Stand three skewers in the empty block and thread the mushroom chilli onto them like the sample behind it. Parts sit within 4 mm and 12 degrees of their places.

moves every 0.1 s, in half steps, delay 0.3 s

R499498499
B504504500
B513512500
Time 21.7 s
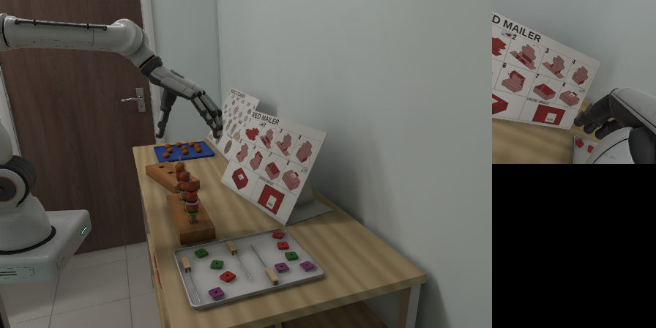C520 R457572517500600500600500503136t521485675i530648677m506649678r482650673l460647646e324508487

B523520500
B527523500
R504502501 B521519500
B509509500
hold
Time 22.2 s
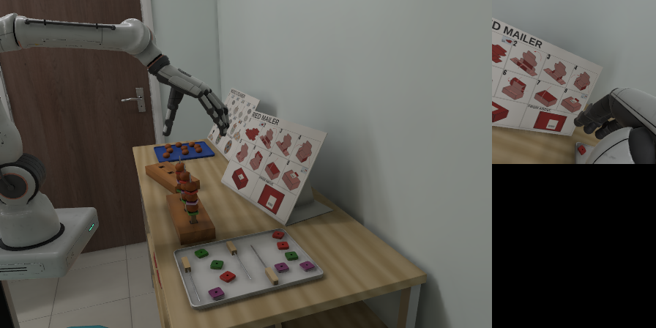C520 R463571523500600500600500503136t521484675i530648677m506649678r482650673l460647646e329508491

hold
hold
hold
hold
hold
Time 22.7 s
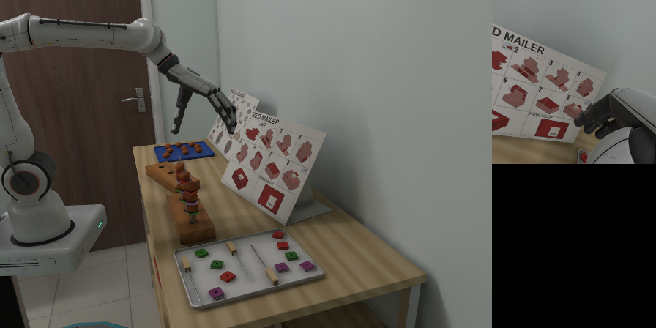C520 R467571526500600500600500503136t521484675i530648677m506649678r482650673l460647646e334508496

hold
R499504499
R499518499e500518500
R499536499e500536500
R499546499e500544500
R500544500e500542500
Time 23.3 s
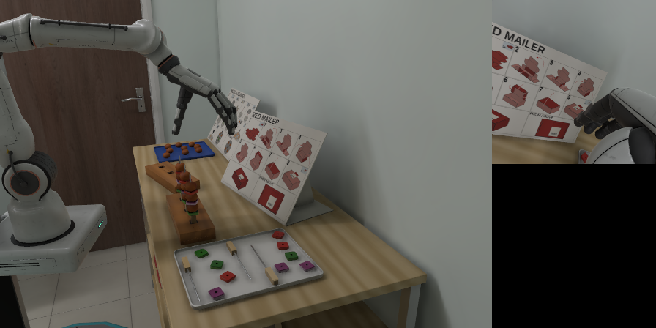C520 R467573527500600500600500503136t521484675i530648677m506649678r482650673l460647646e334508496

R500536500e500540500
R499524499e500534500
hold
hold
hold
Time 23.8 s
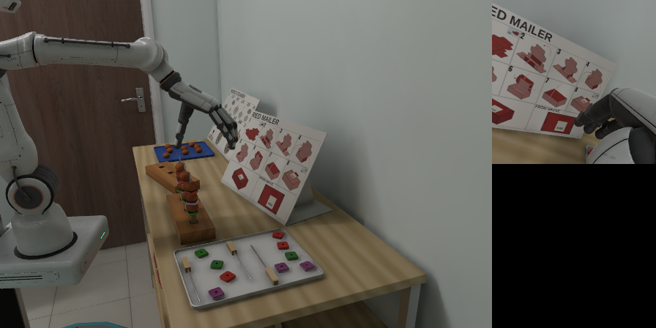C520 R467584527499600500600501503136t521484675i530648677m506649678r482650673l460647646e334518496

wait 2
Rm500499500
Ri498500500m500483501r500491501l500499501
Ri495500500m500438481r500454496l502475509
Ri493500499m502419447r502414462l507431500
Ri494500499m503438436r503424433l510412463
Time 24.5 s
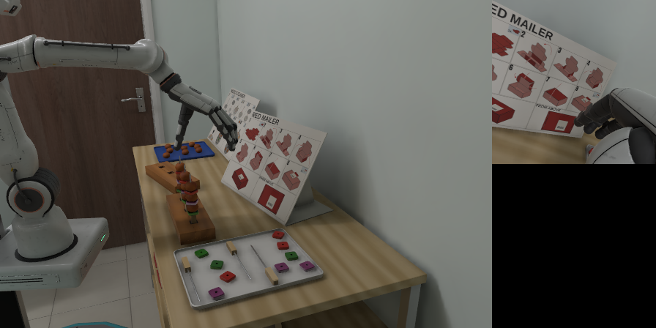C520 R467584527500600500600500503136t521484675i530648677m506649678r482650673l460647646e334520496

Rm503475454r503460430l507440435
Rm501495481r501492460l502480443
Rm501499491r501499487l500500473
Rm500500494r500500497l501500496
Rr500500497l501500497
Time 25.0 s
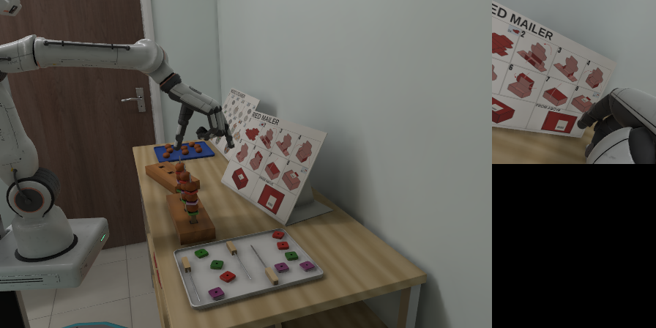C520 R467584527500600500600500503099t521484675i522648676m508562615r485558609l470555614e334520496

hold
hold
hold
hold
hold
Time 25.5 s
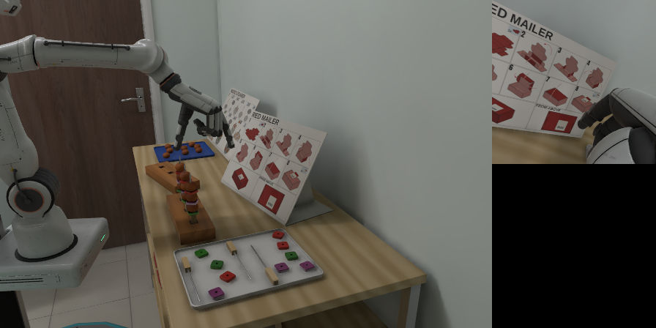C520 R467584527500600500600500503099t521484675i522648676m509562606r486557594l470555586e334520496

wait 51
R511498494t500503501i500490502
R527498487503498500500t500508501i500484502
R541500475506496500500t500511501i500482501
R548500465508494500500t500511500i500487500
R546500453511492500500t500512500i500487500
R540500444511492500500t500513500i500486500
R529498439511492500500t500513500i500487498
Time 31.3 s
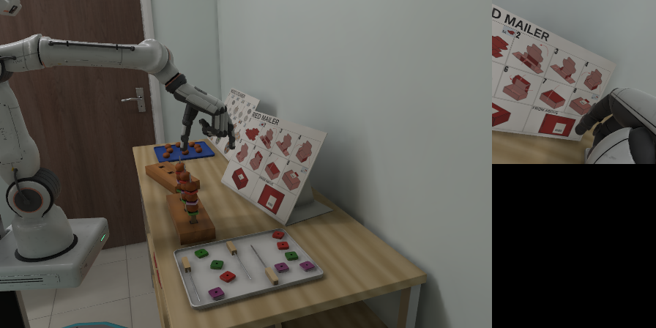C520 R472584524499600502600501505083t522492677i522632678m509562606r486557593l470555585e338520498

R522500435511492500500t500512500i500487489
R517504433511492500500t500512500i501487481
R513512435511492500500t500510497i502489482
R510520438510494501500t500510492i502490490
R508530440510494501500t500510484i501490497
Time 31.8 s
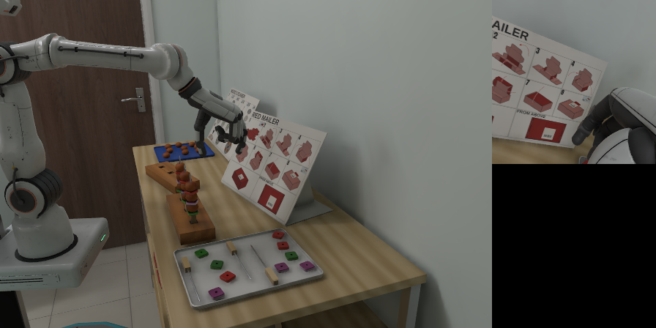C520 R482584510498599512599501513053t522511677i522610674m509562606r486557593l470555585e349519500

R506538445509494503500t501510481i500494499
R503544450507494501500t501511486i500496500
R499548458507494501500t502510494
R498550459507496501500t501509498
R497552460506496503500t500502501
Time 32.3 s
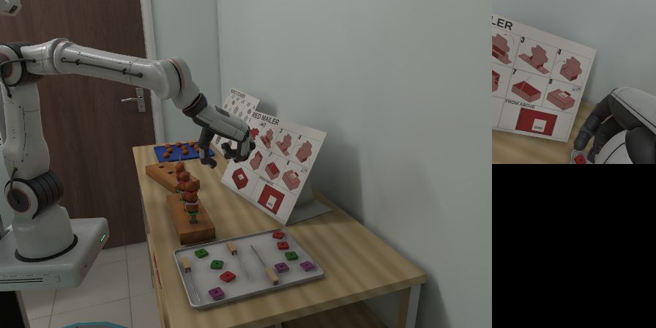C520 R485591494495598522598501520026t522530661i524593657m509561606r486557593l470555585e358520497

R497552460504496501500t500500499i501495498m500500498r500500499l500500498
R497554460506496500500t500499500i500499500m500501500r500500501l500500499
R498552462507496501500t501502499i501498499r500501500
R498552462506494503500t501507498i501495498m500500497r500501497l501501497
R498552462506494503500t501503500i500501500m500500501r500500501l501500500
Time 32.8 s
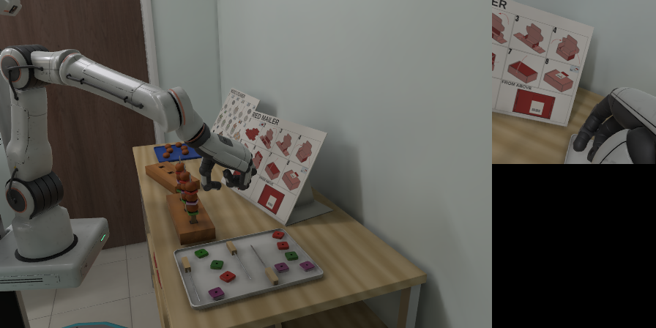C520 R486605484492596527597500525016t523539655i524591656m509561605r486557593l470555585e367522492

R497554460506496503500m500500501r500500501
R497552460504496501500t500498501
R498550462504496501500l500500501
R498550465507496501500
R498540470504496501500
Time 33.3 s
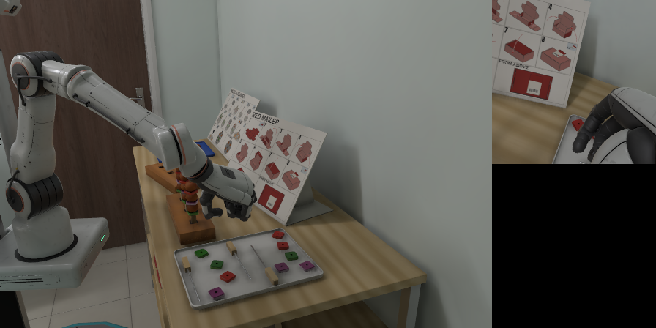C520 R485619473489594533595501530011t525543654i525590656m509562605r486557593l470555584e377526484

R498526479503498500500
R498512490
hold
hold
hold
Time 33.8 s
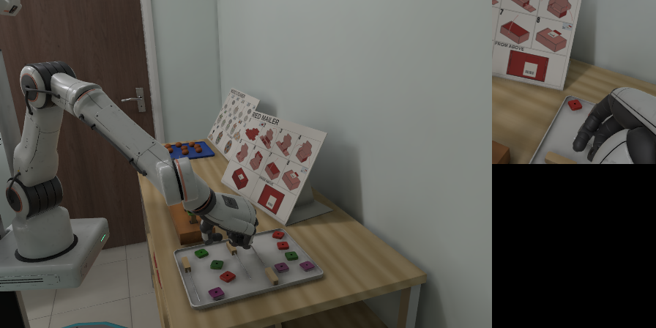C520 R485631465487592537594500534013t524542654i525591656m509562605r486557594l470555585e385531476

hold
hold
R496496501
hold
hold
hold
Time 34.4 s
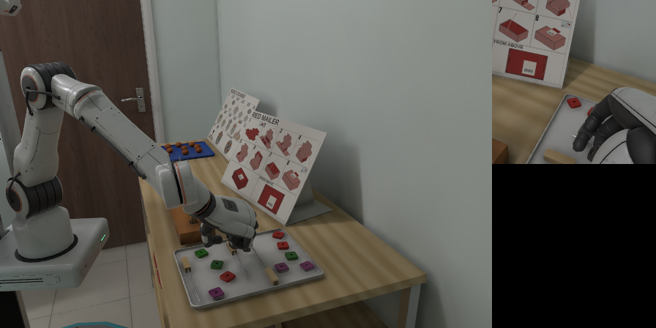C520 R485632464487592537594500533013t524542654i525591656m509562605r486557594l470555585e385531475

R503506506
R507516510500498500500
R513530515
R516536515
R511532511
R504522504t500504500i500498500
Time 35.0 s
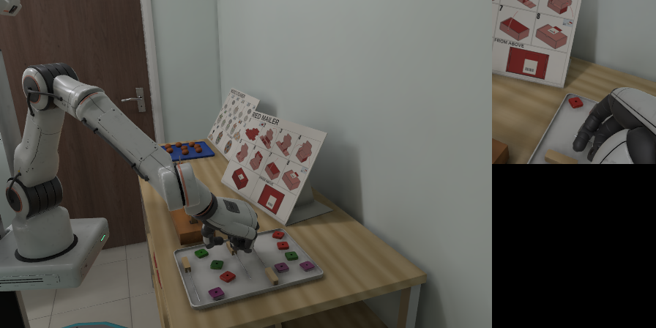C520 R486634466486592537594500534013t524542654i525591656m509562605r486557594l470555585e386532475

R499512501t500506500i500495500
R497504500
Ri500495500
Ri501495500
R499498501t500502500i501495500
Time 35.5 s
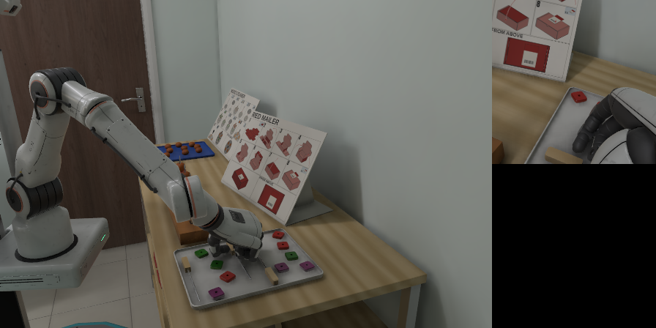C520 R489641468486592537594500534008t524546654i525588656m509562605r486557594l470555585e390534474

Rt500502500i501495500
Rt500503500i500495500
Rt500499500i499500500
Rt500502498i500498498m500500499r500500499l501500499
Rt500505497i501494496m500500496r500500496l501500496
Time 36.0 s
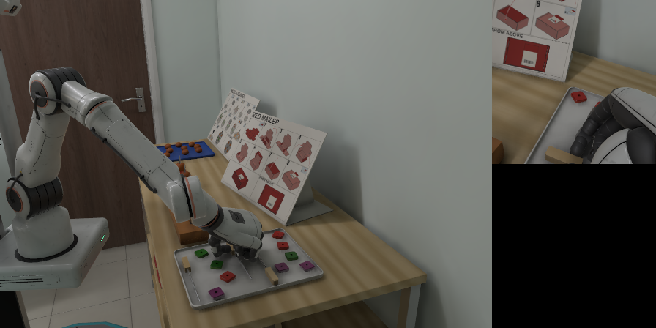C520 R489641468486592537594500534002t525549655i526582657m509562605r486557594l470555585e390534474

R497496500t501509497i502492496m500500495
R497486500m500500495r500500496l501501496
R497472503t501508497i501492497m500500495r500500496l501501496
R499456516496500499500m500500496r500500496
R498446531490498496500t501508497i501491496m500500496r500501496l500501497
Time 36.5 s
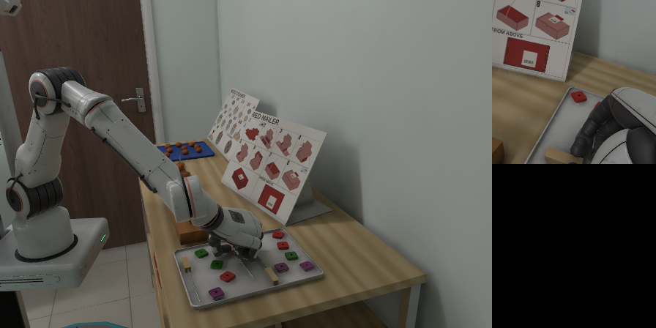C520 R488641467486592537594500534000t524550654i526580656m509562601r486557590l470556581e390534474

R495442559484496493500m500500496r500501496l500501497
R493440585479494490500
R492436601473494488500m500500496r500501496l500501497
R492432606470494488500
R490432608470494488500m500501497r499501497l500501498
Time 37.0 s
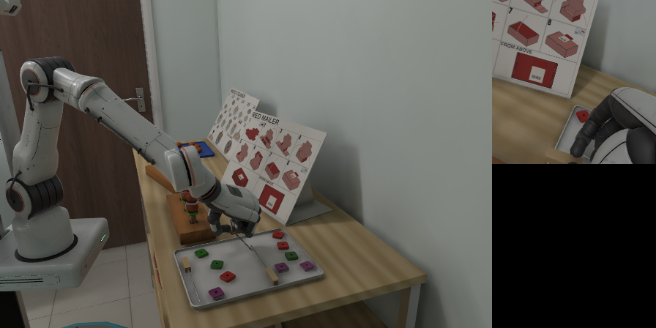C520 R488628476489595529593500536000t524550654i526580657m509562594r486558584l470557576e383528481

R492432609472494486500
R490432610471494483500m500502498r499502499l500501499
R487438608473494485500
R482446608473494485500
R478456604473494485500
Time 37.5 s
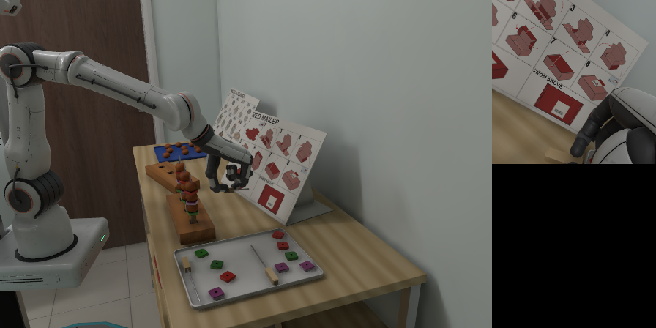C520 R487611504501600501591499541000t524550654i526580657m509563590r486559580l469559573e361520497

R470470597474494486500
R463484590474494486500
R457492584476494485500
R452500581476494485500
R446510579476496485500
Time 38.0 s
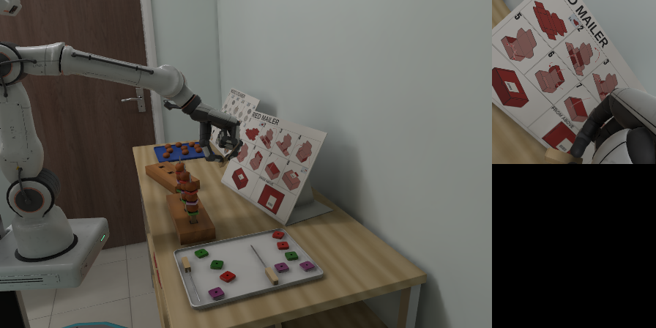C520 R481600530515595474589498546000t524551654i526580657m509564589r485560580l469560572e347519499

R442522577474496486500
R430532580473494485500
R425540580473494482500
R421546579471494481500
R418552579470496482500
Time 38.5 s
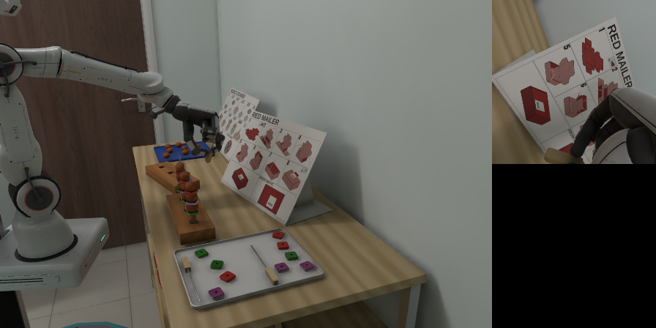C520 R468601552531583453586496550000t524551654i526580657m509564589r485560580l469560572e345519497

R416554578470496482500
R422550572471496483500
R434544559477498486500
R448536545481500490500
R468522527486500495500
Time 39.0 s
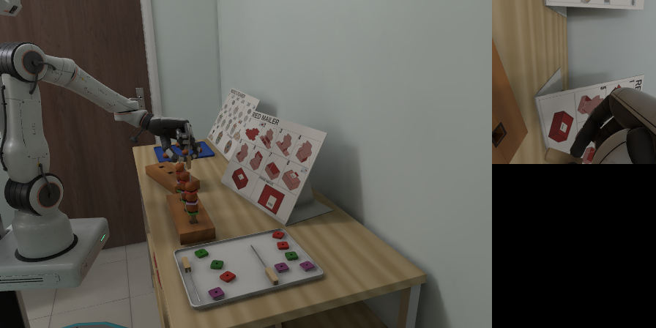C520 R447613573548560436583493556000t524550654i526580657m509564589r485560580l469560572e353520509

R483514512491500497500
R494506503
hold
hold
hold
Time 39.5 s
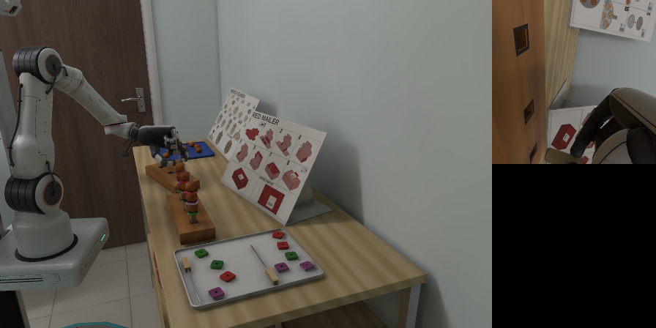C520 R436619582554547430581494558000t524550654i526580657m509564589r485560580l469560572e355523526

hold
R501500496499502501500
R503500494
R501500496500500500500
hold
hold
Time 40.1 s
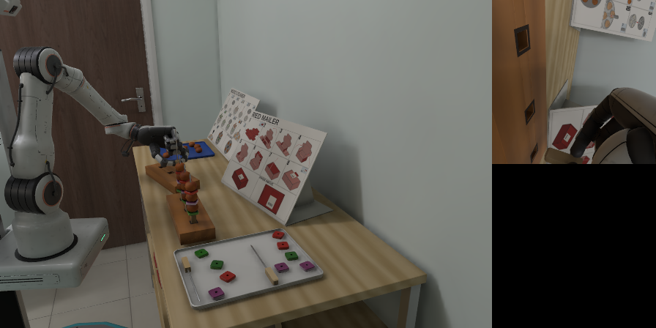C520 R437619582553547429582495558000t524550654i526580657m509564589r485560580l469560572e355524526

R503506497496500499500
R504510496493500496500
R506514494491500494500
R506512494491500494500
hold
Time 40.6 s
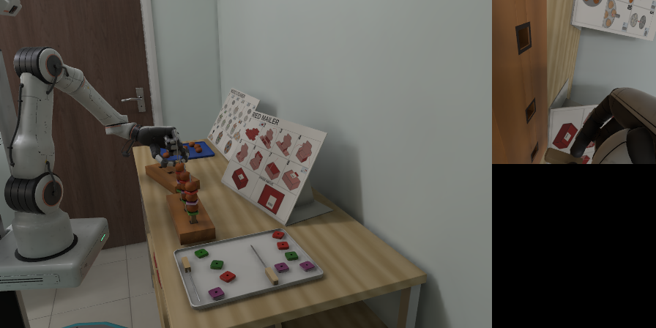C520 R437619582553546429582495558000t524550654i526580657m509564589r485560580l469560572e355524527

hold
hold
hold
R500504497
R500508497
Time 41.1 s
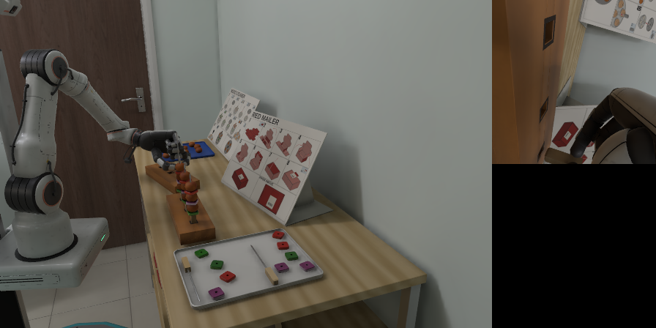C520 R438622581554540426582495558000t524550654i526580657m509564589r485560580l469560572e357525531

R501510499
R500512500
R499516499
R499522499
R500522497
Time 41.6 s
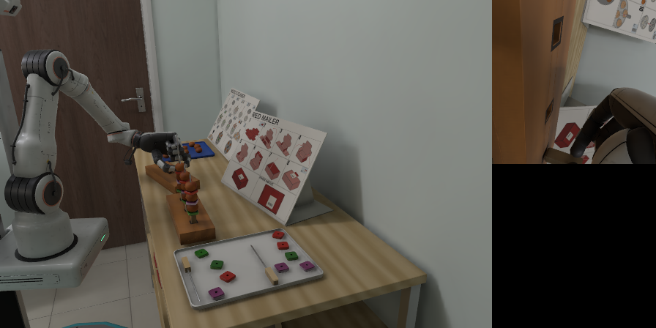C520 R438624581554540426582495558000t524550654i526580657m509564589r485560580l469560572e357526532

R500520497
hold
hold
hold
hold
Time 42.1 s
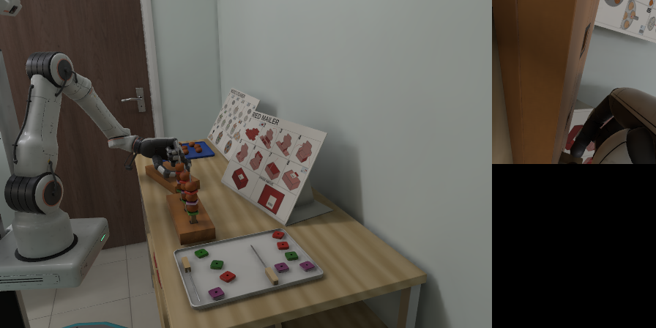C520 R438629581554540426582495558000t524550654i526580657m509564589r485560580l469560572e358528536

R500500500t501506498i501493497r500501499
R500502500t500502499i500498499
Rt500499500i500501500r500499500
R500500497t500499500r500499500
Rt500498500i500502500
R499498499t500498500i500502500
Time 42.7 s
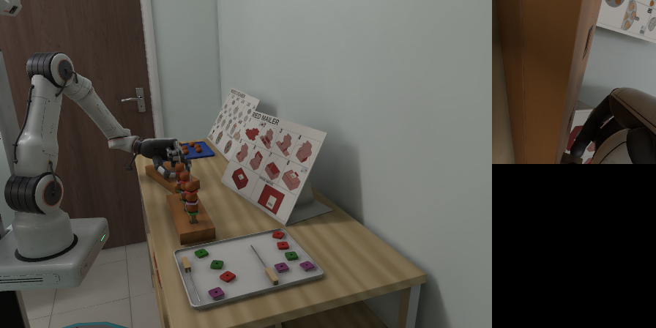C520 R438629581554540426582495558001t524550654i526581657m509564589r486561579l469560572e358528536

R493492507t500494500i499507500m500499503r500500502l500499502
R486482517t500493500i499509499m500499508r500499505
R476468530t500495500m500499508l501497507
R474454536m500500509r500498509l501499504
R486432528m500499508l501498507
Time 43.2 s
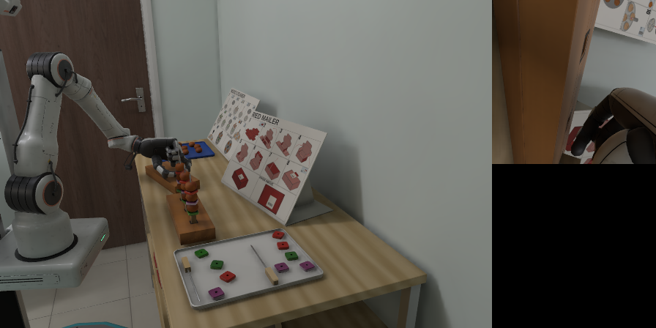C520 R437628583554540427581495558008t524545654i525586657m509564590r486559581l468559573e358528536

R503412517m500499507r500499506l501499506
R517394508r500500503l501498504
R523382502r500500503l501500502
R525378494501502501500l501500501
R527380484503502503500m500500501
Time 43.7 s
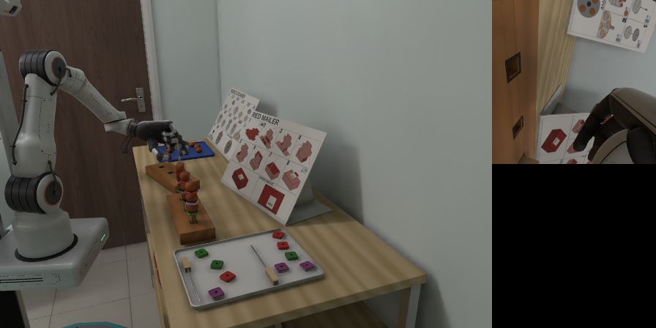C520 R434611590554541427581496558014t524542654i525592656m509562604r486557591l469556583e355526532

R531390463509502506500l500500501
R532404439516502510500
R531424408523504514500
R529452386527504518500
R528474379530504521500
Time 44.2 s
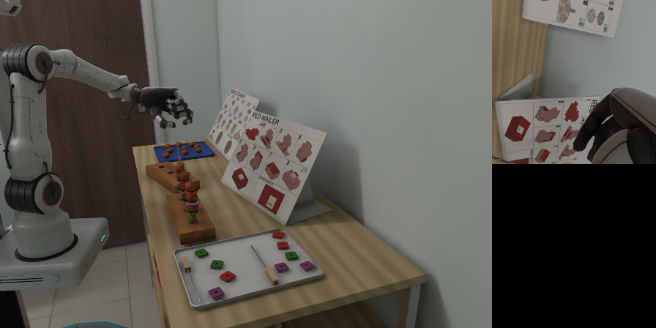C520 R441581585551547428583496556014t524542654i525592656m509562605r486557594l470555584e353521517

R525486377531506519500
R521492381530506518500
R521494387529506517500
R520496396527506515500
R518496404524506512500
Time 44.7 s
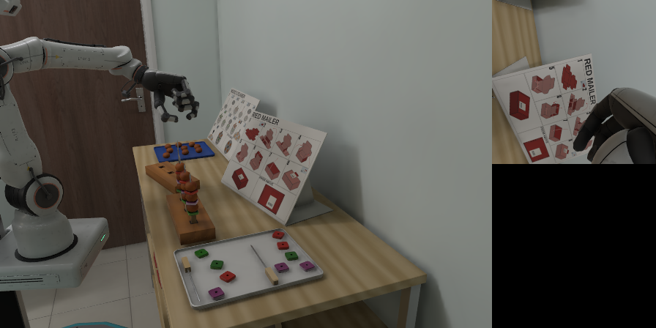C520 R449573555537573442586498552014t524542654i525592656m509562605r486557594l470556585e341520489

R518496409521504512500
R517498411521504512500
R517498413521506512500
R516500412521506512500
R516504412523506511500
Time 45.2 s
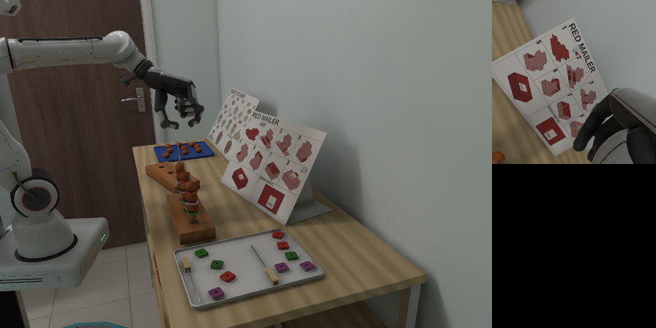C520 R453573529523589460588499548014t524542654i525592656m509562605r486557594l470556585e323524484

R514510414521506510500
R516516409523504511500
R514526405524504512500
R513536401523506514500
R510548398523506514500
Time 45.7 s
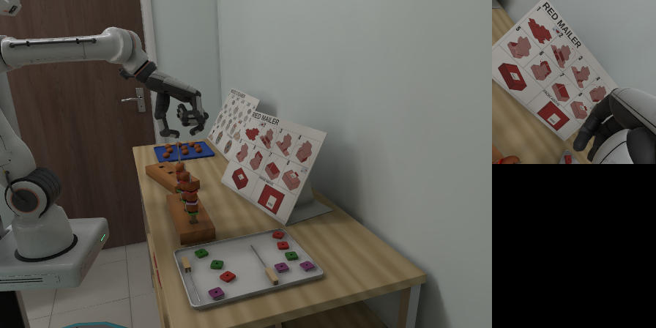C520 R457575507511597480590499544014t524542654i525592656m509562605r486557594l470556585e319524498

R508562397524506512500
R506578397524506512500
R503586405523506511500
R499592412523506511500
R496598415520504511500
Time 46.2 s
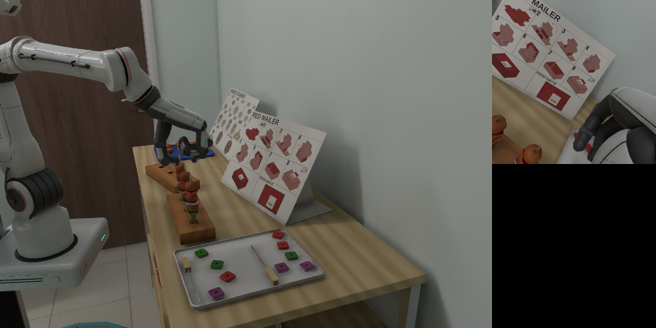C520 R459588482499600504592499540014t524542654i525592656m509562605r486557594l470556585e336520505

R497600419519504510500
R497598422517504508500
R495592428517504508500
R495580436516504507500
R496560452511504505500
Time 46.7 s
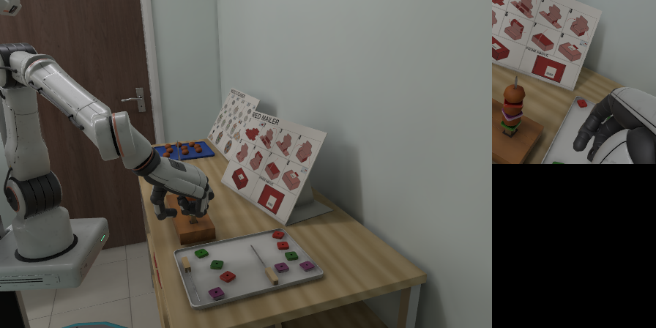C520 R459613459491596526593499536014t524542654i525592656m509562605r486557594l470556585e359520491

R498538470506502503500
R500518486
R499506496
hold
hold
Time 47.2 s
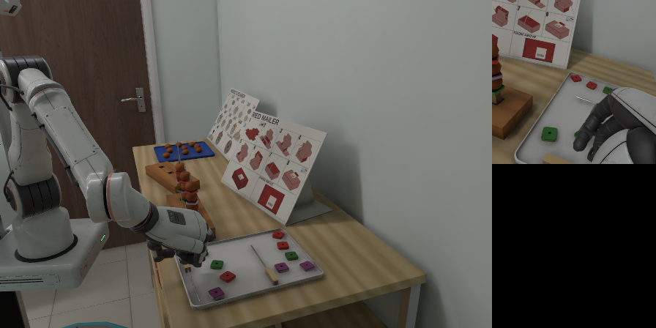C520 R458630446487592538594500534014t524542654i525592656m509562605r486557594l470556585e373527474

R499498501500500500500
hold
R500504503
R503512508
R509522514
R512532520
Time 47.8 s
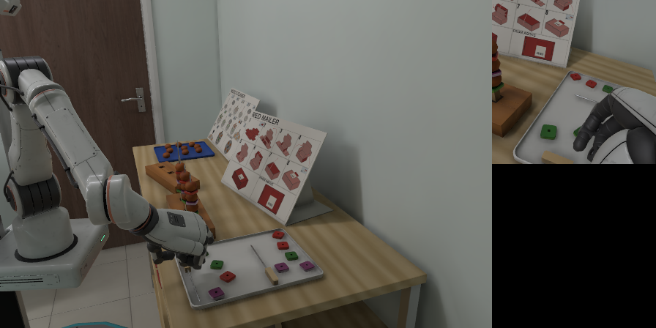C520 R458630446487592537594500534014t524542654i525592656m509562605r486557594l470556585e373527473

R509536517
R504530510
R500516503t500505500i500496500
R499506501
R499502501i500496500
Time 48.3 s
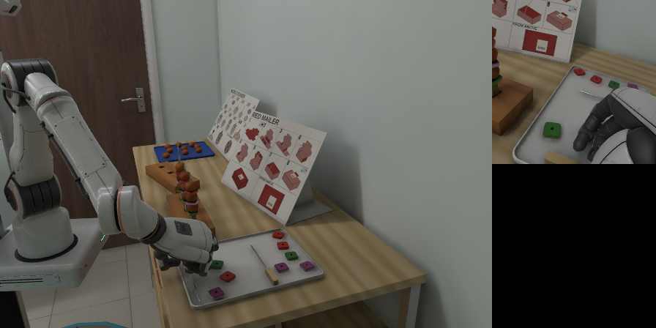C520 R461638450486592537594500534014t524542654i525592656m509562605r486557594l470556585e376528472

Rt500502500i500496500
Ri500496500
Rt500502500i500495500
Rt500503500i500495500
Rt500503500i500495500
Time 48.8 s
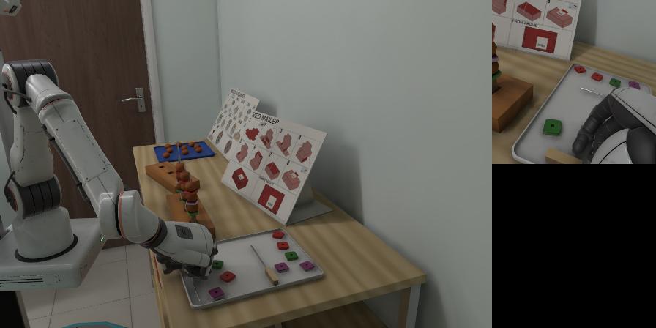C520 R461640450487592537594500534006t524547654i525587656m509562605r486557594l470556585e377529471

Rt500504500i500495500
Rt500503500i500495500
Rt500499500i500499500
Rt501502498i501497498m499500499r500500499l500500499
Rt501503498m500500496r500501496l501501497
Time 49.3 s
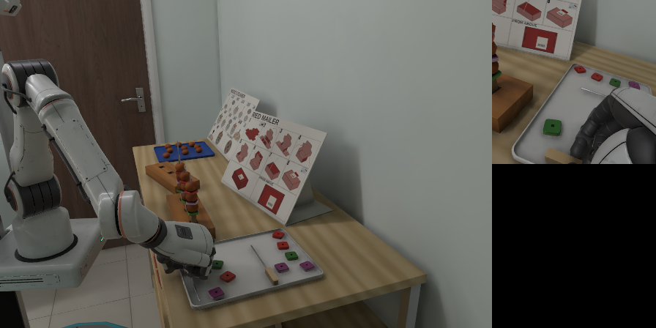C520 R461640450487592537594500534000t524550655i526581657m509562605r486557594l470556585e377529471

R497500503t501504498i501496498m500500495r500500496l501500496
Rt500505498m500500495r500500496l501501496
Ri500495498m500500495r500500496l500500496
Ri500496498m500500496r500500496
Rm500500496r500501496l500501497
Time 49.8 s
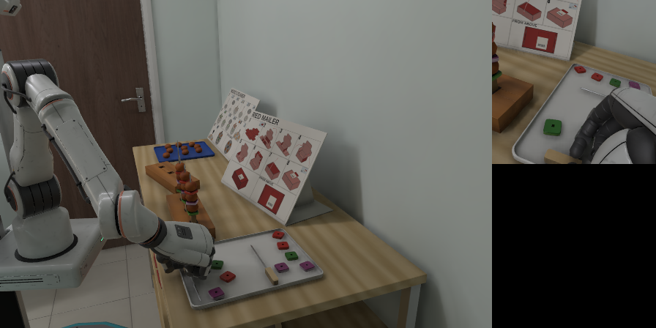C520 R461640450487592537594500534000t525550654i526580657m509562601r486557590l470556581e377529472

R499498501m500500496r500501496l501501497
R499488501m500500496r500501496l501501497
R499472504m500501496r499501497l500501497
R499446516496500499500
R498426531491498497500m500501498r499502498
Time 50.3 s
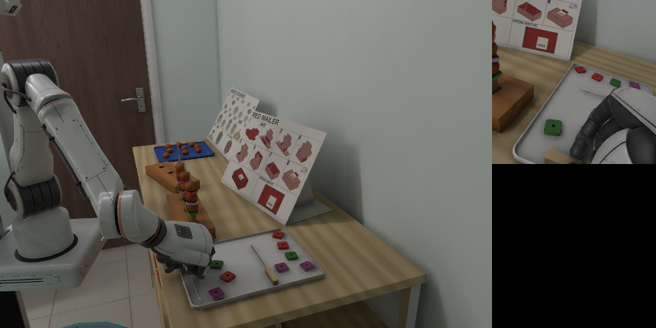C520 R460640450487592537594500534000t524550654i526580657m509562594r486558584l470557576e377529472

R497410552487496496500t501505498i501495498m500501499l500501499
R498402568484496493500t501506498m500501499r500502498
R497398575483496492500t501507497i501494497
R496396579483496492500t501508497i501493496m500500499
R496396579484496493500i502492496r500501499l501500499
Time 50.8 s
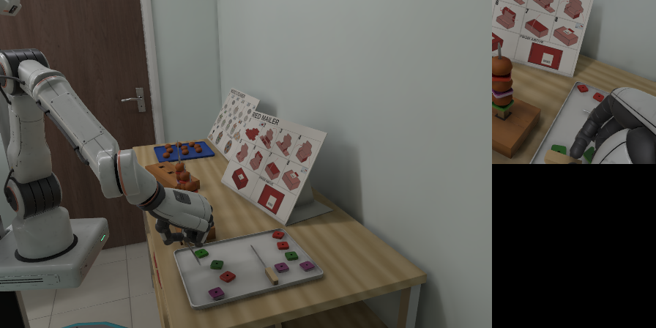C520 R460622458489595530594500535000t524550654i526580657m509563590r485560581l469559573e368523482

R497398578484496493500t502509496i502491495
R496400579483496492500
R494404586480496492500t502510495i501490495
R491412592479494490500
R487422596480494489500
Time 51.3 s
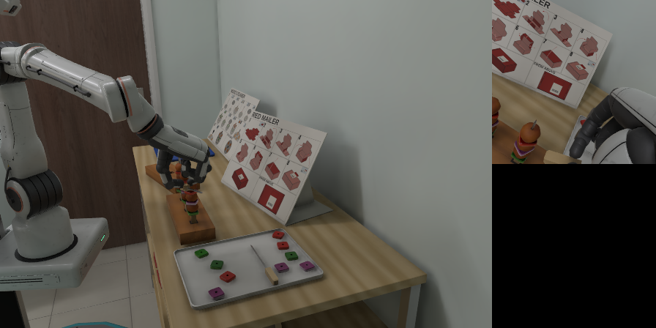C520 R460595478496599513593499538000t524550655i526580657m509564589r486561580l469559572e346519501

R485434599479494488500
R483448601479496488500
R483462595480496489500
R482474591483496489500
R480482587483494489500
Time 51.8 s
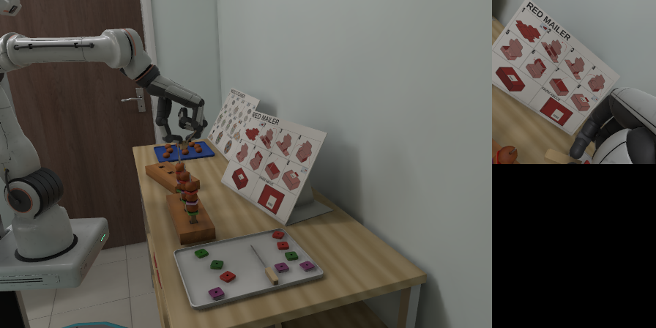C520 R457574503505599491591499542000t524550655i526580657m509564589r486561580l469559572e326522504

R480490584483494489500
R480496584481496490500
R480500584481496490500
R479500585481496488500
R477502587481494488500
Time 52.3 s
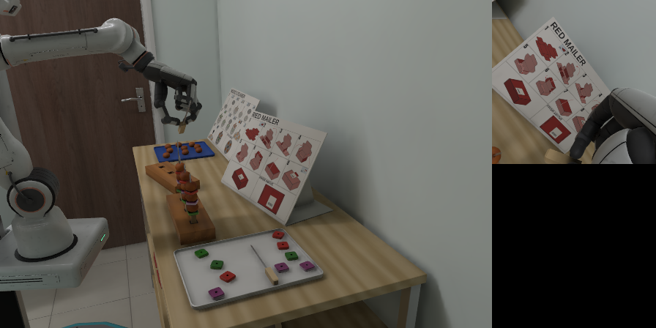C520 R452569526516595472589498545000t524550655i526580657m509564589r486561580l469559572e319525491

R477502589480494489500
R476502597479496488500
R475504604477496486500
R472506612476494485500
R469506618473494485500
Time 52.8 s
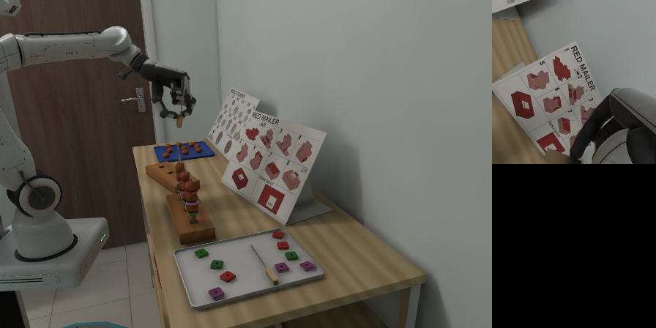C520 R447568549528585455587497549000t524550655i526580657m509564589r486561580l469559572e330523482

R466514621471494483500
R466526618473496482500
R465548608474496483500
R463570595476496485500
R464592571481496488500
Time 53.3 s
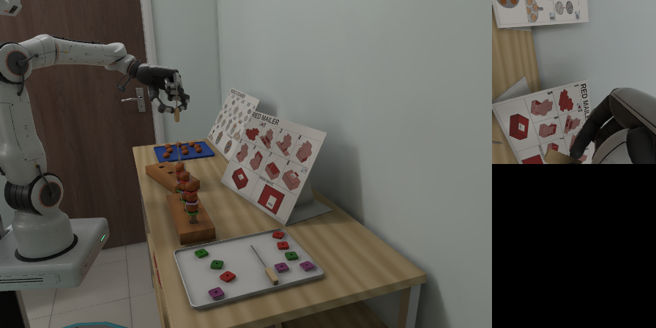C520 R439569579543566439584495554000t525550655i526580657m509564589r486561580l469559572e348519499

R467606549486498492500
R472614523490498496500
R475624509
R477614498500500500500
R482598493
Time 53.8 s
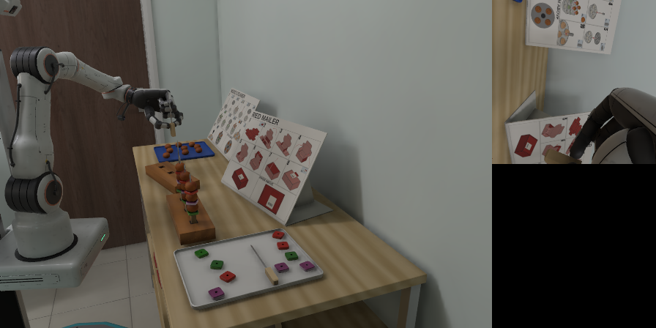C520 R430590600552548429582494557000t525550655i526580657m509564589r486561580l469559572e353523526

R487572493
R491546494
R494524497
Rt501509496i502491495
R500500497t500506497i501494497
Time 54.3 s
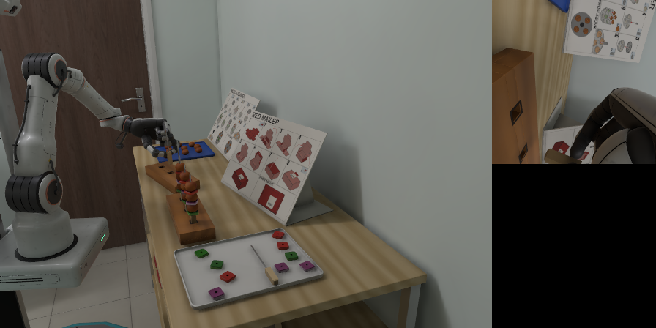C520 R425616600553546429582494557000t525550655i526580657m509564589r486561580l469559572e353528538

Rt500505498i501495498
hold
Rm500500501l500500501
Rr500500501
R501498496
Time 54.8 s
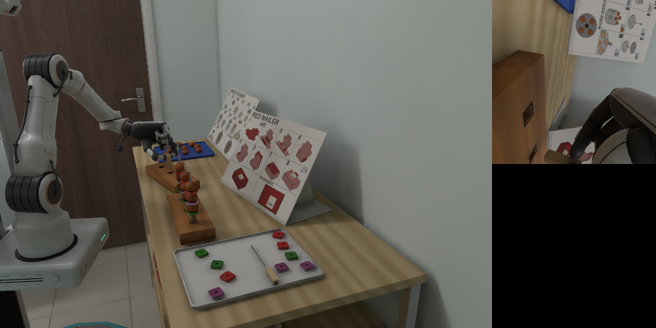C520 R424619600552547429582494557000t524550655i526580657m509564589r486561580l469559572e353529539

hold
hold
hold
R501504499496500499500
R501510499494500497500
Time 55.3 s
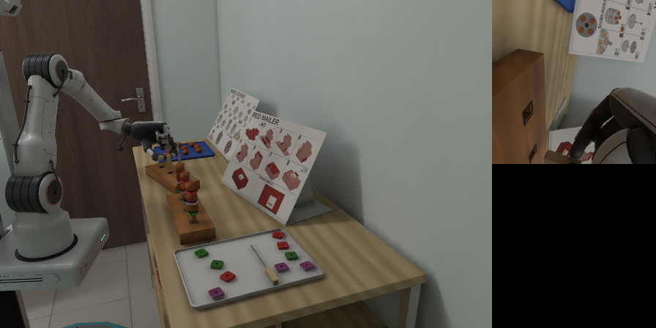C520 R425618600552547429582494557000t524550655i526579657m509564590r486561581l469559573e353528539

R501516499493500496500
R501514496493500496500
hold
R500502497
R501500499500500500500
hold
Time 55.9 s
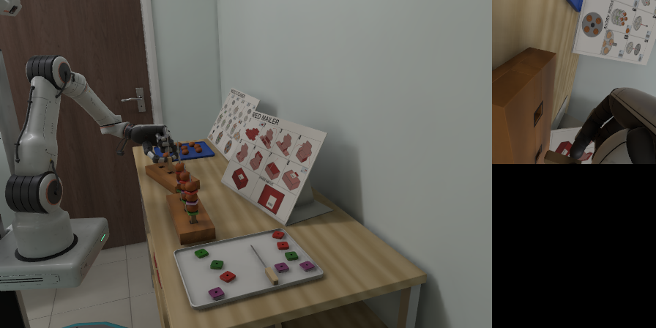C520 R425621600554542427582495557000t524550655i526579657m509564590r486561581l469559573e354530542

hold
R499502499
R499506499500502500500
R500510497
R500514497
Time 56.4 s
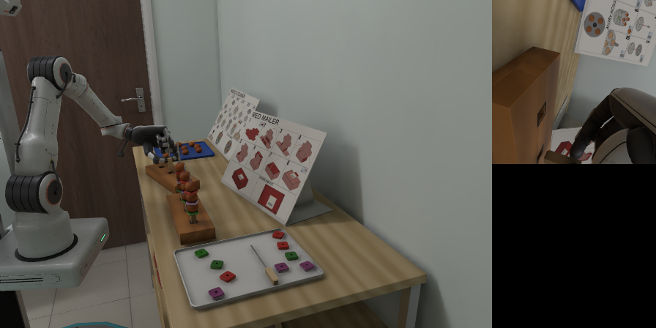C520 R425621600554542427582496557000t524550655i526579657m509564590r486561581l469559573e354531543

R500518497
R500522497
R501522499
R500520500
R499512499
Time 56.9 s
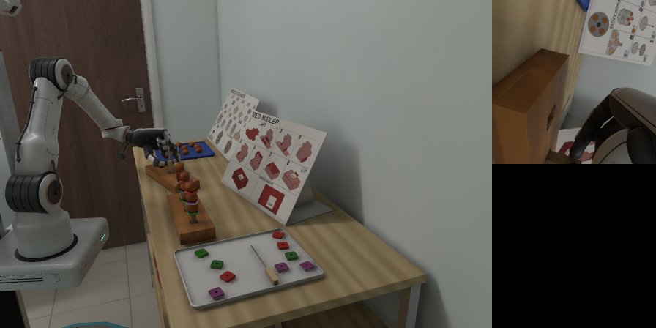C520 R425625600553541426582496556000t524550655i526579657m509564590r486561581l469559573e354532545

hold
hold
hold
R501500499t501504499i501496498
Rt500501499i500499499
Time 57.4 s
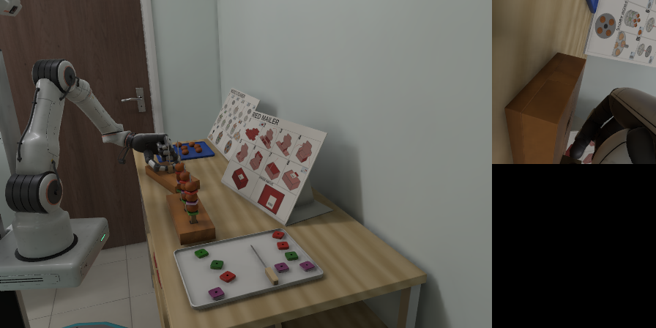C520 R425629600553541426582496557000t524550655i526579657m509564590r486561581l469559573e354533548

Rt500499500i500501500
Rt500498500i500502500
Rt500497500i500503500
R497498500t500495500i499507500m500499505r500498503l500499502
R493492507t500491500i498510499m500498510r500497505l501496505
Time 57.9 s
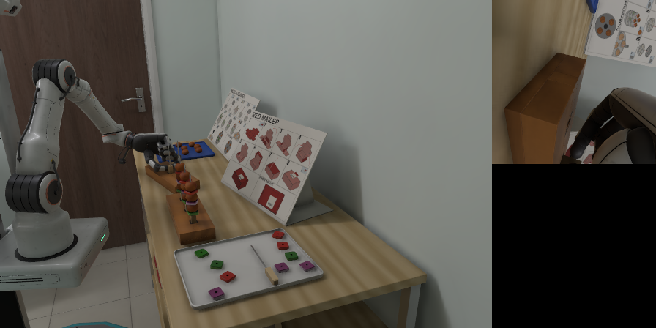C520 R425629600553541426582496557001t524550655i526580657m509564590r486561581l469559573e354534548

R486484517t500494500m500498510r500496506l501498504
R478468529t500497500m500500508r500498509l502497505
R474454533t500501500i500501500m500500503l501498504
R488434516504502501500t501500500i500501500m500500503r500501505l501498504
R503418491506506503500i500501500m499500503
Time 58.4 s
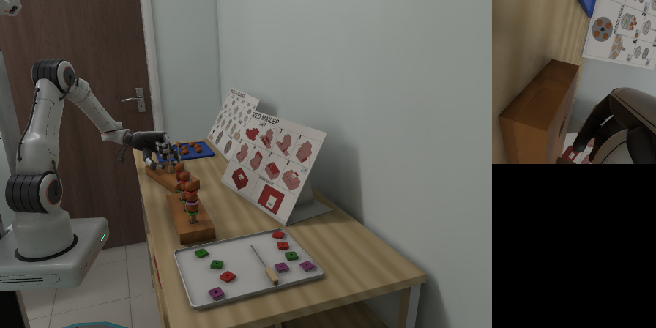C520 R423627603553541426582496557013t524541655i525591656m509561600r486557586l469556578e354534548

R517398471506508506500t500499500r500500502l500500502
R524386464506508506500t500498500i500501500l500501502
R528378457509508506500
R530384451511510505500i500501500l500501502
R537392439513512507500
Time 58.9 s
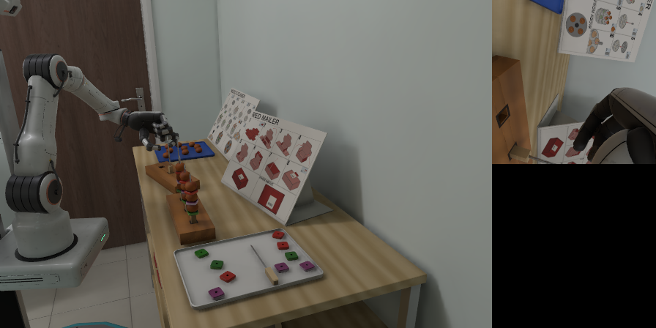C520 R422606603549546426585496553014t525541655i525593656m508561605r486557593l470554583e353529540

R547406426514514508500
R557424410519516510500
R561444400521518510500
R566466392524522510500
R569482386526522508500
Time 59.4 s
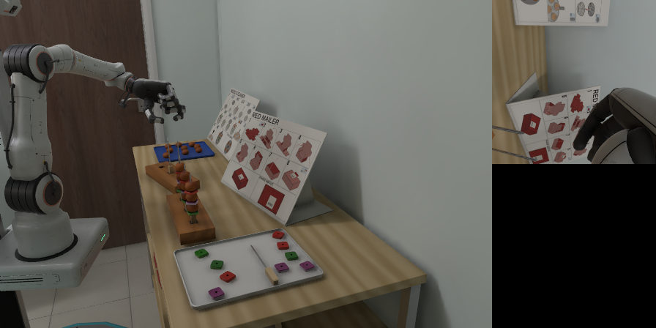C520 R432578586537559428590496543017t524539655i525594657m508562605r486557594l469555585e353521519

R569492386526522508500
R569496386527522507500
R568502387527520504500
R568508384525520502500
R565514384527520501500
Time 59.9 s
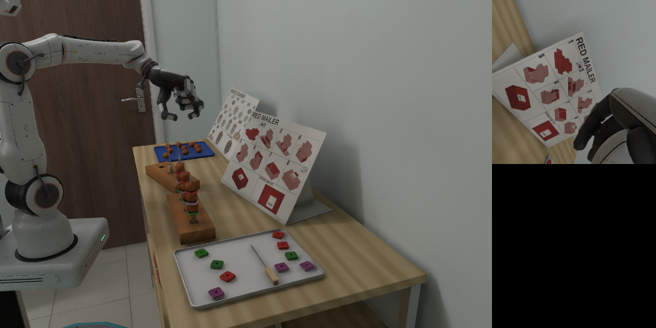C520 R449573558516578439597498524017t525539655i525594657m508562605r486557594l469555585e349519501

R565522387527520501500
R566532386525522500500
R562540390524520498500
R561550392525520497500
R558556394525520497500
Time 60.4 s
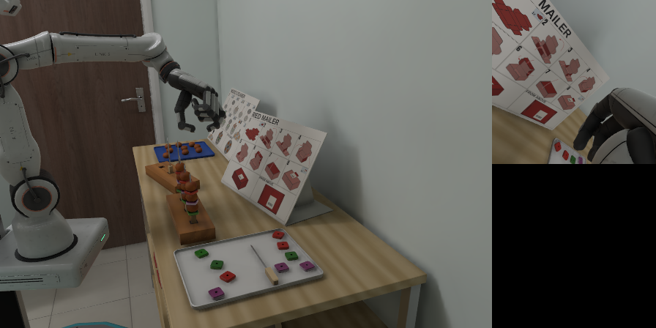C520 R466577528502591460600500504017t525539655i525594657m508562605r486557594l469555585e343519496

R556562396524520495500
R556568399523520494500
R555570400521520493500
R552570400521518493500
R552572400522520491500
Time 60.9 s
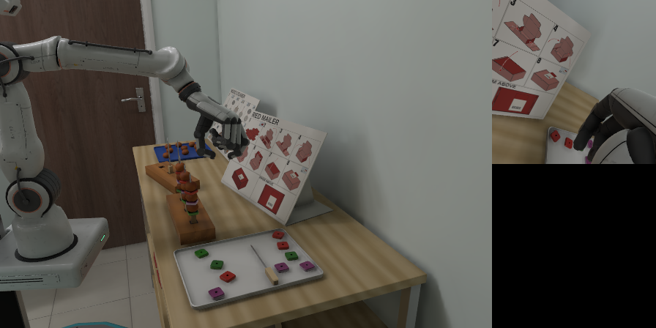C520 R482591501497598483599501485017t525539655i525594657m508562605r486557594l469555585e348519500

R552572400522520491500
R552574400522520491500
R551574399521520490500
R551574402521520487500
R548570405521520487500
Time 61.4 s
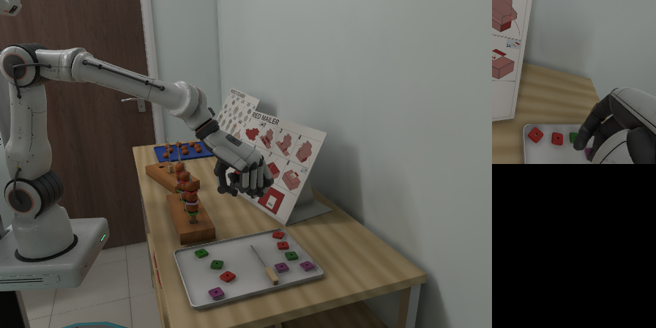C520 R497610476500600505595501469017t525539655i525594657m508562605r486557594l469555585e363521497

R541564415518518490500
R534556430514516491500
R525540452508512491500
R514524474506508494500
R505512489
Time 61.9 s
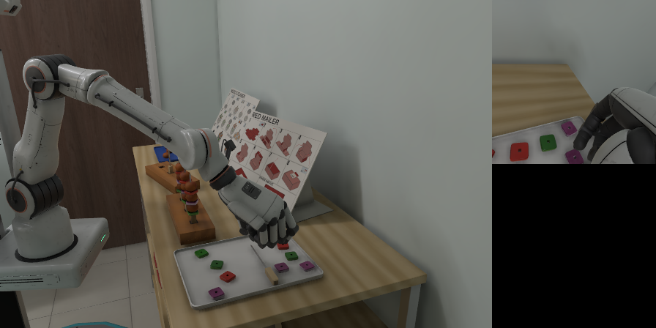C520 R511627453510596524589502454017t525539655i525594657m508562605r486557594l469555585e382527486

hold
hold
hold
hold
hold
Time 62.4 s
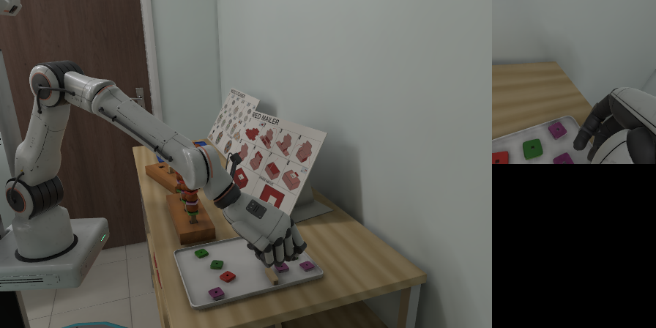C520 R514632447514595527587501450017t525539655i525594657m508562605r486557594l469555585e388531481

R497498503
hold
R497498503
hold
hold
hold
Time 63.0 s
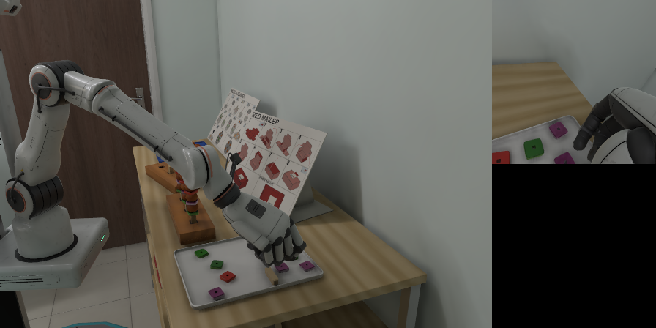C520 R514632448515595527587501450017t525539655i525594657m508562605r486557594l469555585e388531482

R504500499499500496500
R514506497497500494500
R527514495494500492500
R537518491493500487500
R534522491493500487500
R527524493494500489500
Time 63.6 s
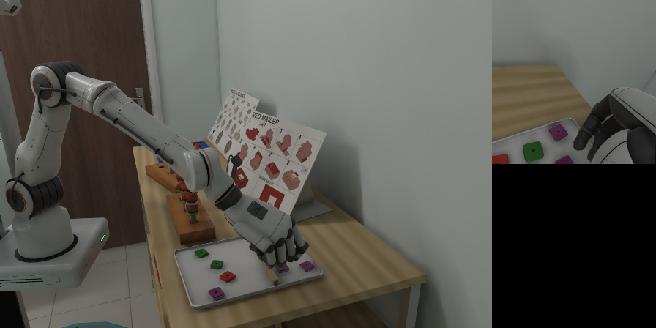C520 R517633447517595526587498450017t525539655i525594657m508562605r486557594l469555585e388531481

R514522497
R506518497
R506508494
R511504489
R515502484
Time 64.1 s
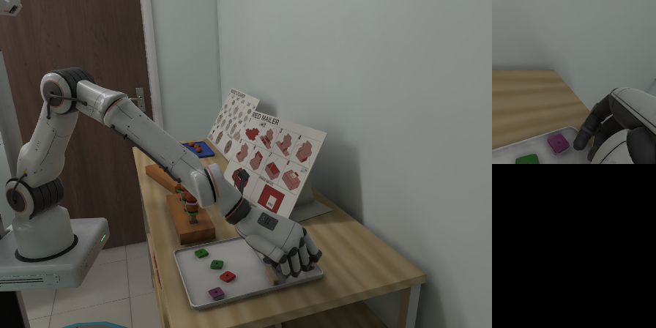C520 R525639445525595521586489451017t525539655i525594657m508562605r486557594l469555585e394535480

R517502480t499499501
R518502479t498499501
R518502479
R517502480
R514500483t498499501
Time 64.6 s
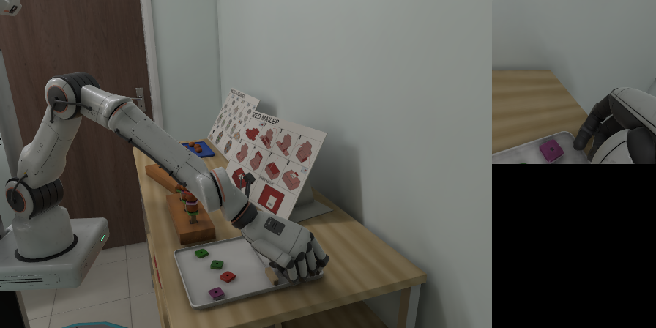C520 R529640441525595521586489451017t525540654i525594657m508562605r486557594l469555585e397538477

R507492490
R500480497497498500500
R492472503492490506500
R483468503485482513500t501501500
R472470503475472520500t501503499i500497499m500500499r500500499l501500499
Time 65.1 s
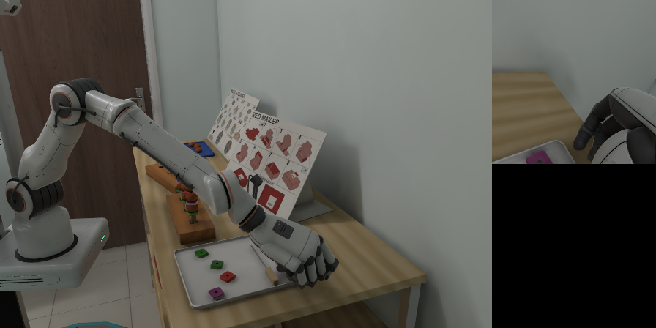C520 R532639437524595521586489451017t523539655i525594657m508562605r486557594l469555585e401541475

R463470506465462525500i500498500m501500500r499500500l501500500
R455472509457454528500i500498499r500500499l501500499
R448478511449448526500t501505498i501495498m500500497r500501497l500501497
R446490512448446522500t500499500i500499500m500500501r500501500l500501500
R445500511448446516500t500502499i500497499m500500499r500500499l500500499
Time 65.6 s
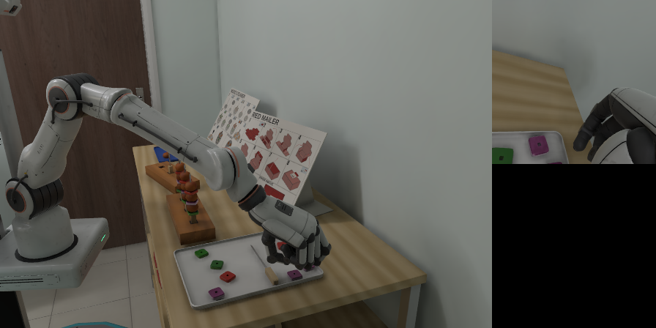C520 R525632437506600502597495476014t524541654i525592656m509562605r486557594l470555585e398538477

R452506509455452512500t500498501i499502501m500500502r500500502l500499502
R459506508463460506500
R472506506475472503500
R480504503484484502500
R490500502493492502500
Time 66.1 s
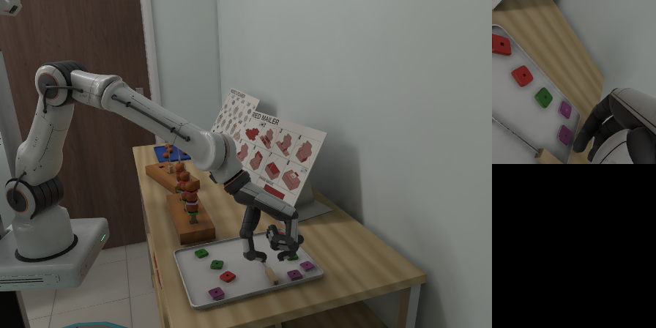C520 R511630437501591458597509522012t524543654i525590656m509561604r486557593l470555584e390531484

hold
R499498499
hold
hold
R499502501494500497500
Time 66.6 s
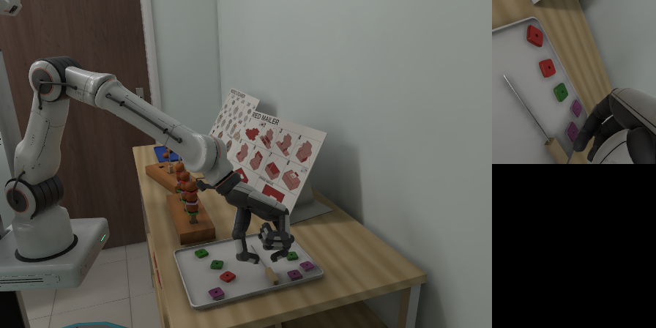C520 R508631437506586449594513532013t524542654i525591656m509561605r486557594l469555585e385529486

R501506504487500496500
R502508507483498495500
R502508507483498495500
R500506506483498495500
R502506507484498493500
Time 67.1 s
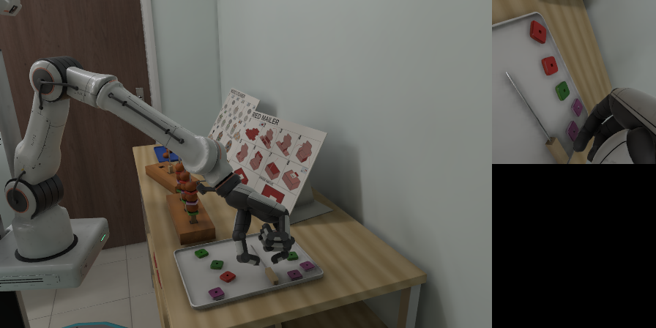C520 R509632437507582444594513531013t524542654i525591656m509561605r486557594l469555585e386529487

R502506507486498495500
R501506504487498496500
R501506504487498496500
R500506506487498496500
R500506506486498495500
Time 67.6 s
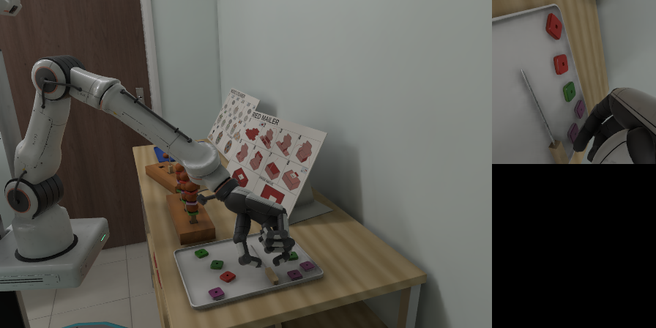C520 R510634437512573432594513530013t524542654i525591656m509561605r486557594l469555585e386528490

R501506504486498495500
R503510506483498495500
R504512504483498495500
R503518503487498496500
R500518503493498496500t500504500i500497500
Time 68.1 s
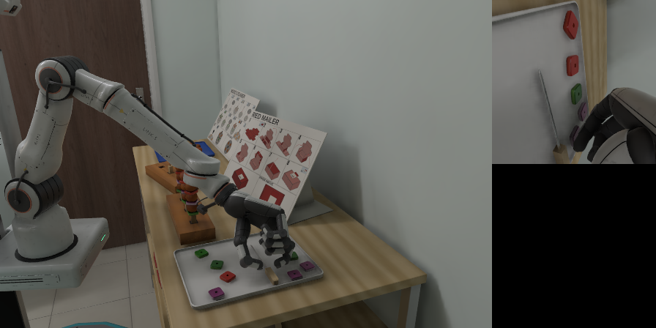C520 R511635438516563424594512530013t524542654i525591656m509561605r486557594l469555585e387529491

R499512501t500506500i500496500
Ri501496500
Ri501495500
hold
Rt500502500i500496500
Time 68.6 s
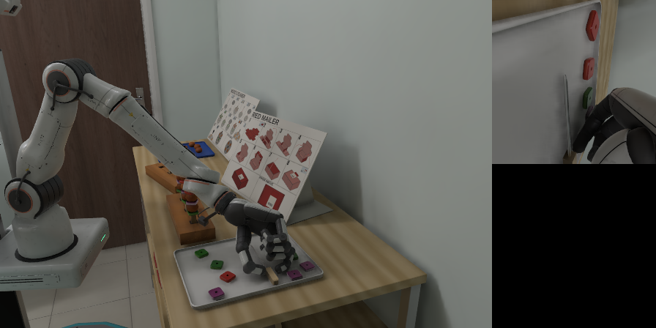C520 R512639439519556420594511531007t524546654i525589656m509561605r486557594l469555585e390530492

Rt500502500i500495500
Rt500503500
Rt500503500i500495500
Rt500501499i500498499l501500499
Rt501504497i501496497m500500496r500500496l501501497
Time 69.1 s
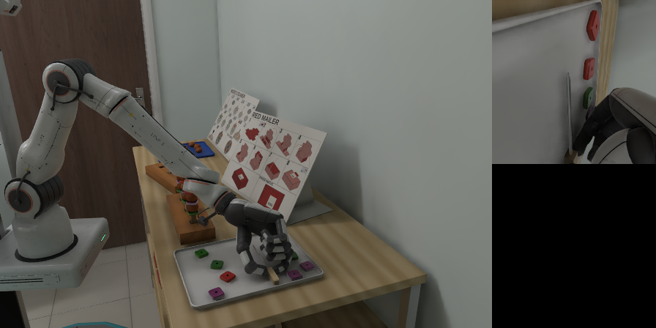C520 R512639439519556420594512531002t524549655i526583657m509561605r486557594l469555585e390530492

Rt501508496i501493495m500500495l501501496
Rr500500496l501501496
Rt501508497i501492497m500500495r500500496l501501496
R496498499m500500496r500500496
Rm500500496r500501496l500501497
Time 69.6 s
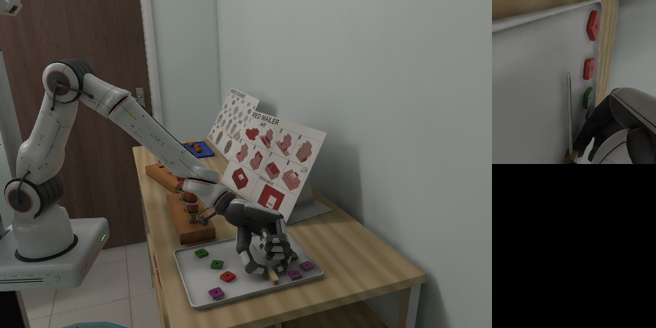C520 R512639439519556420594512531000t524550654i526581656m509562601r486557590l470556581e390530492

Rm500500496r499501496l500501497
hold
Rm500500496r499501496l500501497
R500490500m500501496l500501497
R500478500
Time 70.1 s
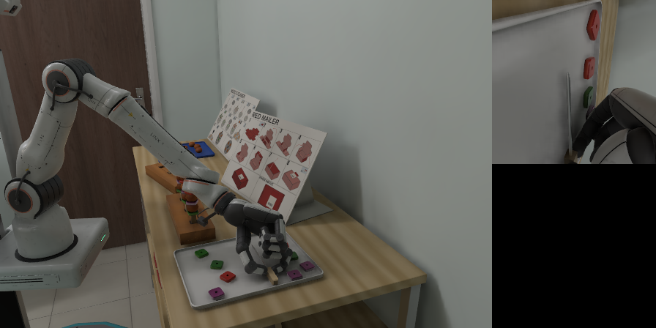C520 R512639438519556420594512531000t524550654i526581656m509562594r486558584l470558576e390530492

R497452500m500502498r500502498l500501498
R497424500
R499400499500500500500
R499394499
R497392500
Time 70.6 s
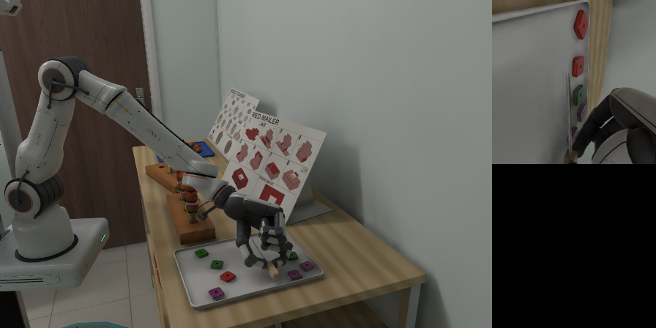C520 R512632438519556419594512531000t524550654i526581656m509563590r486560580l469559572e388529492

R496388504501502501500
R493390510
R483392526507506501500
R471400547513512504500
R456422571520518505500
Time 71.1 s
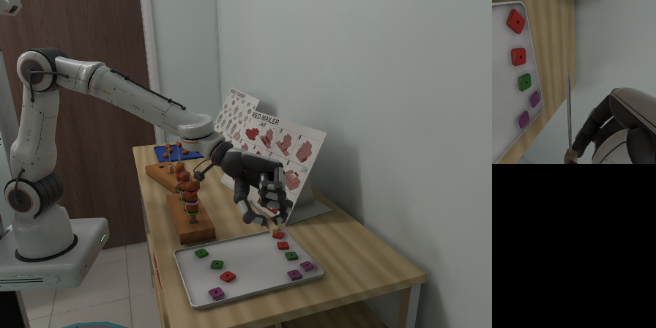C520 R511604439519557420594512531001t524550654i526581656m509564589r486560580l469560572e375524495

R446450590524522504500
R441474598527524504500
R438488601528526505500
R435496601528526505500
R435498601528526502500
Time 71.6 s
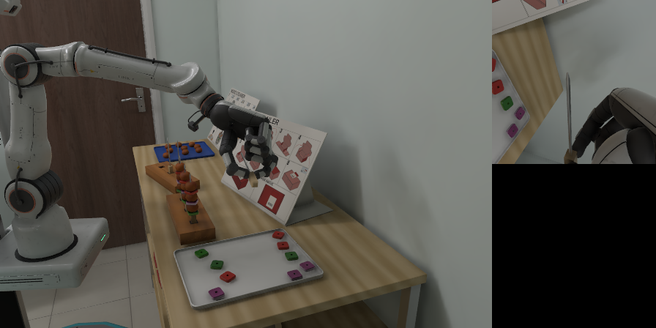C520 R500584457507569428597510520001t524550654i526581656m509564589r486560580l469560572e363521498

R434498603530526501500
R434498603530526501500
R434498600530526501500
R434498600530526498500
R434498600530526498500
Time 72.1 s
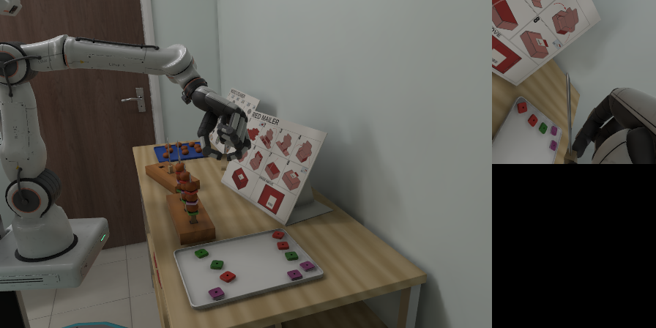C520 R482583486493586449600508500001t524550654i526581656m509564589r486560580l469560572e353519500

R432500601531526497500
R432500601530524495500
R431500600528524494500
R432500599527524493500
R431502600528524491500
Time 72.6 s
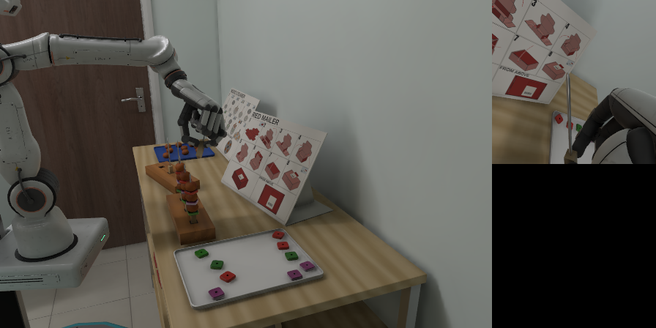C520 R464583515489596476598506480001t524550654i526581656m509564589r486560580l469560572e342519498

R431508600528524491500
R432516599527524490500
R434524597525522488500
R434530597525522488500
R434538597525522488500
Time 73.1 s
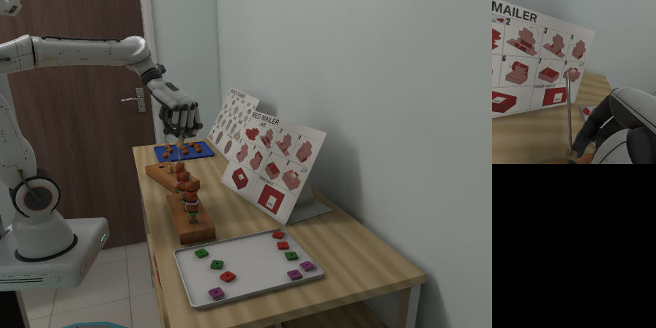C520 R446584544497600502592503461001t524550654i526581656m509564589r486560580l469560572e334521490

R435546596524520487500
R436554591522520486500
R436562591522520486500
R439566591520518486500
R441568590520518486500
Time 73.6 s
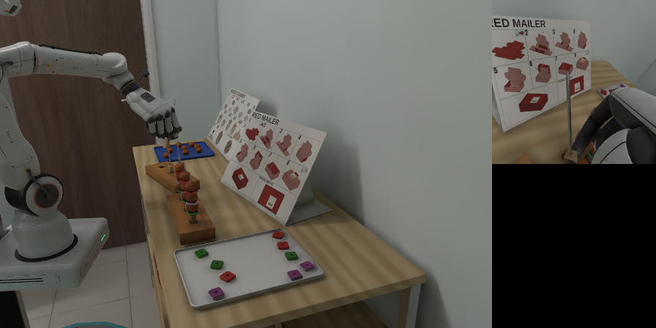C520 R429593571513597522583501444001t524550654i526581656m509564589r486560580l469560572e337521483

R441570587520516486500
R440570584518516484500
R449560576515514484500
R457550564513512487500
R471534544510508493500
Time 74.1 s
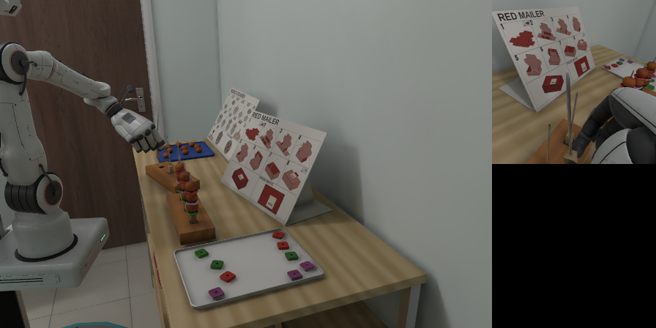C520 R413611596533588533571500430001t524550654i526581656m509564589r486560580l469560572e348519498

R482522527507504496500
R493510510
hold
hold
hold
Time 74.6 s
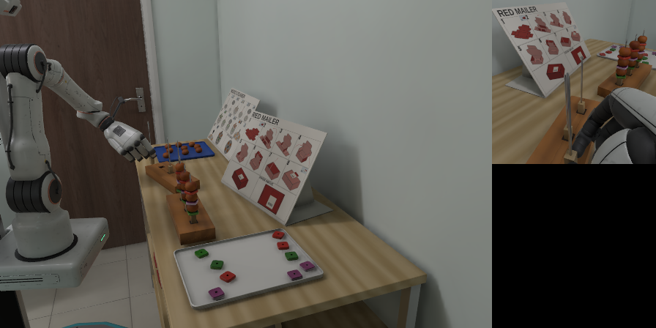C520 R405621610544582536564499423001t524550654i526581656m509564589r486560580l469560572e349521518

hold
R503500500
R504500499
hold
hold
hold
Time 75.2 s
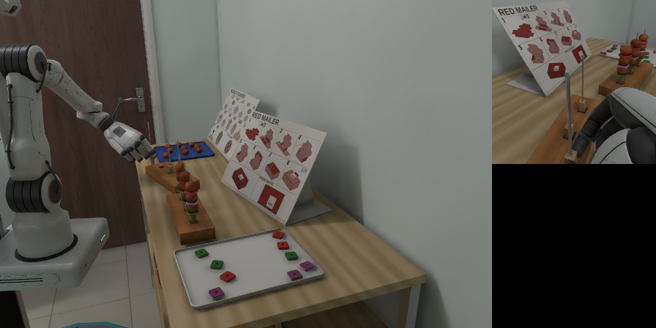C520 R405621610544582537565500424001t524550654i526581656m509564589r486560580l469560572e349521519

R507500504
R516502512499502499500
R526506522499504499500
R532508528499506499500
R526510522499506499500
R514512511
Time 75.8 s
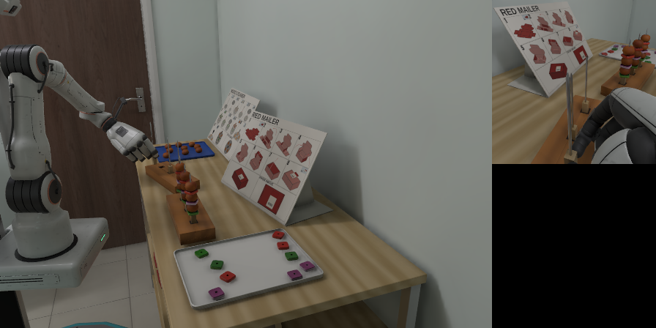C520 R408621612545582536564499423001t524550654i526581656m509564589r486560580l469560572e349522521

R506512503
R503510500
R501510499
R500512497
R500516497
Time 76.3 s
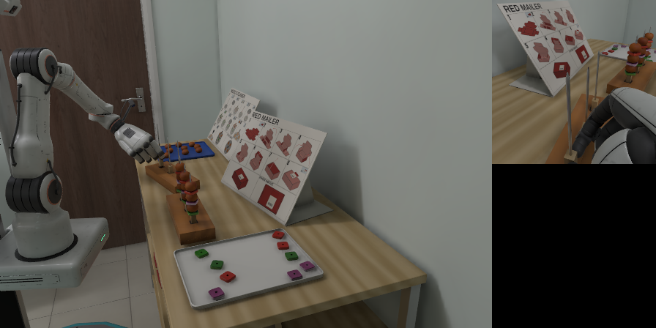C520 R413625616546582534561498421001t524550654i526581656m509564589r486560580l469560572e351524529

R499522499
R500522497
R500518497
R500510497
hold
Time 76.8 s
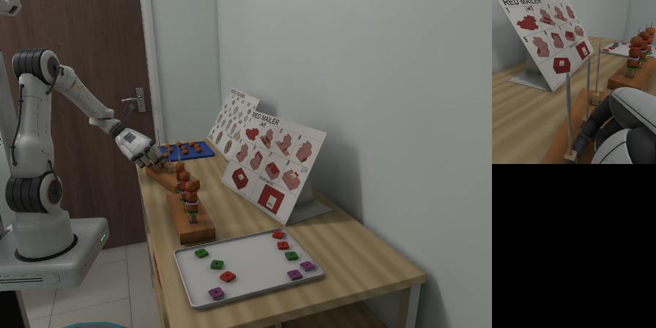C520 R413630616546582534561498421001t524550654i526581656m509564589r486560580l469560572e351525531

hold
Rt501506498i501494497r500501499
R501500499t500502499i500498499r500501500
Rt500499500i500501500r500499500
Rt500499500i500501500r500499500
Rt500498500i500502500
R497498497t500498500i500502500
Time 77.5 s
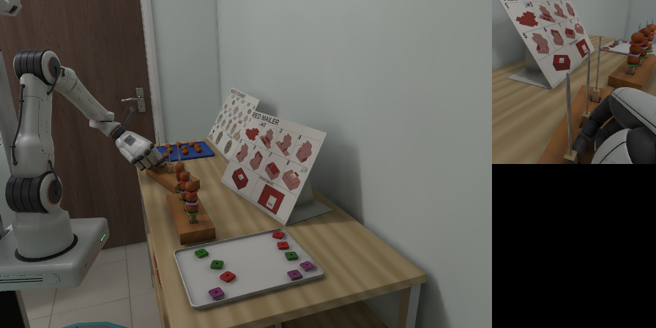C520 R413632616546582534561498421001t524550654i526581656m509564589r486561579l469560572e351526533

R490494490t500494500i499507500m500499502r500500502l500499502
R480486481t500493500i499508499m500499508r500499505
R468476464500502500500t500495501i499506500m500497510l501497507
R465472450t501500500i500501500m500498510r500498509l502496506
R483476428499508501500t501499500i500501500m499500508l501498507
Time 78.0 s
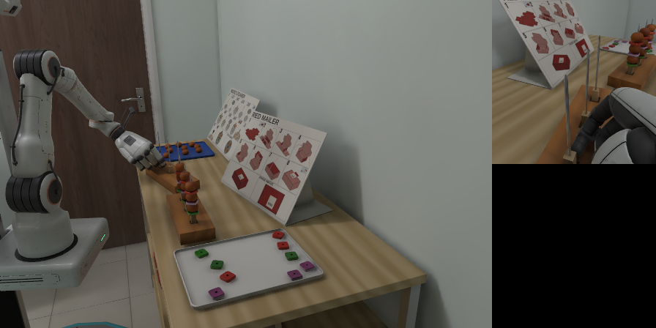C520 R412632616546582534562498421006t524547654i525585657m509564590r486560580l469559572e351525532

R511484408497512506500t500499500i500501500r500499506l501499505
R528488391496516507500i500502500l500501504
R534486379496518504500m500500502r500500503l500500503
R535486375496520504500
R536486376494520506500t500499500i500501500
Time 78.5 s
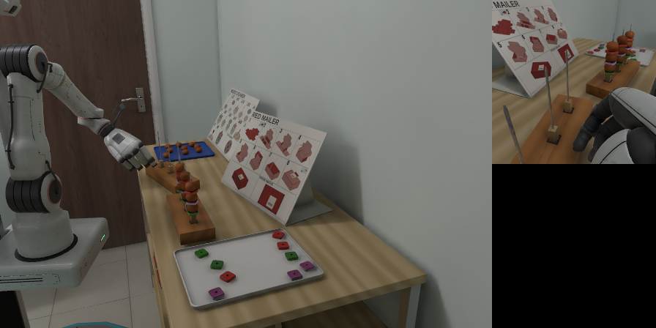C520 R407626600547583531558498418013t525542654i525591656m509561604r486557591l470555582e349521517

R536486376494520506500l501500500
R536486376496520504500t500499500i499501500
R536486374496522504500
R536486374496522504500t500499500
R535488375496522504500
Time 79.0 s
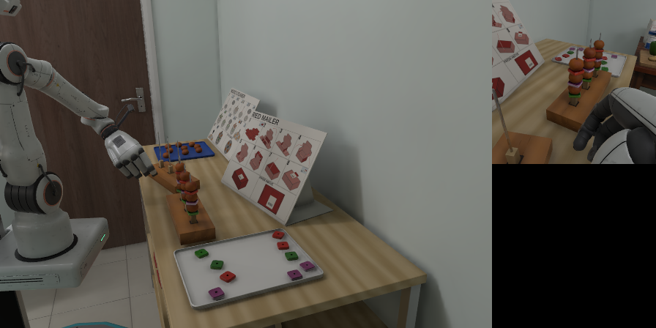C520 R416623567546586522544499410015t524540655i525593657m509561605r486557593l469556585e346519493

R535488375496522504500t500499500i500501500
R536486376496520504500
R536486376496520504500t500499500
R534486379496520504500
R534486385494520503500t500499500
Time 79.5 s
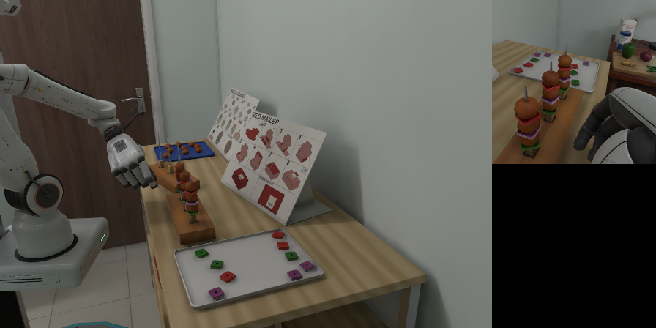C520 R426620533543589513528501404017t524539655i524594657m509561606r486557593l470556584e332524476

R535488386494520503500
R538492386496520504500
R546496386496520504500t500499500i500501500
R556502390496520504500
R569510394496520504500
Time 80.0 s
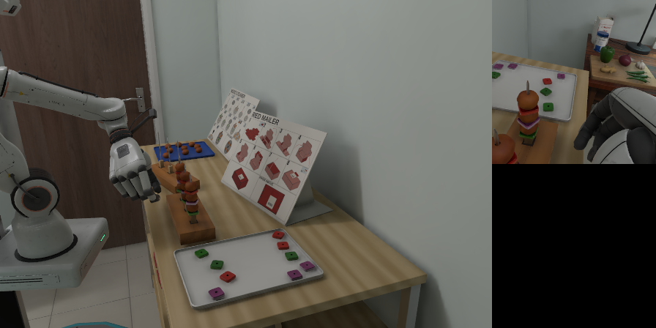C520 R435617501539592506513501401018t524538655i524595657m509561606r486557594l470556584e316527481

R578522400496520504500
R586530411496518504500
R595538422496516504500
R594542438496514501500
R591544452497512500500
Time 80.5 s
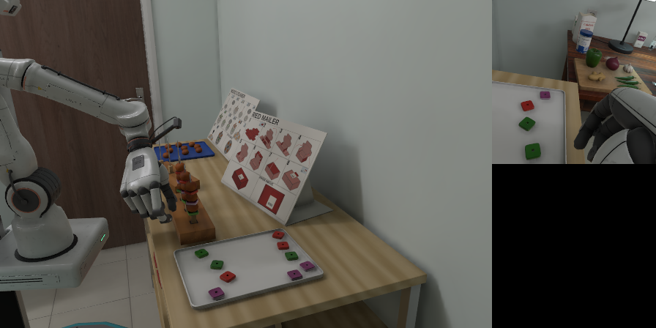C520 R450619472534594500496502400019t524538654i524596657m509561606r486557593l470556584e330521498

R574536466497510500500
R551524479497506500500
R528512488497504497500
R511504494
hold
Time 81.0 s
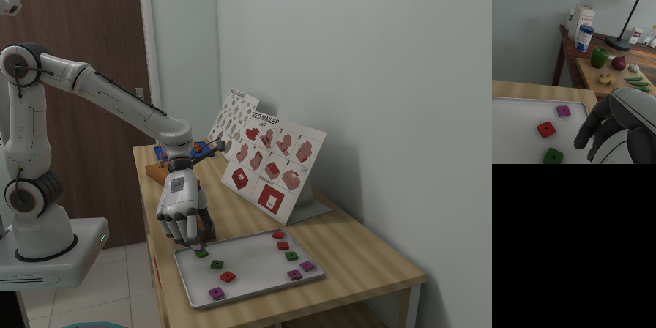C520 R474630457529596496484501401019t524538654i524596657m509561606r486557594l470556584e365521499

hold
R499500499500500500500
hold
R500502497
R501510493
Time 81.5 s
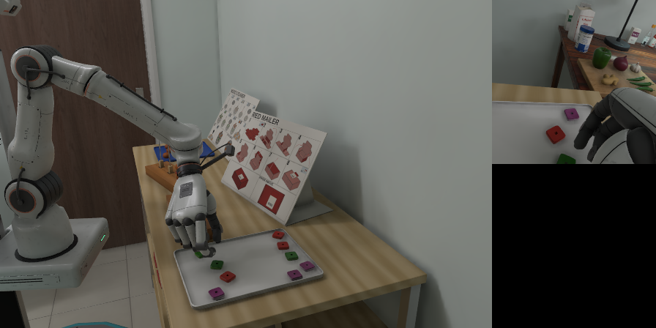C520 R478632455530595494482500402020t524538654i524596657m509561606r486557594l470556584e369522498

R503524486
R503536480
R501536482
R501530490
R500520497t500506500i500495500
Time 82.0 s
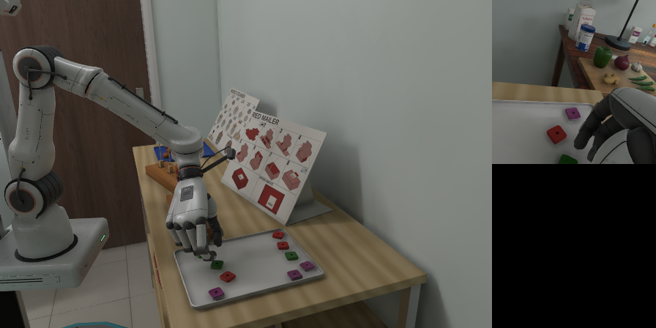C520 R478634454530595494482500402020t524538654i524596657m509561606r486557594l470556584e372522498

hold
R497502500i500495500
Ri501494500
hold
R500498500t500501500i501494499
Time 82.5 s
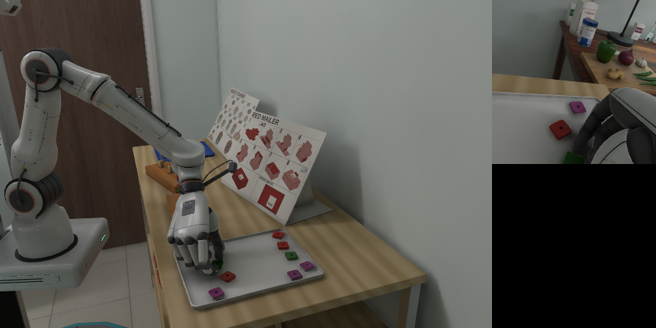C520 R479642451530595494482500402014t524542654i524592657m509561605r486557594l470556584e376524497

Rt500499499i500498498m500501499
Rt500502499i500498498m500500497r499500497l500500497
Rm500500495r500500496l500500496
Rt501504499i501497499m500500495r500500496
Rm500500495r500500496l501501496
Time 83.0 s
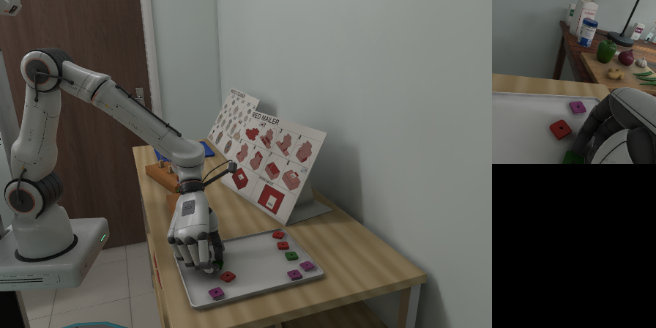C520 R479642451530595494482500402010t524543655i525587657m509561605r486557594l470556584e376524497

Rm500500496r500501496
Rt500504498i500496499m500501496l500501497
R497498500t500505498i500495499m500501496r500501497l500501497
Rm500501496r499501497l500501497
R497500500t501506498i501494498m500501496r499501496l500501497
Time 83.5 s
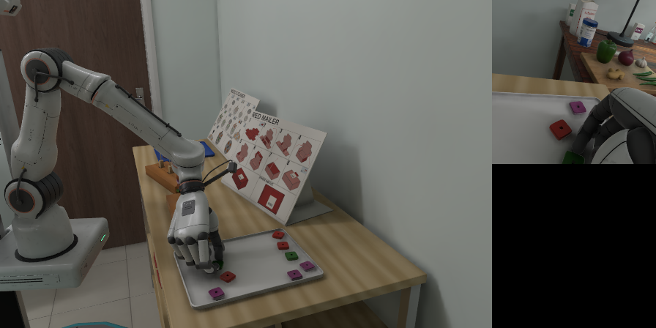C520 R479642451530595494482500402010t525543654i526587656m509562598r486557587l470557579e376524497

hold
Rt501507498m500501497r500501497l500501498
R497498500
R497488500
R496476501500498500500m500500499r500502498l500501499
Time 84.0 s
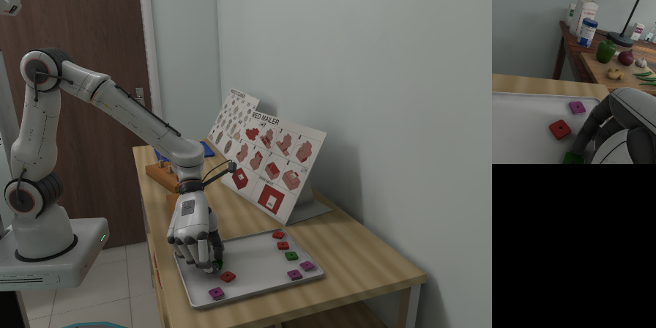C520 R478641451530595494482499402010t524543654i525586657m509563592r486559582l469558574e376524497

R485460510500496500500
R468448525500494500500
R445440542501490499500
R429438553501488499500
R419436561500486500500
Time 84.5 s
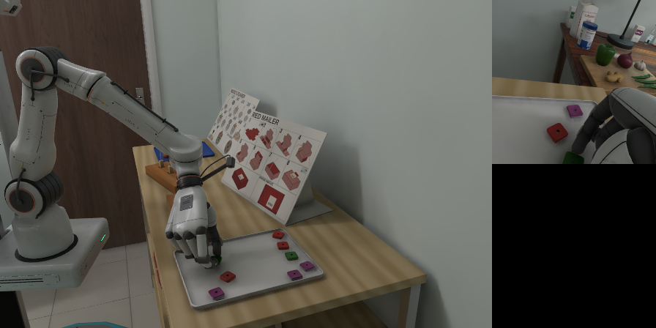C520 R477637452530595495484499401010t525544655i525587657m509564589r486561579l469560572e371522498

R420436562501484501500
R422436569501482501500
R426440576501482501500
R436446586501482501500
R445452594504480501500
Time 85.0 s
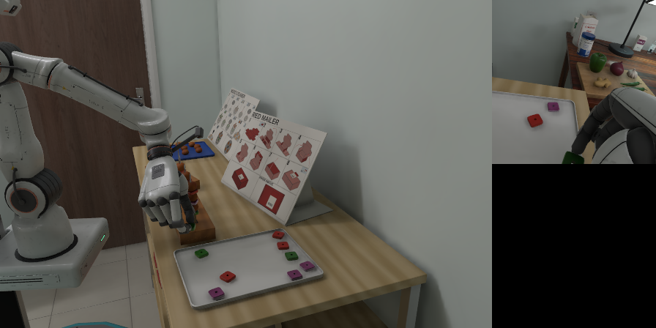C520 R459620467532595498495499400010t525544655i525587657m509564589r486561579l468560572e341520499

R455460601504478501500
R463466609503478503500
R476474614503478503500
R483478620504478501500
R489482618506478503500
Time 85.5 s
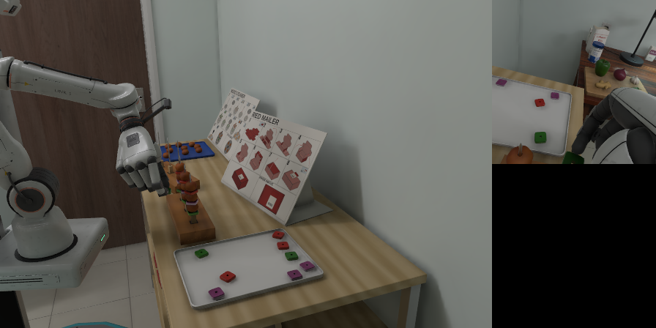C520 R442606491533594503513499401010t525544655i525587657m509564589r486561579l468560572e316526489

R490484619506478503500
R489484620504476501500
R491484622504476501500
R492484623504478501500
R491484622504478501500
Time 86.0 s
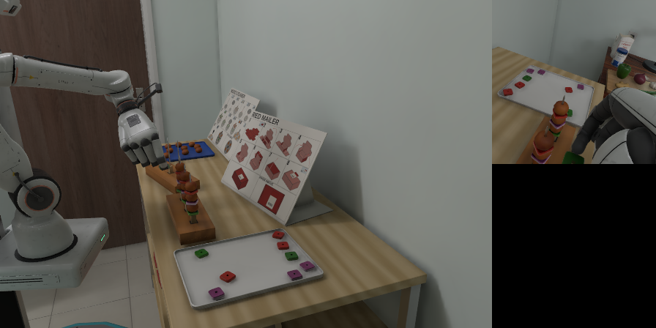C520 R437600523532594510531500405010t525544655i525587657m509564589r486561579l468560572e325525479

R490484619504476501500
R492482618506476500500
R493484608506480500500
R493486591503482500500
R494492564503486500500
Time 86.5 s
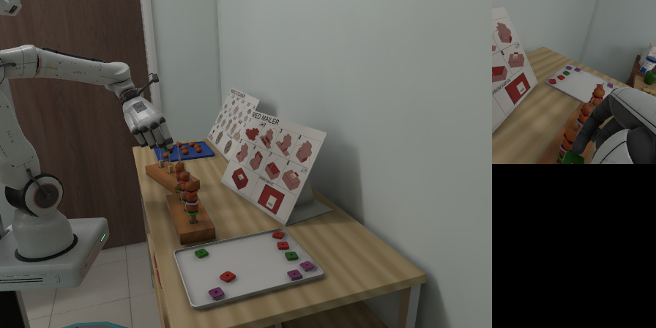C520 R434595555529594516549500413010t525544655i525587657m509564589r486561579l468560572e339521486

R498494540
R502496518506496500500
R501498504503496500500t501506498i501495499
Rt501506497i501495498
hold
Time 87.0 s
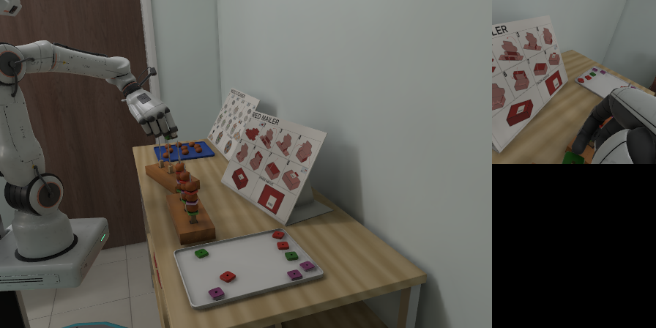C520 R432592577527594521560501420010t525544655i525587657m509564589r486561579l468560572e346519495

Rt501505498i500495498
hold
hold
R501498496t500504498i500496498
Rt500503499i500497499m500500502r499500501l501499501
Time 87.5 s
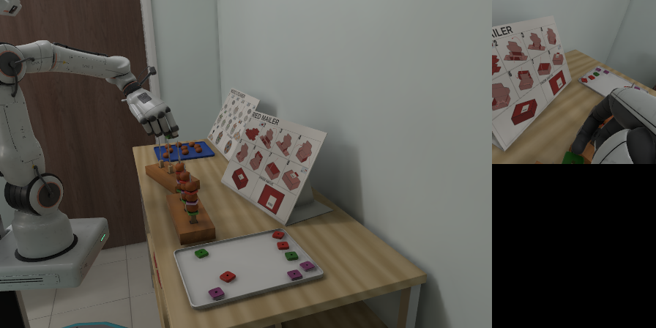C520 R432592578526594522561501421010t525544654i525587657m509564589r486561579l468560572e346519495

Rm500499503r500499502l501499502
Rm500499503r500499503
Rm500499502l501499502
R501500501i501496498
R507502510499500499500
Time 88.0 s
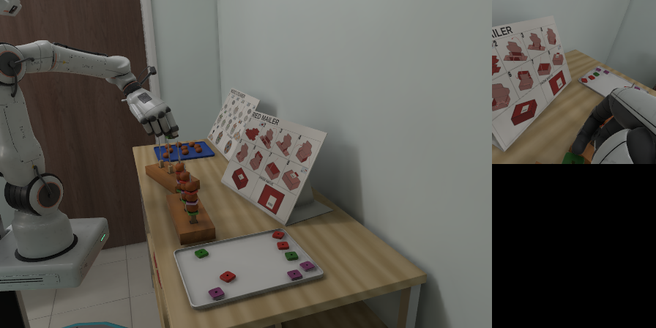C520 R432592577526594522561502421010t525544654i525587658m509564591r486560580l469559573e346519495

R514502517496500496500
R519504524494500494500
R519508521496500496500
R513512510
R507514496499500499500t500504498
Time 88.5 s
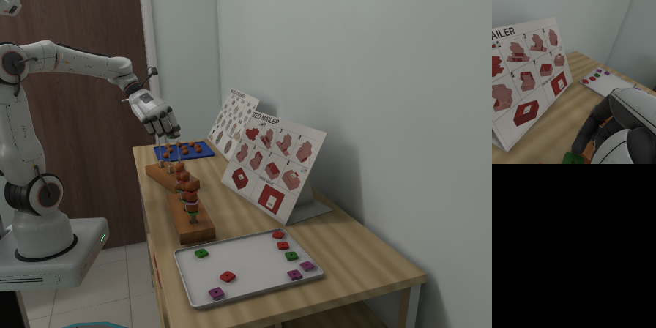C520 R434593580528594521561499421010t525544655i525587657m509563593r486560583l469558575e347519498

R503516491m500501499r500501499l500500499
R503520494l500501499
R500528497m500501498r499501498
R499540499
R499556499
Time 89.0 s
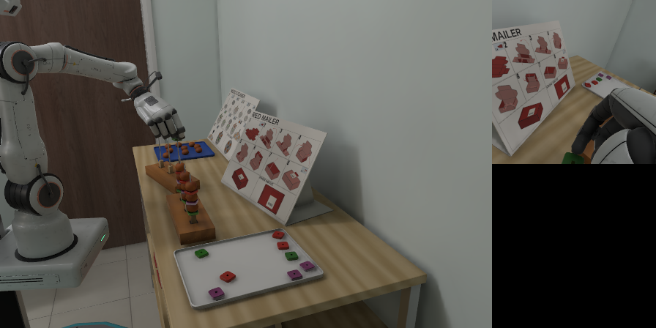C520 R437596582530594518561496421010t525544654i525587657m509563592r486560582l469558575e349519503

R500566497
R500570497i501495498l501500499
R500568497t500505498m500500499r500500499
R500564497t500506498i501494497
R500552497r500501499l500500499
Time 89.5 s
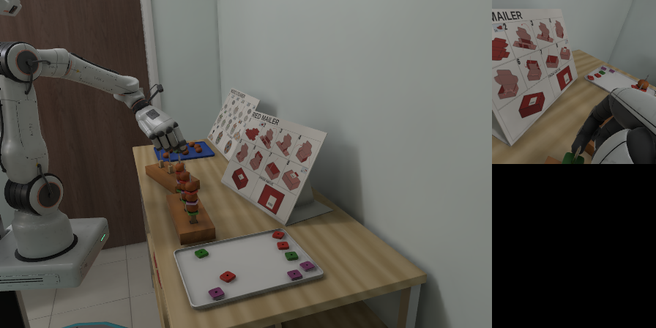C520 R437609582530594518561496421010t525544654i525587657m509564591r485561581l469559574e351520506

R500536497t501507498i501493497m500500499r500501499
R499520499
hold
Rt500505498i501495498
R500498497t499504499i500497499m500500502r500500501l501500501
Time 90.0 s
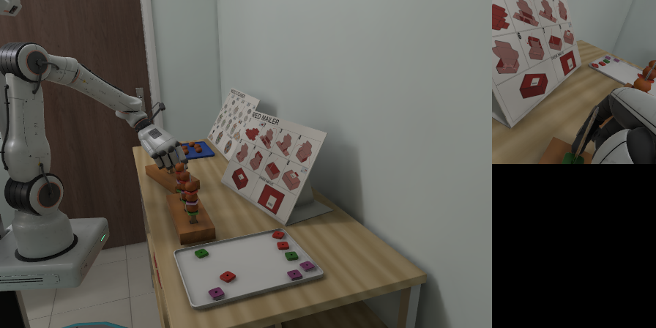C520 R437625582530594518561496421010t525544654i525587657m509564590r485561580l468559573e354520512

Rm500499503r500499502l501499502
Rt500502499i500498499m500500502r500499501l501500501
Rt501500500i501500500m500500498r500500499l500500499
R500500500t501499500i500501500
Rt501498500i500502500
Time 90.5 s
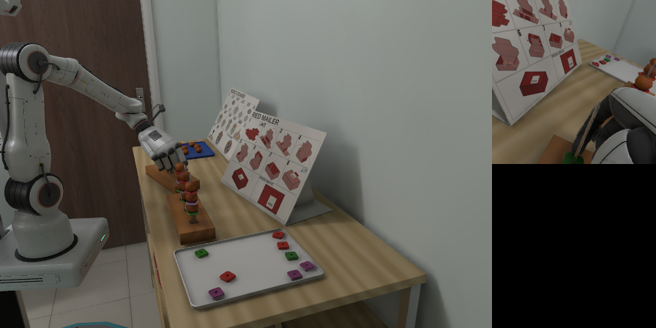C520 R437626582530594518561496421010t524544655i525587658m509564591r486561581l469559573e354520512

R500500497t500497500i499503500
Rt500496500i500503500
R494498494t499494500i499507499m500499506r500498503l500500503
R484496488t499497500m500498510r500497509l501498504
R473492476i499504499m500499512l502497508
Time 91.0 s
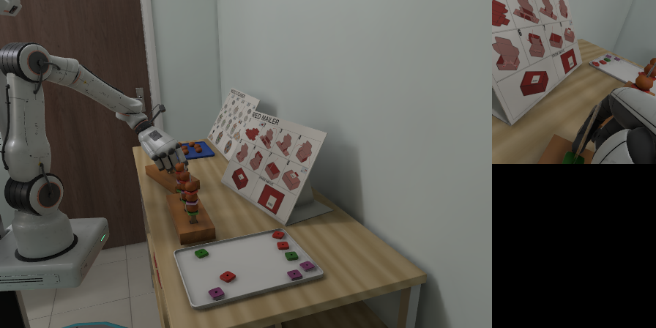C520 R437626582530594518561496421013t525542655i525589658m509564589r486561580l468559572e354520512

R463486467m500500509r500499504l501499505
R470476465500498500500m500500506r500500503l501500504
R495456470500496500500m500500504r500500503l500500502
R522432474500492503500l500500502
R542410477500488503500r500500503l500500502
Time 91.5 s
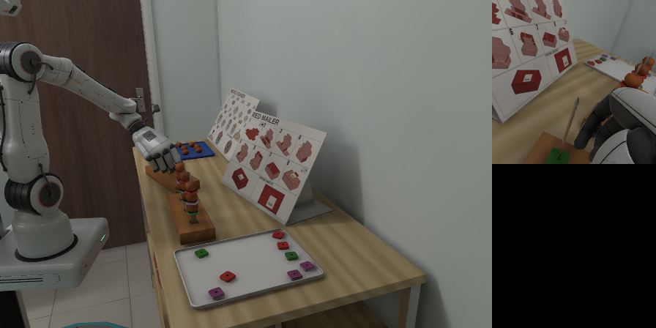C520 R432625578530594518561496421019t524538655i524595656m509562601r486558588l469556580e351520506

R552396472500486500500r500500503l501500502
R555392469500486500500
R557390464500484500500l501499501
R560396452499478499500l500499501
R558408437499474499500
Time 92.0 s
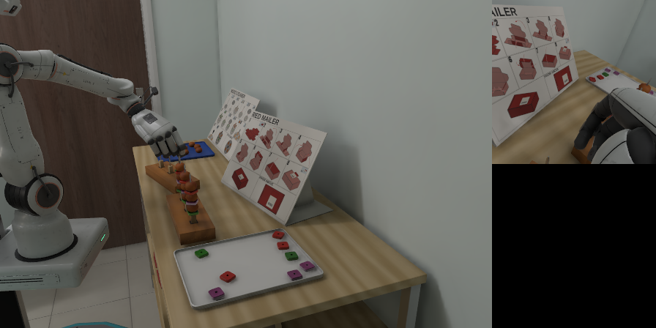C520 R438605571527594521568497427019t524538655i524595656m509562605r486557593l469556583e344520492

R555428423499470499500
R551446416501468499500
R541468415501468499500l501500500
R533484417500470497500
R530492420499472499500
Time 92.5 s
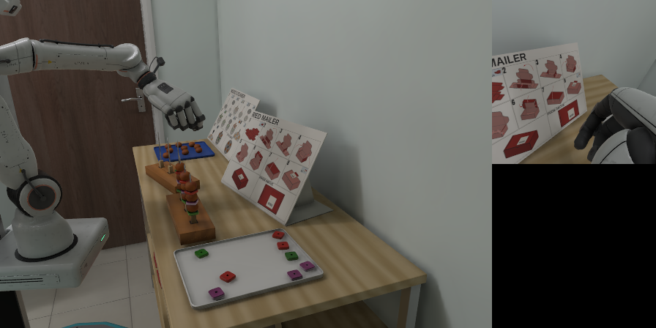C520 R453580557520594526583498444019t524538655i524596656m509562605r486557594l469555584e333522486

R527496426499474499500
R522500435499476499500
R519500437499478499500
R522500435499478499500
R526500427500474500500
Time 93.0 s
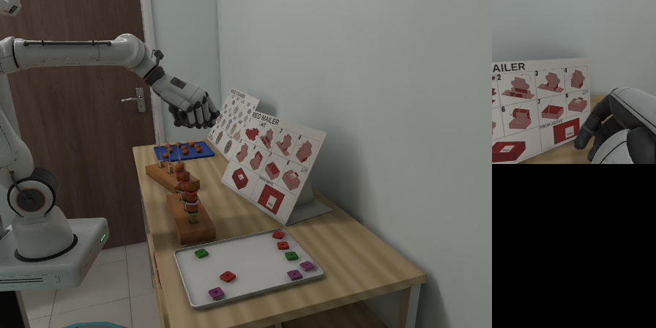C520 R462575536510594531596499471019t524538655i524596656m509562605r486557594l470555584e323523493

R526502422500472500500
R527502420499470499500
R527508412499466499500
R527516403499464501500
R525532394499462501500
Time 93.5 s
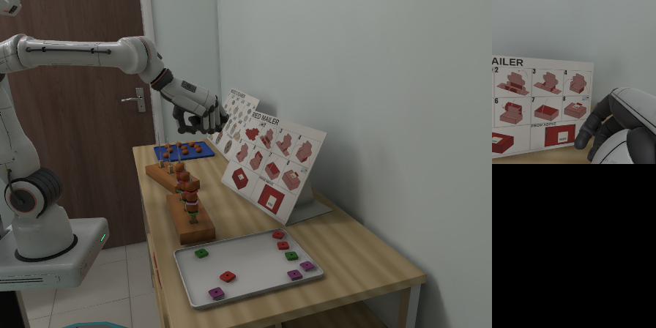C520 R468575518502594533600499495019t524538655i524596656m509562605r486557594l470555584e331521501

R518550395497462500500
R508572399497464500500
R497586411499468501500
R489600422499474501500
R481608437499480501500
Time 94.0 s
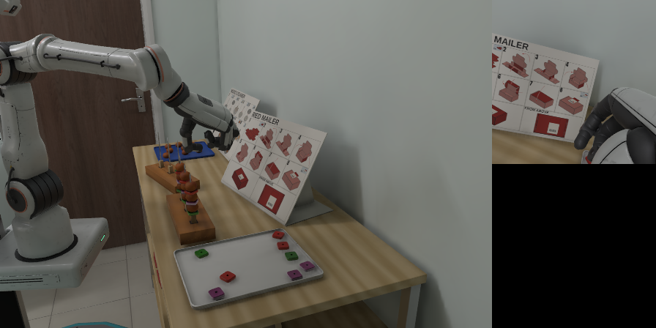C520 R474581492492595531596499529019t524538655i524596656m509562605r486557594l470555584e354520497

R475612445499482501500
R474612452497486500500
R474606458497488500500
R475592465497490500500
R481572471497492500500
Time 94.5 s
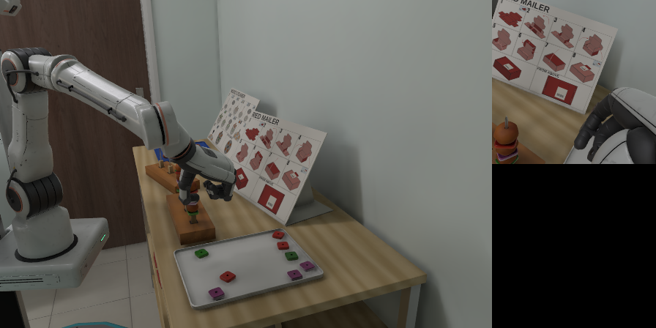C520 R471608472484595528586499551019t524538655i524596656m509562605r486557594l470555584e371523485

R487546482500494500500
R493520490
hold
R499498501497500500500
hold
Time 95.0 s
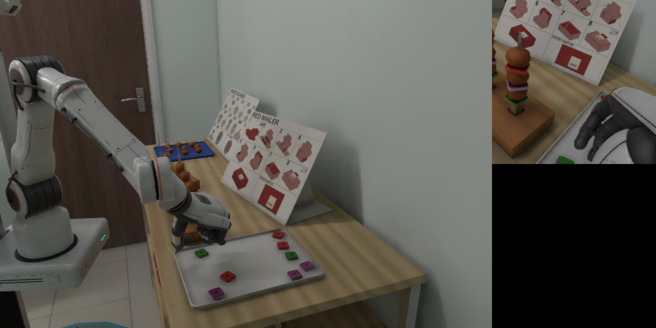C520 R466631462482595526581499558019t524538655i524596656m509562605r486557594l470555584e379528477

hold
R500504506
R503512511
R506524517
R509534520
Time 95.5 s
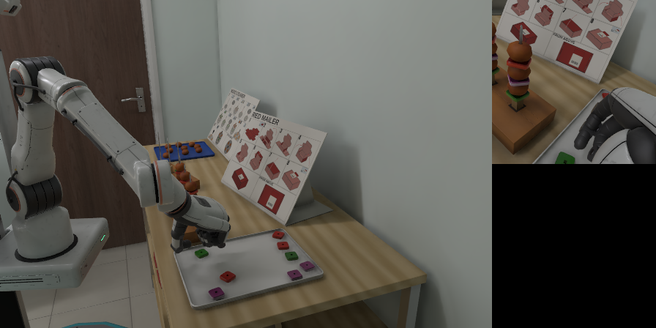C520 R466632462482595525581500558019t524538655i524596656m509562605r486557594l470555584e379528477

R506534517
R502528510
R500518503t500505500i500495500
R499508501
Ri501495500
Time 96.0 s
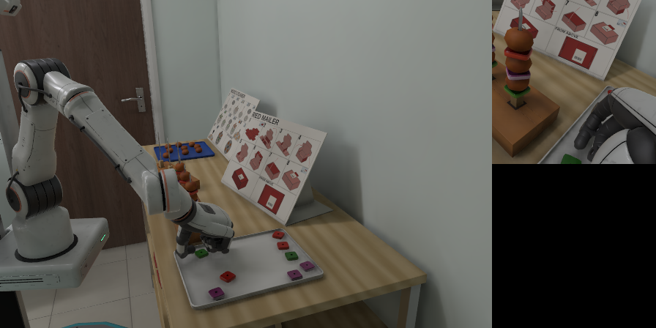C520 R468639466481595525581500559019t524538655i524596656m509562605r486557594l470555584e381529477

Rt500502500i501495500
Ri501495500
Rt500502500i500495500
Rt500499499i500499499
Rt500501498i500498498m500500498r500500498l500500498
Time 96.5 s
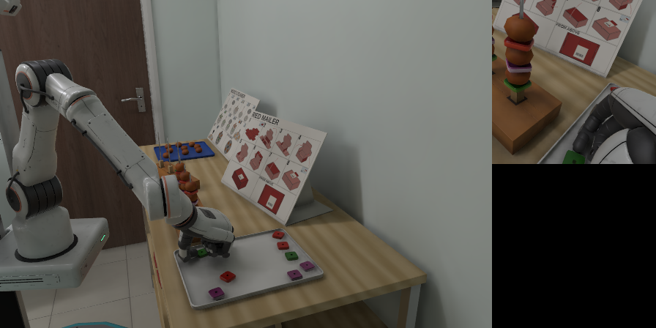C520 R468641466482595525581500559011t524543655i525590657m509562605r486557594l470555584e382530476

Rt500502498i500498498m500499495r500500496l500500496
Rt500504499i500496499r500500496
Rm500500495r500500496l501501496
Rt501505499i501496499m500500495r500500496l501501496
R499496501t500503499i500498499r500500496
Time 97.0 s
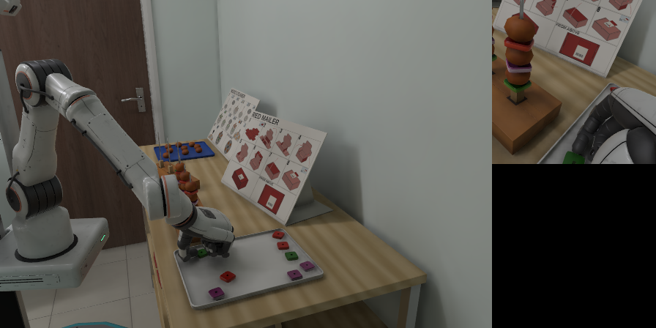C520 R468641466482595525581500559010t524543654i525587656m509562603r486557592l470555582e382529476

R499486501m500501496r500501496l500501497
R499468504
R497442514500500506500m500501499r499502498
R495422528500500511500
R492402543499502516500t501503499
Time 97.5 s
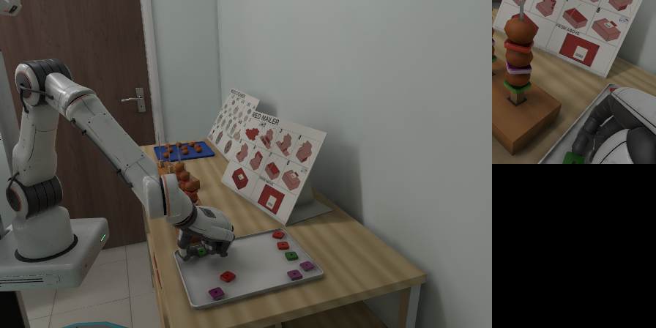C520 R468640466482595525581500558009t524543654i525587656m509561596r486557586l470557577e382529477

R491390552499502518500i501496499m500500499
R491386555500502520500t501504499m500501498r500501498l500501499
R490390557499502521500i501495498m500501497r500501497l500501498
R485392564496506521500t500506498m500501497r500501497l500501498
R481396571493510521500i501495498m500501497r500501497l500501498
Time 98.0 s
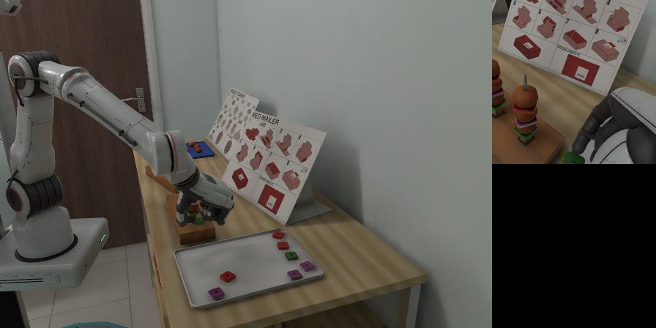C520 R466618475473593525581509557010t524543654i525587656m509562594r486559584l469557576e375525484

R477402581489514520500r500502498
R472412590481520520500t501507498i501494498
R466426598475524520500m500500499
R461440604471526522500
R458454607466528523500
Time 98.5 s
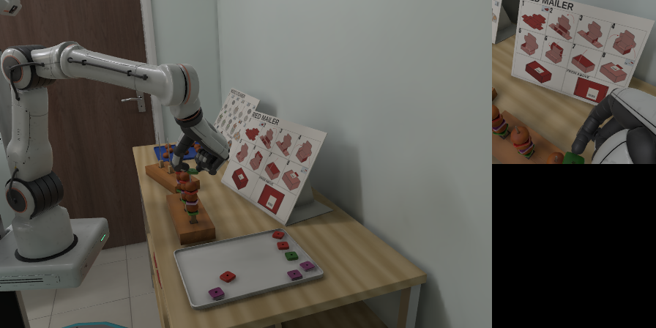C520 R461590493458588522583527550010t524543655i526586656m509564590r486560580l469559573e366521493

R456462611466530526500
R456466614471530527500
R456468614474530527500
R456466611479532519500
R455462610483536509500
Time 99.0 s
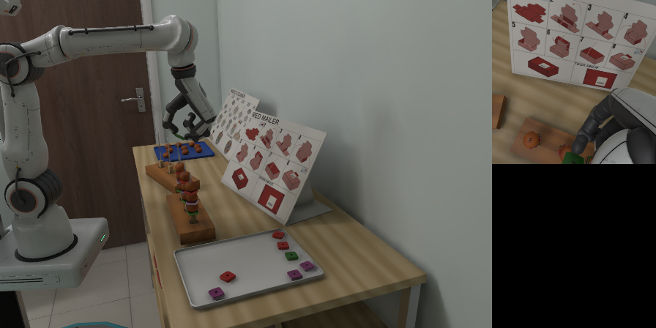C520 R449575520444583509583554515010t525544655i525586657m509564589r486561580l469559573e356520500

R452458607487542496500
R453456603487544485500
R453456594485546472500
R457460587484546465500
R460470581484544462500
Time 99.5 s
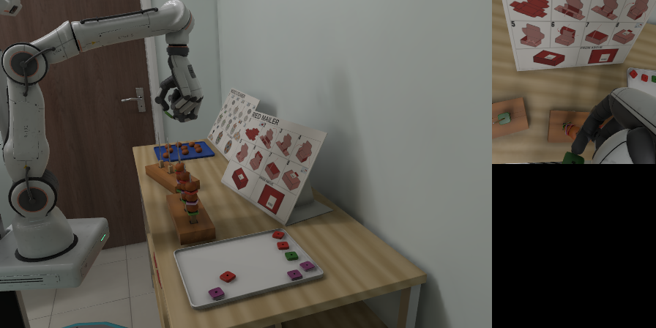C520 R437565550440579514575562476010t525544655i525586657m509564589r486561580l469559573e358520504

R460490581482544461500
R462510580484542462500
R463542576490538462500
R466574570495534462500
R468598556502526466500
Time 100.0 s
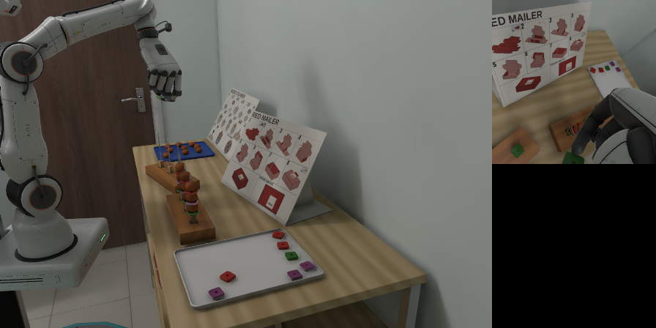C520 R428557574477596518571529436010t525544655i525586657m509564589r486561580l469559573e353520505

R475608543508520472500
R481602529510514476500
R485590521510510481500
R487564513507506487500
R494538506506502491500
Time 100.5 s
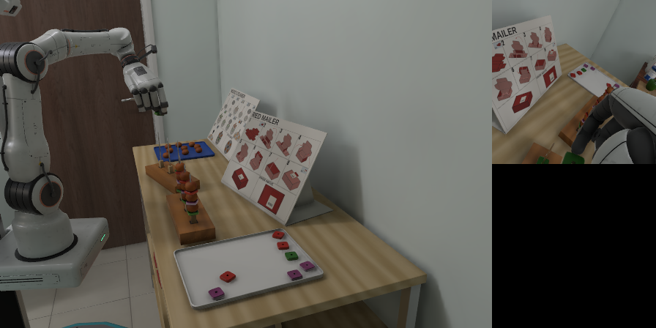C520 R421577592517597515555504416010t525544655i525586657m509564589r486561580l469559573e352520510

R499518501
R500504497
Rt501505498
Rt500504498i500496498
R501500499t500503499i500497499m500499502r500499502l501499501
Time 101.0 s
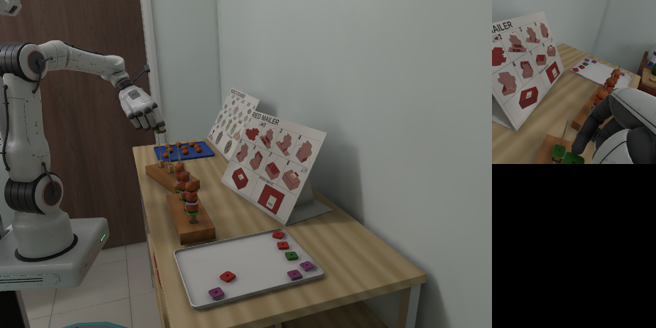C520 R419592596530593519551501414010t525544655i525586657m509564589r486561580l469559573e351520512

R507500501m500499504r500499503l501499502
R516502507500502500500m500499504r500498503l501499503
R524504512m500499503
R527506515
R520510508
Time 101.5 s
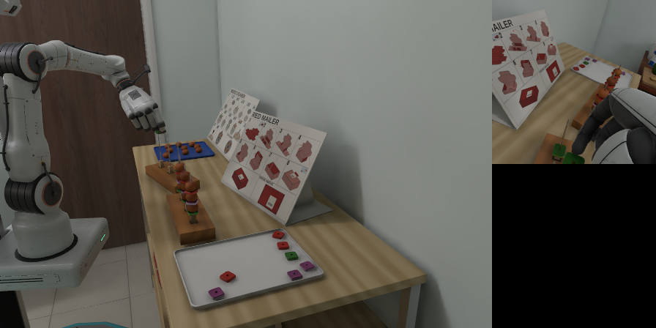C520 R420592597530594519551502414010t525544655i525586657m509563591r486560581l469558574e352520512

R510514498m500500501r500500501
R503514494
R501516493l501500501
R501526496
R499536499
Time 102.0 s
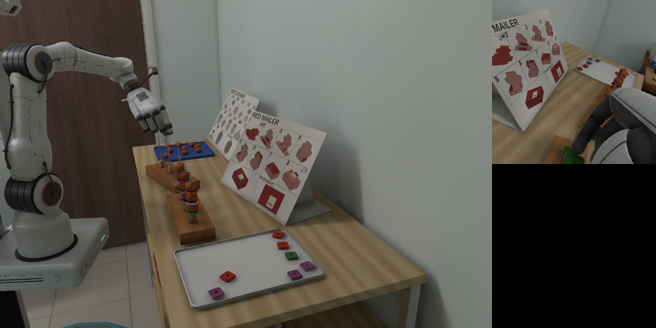C520 R425595599529594519550501413009t524543655i525586657m509562594r486559583l469558576e354521517

R499550499
R499562499
R499568499
R499568499t501504498i501496498l500500499
R500564497t501505498i501495498m500501498r499501498
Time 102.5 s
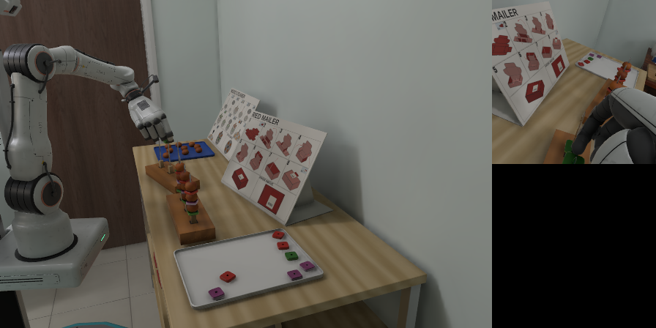C520 R425604599530594519550501413009t524543655i525586657m509562595r486559584l470558576e354521518

R500560497m500501497r499501497l500501497
R500542497t500506497i501494497m500501496r500501497
R499526496t500507497r500501497l500501498
R499510499m500501498
Rt500505498i501495498l500500499
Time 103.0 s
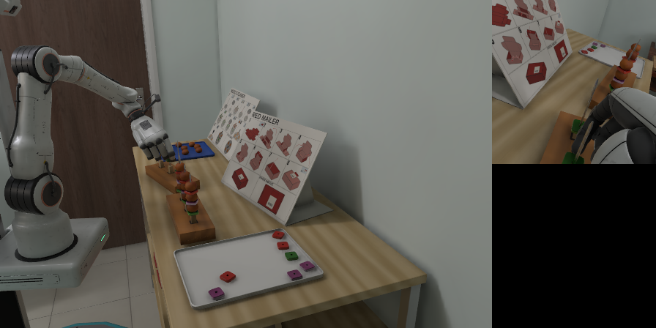C520 R425622599530594519550501413010t525543655i525586657m509563593r486560583l469558575e356523523

Rt500503499i500497499m500500501l501500500
Rm500499503r500499502l501499502
hold
Rt500501499i500499499m500500499r500500501l500500501
R500500497t500499500i501500500r500501498l499501498
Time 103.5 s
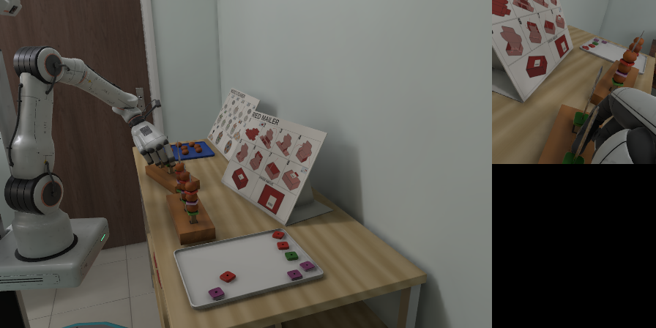C520 R425626599530594519550501413010t525544655i525586657m509564590r486561580l469559573e356523525

Ri500501500m500501498
Rt500498500i500502500l500500499
Rt500497500i499503500
Rt500495500i499507500m500499503r500499502l501498503
R490498493i499507500m500499508r500498506l501498505
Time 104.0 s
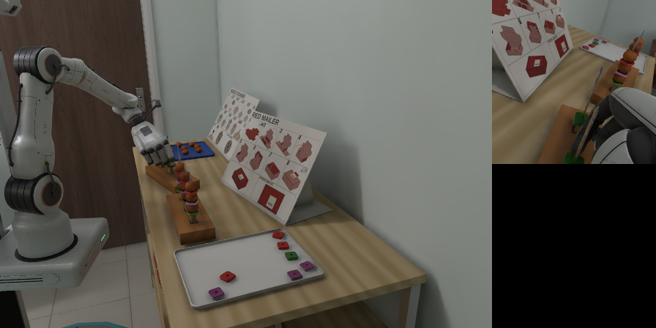C520 R425626599530594519550501413011t524543655i525587657m509564590r486560580l468559573e356523525

R479496485t500498500m500500508r500498505
R463488475m500500509r500498509l502497505
R456482468m500499507l502497505
R473462468m500498506r500499506
R498442467499502501500t500501500i500499500l501500502
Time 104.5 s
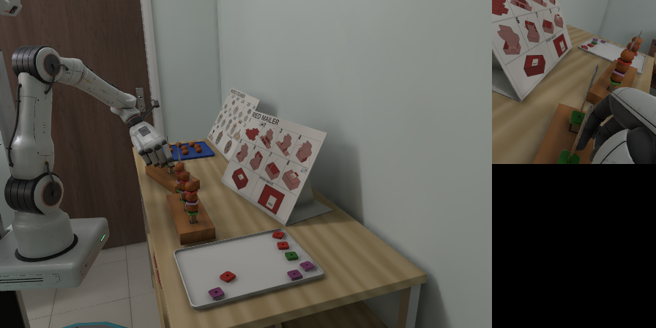C520 R423626598530594519550501413020t524538655i524595657m509563597r486559585l469557577e355523523

R518418467r500500502l500501502
R529400461499504501500
R540392453
R547398443500504500500l500501501
R557416430499506499500
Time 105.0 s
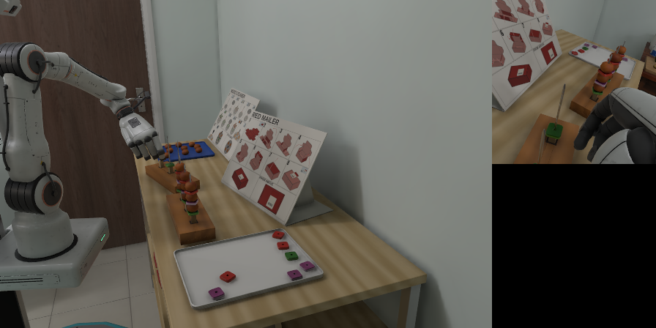C520 R419614589530594519550502413018t524538655i524595657m509561605r486557593l470554583e351520510

R568438418497508500500
R576462410497508500500
R579480404499508499500
R582492398497510497500
R581498400497510497500
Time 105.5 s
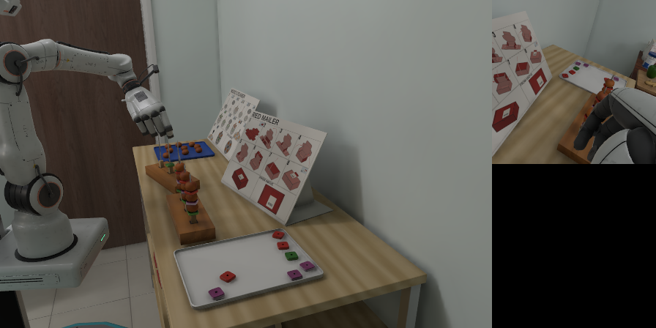C520 R432590573529594518546502411018t524539655i524594657m509561605r486557593l470556584e347519497

R581504400497508497500
R581508400499508499500
R581514400496510499500
R579520401496510499500
R576526404497508497500
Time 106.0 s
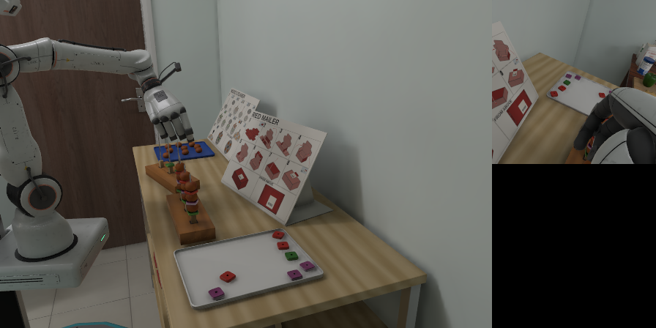C520 R453588547529594515541502409018t524539655i524594657m509561605r486557593l470556584e343520494

R576530404497508497500
R575538406497508497500
R576544407497508497500
R574550407499508499500
R571552410497508497500
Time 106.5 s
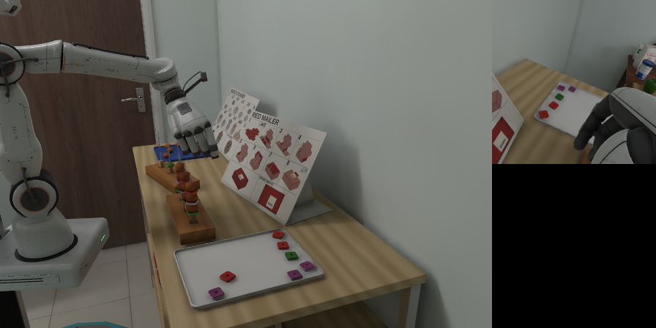C520 R475594521529595512534502406018t524539655i524594657m509561605r486557593l470556584e348519499

R572556408497508497500
R572558411497508497500
R571558410497508497500
R571558410497508497500
R569556411499508499500
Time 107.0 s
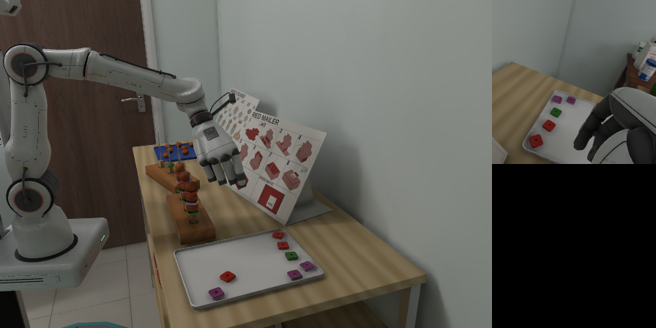C520 R495608497529595510529501404018t524539655i524594657m509561605r486557593l470556584e364521503

R569556411499508499500
R565552418497506497500
R553544431497506497500
R537530450
R524518467
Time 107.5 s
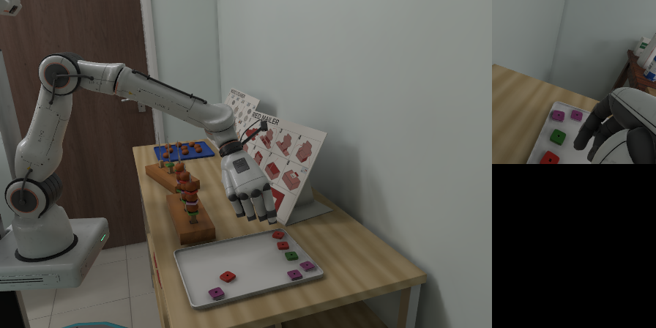C520 R514623474529595508522501403018t524539655i524594657m509561605r486557593l470556584e386528500

R510508484
hold
R500498500
hold
hold
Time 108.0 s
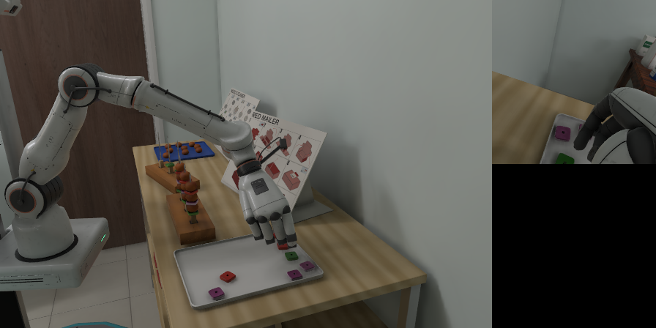C520 R523631462529595506520501402018t524539655i524594657m509561605r486557593l470556584e397534496

hold
hold
R497498500
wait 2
R501508496
R504518490
R510530484
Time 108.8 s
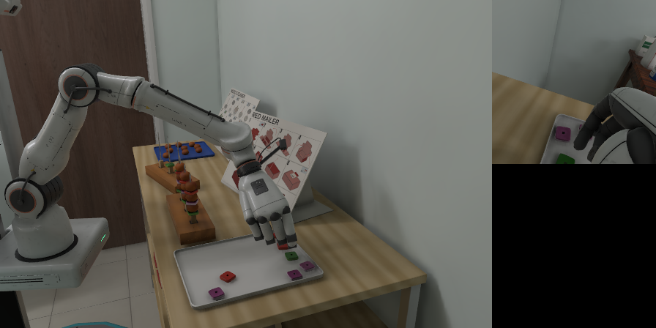C520 R523631462530595506520500402018t524539655i524594657m509561605r486557593l470556584e397534496

R512536484
R508534489
R503522494t500502500i501496500
R497510497t500505500i501494500
hold
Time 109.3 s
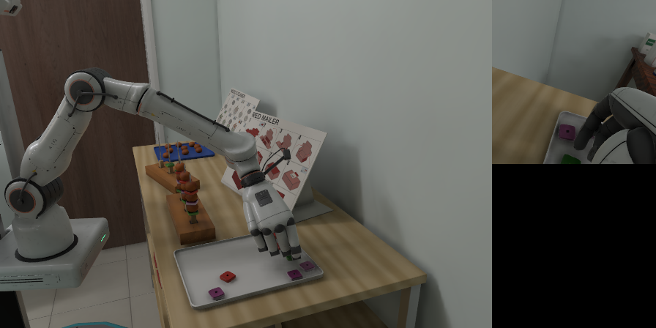C520 R526638459529595506520500402018t524539655i524594657m509561605r486557593l470556584e401537495

R499500499i500494500
Rt500502500i500494500
Ri501494500
Rt500500499i501498499
Rt500503497i501497497m500500497r500500497l501500498
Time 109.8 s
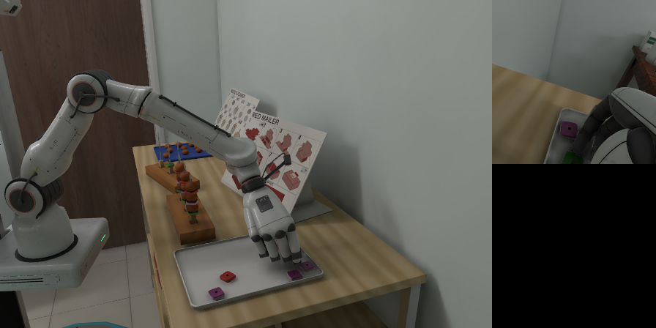C520 R526641459530595506520500402010t525543655i525588657m509561605r486557593l470556584e402538495

Rt501505497i501496496m500499495r500500496l501501496
Rr500500496
Rt501507498i501493498m500500495r500500496l501501496
R499496501m500500495r500500496l501501497
R499484501i500494498r500501496l501501497
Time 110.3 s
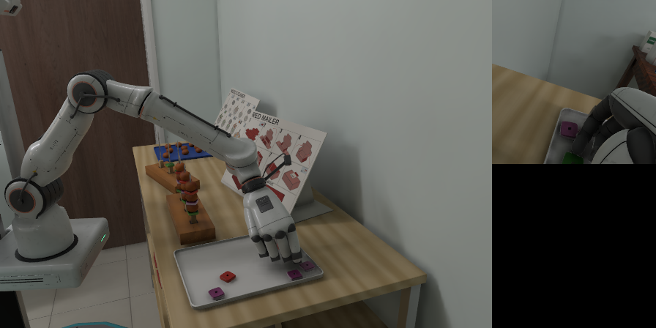C520 R526641459530595506520500402009t525542654i526586656m509561601r486557590l470556581e402538495

R496470504m500500496r500501496l500501497
R481458520m500500496r499501496l500500497
R465452542500498500500m500500496r499501496l500501497
R449446567500496500500m500501497r499501497l500501497
R435444584500494500500
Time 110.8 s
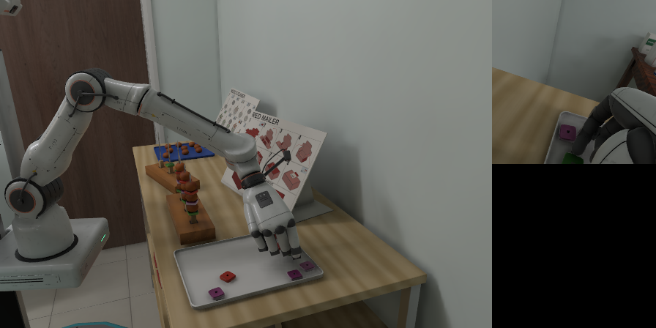C520 R526637460530595506520500402009t525543655i525585657m509561595r487558584l470558576e401537495

R429444590500494500500m500502498r500502498l500501498
R428444592501494501500
R428444592503494503500
R428444592503494503500
R428444592501492501500m500501499r499501499
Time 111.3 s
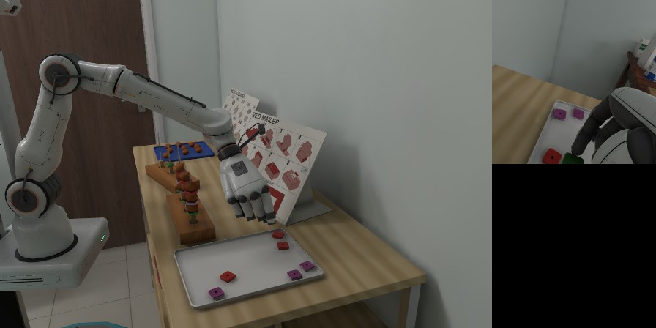C520 R510622480531595506523499403010t525543655i525585657m509563590r486559580l469559573e384527501

R426444593501492501500
R425444594503494503500
R428446592503494503500
R426448593503492503500
R424452596503492503500
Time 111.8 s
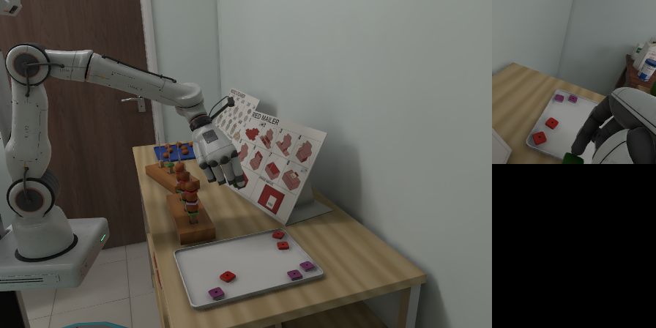C520 R491607505532595508529499404010t525543655i525585657m509564589r485561579l469560572e362520503

R425458597503494503500
R425464597503494503500
R424470599503492503500
R421476602503492503500
R422484603503492503500
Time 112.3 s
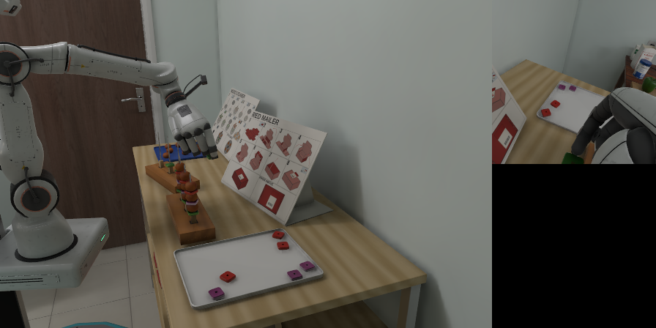C520 R471595531531594511533500406010t525543655i525585657m509564589r485561579l469560572e349519500

R424490602503492503500
R422496600501492501500
R421500602504492501500
R421504602504492501500
R421506602503492503500
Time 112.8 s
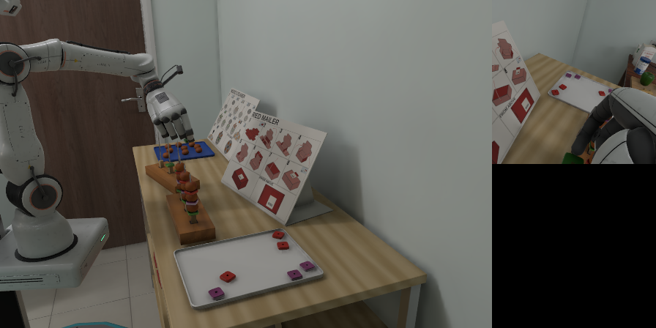C520 R449590558531594513539500408010t525543655i525585657m509564589r485561579l469560572e347519499

R420504603503492503500
R421504602503492503500
R421504604503492503500
R422504603504492501500
R429504590503492500500
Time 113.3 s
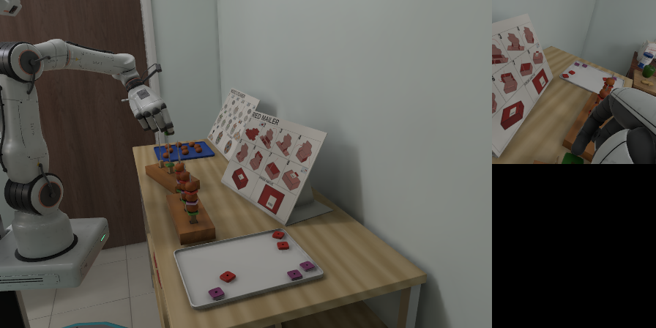C520 R428590586531594516544500410010t525543655i525585657m509564589r485561579l469560572e351520507

R439504577
R457502556503496503500
R474500533503496503500
R489500514
R497500503
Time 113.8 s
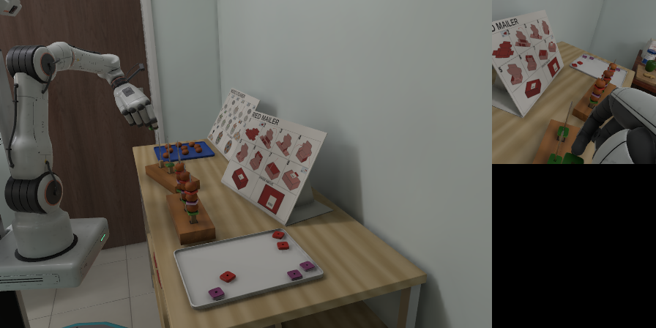C520 R409592610530594517549500413010t525543655i525585657m509564589r485561579l469560572e352522523

hold
hold
hold
hold
hold
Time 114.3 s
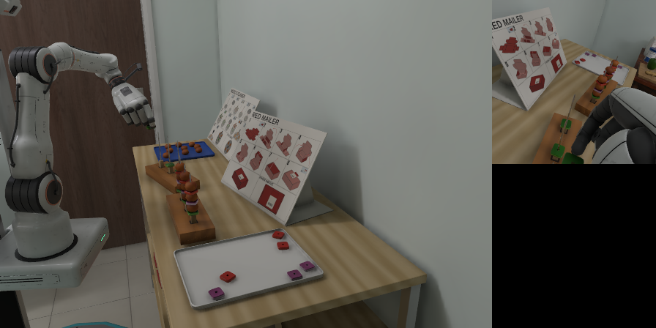C520 R407592613529594519550502413010t525543655i525585657m509564589r485561579l469560572e352523526

R503498497
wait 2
R499500499
R500500500
R506500503
R514502508
R523504514
R526506517499500499500
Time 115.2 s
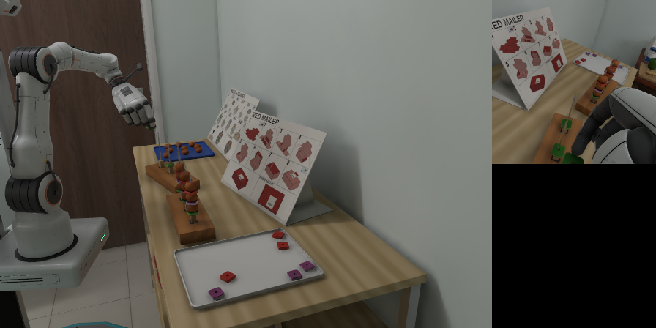C520 R407592613529594519550502413010t525543655i525585657m509564589r485561579l469560572e352523526

R518510507
R510514498
R504514493
R501518493
R500526497
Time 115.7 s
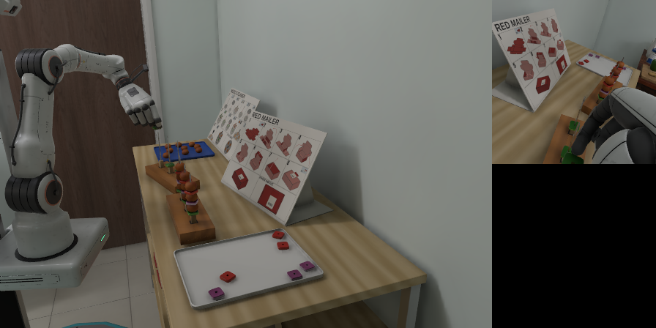C520 R412594617529594518550501413010t525543655i525585657m509564589r485561579l469560572e354525531

R499538499
R499552499
R500562497
R500568497
R500566497
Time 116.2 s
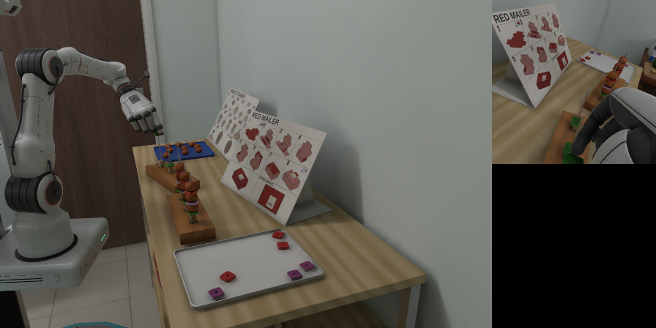C520 R413601616530594518550501413010t525543655i525585657m509564589r485561579l469560572e354525531

R499562499
R499556499
R500540497
R500524497
R500510497
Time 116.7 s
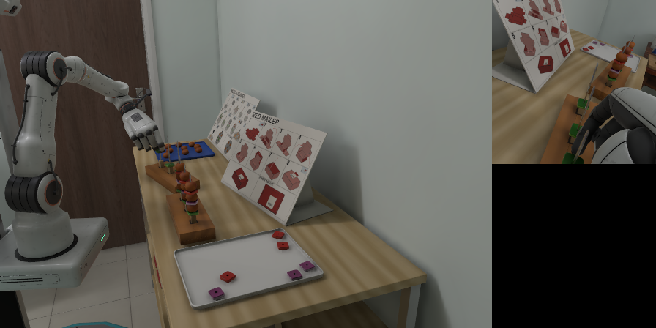C520 R413619616530594518550500413010t525543655i525585657m509564589r485561579l469560572e355527535

hold
hold
hold
R501500499t500505498i501495498
Rt500502499i500498499
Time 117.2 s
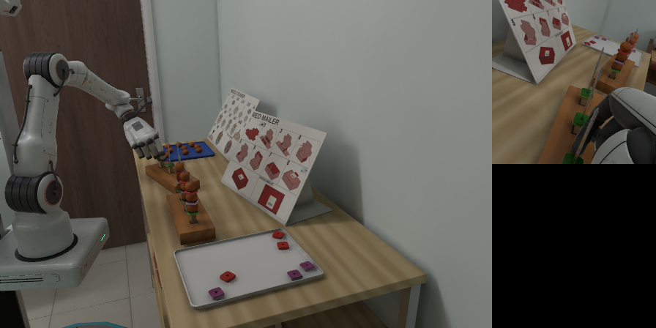C520 R413625616530594518550501413010t525543655i525585657m509564589r485561579l469560572e355528537

Rt500499500i500501500
Rt500498500i500502500
Rt500498500i500502500
R497498497t500496500i499506500m500499503r500499502l500499502
R489498492t499495500i499508500m500498509r500499505l501498505
R477496486t499498500m500497511r500498505l502495506
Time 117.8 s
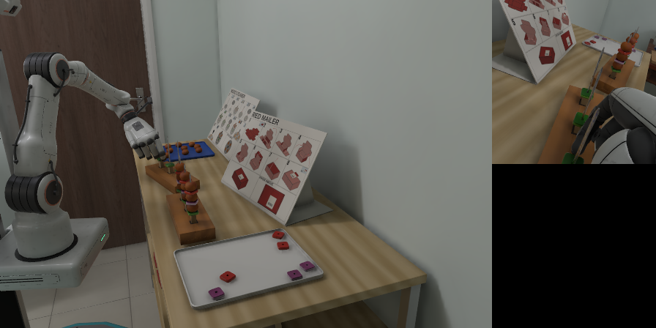C520 R413626616530594518550501413012t525542655i525586657m509564589r485561579l469560572e355528537

R464492479m500499510r500498509l501499505
R454490481i500501499m500500507r500499506l500500505
R456490502t500499500i500501499m500501505r500500505l500500504
R465490533r500500503l500500502
R471492567t500498500i500502500r500500503l501500502
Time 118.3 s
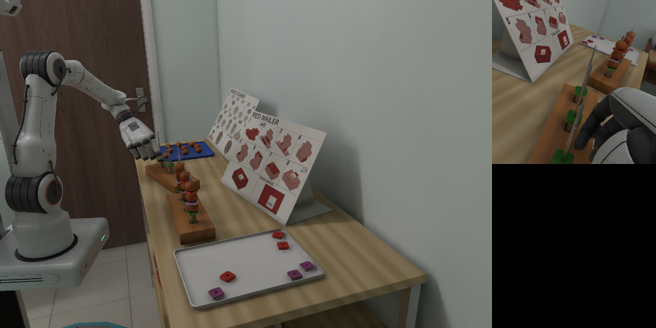C520 R408625614530594518550501413019t524538655i524595657m509561600r486558586l470556578e353526534

R473492591499496501500t500498500i500503500l501500502
R487496602499486501500t500498500r500499502
R506500606500474503500l501499501
R533508601500458503500l501499501
R555514595500444503500
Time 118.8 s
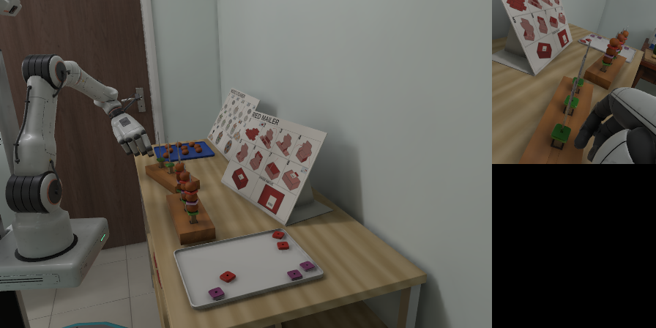C520 R398623626530594517551500414022t524536655i524597656m509562605r486558593l469556583e351531543

R568518594499438504500l500500501
R571518594499436504500
R569516592499438501500
R565514585499440501500
R555512573500450500500
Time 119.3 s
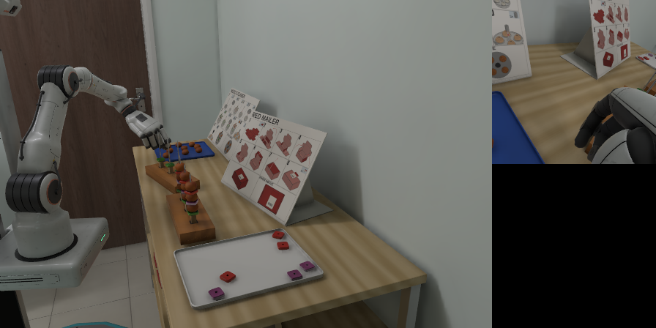C520 R407626654518596523580499440024t524535655i524598656m509562605r486557594l470555584e354539555

R545508557503462500500
R530504538504474499500
R519502521504482499500
R509498508
R504498501501498499500
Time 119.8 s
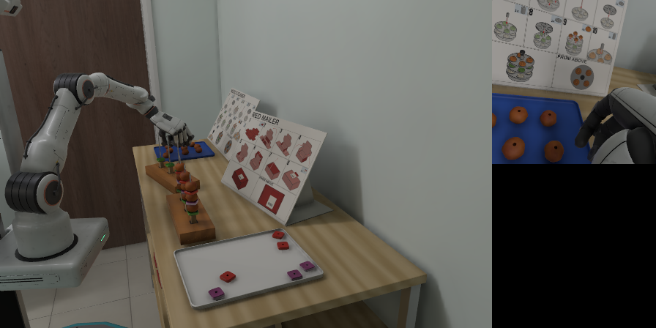C520 R421631675503597524599500484024t524535655i524599656m509562605r486557594l470555585e362546562

hold
hold
R507506501
R516518504
R520532505
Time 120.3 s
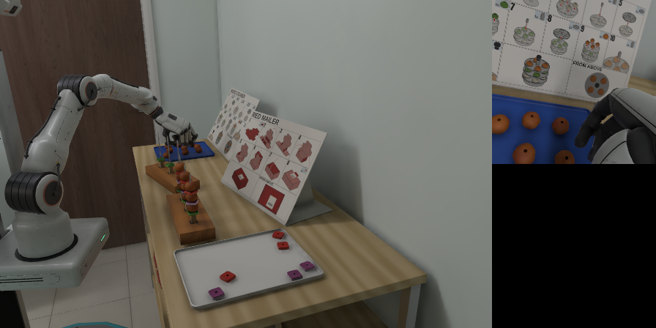C520 R424631679502597525600500492024t524535655i524599656m509562605r486557594l470555585e364547562

R518536507
R511532503
R504524499t500503500i500497500
R500512497t500506500i500495500
hold
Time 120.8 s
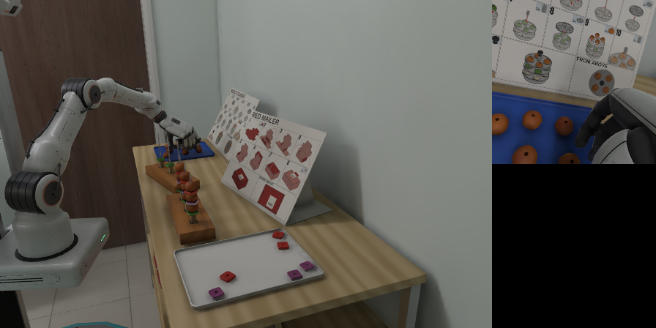C520 R428637680502597525600500492024t524535655i524599656m509562605r486557594l470555585e366550565

Ri500495500
R499498499i500495500
hold
Rt501502500i501495500
Rt500499499i500499499
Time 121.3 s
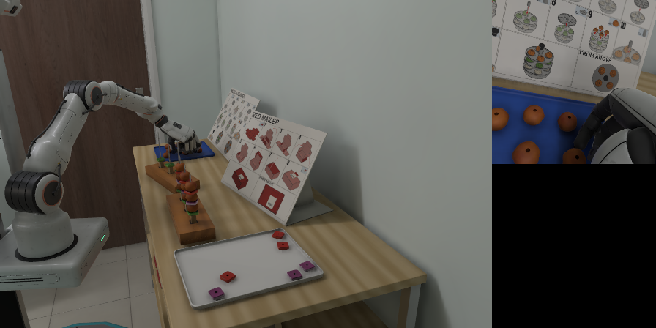C520 R428641680502597525600500492016t524540655i524593656m509562605r486557594l470555585e366552566

Rt500502499i500498499m500500498r500501497l501500498
Rt500504498i500496498m500499495r500500496l501501496
Ri501496498r500500496
Rt501506498i501494498m500500495r500500496l501501496
Rm500500495r500500496l501501496
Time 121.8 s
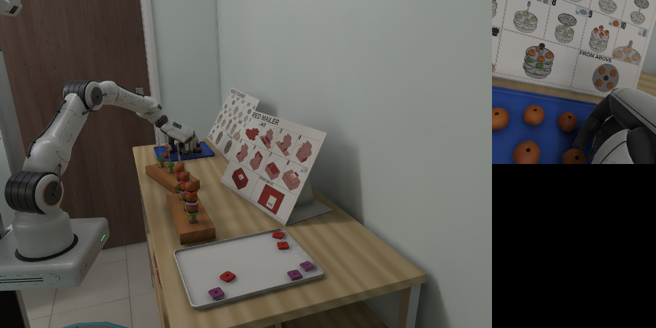C520 R428641680502597525600500492014t524541654i525590656m509562604r486557592l470556584e366552566

Rr500501496
Rm500500496r500501496l500501497
Rt501506499m500500496r500501496l500501497
Ri501495499m500500496r500501496l500501497
Rm500501496r500501496l500501497
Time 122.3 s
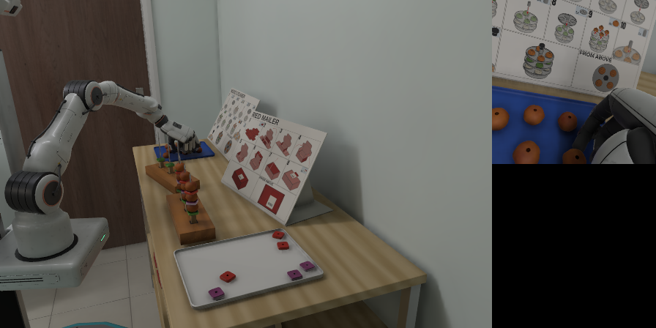C520 R428641680502597525600500492011t524542654i525588656m509561596r486557586l470557578e366552566

hold
R500490497i501494497m500502498r499502498l500501498
R500478497
R501464484500502500500
R504454462500506500500r500502499
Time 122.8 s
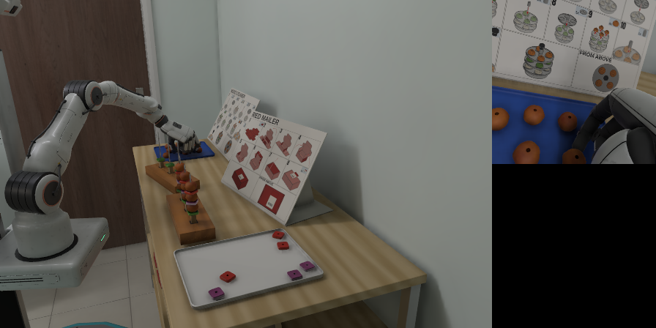C520 R428641680502597525600500492011t524543654i525588657m509563590r486558581l469559573e366552566

R507446435500510500500
R509444411500516500500
R511442397500518500500
R512440389499518501500
R514440388499520501500
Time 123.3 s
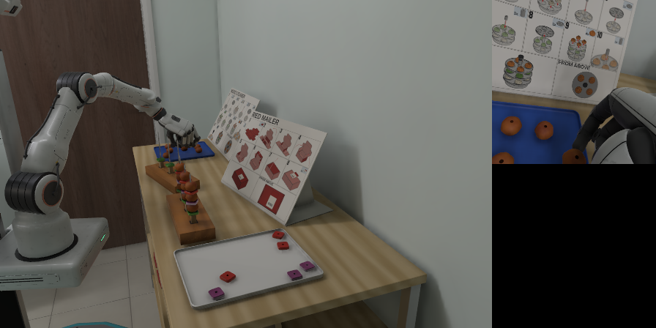C520 R430630670504597526599500487011t524543654i525588656m509564589r486561579l469560572e365544559

R514442388497520500500
R511442388496520501500
R512440387496520501500
R512440387497520500500
R514440385497520500500
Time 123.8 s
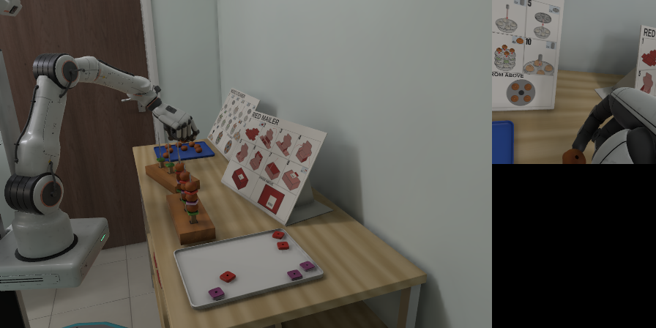C520 R433614641508596526595500470011t524543654i525588656m509564589r486561579l469560572e361529537

R512442389496520501500
R514442388496520501500
R507448384497520500500
R497460380497522500500
R486476386497520500500
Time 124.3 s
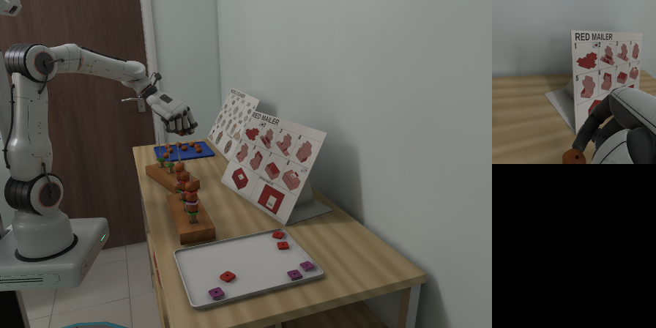C520 R437599611512596524588501453011t524543654i525588656m509564589r486561579l469560572e355521516

R479492401496518501500
R478502423496514501500
R482506449497510500500
R490504473497506500500
hold
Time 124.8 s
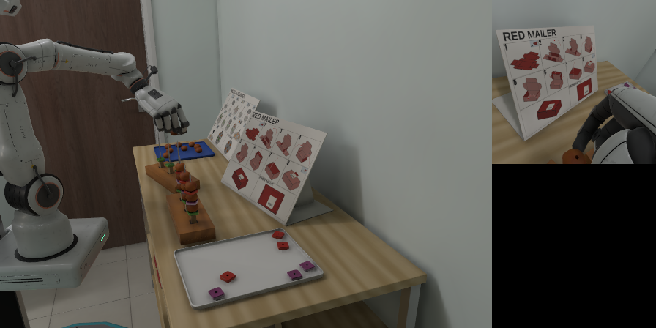C520 R435592581516596521579501438011t524543654i525588656m509564589r486561579l469560572e346519496

R500500497
hold
hold
hold
R503500506
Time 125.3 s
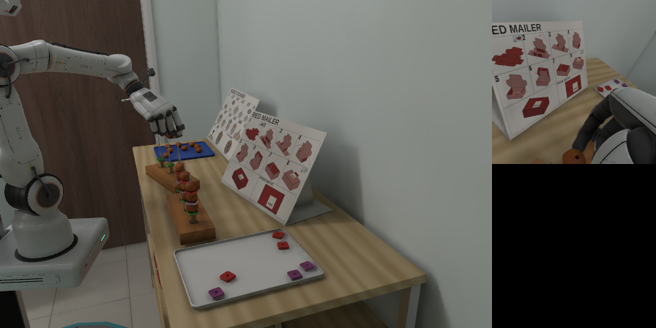C520 R433592576517597520577500436011t524543654i525588656m509564589r486561579l469560572e344520492

R507500515
R512502525499500499500
R515504528
R513508518
R510512504
R506514494
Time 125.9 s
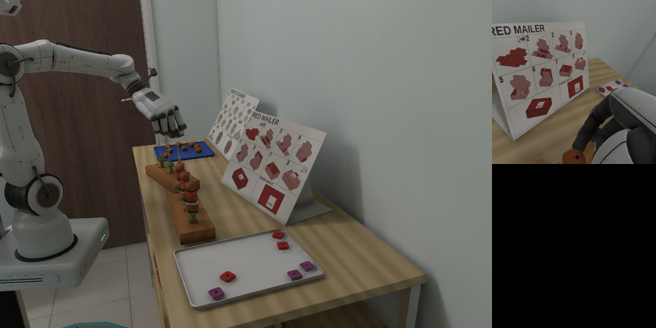C520 R435593580517597519577499436011t524543654i525588656m509564589r486561579l469560572e346519495

R503516491
R501522496
R499532499
R499546499
R499558499
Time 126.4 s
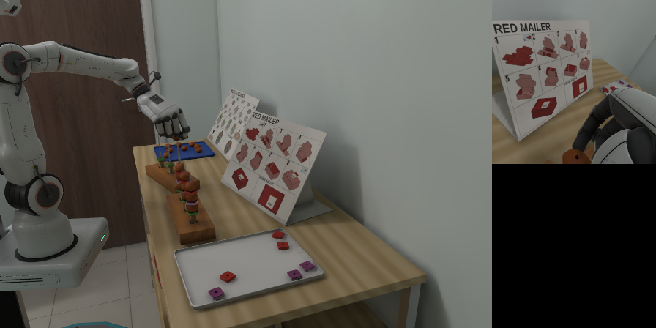C520 R437596582517597519577499436011t524543654i525588656m509564589r486561579l469560572e347519498

R500564497
R500568497
R500564497
R500556497
R499540496
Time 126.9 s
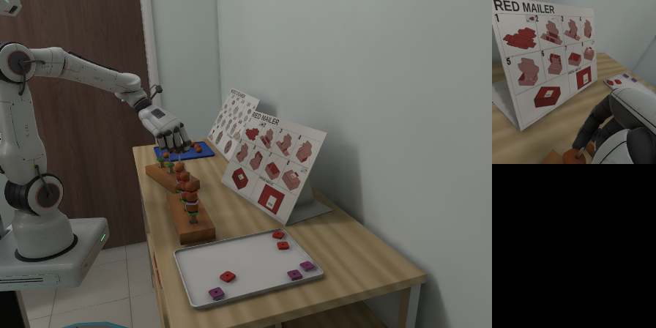C520 R437610582517597519577499436011t524543654i525588656m509564589r486561579l469560572e349519501

R499524496
R499510499
hold
hold
hold
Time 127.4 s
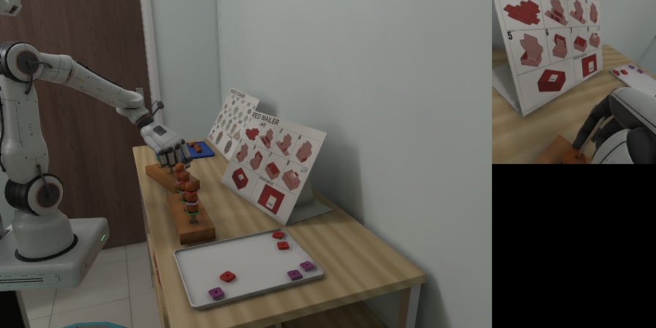C520 R437623582517597519577499436011t524543654i525588656m509564589r486561579l469560572e351520506

Rt500502499i500497499
R500500497t500501500i500499500
Rt500499500i500501500
Rt500499500i500502500
Rt500498500i500502500
R499498496t500497500i500503500
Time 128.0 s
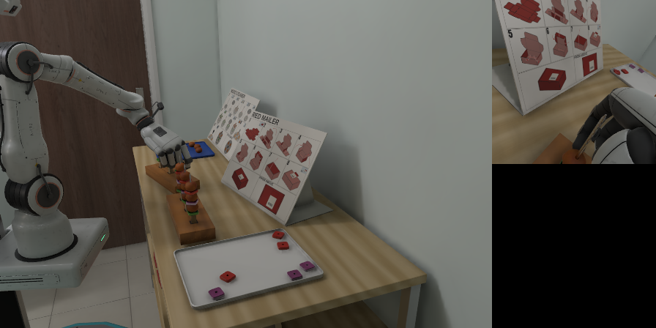C520 R437624582517597519577499436013t524542655i525588657m509564589r486561579l469560572e352520506

R491498489t499493501i499507499m500499506r500498505l501498504
R481494476t499495500i499506500m500498510l500498504
R470488465t500498500m500498511r500497510l501497508
R460480461m499500508r500499506l500499505
R462460482500498500500m499500506r500500505l500500504
R470436510499496501500r500500503l500500502
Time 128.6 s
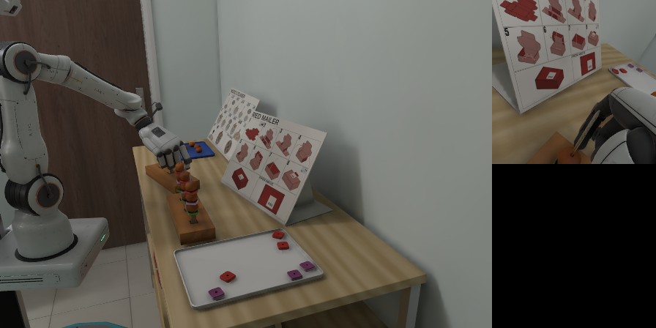C520 R435624580517597519577499436022t524535655i524596656m509562595r486559583l469558575e350519503

R472410532499494501500r500500503l501500502
R470394543499494501500t500499500i500501500m500500501l501500502
R468390553499492501500r500499502l501500502
R470398566500490503500l500499502
R480424584500488503500
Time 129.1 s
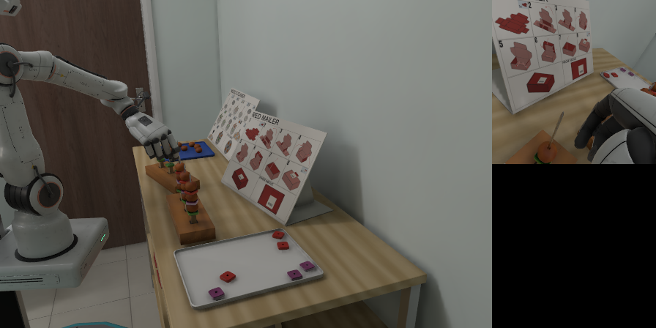C520 R426610578517597520578498438022t524536655i524597657m508561605r486558591l469557582e345520493

R494456598501486501500r500500501l500499501
R509498609501482501500
R517528614501482501500
R526548614503482500500
R527558613504482499500
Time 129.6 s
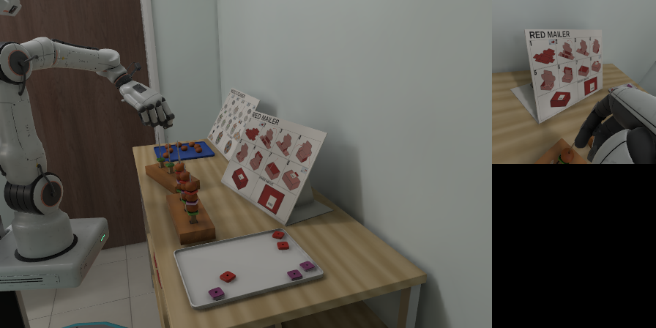C520 R419588598515597520584499445023t524535655i524598657m508561605r486557593l469556584e348519501

R530560610504482499500
R530560610503482500500
R529562611503482500500
R529562611504482499500
R530560610506482500500
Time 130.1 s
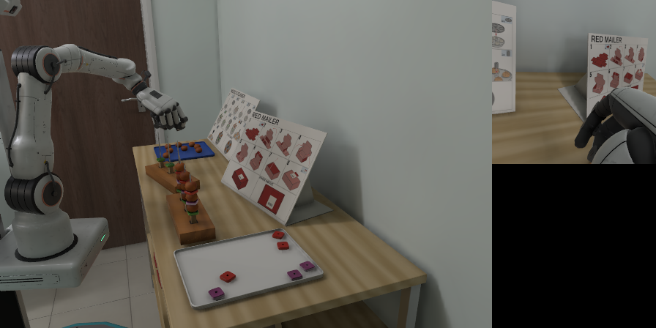C520 R425600629511597522591499459023t524535655i524598657m508561605r486557594l469555585e356524526

R531560611506482500500
R531562611504482499500
R529560608504482499500
R527556599504484499500
R524546584504486499500
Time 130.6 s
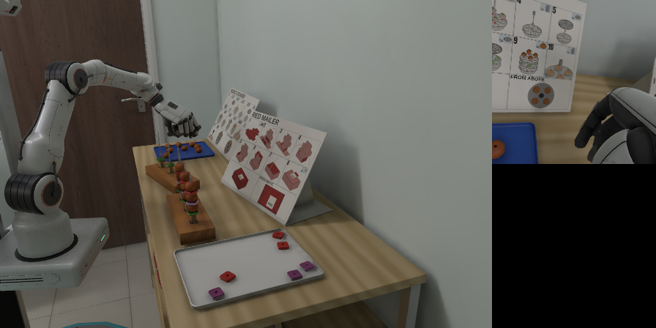C520 R433616659506597523597500475023t524535655i524598657m508561605r486557594l469555585e364537551

R516530558504490499500
R510518535504494499500
R504508515
hold
R500498500
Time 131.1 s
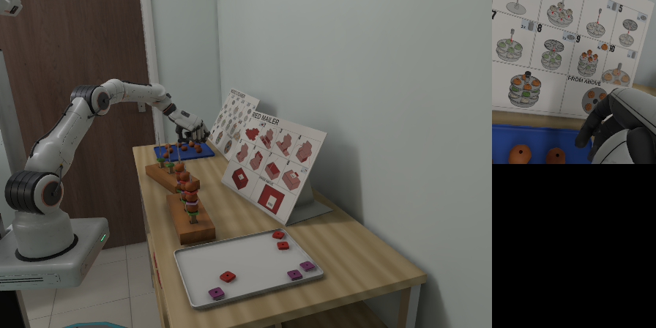C520 R439630683503597523599500487023t524535655i524598657m508561605r486557594l469555585e371557569

hold
R500498500
R507506501
R513516504
R517530505
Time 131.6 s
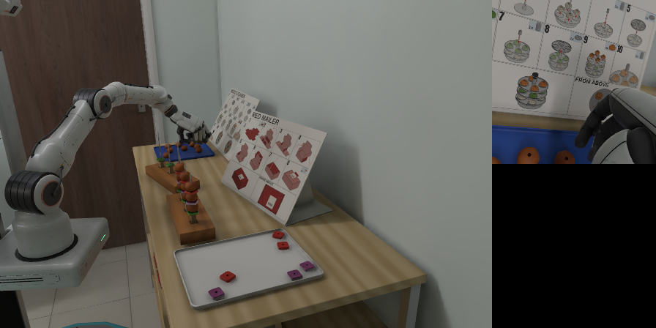C520 R439631685503597525599500488023t524535655i524598657m508561605r486557594l469555585e371559570

R517536505
R513532504
R504524499t500504500i500497500
R500512497t500506500i500495500
R500504497i500495500
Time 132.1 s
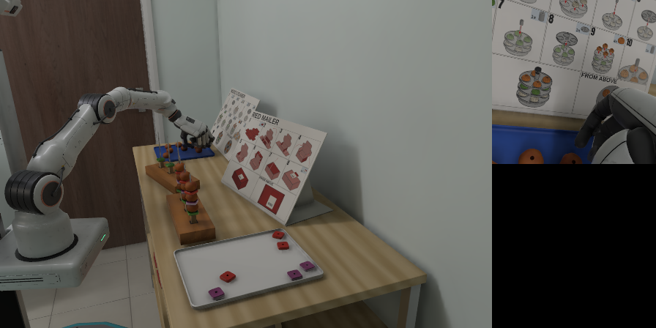C520 R443638687503597525599500488023t524535655i524598657m508561605r486557594l469555585e373564572

Ri501495500
Ri501495500
Rt501501500i501494500
Rt500502500i500494500
Rt500500499i500499499r500500499
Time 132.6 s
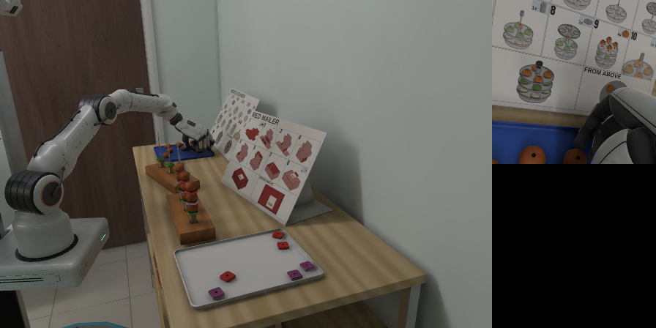C520 R444641687503597525599500488015t524541655i524592657m509561605r486557594l469555585e374565573

Rt500502498i500498497m500501497r500500497l501501497
Rt501505498i501495497m500500495r500500496l501501496
Ri501495498r500500496
R499496499t501506499i501494499m500500495r500500496l501501496
R497486497m500500496r500500496
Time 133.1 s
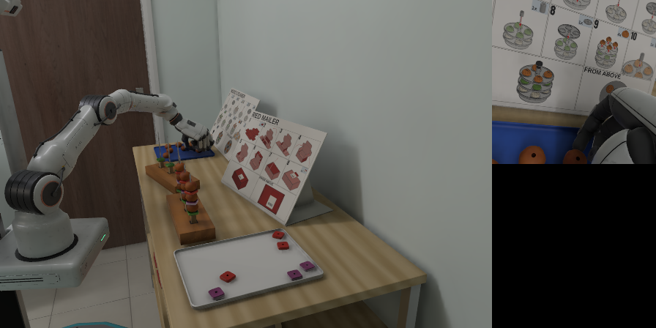C520 R444641687503597525599500488013t524541654i525589656m509562603r486557592l470556583e374565573

R497474494m500500496r500500496l501501497
R495460479500506500500t501506498i501494498m500500496r499501496l500501497
R489450459500512500500m501500496r499501496l500501497
R481444437500520500500t500506498m501500496r499501496l500501497
R475442417500526500500m500501496r500501496l500501497
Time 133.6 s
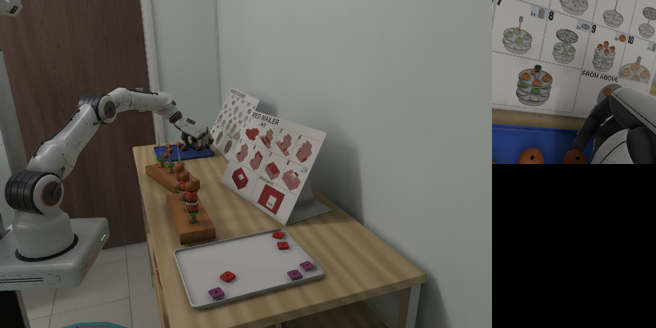C520 R443638687503597525599500488011t524542654i525588657m509562596r486557586l470557577e374564573

R472440406500530500500
R469438400499532501500
R469440400496532501500m500501499r499502499l500500499
R472440400496532501500
R472440400496532501500
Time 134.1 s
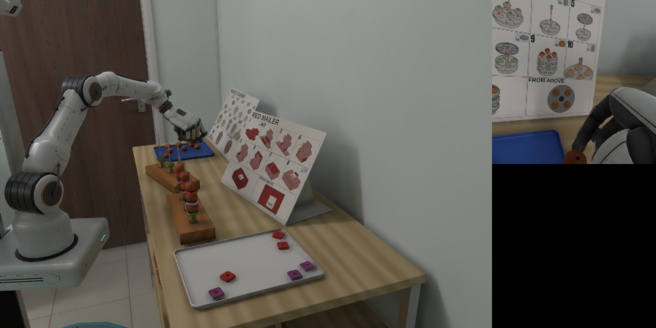C520 R438622667509596526594500466011t524543654i525588657m509563590r486559580l469559573e368547561

R470438399496534501500
R470438399496534501500
R472440400496534501500
R472440400496532501500
R472442400496532501500
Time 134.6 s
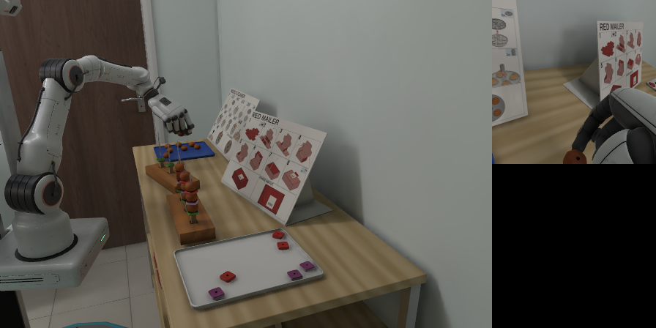C520 R431606640516596522580500440011t524543654i525588657m509564589r485560580l469559572e362533545

R470452396497534503500
R470468399497536503500
R473486407496532501500
R479498421496526501500
R486506445496518501500
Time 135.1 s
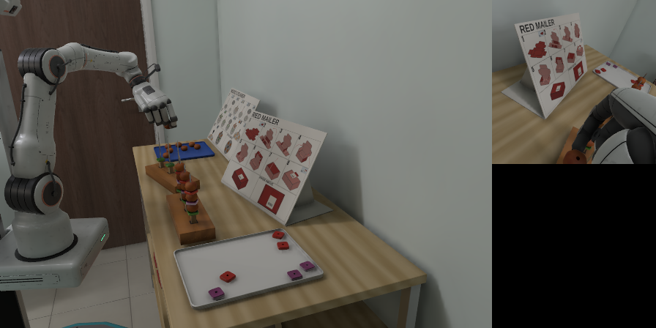C520 R423592612521596517558501419011t524543654i525588657m509564589r485560580l469559572e357524528

R491506466497512500500
R496504485
hold
R500500497499502501500
hold
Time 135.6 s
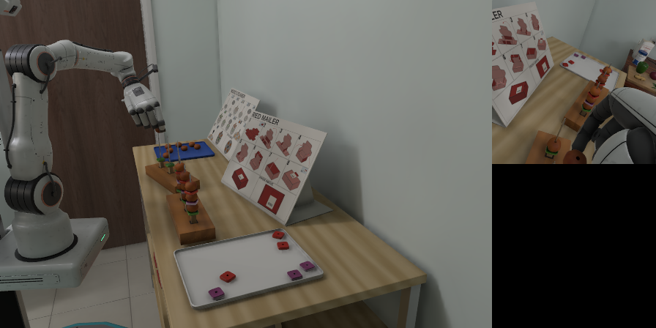C520 R419592597524596512543501410011t524543654i525588657m509564589r485560580l469559572e354522519

R501498499
R507498504
R514500508
R524504512
R529506517499500499500
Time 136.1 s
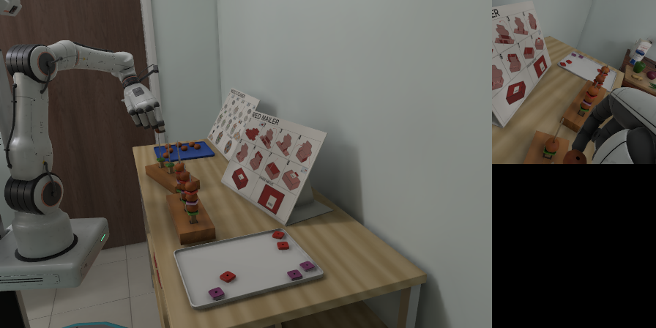C520 R419592597523597511542500409011t524543654i525588657m509564589r485560580l469559572e354522519

R521508510
R511512500
R503514491
R500516492
R500520494
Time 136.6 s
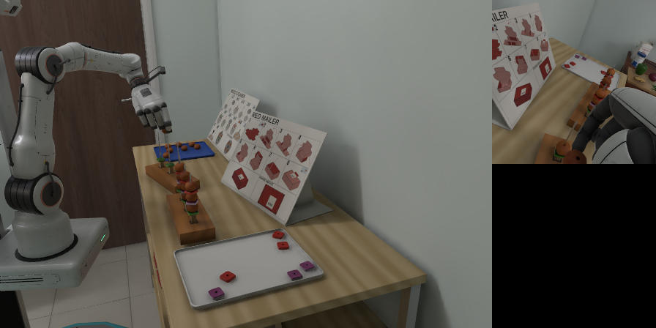C520 R425594600523597510542499409011t524543654i525588657m509564589r485560580l469559572e357523525

R500530497
R500546500
R499558499
R499566499
R499566499
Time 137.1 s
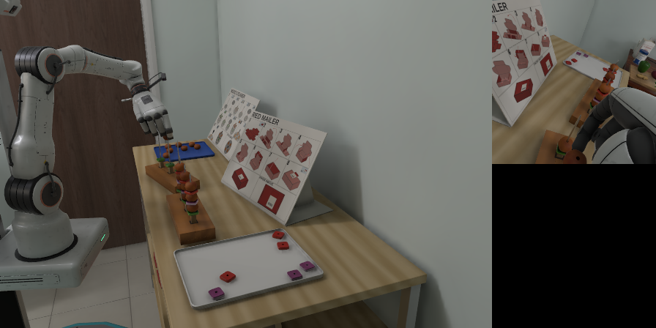C520 R425601599524597510542499409011t524543654i525588657m509564589r485560580l469559572e357523525

R499564499
R500556497
R499540496
R500524497
R499508499
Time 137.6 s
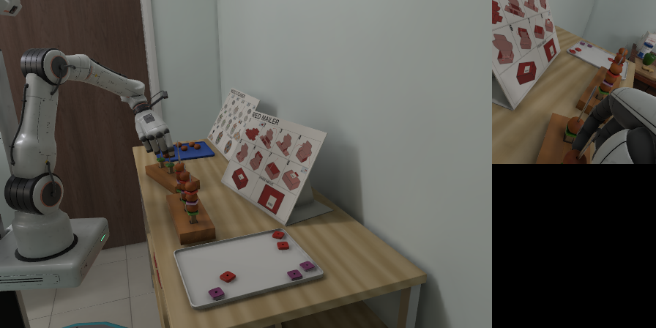C520 R425619599524597510542499409011t524543654i525588657m509564589r485560580l469559572e358525529

hold
hold
R500498497
Rt501504499i500495498r500501499
R500500497t500501500i500498500r500501500
Rt500499500i500501500r500499500
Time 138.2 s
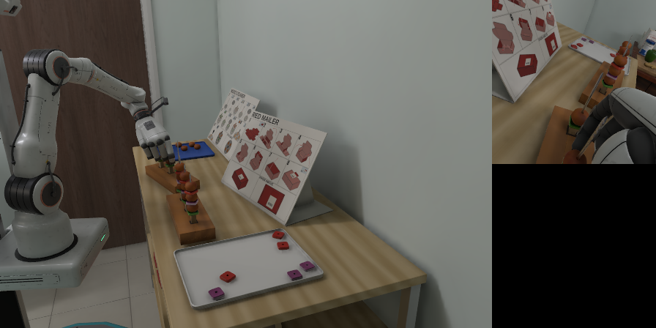C520 R425624599524597510542499409011t524543654i525588657m509564589r485560580l469559572e359525530

Rt500499500i500501500r500499500
R500500500t500498499i500502499
Rt500498500i500502500
R497498497t499494500i499507500m500499502r500500502l500499502
R489496492i499507500m500499508r500499502
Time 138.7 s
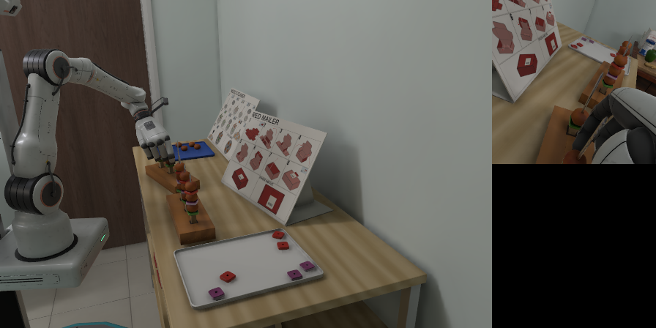C520 R425624599524597510542499409014t524541655i525589657m509564589r486560580l469559572e359525530

R476494488t500497500m500499508r500498508l501498507
R459494482m500500509r500499506l501499505
R443492484500498500500t501501500m500500508r500499504l502497505
R438496507500496500500t500501500m500500507r500500503l501498504
R438502538500494500500t500500501r500500503l501498504
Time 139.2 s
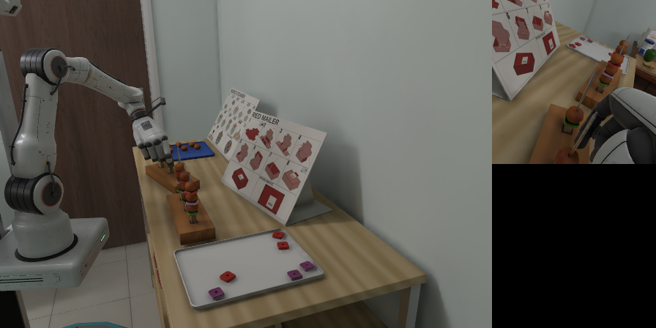C520 R422623598524597510542499409023t523535654i524597657m509562597r486558585l469557577e358525529

R433510566499492501500r500500503
R428510583500488503500r500500503l501500502
R428510592500486503500r500500503l500501502
R434512597501486501500i500501500r500500503
R449514607503486503500t500499499
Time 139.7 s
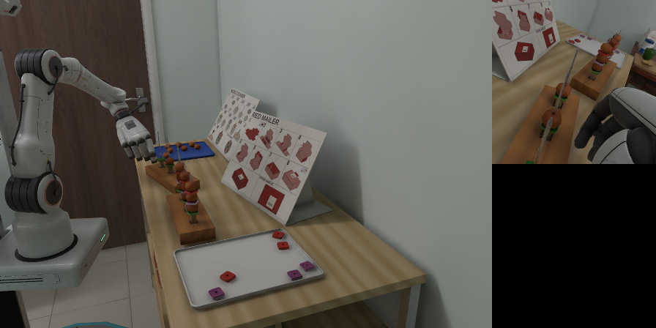C520 R404624607524597511547498412023t524536655i524597657m509562605r486557591l470554583e354525530

R471512614503484503500
R498512620503484503500
R519512619504484501500
R539512615503484500500
R547510610503486500500
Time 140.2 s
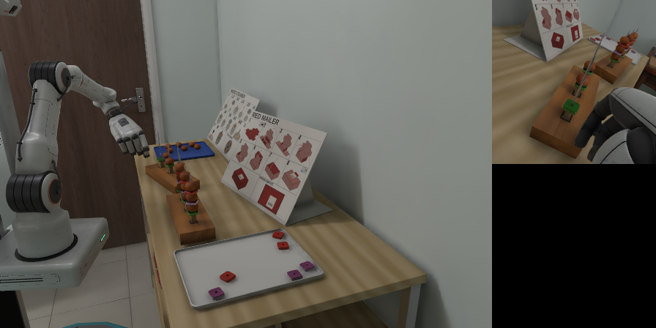C520 R391627635521597513558498419024t524535654i524598657m509562605r486557594l469555585e350535550

R548508597506488500500
R542506583506490500500
R531504558504492499500
R520502536504494499500
R510498515
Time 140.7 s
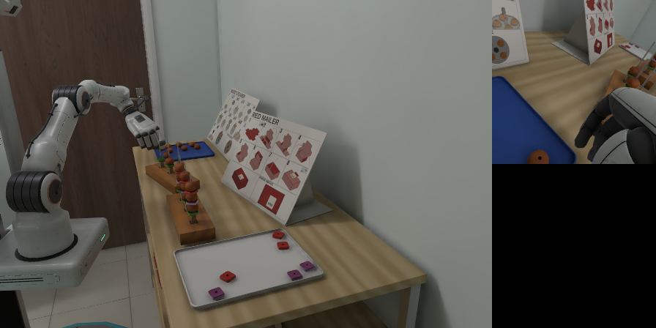C520 R400630664519597515567499426024t524534654i524598657m509562605r486557594l469555585e353556572

hold
hold
hold
R508508497
R515518493
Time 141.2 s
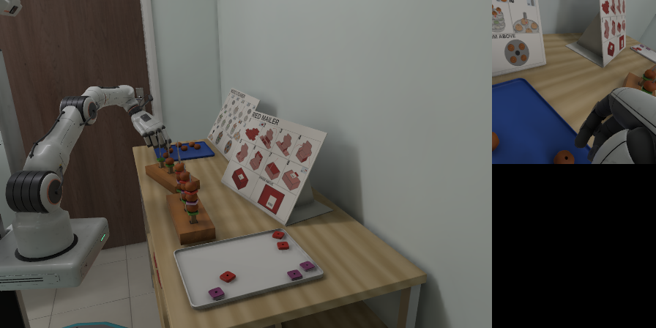C520 R403631671518597517569500428024t524534654i524598657m509562605r486557594l469555585e355566578

R520530491
R520536491
R514534494
R507524496t500504500i500497499
R500512497t501506500i501495499
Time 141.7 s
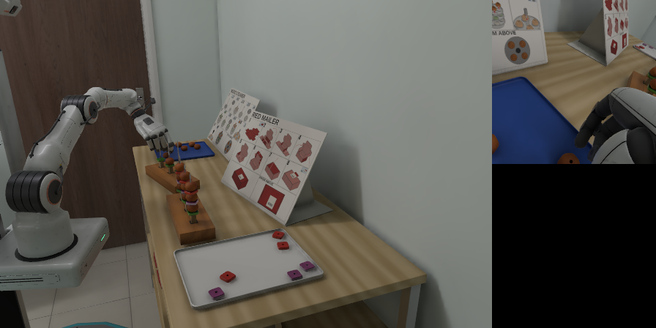C520 R406636671519597518569500428024t524534654i524598657m509562605r486557594l469555585e356565577

R500504497i501495500
Ri500495500
R500498497i500496500
Rt500501500i500495500
Rt499498500i500499500
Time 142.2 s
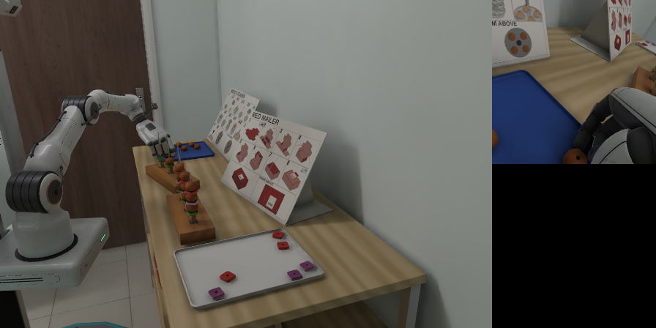C520 R408641670519597518569500428017t524540654i525594656m509562605r486557594l469555585e357566577

Rt500501499i501498499m500500498r500500498l501500498
Rt500504498i501497498m500499495r500500496l501501496
Ri500496498r500500496
Rt500506499i500494498m500500495r500500496l501501496
R500496497m500500496r500500496l501501496
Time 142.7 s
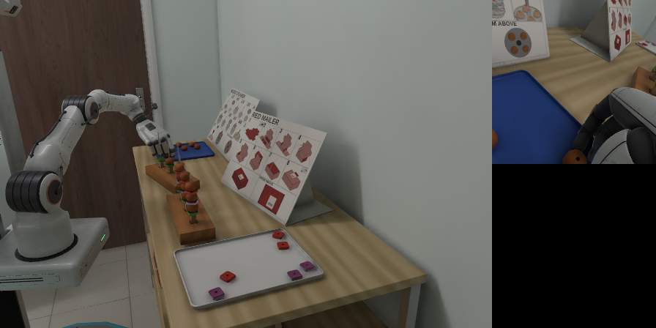C520 R408641670519597518569500428015t524540654i525590656m509562604r486557593l470555584e357566577

R500486497t501505499m500500496r500500496
R500472494t501505499i501494499m500500496r500501496l500501497
R495456479500506500500m500500496r500501496l500501497
R491446458500512500500i501494498m500500496r500501496l500501497
R485436435500520500500t501506498m500501496r499501496l500501497
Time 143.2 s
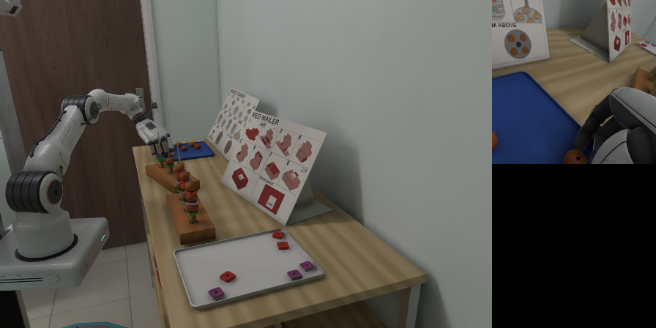C520 R408639670519597518569500428012t524542654i525589656m509562596r486557586l470557577e357566577

R482430418500528500500
R479424407499532501500
R480422403497532500500m500502498r500502498l500501499
R486424403497534500500
R491426403496534501500
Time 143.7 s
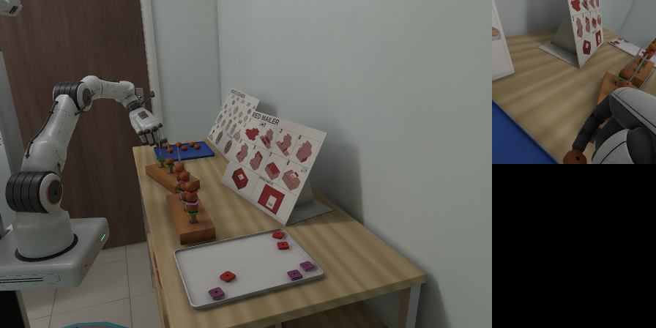C520 R404623655521596516556501417012t524542654i525588656m509563590r486559581l469559573e356553569

R501426401496534501500
R510428407496532501500
R517436416497530500500
R520450430497524500500
R516468452496516501500
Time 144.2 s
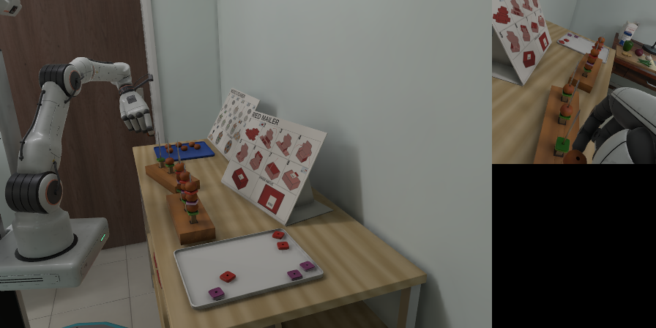C520 R402603629525596509530502405013t524542654i525588656m509565589r486560579l469560572e356537553

R511480469496512501500
R505492486
hold
hold
R500500497499500499500
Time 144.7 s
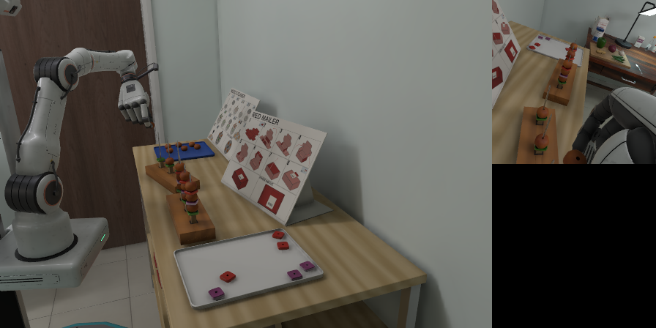C520 R406592616525597505514502401013t524542654i525588656m509565589r486560579l469560572e358532544

hold
hold
R508498500
R518500501
R527502504
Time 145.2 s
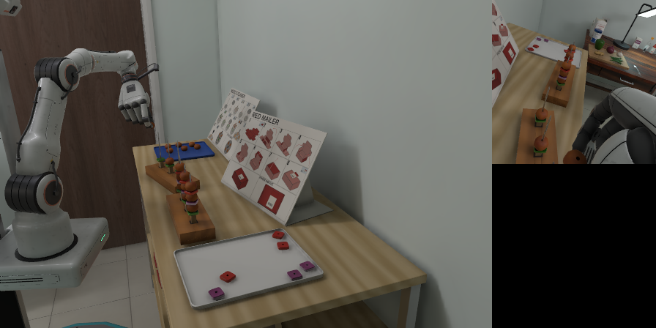C520 R406592616525597504513500401013t524542654i525588656m509565589r486560579l469560572e358532545

R531504505
R524508501
R510512496
R500514492
R497516492
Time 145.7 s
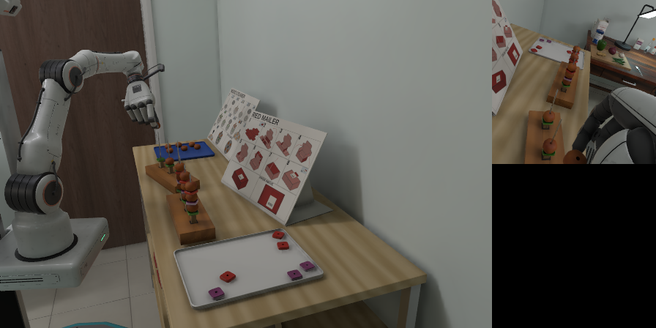C520 R412593617525597503513500401013t524542654i525588656m509565589r486560579l469560572e360534547

R499522496
R499532499
R500546500
R499558499
R500564497
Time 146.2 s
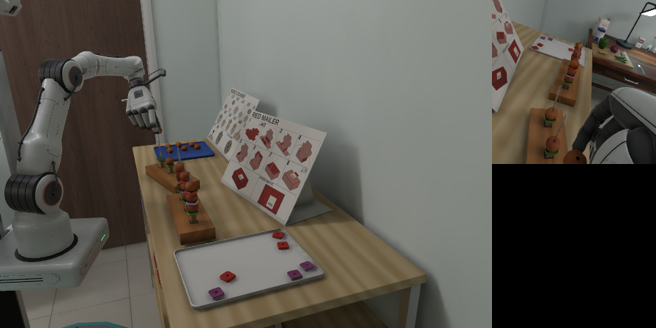C520 R413599616526597504513500401013t524542654i525588656m509565589r486560579l469560572e360533546

R500564497
R500562497
R500556497
R499538499
R499522499
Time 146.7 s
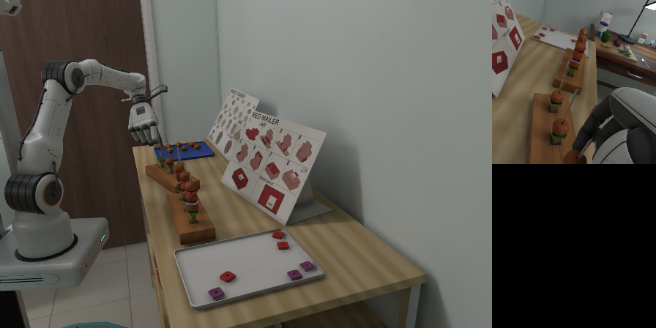C520 R413616616526597503513500401013t524542654i525588656m509565589r486560579l469560572e361535548

hold
hold
R500498497
hold
hold
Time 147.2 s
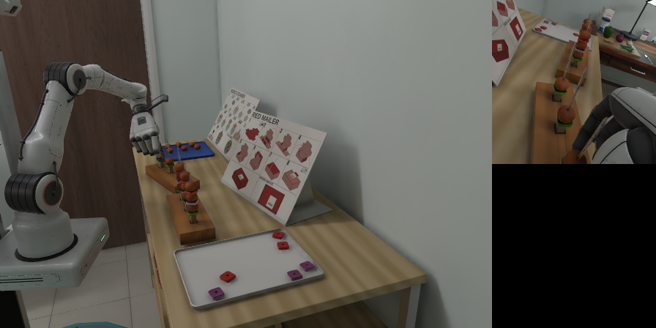C520 R413624616526597503513500401013t524542654i525588656m509565589r486560579l469560572e361536550

hold
Rt501503499i500497499
R500500497t500501500i500499500
Rt500499500i500501500
Rt500498500i500502500
Rt500498500
R497498497t500497500i500502499
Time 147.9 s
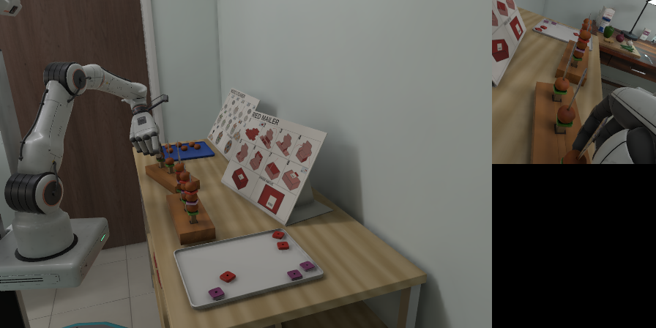C520 R413624616526597503513500401014t524541654i525589657m509565589r486560579l469560572e361536550

R487498496t499494500i499507499m500498506r500500504l501497503
R473496493t500496500i499506500m500497510r500498505l500498504
R455492489t500499500m500497511r500498510l501497508
R443490478500502500500t500502500m500500509r500498508l500499505
R453494454500506500500m500501506r500500505
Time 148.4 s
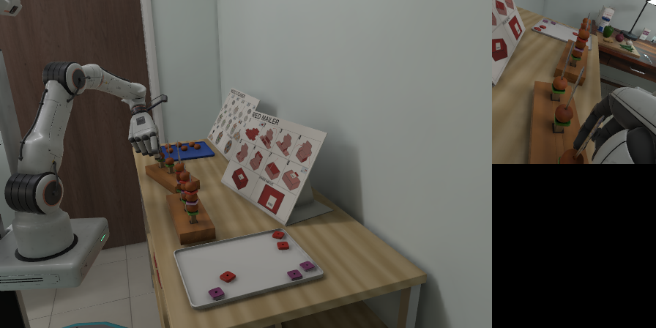C520 R411624616526597503513500401021t523536654i524595656m509563592r486560581l469558574e361536550

R469498428500510500500t500502500i500499500m500501505r500499505l501499505
R479502404500514500500r500500503l501500502
R481502384499518501500t500502500i500498500r500499503l501499504
R488502374499520501500i500498499m500500499r499500500l500500501
R500504374497520500500i500499500m499500500r500500501l500500502
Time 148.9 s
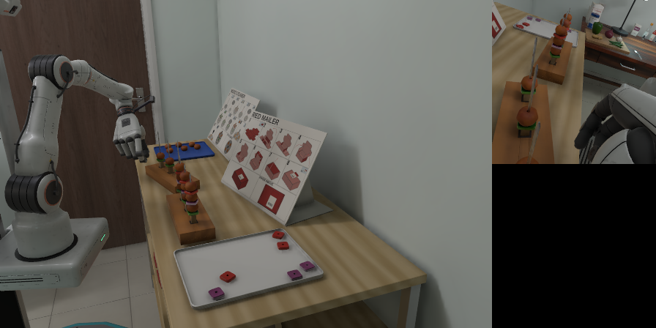C520 R400623604527596503509501400020t524537654i524596657m509562605r486557592l469556582e356530541

R514504377497520500500i500498500m500500499r500500499l501500500
R526504378497522500500i500500501m500500501r500500501
R539504379497524500500l501500500
R546504383497524500500
R549504383497522500500i500500499
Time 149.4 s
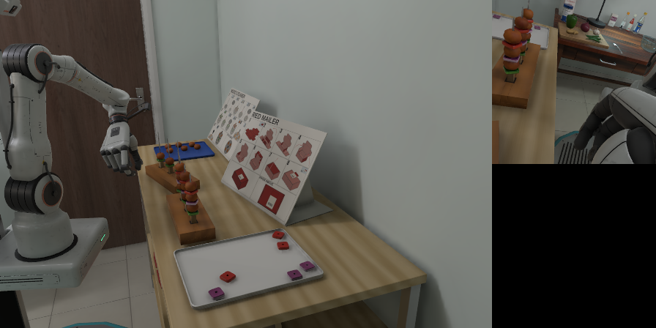C520 R400624571527596499491501400018t524539654i524594657m509562605r486557593l470555584e353521518

R549504383496522499500
R551504385496522499500
R552504383496524499500
R551504382496524499500
R551504382496522499500
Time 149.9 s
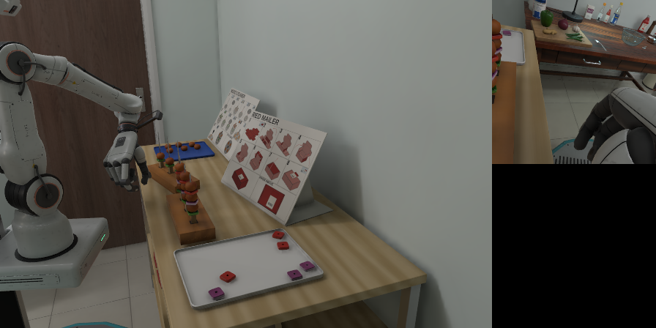C520 R412626540526596493471501404018t524539654i524595656m509562606r486557594l470555584e349519501

R551504382494522497500
R553504382496522496500
R551504385496522496500
R551504385496522499500
R552504383496522499500
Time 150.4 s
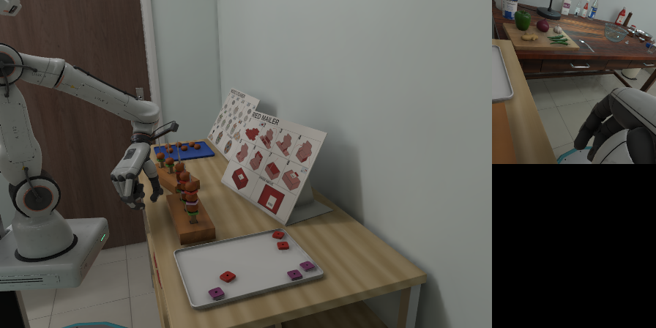C520 R425627508524596488452501412018t524539654i524595656m509562606r486557594l470555584e345519497

R552504383494522497500
R553504385494522497500
R559504385496522499500
R565504387496520499500
R569504391496520499500
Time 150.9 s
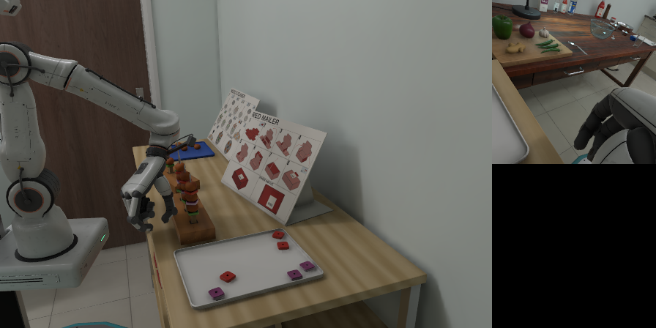C520 R439629478522596482436500424018t524539654i524595656m509562606r486557594l470555584e352519501

R576504398496520499500
R585504401496520496500
R589504405496520496500
R591504412497518497500
R585504427497516497500
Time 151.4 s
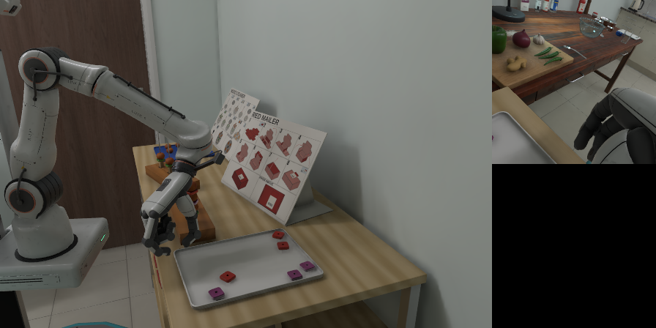C520 R457630449517596478422500438018t524539654i524595656m509562606r486557594l470555584e374523498

R575504439497514497500
R553502460497508497500
R532500475497504497500
R514498488
hold
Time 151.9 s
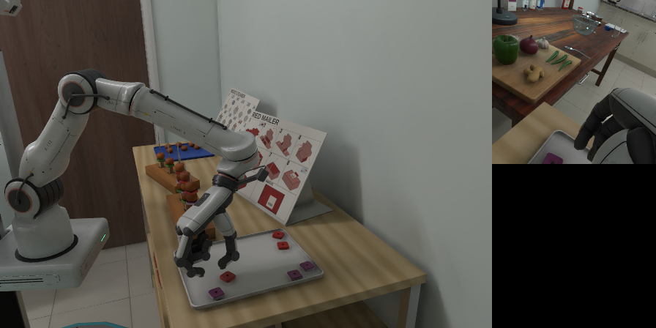C520 R479632430514596474413499451018t524539654i524595656m509562606r486557594l470555584e400537489

hold
hold
hold
hold
hold
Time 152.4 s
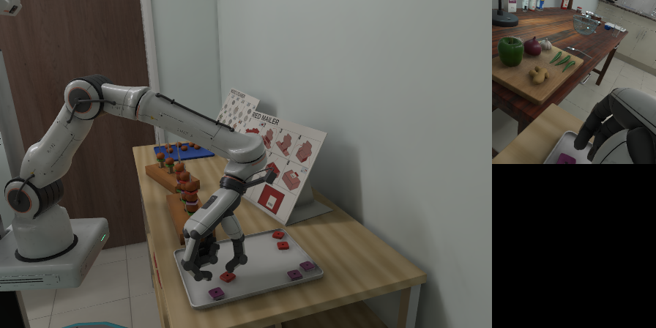C520 R482632428514595473412500452018t524539654i524595656m509562606r486557594l470555584e404540487

R499498501
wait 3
R494508494
R490518490
R486530486
R484536485
R489534489
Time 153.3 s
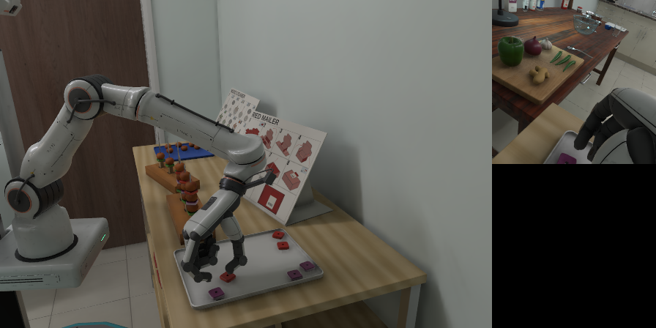C520 R481633427514595473412500452018t524539654i524595656m509562606r486557594l470555584e404540487

R494522494t501502500i500498500
R499510499t501504500i501496500
R500504500t501504500
R499500501t500503500i500495500
Ri500496500
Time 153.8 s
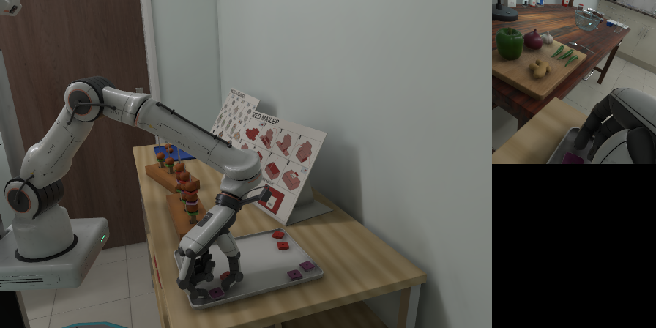C520 R479641424515595473412500452016t524540654i524594656m509562606r486557594l470555584e405541485

Rt500502500i500496500
Rt500499500i500499500
Rt500500499i500499499m500500499r500500499
Rt500502499i500497499m500500496r500500496l500501497
Rt500502499m500499495l500500496
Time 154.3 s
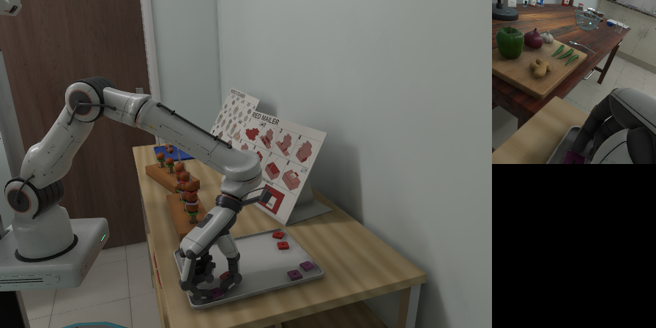C520 R479642424515595473412500452010t524544655i525589657m509562606r486557594l470555584e405541485

Rt500503499i500496499m500500495r500500496l501500496
R497496500t501504499i501496499m500500495r500500496l501501496
R497486500t501505499i501495499m500500496r500500496
R496472504t501506498i501495498m500500496r500501496l500501497
R486464520500494500500i501494498m500500496r500501496l500501497
R469464540500486500500t500507498m500500496r500501496l500501497
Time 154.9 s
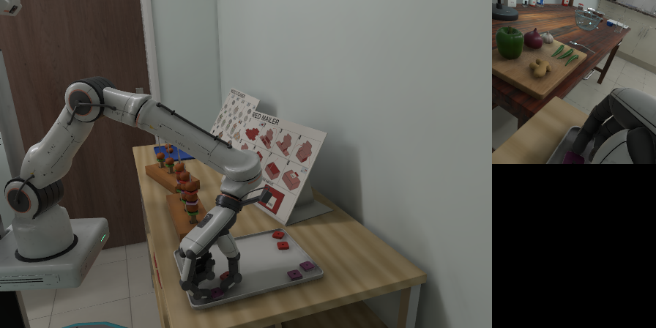C520 R479641424515595473412500452010t524543654i525587656m509562599r486557589l470556580e405541485

R451468564499476499500m500500496r500501496l500501497
R440468584499470499500
R431466597500466500500i501494497m500501497r499501497l500501498
R427466602500464500500
R425468603500462500500m500502498r499502498
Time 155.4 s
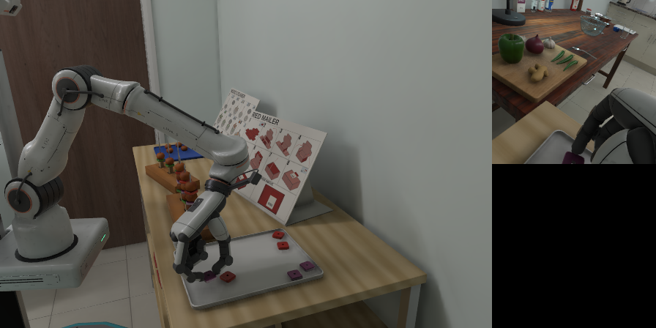C520 R474634433518595475418500443009t524544655i525587657m509562593r486558583l469558575e394532491

R425468603501462501500
R427466602501462501500
R429466601501464501500
R436466603503464503500
R441466607503462503500
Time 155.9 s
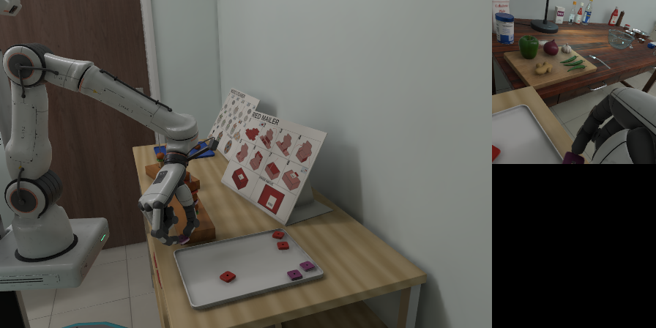C520 R455625460527594481443500418010t524544655i525587657m509564589r485560580l469559573e360520500

R449466610503462503500
R458466612504460501500
R469466615504460501500
R476466619504462501500
R485466622504462501500
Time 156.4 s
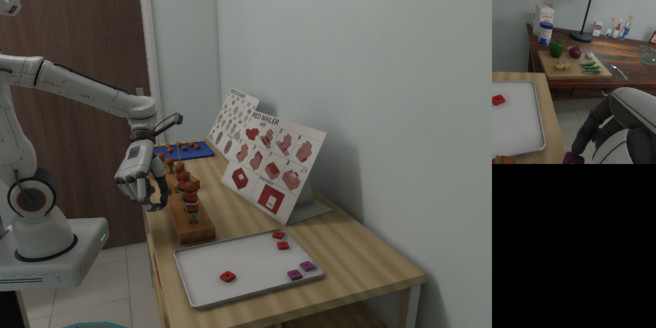C520 R438616489532594491475499403010t524544655i525587657m509564589r485560580l469559573e331521493

R493466622503460503500
R499466622504460501500
R502466624504460501500
R503466623504460501500
R505466627504460501500
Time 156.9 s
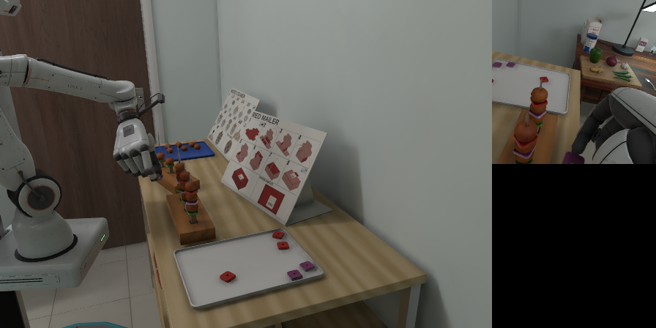C520 R432607521534594503511499401010t524544655i525587657m509564589r485560580l469559573e331523483

R503466623504462501500
R505466619506462500500
R504468607506466500500
R503474589506472500500
R504480562503480500500t502507497r500501499
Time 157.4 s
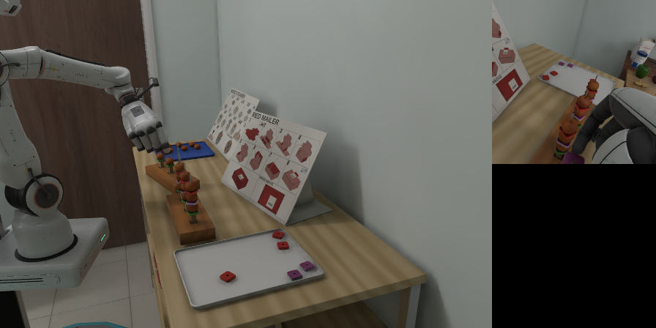C520 R432598556530594515545500411010t524544655i525587657m509564589r485560580l469559573e340520487

R503486537503486500500
R503492517
R501496504
Rt500506497i500496498
Rt500504498i500497499m500500501r500500501
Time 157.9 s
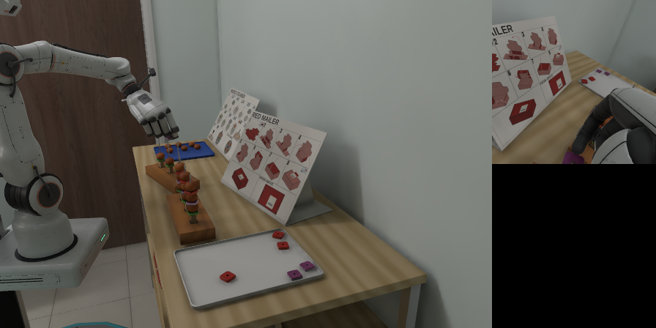C520 R432593577526594522564501423010t525544655i525587657m509564589r486560579l469559573e345519494

Ri500498499m500499503r500500502l501499502
Rt500503499m500499504r500499503l501499503
R501500496m500499504r500499503
hold
hold
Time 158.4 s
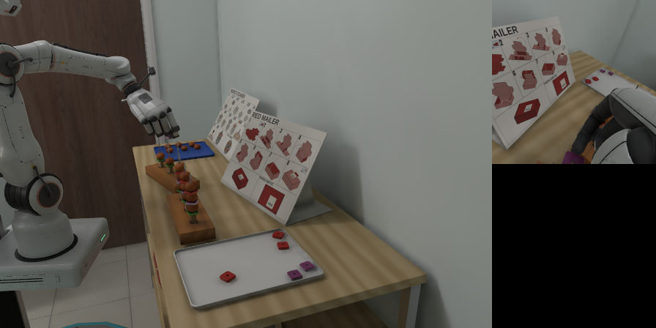C520 R432592578525594523564501423010t525544655i525587657m509564590r486560580l469559573e345519494

hold
R506500506
R512500514499500499500
R516502521497500497500
R519506524497500497500
R516510515m500500501r500500501l501499501
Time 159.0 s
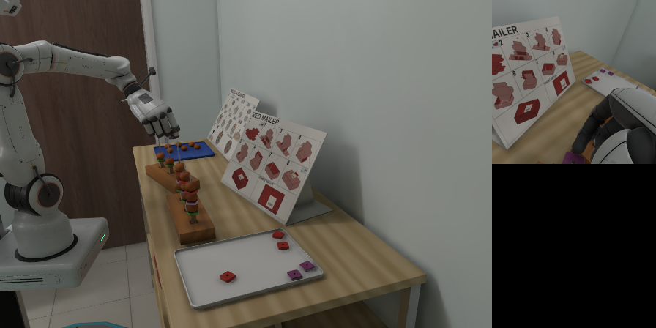C520 R433593578525594523564502423010t525544655i525587657m509563594r486559583l469558576e345519494

R510512501500500497500
R504514493
R501516493
R501526496
R499536499
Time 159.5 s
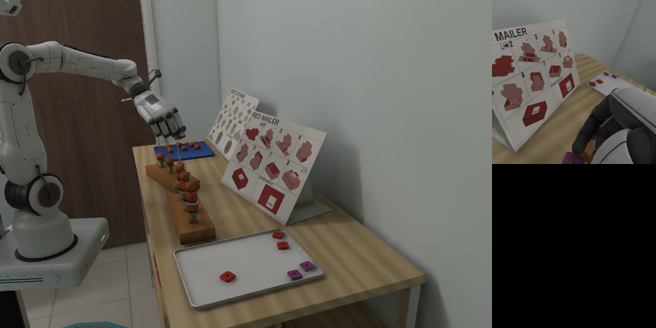C520 R437595582527594521564499423010t525544655i525587657m509563595r486559584l470557576e348519501

R499550499
R499562499
R500566497
R500558497i501496499
R499540496t500504498i501495498m500500498r500501499l500501499
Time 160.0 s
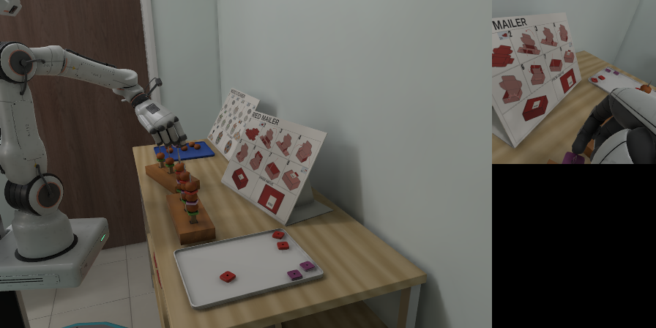C520 R437604582528594521564498423010t525544655i525587657m509563595r486559584l470557576e349519502

R499524496t500505498m500501497r500501497l500501498
R500510497t500506498i501494498m500501496l500501497
Rt500504498i500496498r499501497
Rt500503499i500497499m500499500r499500500l501500500
R499498499m500499502r500500502l501500502
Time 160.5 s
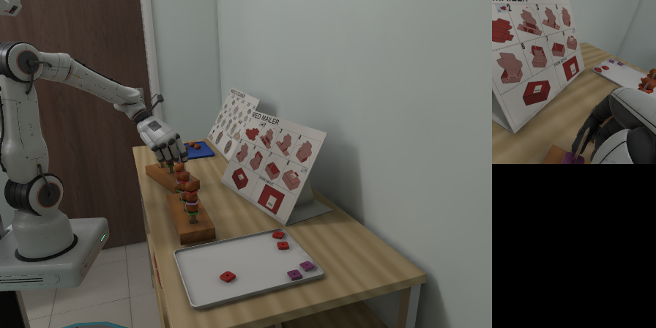C520 R437618582528594521564498423010t525544655i525587657m509563593r486560583l469558576e351520506

Rm500499503r500499502l501499502
Rr500499502
Rl501500501
R500500497t500501499i500499499l500501500
Rt500499500i500501500m500500499r500501499
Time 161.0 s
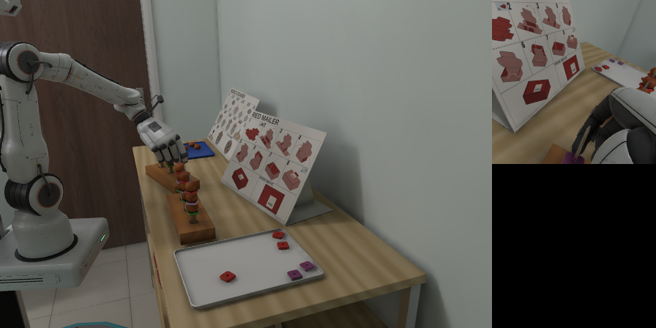C520 R437618582528594521564498423009t525544655i525587657m509563593r486559583l469558575e351520506

hold
R500500500t500498500i500502500
Rt499495500i499507500m500499504r500499503l500499502
Ri499507499m500499508r500498506l500500503
R493498490m500500509r500498506l501497505
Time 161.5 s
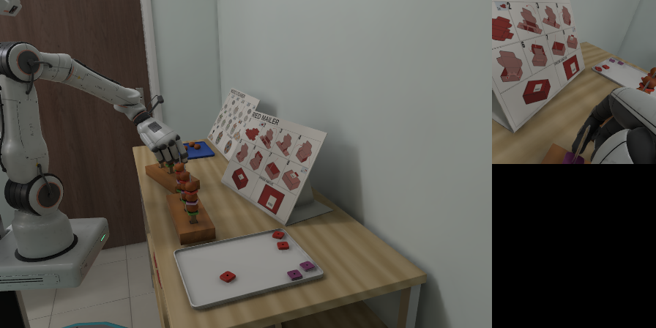C520 R437618582528594521564498423010t525543655i525588657m509562593r486560583l469559576e351520506

R483496483m500500507r500499507l501498505
R470490471m500500504r500499504l501498504
R461484460500498500500m500500503r500500503
R474468455499496501500l501500502
R499448455499494501500t500499500r500500501
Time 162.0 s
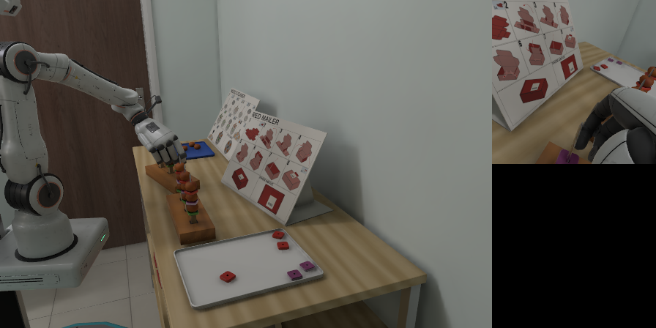C520 R435618580528594521564498423019t524538655i524595656m509562603r486557591l469556582e350519504

R523428450500492503500
R536412440500488503500l500500501
R548416427499486501500
R558432414499484499500
R562456407499482499500
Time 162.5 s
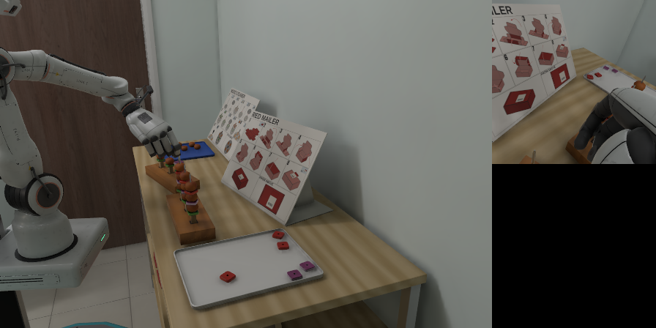C520 R434605567525594523569499428019t524537655i524595656m509562605r486557593l470556584e342520489

R558480409499482499500
R559492410499482499500
R561498409499482499500
R561502409499482499500
R561504409499482496500
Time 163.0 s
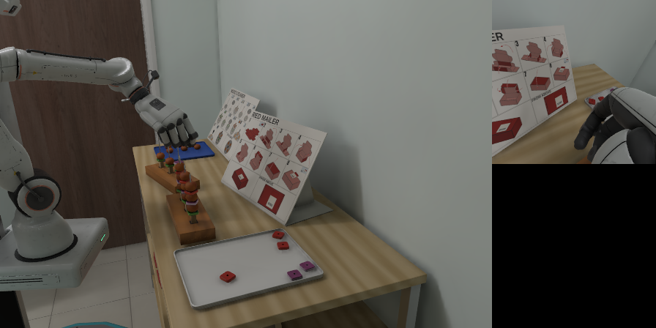C520 R448592545519594527581500441020t524537655i524595656m509562605r486557594l470556585e326524481

R561506409499484496500
R562510407499484499500
R564514406499482499500
R562520407499482499500
R562524404497482497500
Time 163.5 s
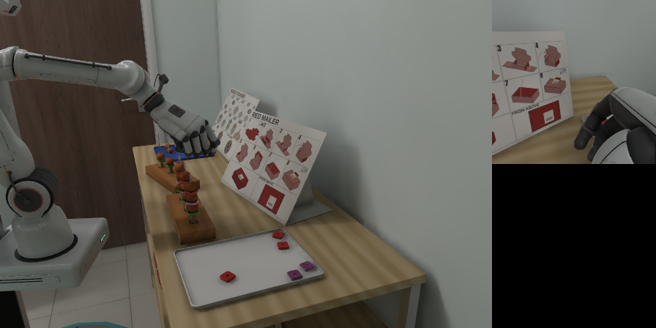C520 R464593521513594530590501457020t524537655i524595656m509562605r486557594l470556585e321524494

R565530404499482496500
R566536403500482497500
R566544400499482499500
R566550403500482500500
R566554403500480500500
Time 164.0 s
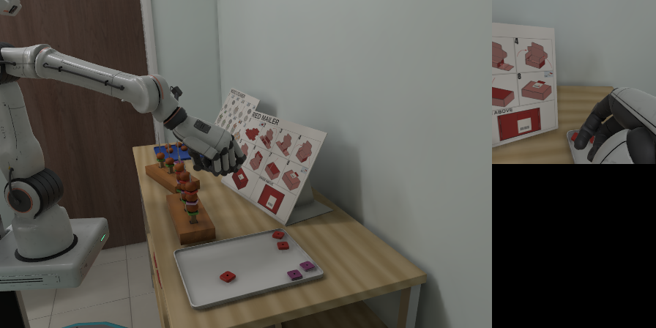C520 R481598497508595532597500476020t524537655i524595656m509562605r486557594l470556585e341519501

R565556404499480499500
R565558404500482497500
R566558406500482497500
R565558407499480499500
R561556411499482499500
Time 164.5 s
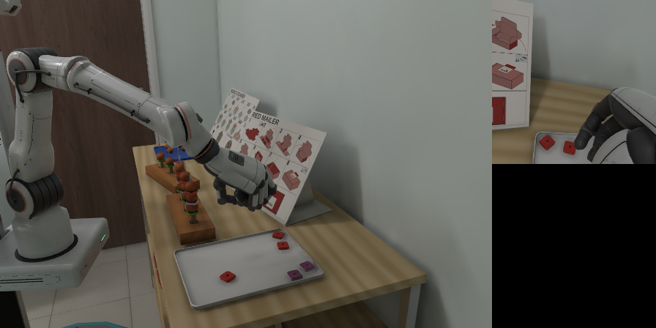C520 R499611470501595532600501495020t524537655i524595656m509562605r486557594l470556585e372523489

R557554416499484499500
R553548423501484499500
R546542433501486499500
R535534450499490499500
R522522471499494499500
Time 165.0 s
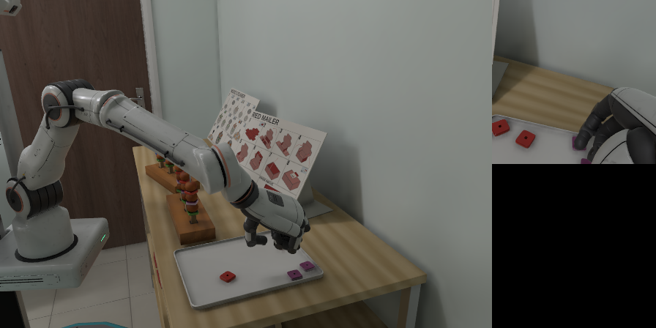C520 R516625446495595531599501514020t524537655i524595656m509562605r486557594l470556585e398541470

R510508490
hold
hold
R499498501
hold
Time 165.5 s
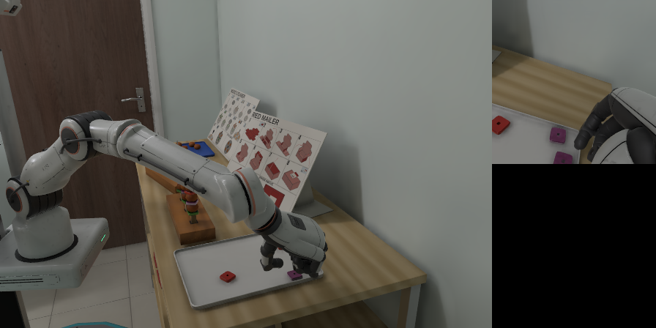C520 R522632436493595531598501521020t524537655i524595656m509562605r486557594l470556585e409557460

R503506506
R509514511
R513528515
R516534515
R510534513
R504524507t500503500i500498500
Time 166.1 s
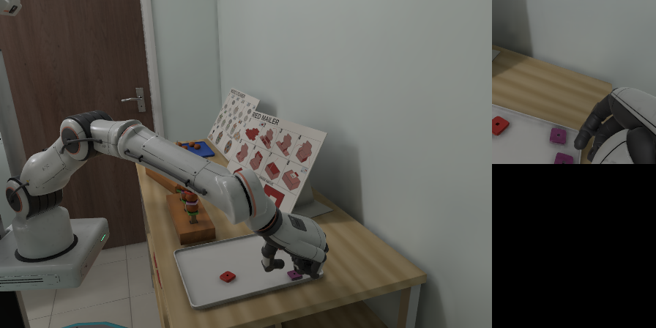C520 R524633437493595530598500521020t524537655i524595656m509562605r486557594l470556585e410558460

R500512503t501506500i501495500
R499504501
Ri500495500
Rt500501500i500495500
Rt500501500
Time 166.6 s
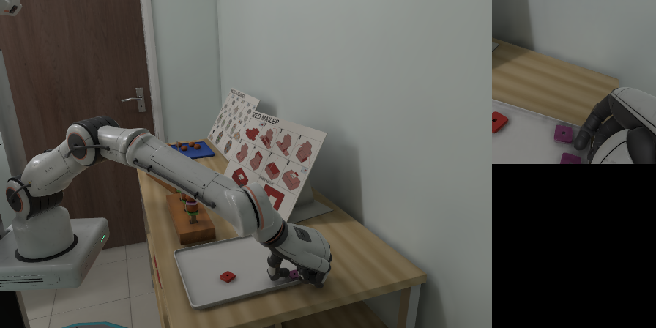C520 R526641439493595531598500521016t524540655i524593656m509562605r486557594l470556585e412561461

Rt500502500i501495500
Rt500500499i500499499
Rt500502498i500497498m500500497r500500498l500500498
Rt500504497i500495497m500499495r500500496l501500496
Rr500500496l501501496
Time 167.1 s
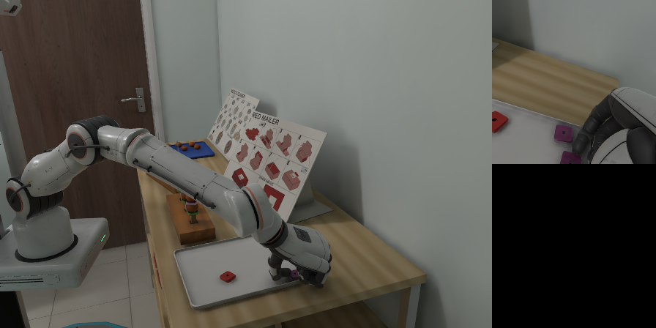C520 R526641439493595530598500521010t525543655i525587657m509562605r486557594l470556585e412561461

Rt500506498i501494498m500500495r500500496l501501496
Rm500500495r500500496l501501496
R497498503r500501496
R496498504t501507498m500500496r500501496l500501497
Rm500500496r500501496l500501497
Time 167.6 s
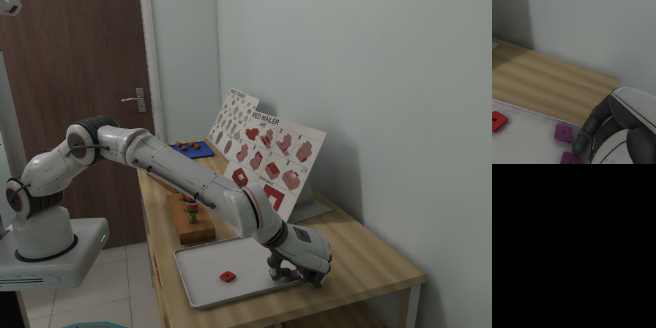C520 R526641439493595530598500521009t524543654i525587656m509561600r486557589l470556580e412561461

hold
Rm500501496r499501496l500501497
hold
R499492501
R497480503m500502498r500502499l500501499
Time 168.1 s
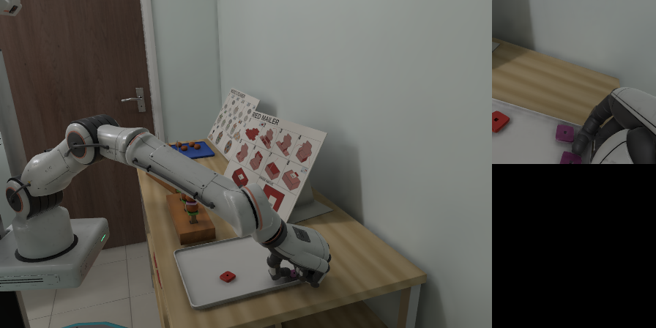C520 R526641440493595530598500521009t525544654i525587657m509561593r486558583l470558575e412560461

R490468510500502500500
R479460527500506500500
R467458549500510500500r499502499
R453458569500514500500
R443460581500518500500
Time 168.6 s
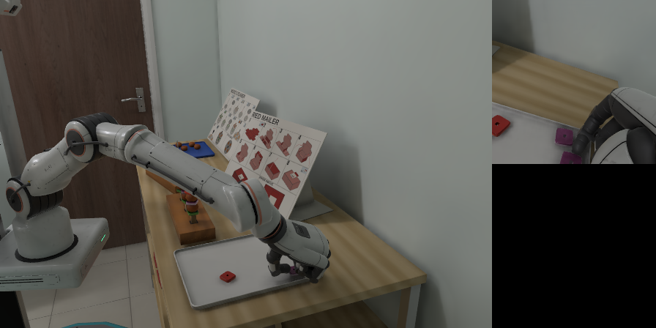C520 R525638441493595531598500520010t525544654i525587657m509564589r486560580l469559573e411558462

R438460587500520500500
R434458594501520501500
R432458596500520503500
R431458597500520503500
R431456597500520503500
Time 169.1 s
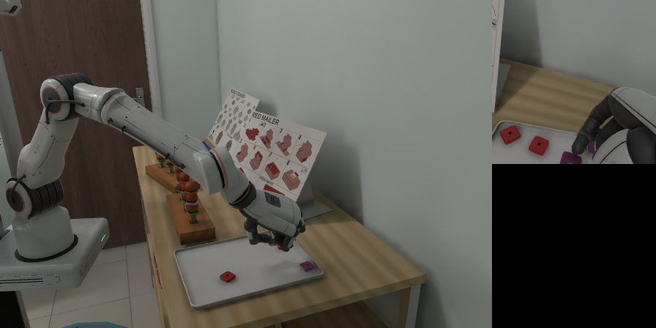C520 R513627459499595532600499505010t525544654i525587657m509564589r485561579l469560572e393535476

R432456599500520503500
R432456599503520503500
R432456599503520503500
R434458594500518503500
R438460590500518503500
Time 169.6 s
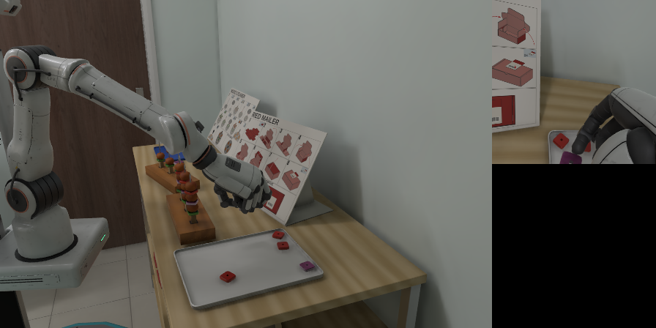C520 R495616485506595531599499484010t525544654i525587657m509564589r485561579l469560572e365521494

R443462584501518504500
R445462583501516504500
R443464584501516504500
R438462590503518503500
R438462593501520501500
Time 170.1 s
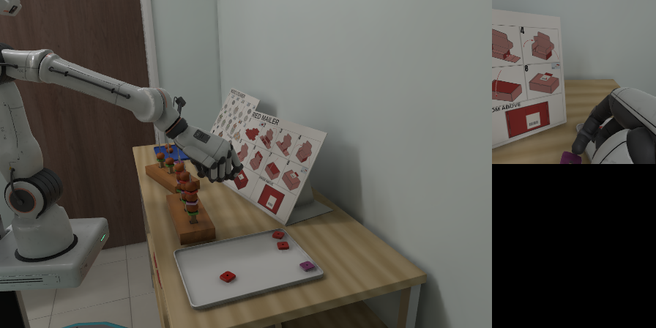C520 R478605510511595531594500465010t525544654i525587657m509564589r485561579l469560572e338520500

R439464591500520503500
R438468593501520504500
R439476591501520504500
R438478596501520504500
R436484600501520504500
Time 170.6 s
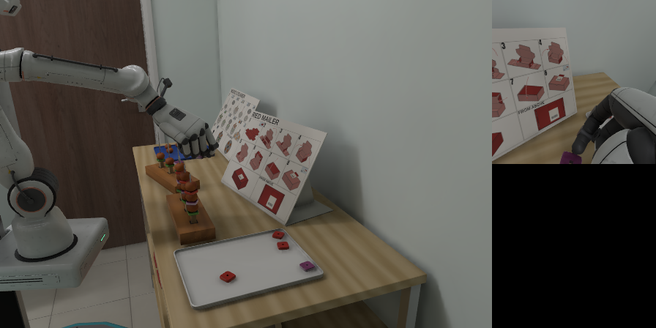C520 R461595534518594528585500448010t525544654i525587657m509564589r485561579l469560572e324523490

R435488599503520503500
R432494604503522503500
R429498607501524504500
R431504609500522503500
R432508607501522501500
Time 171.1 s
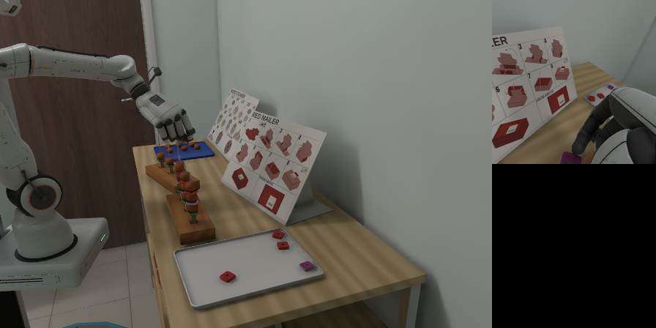C520 R444590559523594526573500432010t525544654i525587657m509564589r485561579l469560572e334522484

R436510597503520503500
R443508584501518504500
R459506563501514504500
R475504540503508503500
R489500520
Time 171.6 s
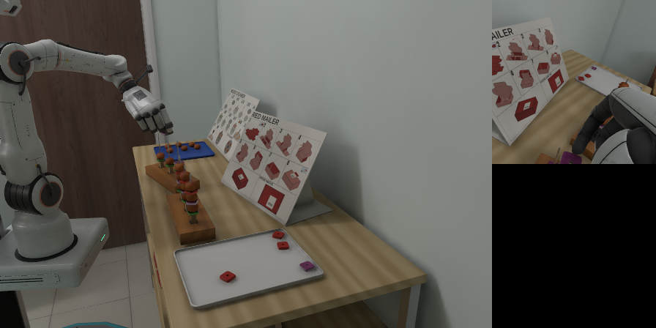C520 R426591586529593520556500417010t525544654i525587657m509564589r485561579l469560572e349519502

hold
hold
hold
hold
hold
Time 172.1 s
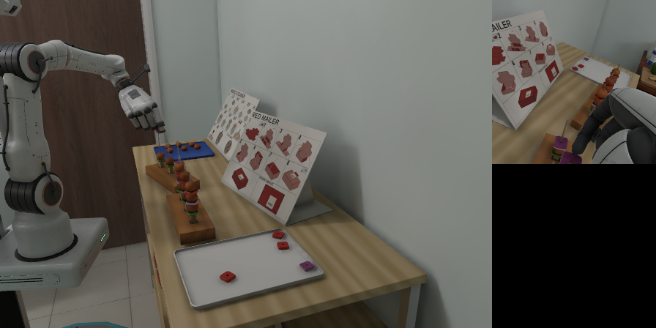C520 R419592596529594519550502414010t525544654i525587657m509564589r485561579l469560572e351520512

R501500496
hold
hold
hold
R509500503
R514502508499500499500
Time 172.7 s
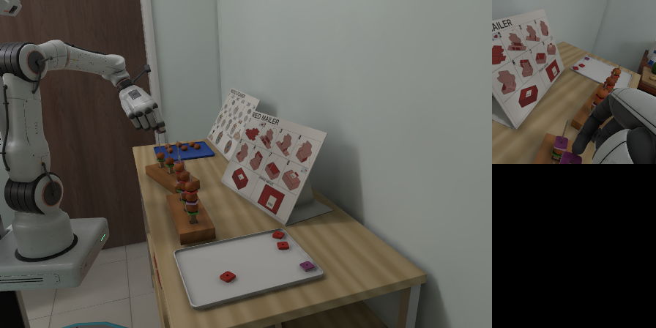C520 R419592596529594519550502414010t525544654i525587657m509564589r485561579l469560572e351520511

R521504512
R523506514499500499500
R517510505
R510514498
R503514494
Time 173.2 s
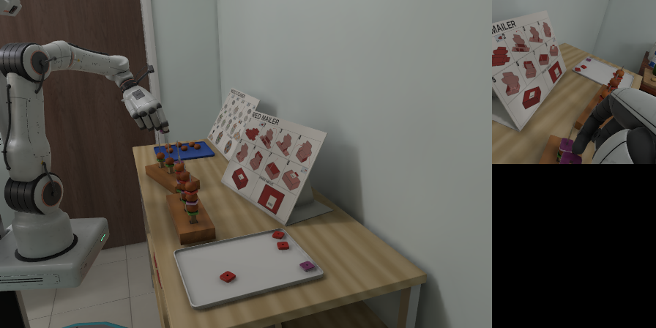C520 R423593598529594518550501414010t525544654i525587657m509564589r485561579l469560572e352521514

R500518494
R499526496
R500538497
R500552500
R500560500
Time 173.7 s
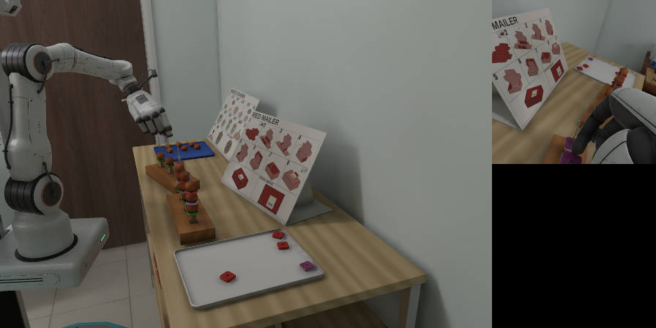C520 R425598598530594518550501414010t525544654i525587657m509564589r485561579l469560572e353521516

R500562497
R499556496
R499538496
R500524497
hold
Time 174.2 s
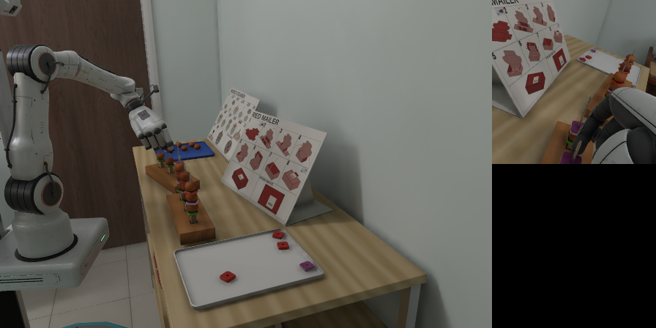C520 R425613599530594518550500414010t525544654i525587657m509564589r485561579l469560572e354522520

R499502499
hold
hold
Rt501504499i501495498
R501500499t500501499i500498499
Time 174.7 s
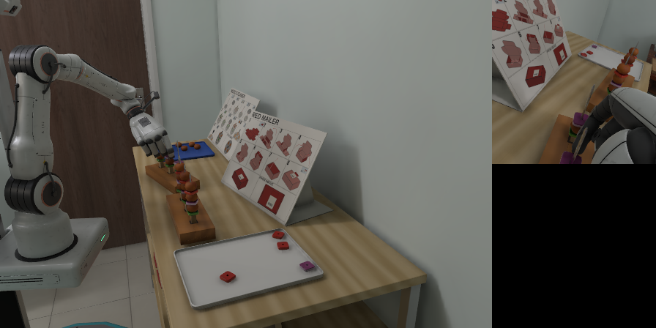C520 R425618599530594518550501414010t525544654i525587657m509564589r485561579l469560572e355522521

Rt500499500i500501500
R500500497t500499500i500502500
Rt500498500i500503500
R497498497t499495500i499506500m500499504r500499502l500499502
R489496492i499507500m500499508r500500505l501497507
R477494483i499505500m500499508r500499507l501498505
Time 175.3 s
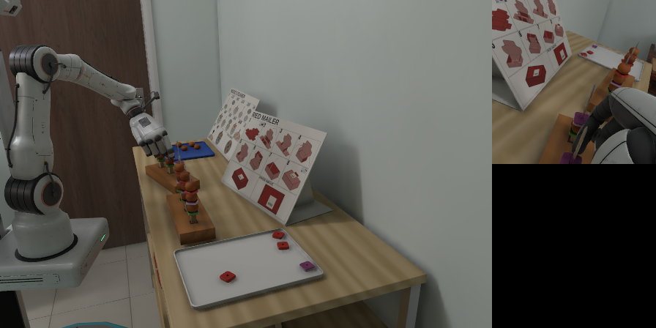C520 R425618599530594518550501414011t525543654i525587657m509564589r485561579l469560572e355522522

R463492472t500499500m499500509r501495507l501498507
R460488464m499500508r500496506l501499506
R487480454m500499507r500498505l501499505
R520472445499502501500t500501500i500499500m500500503r500500503
R548464430i500499500m500500502r500500503l501500502
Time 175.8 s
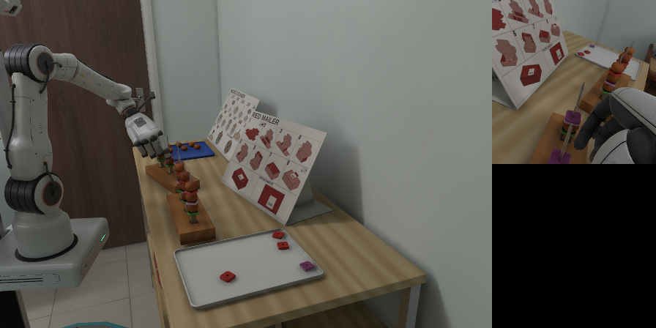C520 R420617595530594518551501414019t524538654i524595657m509563598r486559587l469557579e353521517

R564456417r500500502
R571452410499502501500
R574452407m500500501r500501501
R575452408t500502500i501497499m500500499r500501500l500500499
R576450407t500501500i500499500m500500501r500500501l500499500
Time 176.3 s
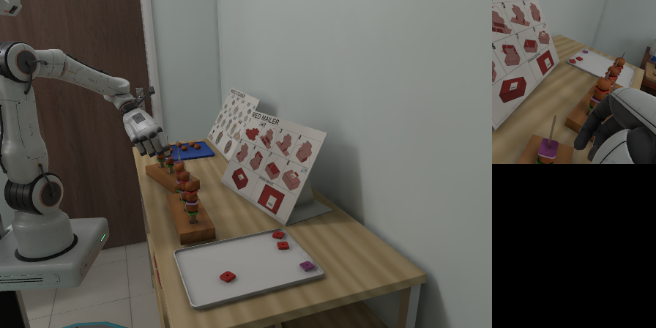C520 R426609579529594518550501414018t524539654i524595657m509562605r486556593l470556585e349519502

R575450406497504497500t500502499i500498499m500500499r500500499l500500499
R574450407t500499500i499500500m500500501r500500501l501500500
R575452406t500501499i500498499m500500499r500500499l501500499
R576458404496502499500t500500501i500500501m500500501r500500501l500500501
R579468401
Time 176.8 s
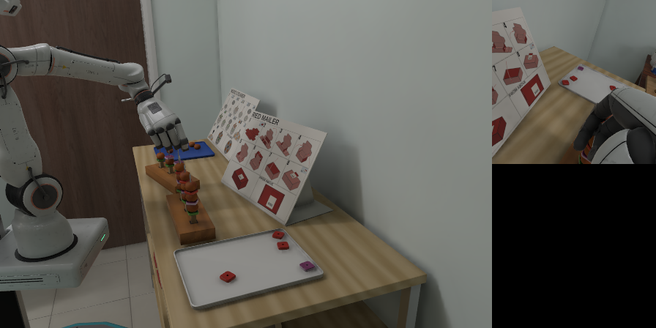C520 R446596555528594518550502413016t524540654i524593656m509562605r486557594l470555585e341520492

R579478401i500500501
R581492400497504497500i500499500
R581504400
R581518400
R579530401
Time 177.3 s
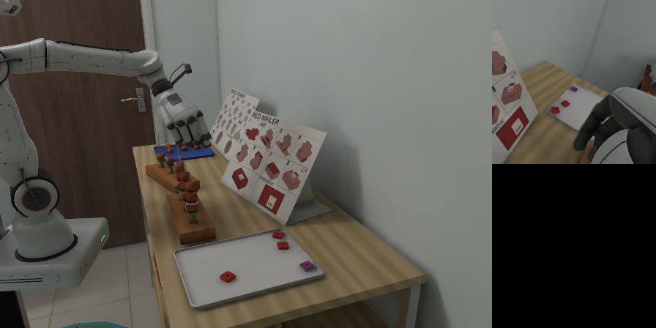C520 R467587529527595517549502413016t524540655i524593657m509562605r486557594l469556585e339520495

R575542406499504499500
R574552407
R569558411497502497500
R569562411
R571562413497502497500
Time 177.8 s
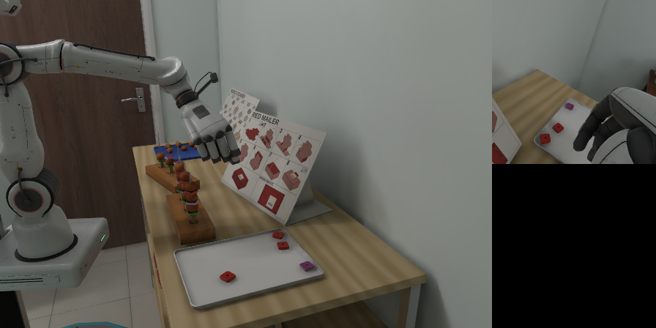C520 R488593503527595517548502412016t524540655i524593657m509562605r486557594l469556585e350519500

R569562414497504497500
R569562411
R568562413
R568562413
R569562414
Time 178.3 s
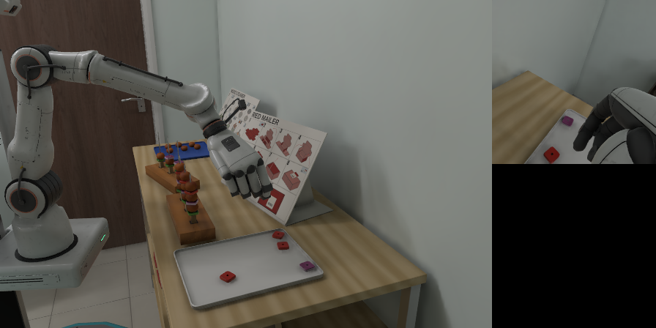C520 R507609480526595515547501412016t524540655i524593657m509562605r486557594l469556585e371522499

R562556421497502497500
R551548433
R537532453
R522518471
R510508487499502499500
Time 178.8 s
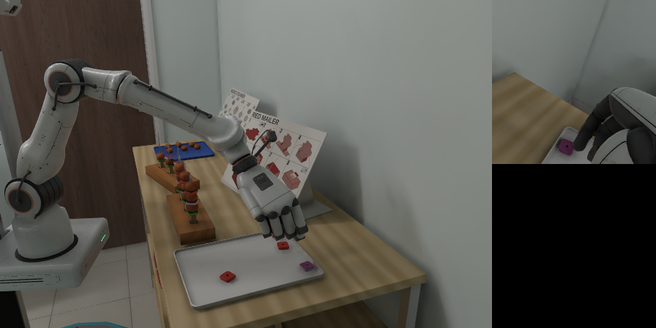C520 R526626457526595515547501412016t524540655i524593657m509562605r486557594l469556585e393532492

hold
R500500500499502499500
hold
hold
hold
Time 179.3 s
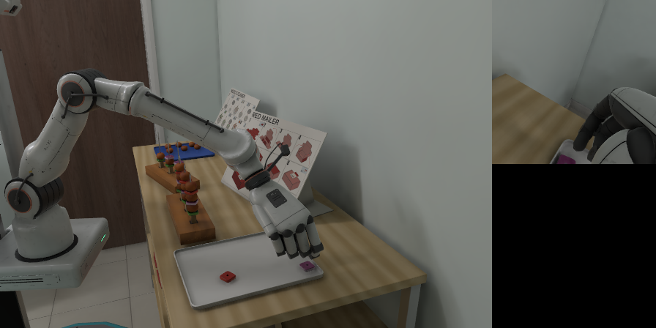C520 R531631450526595514546501411016t524540655i524593657m509562605r486557594l469556585e399536488

hold
R497496503
hold
hold
R497500500
hold
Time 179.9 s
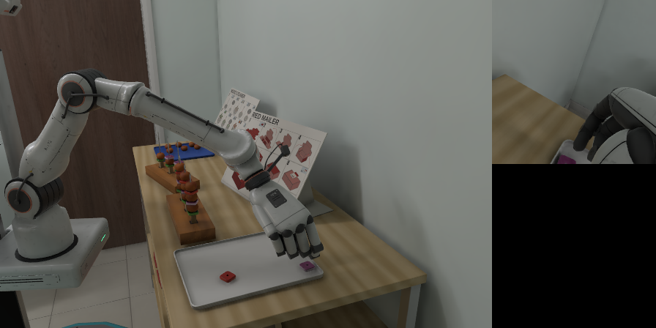C520 R531631450527595514546500411016t524540655i524593657m509562605r486557594l469556585e399536489

R497498500
R500502497
R504510496
R508524491
R513534487
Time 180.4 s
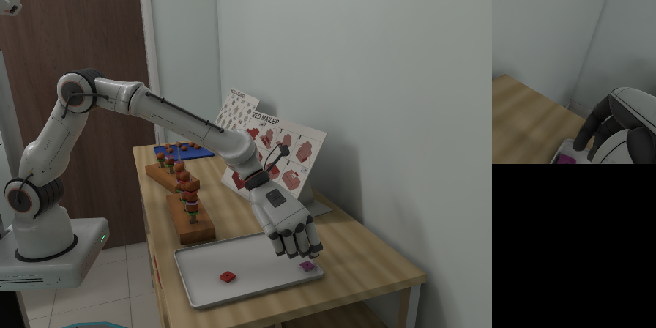C520 R531631450527595514546500411016t524540655i524593657m509562605r486557594l469556585e399536489

R510538487
R504530493
R501516499
hold
hold
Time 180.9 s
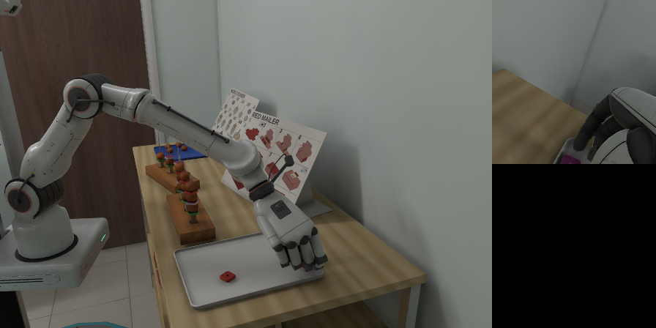C520 R534638448526595514546500411016t524540655i524593657m509562605r486557594l469556585e404540487

hold
R497498500
Rt500505500i501494500
hold
Ri501494500
Rt500502500i500494500
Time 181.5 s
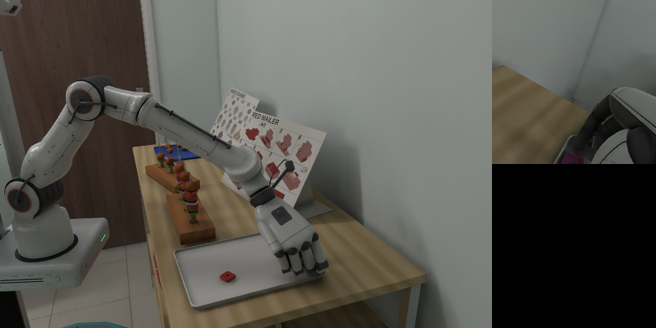C520 R534641447527595514546500411015t524540655i524593657m509562605r486557594l469556585e405541487

Rt500499499i500497498r500500499l501500499
R499500501t500502498i500496497m500500497r500501497l501500497
Rt500505497i501495496m500499495r500500496l501500496
Rr500500496
Rt501507498i501494498m500500495r500500496l501501496
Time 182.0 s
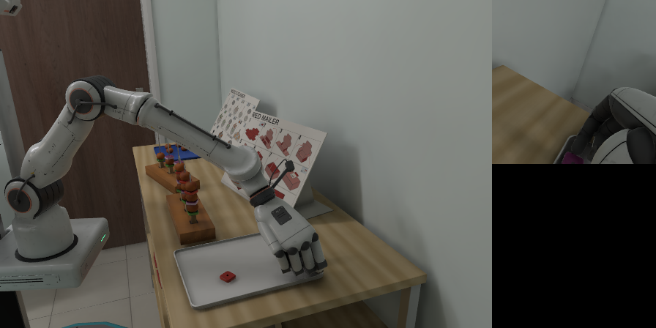C520 R534641447527595514546500411010t524543655i525586657m509562605r486557594l470556585e405541487

Rm500500495r500500496
Rr500500496l501501497
Rm500500496r500501496l500501497
Rm500500496r499501496l500501497
hold
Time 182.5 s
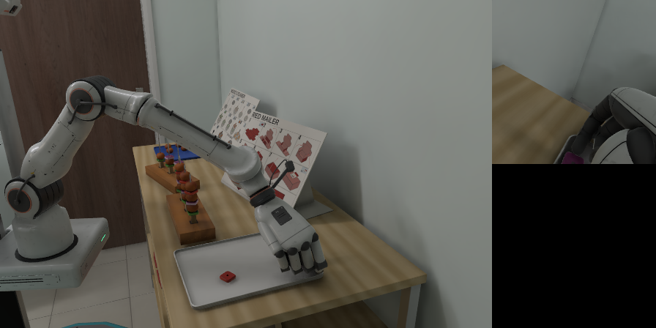C520 R534641447527595514546500411009t524543655i525586657m509561597r486557587l470557579e405541487

Rm500501496r499501496l500501497
hold
hold
R497484500m500502498r500502499l500501498
R496470504
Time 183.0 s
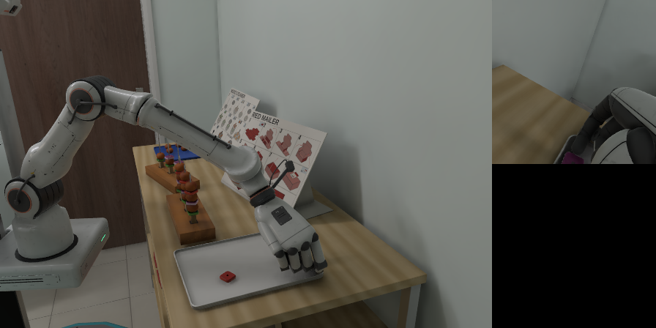C520 R534641447527595514546500411009t525543655i525586657m509562591r486558582l469559574e405541487

R485460521
R468462544r500502499
R450460569
R438460587500498500500
R431460597
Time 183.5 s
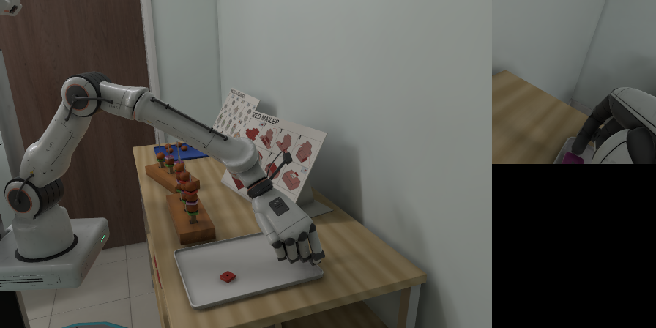C520 R532635451527595514546500411010t525543655i525586657m509564589r486560580l469560572e402538488

R431460600501498501500
R429458604
R429460601503498503500
R429462599
R428460600503498503500
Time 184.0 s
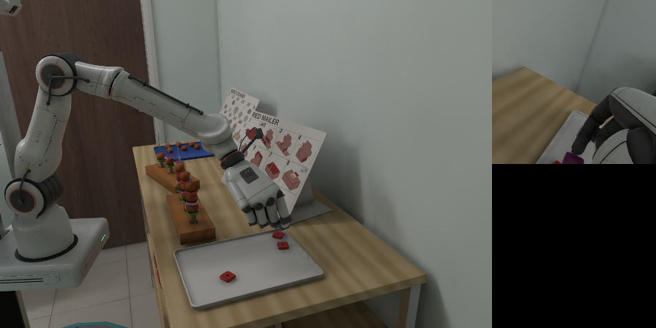C520 R515624475529595513546499411010t525543655i525586657m509564589r486561579l469560572e384527497

R429460601
R428460603
R428460603503498503500
R429460601504498501500
R431460603
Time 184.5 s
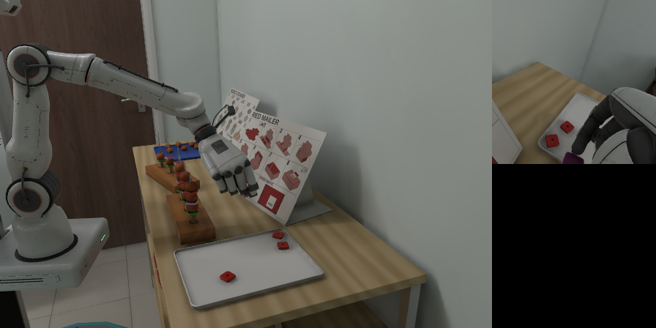C520 R496613502529595514547499412010t525543655i525586657m509564589r486561579l469560572e364521502

R429460601
R429458601503496503500
R431460600
R429462601
R428464603
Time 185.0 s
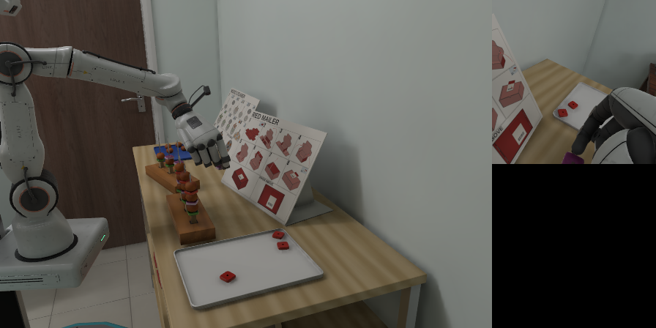C520 R477602529530594515547499412010t525543655i525586657m509564589r486561579l469560572e350519501

R425468603
R425474600503496503500
R422478600
R419482600
R418488599
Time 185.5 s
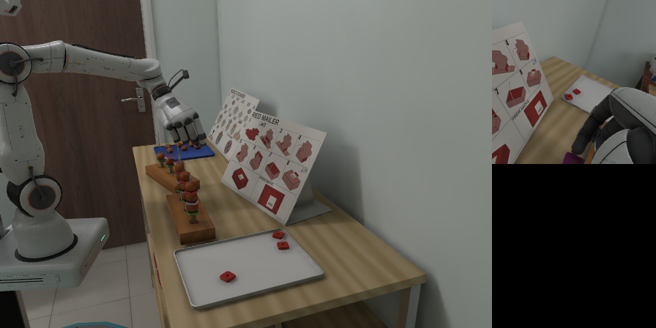C520 R458593557530594515548499412010t525543655i525586657m509564589r486561579l469560572e348519500

R415494596504498501500
R414498595
R412504593
R410508596
R412508590503496503500
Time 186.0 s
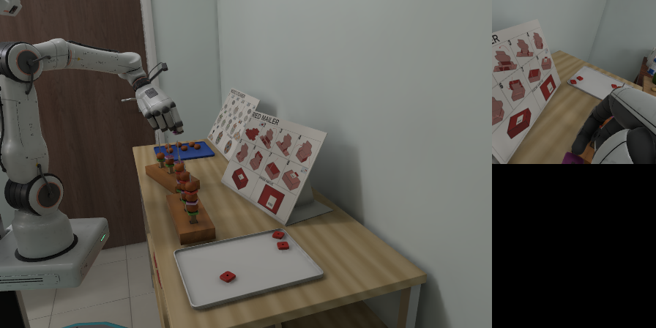C520 R436589583530594517549500413010t525543655i525586657m509564589r486561579l469560572e351519506

R418508582
R430508569
R451506550
R469502532
R487500513
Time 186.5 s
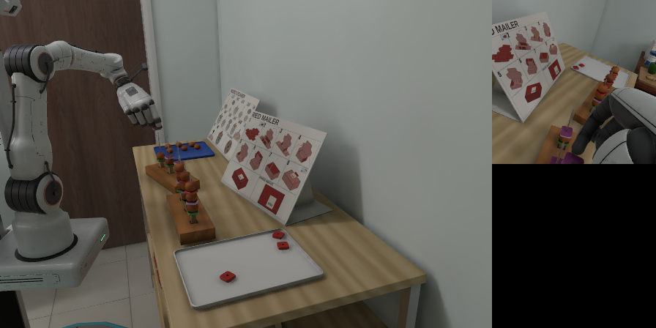C520 R413591607530594518550500413010t525543655i525586657m509564589r486561579l469560572e352522520

R497500503
Rt500507497
hold
hold
hold
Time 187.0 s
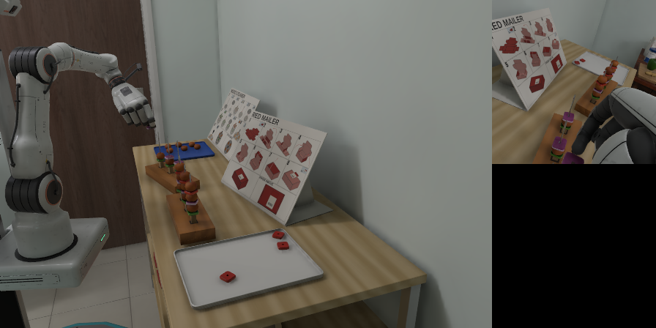C520 R407592613529594518550501413010t525543655i525586657m509564589r486561579l469560572e352523526

hold
R501498496
hold
hold
hold
R507500504
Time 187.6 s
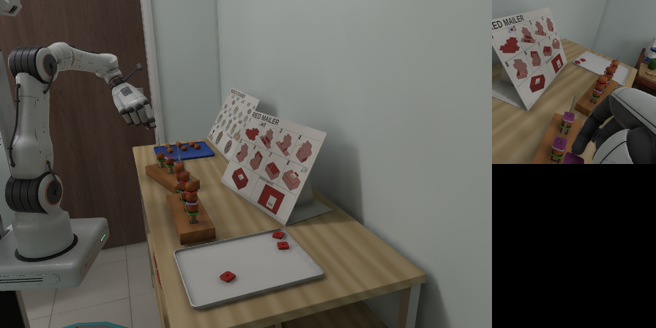C520 R407592613529594519550502413010t524543655i525586657m509564589r486561579l469560572e352523526

R516502510
R524504515
R526506517503500500500
R519510510
R510512498
R504516493
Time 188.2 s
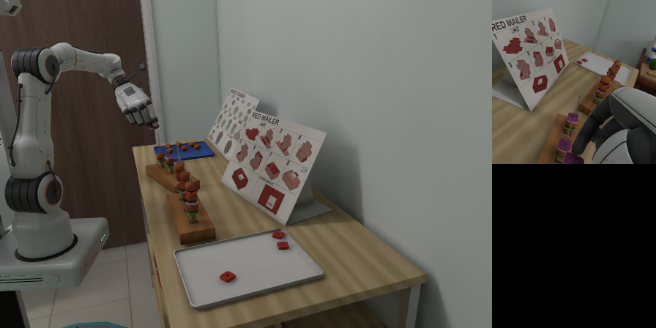C520 R410592615529594518550502413010t524543655i525586657m509564589r486561579l469560572e353524528

R501518493
R500526497
R499536499
R499550499
R499560499
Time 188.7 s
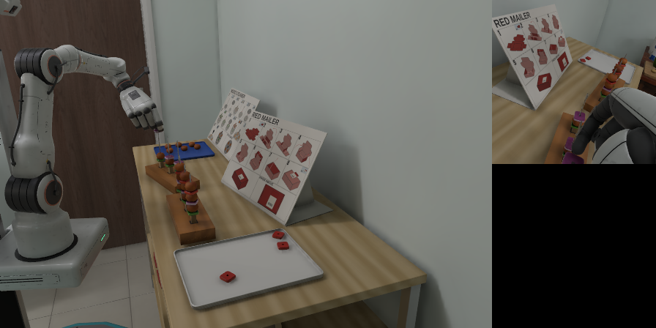C520 R413596616529594520550503413010t524543655i525586657m509564589r486561579l469560572e354525529

R501562499
R500558497
R500540497
R499524499
R500508497
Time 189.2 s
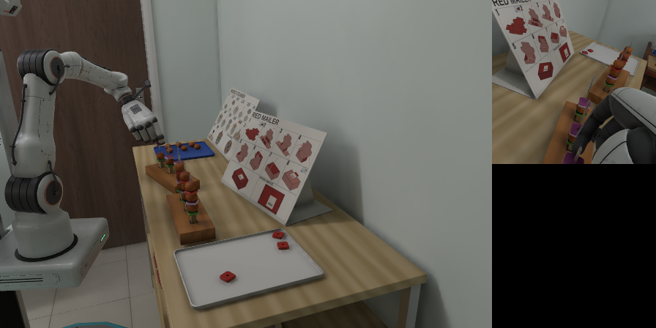C520 R413611616529594519550502413010t524543655i525586657m509564589r486561579l469560572e354526532

R500502497
hold
hold
Rt500503499i500497499
R500500497t500499500i500499500
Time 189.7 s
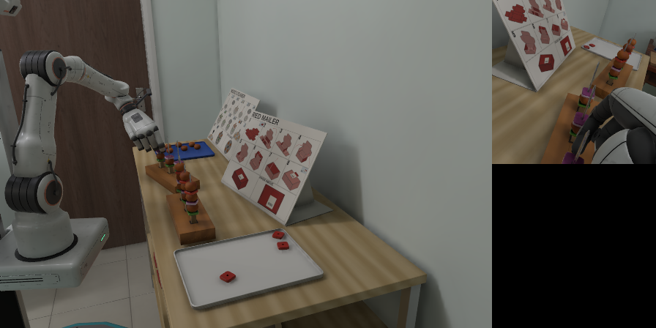C520 R413617616529594520550502413010t524543655i525586657m509564589r486561579l469560572e355526534

Ri500501500
Rt500498500i500502500
Rt500497500i500503500
R499498499t500494500i499508500m500498507r500500504l500499502
R490498493t500496500m500499508r500496508l501497508
R477496486t500498500m500501510r500498506l501498505
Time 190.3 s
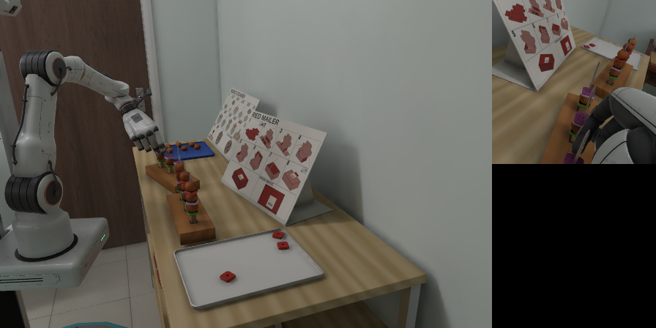C520 R413618616529594520550503413012t524542655i525587657m509564589r486561579l469560572e355526534

R460492478m500500509r500497508l501498508
R449488478m500499507r500499507l501499506
R448488502t500499500i500502499m500499505
R455488535499498501500
R466492567499494501500t500497500i500503500r500500501l500500501
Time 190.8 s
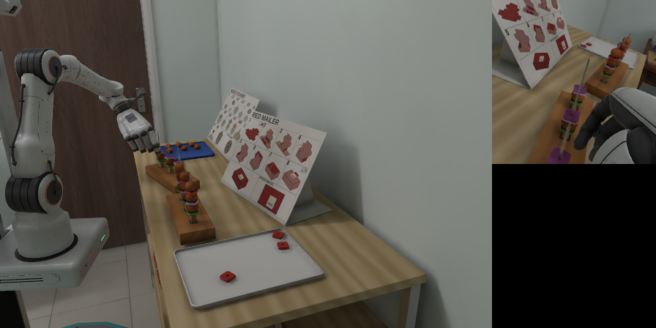C520 R407617613529594520550503414020t524538655i524595657m509563602r486558589l469556580e353525531

R476500585499486501500m500500501
R494514598497474503500
R510524605497464503500
R519528613497460503500
R520530614499458504500
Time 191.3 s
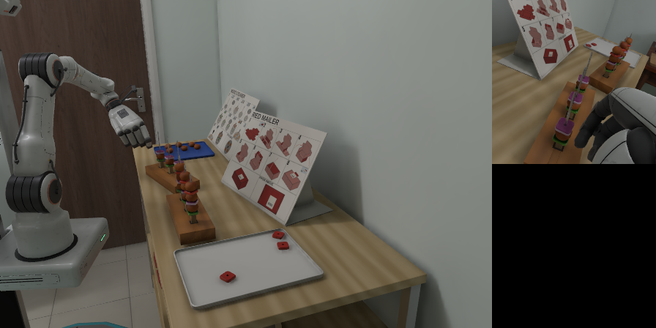C520 R397615628527594520556501417024t524535655i524598657m509562605r486557593l470556584e350528538

R519530616499456504500
R519530616499456501500
R519528613500458500500
R519528610500460500500
R517524597500464500500
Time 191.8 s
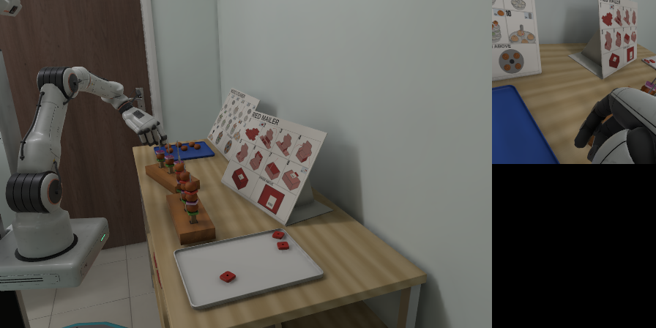C520 R400624659516596523582500443024t524535655i524598657m509562605r486557593l470556584e352540556

R514518578503472500500
R512510554503480500500
R508506532503486500500
R504502515
hold
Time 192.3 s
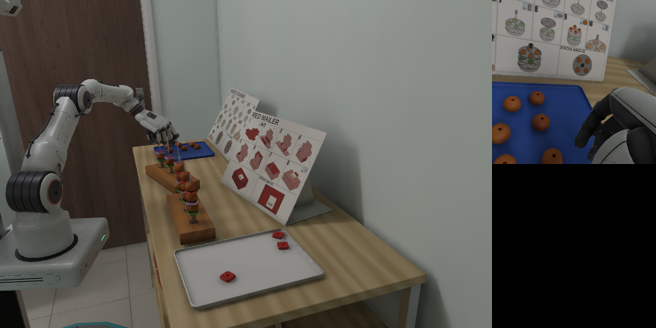C520 R403630684508597523596500471024t524535655i524598657m509562605r486557593l470556584e355556571

hold
hold
R507506498
R516518501
R520530503
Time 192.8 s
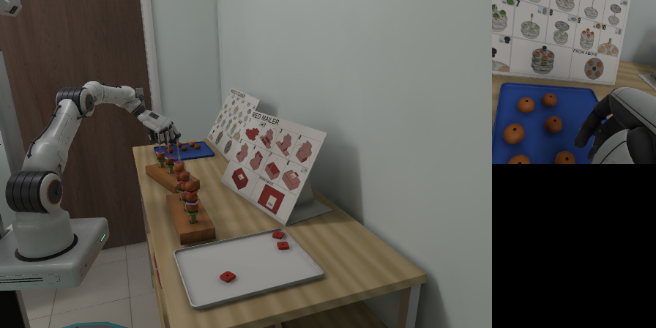C520 R404631688507597524597500475024t524535655i524598657m509562605r486557593l470556584e356558573

R520536503
R513530501
R504524499t500505500i500497500
R500512497t500507500i500495500
Ri500494500
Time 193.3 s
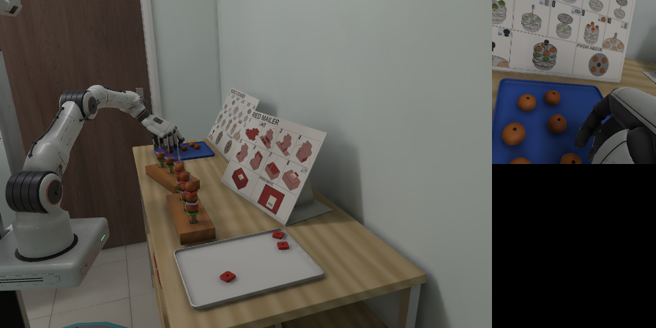C520 R408638688506597524597500475024t524535655i524598657m509562605r486557593l470556584e357561574

Ri500494500
Ri501494500
Ri501494500
Rt500498499i500498499m500500499
Rt500501498i500498497m500500496r500500497l501500498
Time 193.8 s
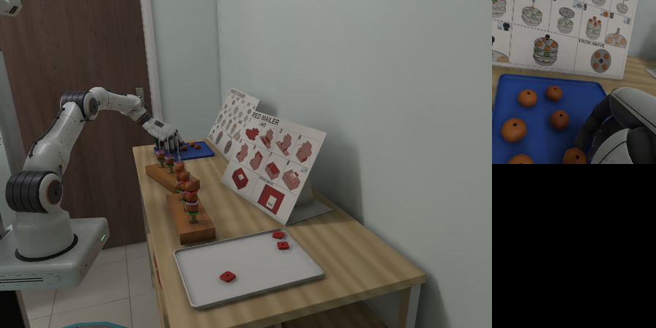C520 R408641688507597525597500475014t524541655i524592657m509562605r486557593l470556584e358562575

Rt501504498i501496497m500499495r500500496l501501496
Ri501497498m500500495r500500496
Rt501506499i501495499m500500495r500500496l501501496
Rm500500496r500500496l501501497
R500486497m500500496r500501496l500501497
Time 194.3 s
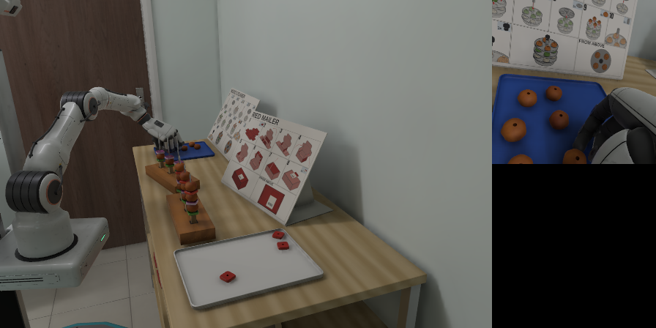C520 R408641689507597525597500475013t524541654i525589655m509562601r486557590l470556581e358562575

R501472493t500506498i500494498m500500496r499501496l500500497
R507456476500502500500m500500496r499501496l500500497
R513450455500506500500m500500496r499501496l500501497
R522444429500508500500
R527438409500510500500i501494498m500501497r500502497l500501498
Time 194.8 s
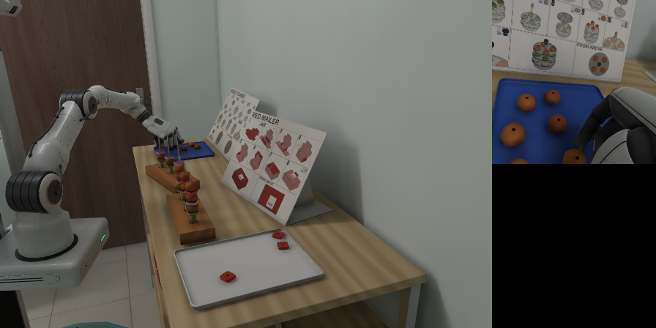C520 R409637688507597525597500475011t525542654i525588656m509562594r486558584l470558576e358561574

R531436399500512500500
R532436398497512500500
R532436395497512500500
R532434395497512500500
R532436398497512500500
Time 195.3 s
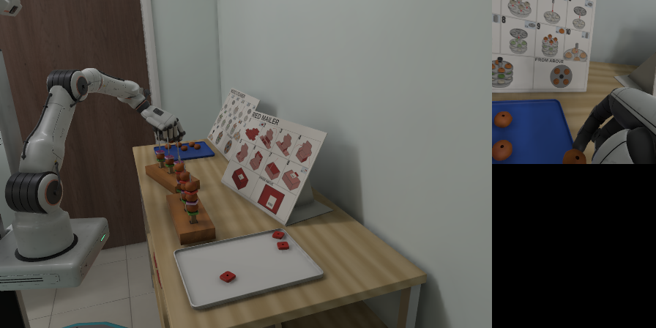C520 R415621666509596526594500467011t524542654i525588656m509563590r486560580l469559573e358542559

R532436398497514500500
R531438393496514501500
R529442392497514500500
R527450389497514500500
R524456386497514500500
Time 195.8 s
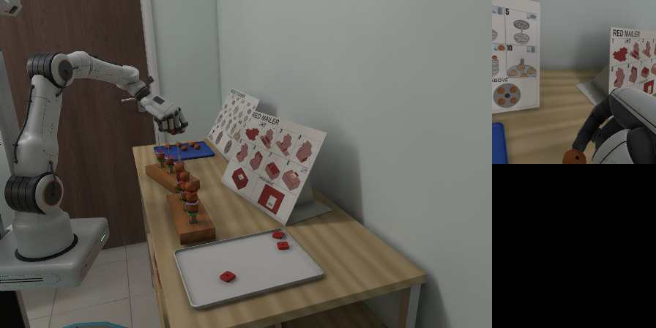C520 R424604639512596524590500457011t524542654i525588656m509563589r486560580l469559573e358528537

R521466384497514500500
R517474380497514500500
R512482378497514500500
R509490378497514500500
R505498391497514500500
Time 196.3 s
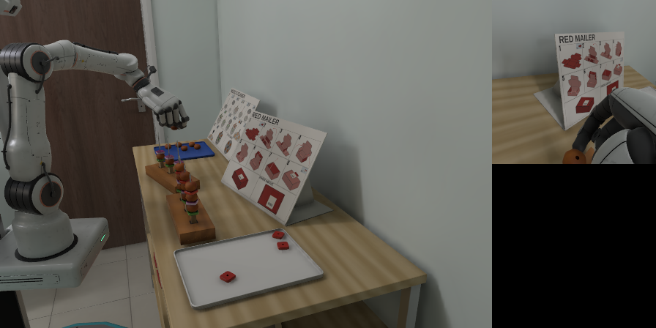C520 R431593608514596523584501446011t524542654i525588656m509563589r486560580l469559573e354521514

R503504411497512500500
R502504435496508501500
R501504459496506501500
R501502482
hold
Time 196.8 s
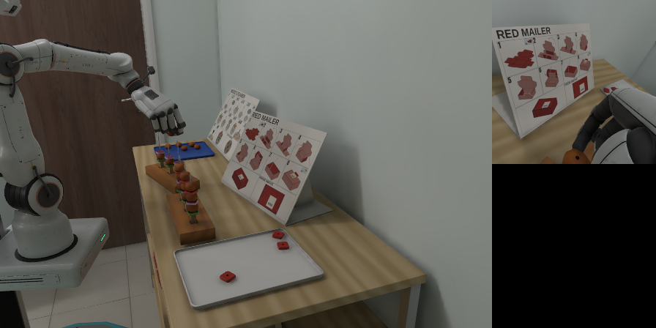C520 R433592580516596521578501438011t524543654i525588656m509563589r486560580l469559573e345519494

hold
hold
R503500506
R506502514499500499500
R512504525
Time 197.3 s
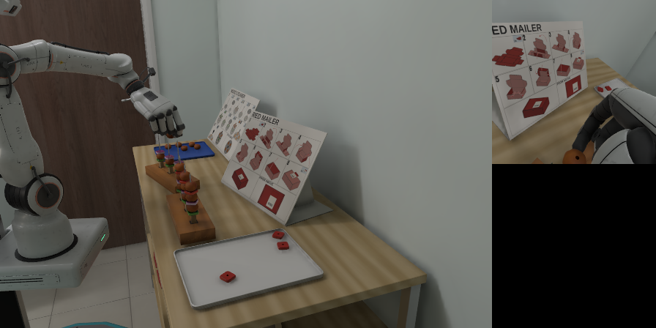C520 R433592577516597520577500436011t524542654i525588656m509563589r486560580l469559573e344520492

R516504529
R513508518
R509512506
R506512494
R504514493
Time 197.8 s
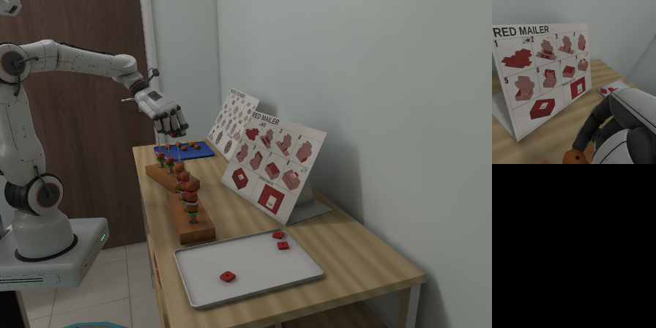C520 R436593582517597518577499436011t524542654i525588656m509563589r486560580l469559573e347519497

R501520496
R499530499
R499546499
R500556497
R499562496
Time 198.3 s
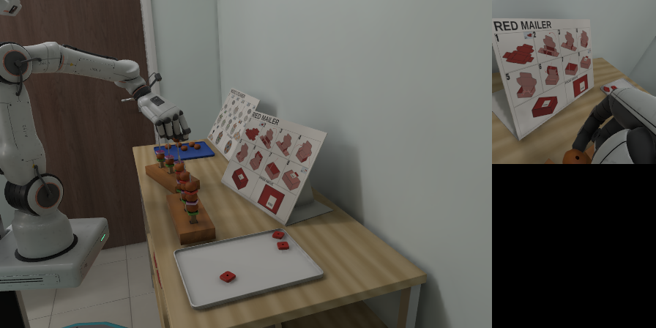C520 R437598582517597519577499436011t524542654i525588656m509563589r486560580l469559573e348519499

R499556496
R500540497
R500522497
R500510497
hold
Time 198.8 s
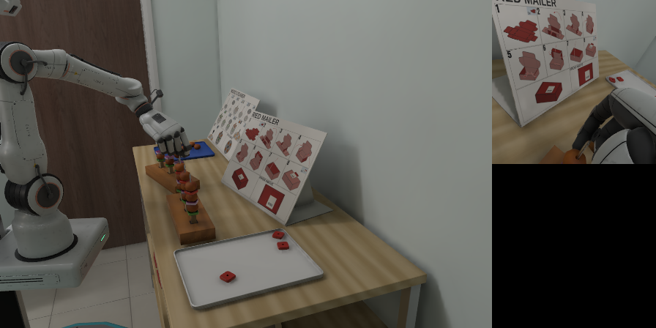C520 R437614582517597519577499436011t524542654i525588656m509563589r486560580l469559573e349519502

hold
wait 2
Rt501504499i501496499m500501500r500501499
R499500499t500501500i500499500
Rt500499500i500501500m500499500r500499500
R500500497t500499500m500499500r500499500
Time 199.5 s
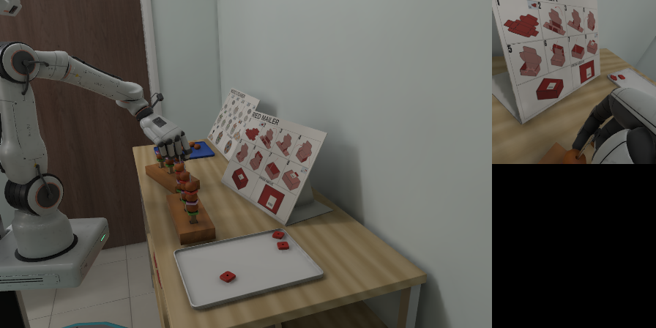C520 R437616582517597519577499436011t524542654i525588656m509563589r486560580l469559573e350519503

Rt500498499i500502499
R499498496t500498500
R491496489t499494502i499507500m500500502r500500502l500499502
R481494476t499495500m500499508r500499502l501498505
R468488464t499498500m500498510r500498508l500498504
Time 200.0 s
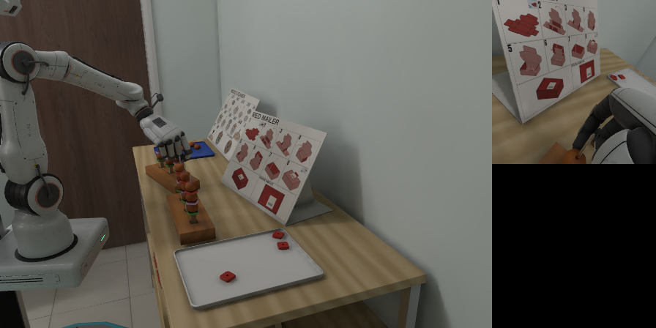C520 R437616582517597519577499436015t524540654i525590656m509563589r486559580l469559573e350519503

R460482461t500501499i500501500m500499510r500499506l501498508
R460462484500498500500t500501500i500501500m500501508r500499504
R465442510500496500500t500499500r500500503l501499506
R462418536499494501500r500500503
R458408554499492501500m500500501r500500503
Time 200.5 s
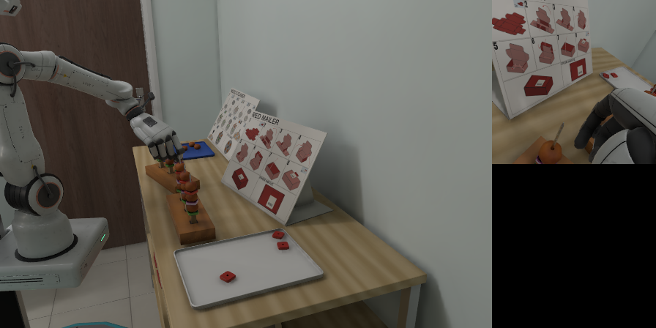C520 R430613575517597519577499436021t524536654i524597657m509561601r486558587l469556580e345519495

R463418581500490503500r499500503
R469442601500488503500i500501499r499500503
R481468618500484503500r500500503
R486488626501482501500i500501500
R492504626501482501500
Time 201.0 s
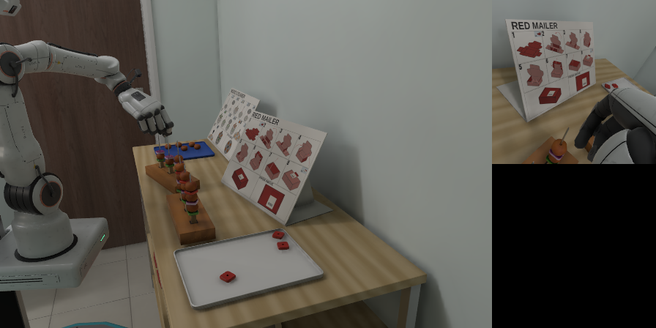C520 R420592590516597520581499441023t523535654i524597657m509562605r486557592l470555584e346519493

R495510626503484500500
R496520627503484500500
R499530627503482500500
R503542620506482500500
R506550614506484500500
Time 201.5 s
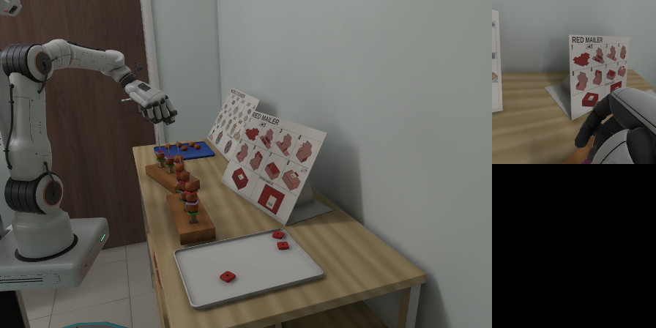C520 R416591623512597521589499454024t523535654i524599656m509562605r486557594l470555584e352521518

R507560610504486501500
R510568607503486500500
R510572607504486499500
R510574607504486499500
R512572606506486500500
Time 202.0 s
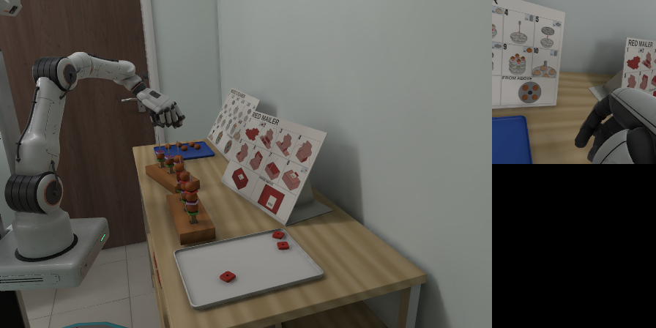C520 R417604655508597522594500466024t523535654i524599656m509562605r486557594l470555584e357531544

R511570603506484500500
R510564593504486499500
R508554580503490500500
R505538558503492500500
R505524535504494499500
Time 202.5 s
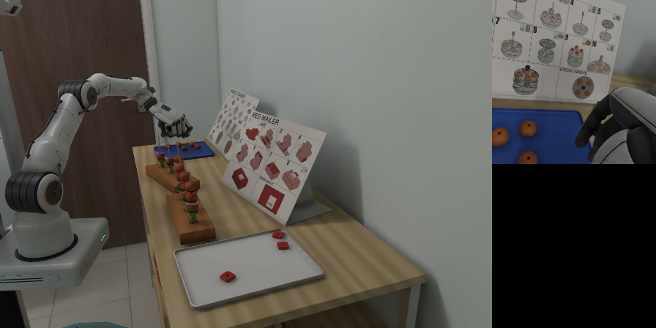C520 R419623683506597523598500478024t523535654i524599656m509562605r486557594l470555584e362552567

R503510517
hold
hold
hold
R500498497
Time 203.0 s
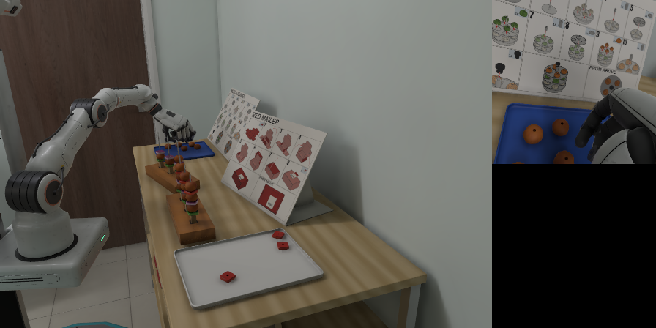C520 R421631695505597524599499483024t523535654i524599656m509562605r486557594l470555584e364569578

R500500497
R506508500
R513518501
R520530503
R520534503
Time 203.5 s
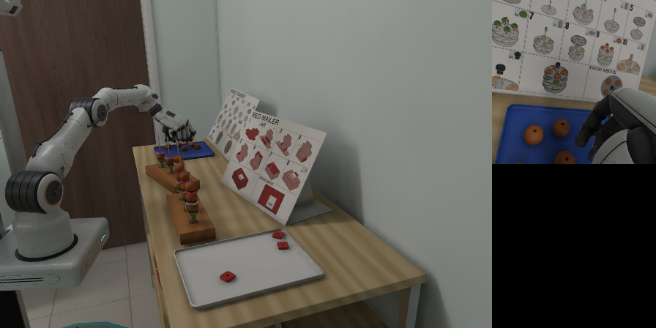C520 R421631695505597525599499483024t523535654i524599656m509562605r486557594l470555584e364568578

R513532501
R503524500t500504500i500497500
R500514497t501506500i501495500
hold
Ri500495500
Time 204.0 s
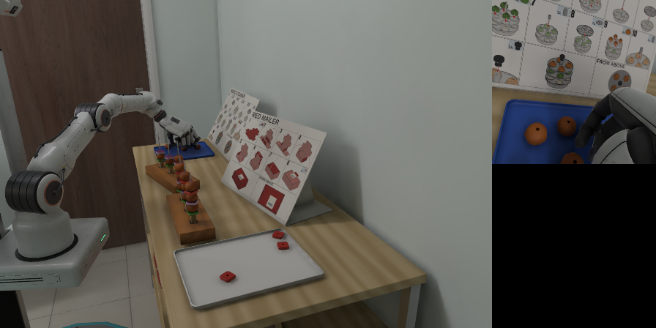C520 R425639696505597525599499483024t523535654i524599656m509562605r486557594l470555584e366573579

Ri500495500
Rt500498500i500499500
Ri500499499r500500499
Rt500502498i501497498m500500497r500500496l500501497
Rt500506498i501493498m500500495l501501496
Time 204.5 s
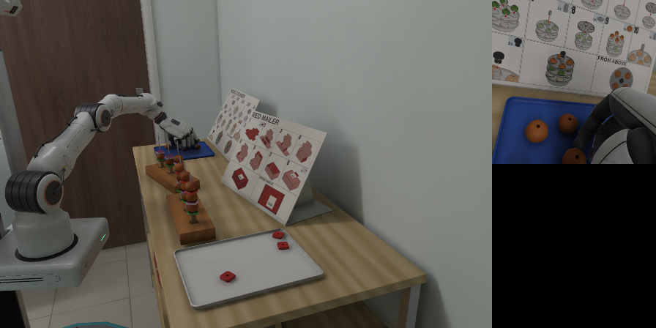C520 R425641696505597525599499483015t524540655i524592657m509562605r486557594l470555584e366573579

Rr500500496
Rt500506499m500500495r500500496l501501496
Ri501495498m500500496r500500496
Rt501506499i501495498m500500496r500501496l501501497
R497498497i501494498m500500496r499501496l500501497
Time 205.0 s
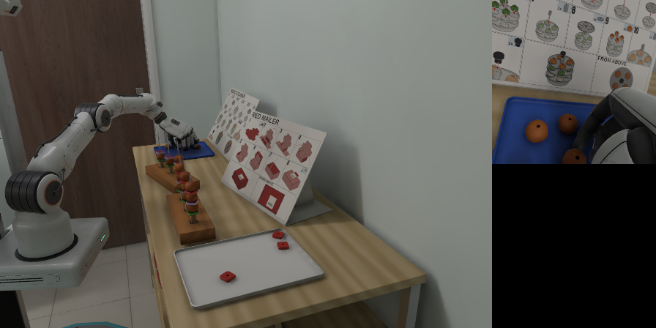C520 R425641696505597525599499483014t524541654i525590656m509562600r486557589l470556581e366573579

Rm500500496r499501496l500501497
Rm500500496r499501496l500501497
Rm500501496r500501497l500501497
hold
Rm500502498r500502498
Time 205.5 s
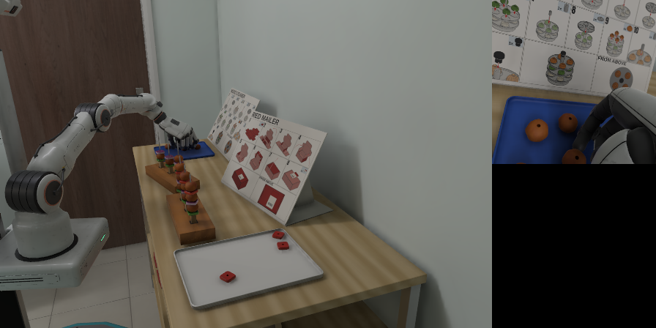C520 R425641696505597525599499483013t525541654i525589656m509562593r486558583l469558575e366573579

R500490497
R499478496
R498464484500504500500
R497450466500508500500
R495436445500514500500
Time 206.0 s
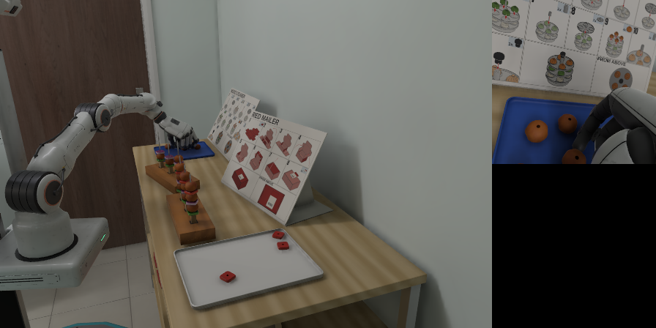C520 R425640696505597525599499483014t525542654i525589656m509564589r486560580l469559573e366573579

R493426421500522500500
R493426407499526501500
R491424400499526501500
R493424398497528500500
R493426395497530500500
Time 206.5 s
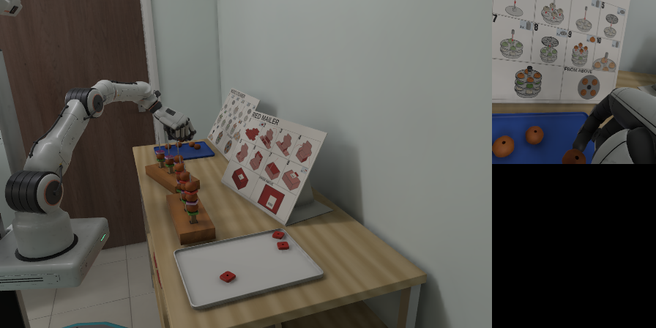C520 R424625682508596525596500471014t525542654i525589656m509564589r486560580l469559573e364559572

R493434395497530500500
R493440390496530501500
R493446387494532500500
R493452384496534501500
R491462383496534501500
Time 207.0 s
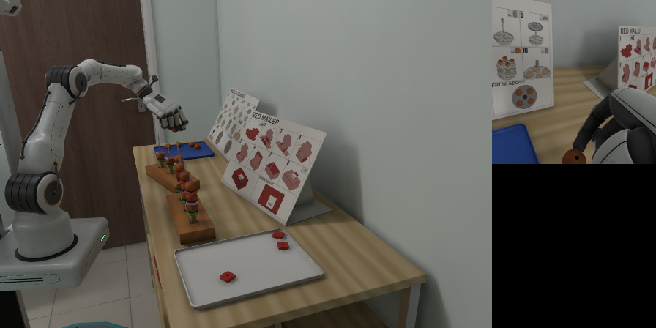C520 R422606655514596524585500447014t525542654i525589656m509564589r486560580l469559573e360539554

R491468377496534501500
R491476377496536501500
R492484378496536501500
R493490387494532500500
R494492402494528500500
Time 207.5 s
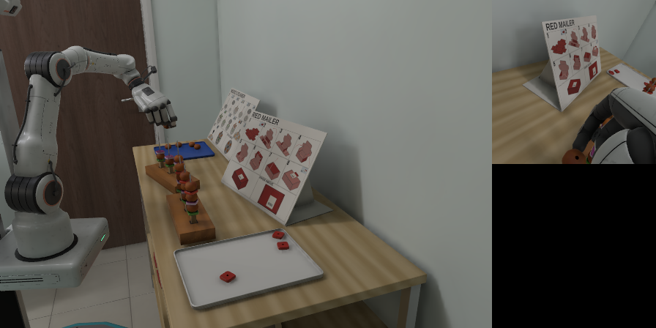C520 R420595623520596518565501424014t525542654i525589656m509564589r486560580l469559573e357527535

R495494425496522501500
R496496452496516501500
R498498473
R500500489497504500500
hold
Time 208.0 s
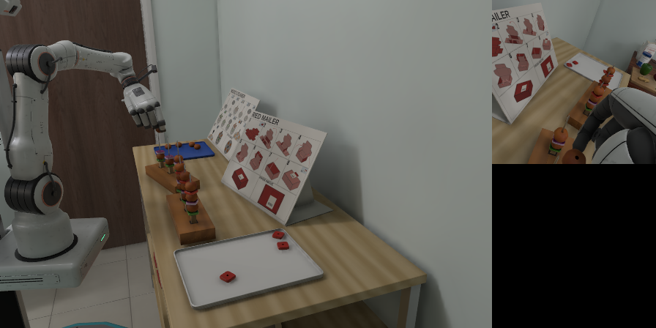C520 R419592598523596512545501411014t525542654i525589656m509564589r486560580l469559573e354522520

hold
hold
hold
R506500503
R514500508
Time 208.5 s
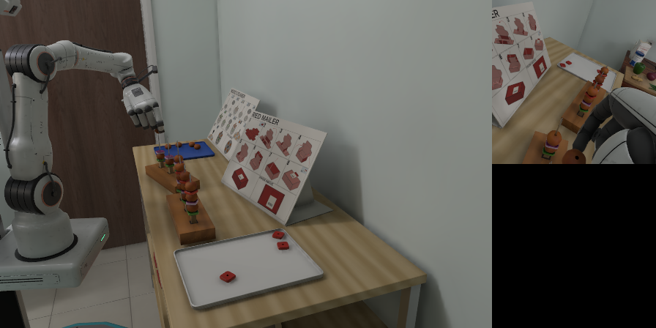C520 R419592596524597510543499410014t525542654i525589656m509564589r486560580l469559573e354522519

R524502515
R530504518
R521508510
R511512500
R504514493
R500514492
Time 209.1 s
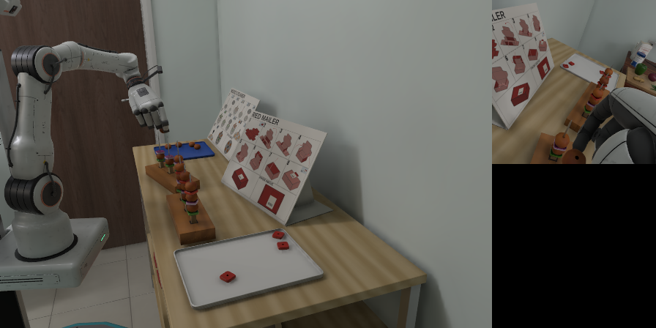C520 R423593599523597510542499409014t525542654i525589656m509564589r486560580l469559573e356523523

R500520494
R499530499
R500544500
R499556499
R500560497
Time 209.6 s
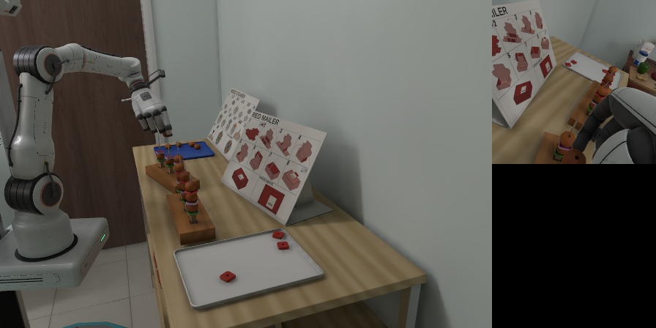C520 R425598599524597510543499410014t525542654i525589656m509564589r486560580l469559573e357523524

R499556496
R500540497
R499524499
hold
R500502497
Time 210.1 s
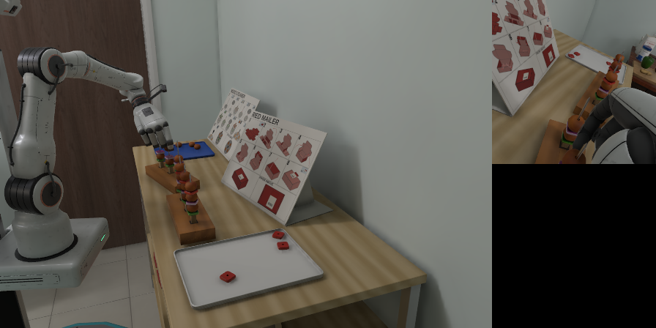C520 R425612599524597510542499409014t525542654i525589656m509564589r486560580l469559573e358524527

hold
hold
Rt500504499i500496499
Rt500501500i500499500
R499500499t500499500i500501500
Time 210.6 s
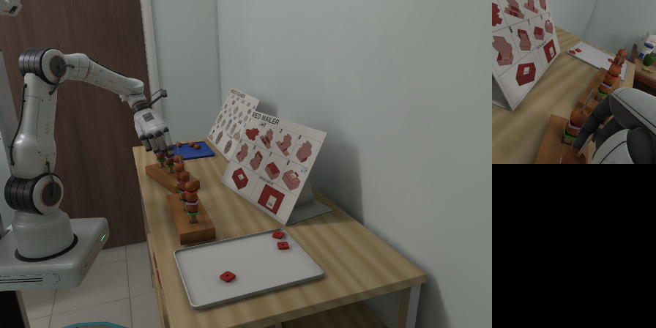C520 R425616599524597510543499410014t525542654i525589656m509564589r486560580l469559573e358524528

Rt500499500
Rt500498499i500502499
R499498496t500498500
R490496493t499494501i499506500m500499502r500499502l500499502
R479494488t499496500m500499508r500496504l500500504
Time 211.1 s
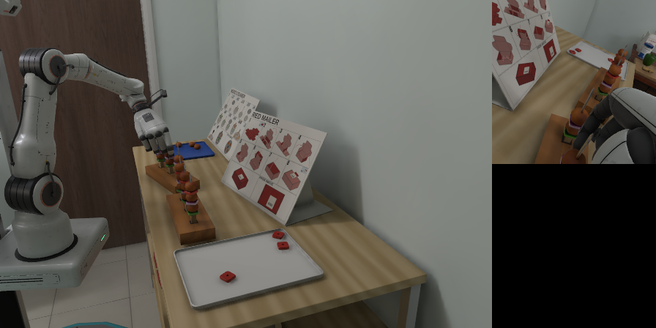C520 R425616599524597510543499410016t525540655i525591657m509564589r486560580l469559573e358524528

R460490481t499498500m500497511r500498508l500499505
R450486480500496500500m500498511r500499506l502496505
R459472494500488500500t500501500m499499508r500500504l501497505
R475454509499480501500i500501500r500500503l500500504
R486434526499470501500r500500503l500501504
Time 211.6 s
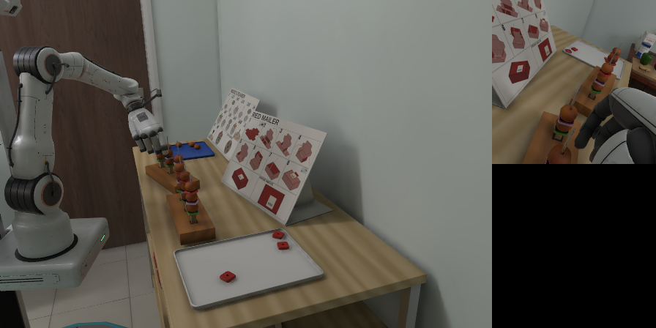C520 R419615596524597511543499410023t524535655i524597656m509562599r486557586l469558577e356523524

R491418541500460500500t500499500m500501501r500500503l501500503
R495412554500452500500r500500503
R497416567500448500500r500500503l501499501
R505444581501446501500
R516478593503448500500l500500501
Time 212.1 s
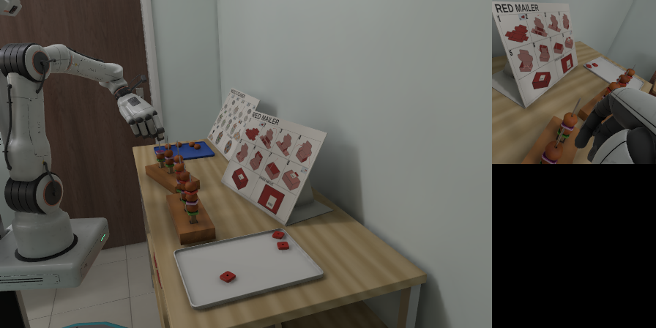C520 R413598603520597516566499425023t524536655i524598656m508562605r486557591l470556583e352521516

R526516600503456500500
R531540603503460500500
R534554603503462500500
R534558600506464500500
R534560600506464500500
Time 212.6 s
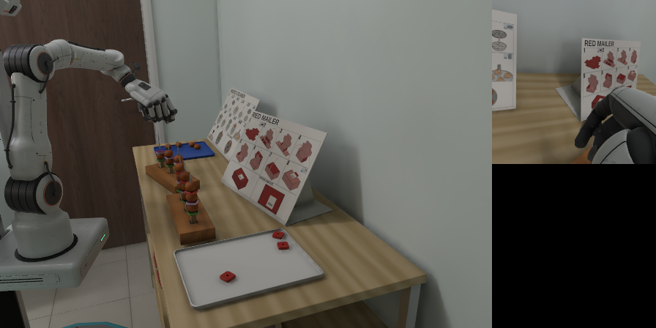C520 R416591627510597522592499462024t524535655i524598656m509562605r486557594l470556585e353522520

R534558600506466500500
R534558600506466500500
R534558600506466500500
R535558598504466499500
R535558598504466499500
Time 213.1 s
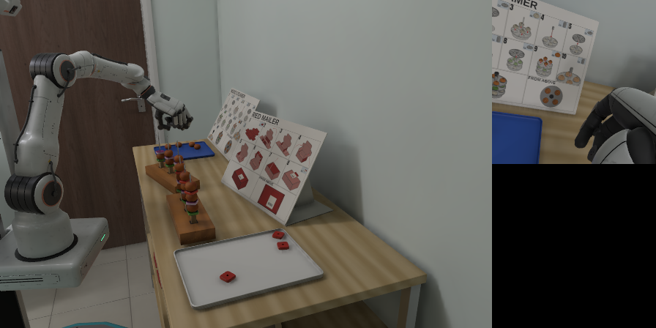C520 R424607656501597523600500495024t524535655i524598656m509562605r486557594l470556585e359528537

R534558600506466500500
R534556597506468500500
R528548583506472500500
R525542569506476500500
R519528546506484500500
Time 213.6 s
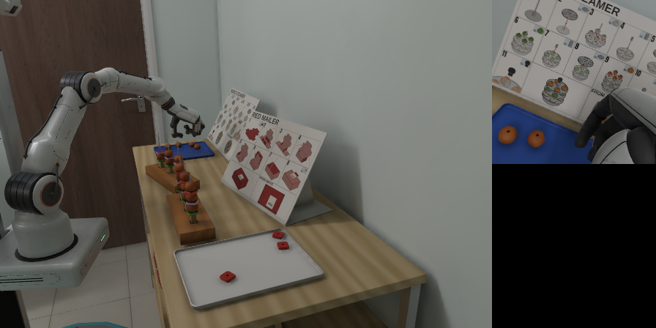C520 R433623683493597522596501528024t524535655i524598656m509562605r486557594l470556585e369544557

R510516527506492500500
R503506511
R501502501
hold
hold
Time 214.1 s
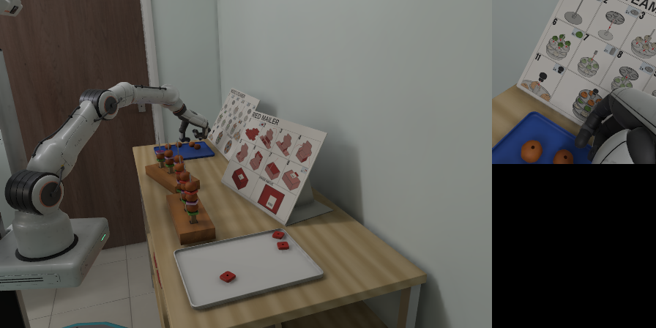C520 R437631697489597522590501543024t524535655i524598656m509562605r486557594l470556585e377560569

R504508504
R509518511500500500500
R512532514
R512536514
R507532507
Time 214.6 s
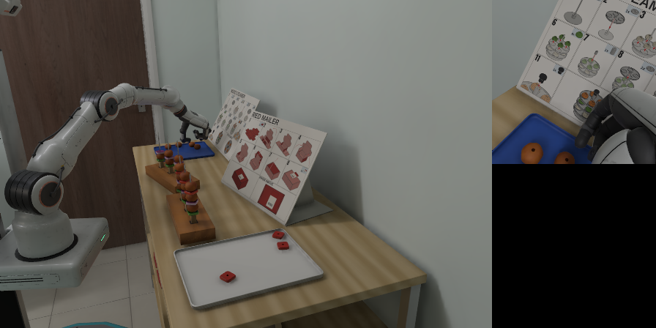C520 R438632698489597523590500543024t524535655i524598656m509562605r486557594l470556585e377561569

R501524501t500504500i500497500
R500512500t501506500i501495500
hold
Ri501495500
Ri500495500
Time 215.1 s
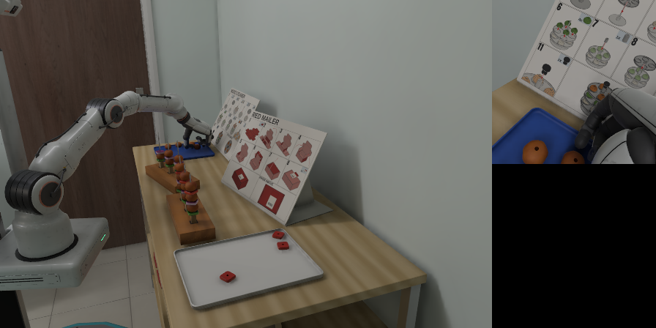C520 R440641701489597523590500543021t524537655i524597657m509562605r486557594l470556585e379568573

Rt500501500i500495500
Rt500499499i500499499l500500499
Rt500502498i501498498m500500497r500500497l500500497
Rt500504497i501496497m500500495r500500496l501500496
Rt500504498r500500496l501501496
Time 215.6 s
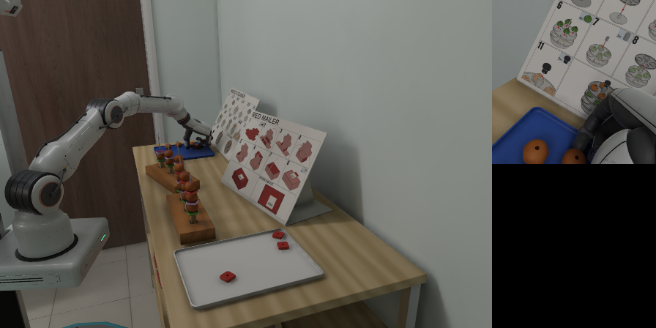C520 R440641701489597523590500543015t524540655i525591657m509562605r486557594l470556585e379568573

Rt500505499i500494499m500500495r500500496l501501496
Rm500500496r500500496l501501496
R499486496t500505499m500500496r500500496
R497472494500502500500t501506499i501494498m500500496r500501496l500501497
R490460482500510500500m500500496r499501496l500501497
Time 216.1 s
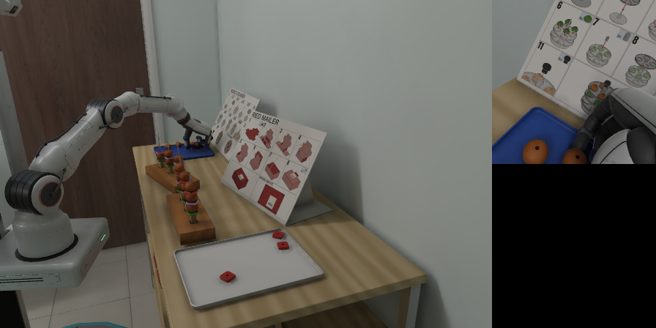C520 R440641701489597523590500543013t524541654i525589656m509562599r486557588l470557579e379568573

R480458466500520500500m500500496r499501496l500501497
R469452445500532500500t500506498m500500496r499501497l500501497
R459452427499544499500
R452448414499554499500m500502498r500502498l500501498
R446442406497562500500
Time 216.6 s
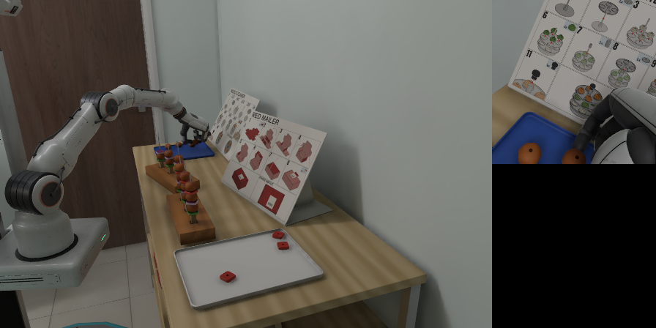C520 R438633696491597525594500533012t525542654i525589656m509562592r486558582l470558574e376562570

R446440400496564501500
R446442400496564501500r499502499
R446444403494564500500
R445442402494564500500
R445440402494564503500
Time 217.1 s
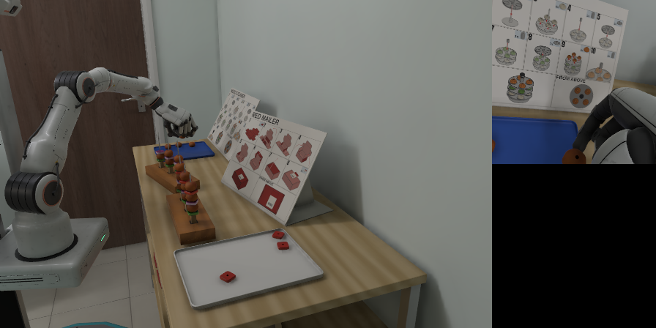C520 R426618673505596527598500480013t525542654i525589656m509564589r486560580l469559572e364543559

R448442402494564503500
R449444403494566503500
R452448403496564501500
R463456400496564501500
R476466401494560503500
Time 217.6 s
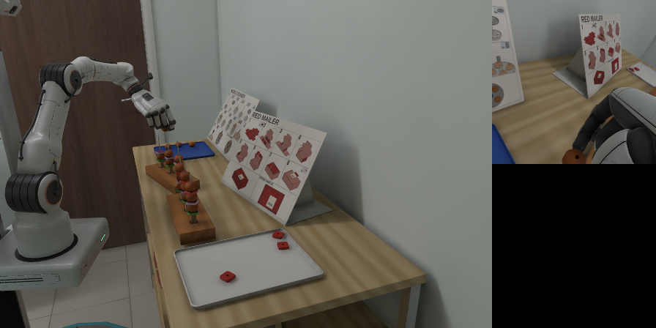C520 R412603646519596520570501429013t525542654i525589656m509564589r485561579l469559572e357537552

R490478412496552504500
R497486428497542503500
R502494449496528501500
R502498466496518501500
hold
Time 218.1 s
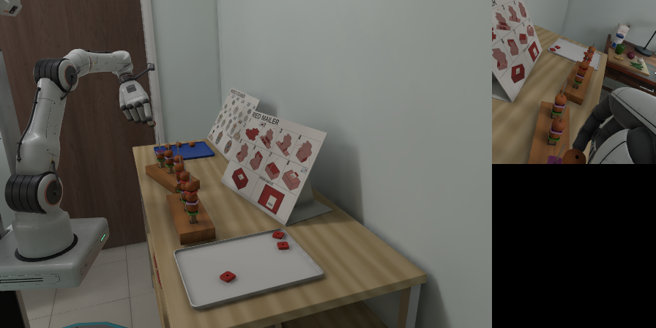C520 R405593621525596509525502403013t525542654i525589656m509564589r485561579l469559572e357533546

R501502493
hold
hold
hold
hold
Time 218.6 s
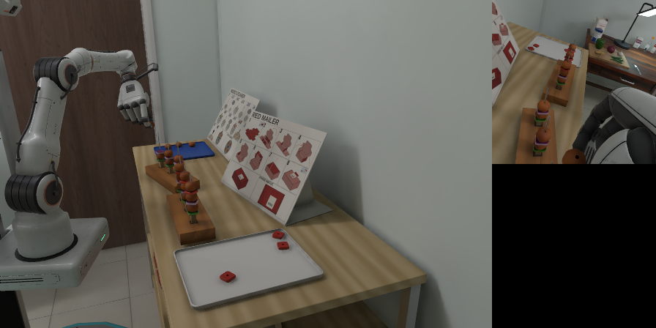C520 R406592616525597504514501401013t525542654i525589656m509564589r485561579l469559572e358532544

R508500500
R517500503
R527502507499500499500
R531502508
R524508504
R510512496
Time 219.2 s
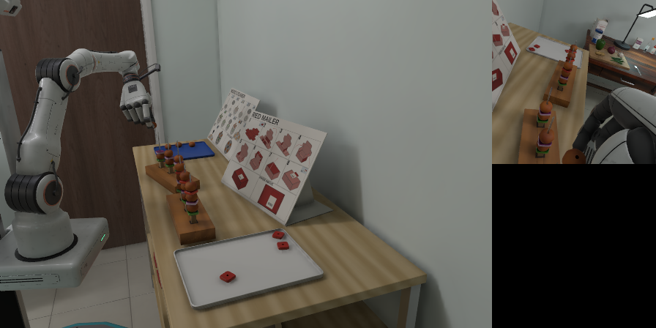C520 R408593616525597504514500401013t525542654i525589656m509564589r485561579l469559572e359533545

R500514492500500500500
R498514493
R500520494
R500530497
R499544499
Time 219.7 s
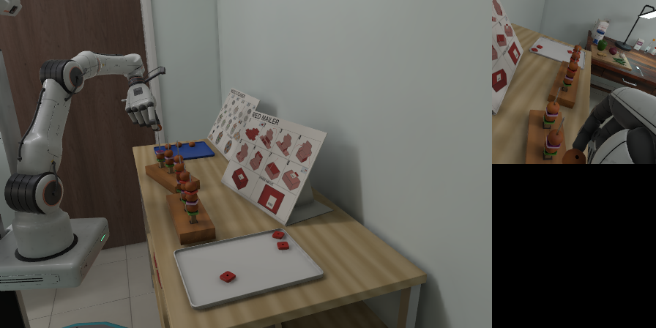C520 R412596617525597503513499401013t525542654i525589656m509564589r485561579l469559572e360534547

R499556499
R499560499
R500554497
R500540497
R500522497
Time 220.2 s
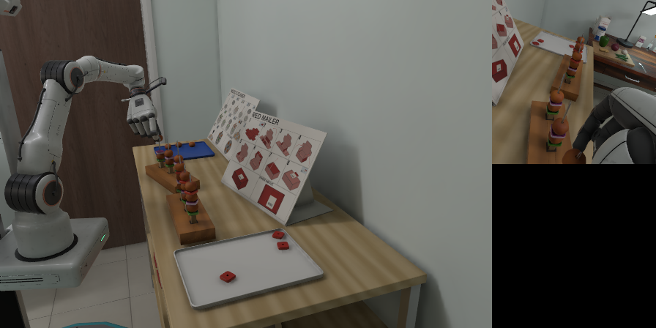C520 R412608616526597502513499401013t525542654i525589656m509564589r485561579l469559572e360534548

R500508497
hold
R499498499
hold
hold
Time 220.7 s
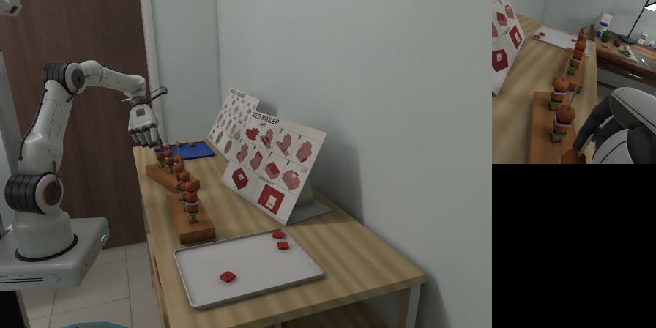C520 R412616616526597502513499401013t525542654i525589656m509564589r485561579l469559572e361535549

hold
R500500497t500503499i501497499
Rt500499500i500499500
Ri500501500
Rt500499500i500502500
Rt500498500i500502500
R499498499t500497500i500503499
R487498496t499494500i499506499m500498506r500498505l501498505
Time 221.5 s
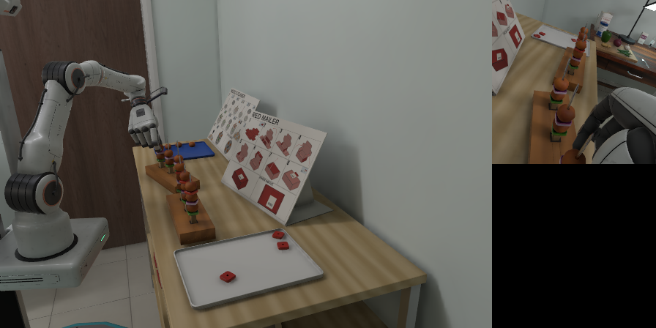C520 R412616616525597503513499401015t525540654i525589657m509564589r485561579l469559572e361535549

R472496495t499497500i499505500m500499508l500498505
R455490489m500500508r500497509l501497508
R447482480500502500500m500500508r500499506l500499505
R464468462500504500500m500499507r500500505l500500504
R488454444500508500500t500501500m500499506r500500503l501500502
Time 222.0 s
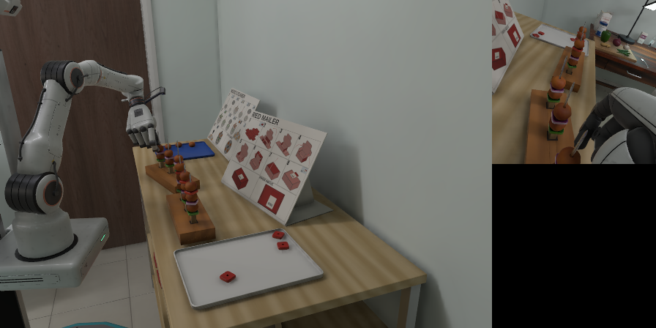C520 R409616616525597503514499401022t524536654i524596656m509562595r485559583l469558576e360534548

R506436422500510500500r500500503l501500502
R513426406499512501500l501500502
R518428395499514501500r500499502l501500502
R524438392497516500500r500499502l501499502
R535452386496518499500t500501500i500499500
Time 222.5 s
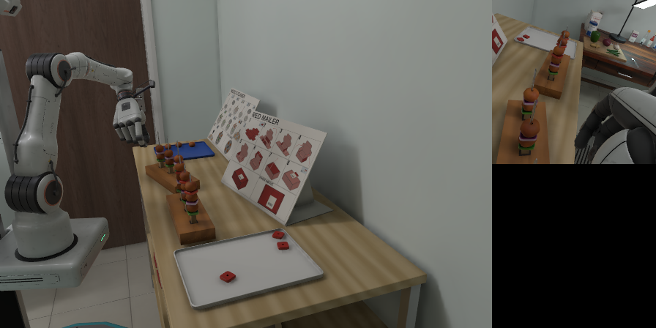C520 R403606604527596502509500400022t524536654i524597656m509562605r486558591l469556582e356527536

R543466383496518499500
R551482382496518499500
R555492380497518497500
R556498382497518497500
R558498380496520499500
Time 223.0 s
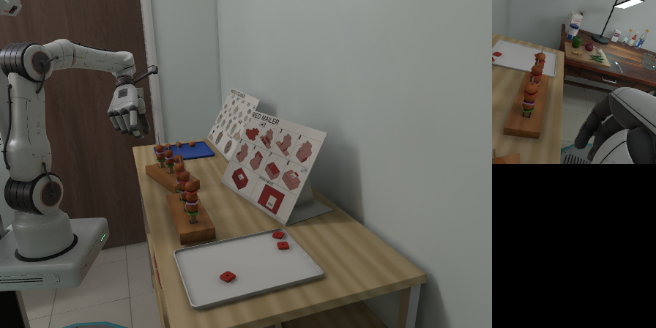C520 R410591575526596500496501400021t524537654i524596656m509562605r486557594l470555585e353520513

R558498383496520499500
R559500382496518499500
R558500380497518497500
R558498380497518497500
R558498380497518497500
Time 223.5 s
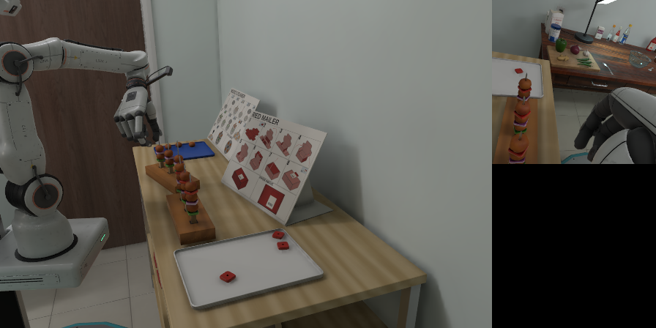C520 R425590544526596495480501402020t524537654i524596656m509562605r486557594l470555585e348519499

R558500383497518497500
R559500382496518499500
R558498383496518499500
R558502383496518496500
R558506383496518496500
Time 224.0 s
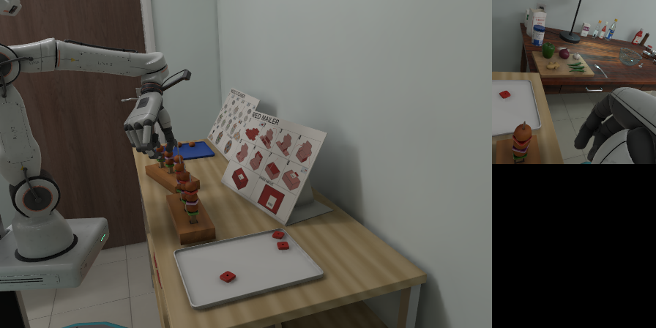C520 R441590513526596492465501406020t524537654i524596656m509562605r486557594l470555585e344519497

R560516383497518497500
R563528389496516499500
R563544394496516499500
R562556401497516497500
R561570409496514496500
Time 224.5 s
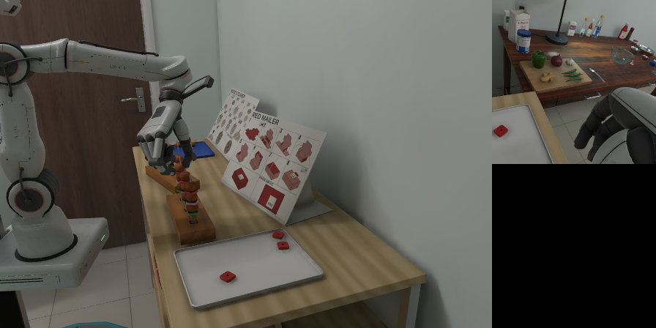C520 R456592482525596487450501413020t524537654i524596656m509562605r486557594l470555585e353519501

R560580418496512496500
R558590428497510497500
R554594438497510497500
R549590447497508497500
R540578456500506497500
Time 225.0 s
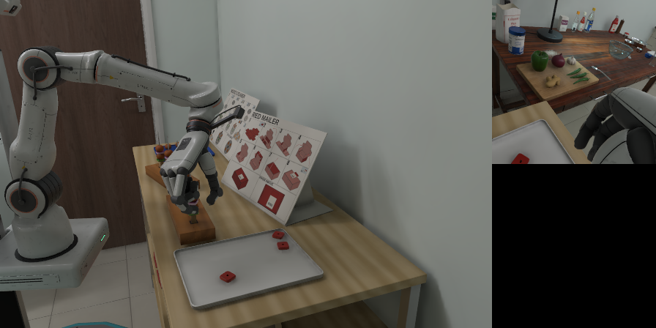C520 R473608457523596482439500421020t524537654i524596656m509562605r486557594l470555585e375523499

R526554470500504497500
R515534481
R507514490499502499500
R501504496
hold
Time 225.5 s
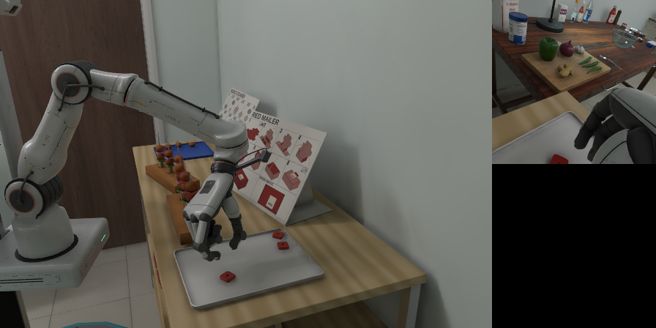C520 R485630444522596480433500426020t524537654i524596656m509562605r486557594l470555585e394532495

hold
hold
hold
R499498501
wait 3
R496508496
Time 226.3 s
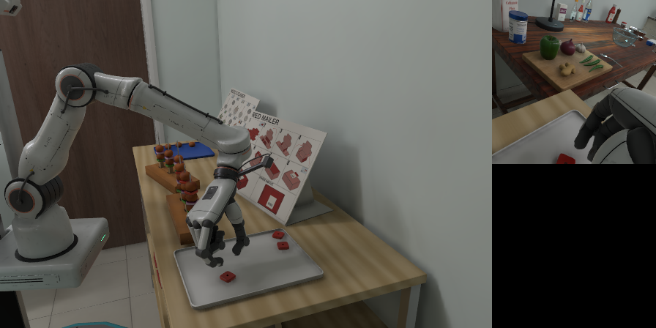C520 R486632443522595479432499426020t524537654i524596656m509562605r486557594l470555585e396534495

R494518489
R493530482
R494536480
R494534486
R496524493t500502500i500497500
R499510499500498497500t500504500i500495500
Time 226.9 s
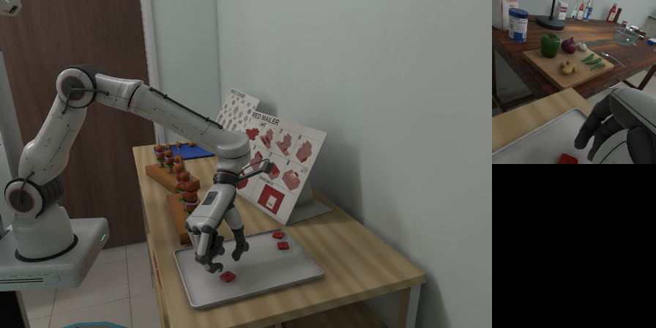C520 R486636441522595479432499426020t524537654i524596656m509562605r486557594l470555585e397534494

R499504501
R497500500500500500500t500503500i500495500
Rt500502500i500495500
Rt500502500i500495500
Rt500502500i501495500
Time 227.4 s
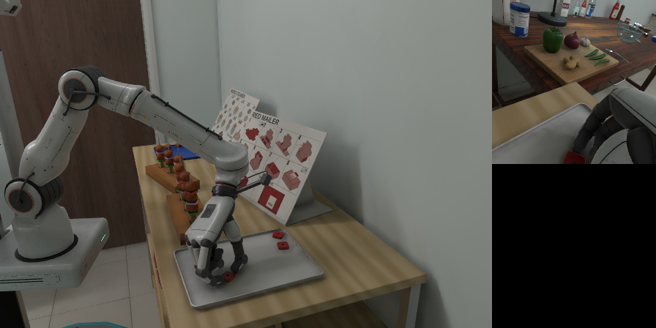C520 R486642439523595479433500426015t524540654i524592657m509562605r486557594l470555585e398535493

Rt500499500i500499499
R499498501t500501499i500497498m500500499r500500499l500500499
Rt500502499i500497498m500500496r500500496l501501497
Rm500500495l501501496
R497496500t501504499i501496499m500500495r500500496l501501496
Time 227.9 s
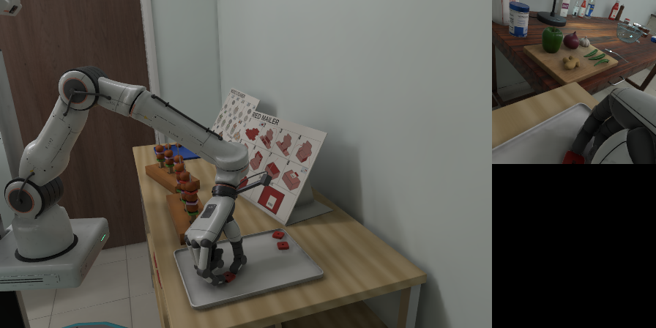C520 R485642439522595479433500426011t524542655i525588657m509562605r486557594l470555585e399535493

R497486500m500500496r500500496l500501497
R497472503t501505499m500500496r500501496l500501497
R493456518500494500500t500506498i500496498m500500496r500501496l500501497
R486446540500488500500i500495499m500500496r500501496l500501497
R480436564499482499500i500496499m500500496r500501496l501501497
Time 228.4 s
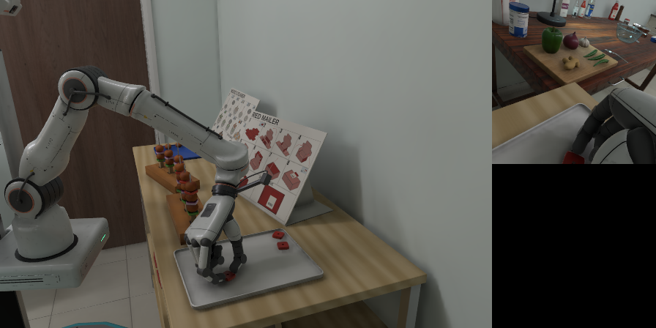C520 R485641439522595479433500426010t524542654i525586656m509562599r486557588l470557580e398535493

R476428582499476499500t501506498i501495498m500501496r500501497l500501497
R473424591500474500500m500501497r500501497l500501497
R472424592501474501500t501507497i501494497m500501497r500502498
R470426594501474501500m500501498r499502498
R472426592501472499500
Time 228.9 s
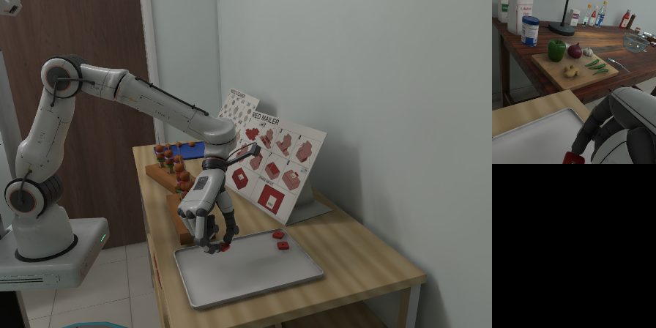C520 R482626452526595482443500418010t524543655i525586657m509562592r486558583l469559575e385527498

R473424594501472499500r499501499
R473424594503472500500
R472428595501472501500
R470434594501472501500
R468440599503470500500
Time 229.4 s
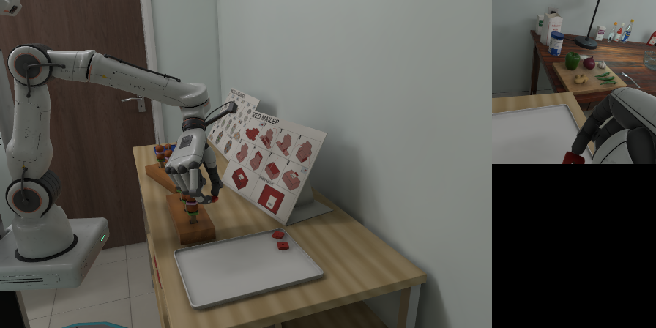C520 R475605478531594489466500406010t524543655i525586657m509564589r485560580l469559573e363521502

R465448602503470500500
R461460607503468500500
R456470608503466500500
R454484608503466500500
R451494608503464500500
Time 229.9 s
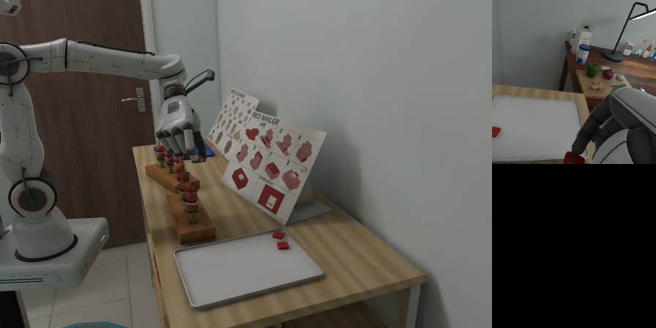C520 R466588505533594497492500400010t524543655i525586657m509564589r485561580l469559573e349519500

R448506611503464500500
R448514608504464501500
R448520605504466501500
R446520607504464501500
R446520607504464501500
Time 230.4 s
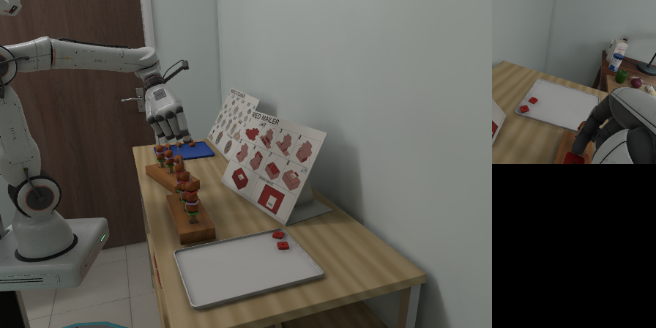C520 R453584535533594508524499403010t524543655i525586657m509564589r485561580l469559573e342520494

R449520604504466501500
R456520591504470501500
R463516576504474501500
R472510551504482501500
R485506530504490501500
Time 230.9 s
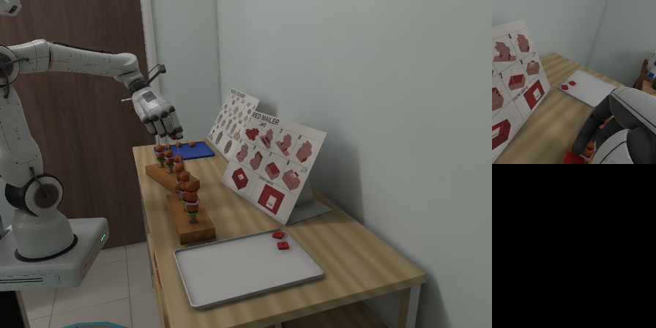C520 R439590565529594518553500415010t524543655i525586657m509564589r485561580l469559573e343520492

R493502513503494503500
Rt501506498i501495498r500501499
Rt501504499i501497499
Rt500503499i500498499m500499502r500500501l501499501
Rm500499504r500499503l501499503
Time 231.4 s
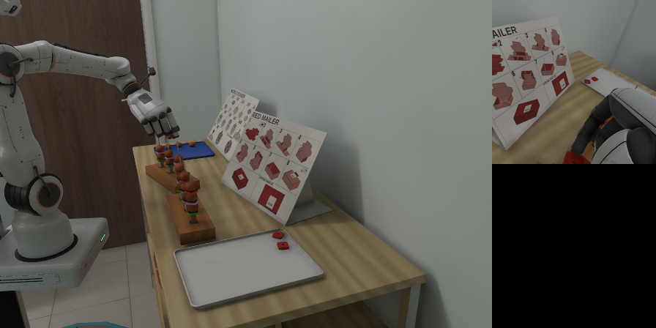C520 R432593578526594523564501423010t524543655i525586657m509564589r485561580l469559573e345519494

Rm500499504
R503500497m500500503r500499503
hold
R501500496
hold
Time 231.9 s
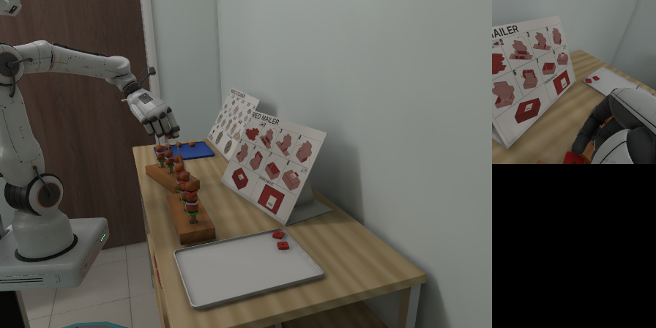C520 R432593578525594524565502424010t524543655i525586657m509563593r486560582l469558575e345519494

hold
Rm500500501l501499501
R501498501
R507500507503500500500
R517502514506500503500
R523504519506500506500
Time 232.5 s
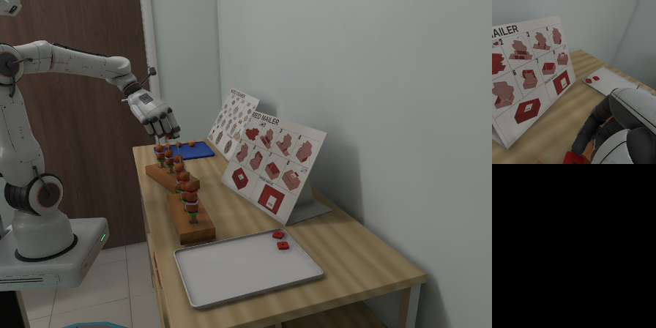C520 R433593577525594524565502424010t524543655i525587657m509563594r486559584l469558576e345519494

R520506517506500506500
R513510507t501504498i501496499
R507514498m500500499r500500499l500501499
R503516494m500500498r500501498l500501498
R501520493t500503499i500497499m500500499r500500499l501501499
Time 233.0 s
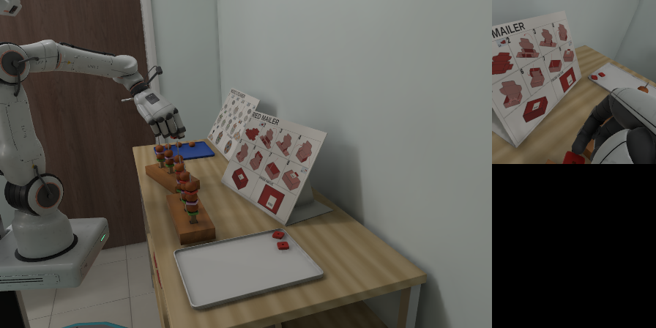C520 R437594582522594527564507424010t524543655i525587657m509563595r486559584l470557576e347519498

R500528494l501500500
R499540499m500500501l501499501
R499550499r500500501
R500546497
R500534497t501504498
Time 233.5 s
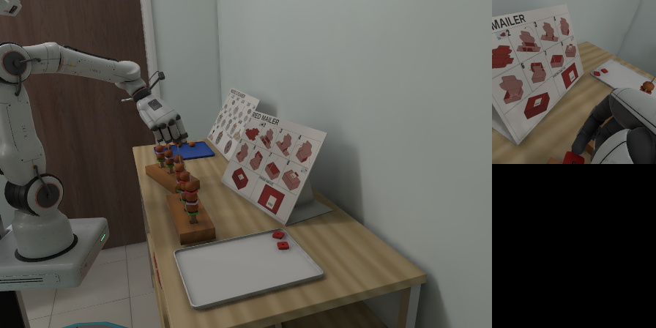C520 R438599582522594528564507424010t525543655i525587657m509563593r486559583l470558575e347519499

R500518497i501496498m500500499r500500499l500501499
Rm500500498r500501498
Rt500503499i500497499m500500499r500500499
Rm500500501l501500501
Rr500500501
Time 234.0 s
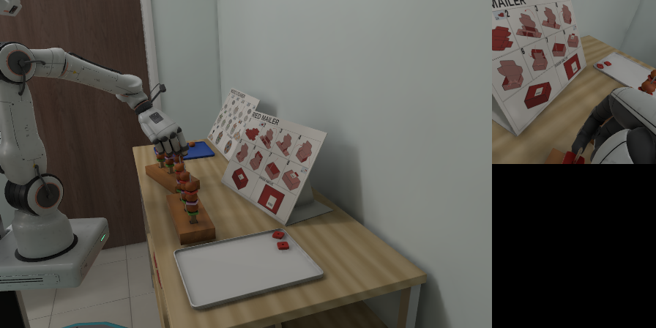C520 R438610582522594527564507424010t525543655i525587657m509563594r486559584l470557576e349519501

Rt500502499i500499499
R499500499t501500500i500500499m500500499r500500499l500500499
Rt500499500i500501500r500500499
Rt500498500i500502500
Rt500497500i500503500
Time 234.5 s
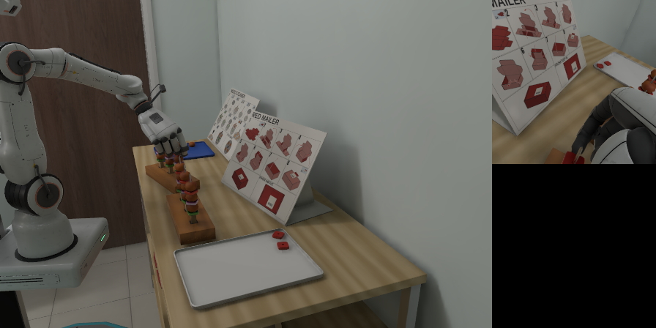C520 R438610582522594527564507424010t525543655i525587657m509563594r486560584l470558576e349519501

Rt500496500i500506500m500500502r500500502l500500502
R496498493t499495500i499507500m500499507r500499503l501498505
R486496486t499498500i499505500m500500508l501498505
R473492474m500500508r499499503l501499505
R464490462m500500506r499499503l500499505
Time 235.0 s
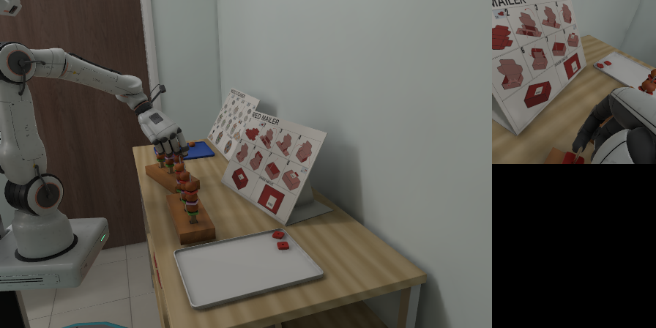C520 R438610582522594527564507424015t525540655i525590657m509563593r486559583l469558575e349519501

R478484454500502500500t500501500i500499499l500500503
R509478453500504500500r500500503l500500503
R545468451499506501500t500501500m500500501r500499504l501500502
R570458442497510500500t500501500i500499500r500500503
R582454432497512500500r500499503l501500500
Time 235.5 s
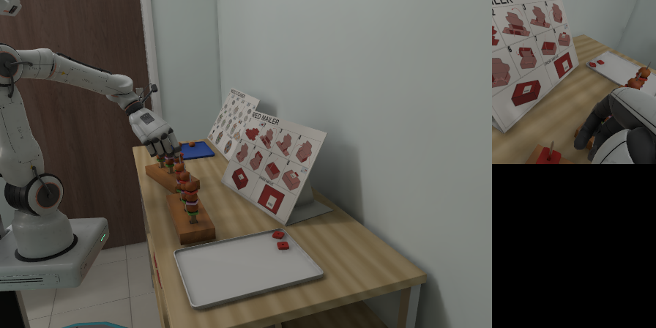C520 R432608574523593528564507423019t524538655i524595657m509562605r486558589l469555583e344520492

R589456425497512500500t500503499i500497499m500500498r500500499l500500498
R592466419496514499500t500500499i500499500m499500500r500500501l501500500
R592480414494514497500t500502499i500498499m500500499r500500499l500500499
R588500410496514496500t500500501i500500501m500500501r500500502l500500501
R583518408497514497500t500501500i500499500r500500501
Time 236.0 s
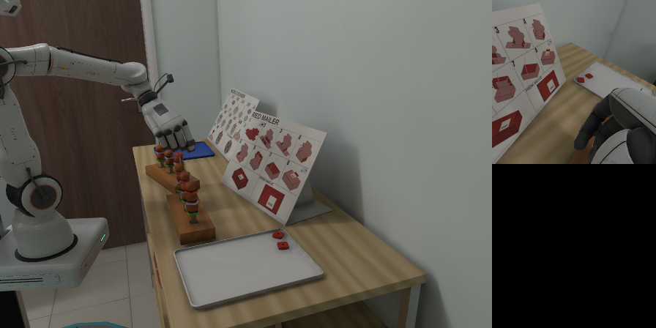C520 R450598558523594525558508419017t524540654i524594656m509562605r486557593l470556584e341520493

R576532407497514497500t500503499i500496499m500500498r500501498l501500498
R574542404496514496500t500500501i500499500m500500501r500500501l501500500
R569548406496514496500t500499501r500500501
R571550407496514499500i500502501
R569550408496514499500
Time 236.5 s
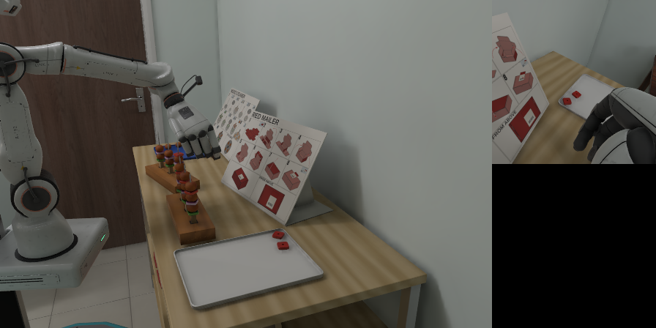C520 R473599534526595520548506412014t524541654i524592656m509562604r486557593l469555584e347519499

R569550406494514497500
R571550404496512496500
R569550406497512497500
R569552406496514499500
R569550408496514499500
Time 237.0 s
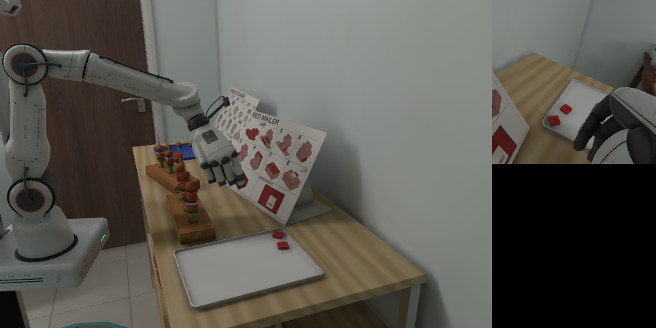C520 R492612509528595515538503407015t524541655i525593657m509561605r486557594l470555585e362520503

R565548413497512497500
R557542421496512496500
R543530441
R529520461497506497500
R515510479
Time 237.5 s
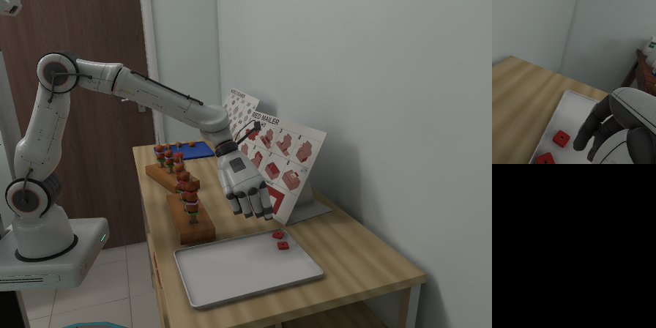C520 R511626484528595510528502404015t524540655i525593657m509561605r486557594l470555585e384527502

R506504491
hold
hold
hold
hold
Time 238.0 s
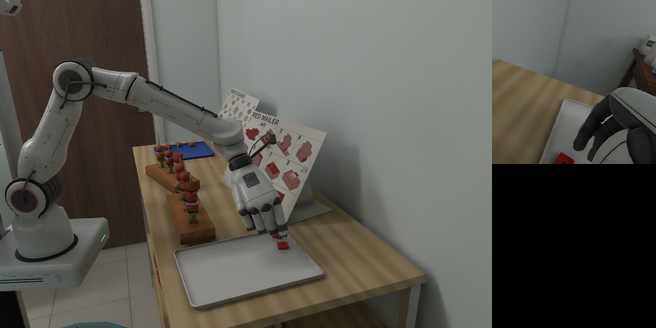C520 R519631475530595508523500403015t524540655i525593657m509561605r486557594l470555585e392531500

hold
R496498501
hold
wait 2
R503508494
R507518490
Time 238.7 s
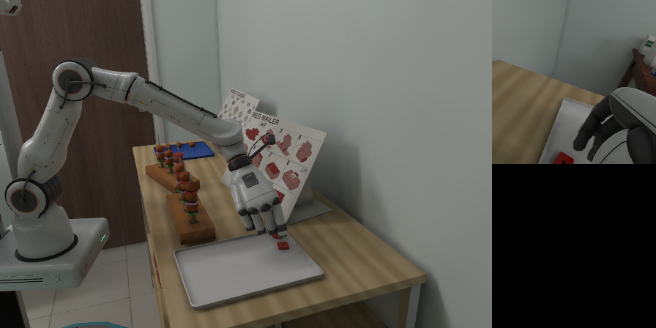C520 R518631475530595507523500403015t524540655i525593657m509561605r486557594l470555585e392531500

R511532486
R511538483500502500500
R507534487
R503522494
R500510500
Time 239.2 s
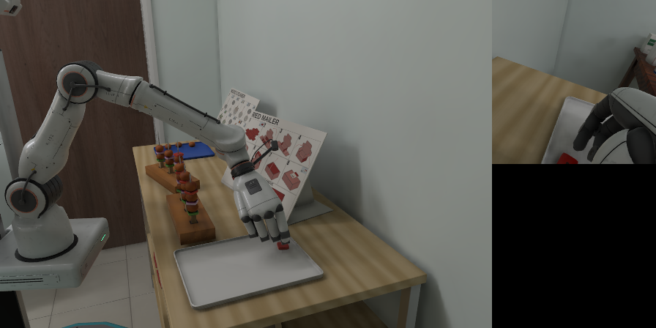C520 R520636473530595507523500403015t524540655i525593657m509561605r486557594l470555585e394532500

hold
R497500500
hold
Rt500506500i500495500
hold
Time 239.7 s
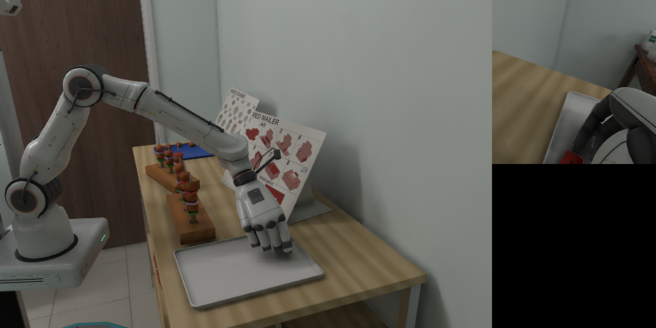C520 R521641471530595507522500402015t524540655i525593657m509561605r486557594l470555585e398534499

Ri500495500
Rt500498500i500499500
Rt501500499i501497499m500500499r500500499l500500499
R500500500t501502498i501495498m500500496r500500496l500501497
Rt501505498i501494498m500499495l501500496
Rt500506498m500500495r500500496l501501496
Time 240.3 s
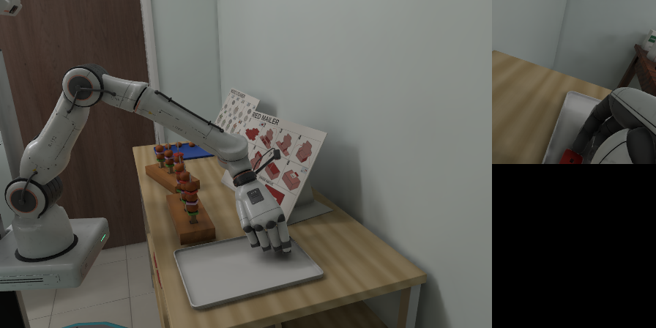C520 R521641471530595507522500402009t524545655i525589657m509561605r486557594l470555585e398534499

Ri501494498m500500495r500500496l501501496
Rm500500495r500500496
Rt501507498m500500496r500501496l501501497
Rm500500496r500501496l500501497
Rm500500496r500501496l500501497
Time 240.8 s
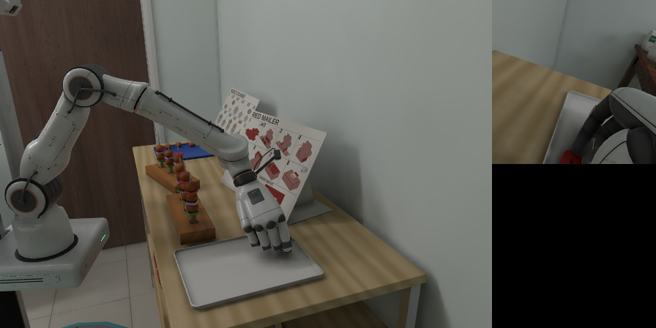C520 R521641471530595507522500402009t524544655i525587657m509561599r486557588l470557579e398535499

hold
Rm500501497r499501497l500501497
hold
hold
R497486500m500502498r500502499
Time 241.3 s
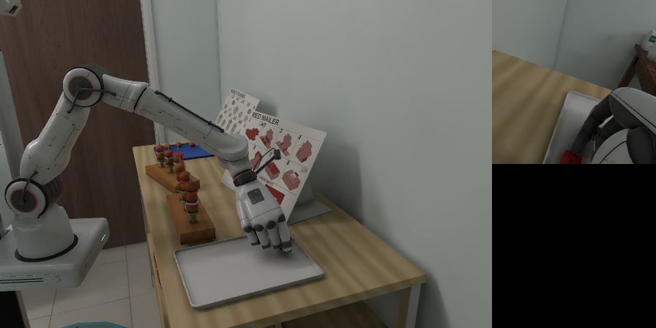C520 R521641471530595507522500402008t525545655i525587657m509561592r486558582l470558575e398535499

R494472503
R485460519500498500500
R469454540500496500500
R451452564500494500500
R440452582500494500500
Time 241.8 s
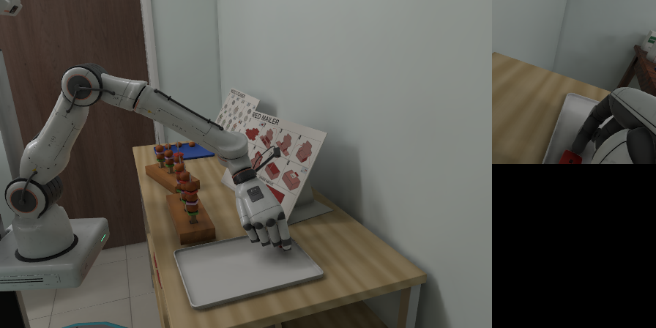C520 R521639472530595507522500402009t525545655i525587657m509564589r486560580l469559573e397534499

R433450592500494500500
R432450593500492500500r499501499
R431450592501492501500
R431450592503492503500
R431450594504492501500
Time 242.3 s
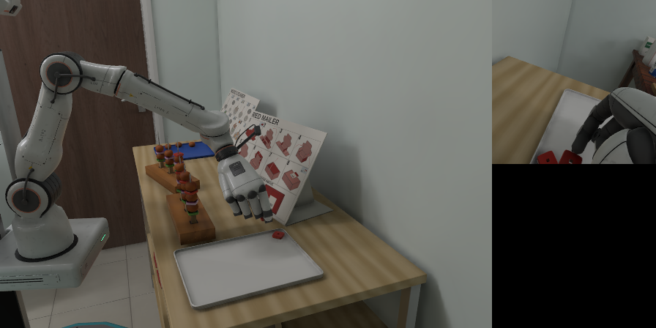C520 R508626489531595508527499404010t525545655i525587657m509564589r486560580l469559572e381526504

R431450594503492500500
R431450594501492501500
R433452592503492503500
R432450593503492503500
R431450594503492503500
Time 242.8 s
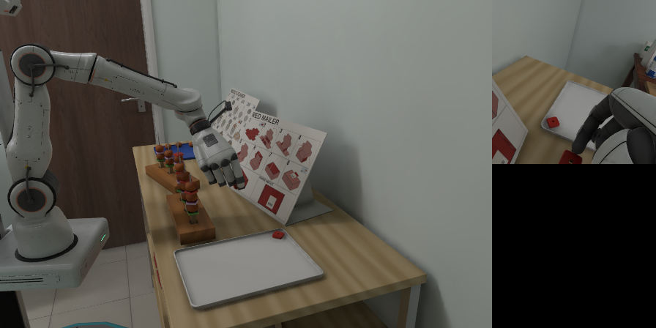C520 R490612515532594510533499406010t525545655i525587657m509564589r485561579l469559572e362520505

R432454593503492503500
R429456593503490503500
R425460594504490501500
R424466593503492500500
R421474590501492501500
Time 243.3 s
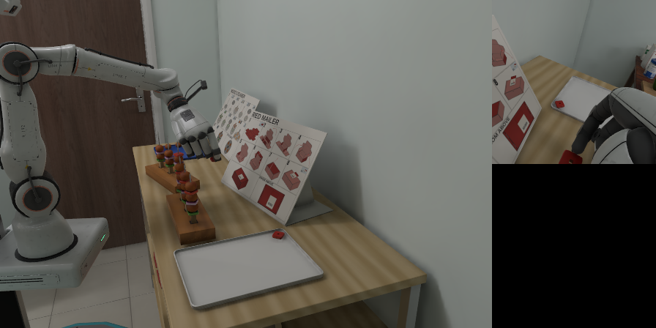C520 R471600540531594513539500408010t525545655i525587657m509564589r485561579l469559572e352519502

R418478590503490503500
R415486590503490503500
R414492589503492503500
R409498588504492501500
R409504585504490501500
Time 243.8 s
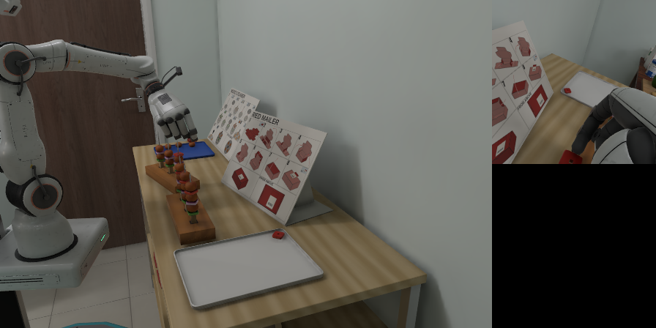C520 R450591566531594516546500411010t525545655i525587657m509564589r485561579l469559572e349519501

R418508573503492503500
R430508560501494501500
R451506542501494501500
R471502527
R487500513
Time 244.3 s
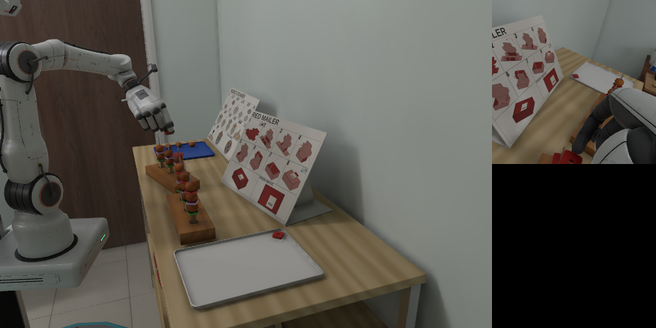C520 R426591588530594519551501414010t525545655i525587657m509564589r485561579l469559572e351520506

hold
hold
R500498497501498501500
hold
hold
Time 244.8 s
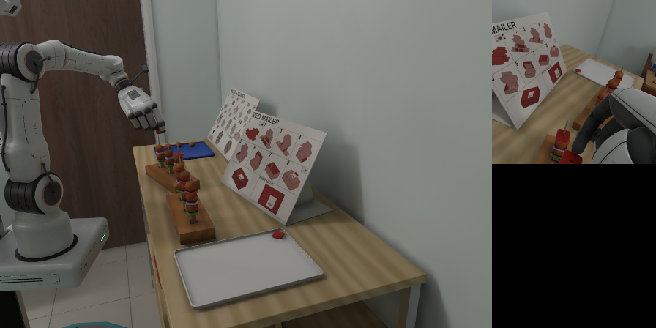C520 R419592595529594520553501416010t525545655i525587657m509564589r485561579l469559572e351520510

hold
hold
R501500496
hold
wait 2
R507500504
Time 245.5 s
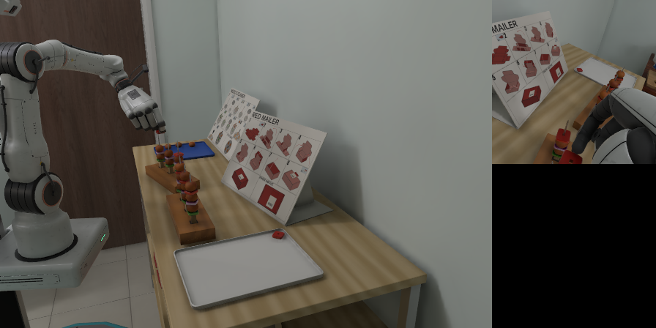C520 R419592595529594520554502416010t525545655i525587657m509564589r485561579l469559572e351520509

R514500511
R521504515
R524506518503500500500
R517510511
R508512500
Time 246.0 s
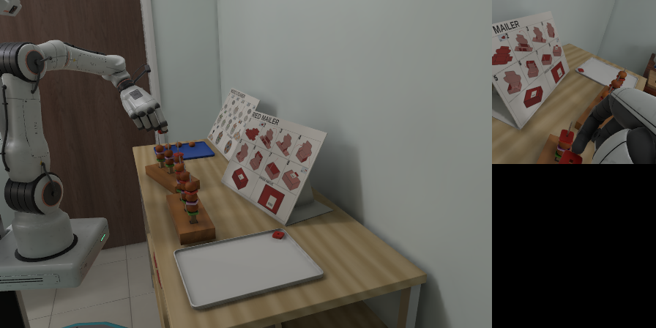C520 R421592597528594520554502416010t525545655i525587657m509564589r485561579l469559572e351520511

R504514493
R501516493500500500500
R501526496
R500534500
R499544499
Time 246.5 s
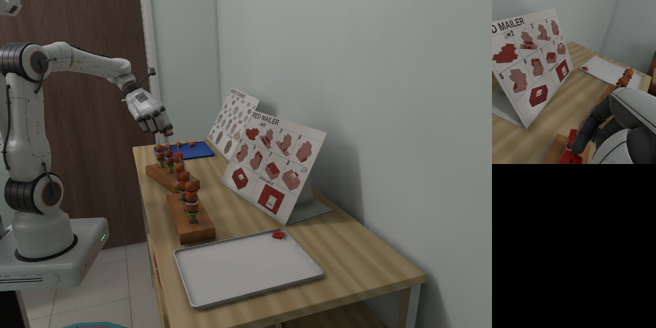C520 R424596599528594521554503416010t525545655i525587657m509564589r485561579l469559572e353520514

R499550499
R500540497
R500526497
hold
R499502499
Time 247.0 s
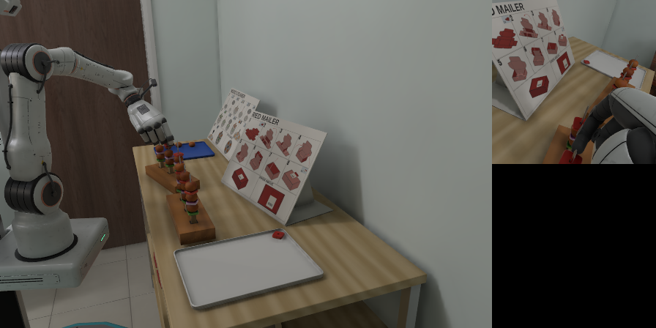C520 R425607599528594521554502416010t525545655i525587657m509564589r485561579l469559572e353521516

R499498499
hold
R500498497t500505498i500496498
Rt500502499i500498499
R500500497t500499500i500501500
Rt500498500
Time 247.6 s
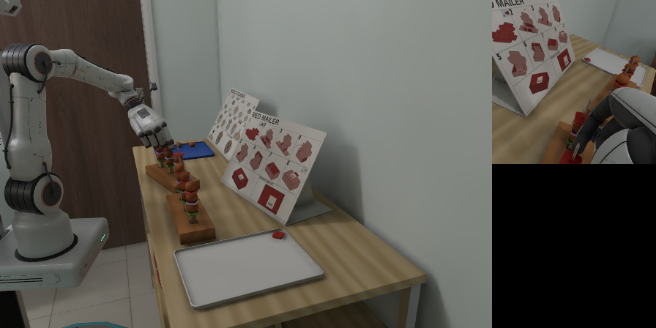C520 R424610599528594521554502416010t525545655i525587657m509564589r485561579l469559572e354521517

Rt500497500i500502500
Rt500495500i500506500m500499504r500499502l500499502
Rt500495500i499507500m500499508r501496505l501496504
R489498492m500499508r500498508l501497507
R476496482m500500509r500499505l501499504
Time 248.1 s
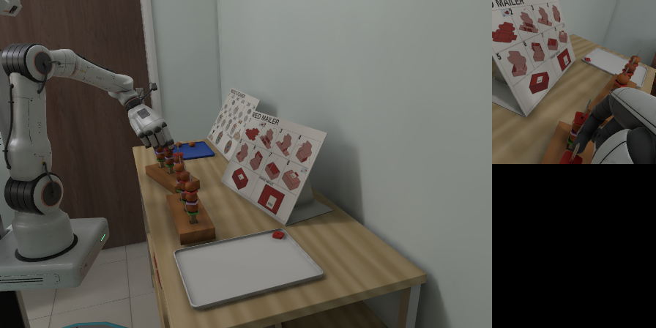C520 R424610599528594521554502416013t525542655i525589657m509564589r485561579l469559572e354521517

R464490471m500500508r500500503l501500503
R463488461500498500500m500499507r500500503l501500502
R488482452500494500500
R526478444499490501500r500500503l500500502
R557472430499486501500r500500503l500500502
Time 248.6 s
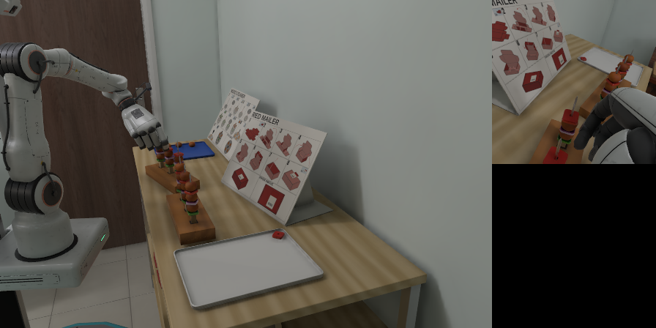C520 R419608594529593521554502416020t524538655i524595657m509563602r486558587l469556579e352520512

R574466418499482501500m500500501r500500503l500500503
R582460410497480500500r500500503
R582460407497480500500l501500502
R583460408499482499500
R588460404497480497500
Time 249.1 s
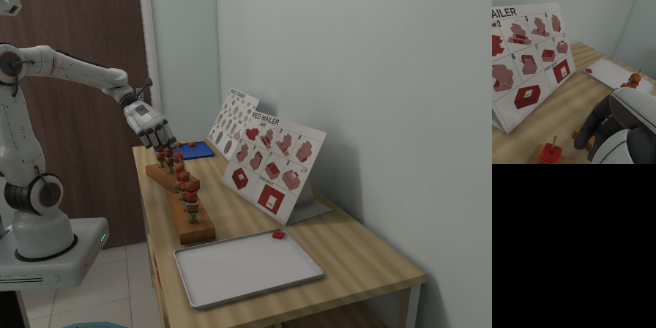C520 R430602577524594525565503424019t525538655i524595657m509562605r486558592l469556583e346519495

R586468405497480497500
R586478403497480497500
R588490404497480497500
R586500405499482496500
R586516405499482496500
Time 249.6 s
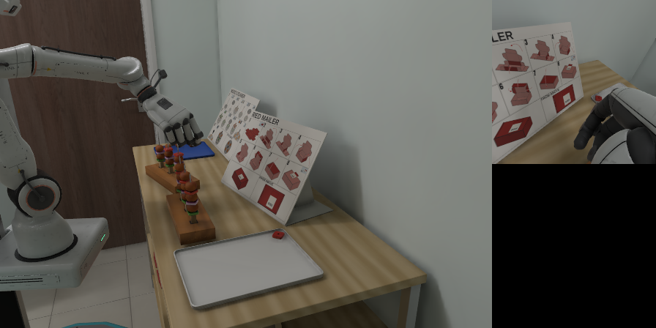C520 R452593552517594528579503439019t525538655i524595657m509562606r486558594l470556584e333522486

R585528407497482494500
R585540407497482494500
R582550410499482496500
R579558413497482497500
R578564414497484497500
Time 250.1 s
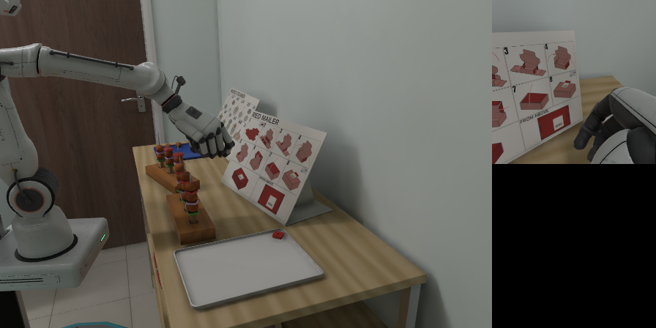C520 R475597528512595530590503456019t525538655i524595657m509562606r486558594l470556584e335520496

R578570414499484496500
R575570417499484496500
R575568417499484496500
R575568417499484496500
R565562427499486496500
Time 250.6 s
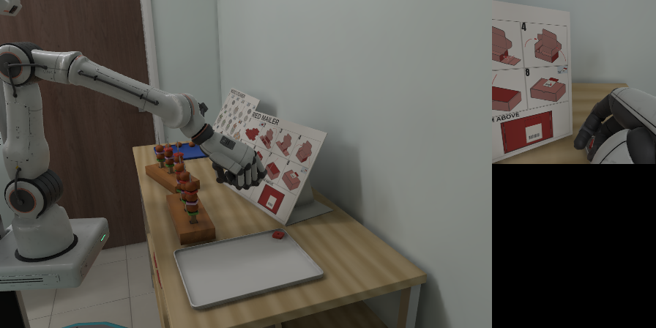C520 R496613506506595531596502474019t525538655i524595657m509562606r486558594l470556584e358520499

R557552438499488496500
R542538454500492497500
R526522473500494497500
R511510489
R503502497
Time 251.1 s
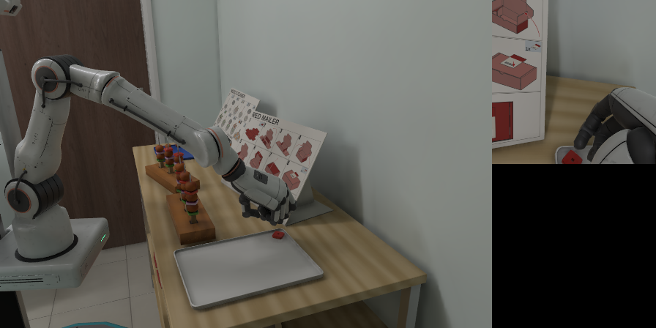C520 R514629487502595531599501489019t525538655i524595657m509562606r486558594l470556584e385528491

hold
hold
hold
hold
R499498501
R497498503
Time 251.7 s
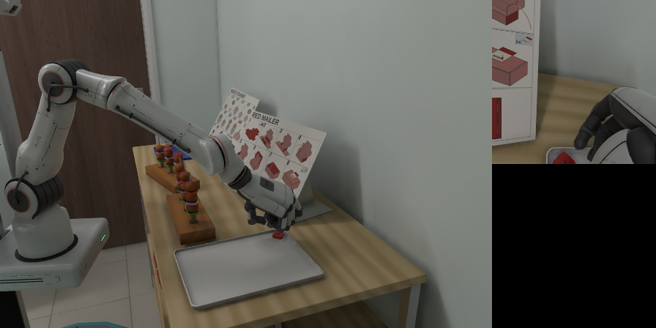C520 R516631485503595531600500491019t525538655i524595657m509562606r486558594l470556584e390530488

hold
hold
hold
R506502500500500497500
R514506503500500494500
R530514507498500490500
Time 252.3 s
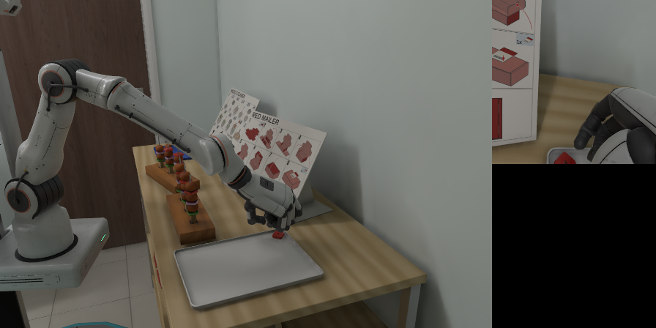C520 R516631485503595531600500490019t525538655i524595657m509562606r486558594l470556584e390530488

R540518508498500484500
R538524506500500486500
R528526505500502489500
R516522504
R503518500
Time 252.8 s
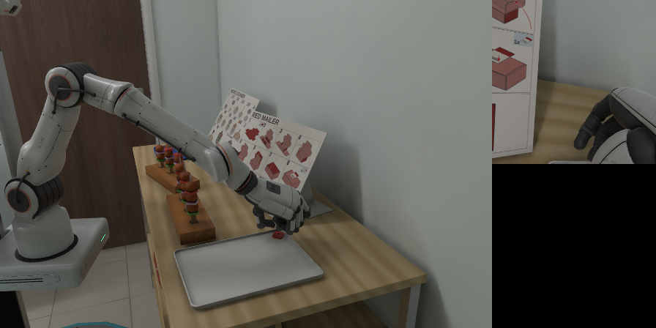C520 R524635486510595530599492491019t525538655i524595657m509562606r486558594l470556584e393533488

R494510489500500497500
R488504480t499499500
R484502476
R483502475
R483502472t498497501
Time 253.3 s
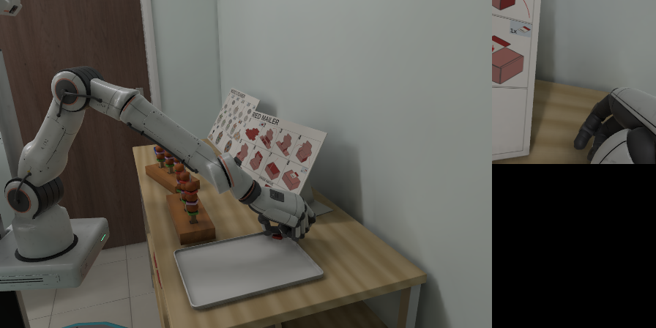C520 R527639486514594530599488491018t526539654i524595657m509562606r486558594l470556584e397535487

R481502471t497497501
R483502475t497497501
R486502478
R491494486
R493484496t497497501
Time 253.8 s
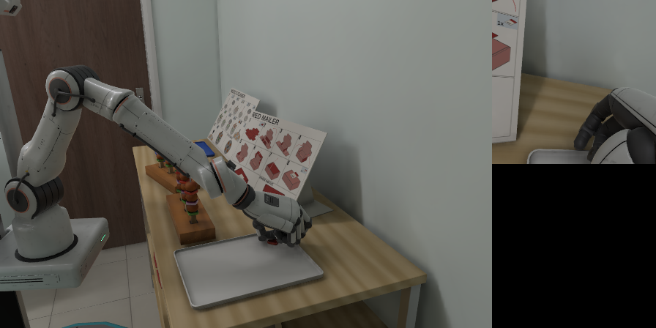C520 R523639479515594530599488490019t525538654i524595657m509562606r486558594l470556584e395534485

R492478500499506501500
R486478500500512503500t501501500
R476480505502520507500
R468482505502530510500
R466482503502532510500t501501500
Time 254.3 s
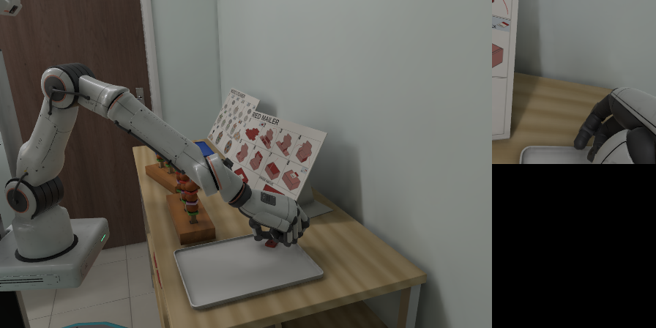C520 R521637476515594529599489487021t522536655i524595657m509562606r486558594l470556584e393533485

R466484503503530511500
R472486503502526510500
R480490500502518507500
R489494500501510504500
R494498500500504503500
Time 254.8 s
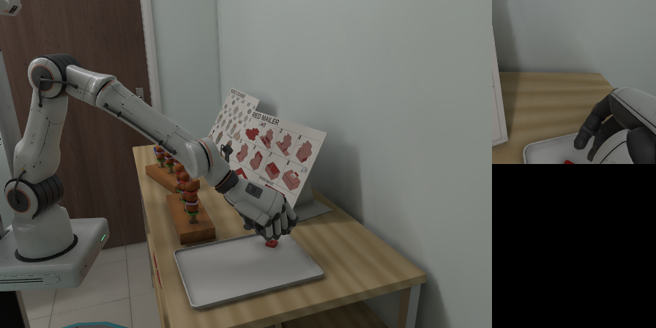C520 R513633477514595528592498462020t524537655i524595657m509562606r486558594l470556584e383527490

hold
R497498500
hold
hold
hold
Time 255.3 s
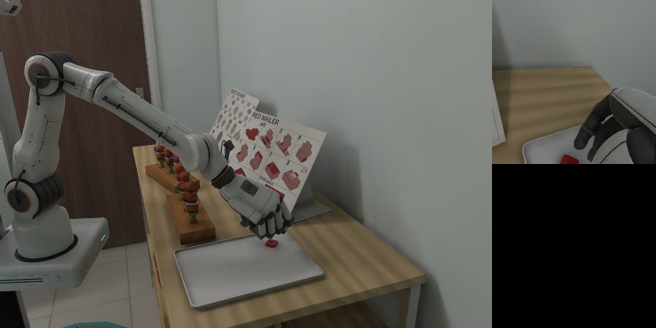C520 R511632477514595528589500455020t524538655i524595657m509562606r486558594l470556584e381526492

R497498497
hold
R497498500
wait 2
R503508497
R510518496
R515530496
R517536494
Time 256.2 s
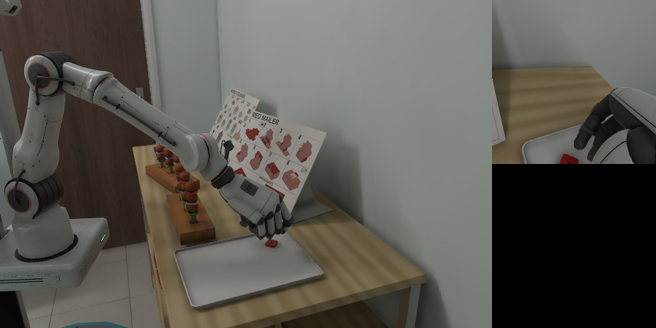C520 R511632477514595528589500455020t524537655i524595657m509562606r486558594l470556584e381526492

R511532494
R503524497t500502500i500496500
R499512499t501505500i501494500
hold
Ri501494500
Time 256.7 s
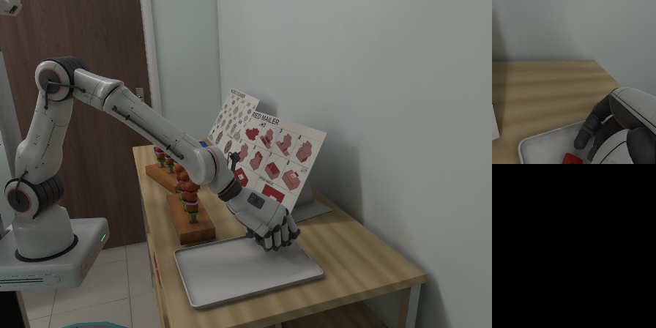C520 R515640476513595528590501455019t524538655i524595657m509562606r486558594l470556584e387529490

R499498501t500502500i500494500
Ri500494500
Rt500499500i500499499
Rt500501498i501497497m500500498r500500498l500500499
Rt500502498m500500495r500500496l500500496
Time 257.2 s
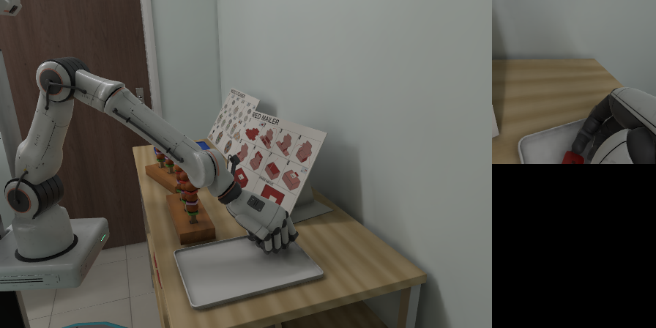C520 R515642476514595528589500455011t524542655i525587658m509562606r486558594l470556584e388529490

Rt500505499i500496499r500500496
Rt500505499m500500495r500500496l501501496
R499496499t501506499i501495499m500500495r500500496l501501496
R497486500t501507498i501494498r500500496
R494472503t501508498i501493498m500500496r500501496l501501497
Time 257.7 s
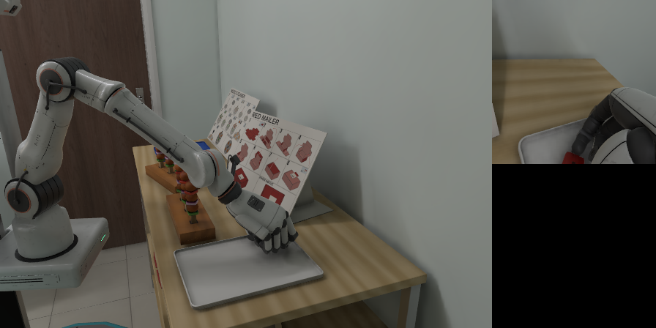C520 R515642476514595528589500455010t524542654i525585656m509562601r486557590l469556581e388529490

R483458520500502500500m500500496r500501496l500501497
R468450539500504500500t501506498i501494498m500500496r500501496l500501497
R451444562500506500500m500501496r499501496l500501497
R438442579500510500500i501494497m500501497l500501498
R431440589501510501500t500507497m500501497r499502498l500501498
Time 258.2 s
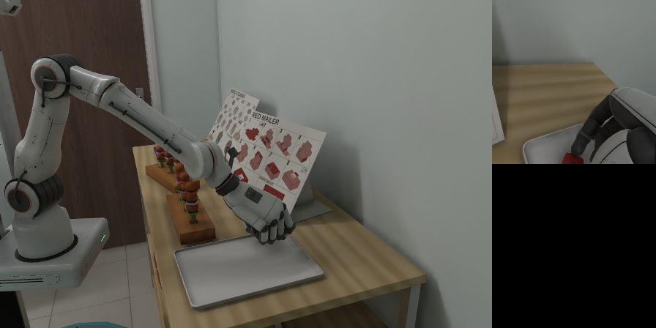C520 R512635478514595528589500454009t525543655i525585657m509562594r486558584l470558575e384528491

R428438592501510501500i501493497m500501498l500501499
R429438590500510503500m500501499r500502499
R429440590500508503500
R429440590503508503500
R429440590503510503500
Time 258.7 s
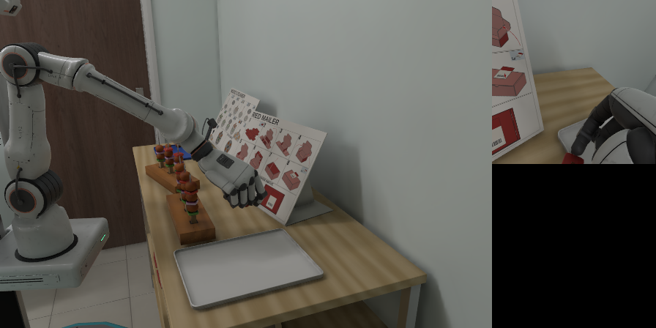C520 R496620499518595526584499445010t524543655i525585657m509563589r486560580l469559572e361520499

R429442593503510503500
R429444593503508503500
R426450593501508504500
R425456594501508504500
R425462597504508504500
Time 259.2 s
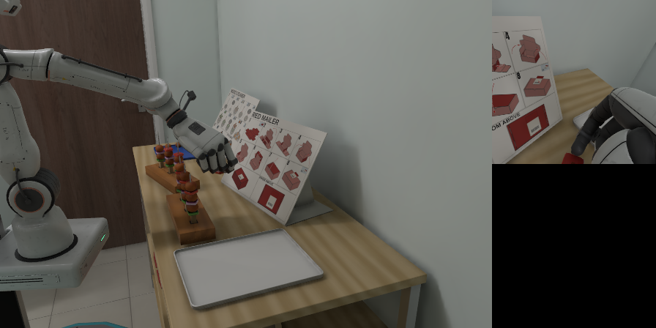C520 R477604523522595525578499437010t524543655i525585657m509564589r486561580l469559572e340520498

R425468597504510504500
R424476602503510503500
R424484602501508504500
R420490603501508504500
R422496600504510504500
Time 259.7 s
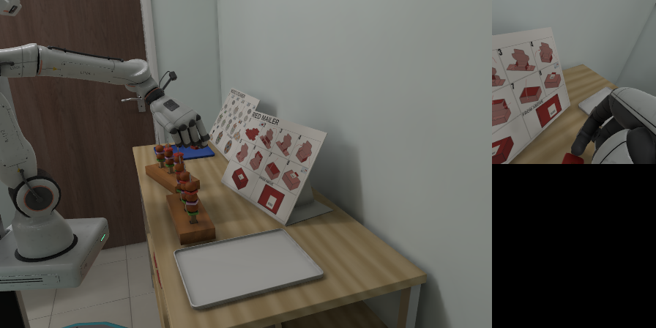C520 R457592549525594523570499429010t524543655i525585657m509564589r486561580l469559572e335521490

R420502603504510504500
R420506603503510503500
R422508600501510504500
R421506602501510504500
R421506602503510503500
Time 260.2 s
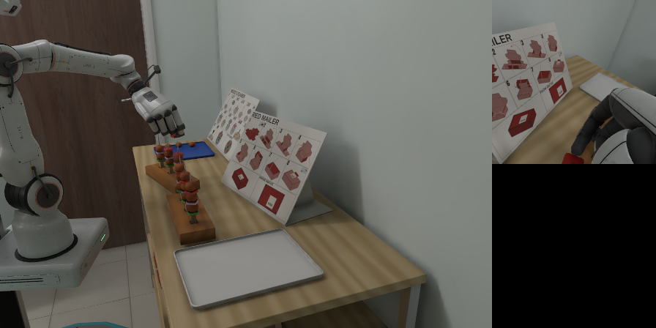C520 R436590576527594521562500422010t524543655i525585657m509564589r486561580l469559572e344520494

R419506600503510503500
R428506592503508503500
R442506574503506503500
R458504552503504503500
R474502533503502503500
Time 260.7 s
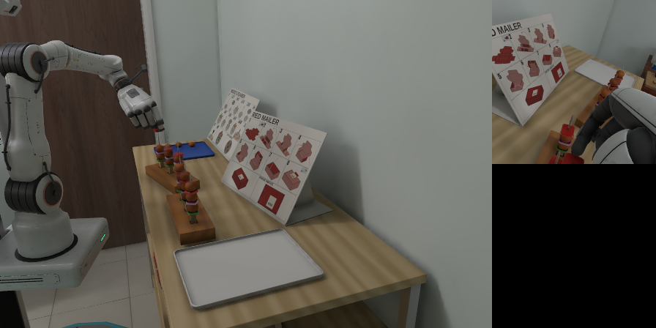C520 R415592603530594519553500415010t524543655i525585657m509564589r486561580l469559572e352520514

R488500516
hold
Rt501506497i501495497
R500500497t501504498i501496498
Ri501497498m500500502r500500502l501499502
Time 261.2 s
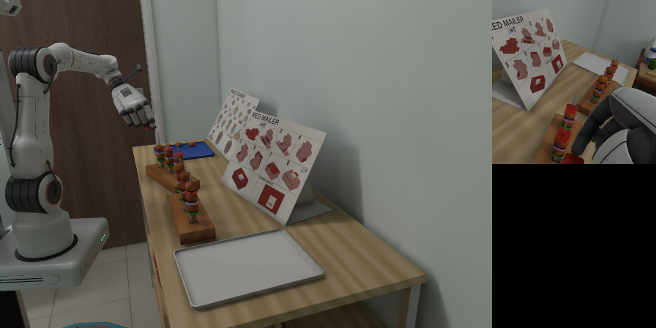C520 R407592613530594519550501413010t524543655i525585657m509564589r486561580l469559572e352523526

Rm500499504r500499503l501499503
Rt500504498i500497499m500499504r500499503l501499503
R501500496m500499503r500499502l501499502
hold
hold
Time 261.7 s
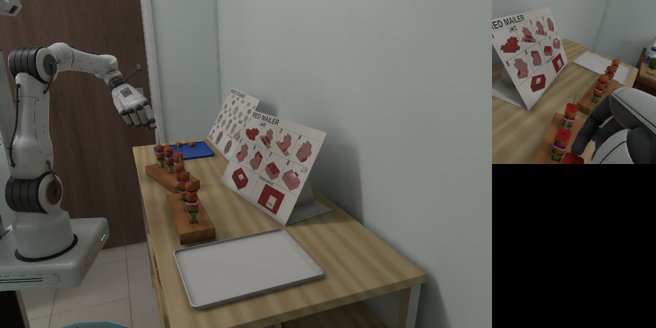C520 R407593613529594519550502414010t525543655i526585657m509563592r486560582l469558574e352523526

hold
R507498504
R516500510499500499500
R524502515496500499500
R526506517
R520508508499500499500
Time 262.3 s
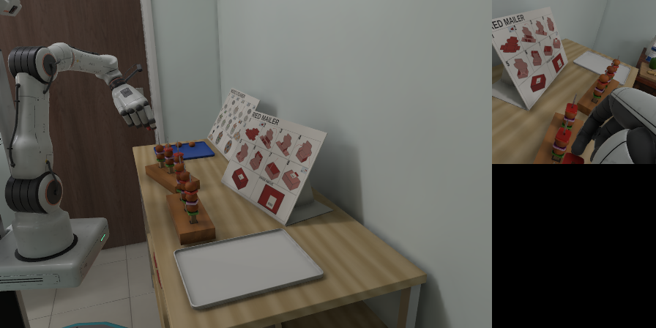C520 R408593613529594519550502414010t525543655i525586658m509562594r486559584l470558576e352523526

R510512498i501496498m500500501l500500501
R504514493
R501518493
R500524494
R499534499
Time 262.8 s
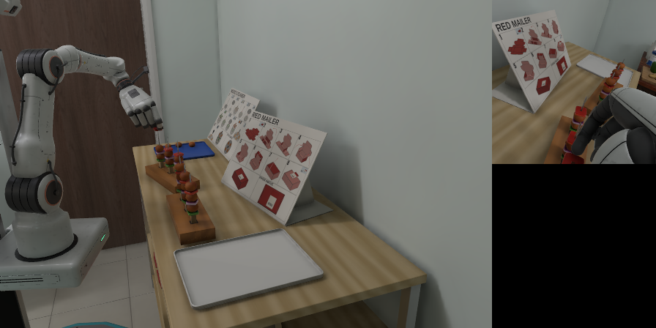C520 R413595616530594517550499414010t525543655i525586658m509562594r486559584l469558576e354525531

R500544500
R500552500
R500542497
R500524497t500504499i500495498m500500499l501500499
R500508497t501505498m500501498r500501498l501501498
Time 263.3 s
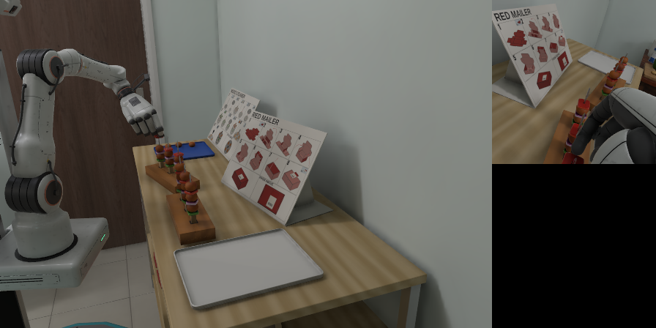C520 R413603616531594517550499414010t525543655i525586657m509562595r486559584l469558576e354525532

Rt500504499i500496498r500501499
Ri501496498l501500500
Rm500499501r499499501l500499501
Rt500503499i500497499r500499501l500500501
R500500497t500501500i500499500m500500501r500500499
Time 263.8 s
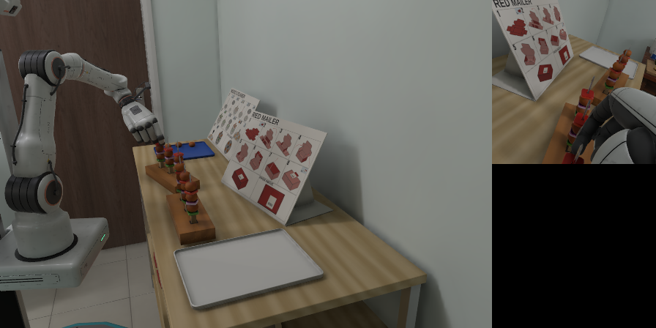C520 R413610616531594517550499414010t525543655i525585657m509563593r486560583l470558575e354526533

Rt500499500i500501500m500501499l500501499
Ri500502500r500501499
Rt500498500
Rt500495500i499507500m500499503r500499503l501499502
R497498497t500495499i499508499m500499507r500497505l501498504
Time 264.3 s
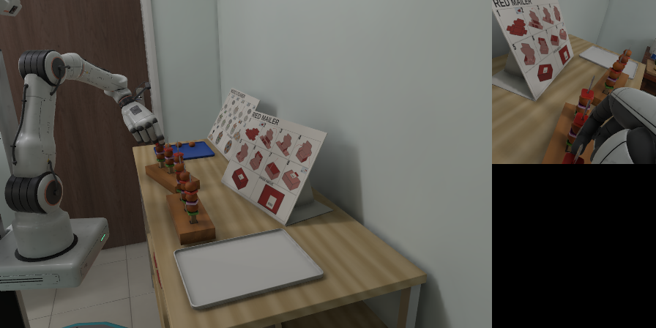C520 R413610616531594517550499414011t524542655i525585658m509563594r486560583l469558575e354526533

R489498492t500498500m500500508r500497505l500499503
R477496486m500500508r500497505l500499502
R461492479t500501500r500499504l500500502
R450490480500498500500t500499500i500501500m499499503l500500502
R449490504500492500500i500502500m499500502r500500503l500500502
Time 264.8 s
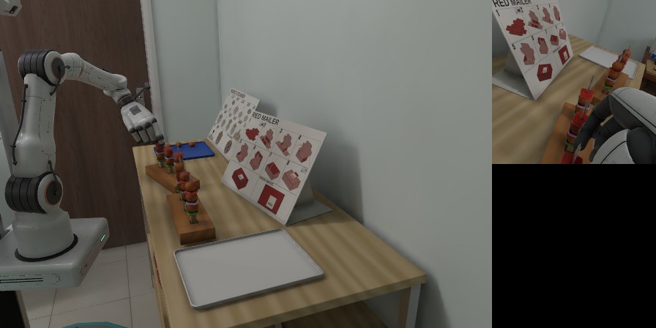C520 R412610615530594517550499414020t524537654i524594657m509562599r486557587l469557578e354526532

R455492535499486501500t500498500r500500502l501500502
R463498570497478503500t499498500i499502500m500500501r500501502l501500502
R470504594499470504500r500501502l500500502
R485516608499464504500l500499502
R500526612499464504500t500499500i500501500
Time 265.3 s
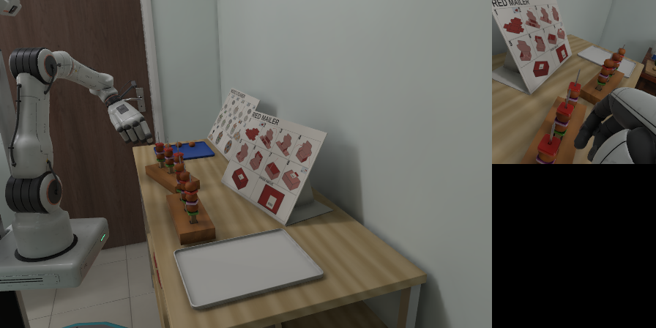C520 R400608616530594519555499417021t524537655i524597657m508562605r486556592l469557581e350524529

R507534616500464503500l501499501
R510534616500462503500l501500501
R509534614500462503500
R509532614503462503500
R510532616503462503500
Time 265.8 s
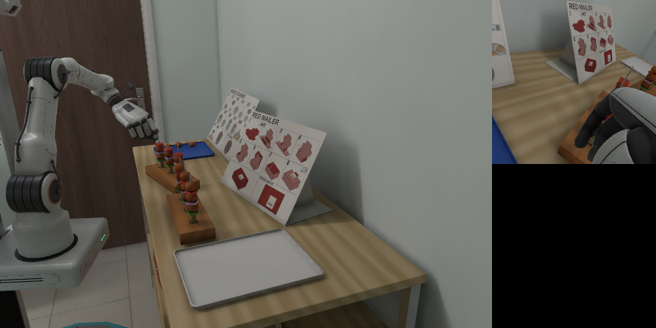C520 R396613645520595522578498437024t523535655i524598657m509562606r486557594l469556584e350533547

R513532616501462501500
R512534617501462501500
R510532613501464501500
R510526599503468500500
R508522583503474500500
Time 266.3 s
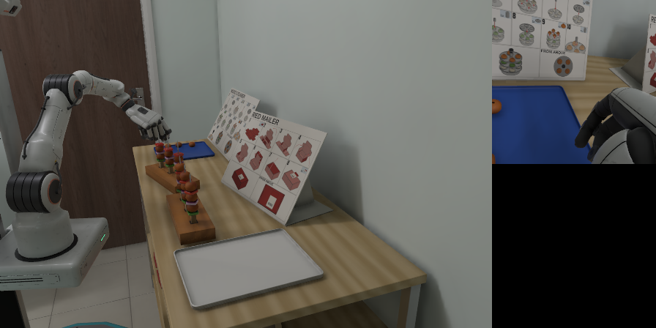C520 R398623677509597524594499467024t523535655i524599657m509562606r486557594l470556584e352548565

R508514558503482500500
R506508537503488500500
hold
R501498504
hold
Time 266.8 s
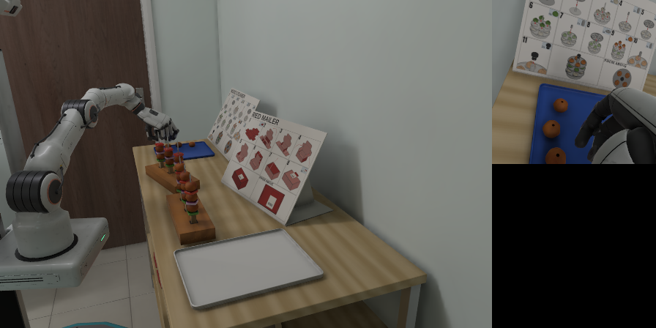C520 R399631701502597523600500492024t523535655i524599657m509562606r486557594l470556584e355571580

R501498499503500500500
hold
hold
R508506500
R514518503
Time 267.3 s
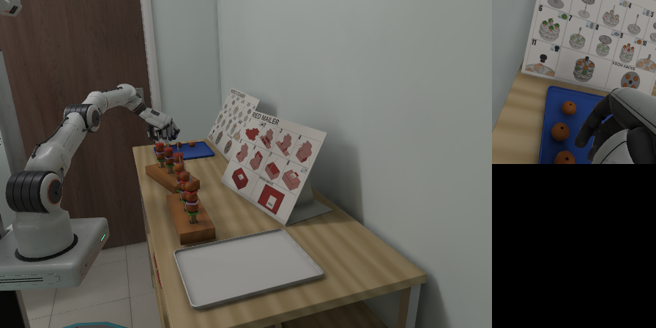C520 R399631704501597525600500495024t523535655i524599657m509562606r486557594l470556584e355573581

R518532504
R516536504
R511532503
R503522500t500504500i500497500
R500512497t501506500i501495500
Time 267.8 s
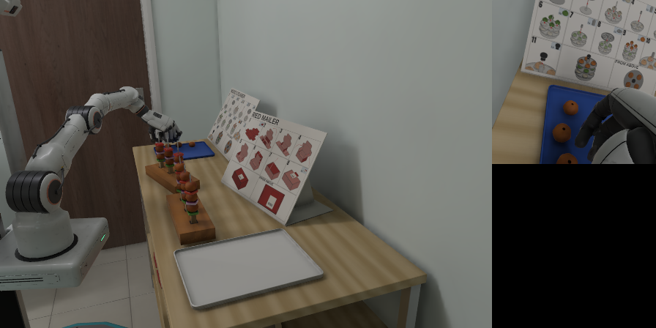C520 R402635705501597525600500495024t523535655i524599657m509562606r486557594l470556584e357576582

R500504497i501495500
Ri501495500
Ri500495500
Rt500501500i500495500
Rt500498500i500499500
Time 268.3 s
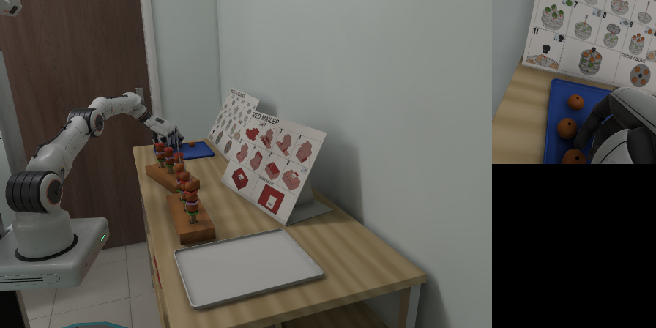C520 R403641706502597525600500495017t524540655i524595657m509562605r486557594l470556584e357578583

Rt500500499i500498498m500500499r500500498l500500499
Rt500503498i500496497m500500496r500500496l500500496
Rt500505498i501495497m500500495r500500496l501500496
Rm500500495r500500496l501501496
Rt501505499i501495499m500500495r500500496l501501496
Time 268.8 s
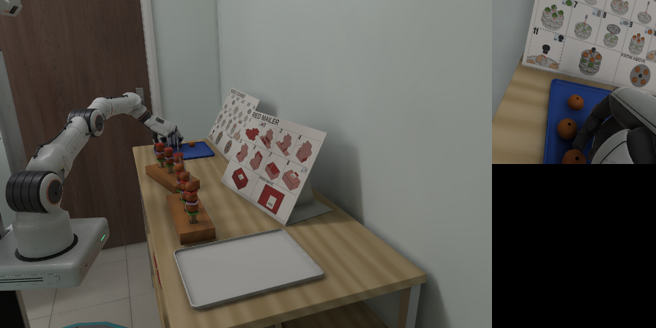C520 R404641706502597525600500495016t524539655i525591657m509562605r486557594l470556584e357578583

Rm500500496r499500496
R499498496t501505499m500500496r499501496l500501497
Rt501506499i501495499m500500496r500501496l500501497
Ri501494499m500500496r500501496l500501497
Rm500500496r500501496l500501497
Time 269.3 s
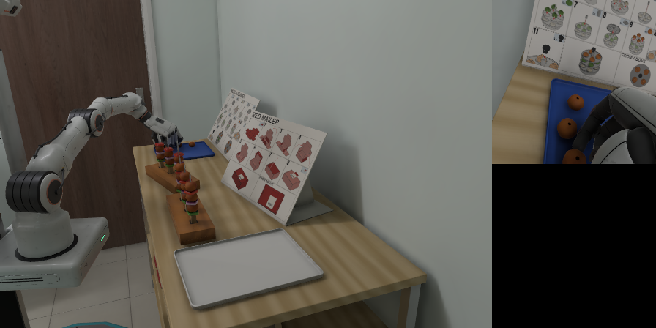C520 R404641706502597525600500495013t524541654i525588656m509562597r486557587l470557578e357578583

Rt501506498m500501496
Rr499502498l500501498
R501490496
R501478496m500501499r499502499
R504464484
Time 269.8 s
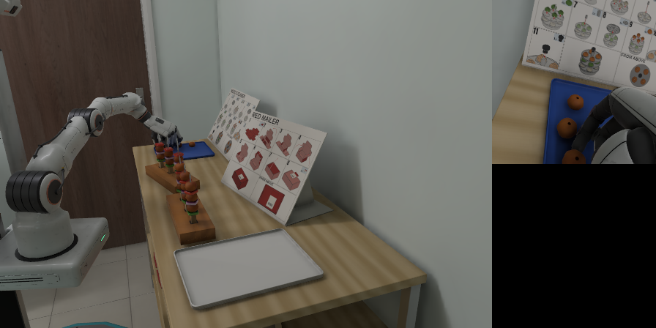C520 R403641705502597525600500495012t524542654i525588657m509562591r486558581l469559573e357578583

R509456462500504500500r500502499
R517448439500510500500
R523446419500512500500
R528446405500514500500
R531444396499514501500
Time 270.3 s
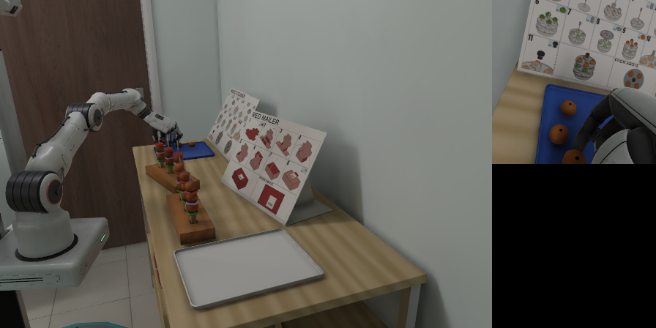C520 R404635702502597525600500493012t524542654i525588657m509564589r485560580l469559572e357570580

R534440391497516500500
R535438389497516500500
R532440389497516500500
R532442392497516500500
R534440393497518500500
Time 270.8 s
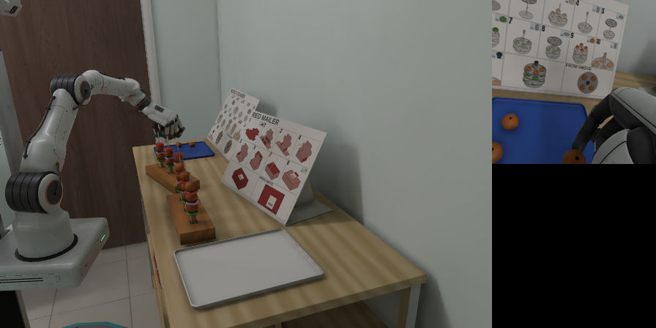C520 R412620677505596526598500481012t524542654i525588657m509564589r486561579l469559572e358544561

R534440393496518501500
R532444392494516500500
R532446386496516499500
R528452385497518500500
R525460382497518500500
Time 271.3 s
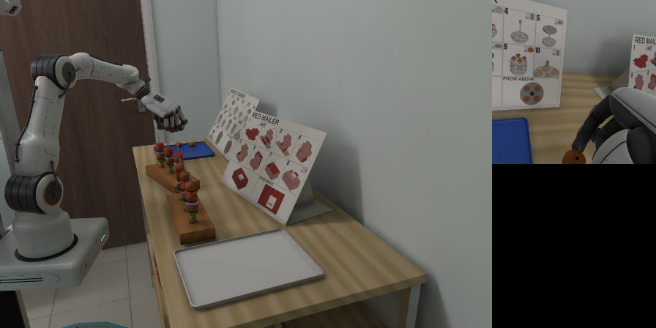C520 R421604648508596526594501467012t524542654i525588657m509564589r486561579l469559572e358529539

R524468381497518500500
R519474377497518500500
R517482377497518500500
R515490375497520500500
R511496380494518500500
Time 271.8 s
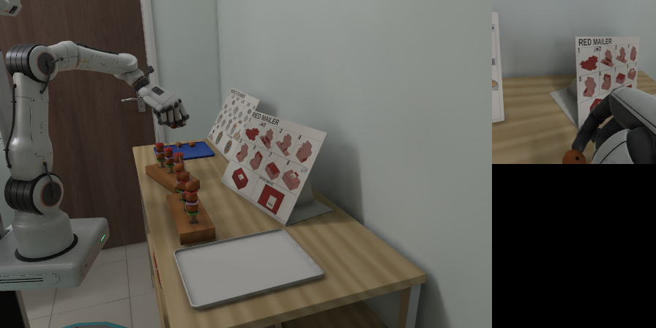C520 R429593617512596524588501453012t524542654i525588657m509564589r486561579l469559572e354521516

R507502392494516500500
R504504415497514500500
R503504442497510500500
R502502466
hold
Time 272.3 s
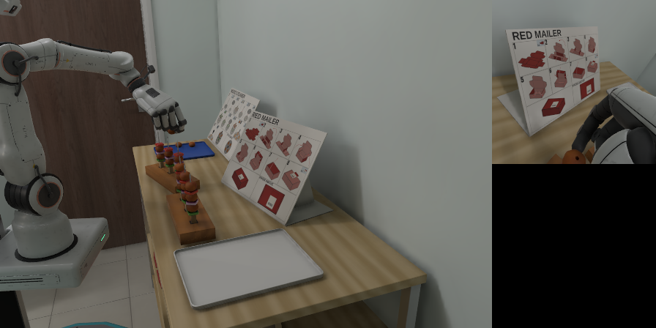C520 R433591585515597521580500440012t524542654i525588657m509564589r486561579l469559572e346519496

hold
R500498500
Ri501494497
R501498501
R504500507
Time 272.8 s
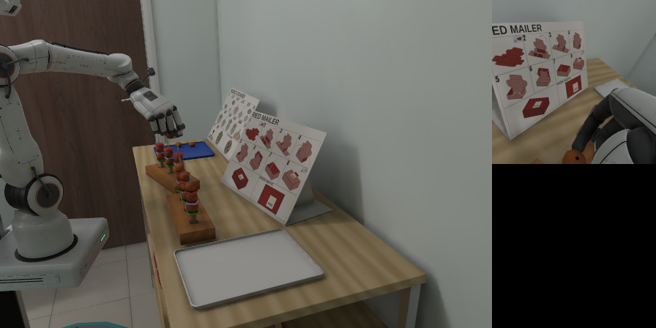C520 R433592576516597520577500436012t524542654i525588657m509564589r486561580l469559572e344520492

R509502517500502500500
R513504527
R516506527
R513510515
R509512503
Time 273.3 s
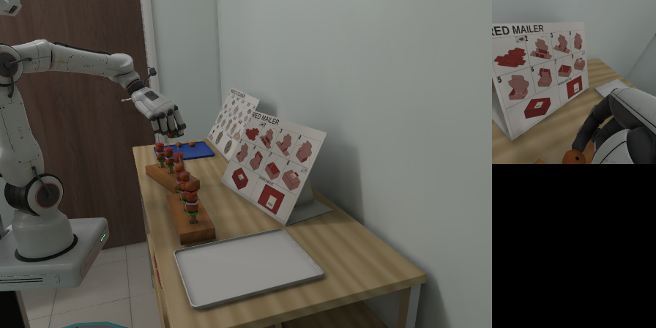C520 R434592578516597519577500436012t524542654i525588657m509564589r486561580l469559572e345519494

R504512493
R503516491
R501522496
R499532499
R499542499
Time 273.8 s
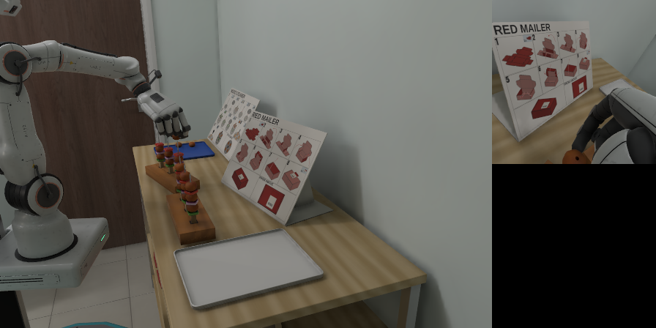C520 R437595582516597519577500436012t524542654i525588657m509564589r486561580l469559572e348519499

R499544499
R500534497
R500518497
R500506497
hold
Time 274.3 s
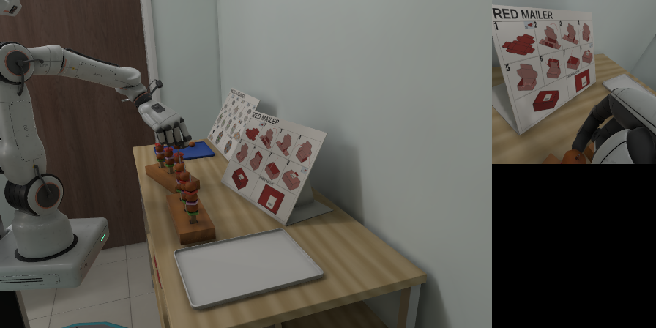C520 R437605582516597519576500436012t524542654i525588657m509564589r486561580l469559572e348519500

hold
Rt501503499i500496498
R500500497t500501500i500499500
Rt500499500i500501500
Rt500499500i500502500
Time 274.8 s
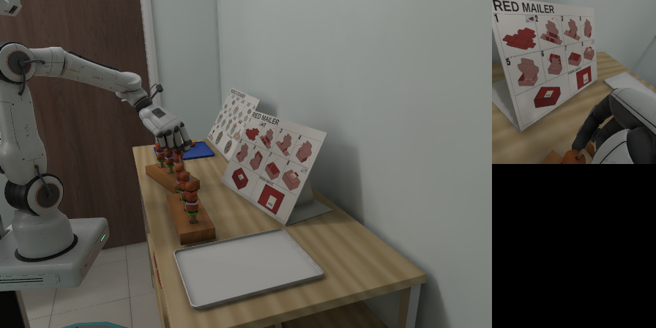C520 R437608582517597519577500436012t524542654i525588657m509564589r486561580l469559572e349519501

Rt500498500i500502500
R499498496t500497500i500502500
R491496489t499493502i499507500m500499505r500498503l501498503
R483494478t499496500i499506499m500499508r500496505l500498505
R470492465t500499499m500499508r500497509l501497508
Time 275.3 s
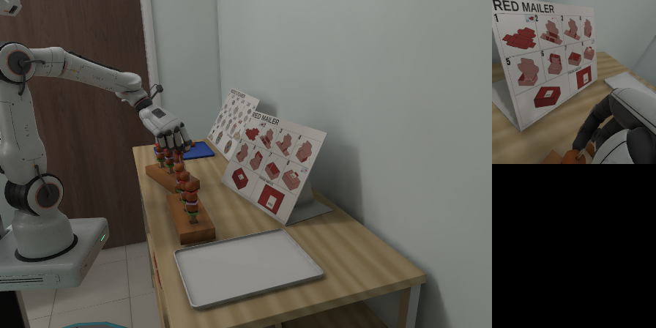C520 R437608582517597519577500436016t524540655i525591657m509564589r486561580l469559572e349519501

R460486464500498500500t500502499m500500509r500499505l501498507
R456472485499494499500t500501500i500501500m500500508r500500503l500500504
R458460515499490499500t500499500m500500506r500500503l500500502
R455446546497486500500m500500503r500499504l501500503
R452440567497480500500r500500503l501500502
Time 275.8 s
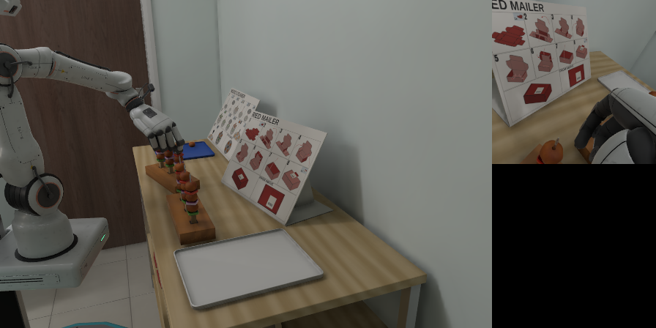C520 R430605575517597520577499437022t524536654i524597656m509562600r486557588l470556581e344520493

R456450591499474499500m500500501r500500503l501500502
R469470607500470500500
R479486619500466500500r500500502
R483496623500464497500
R486502623500466497500
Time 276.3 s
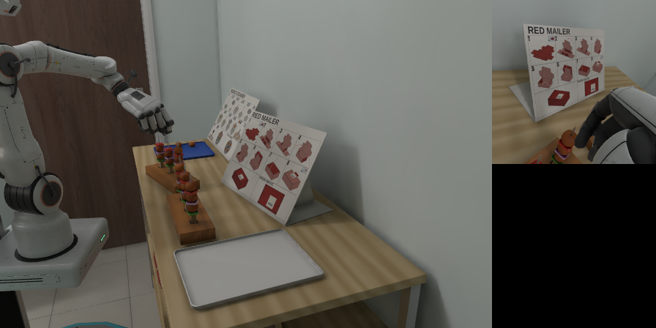C520 R418592592516597520587496451023t524535654i524597656m509562605r486557592l470556584e345520492

R488506622501466499500
R492514623504464499500
R493520622504466496500
R495528620504466496500
R496536619504466496500
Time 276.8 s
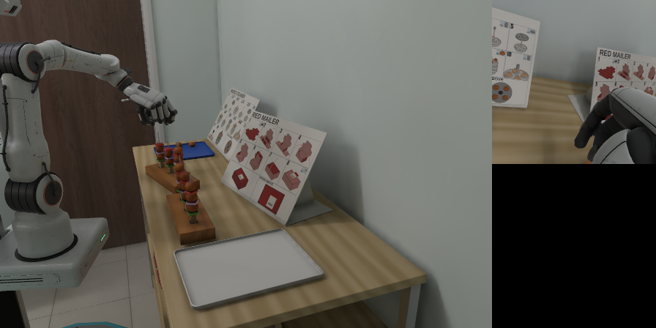C520 R414592625511597522598494480024t524535654i524597656m509562605r486557594l470556584e351520511

R499544613504468499500
R502550610504470499500
R505558610506470497500
R506562609506470497500
R506560606506472497500
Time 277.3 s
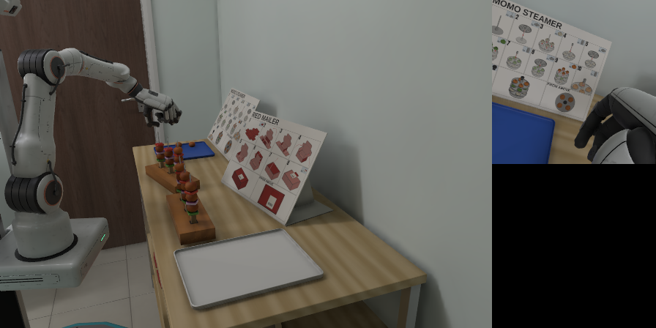C520 R412602657506597524599492510024t524535654i524597656m509562605r486557594l470556584e355525531

R506560606506472497500
R504562607507470496500
R506560603507472496500
R506554592506474497500
R505542575506480497500
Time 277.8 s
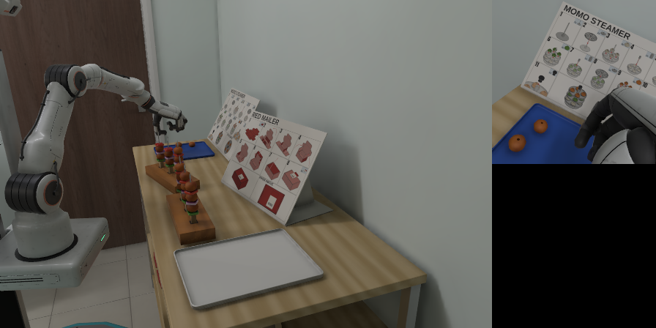C520 R413618686501597525593489536024t524535654i524597656m509562605r486557594l470556584e360538553

R505528552507486498500
R503518531506492500500
R503506514
hold
hold
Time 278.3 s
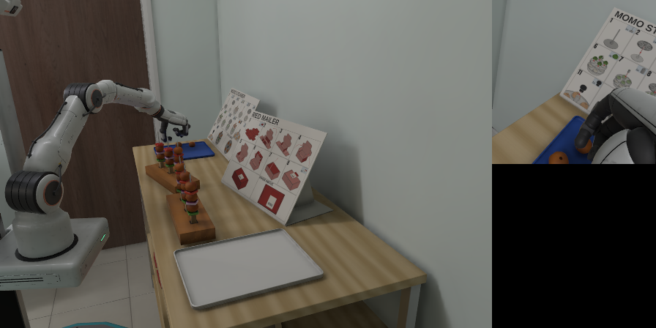C520 R414630707498596527584487553024t524535654i524597656m509562605r486557594l470556584e365554568

R500500497
R500500500
R503508506
R506518511
R509532514
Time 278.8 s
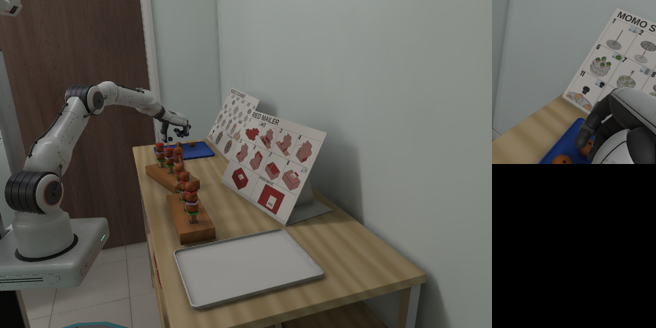C520 R414631708498596528584486553024t524535654i524597656m509562605r486557594l470556584e366556569

R510536515
R506532508
R500524503t501504500i500498500
R499510499501498499500t501506500i500495500
R500506497
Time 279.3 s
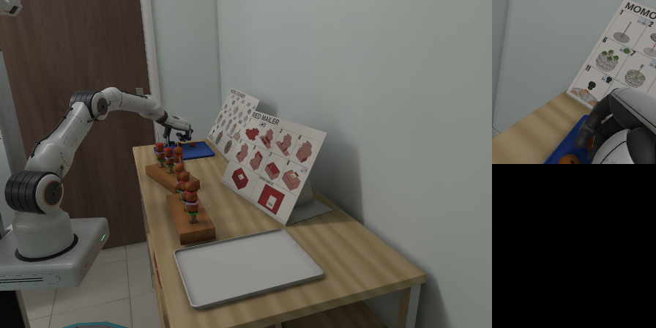C520 R416638712497596528584487553024t524535654i524597656m509562605r486557594l470556584e367562573

Ri500495500
Ri501495500
Rt500501500i501495500
Rt500502500i500499500
Rt500500499i500499499r500500499
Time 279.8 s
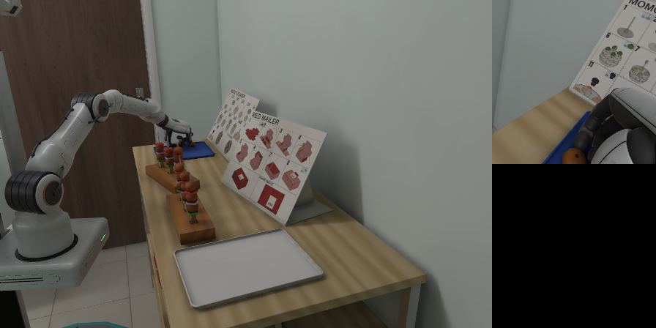C520 R416641712498596528583486554015t525541654i524592656m509562605r486557594l470556584e367563574

Rt500502499i500497498m500500497r500501497l500500497
Rt500504498i501494497m500499495r500500496l501500496
Rr500500496
R499494499t501506499i501495499m500500495r500500496l501501496
R499484499m500500496r500500496
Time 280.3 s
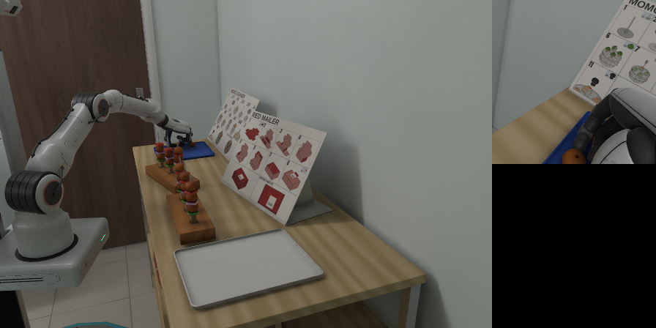C520 R416641712498596528583486554014t524541654i525589656m509562604r486558592l470556583e367563574

R498472493500502500500m500500496r500501496l501501497
R502460475500510500500t501506498i501495498m500500496r500501496l500501497
R504456453500518500500i501494498m500500496r499501496l500501497
R506450425500528500500m500500496r499501496l500501497
R507450401500536500500m500501496r499501497l500501497
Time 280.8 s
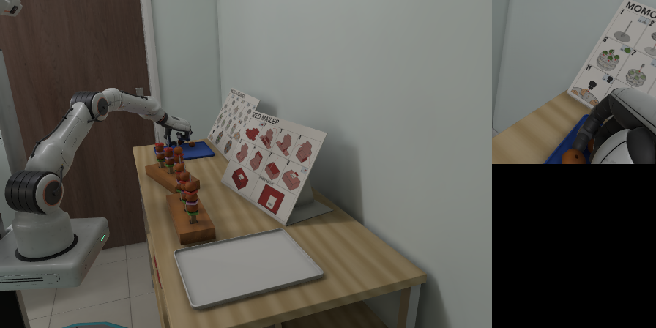C520 R416637711498596529584486552011t525542654i525588656m509562596r486558586l470557577e367562573

R508446388497542500500
R510446384497544500500m500502498r500502498
R508444382497544500500
R508446382496544501500
R510446384494546500500
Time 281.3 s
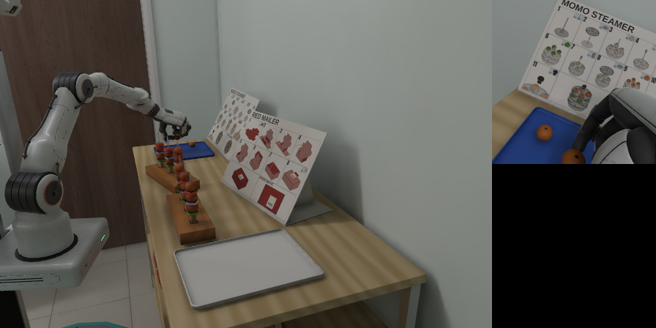C520 R419624688507595529596486524011t525543654i525588656m509563590r486559581l469559573e362545560

R512446384494546500500
R511444382496546501500
R511444382496546501500
R510446384494546500500
R511446382494548500500
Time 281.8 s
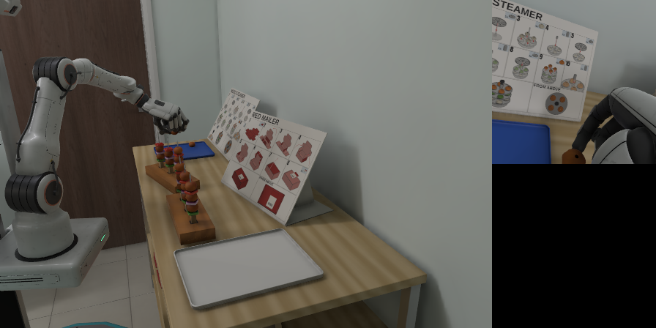C520 R422609657518595525598486483012t525543654i525588656m509564590r486560580l469559573e357532544

R510450384496546501500
R505456383496546501500
R495466378496548501500
R487480381496548501500
R480492394496544501500
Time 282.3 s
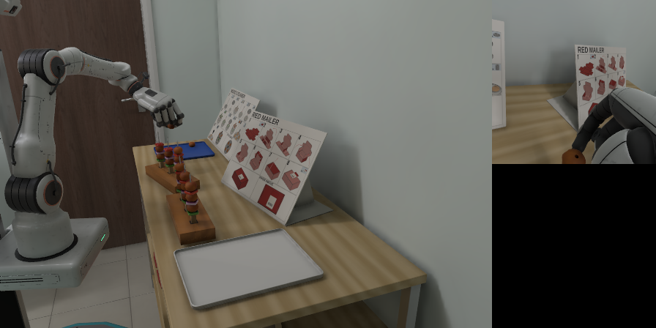C520 R425595625526595515582487445012t525543654i525588656m509564590r486560580l469559573e355525531

R479502413496536501500
R482506441494524500500
R488506463494514500500
R494502483497508500500
hold
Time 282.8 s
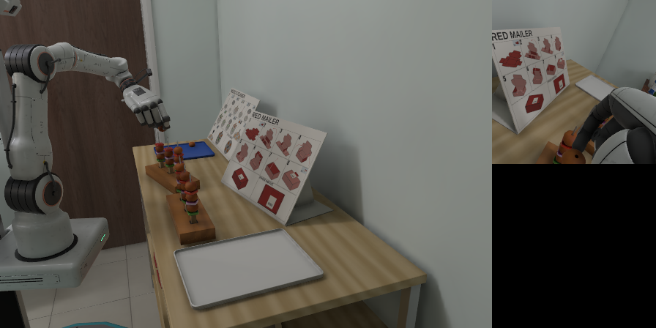C520 R421592598529596505557487419012t525543654i525588656m509564590r486560580l469559573e353522520

R500500497
R499500499499500501500
R500500500
R507500504
R513500510
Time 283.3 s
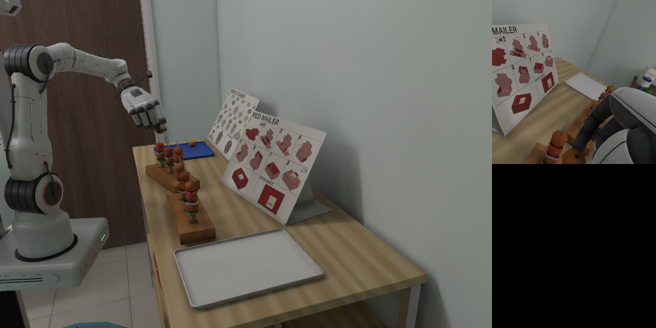C520 R420592595529596503553486417012t525543654i525588656m509564590r486560580l469559573e353521519

R519502518
R523504522
R520510514
R511512500
R504512493
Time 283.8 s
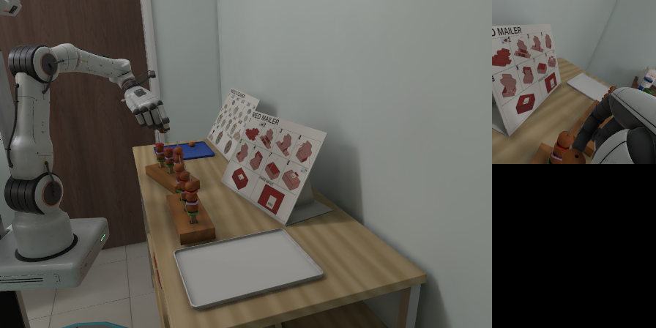C520 R423593598529596502553486417012t525543654i525588656m509564590r486560580l469559573e354522522

R501512490
R500520494
R499526499
R500538500
R499546499
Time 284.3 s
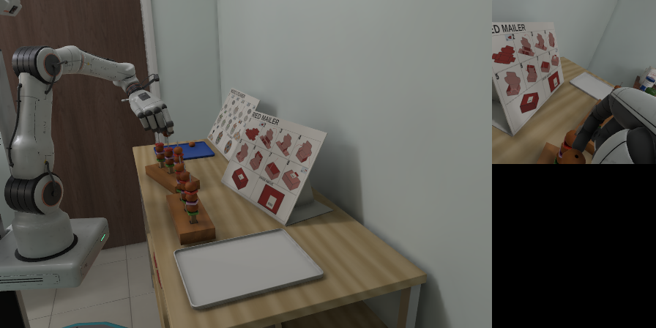C520 R425597598529596502553486417012t525543654i525588656m509564590r486560580l469559573e355523524

R500538497
R500524497
R500510497500500500500
hold
hold
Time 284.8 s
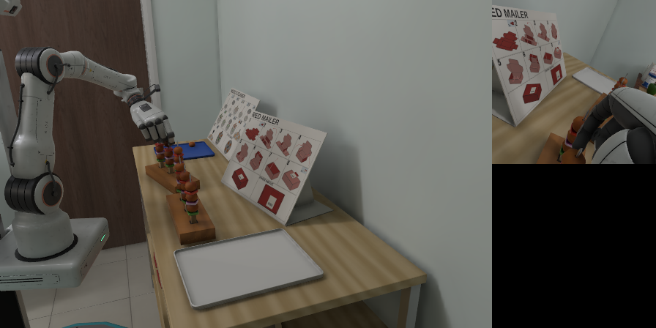C520 R425607598529596502553486417012t525543654i525588656m509564590r486560580l469559573e356524527

R499498499t501504498i500496499m500500499r500501499
R499500499t500502500i500499500m500500499
Rt500499500i500501500m500500501r500499500
Rt500499500m500500501r500499500
Rt500498499i500501499
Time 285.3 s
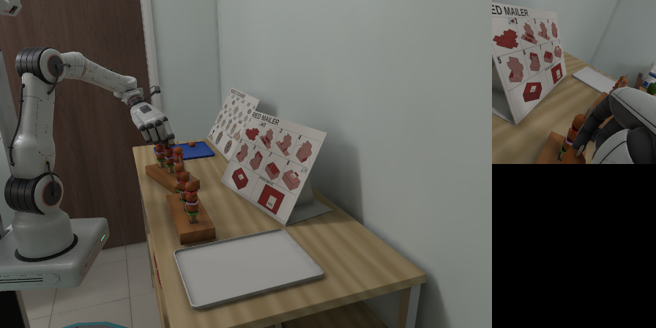C520 R425608598529596502553486417012t525543654i525588656m509564589r486561580l469559573e356524527

R499498496t500498500i500502500
R490496490t499494500i499507500m500499502r500500502l500499502
R479494485i499507500m500499507r500499502l501497504
R464492476t499497500m500499508r500498508l501498507
R457486475500498500500m500500509r500499506l501499505
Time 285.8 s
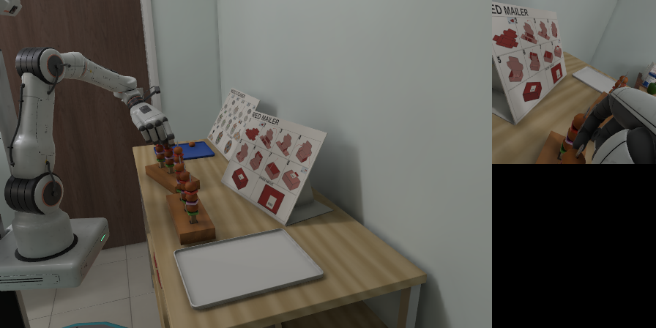C520 R425608598529596502553485417016t525540654i525591656m509564590r486560580l469559573e356524527

R467474491500494500500m500500508r500499504l500499503
R483460514500488500500m500499506r499500503l500500502
R499442541500480503500m500499504l500500502
R508428561501474504500t500499500i500501500r500500503l501500502
R512436576503468503500r500500503l501500502
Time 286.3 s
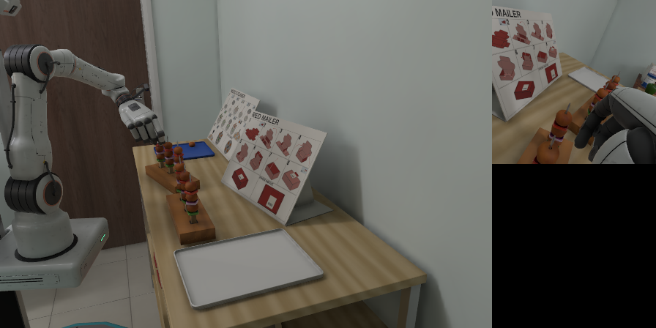C520 R416604595530595503556485418023t524536654i524597656m509562603r486558588l469556580e353522520

R514458589503462503500r500500503l501500503
R516494599503458503500r500500503
R516526604504454501500
R516544604506454503500
R517548606507454504500
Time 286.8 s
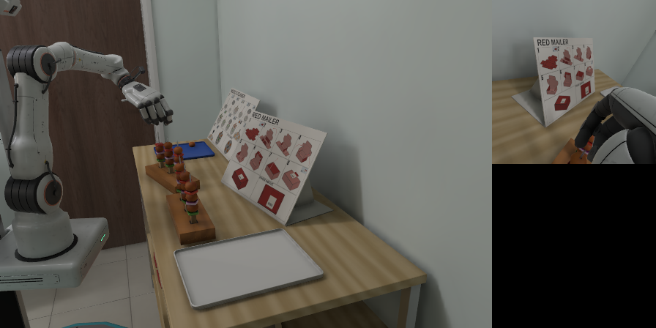C520 R418590615524596512577488438024t524535654i524598656m509562605r486558592l470556584e353522523

R519550607507454504500
R517552609506452503500
R514552609506452503500
R516552607507454504500
R519552607506454506500
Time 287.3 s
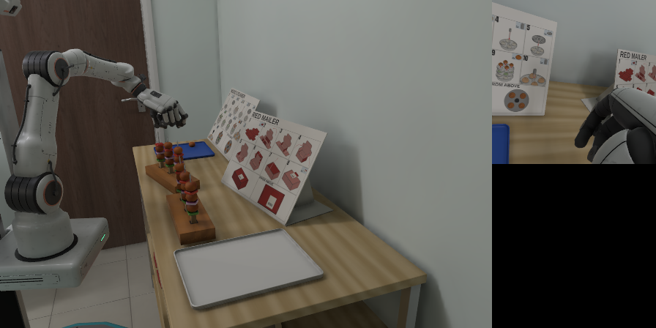C520 R422602645513597521596492475024t524535654i524598656m509562605r486558594l470556584e356527534

R519550607504454504500
R519550607506454503500
R516550607504456504500
R517548606504456504500
R517546600506458503500
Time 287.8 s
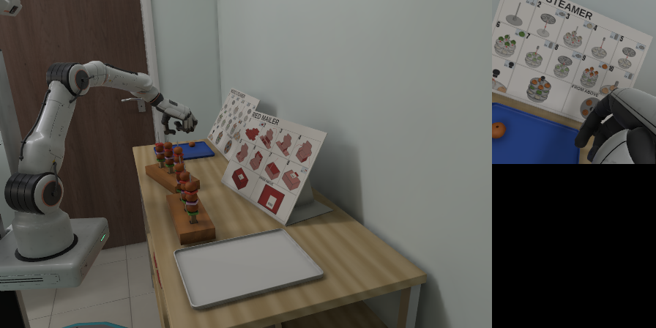C520 R426616675499597523598497518024t524535654i524598656m509562605r486558594l470556584e363536550

R517540589506464503500
R514534575504470501500
R509522554504480501500
R506516534504488501500
R503506517504494501500
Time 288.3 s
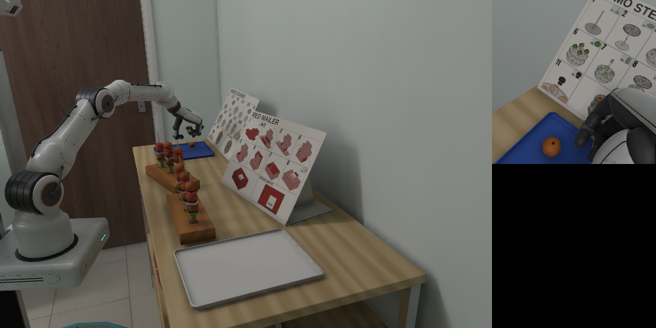C520 R429628701487597520585501553024t524535654i524598656m509562605r486558594l470556584e374558568

hold
hold
hold
hold
hold
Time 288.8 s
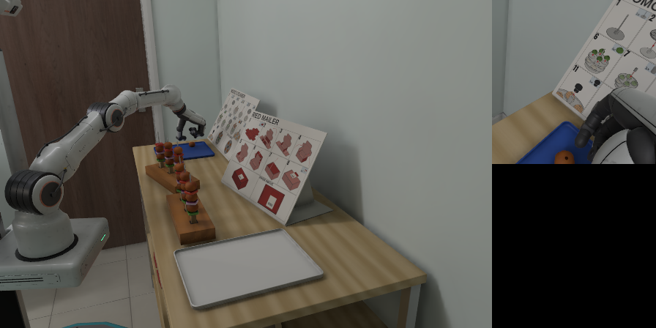C520 R430631708484597519580501561024t524535654i524598656m509562605r486558594l470556584e378572575

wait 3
R500506506
R504518513
R507532515
R507536515
R503532508
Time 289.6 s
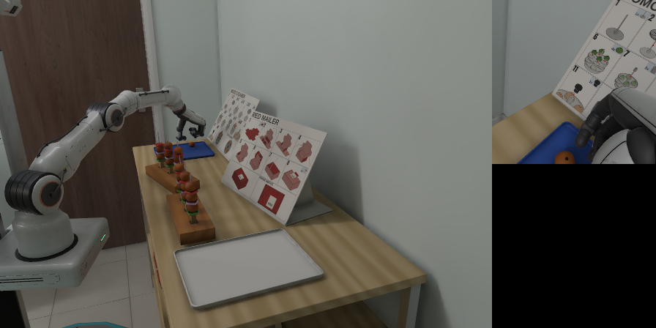C520 R430631709484597520580500560024t524535654i524598656m509562605r486558594l470556584e378573575

R501524501t500504500i500497500
R500510497t500506500i500495500
R499504496
Ri500495500
Ri501495500
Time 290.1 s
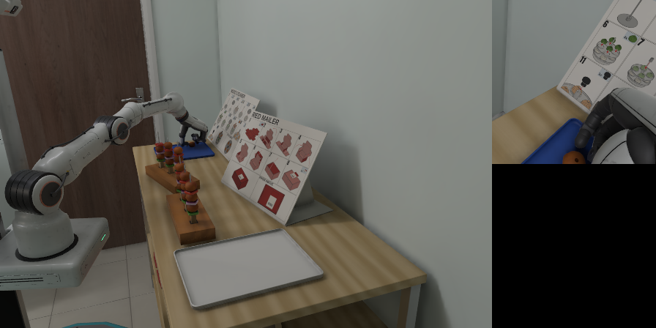C520 R432640712484597520580501561023t524535654i524598656m509562605r486558594l470556584e380585579

Rt501501500i501495500
Rt501502500i501495500
Rt500499500i500499499
Rt500502499i500498498m500500497r500500498l500500498
Rt500504498i500496497m500499495r500500496l501500496
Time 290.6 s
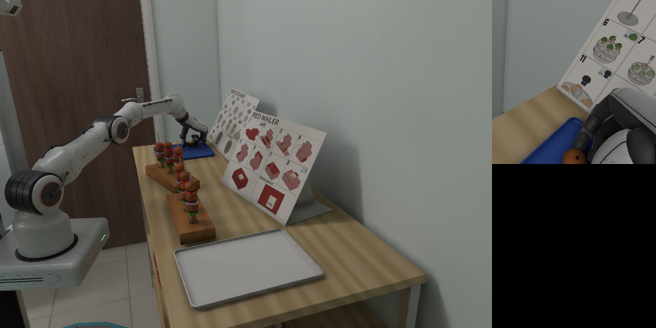C520 R432641712484597520580500560014t524541654i525590657m509561605r486558594l470556584e380584579

Rt500505498r500500496
Rt501506499i501495499m500500495r500500496l501501496
Rm500500495r500500496l501501496
Ri501495499r500500496
R499498496t500505498i501494498m500500496r500501496l500501497
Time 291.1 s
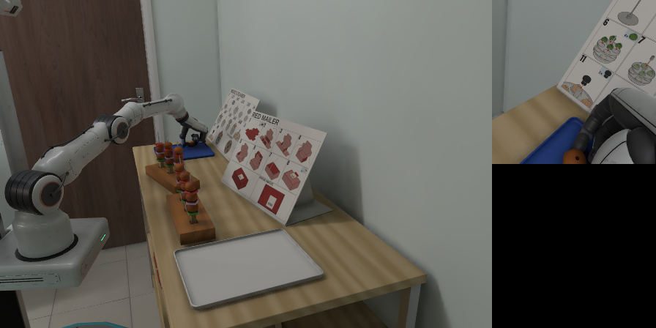C520 R432641712484597520580500560012t524541654i525589655m509561601r486557590l470556581e380584579

Rt500506498m500500496r500501496l500501497
Rm500500496r499501496l500501497
Rm500501497r499501496l500501497
hold
R499490496m500502498r500502498l500501498
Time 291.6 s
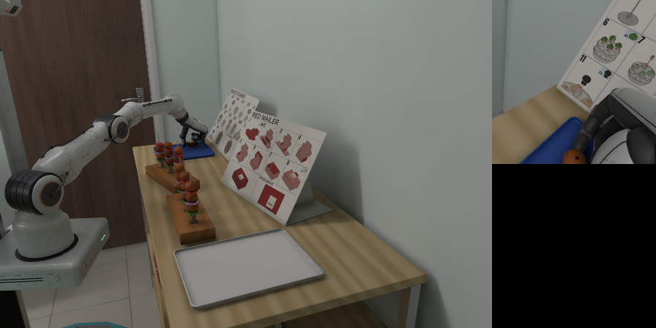C520 R432641712484597520580500560010t524543654i525588656m509561594r486558584l470558576e380584579

R497478494
R496466487500506500500
R491462475500514500500
R487458459500522500500
R481454439500532500500
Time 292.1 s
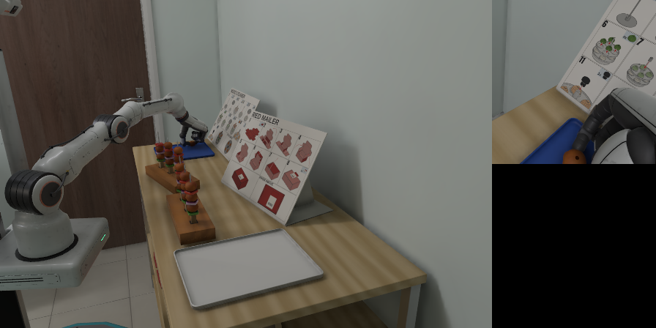C520 R432639712484597520580500560011t524543654i525588656m509563590r486560580l469559572e380583579

R478454425499542499500
R473448413499552499500
R467440399497562500500
R466432389496566499500
R467434390494566500500
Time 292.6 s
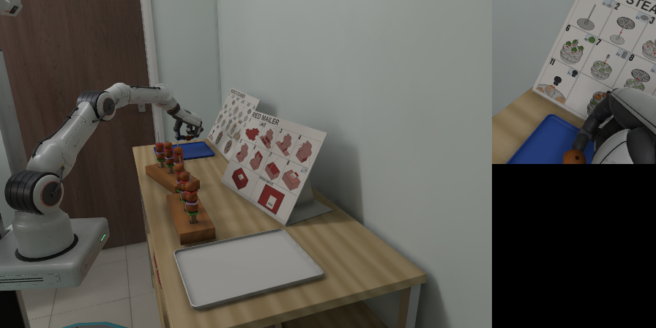C520 R429629700489596525592500539011t524543654i525588656m509563590r486560580l469559572e372559569

R467434390494568500500
R467436390494568500500
R466440392493568502500
R467444390494570503500
R466450386494572503500
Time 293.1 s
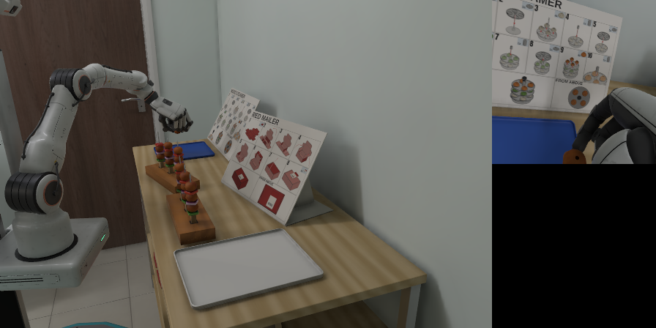C520 R421612672505596528598500479011t524543654i525588656m509563590r486560580l469559572e361540556

R466458386494572503500
R466468389494572503500
R467474390494572503500
R472482403494564503500
R478488420494554503500
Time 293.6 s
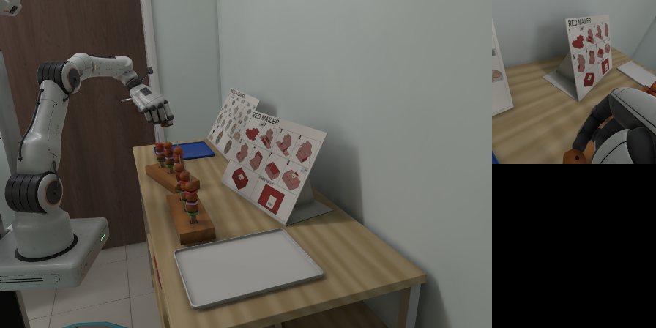C520 R413597641520596519565502424011t524543654i525588656m509563590r486560580l469559572e357535549

R484496442494538503500
R490500465496524501500
R494502480497514503500
hold
hold
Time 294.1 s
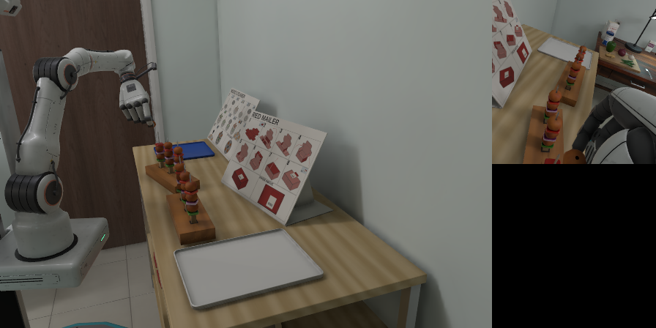C520 R406592618526596507519502402011t524543654i525588656m509563590r486560580l469559572e357532544

hold
R500500497
hold
hold
R503500497
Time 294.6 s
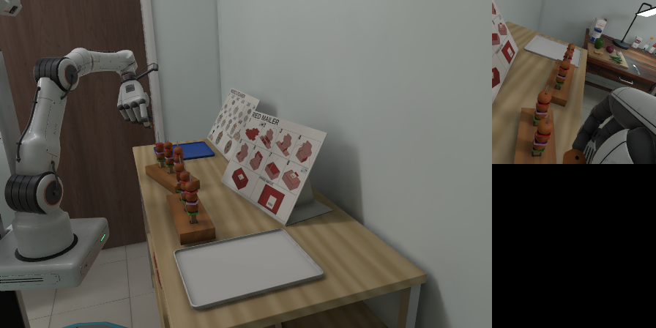C520 R405592616525597504513501401011t524543654i525588656m509563590r486560580l469559572e358532544

hold
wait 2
R507500501
R517500503
R528502505499500499500
R533502507
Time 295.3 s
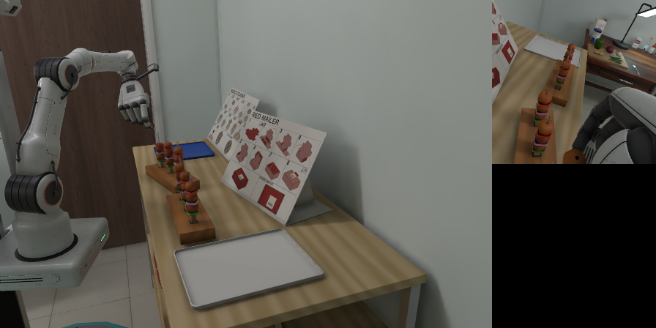C520 R406592615525597504513500401011t524543654i525588656m509563590r486560580l469559572e358532544

R524508504
R511512497
R501512493
R500514492
R498520493
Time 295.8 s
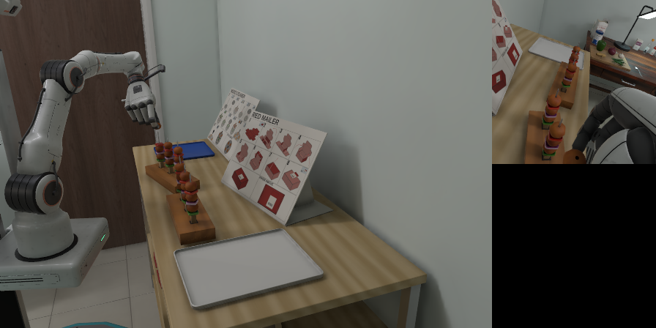C520 R412594617525597503513499401011t524543654i525588656m509563590r486560580l469559572e361534548

R499528499
R499538501
R499544499
R500536497
R500522497
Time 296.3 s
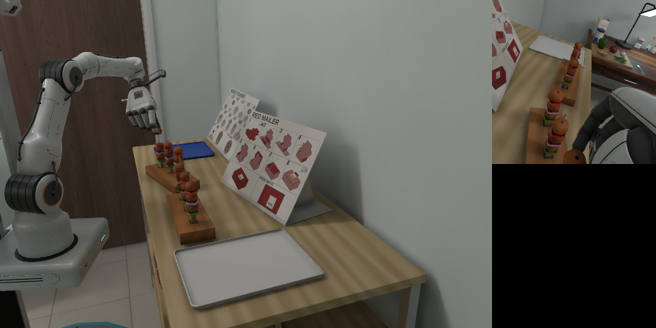C520 R413599616525597503513500401011t524543654i525588656m509563590r486560580l469559572e360534547

R500510497
hold
hold
hold
hold
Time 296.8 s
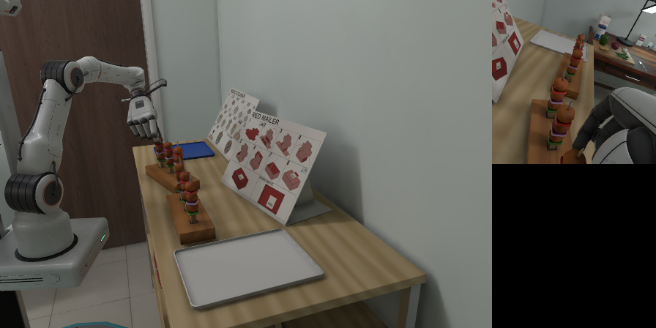C520 R413608616525597503513499401011t524543654i525588656m509563590r486560580l469559572e361534548

R499498499
hold
R499498499
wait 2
Rt500503499i500497500
Rt501500500i500499500
R500500497t500499500i500501500
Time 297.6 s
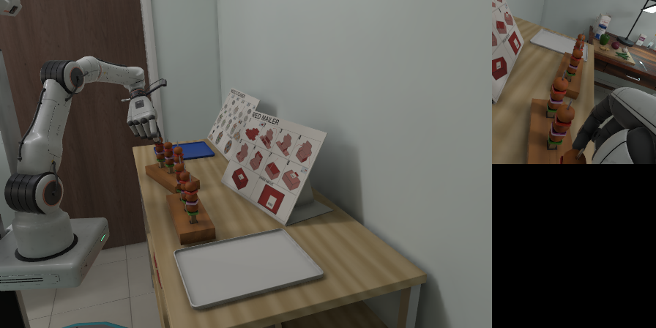C520 R412608616525597503513500401011t524543654i525588656m509563590r486560580l469559572e361534548

Rt500498500i500502499
Rt499498500i500502499
R497498497t500497500i500502499
R486496497t499494500i499506500m500499506r500500504l501498504
R472494495t500498500i499503500m500498510r500499506l500498504
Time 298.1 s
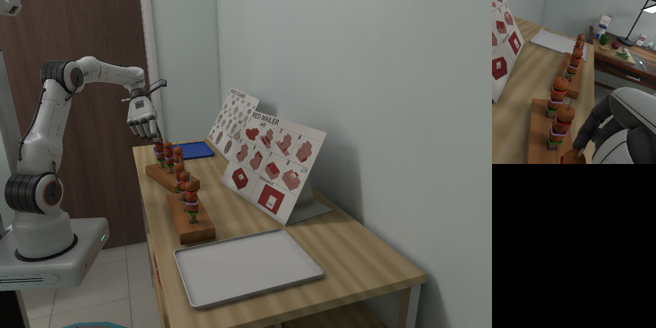C520 R412608616525597503513500401014t524541654i525590656m509563590r486560580l469559572e361534548

R447490488500498500500t500498500i499505500m500498510r500499504l501497508
R429484481500494500500m500500508r500498508l500499505
R418472470500488500500t499496500i499505500m500501506
R420462459500480500500t500499500i500502500r500499507l500500502
R422456455500476500500t499494505i499506505l501500502
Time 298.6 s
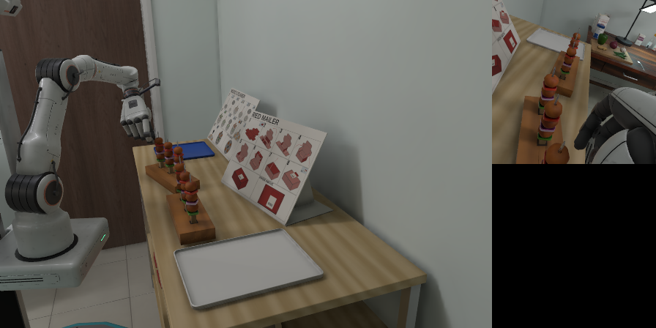C520 R404607615525597503514500401020t524536654i524596656m509561600r486559585l469556578e358533545

R423456453499476501500t500498500i500502500l501500502
R429460456499478501500t497494508i498504507m500500501l500500502
R436464460499480501500t499497504i499503505l500500502
R453474471499486501500t497495508i499503507
R471484481497492503500t498499503i500503504l501499501
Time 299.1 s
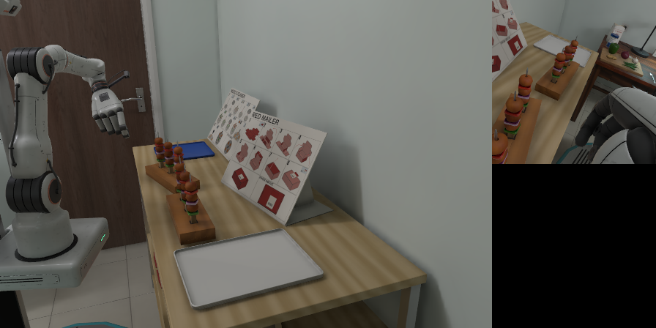C520 R383596604525596509534500406029t523531656i523602658m509562605r486558593l470556582e349524528

R489494492i499502503l501499501
Rt499501500
Rt502499500
R503498497500500500500t501498501
Rt501498501
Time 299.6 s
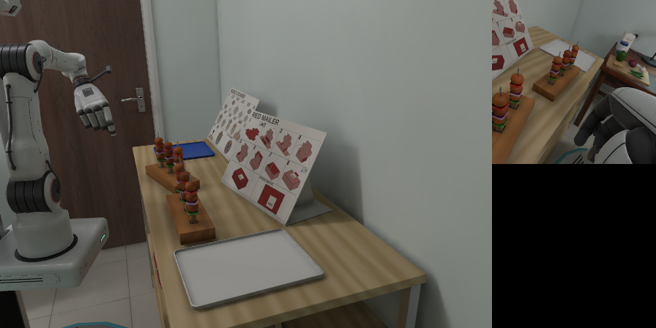C520 R373592599523597511543500410036t520528664i521607667m509562606r486557593l470555584e347521517

hold
R500500497
hold
hold
hold
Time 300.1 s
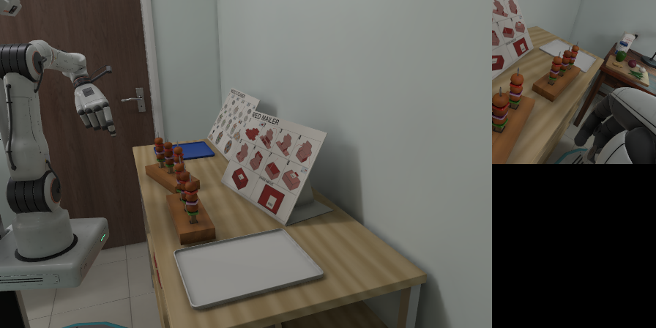C520 R373591599523597511543500410038t521526665i521607667m509562606r486557593l470555585e347521518

hold
hold
hold
hold
hold
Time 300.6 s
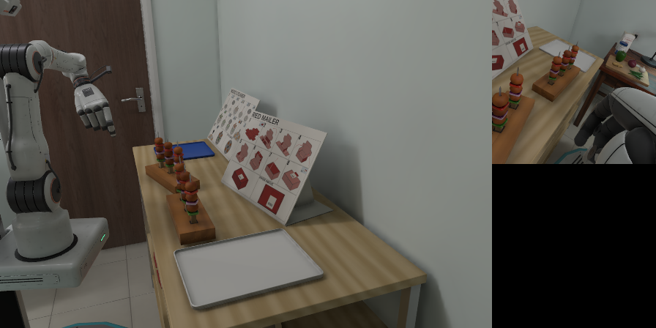C520 R373592599523597511543500410038t521526665i521607667m509562606r486557593l470555585e347521518

done
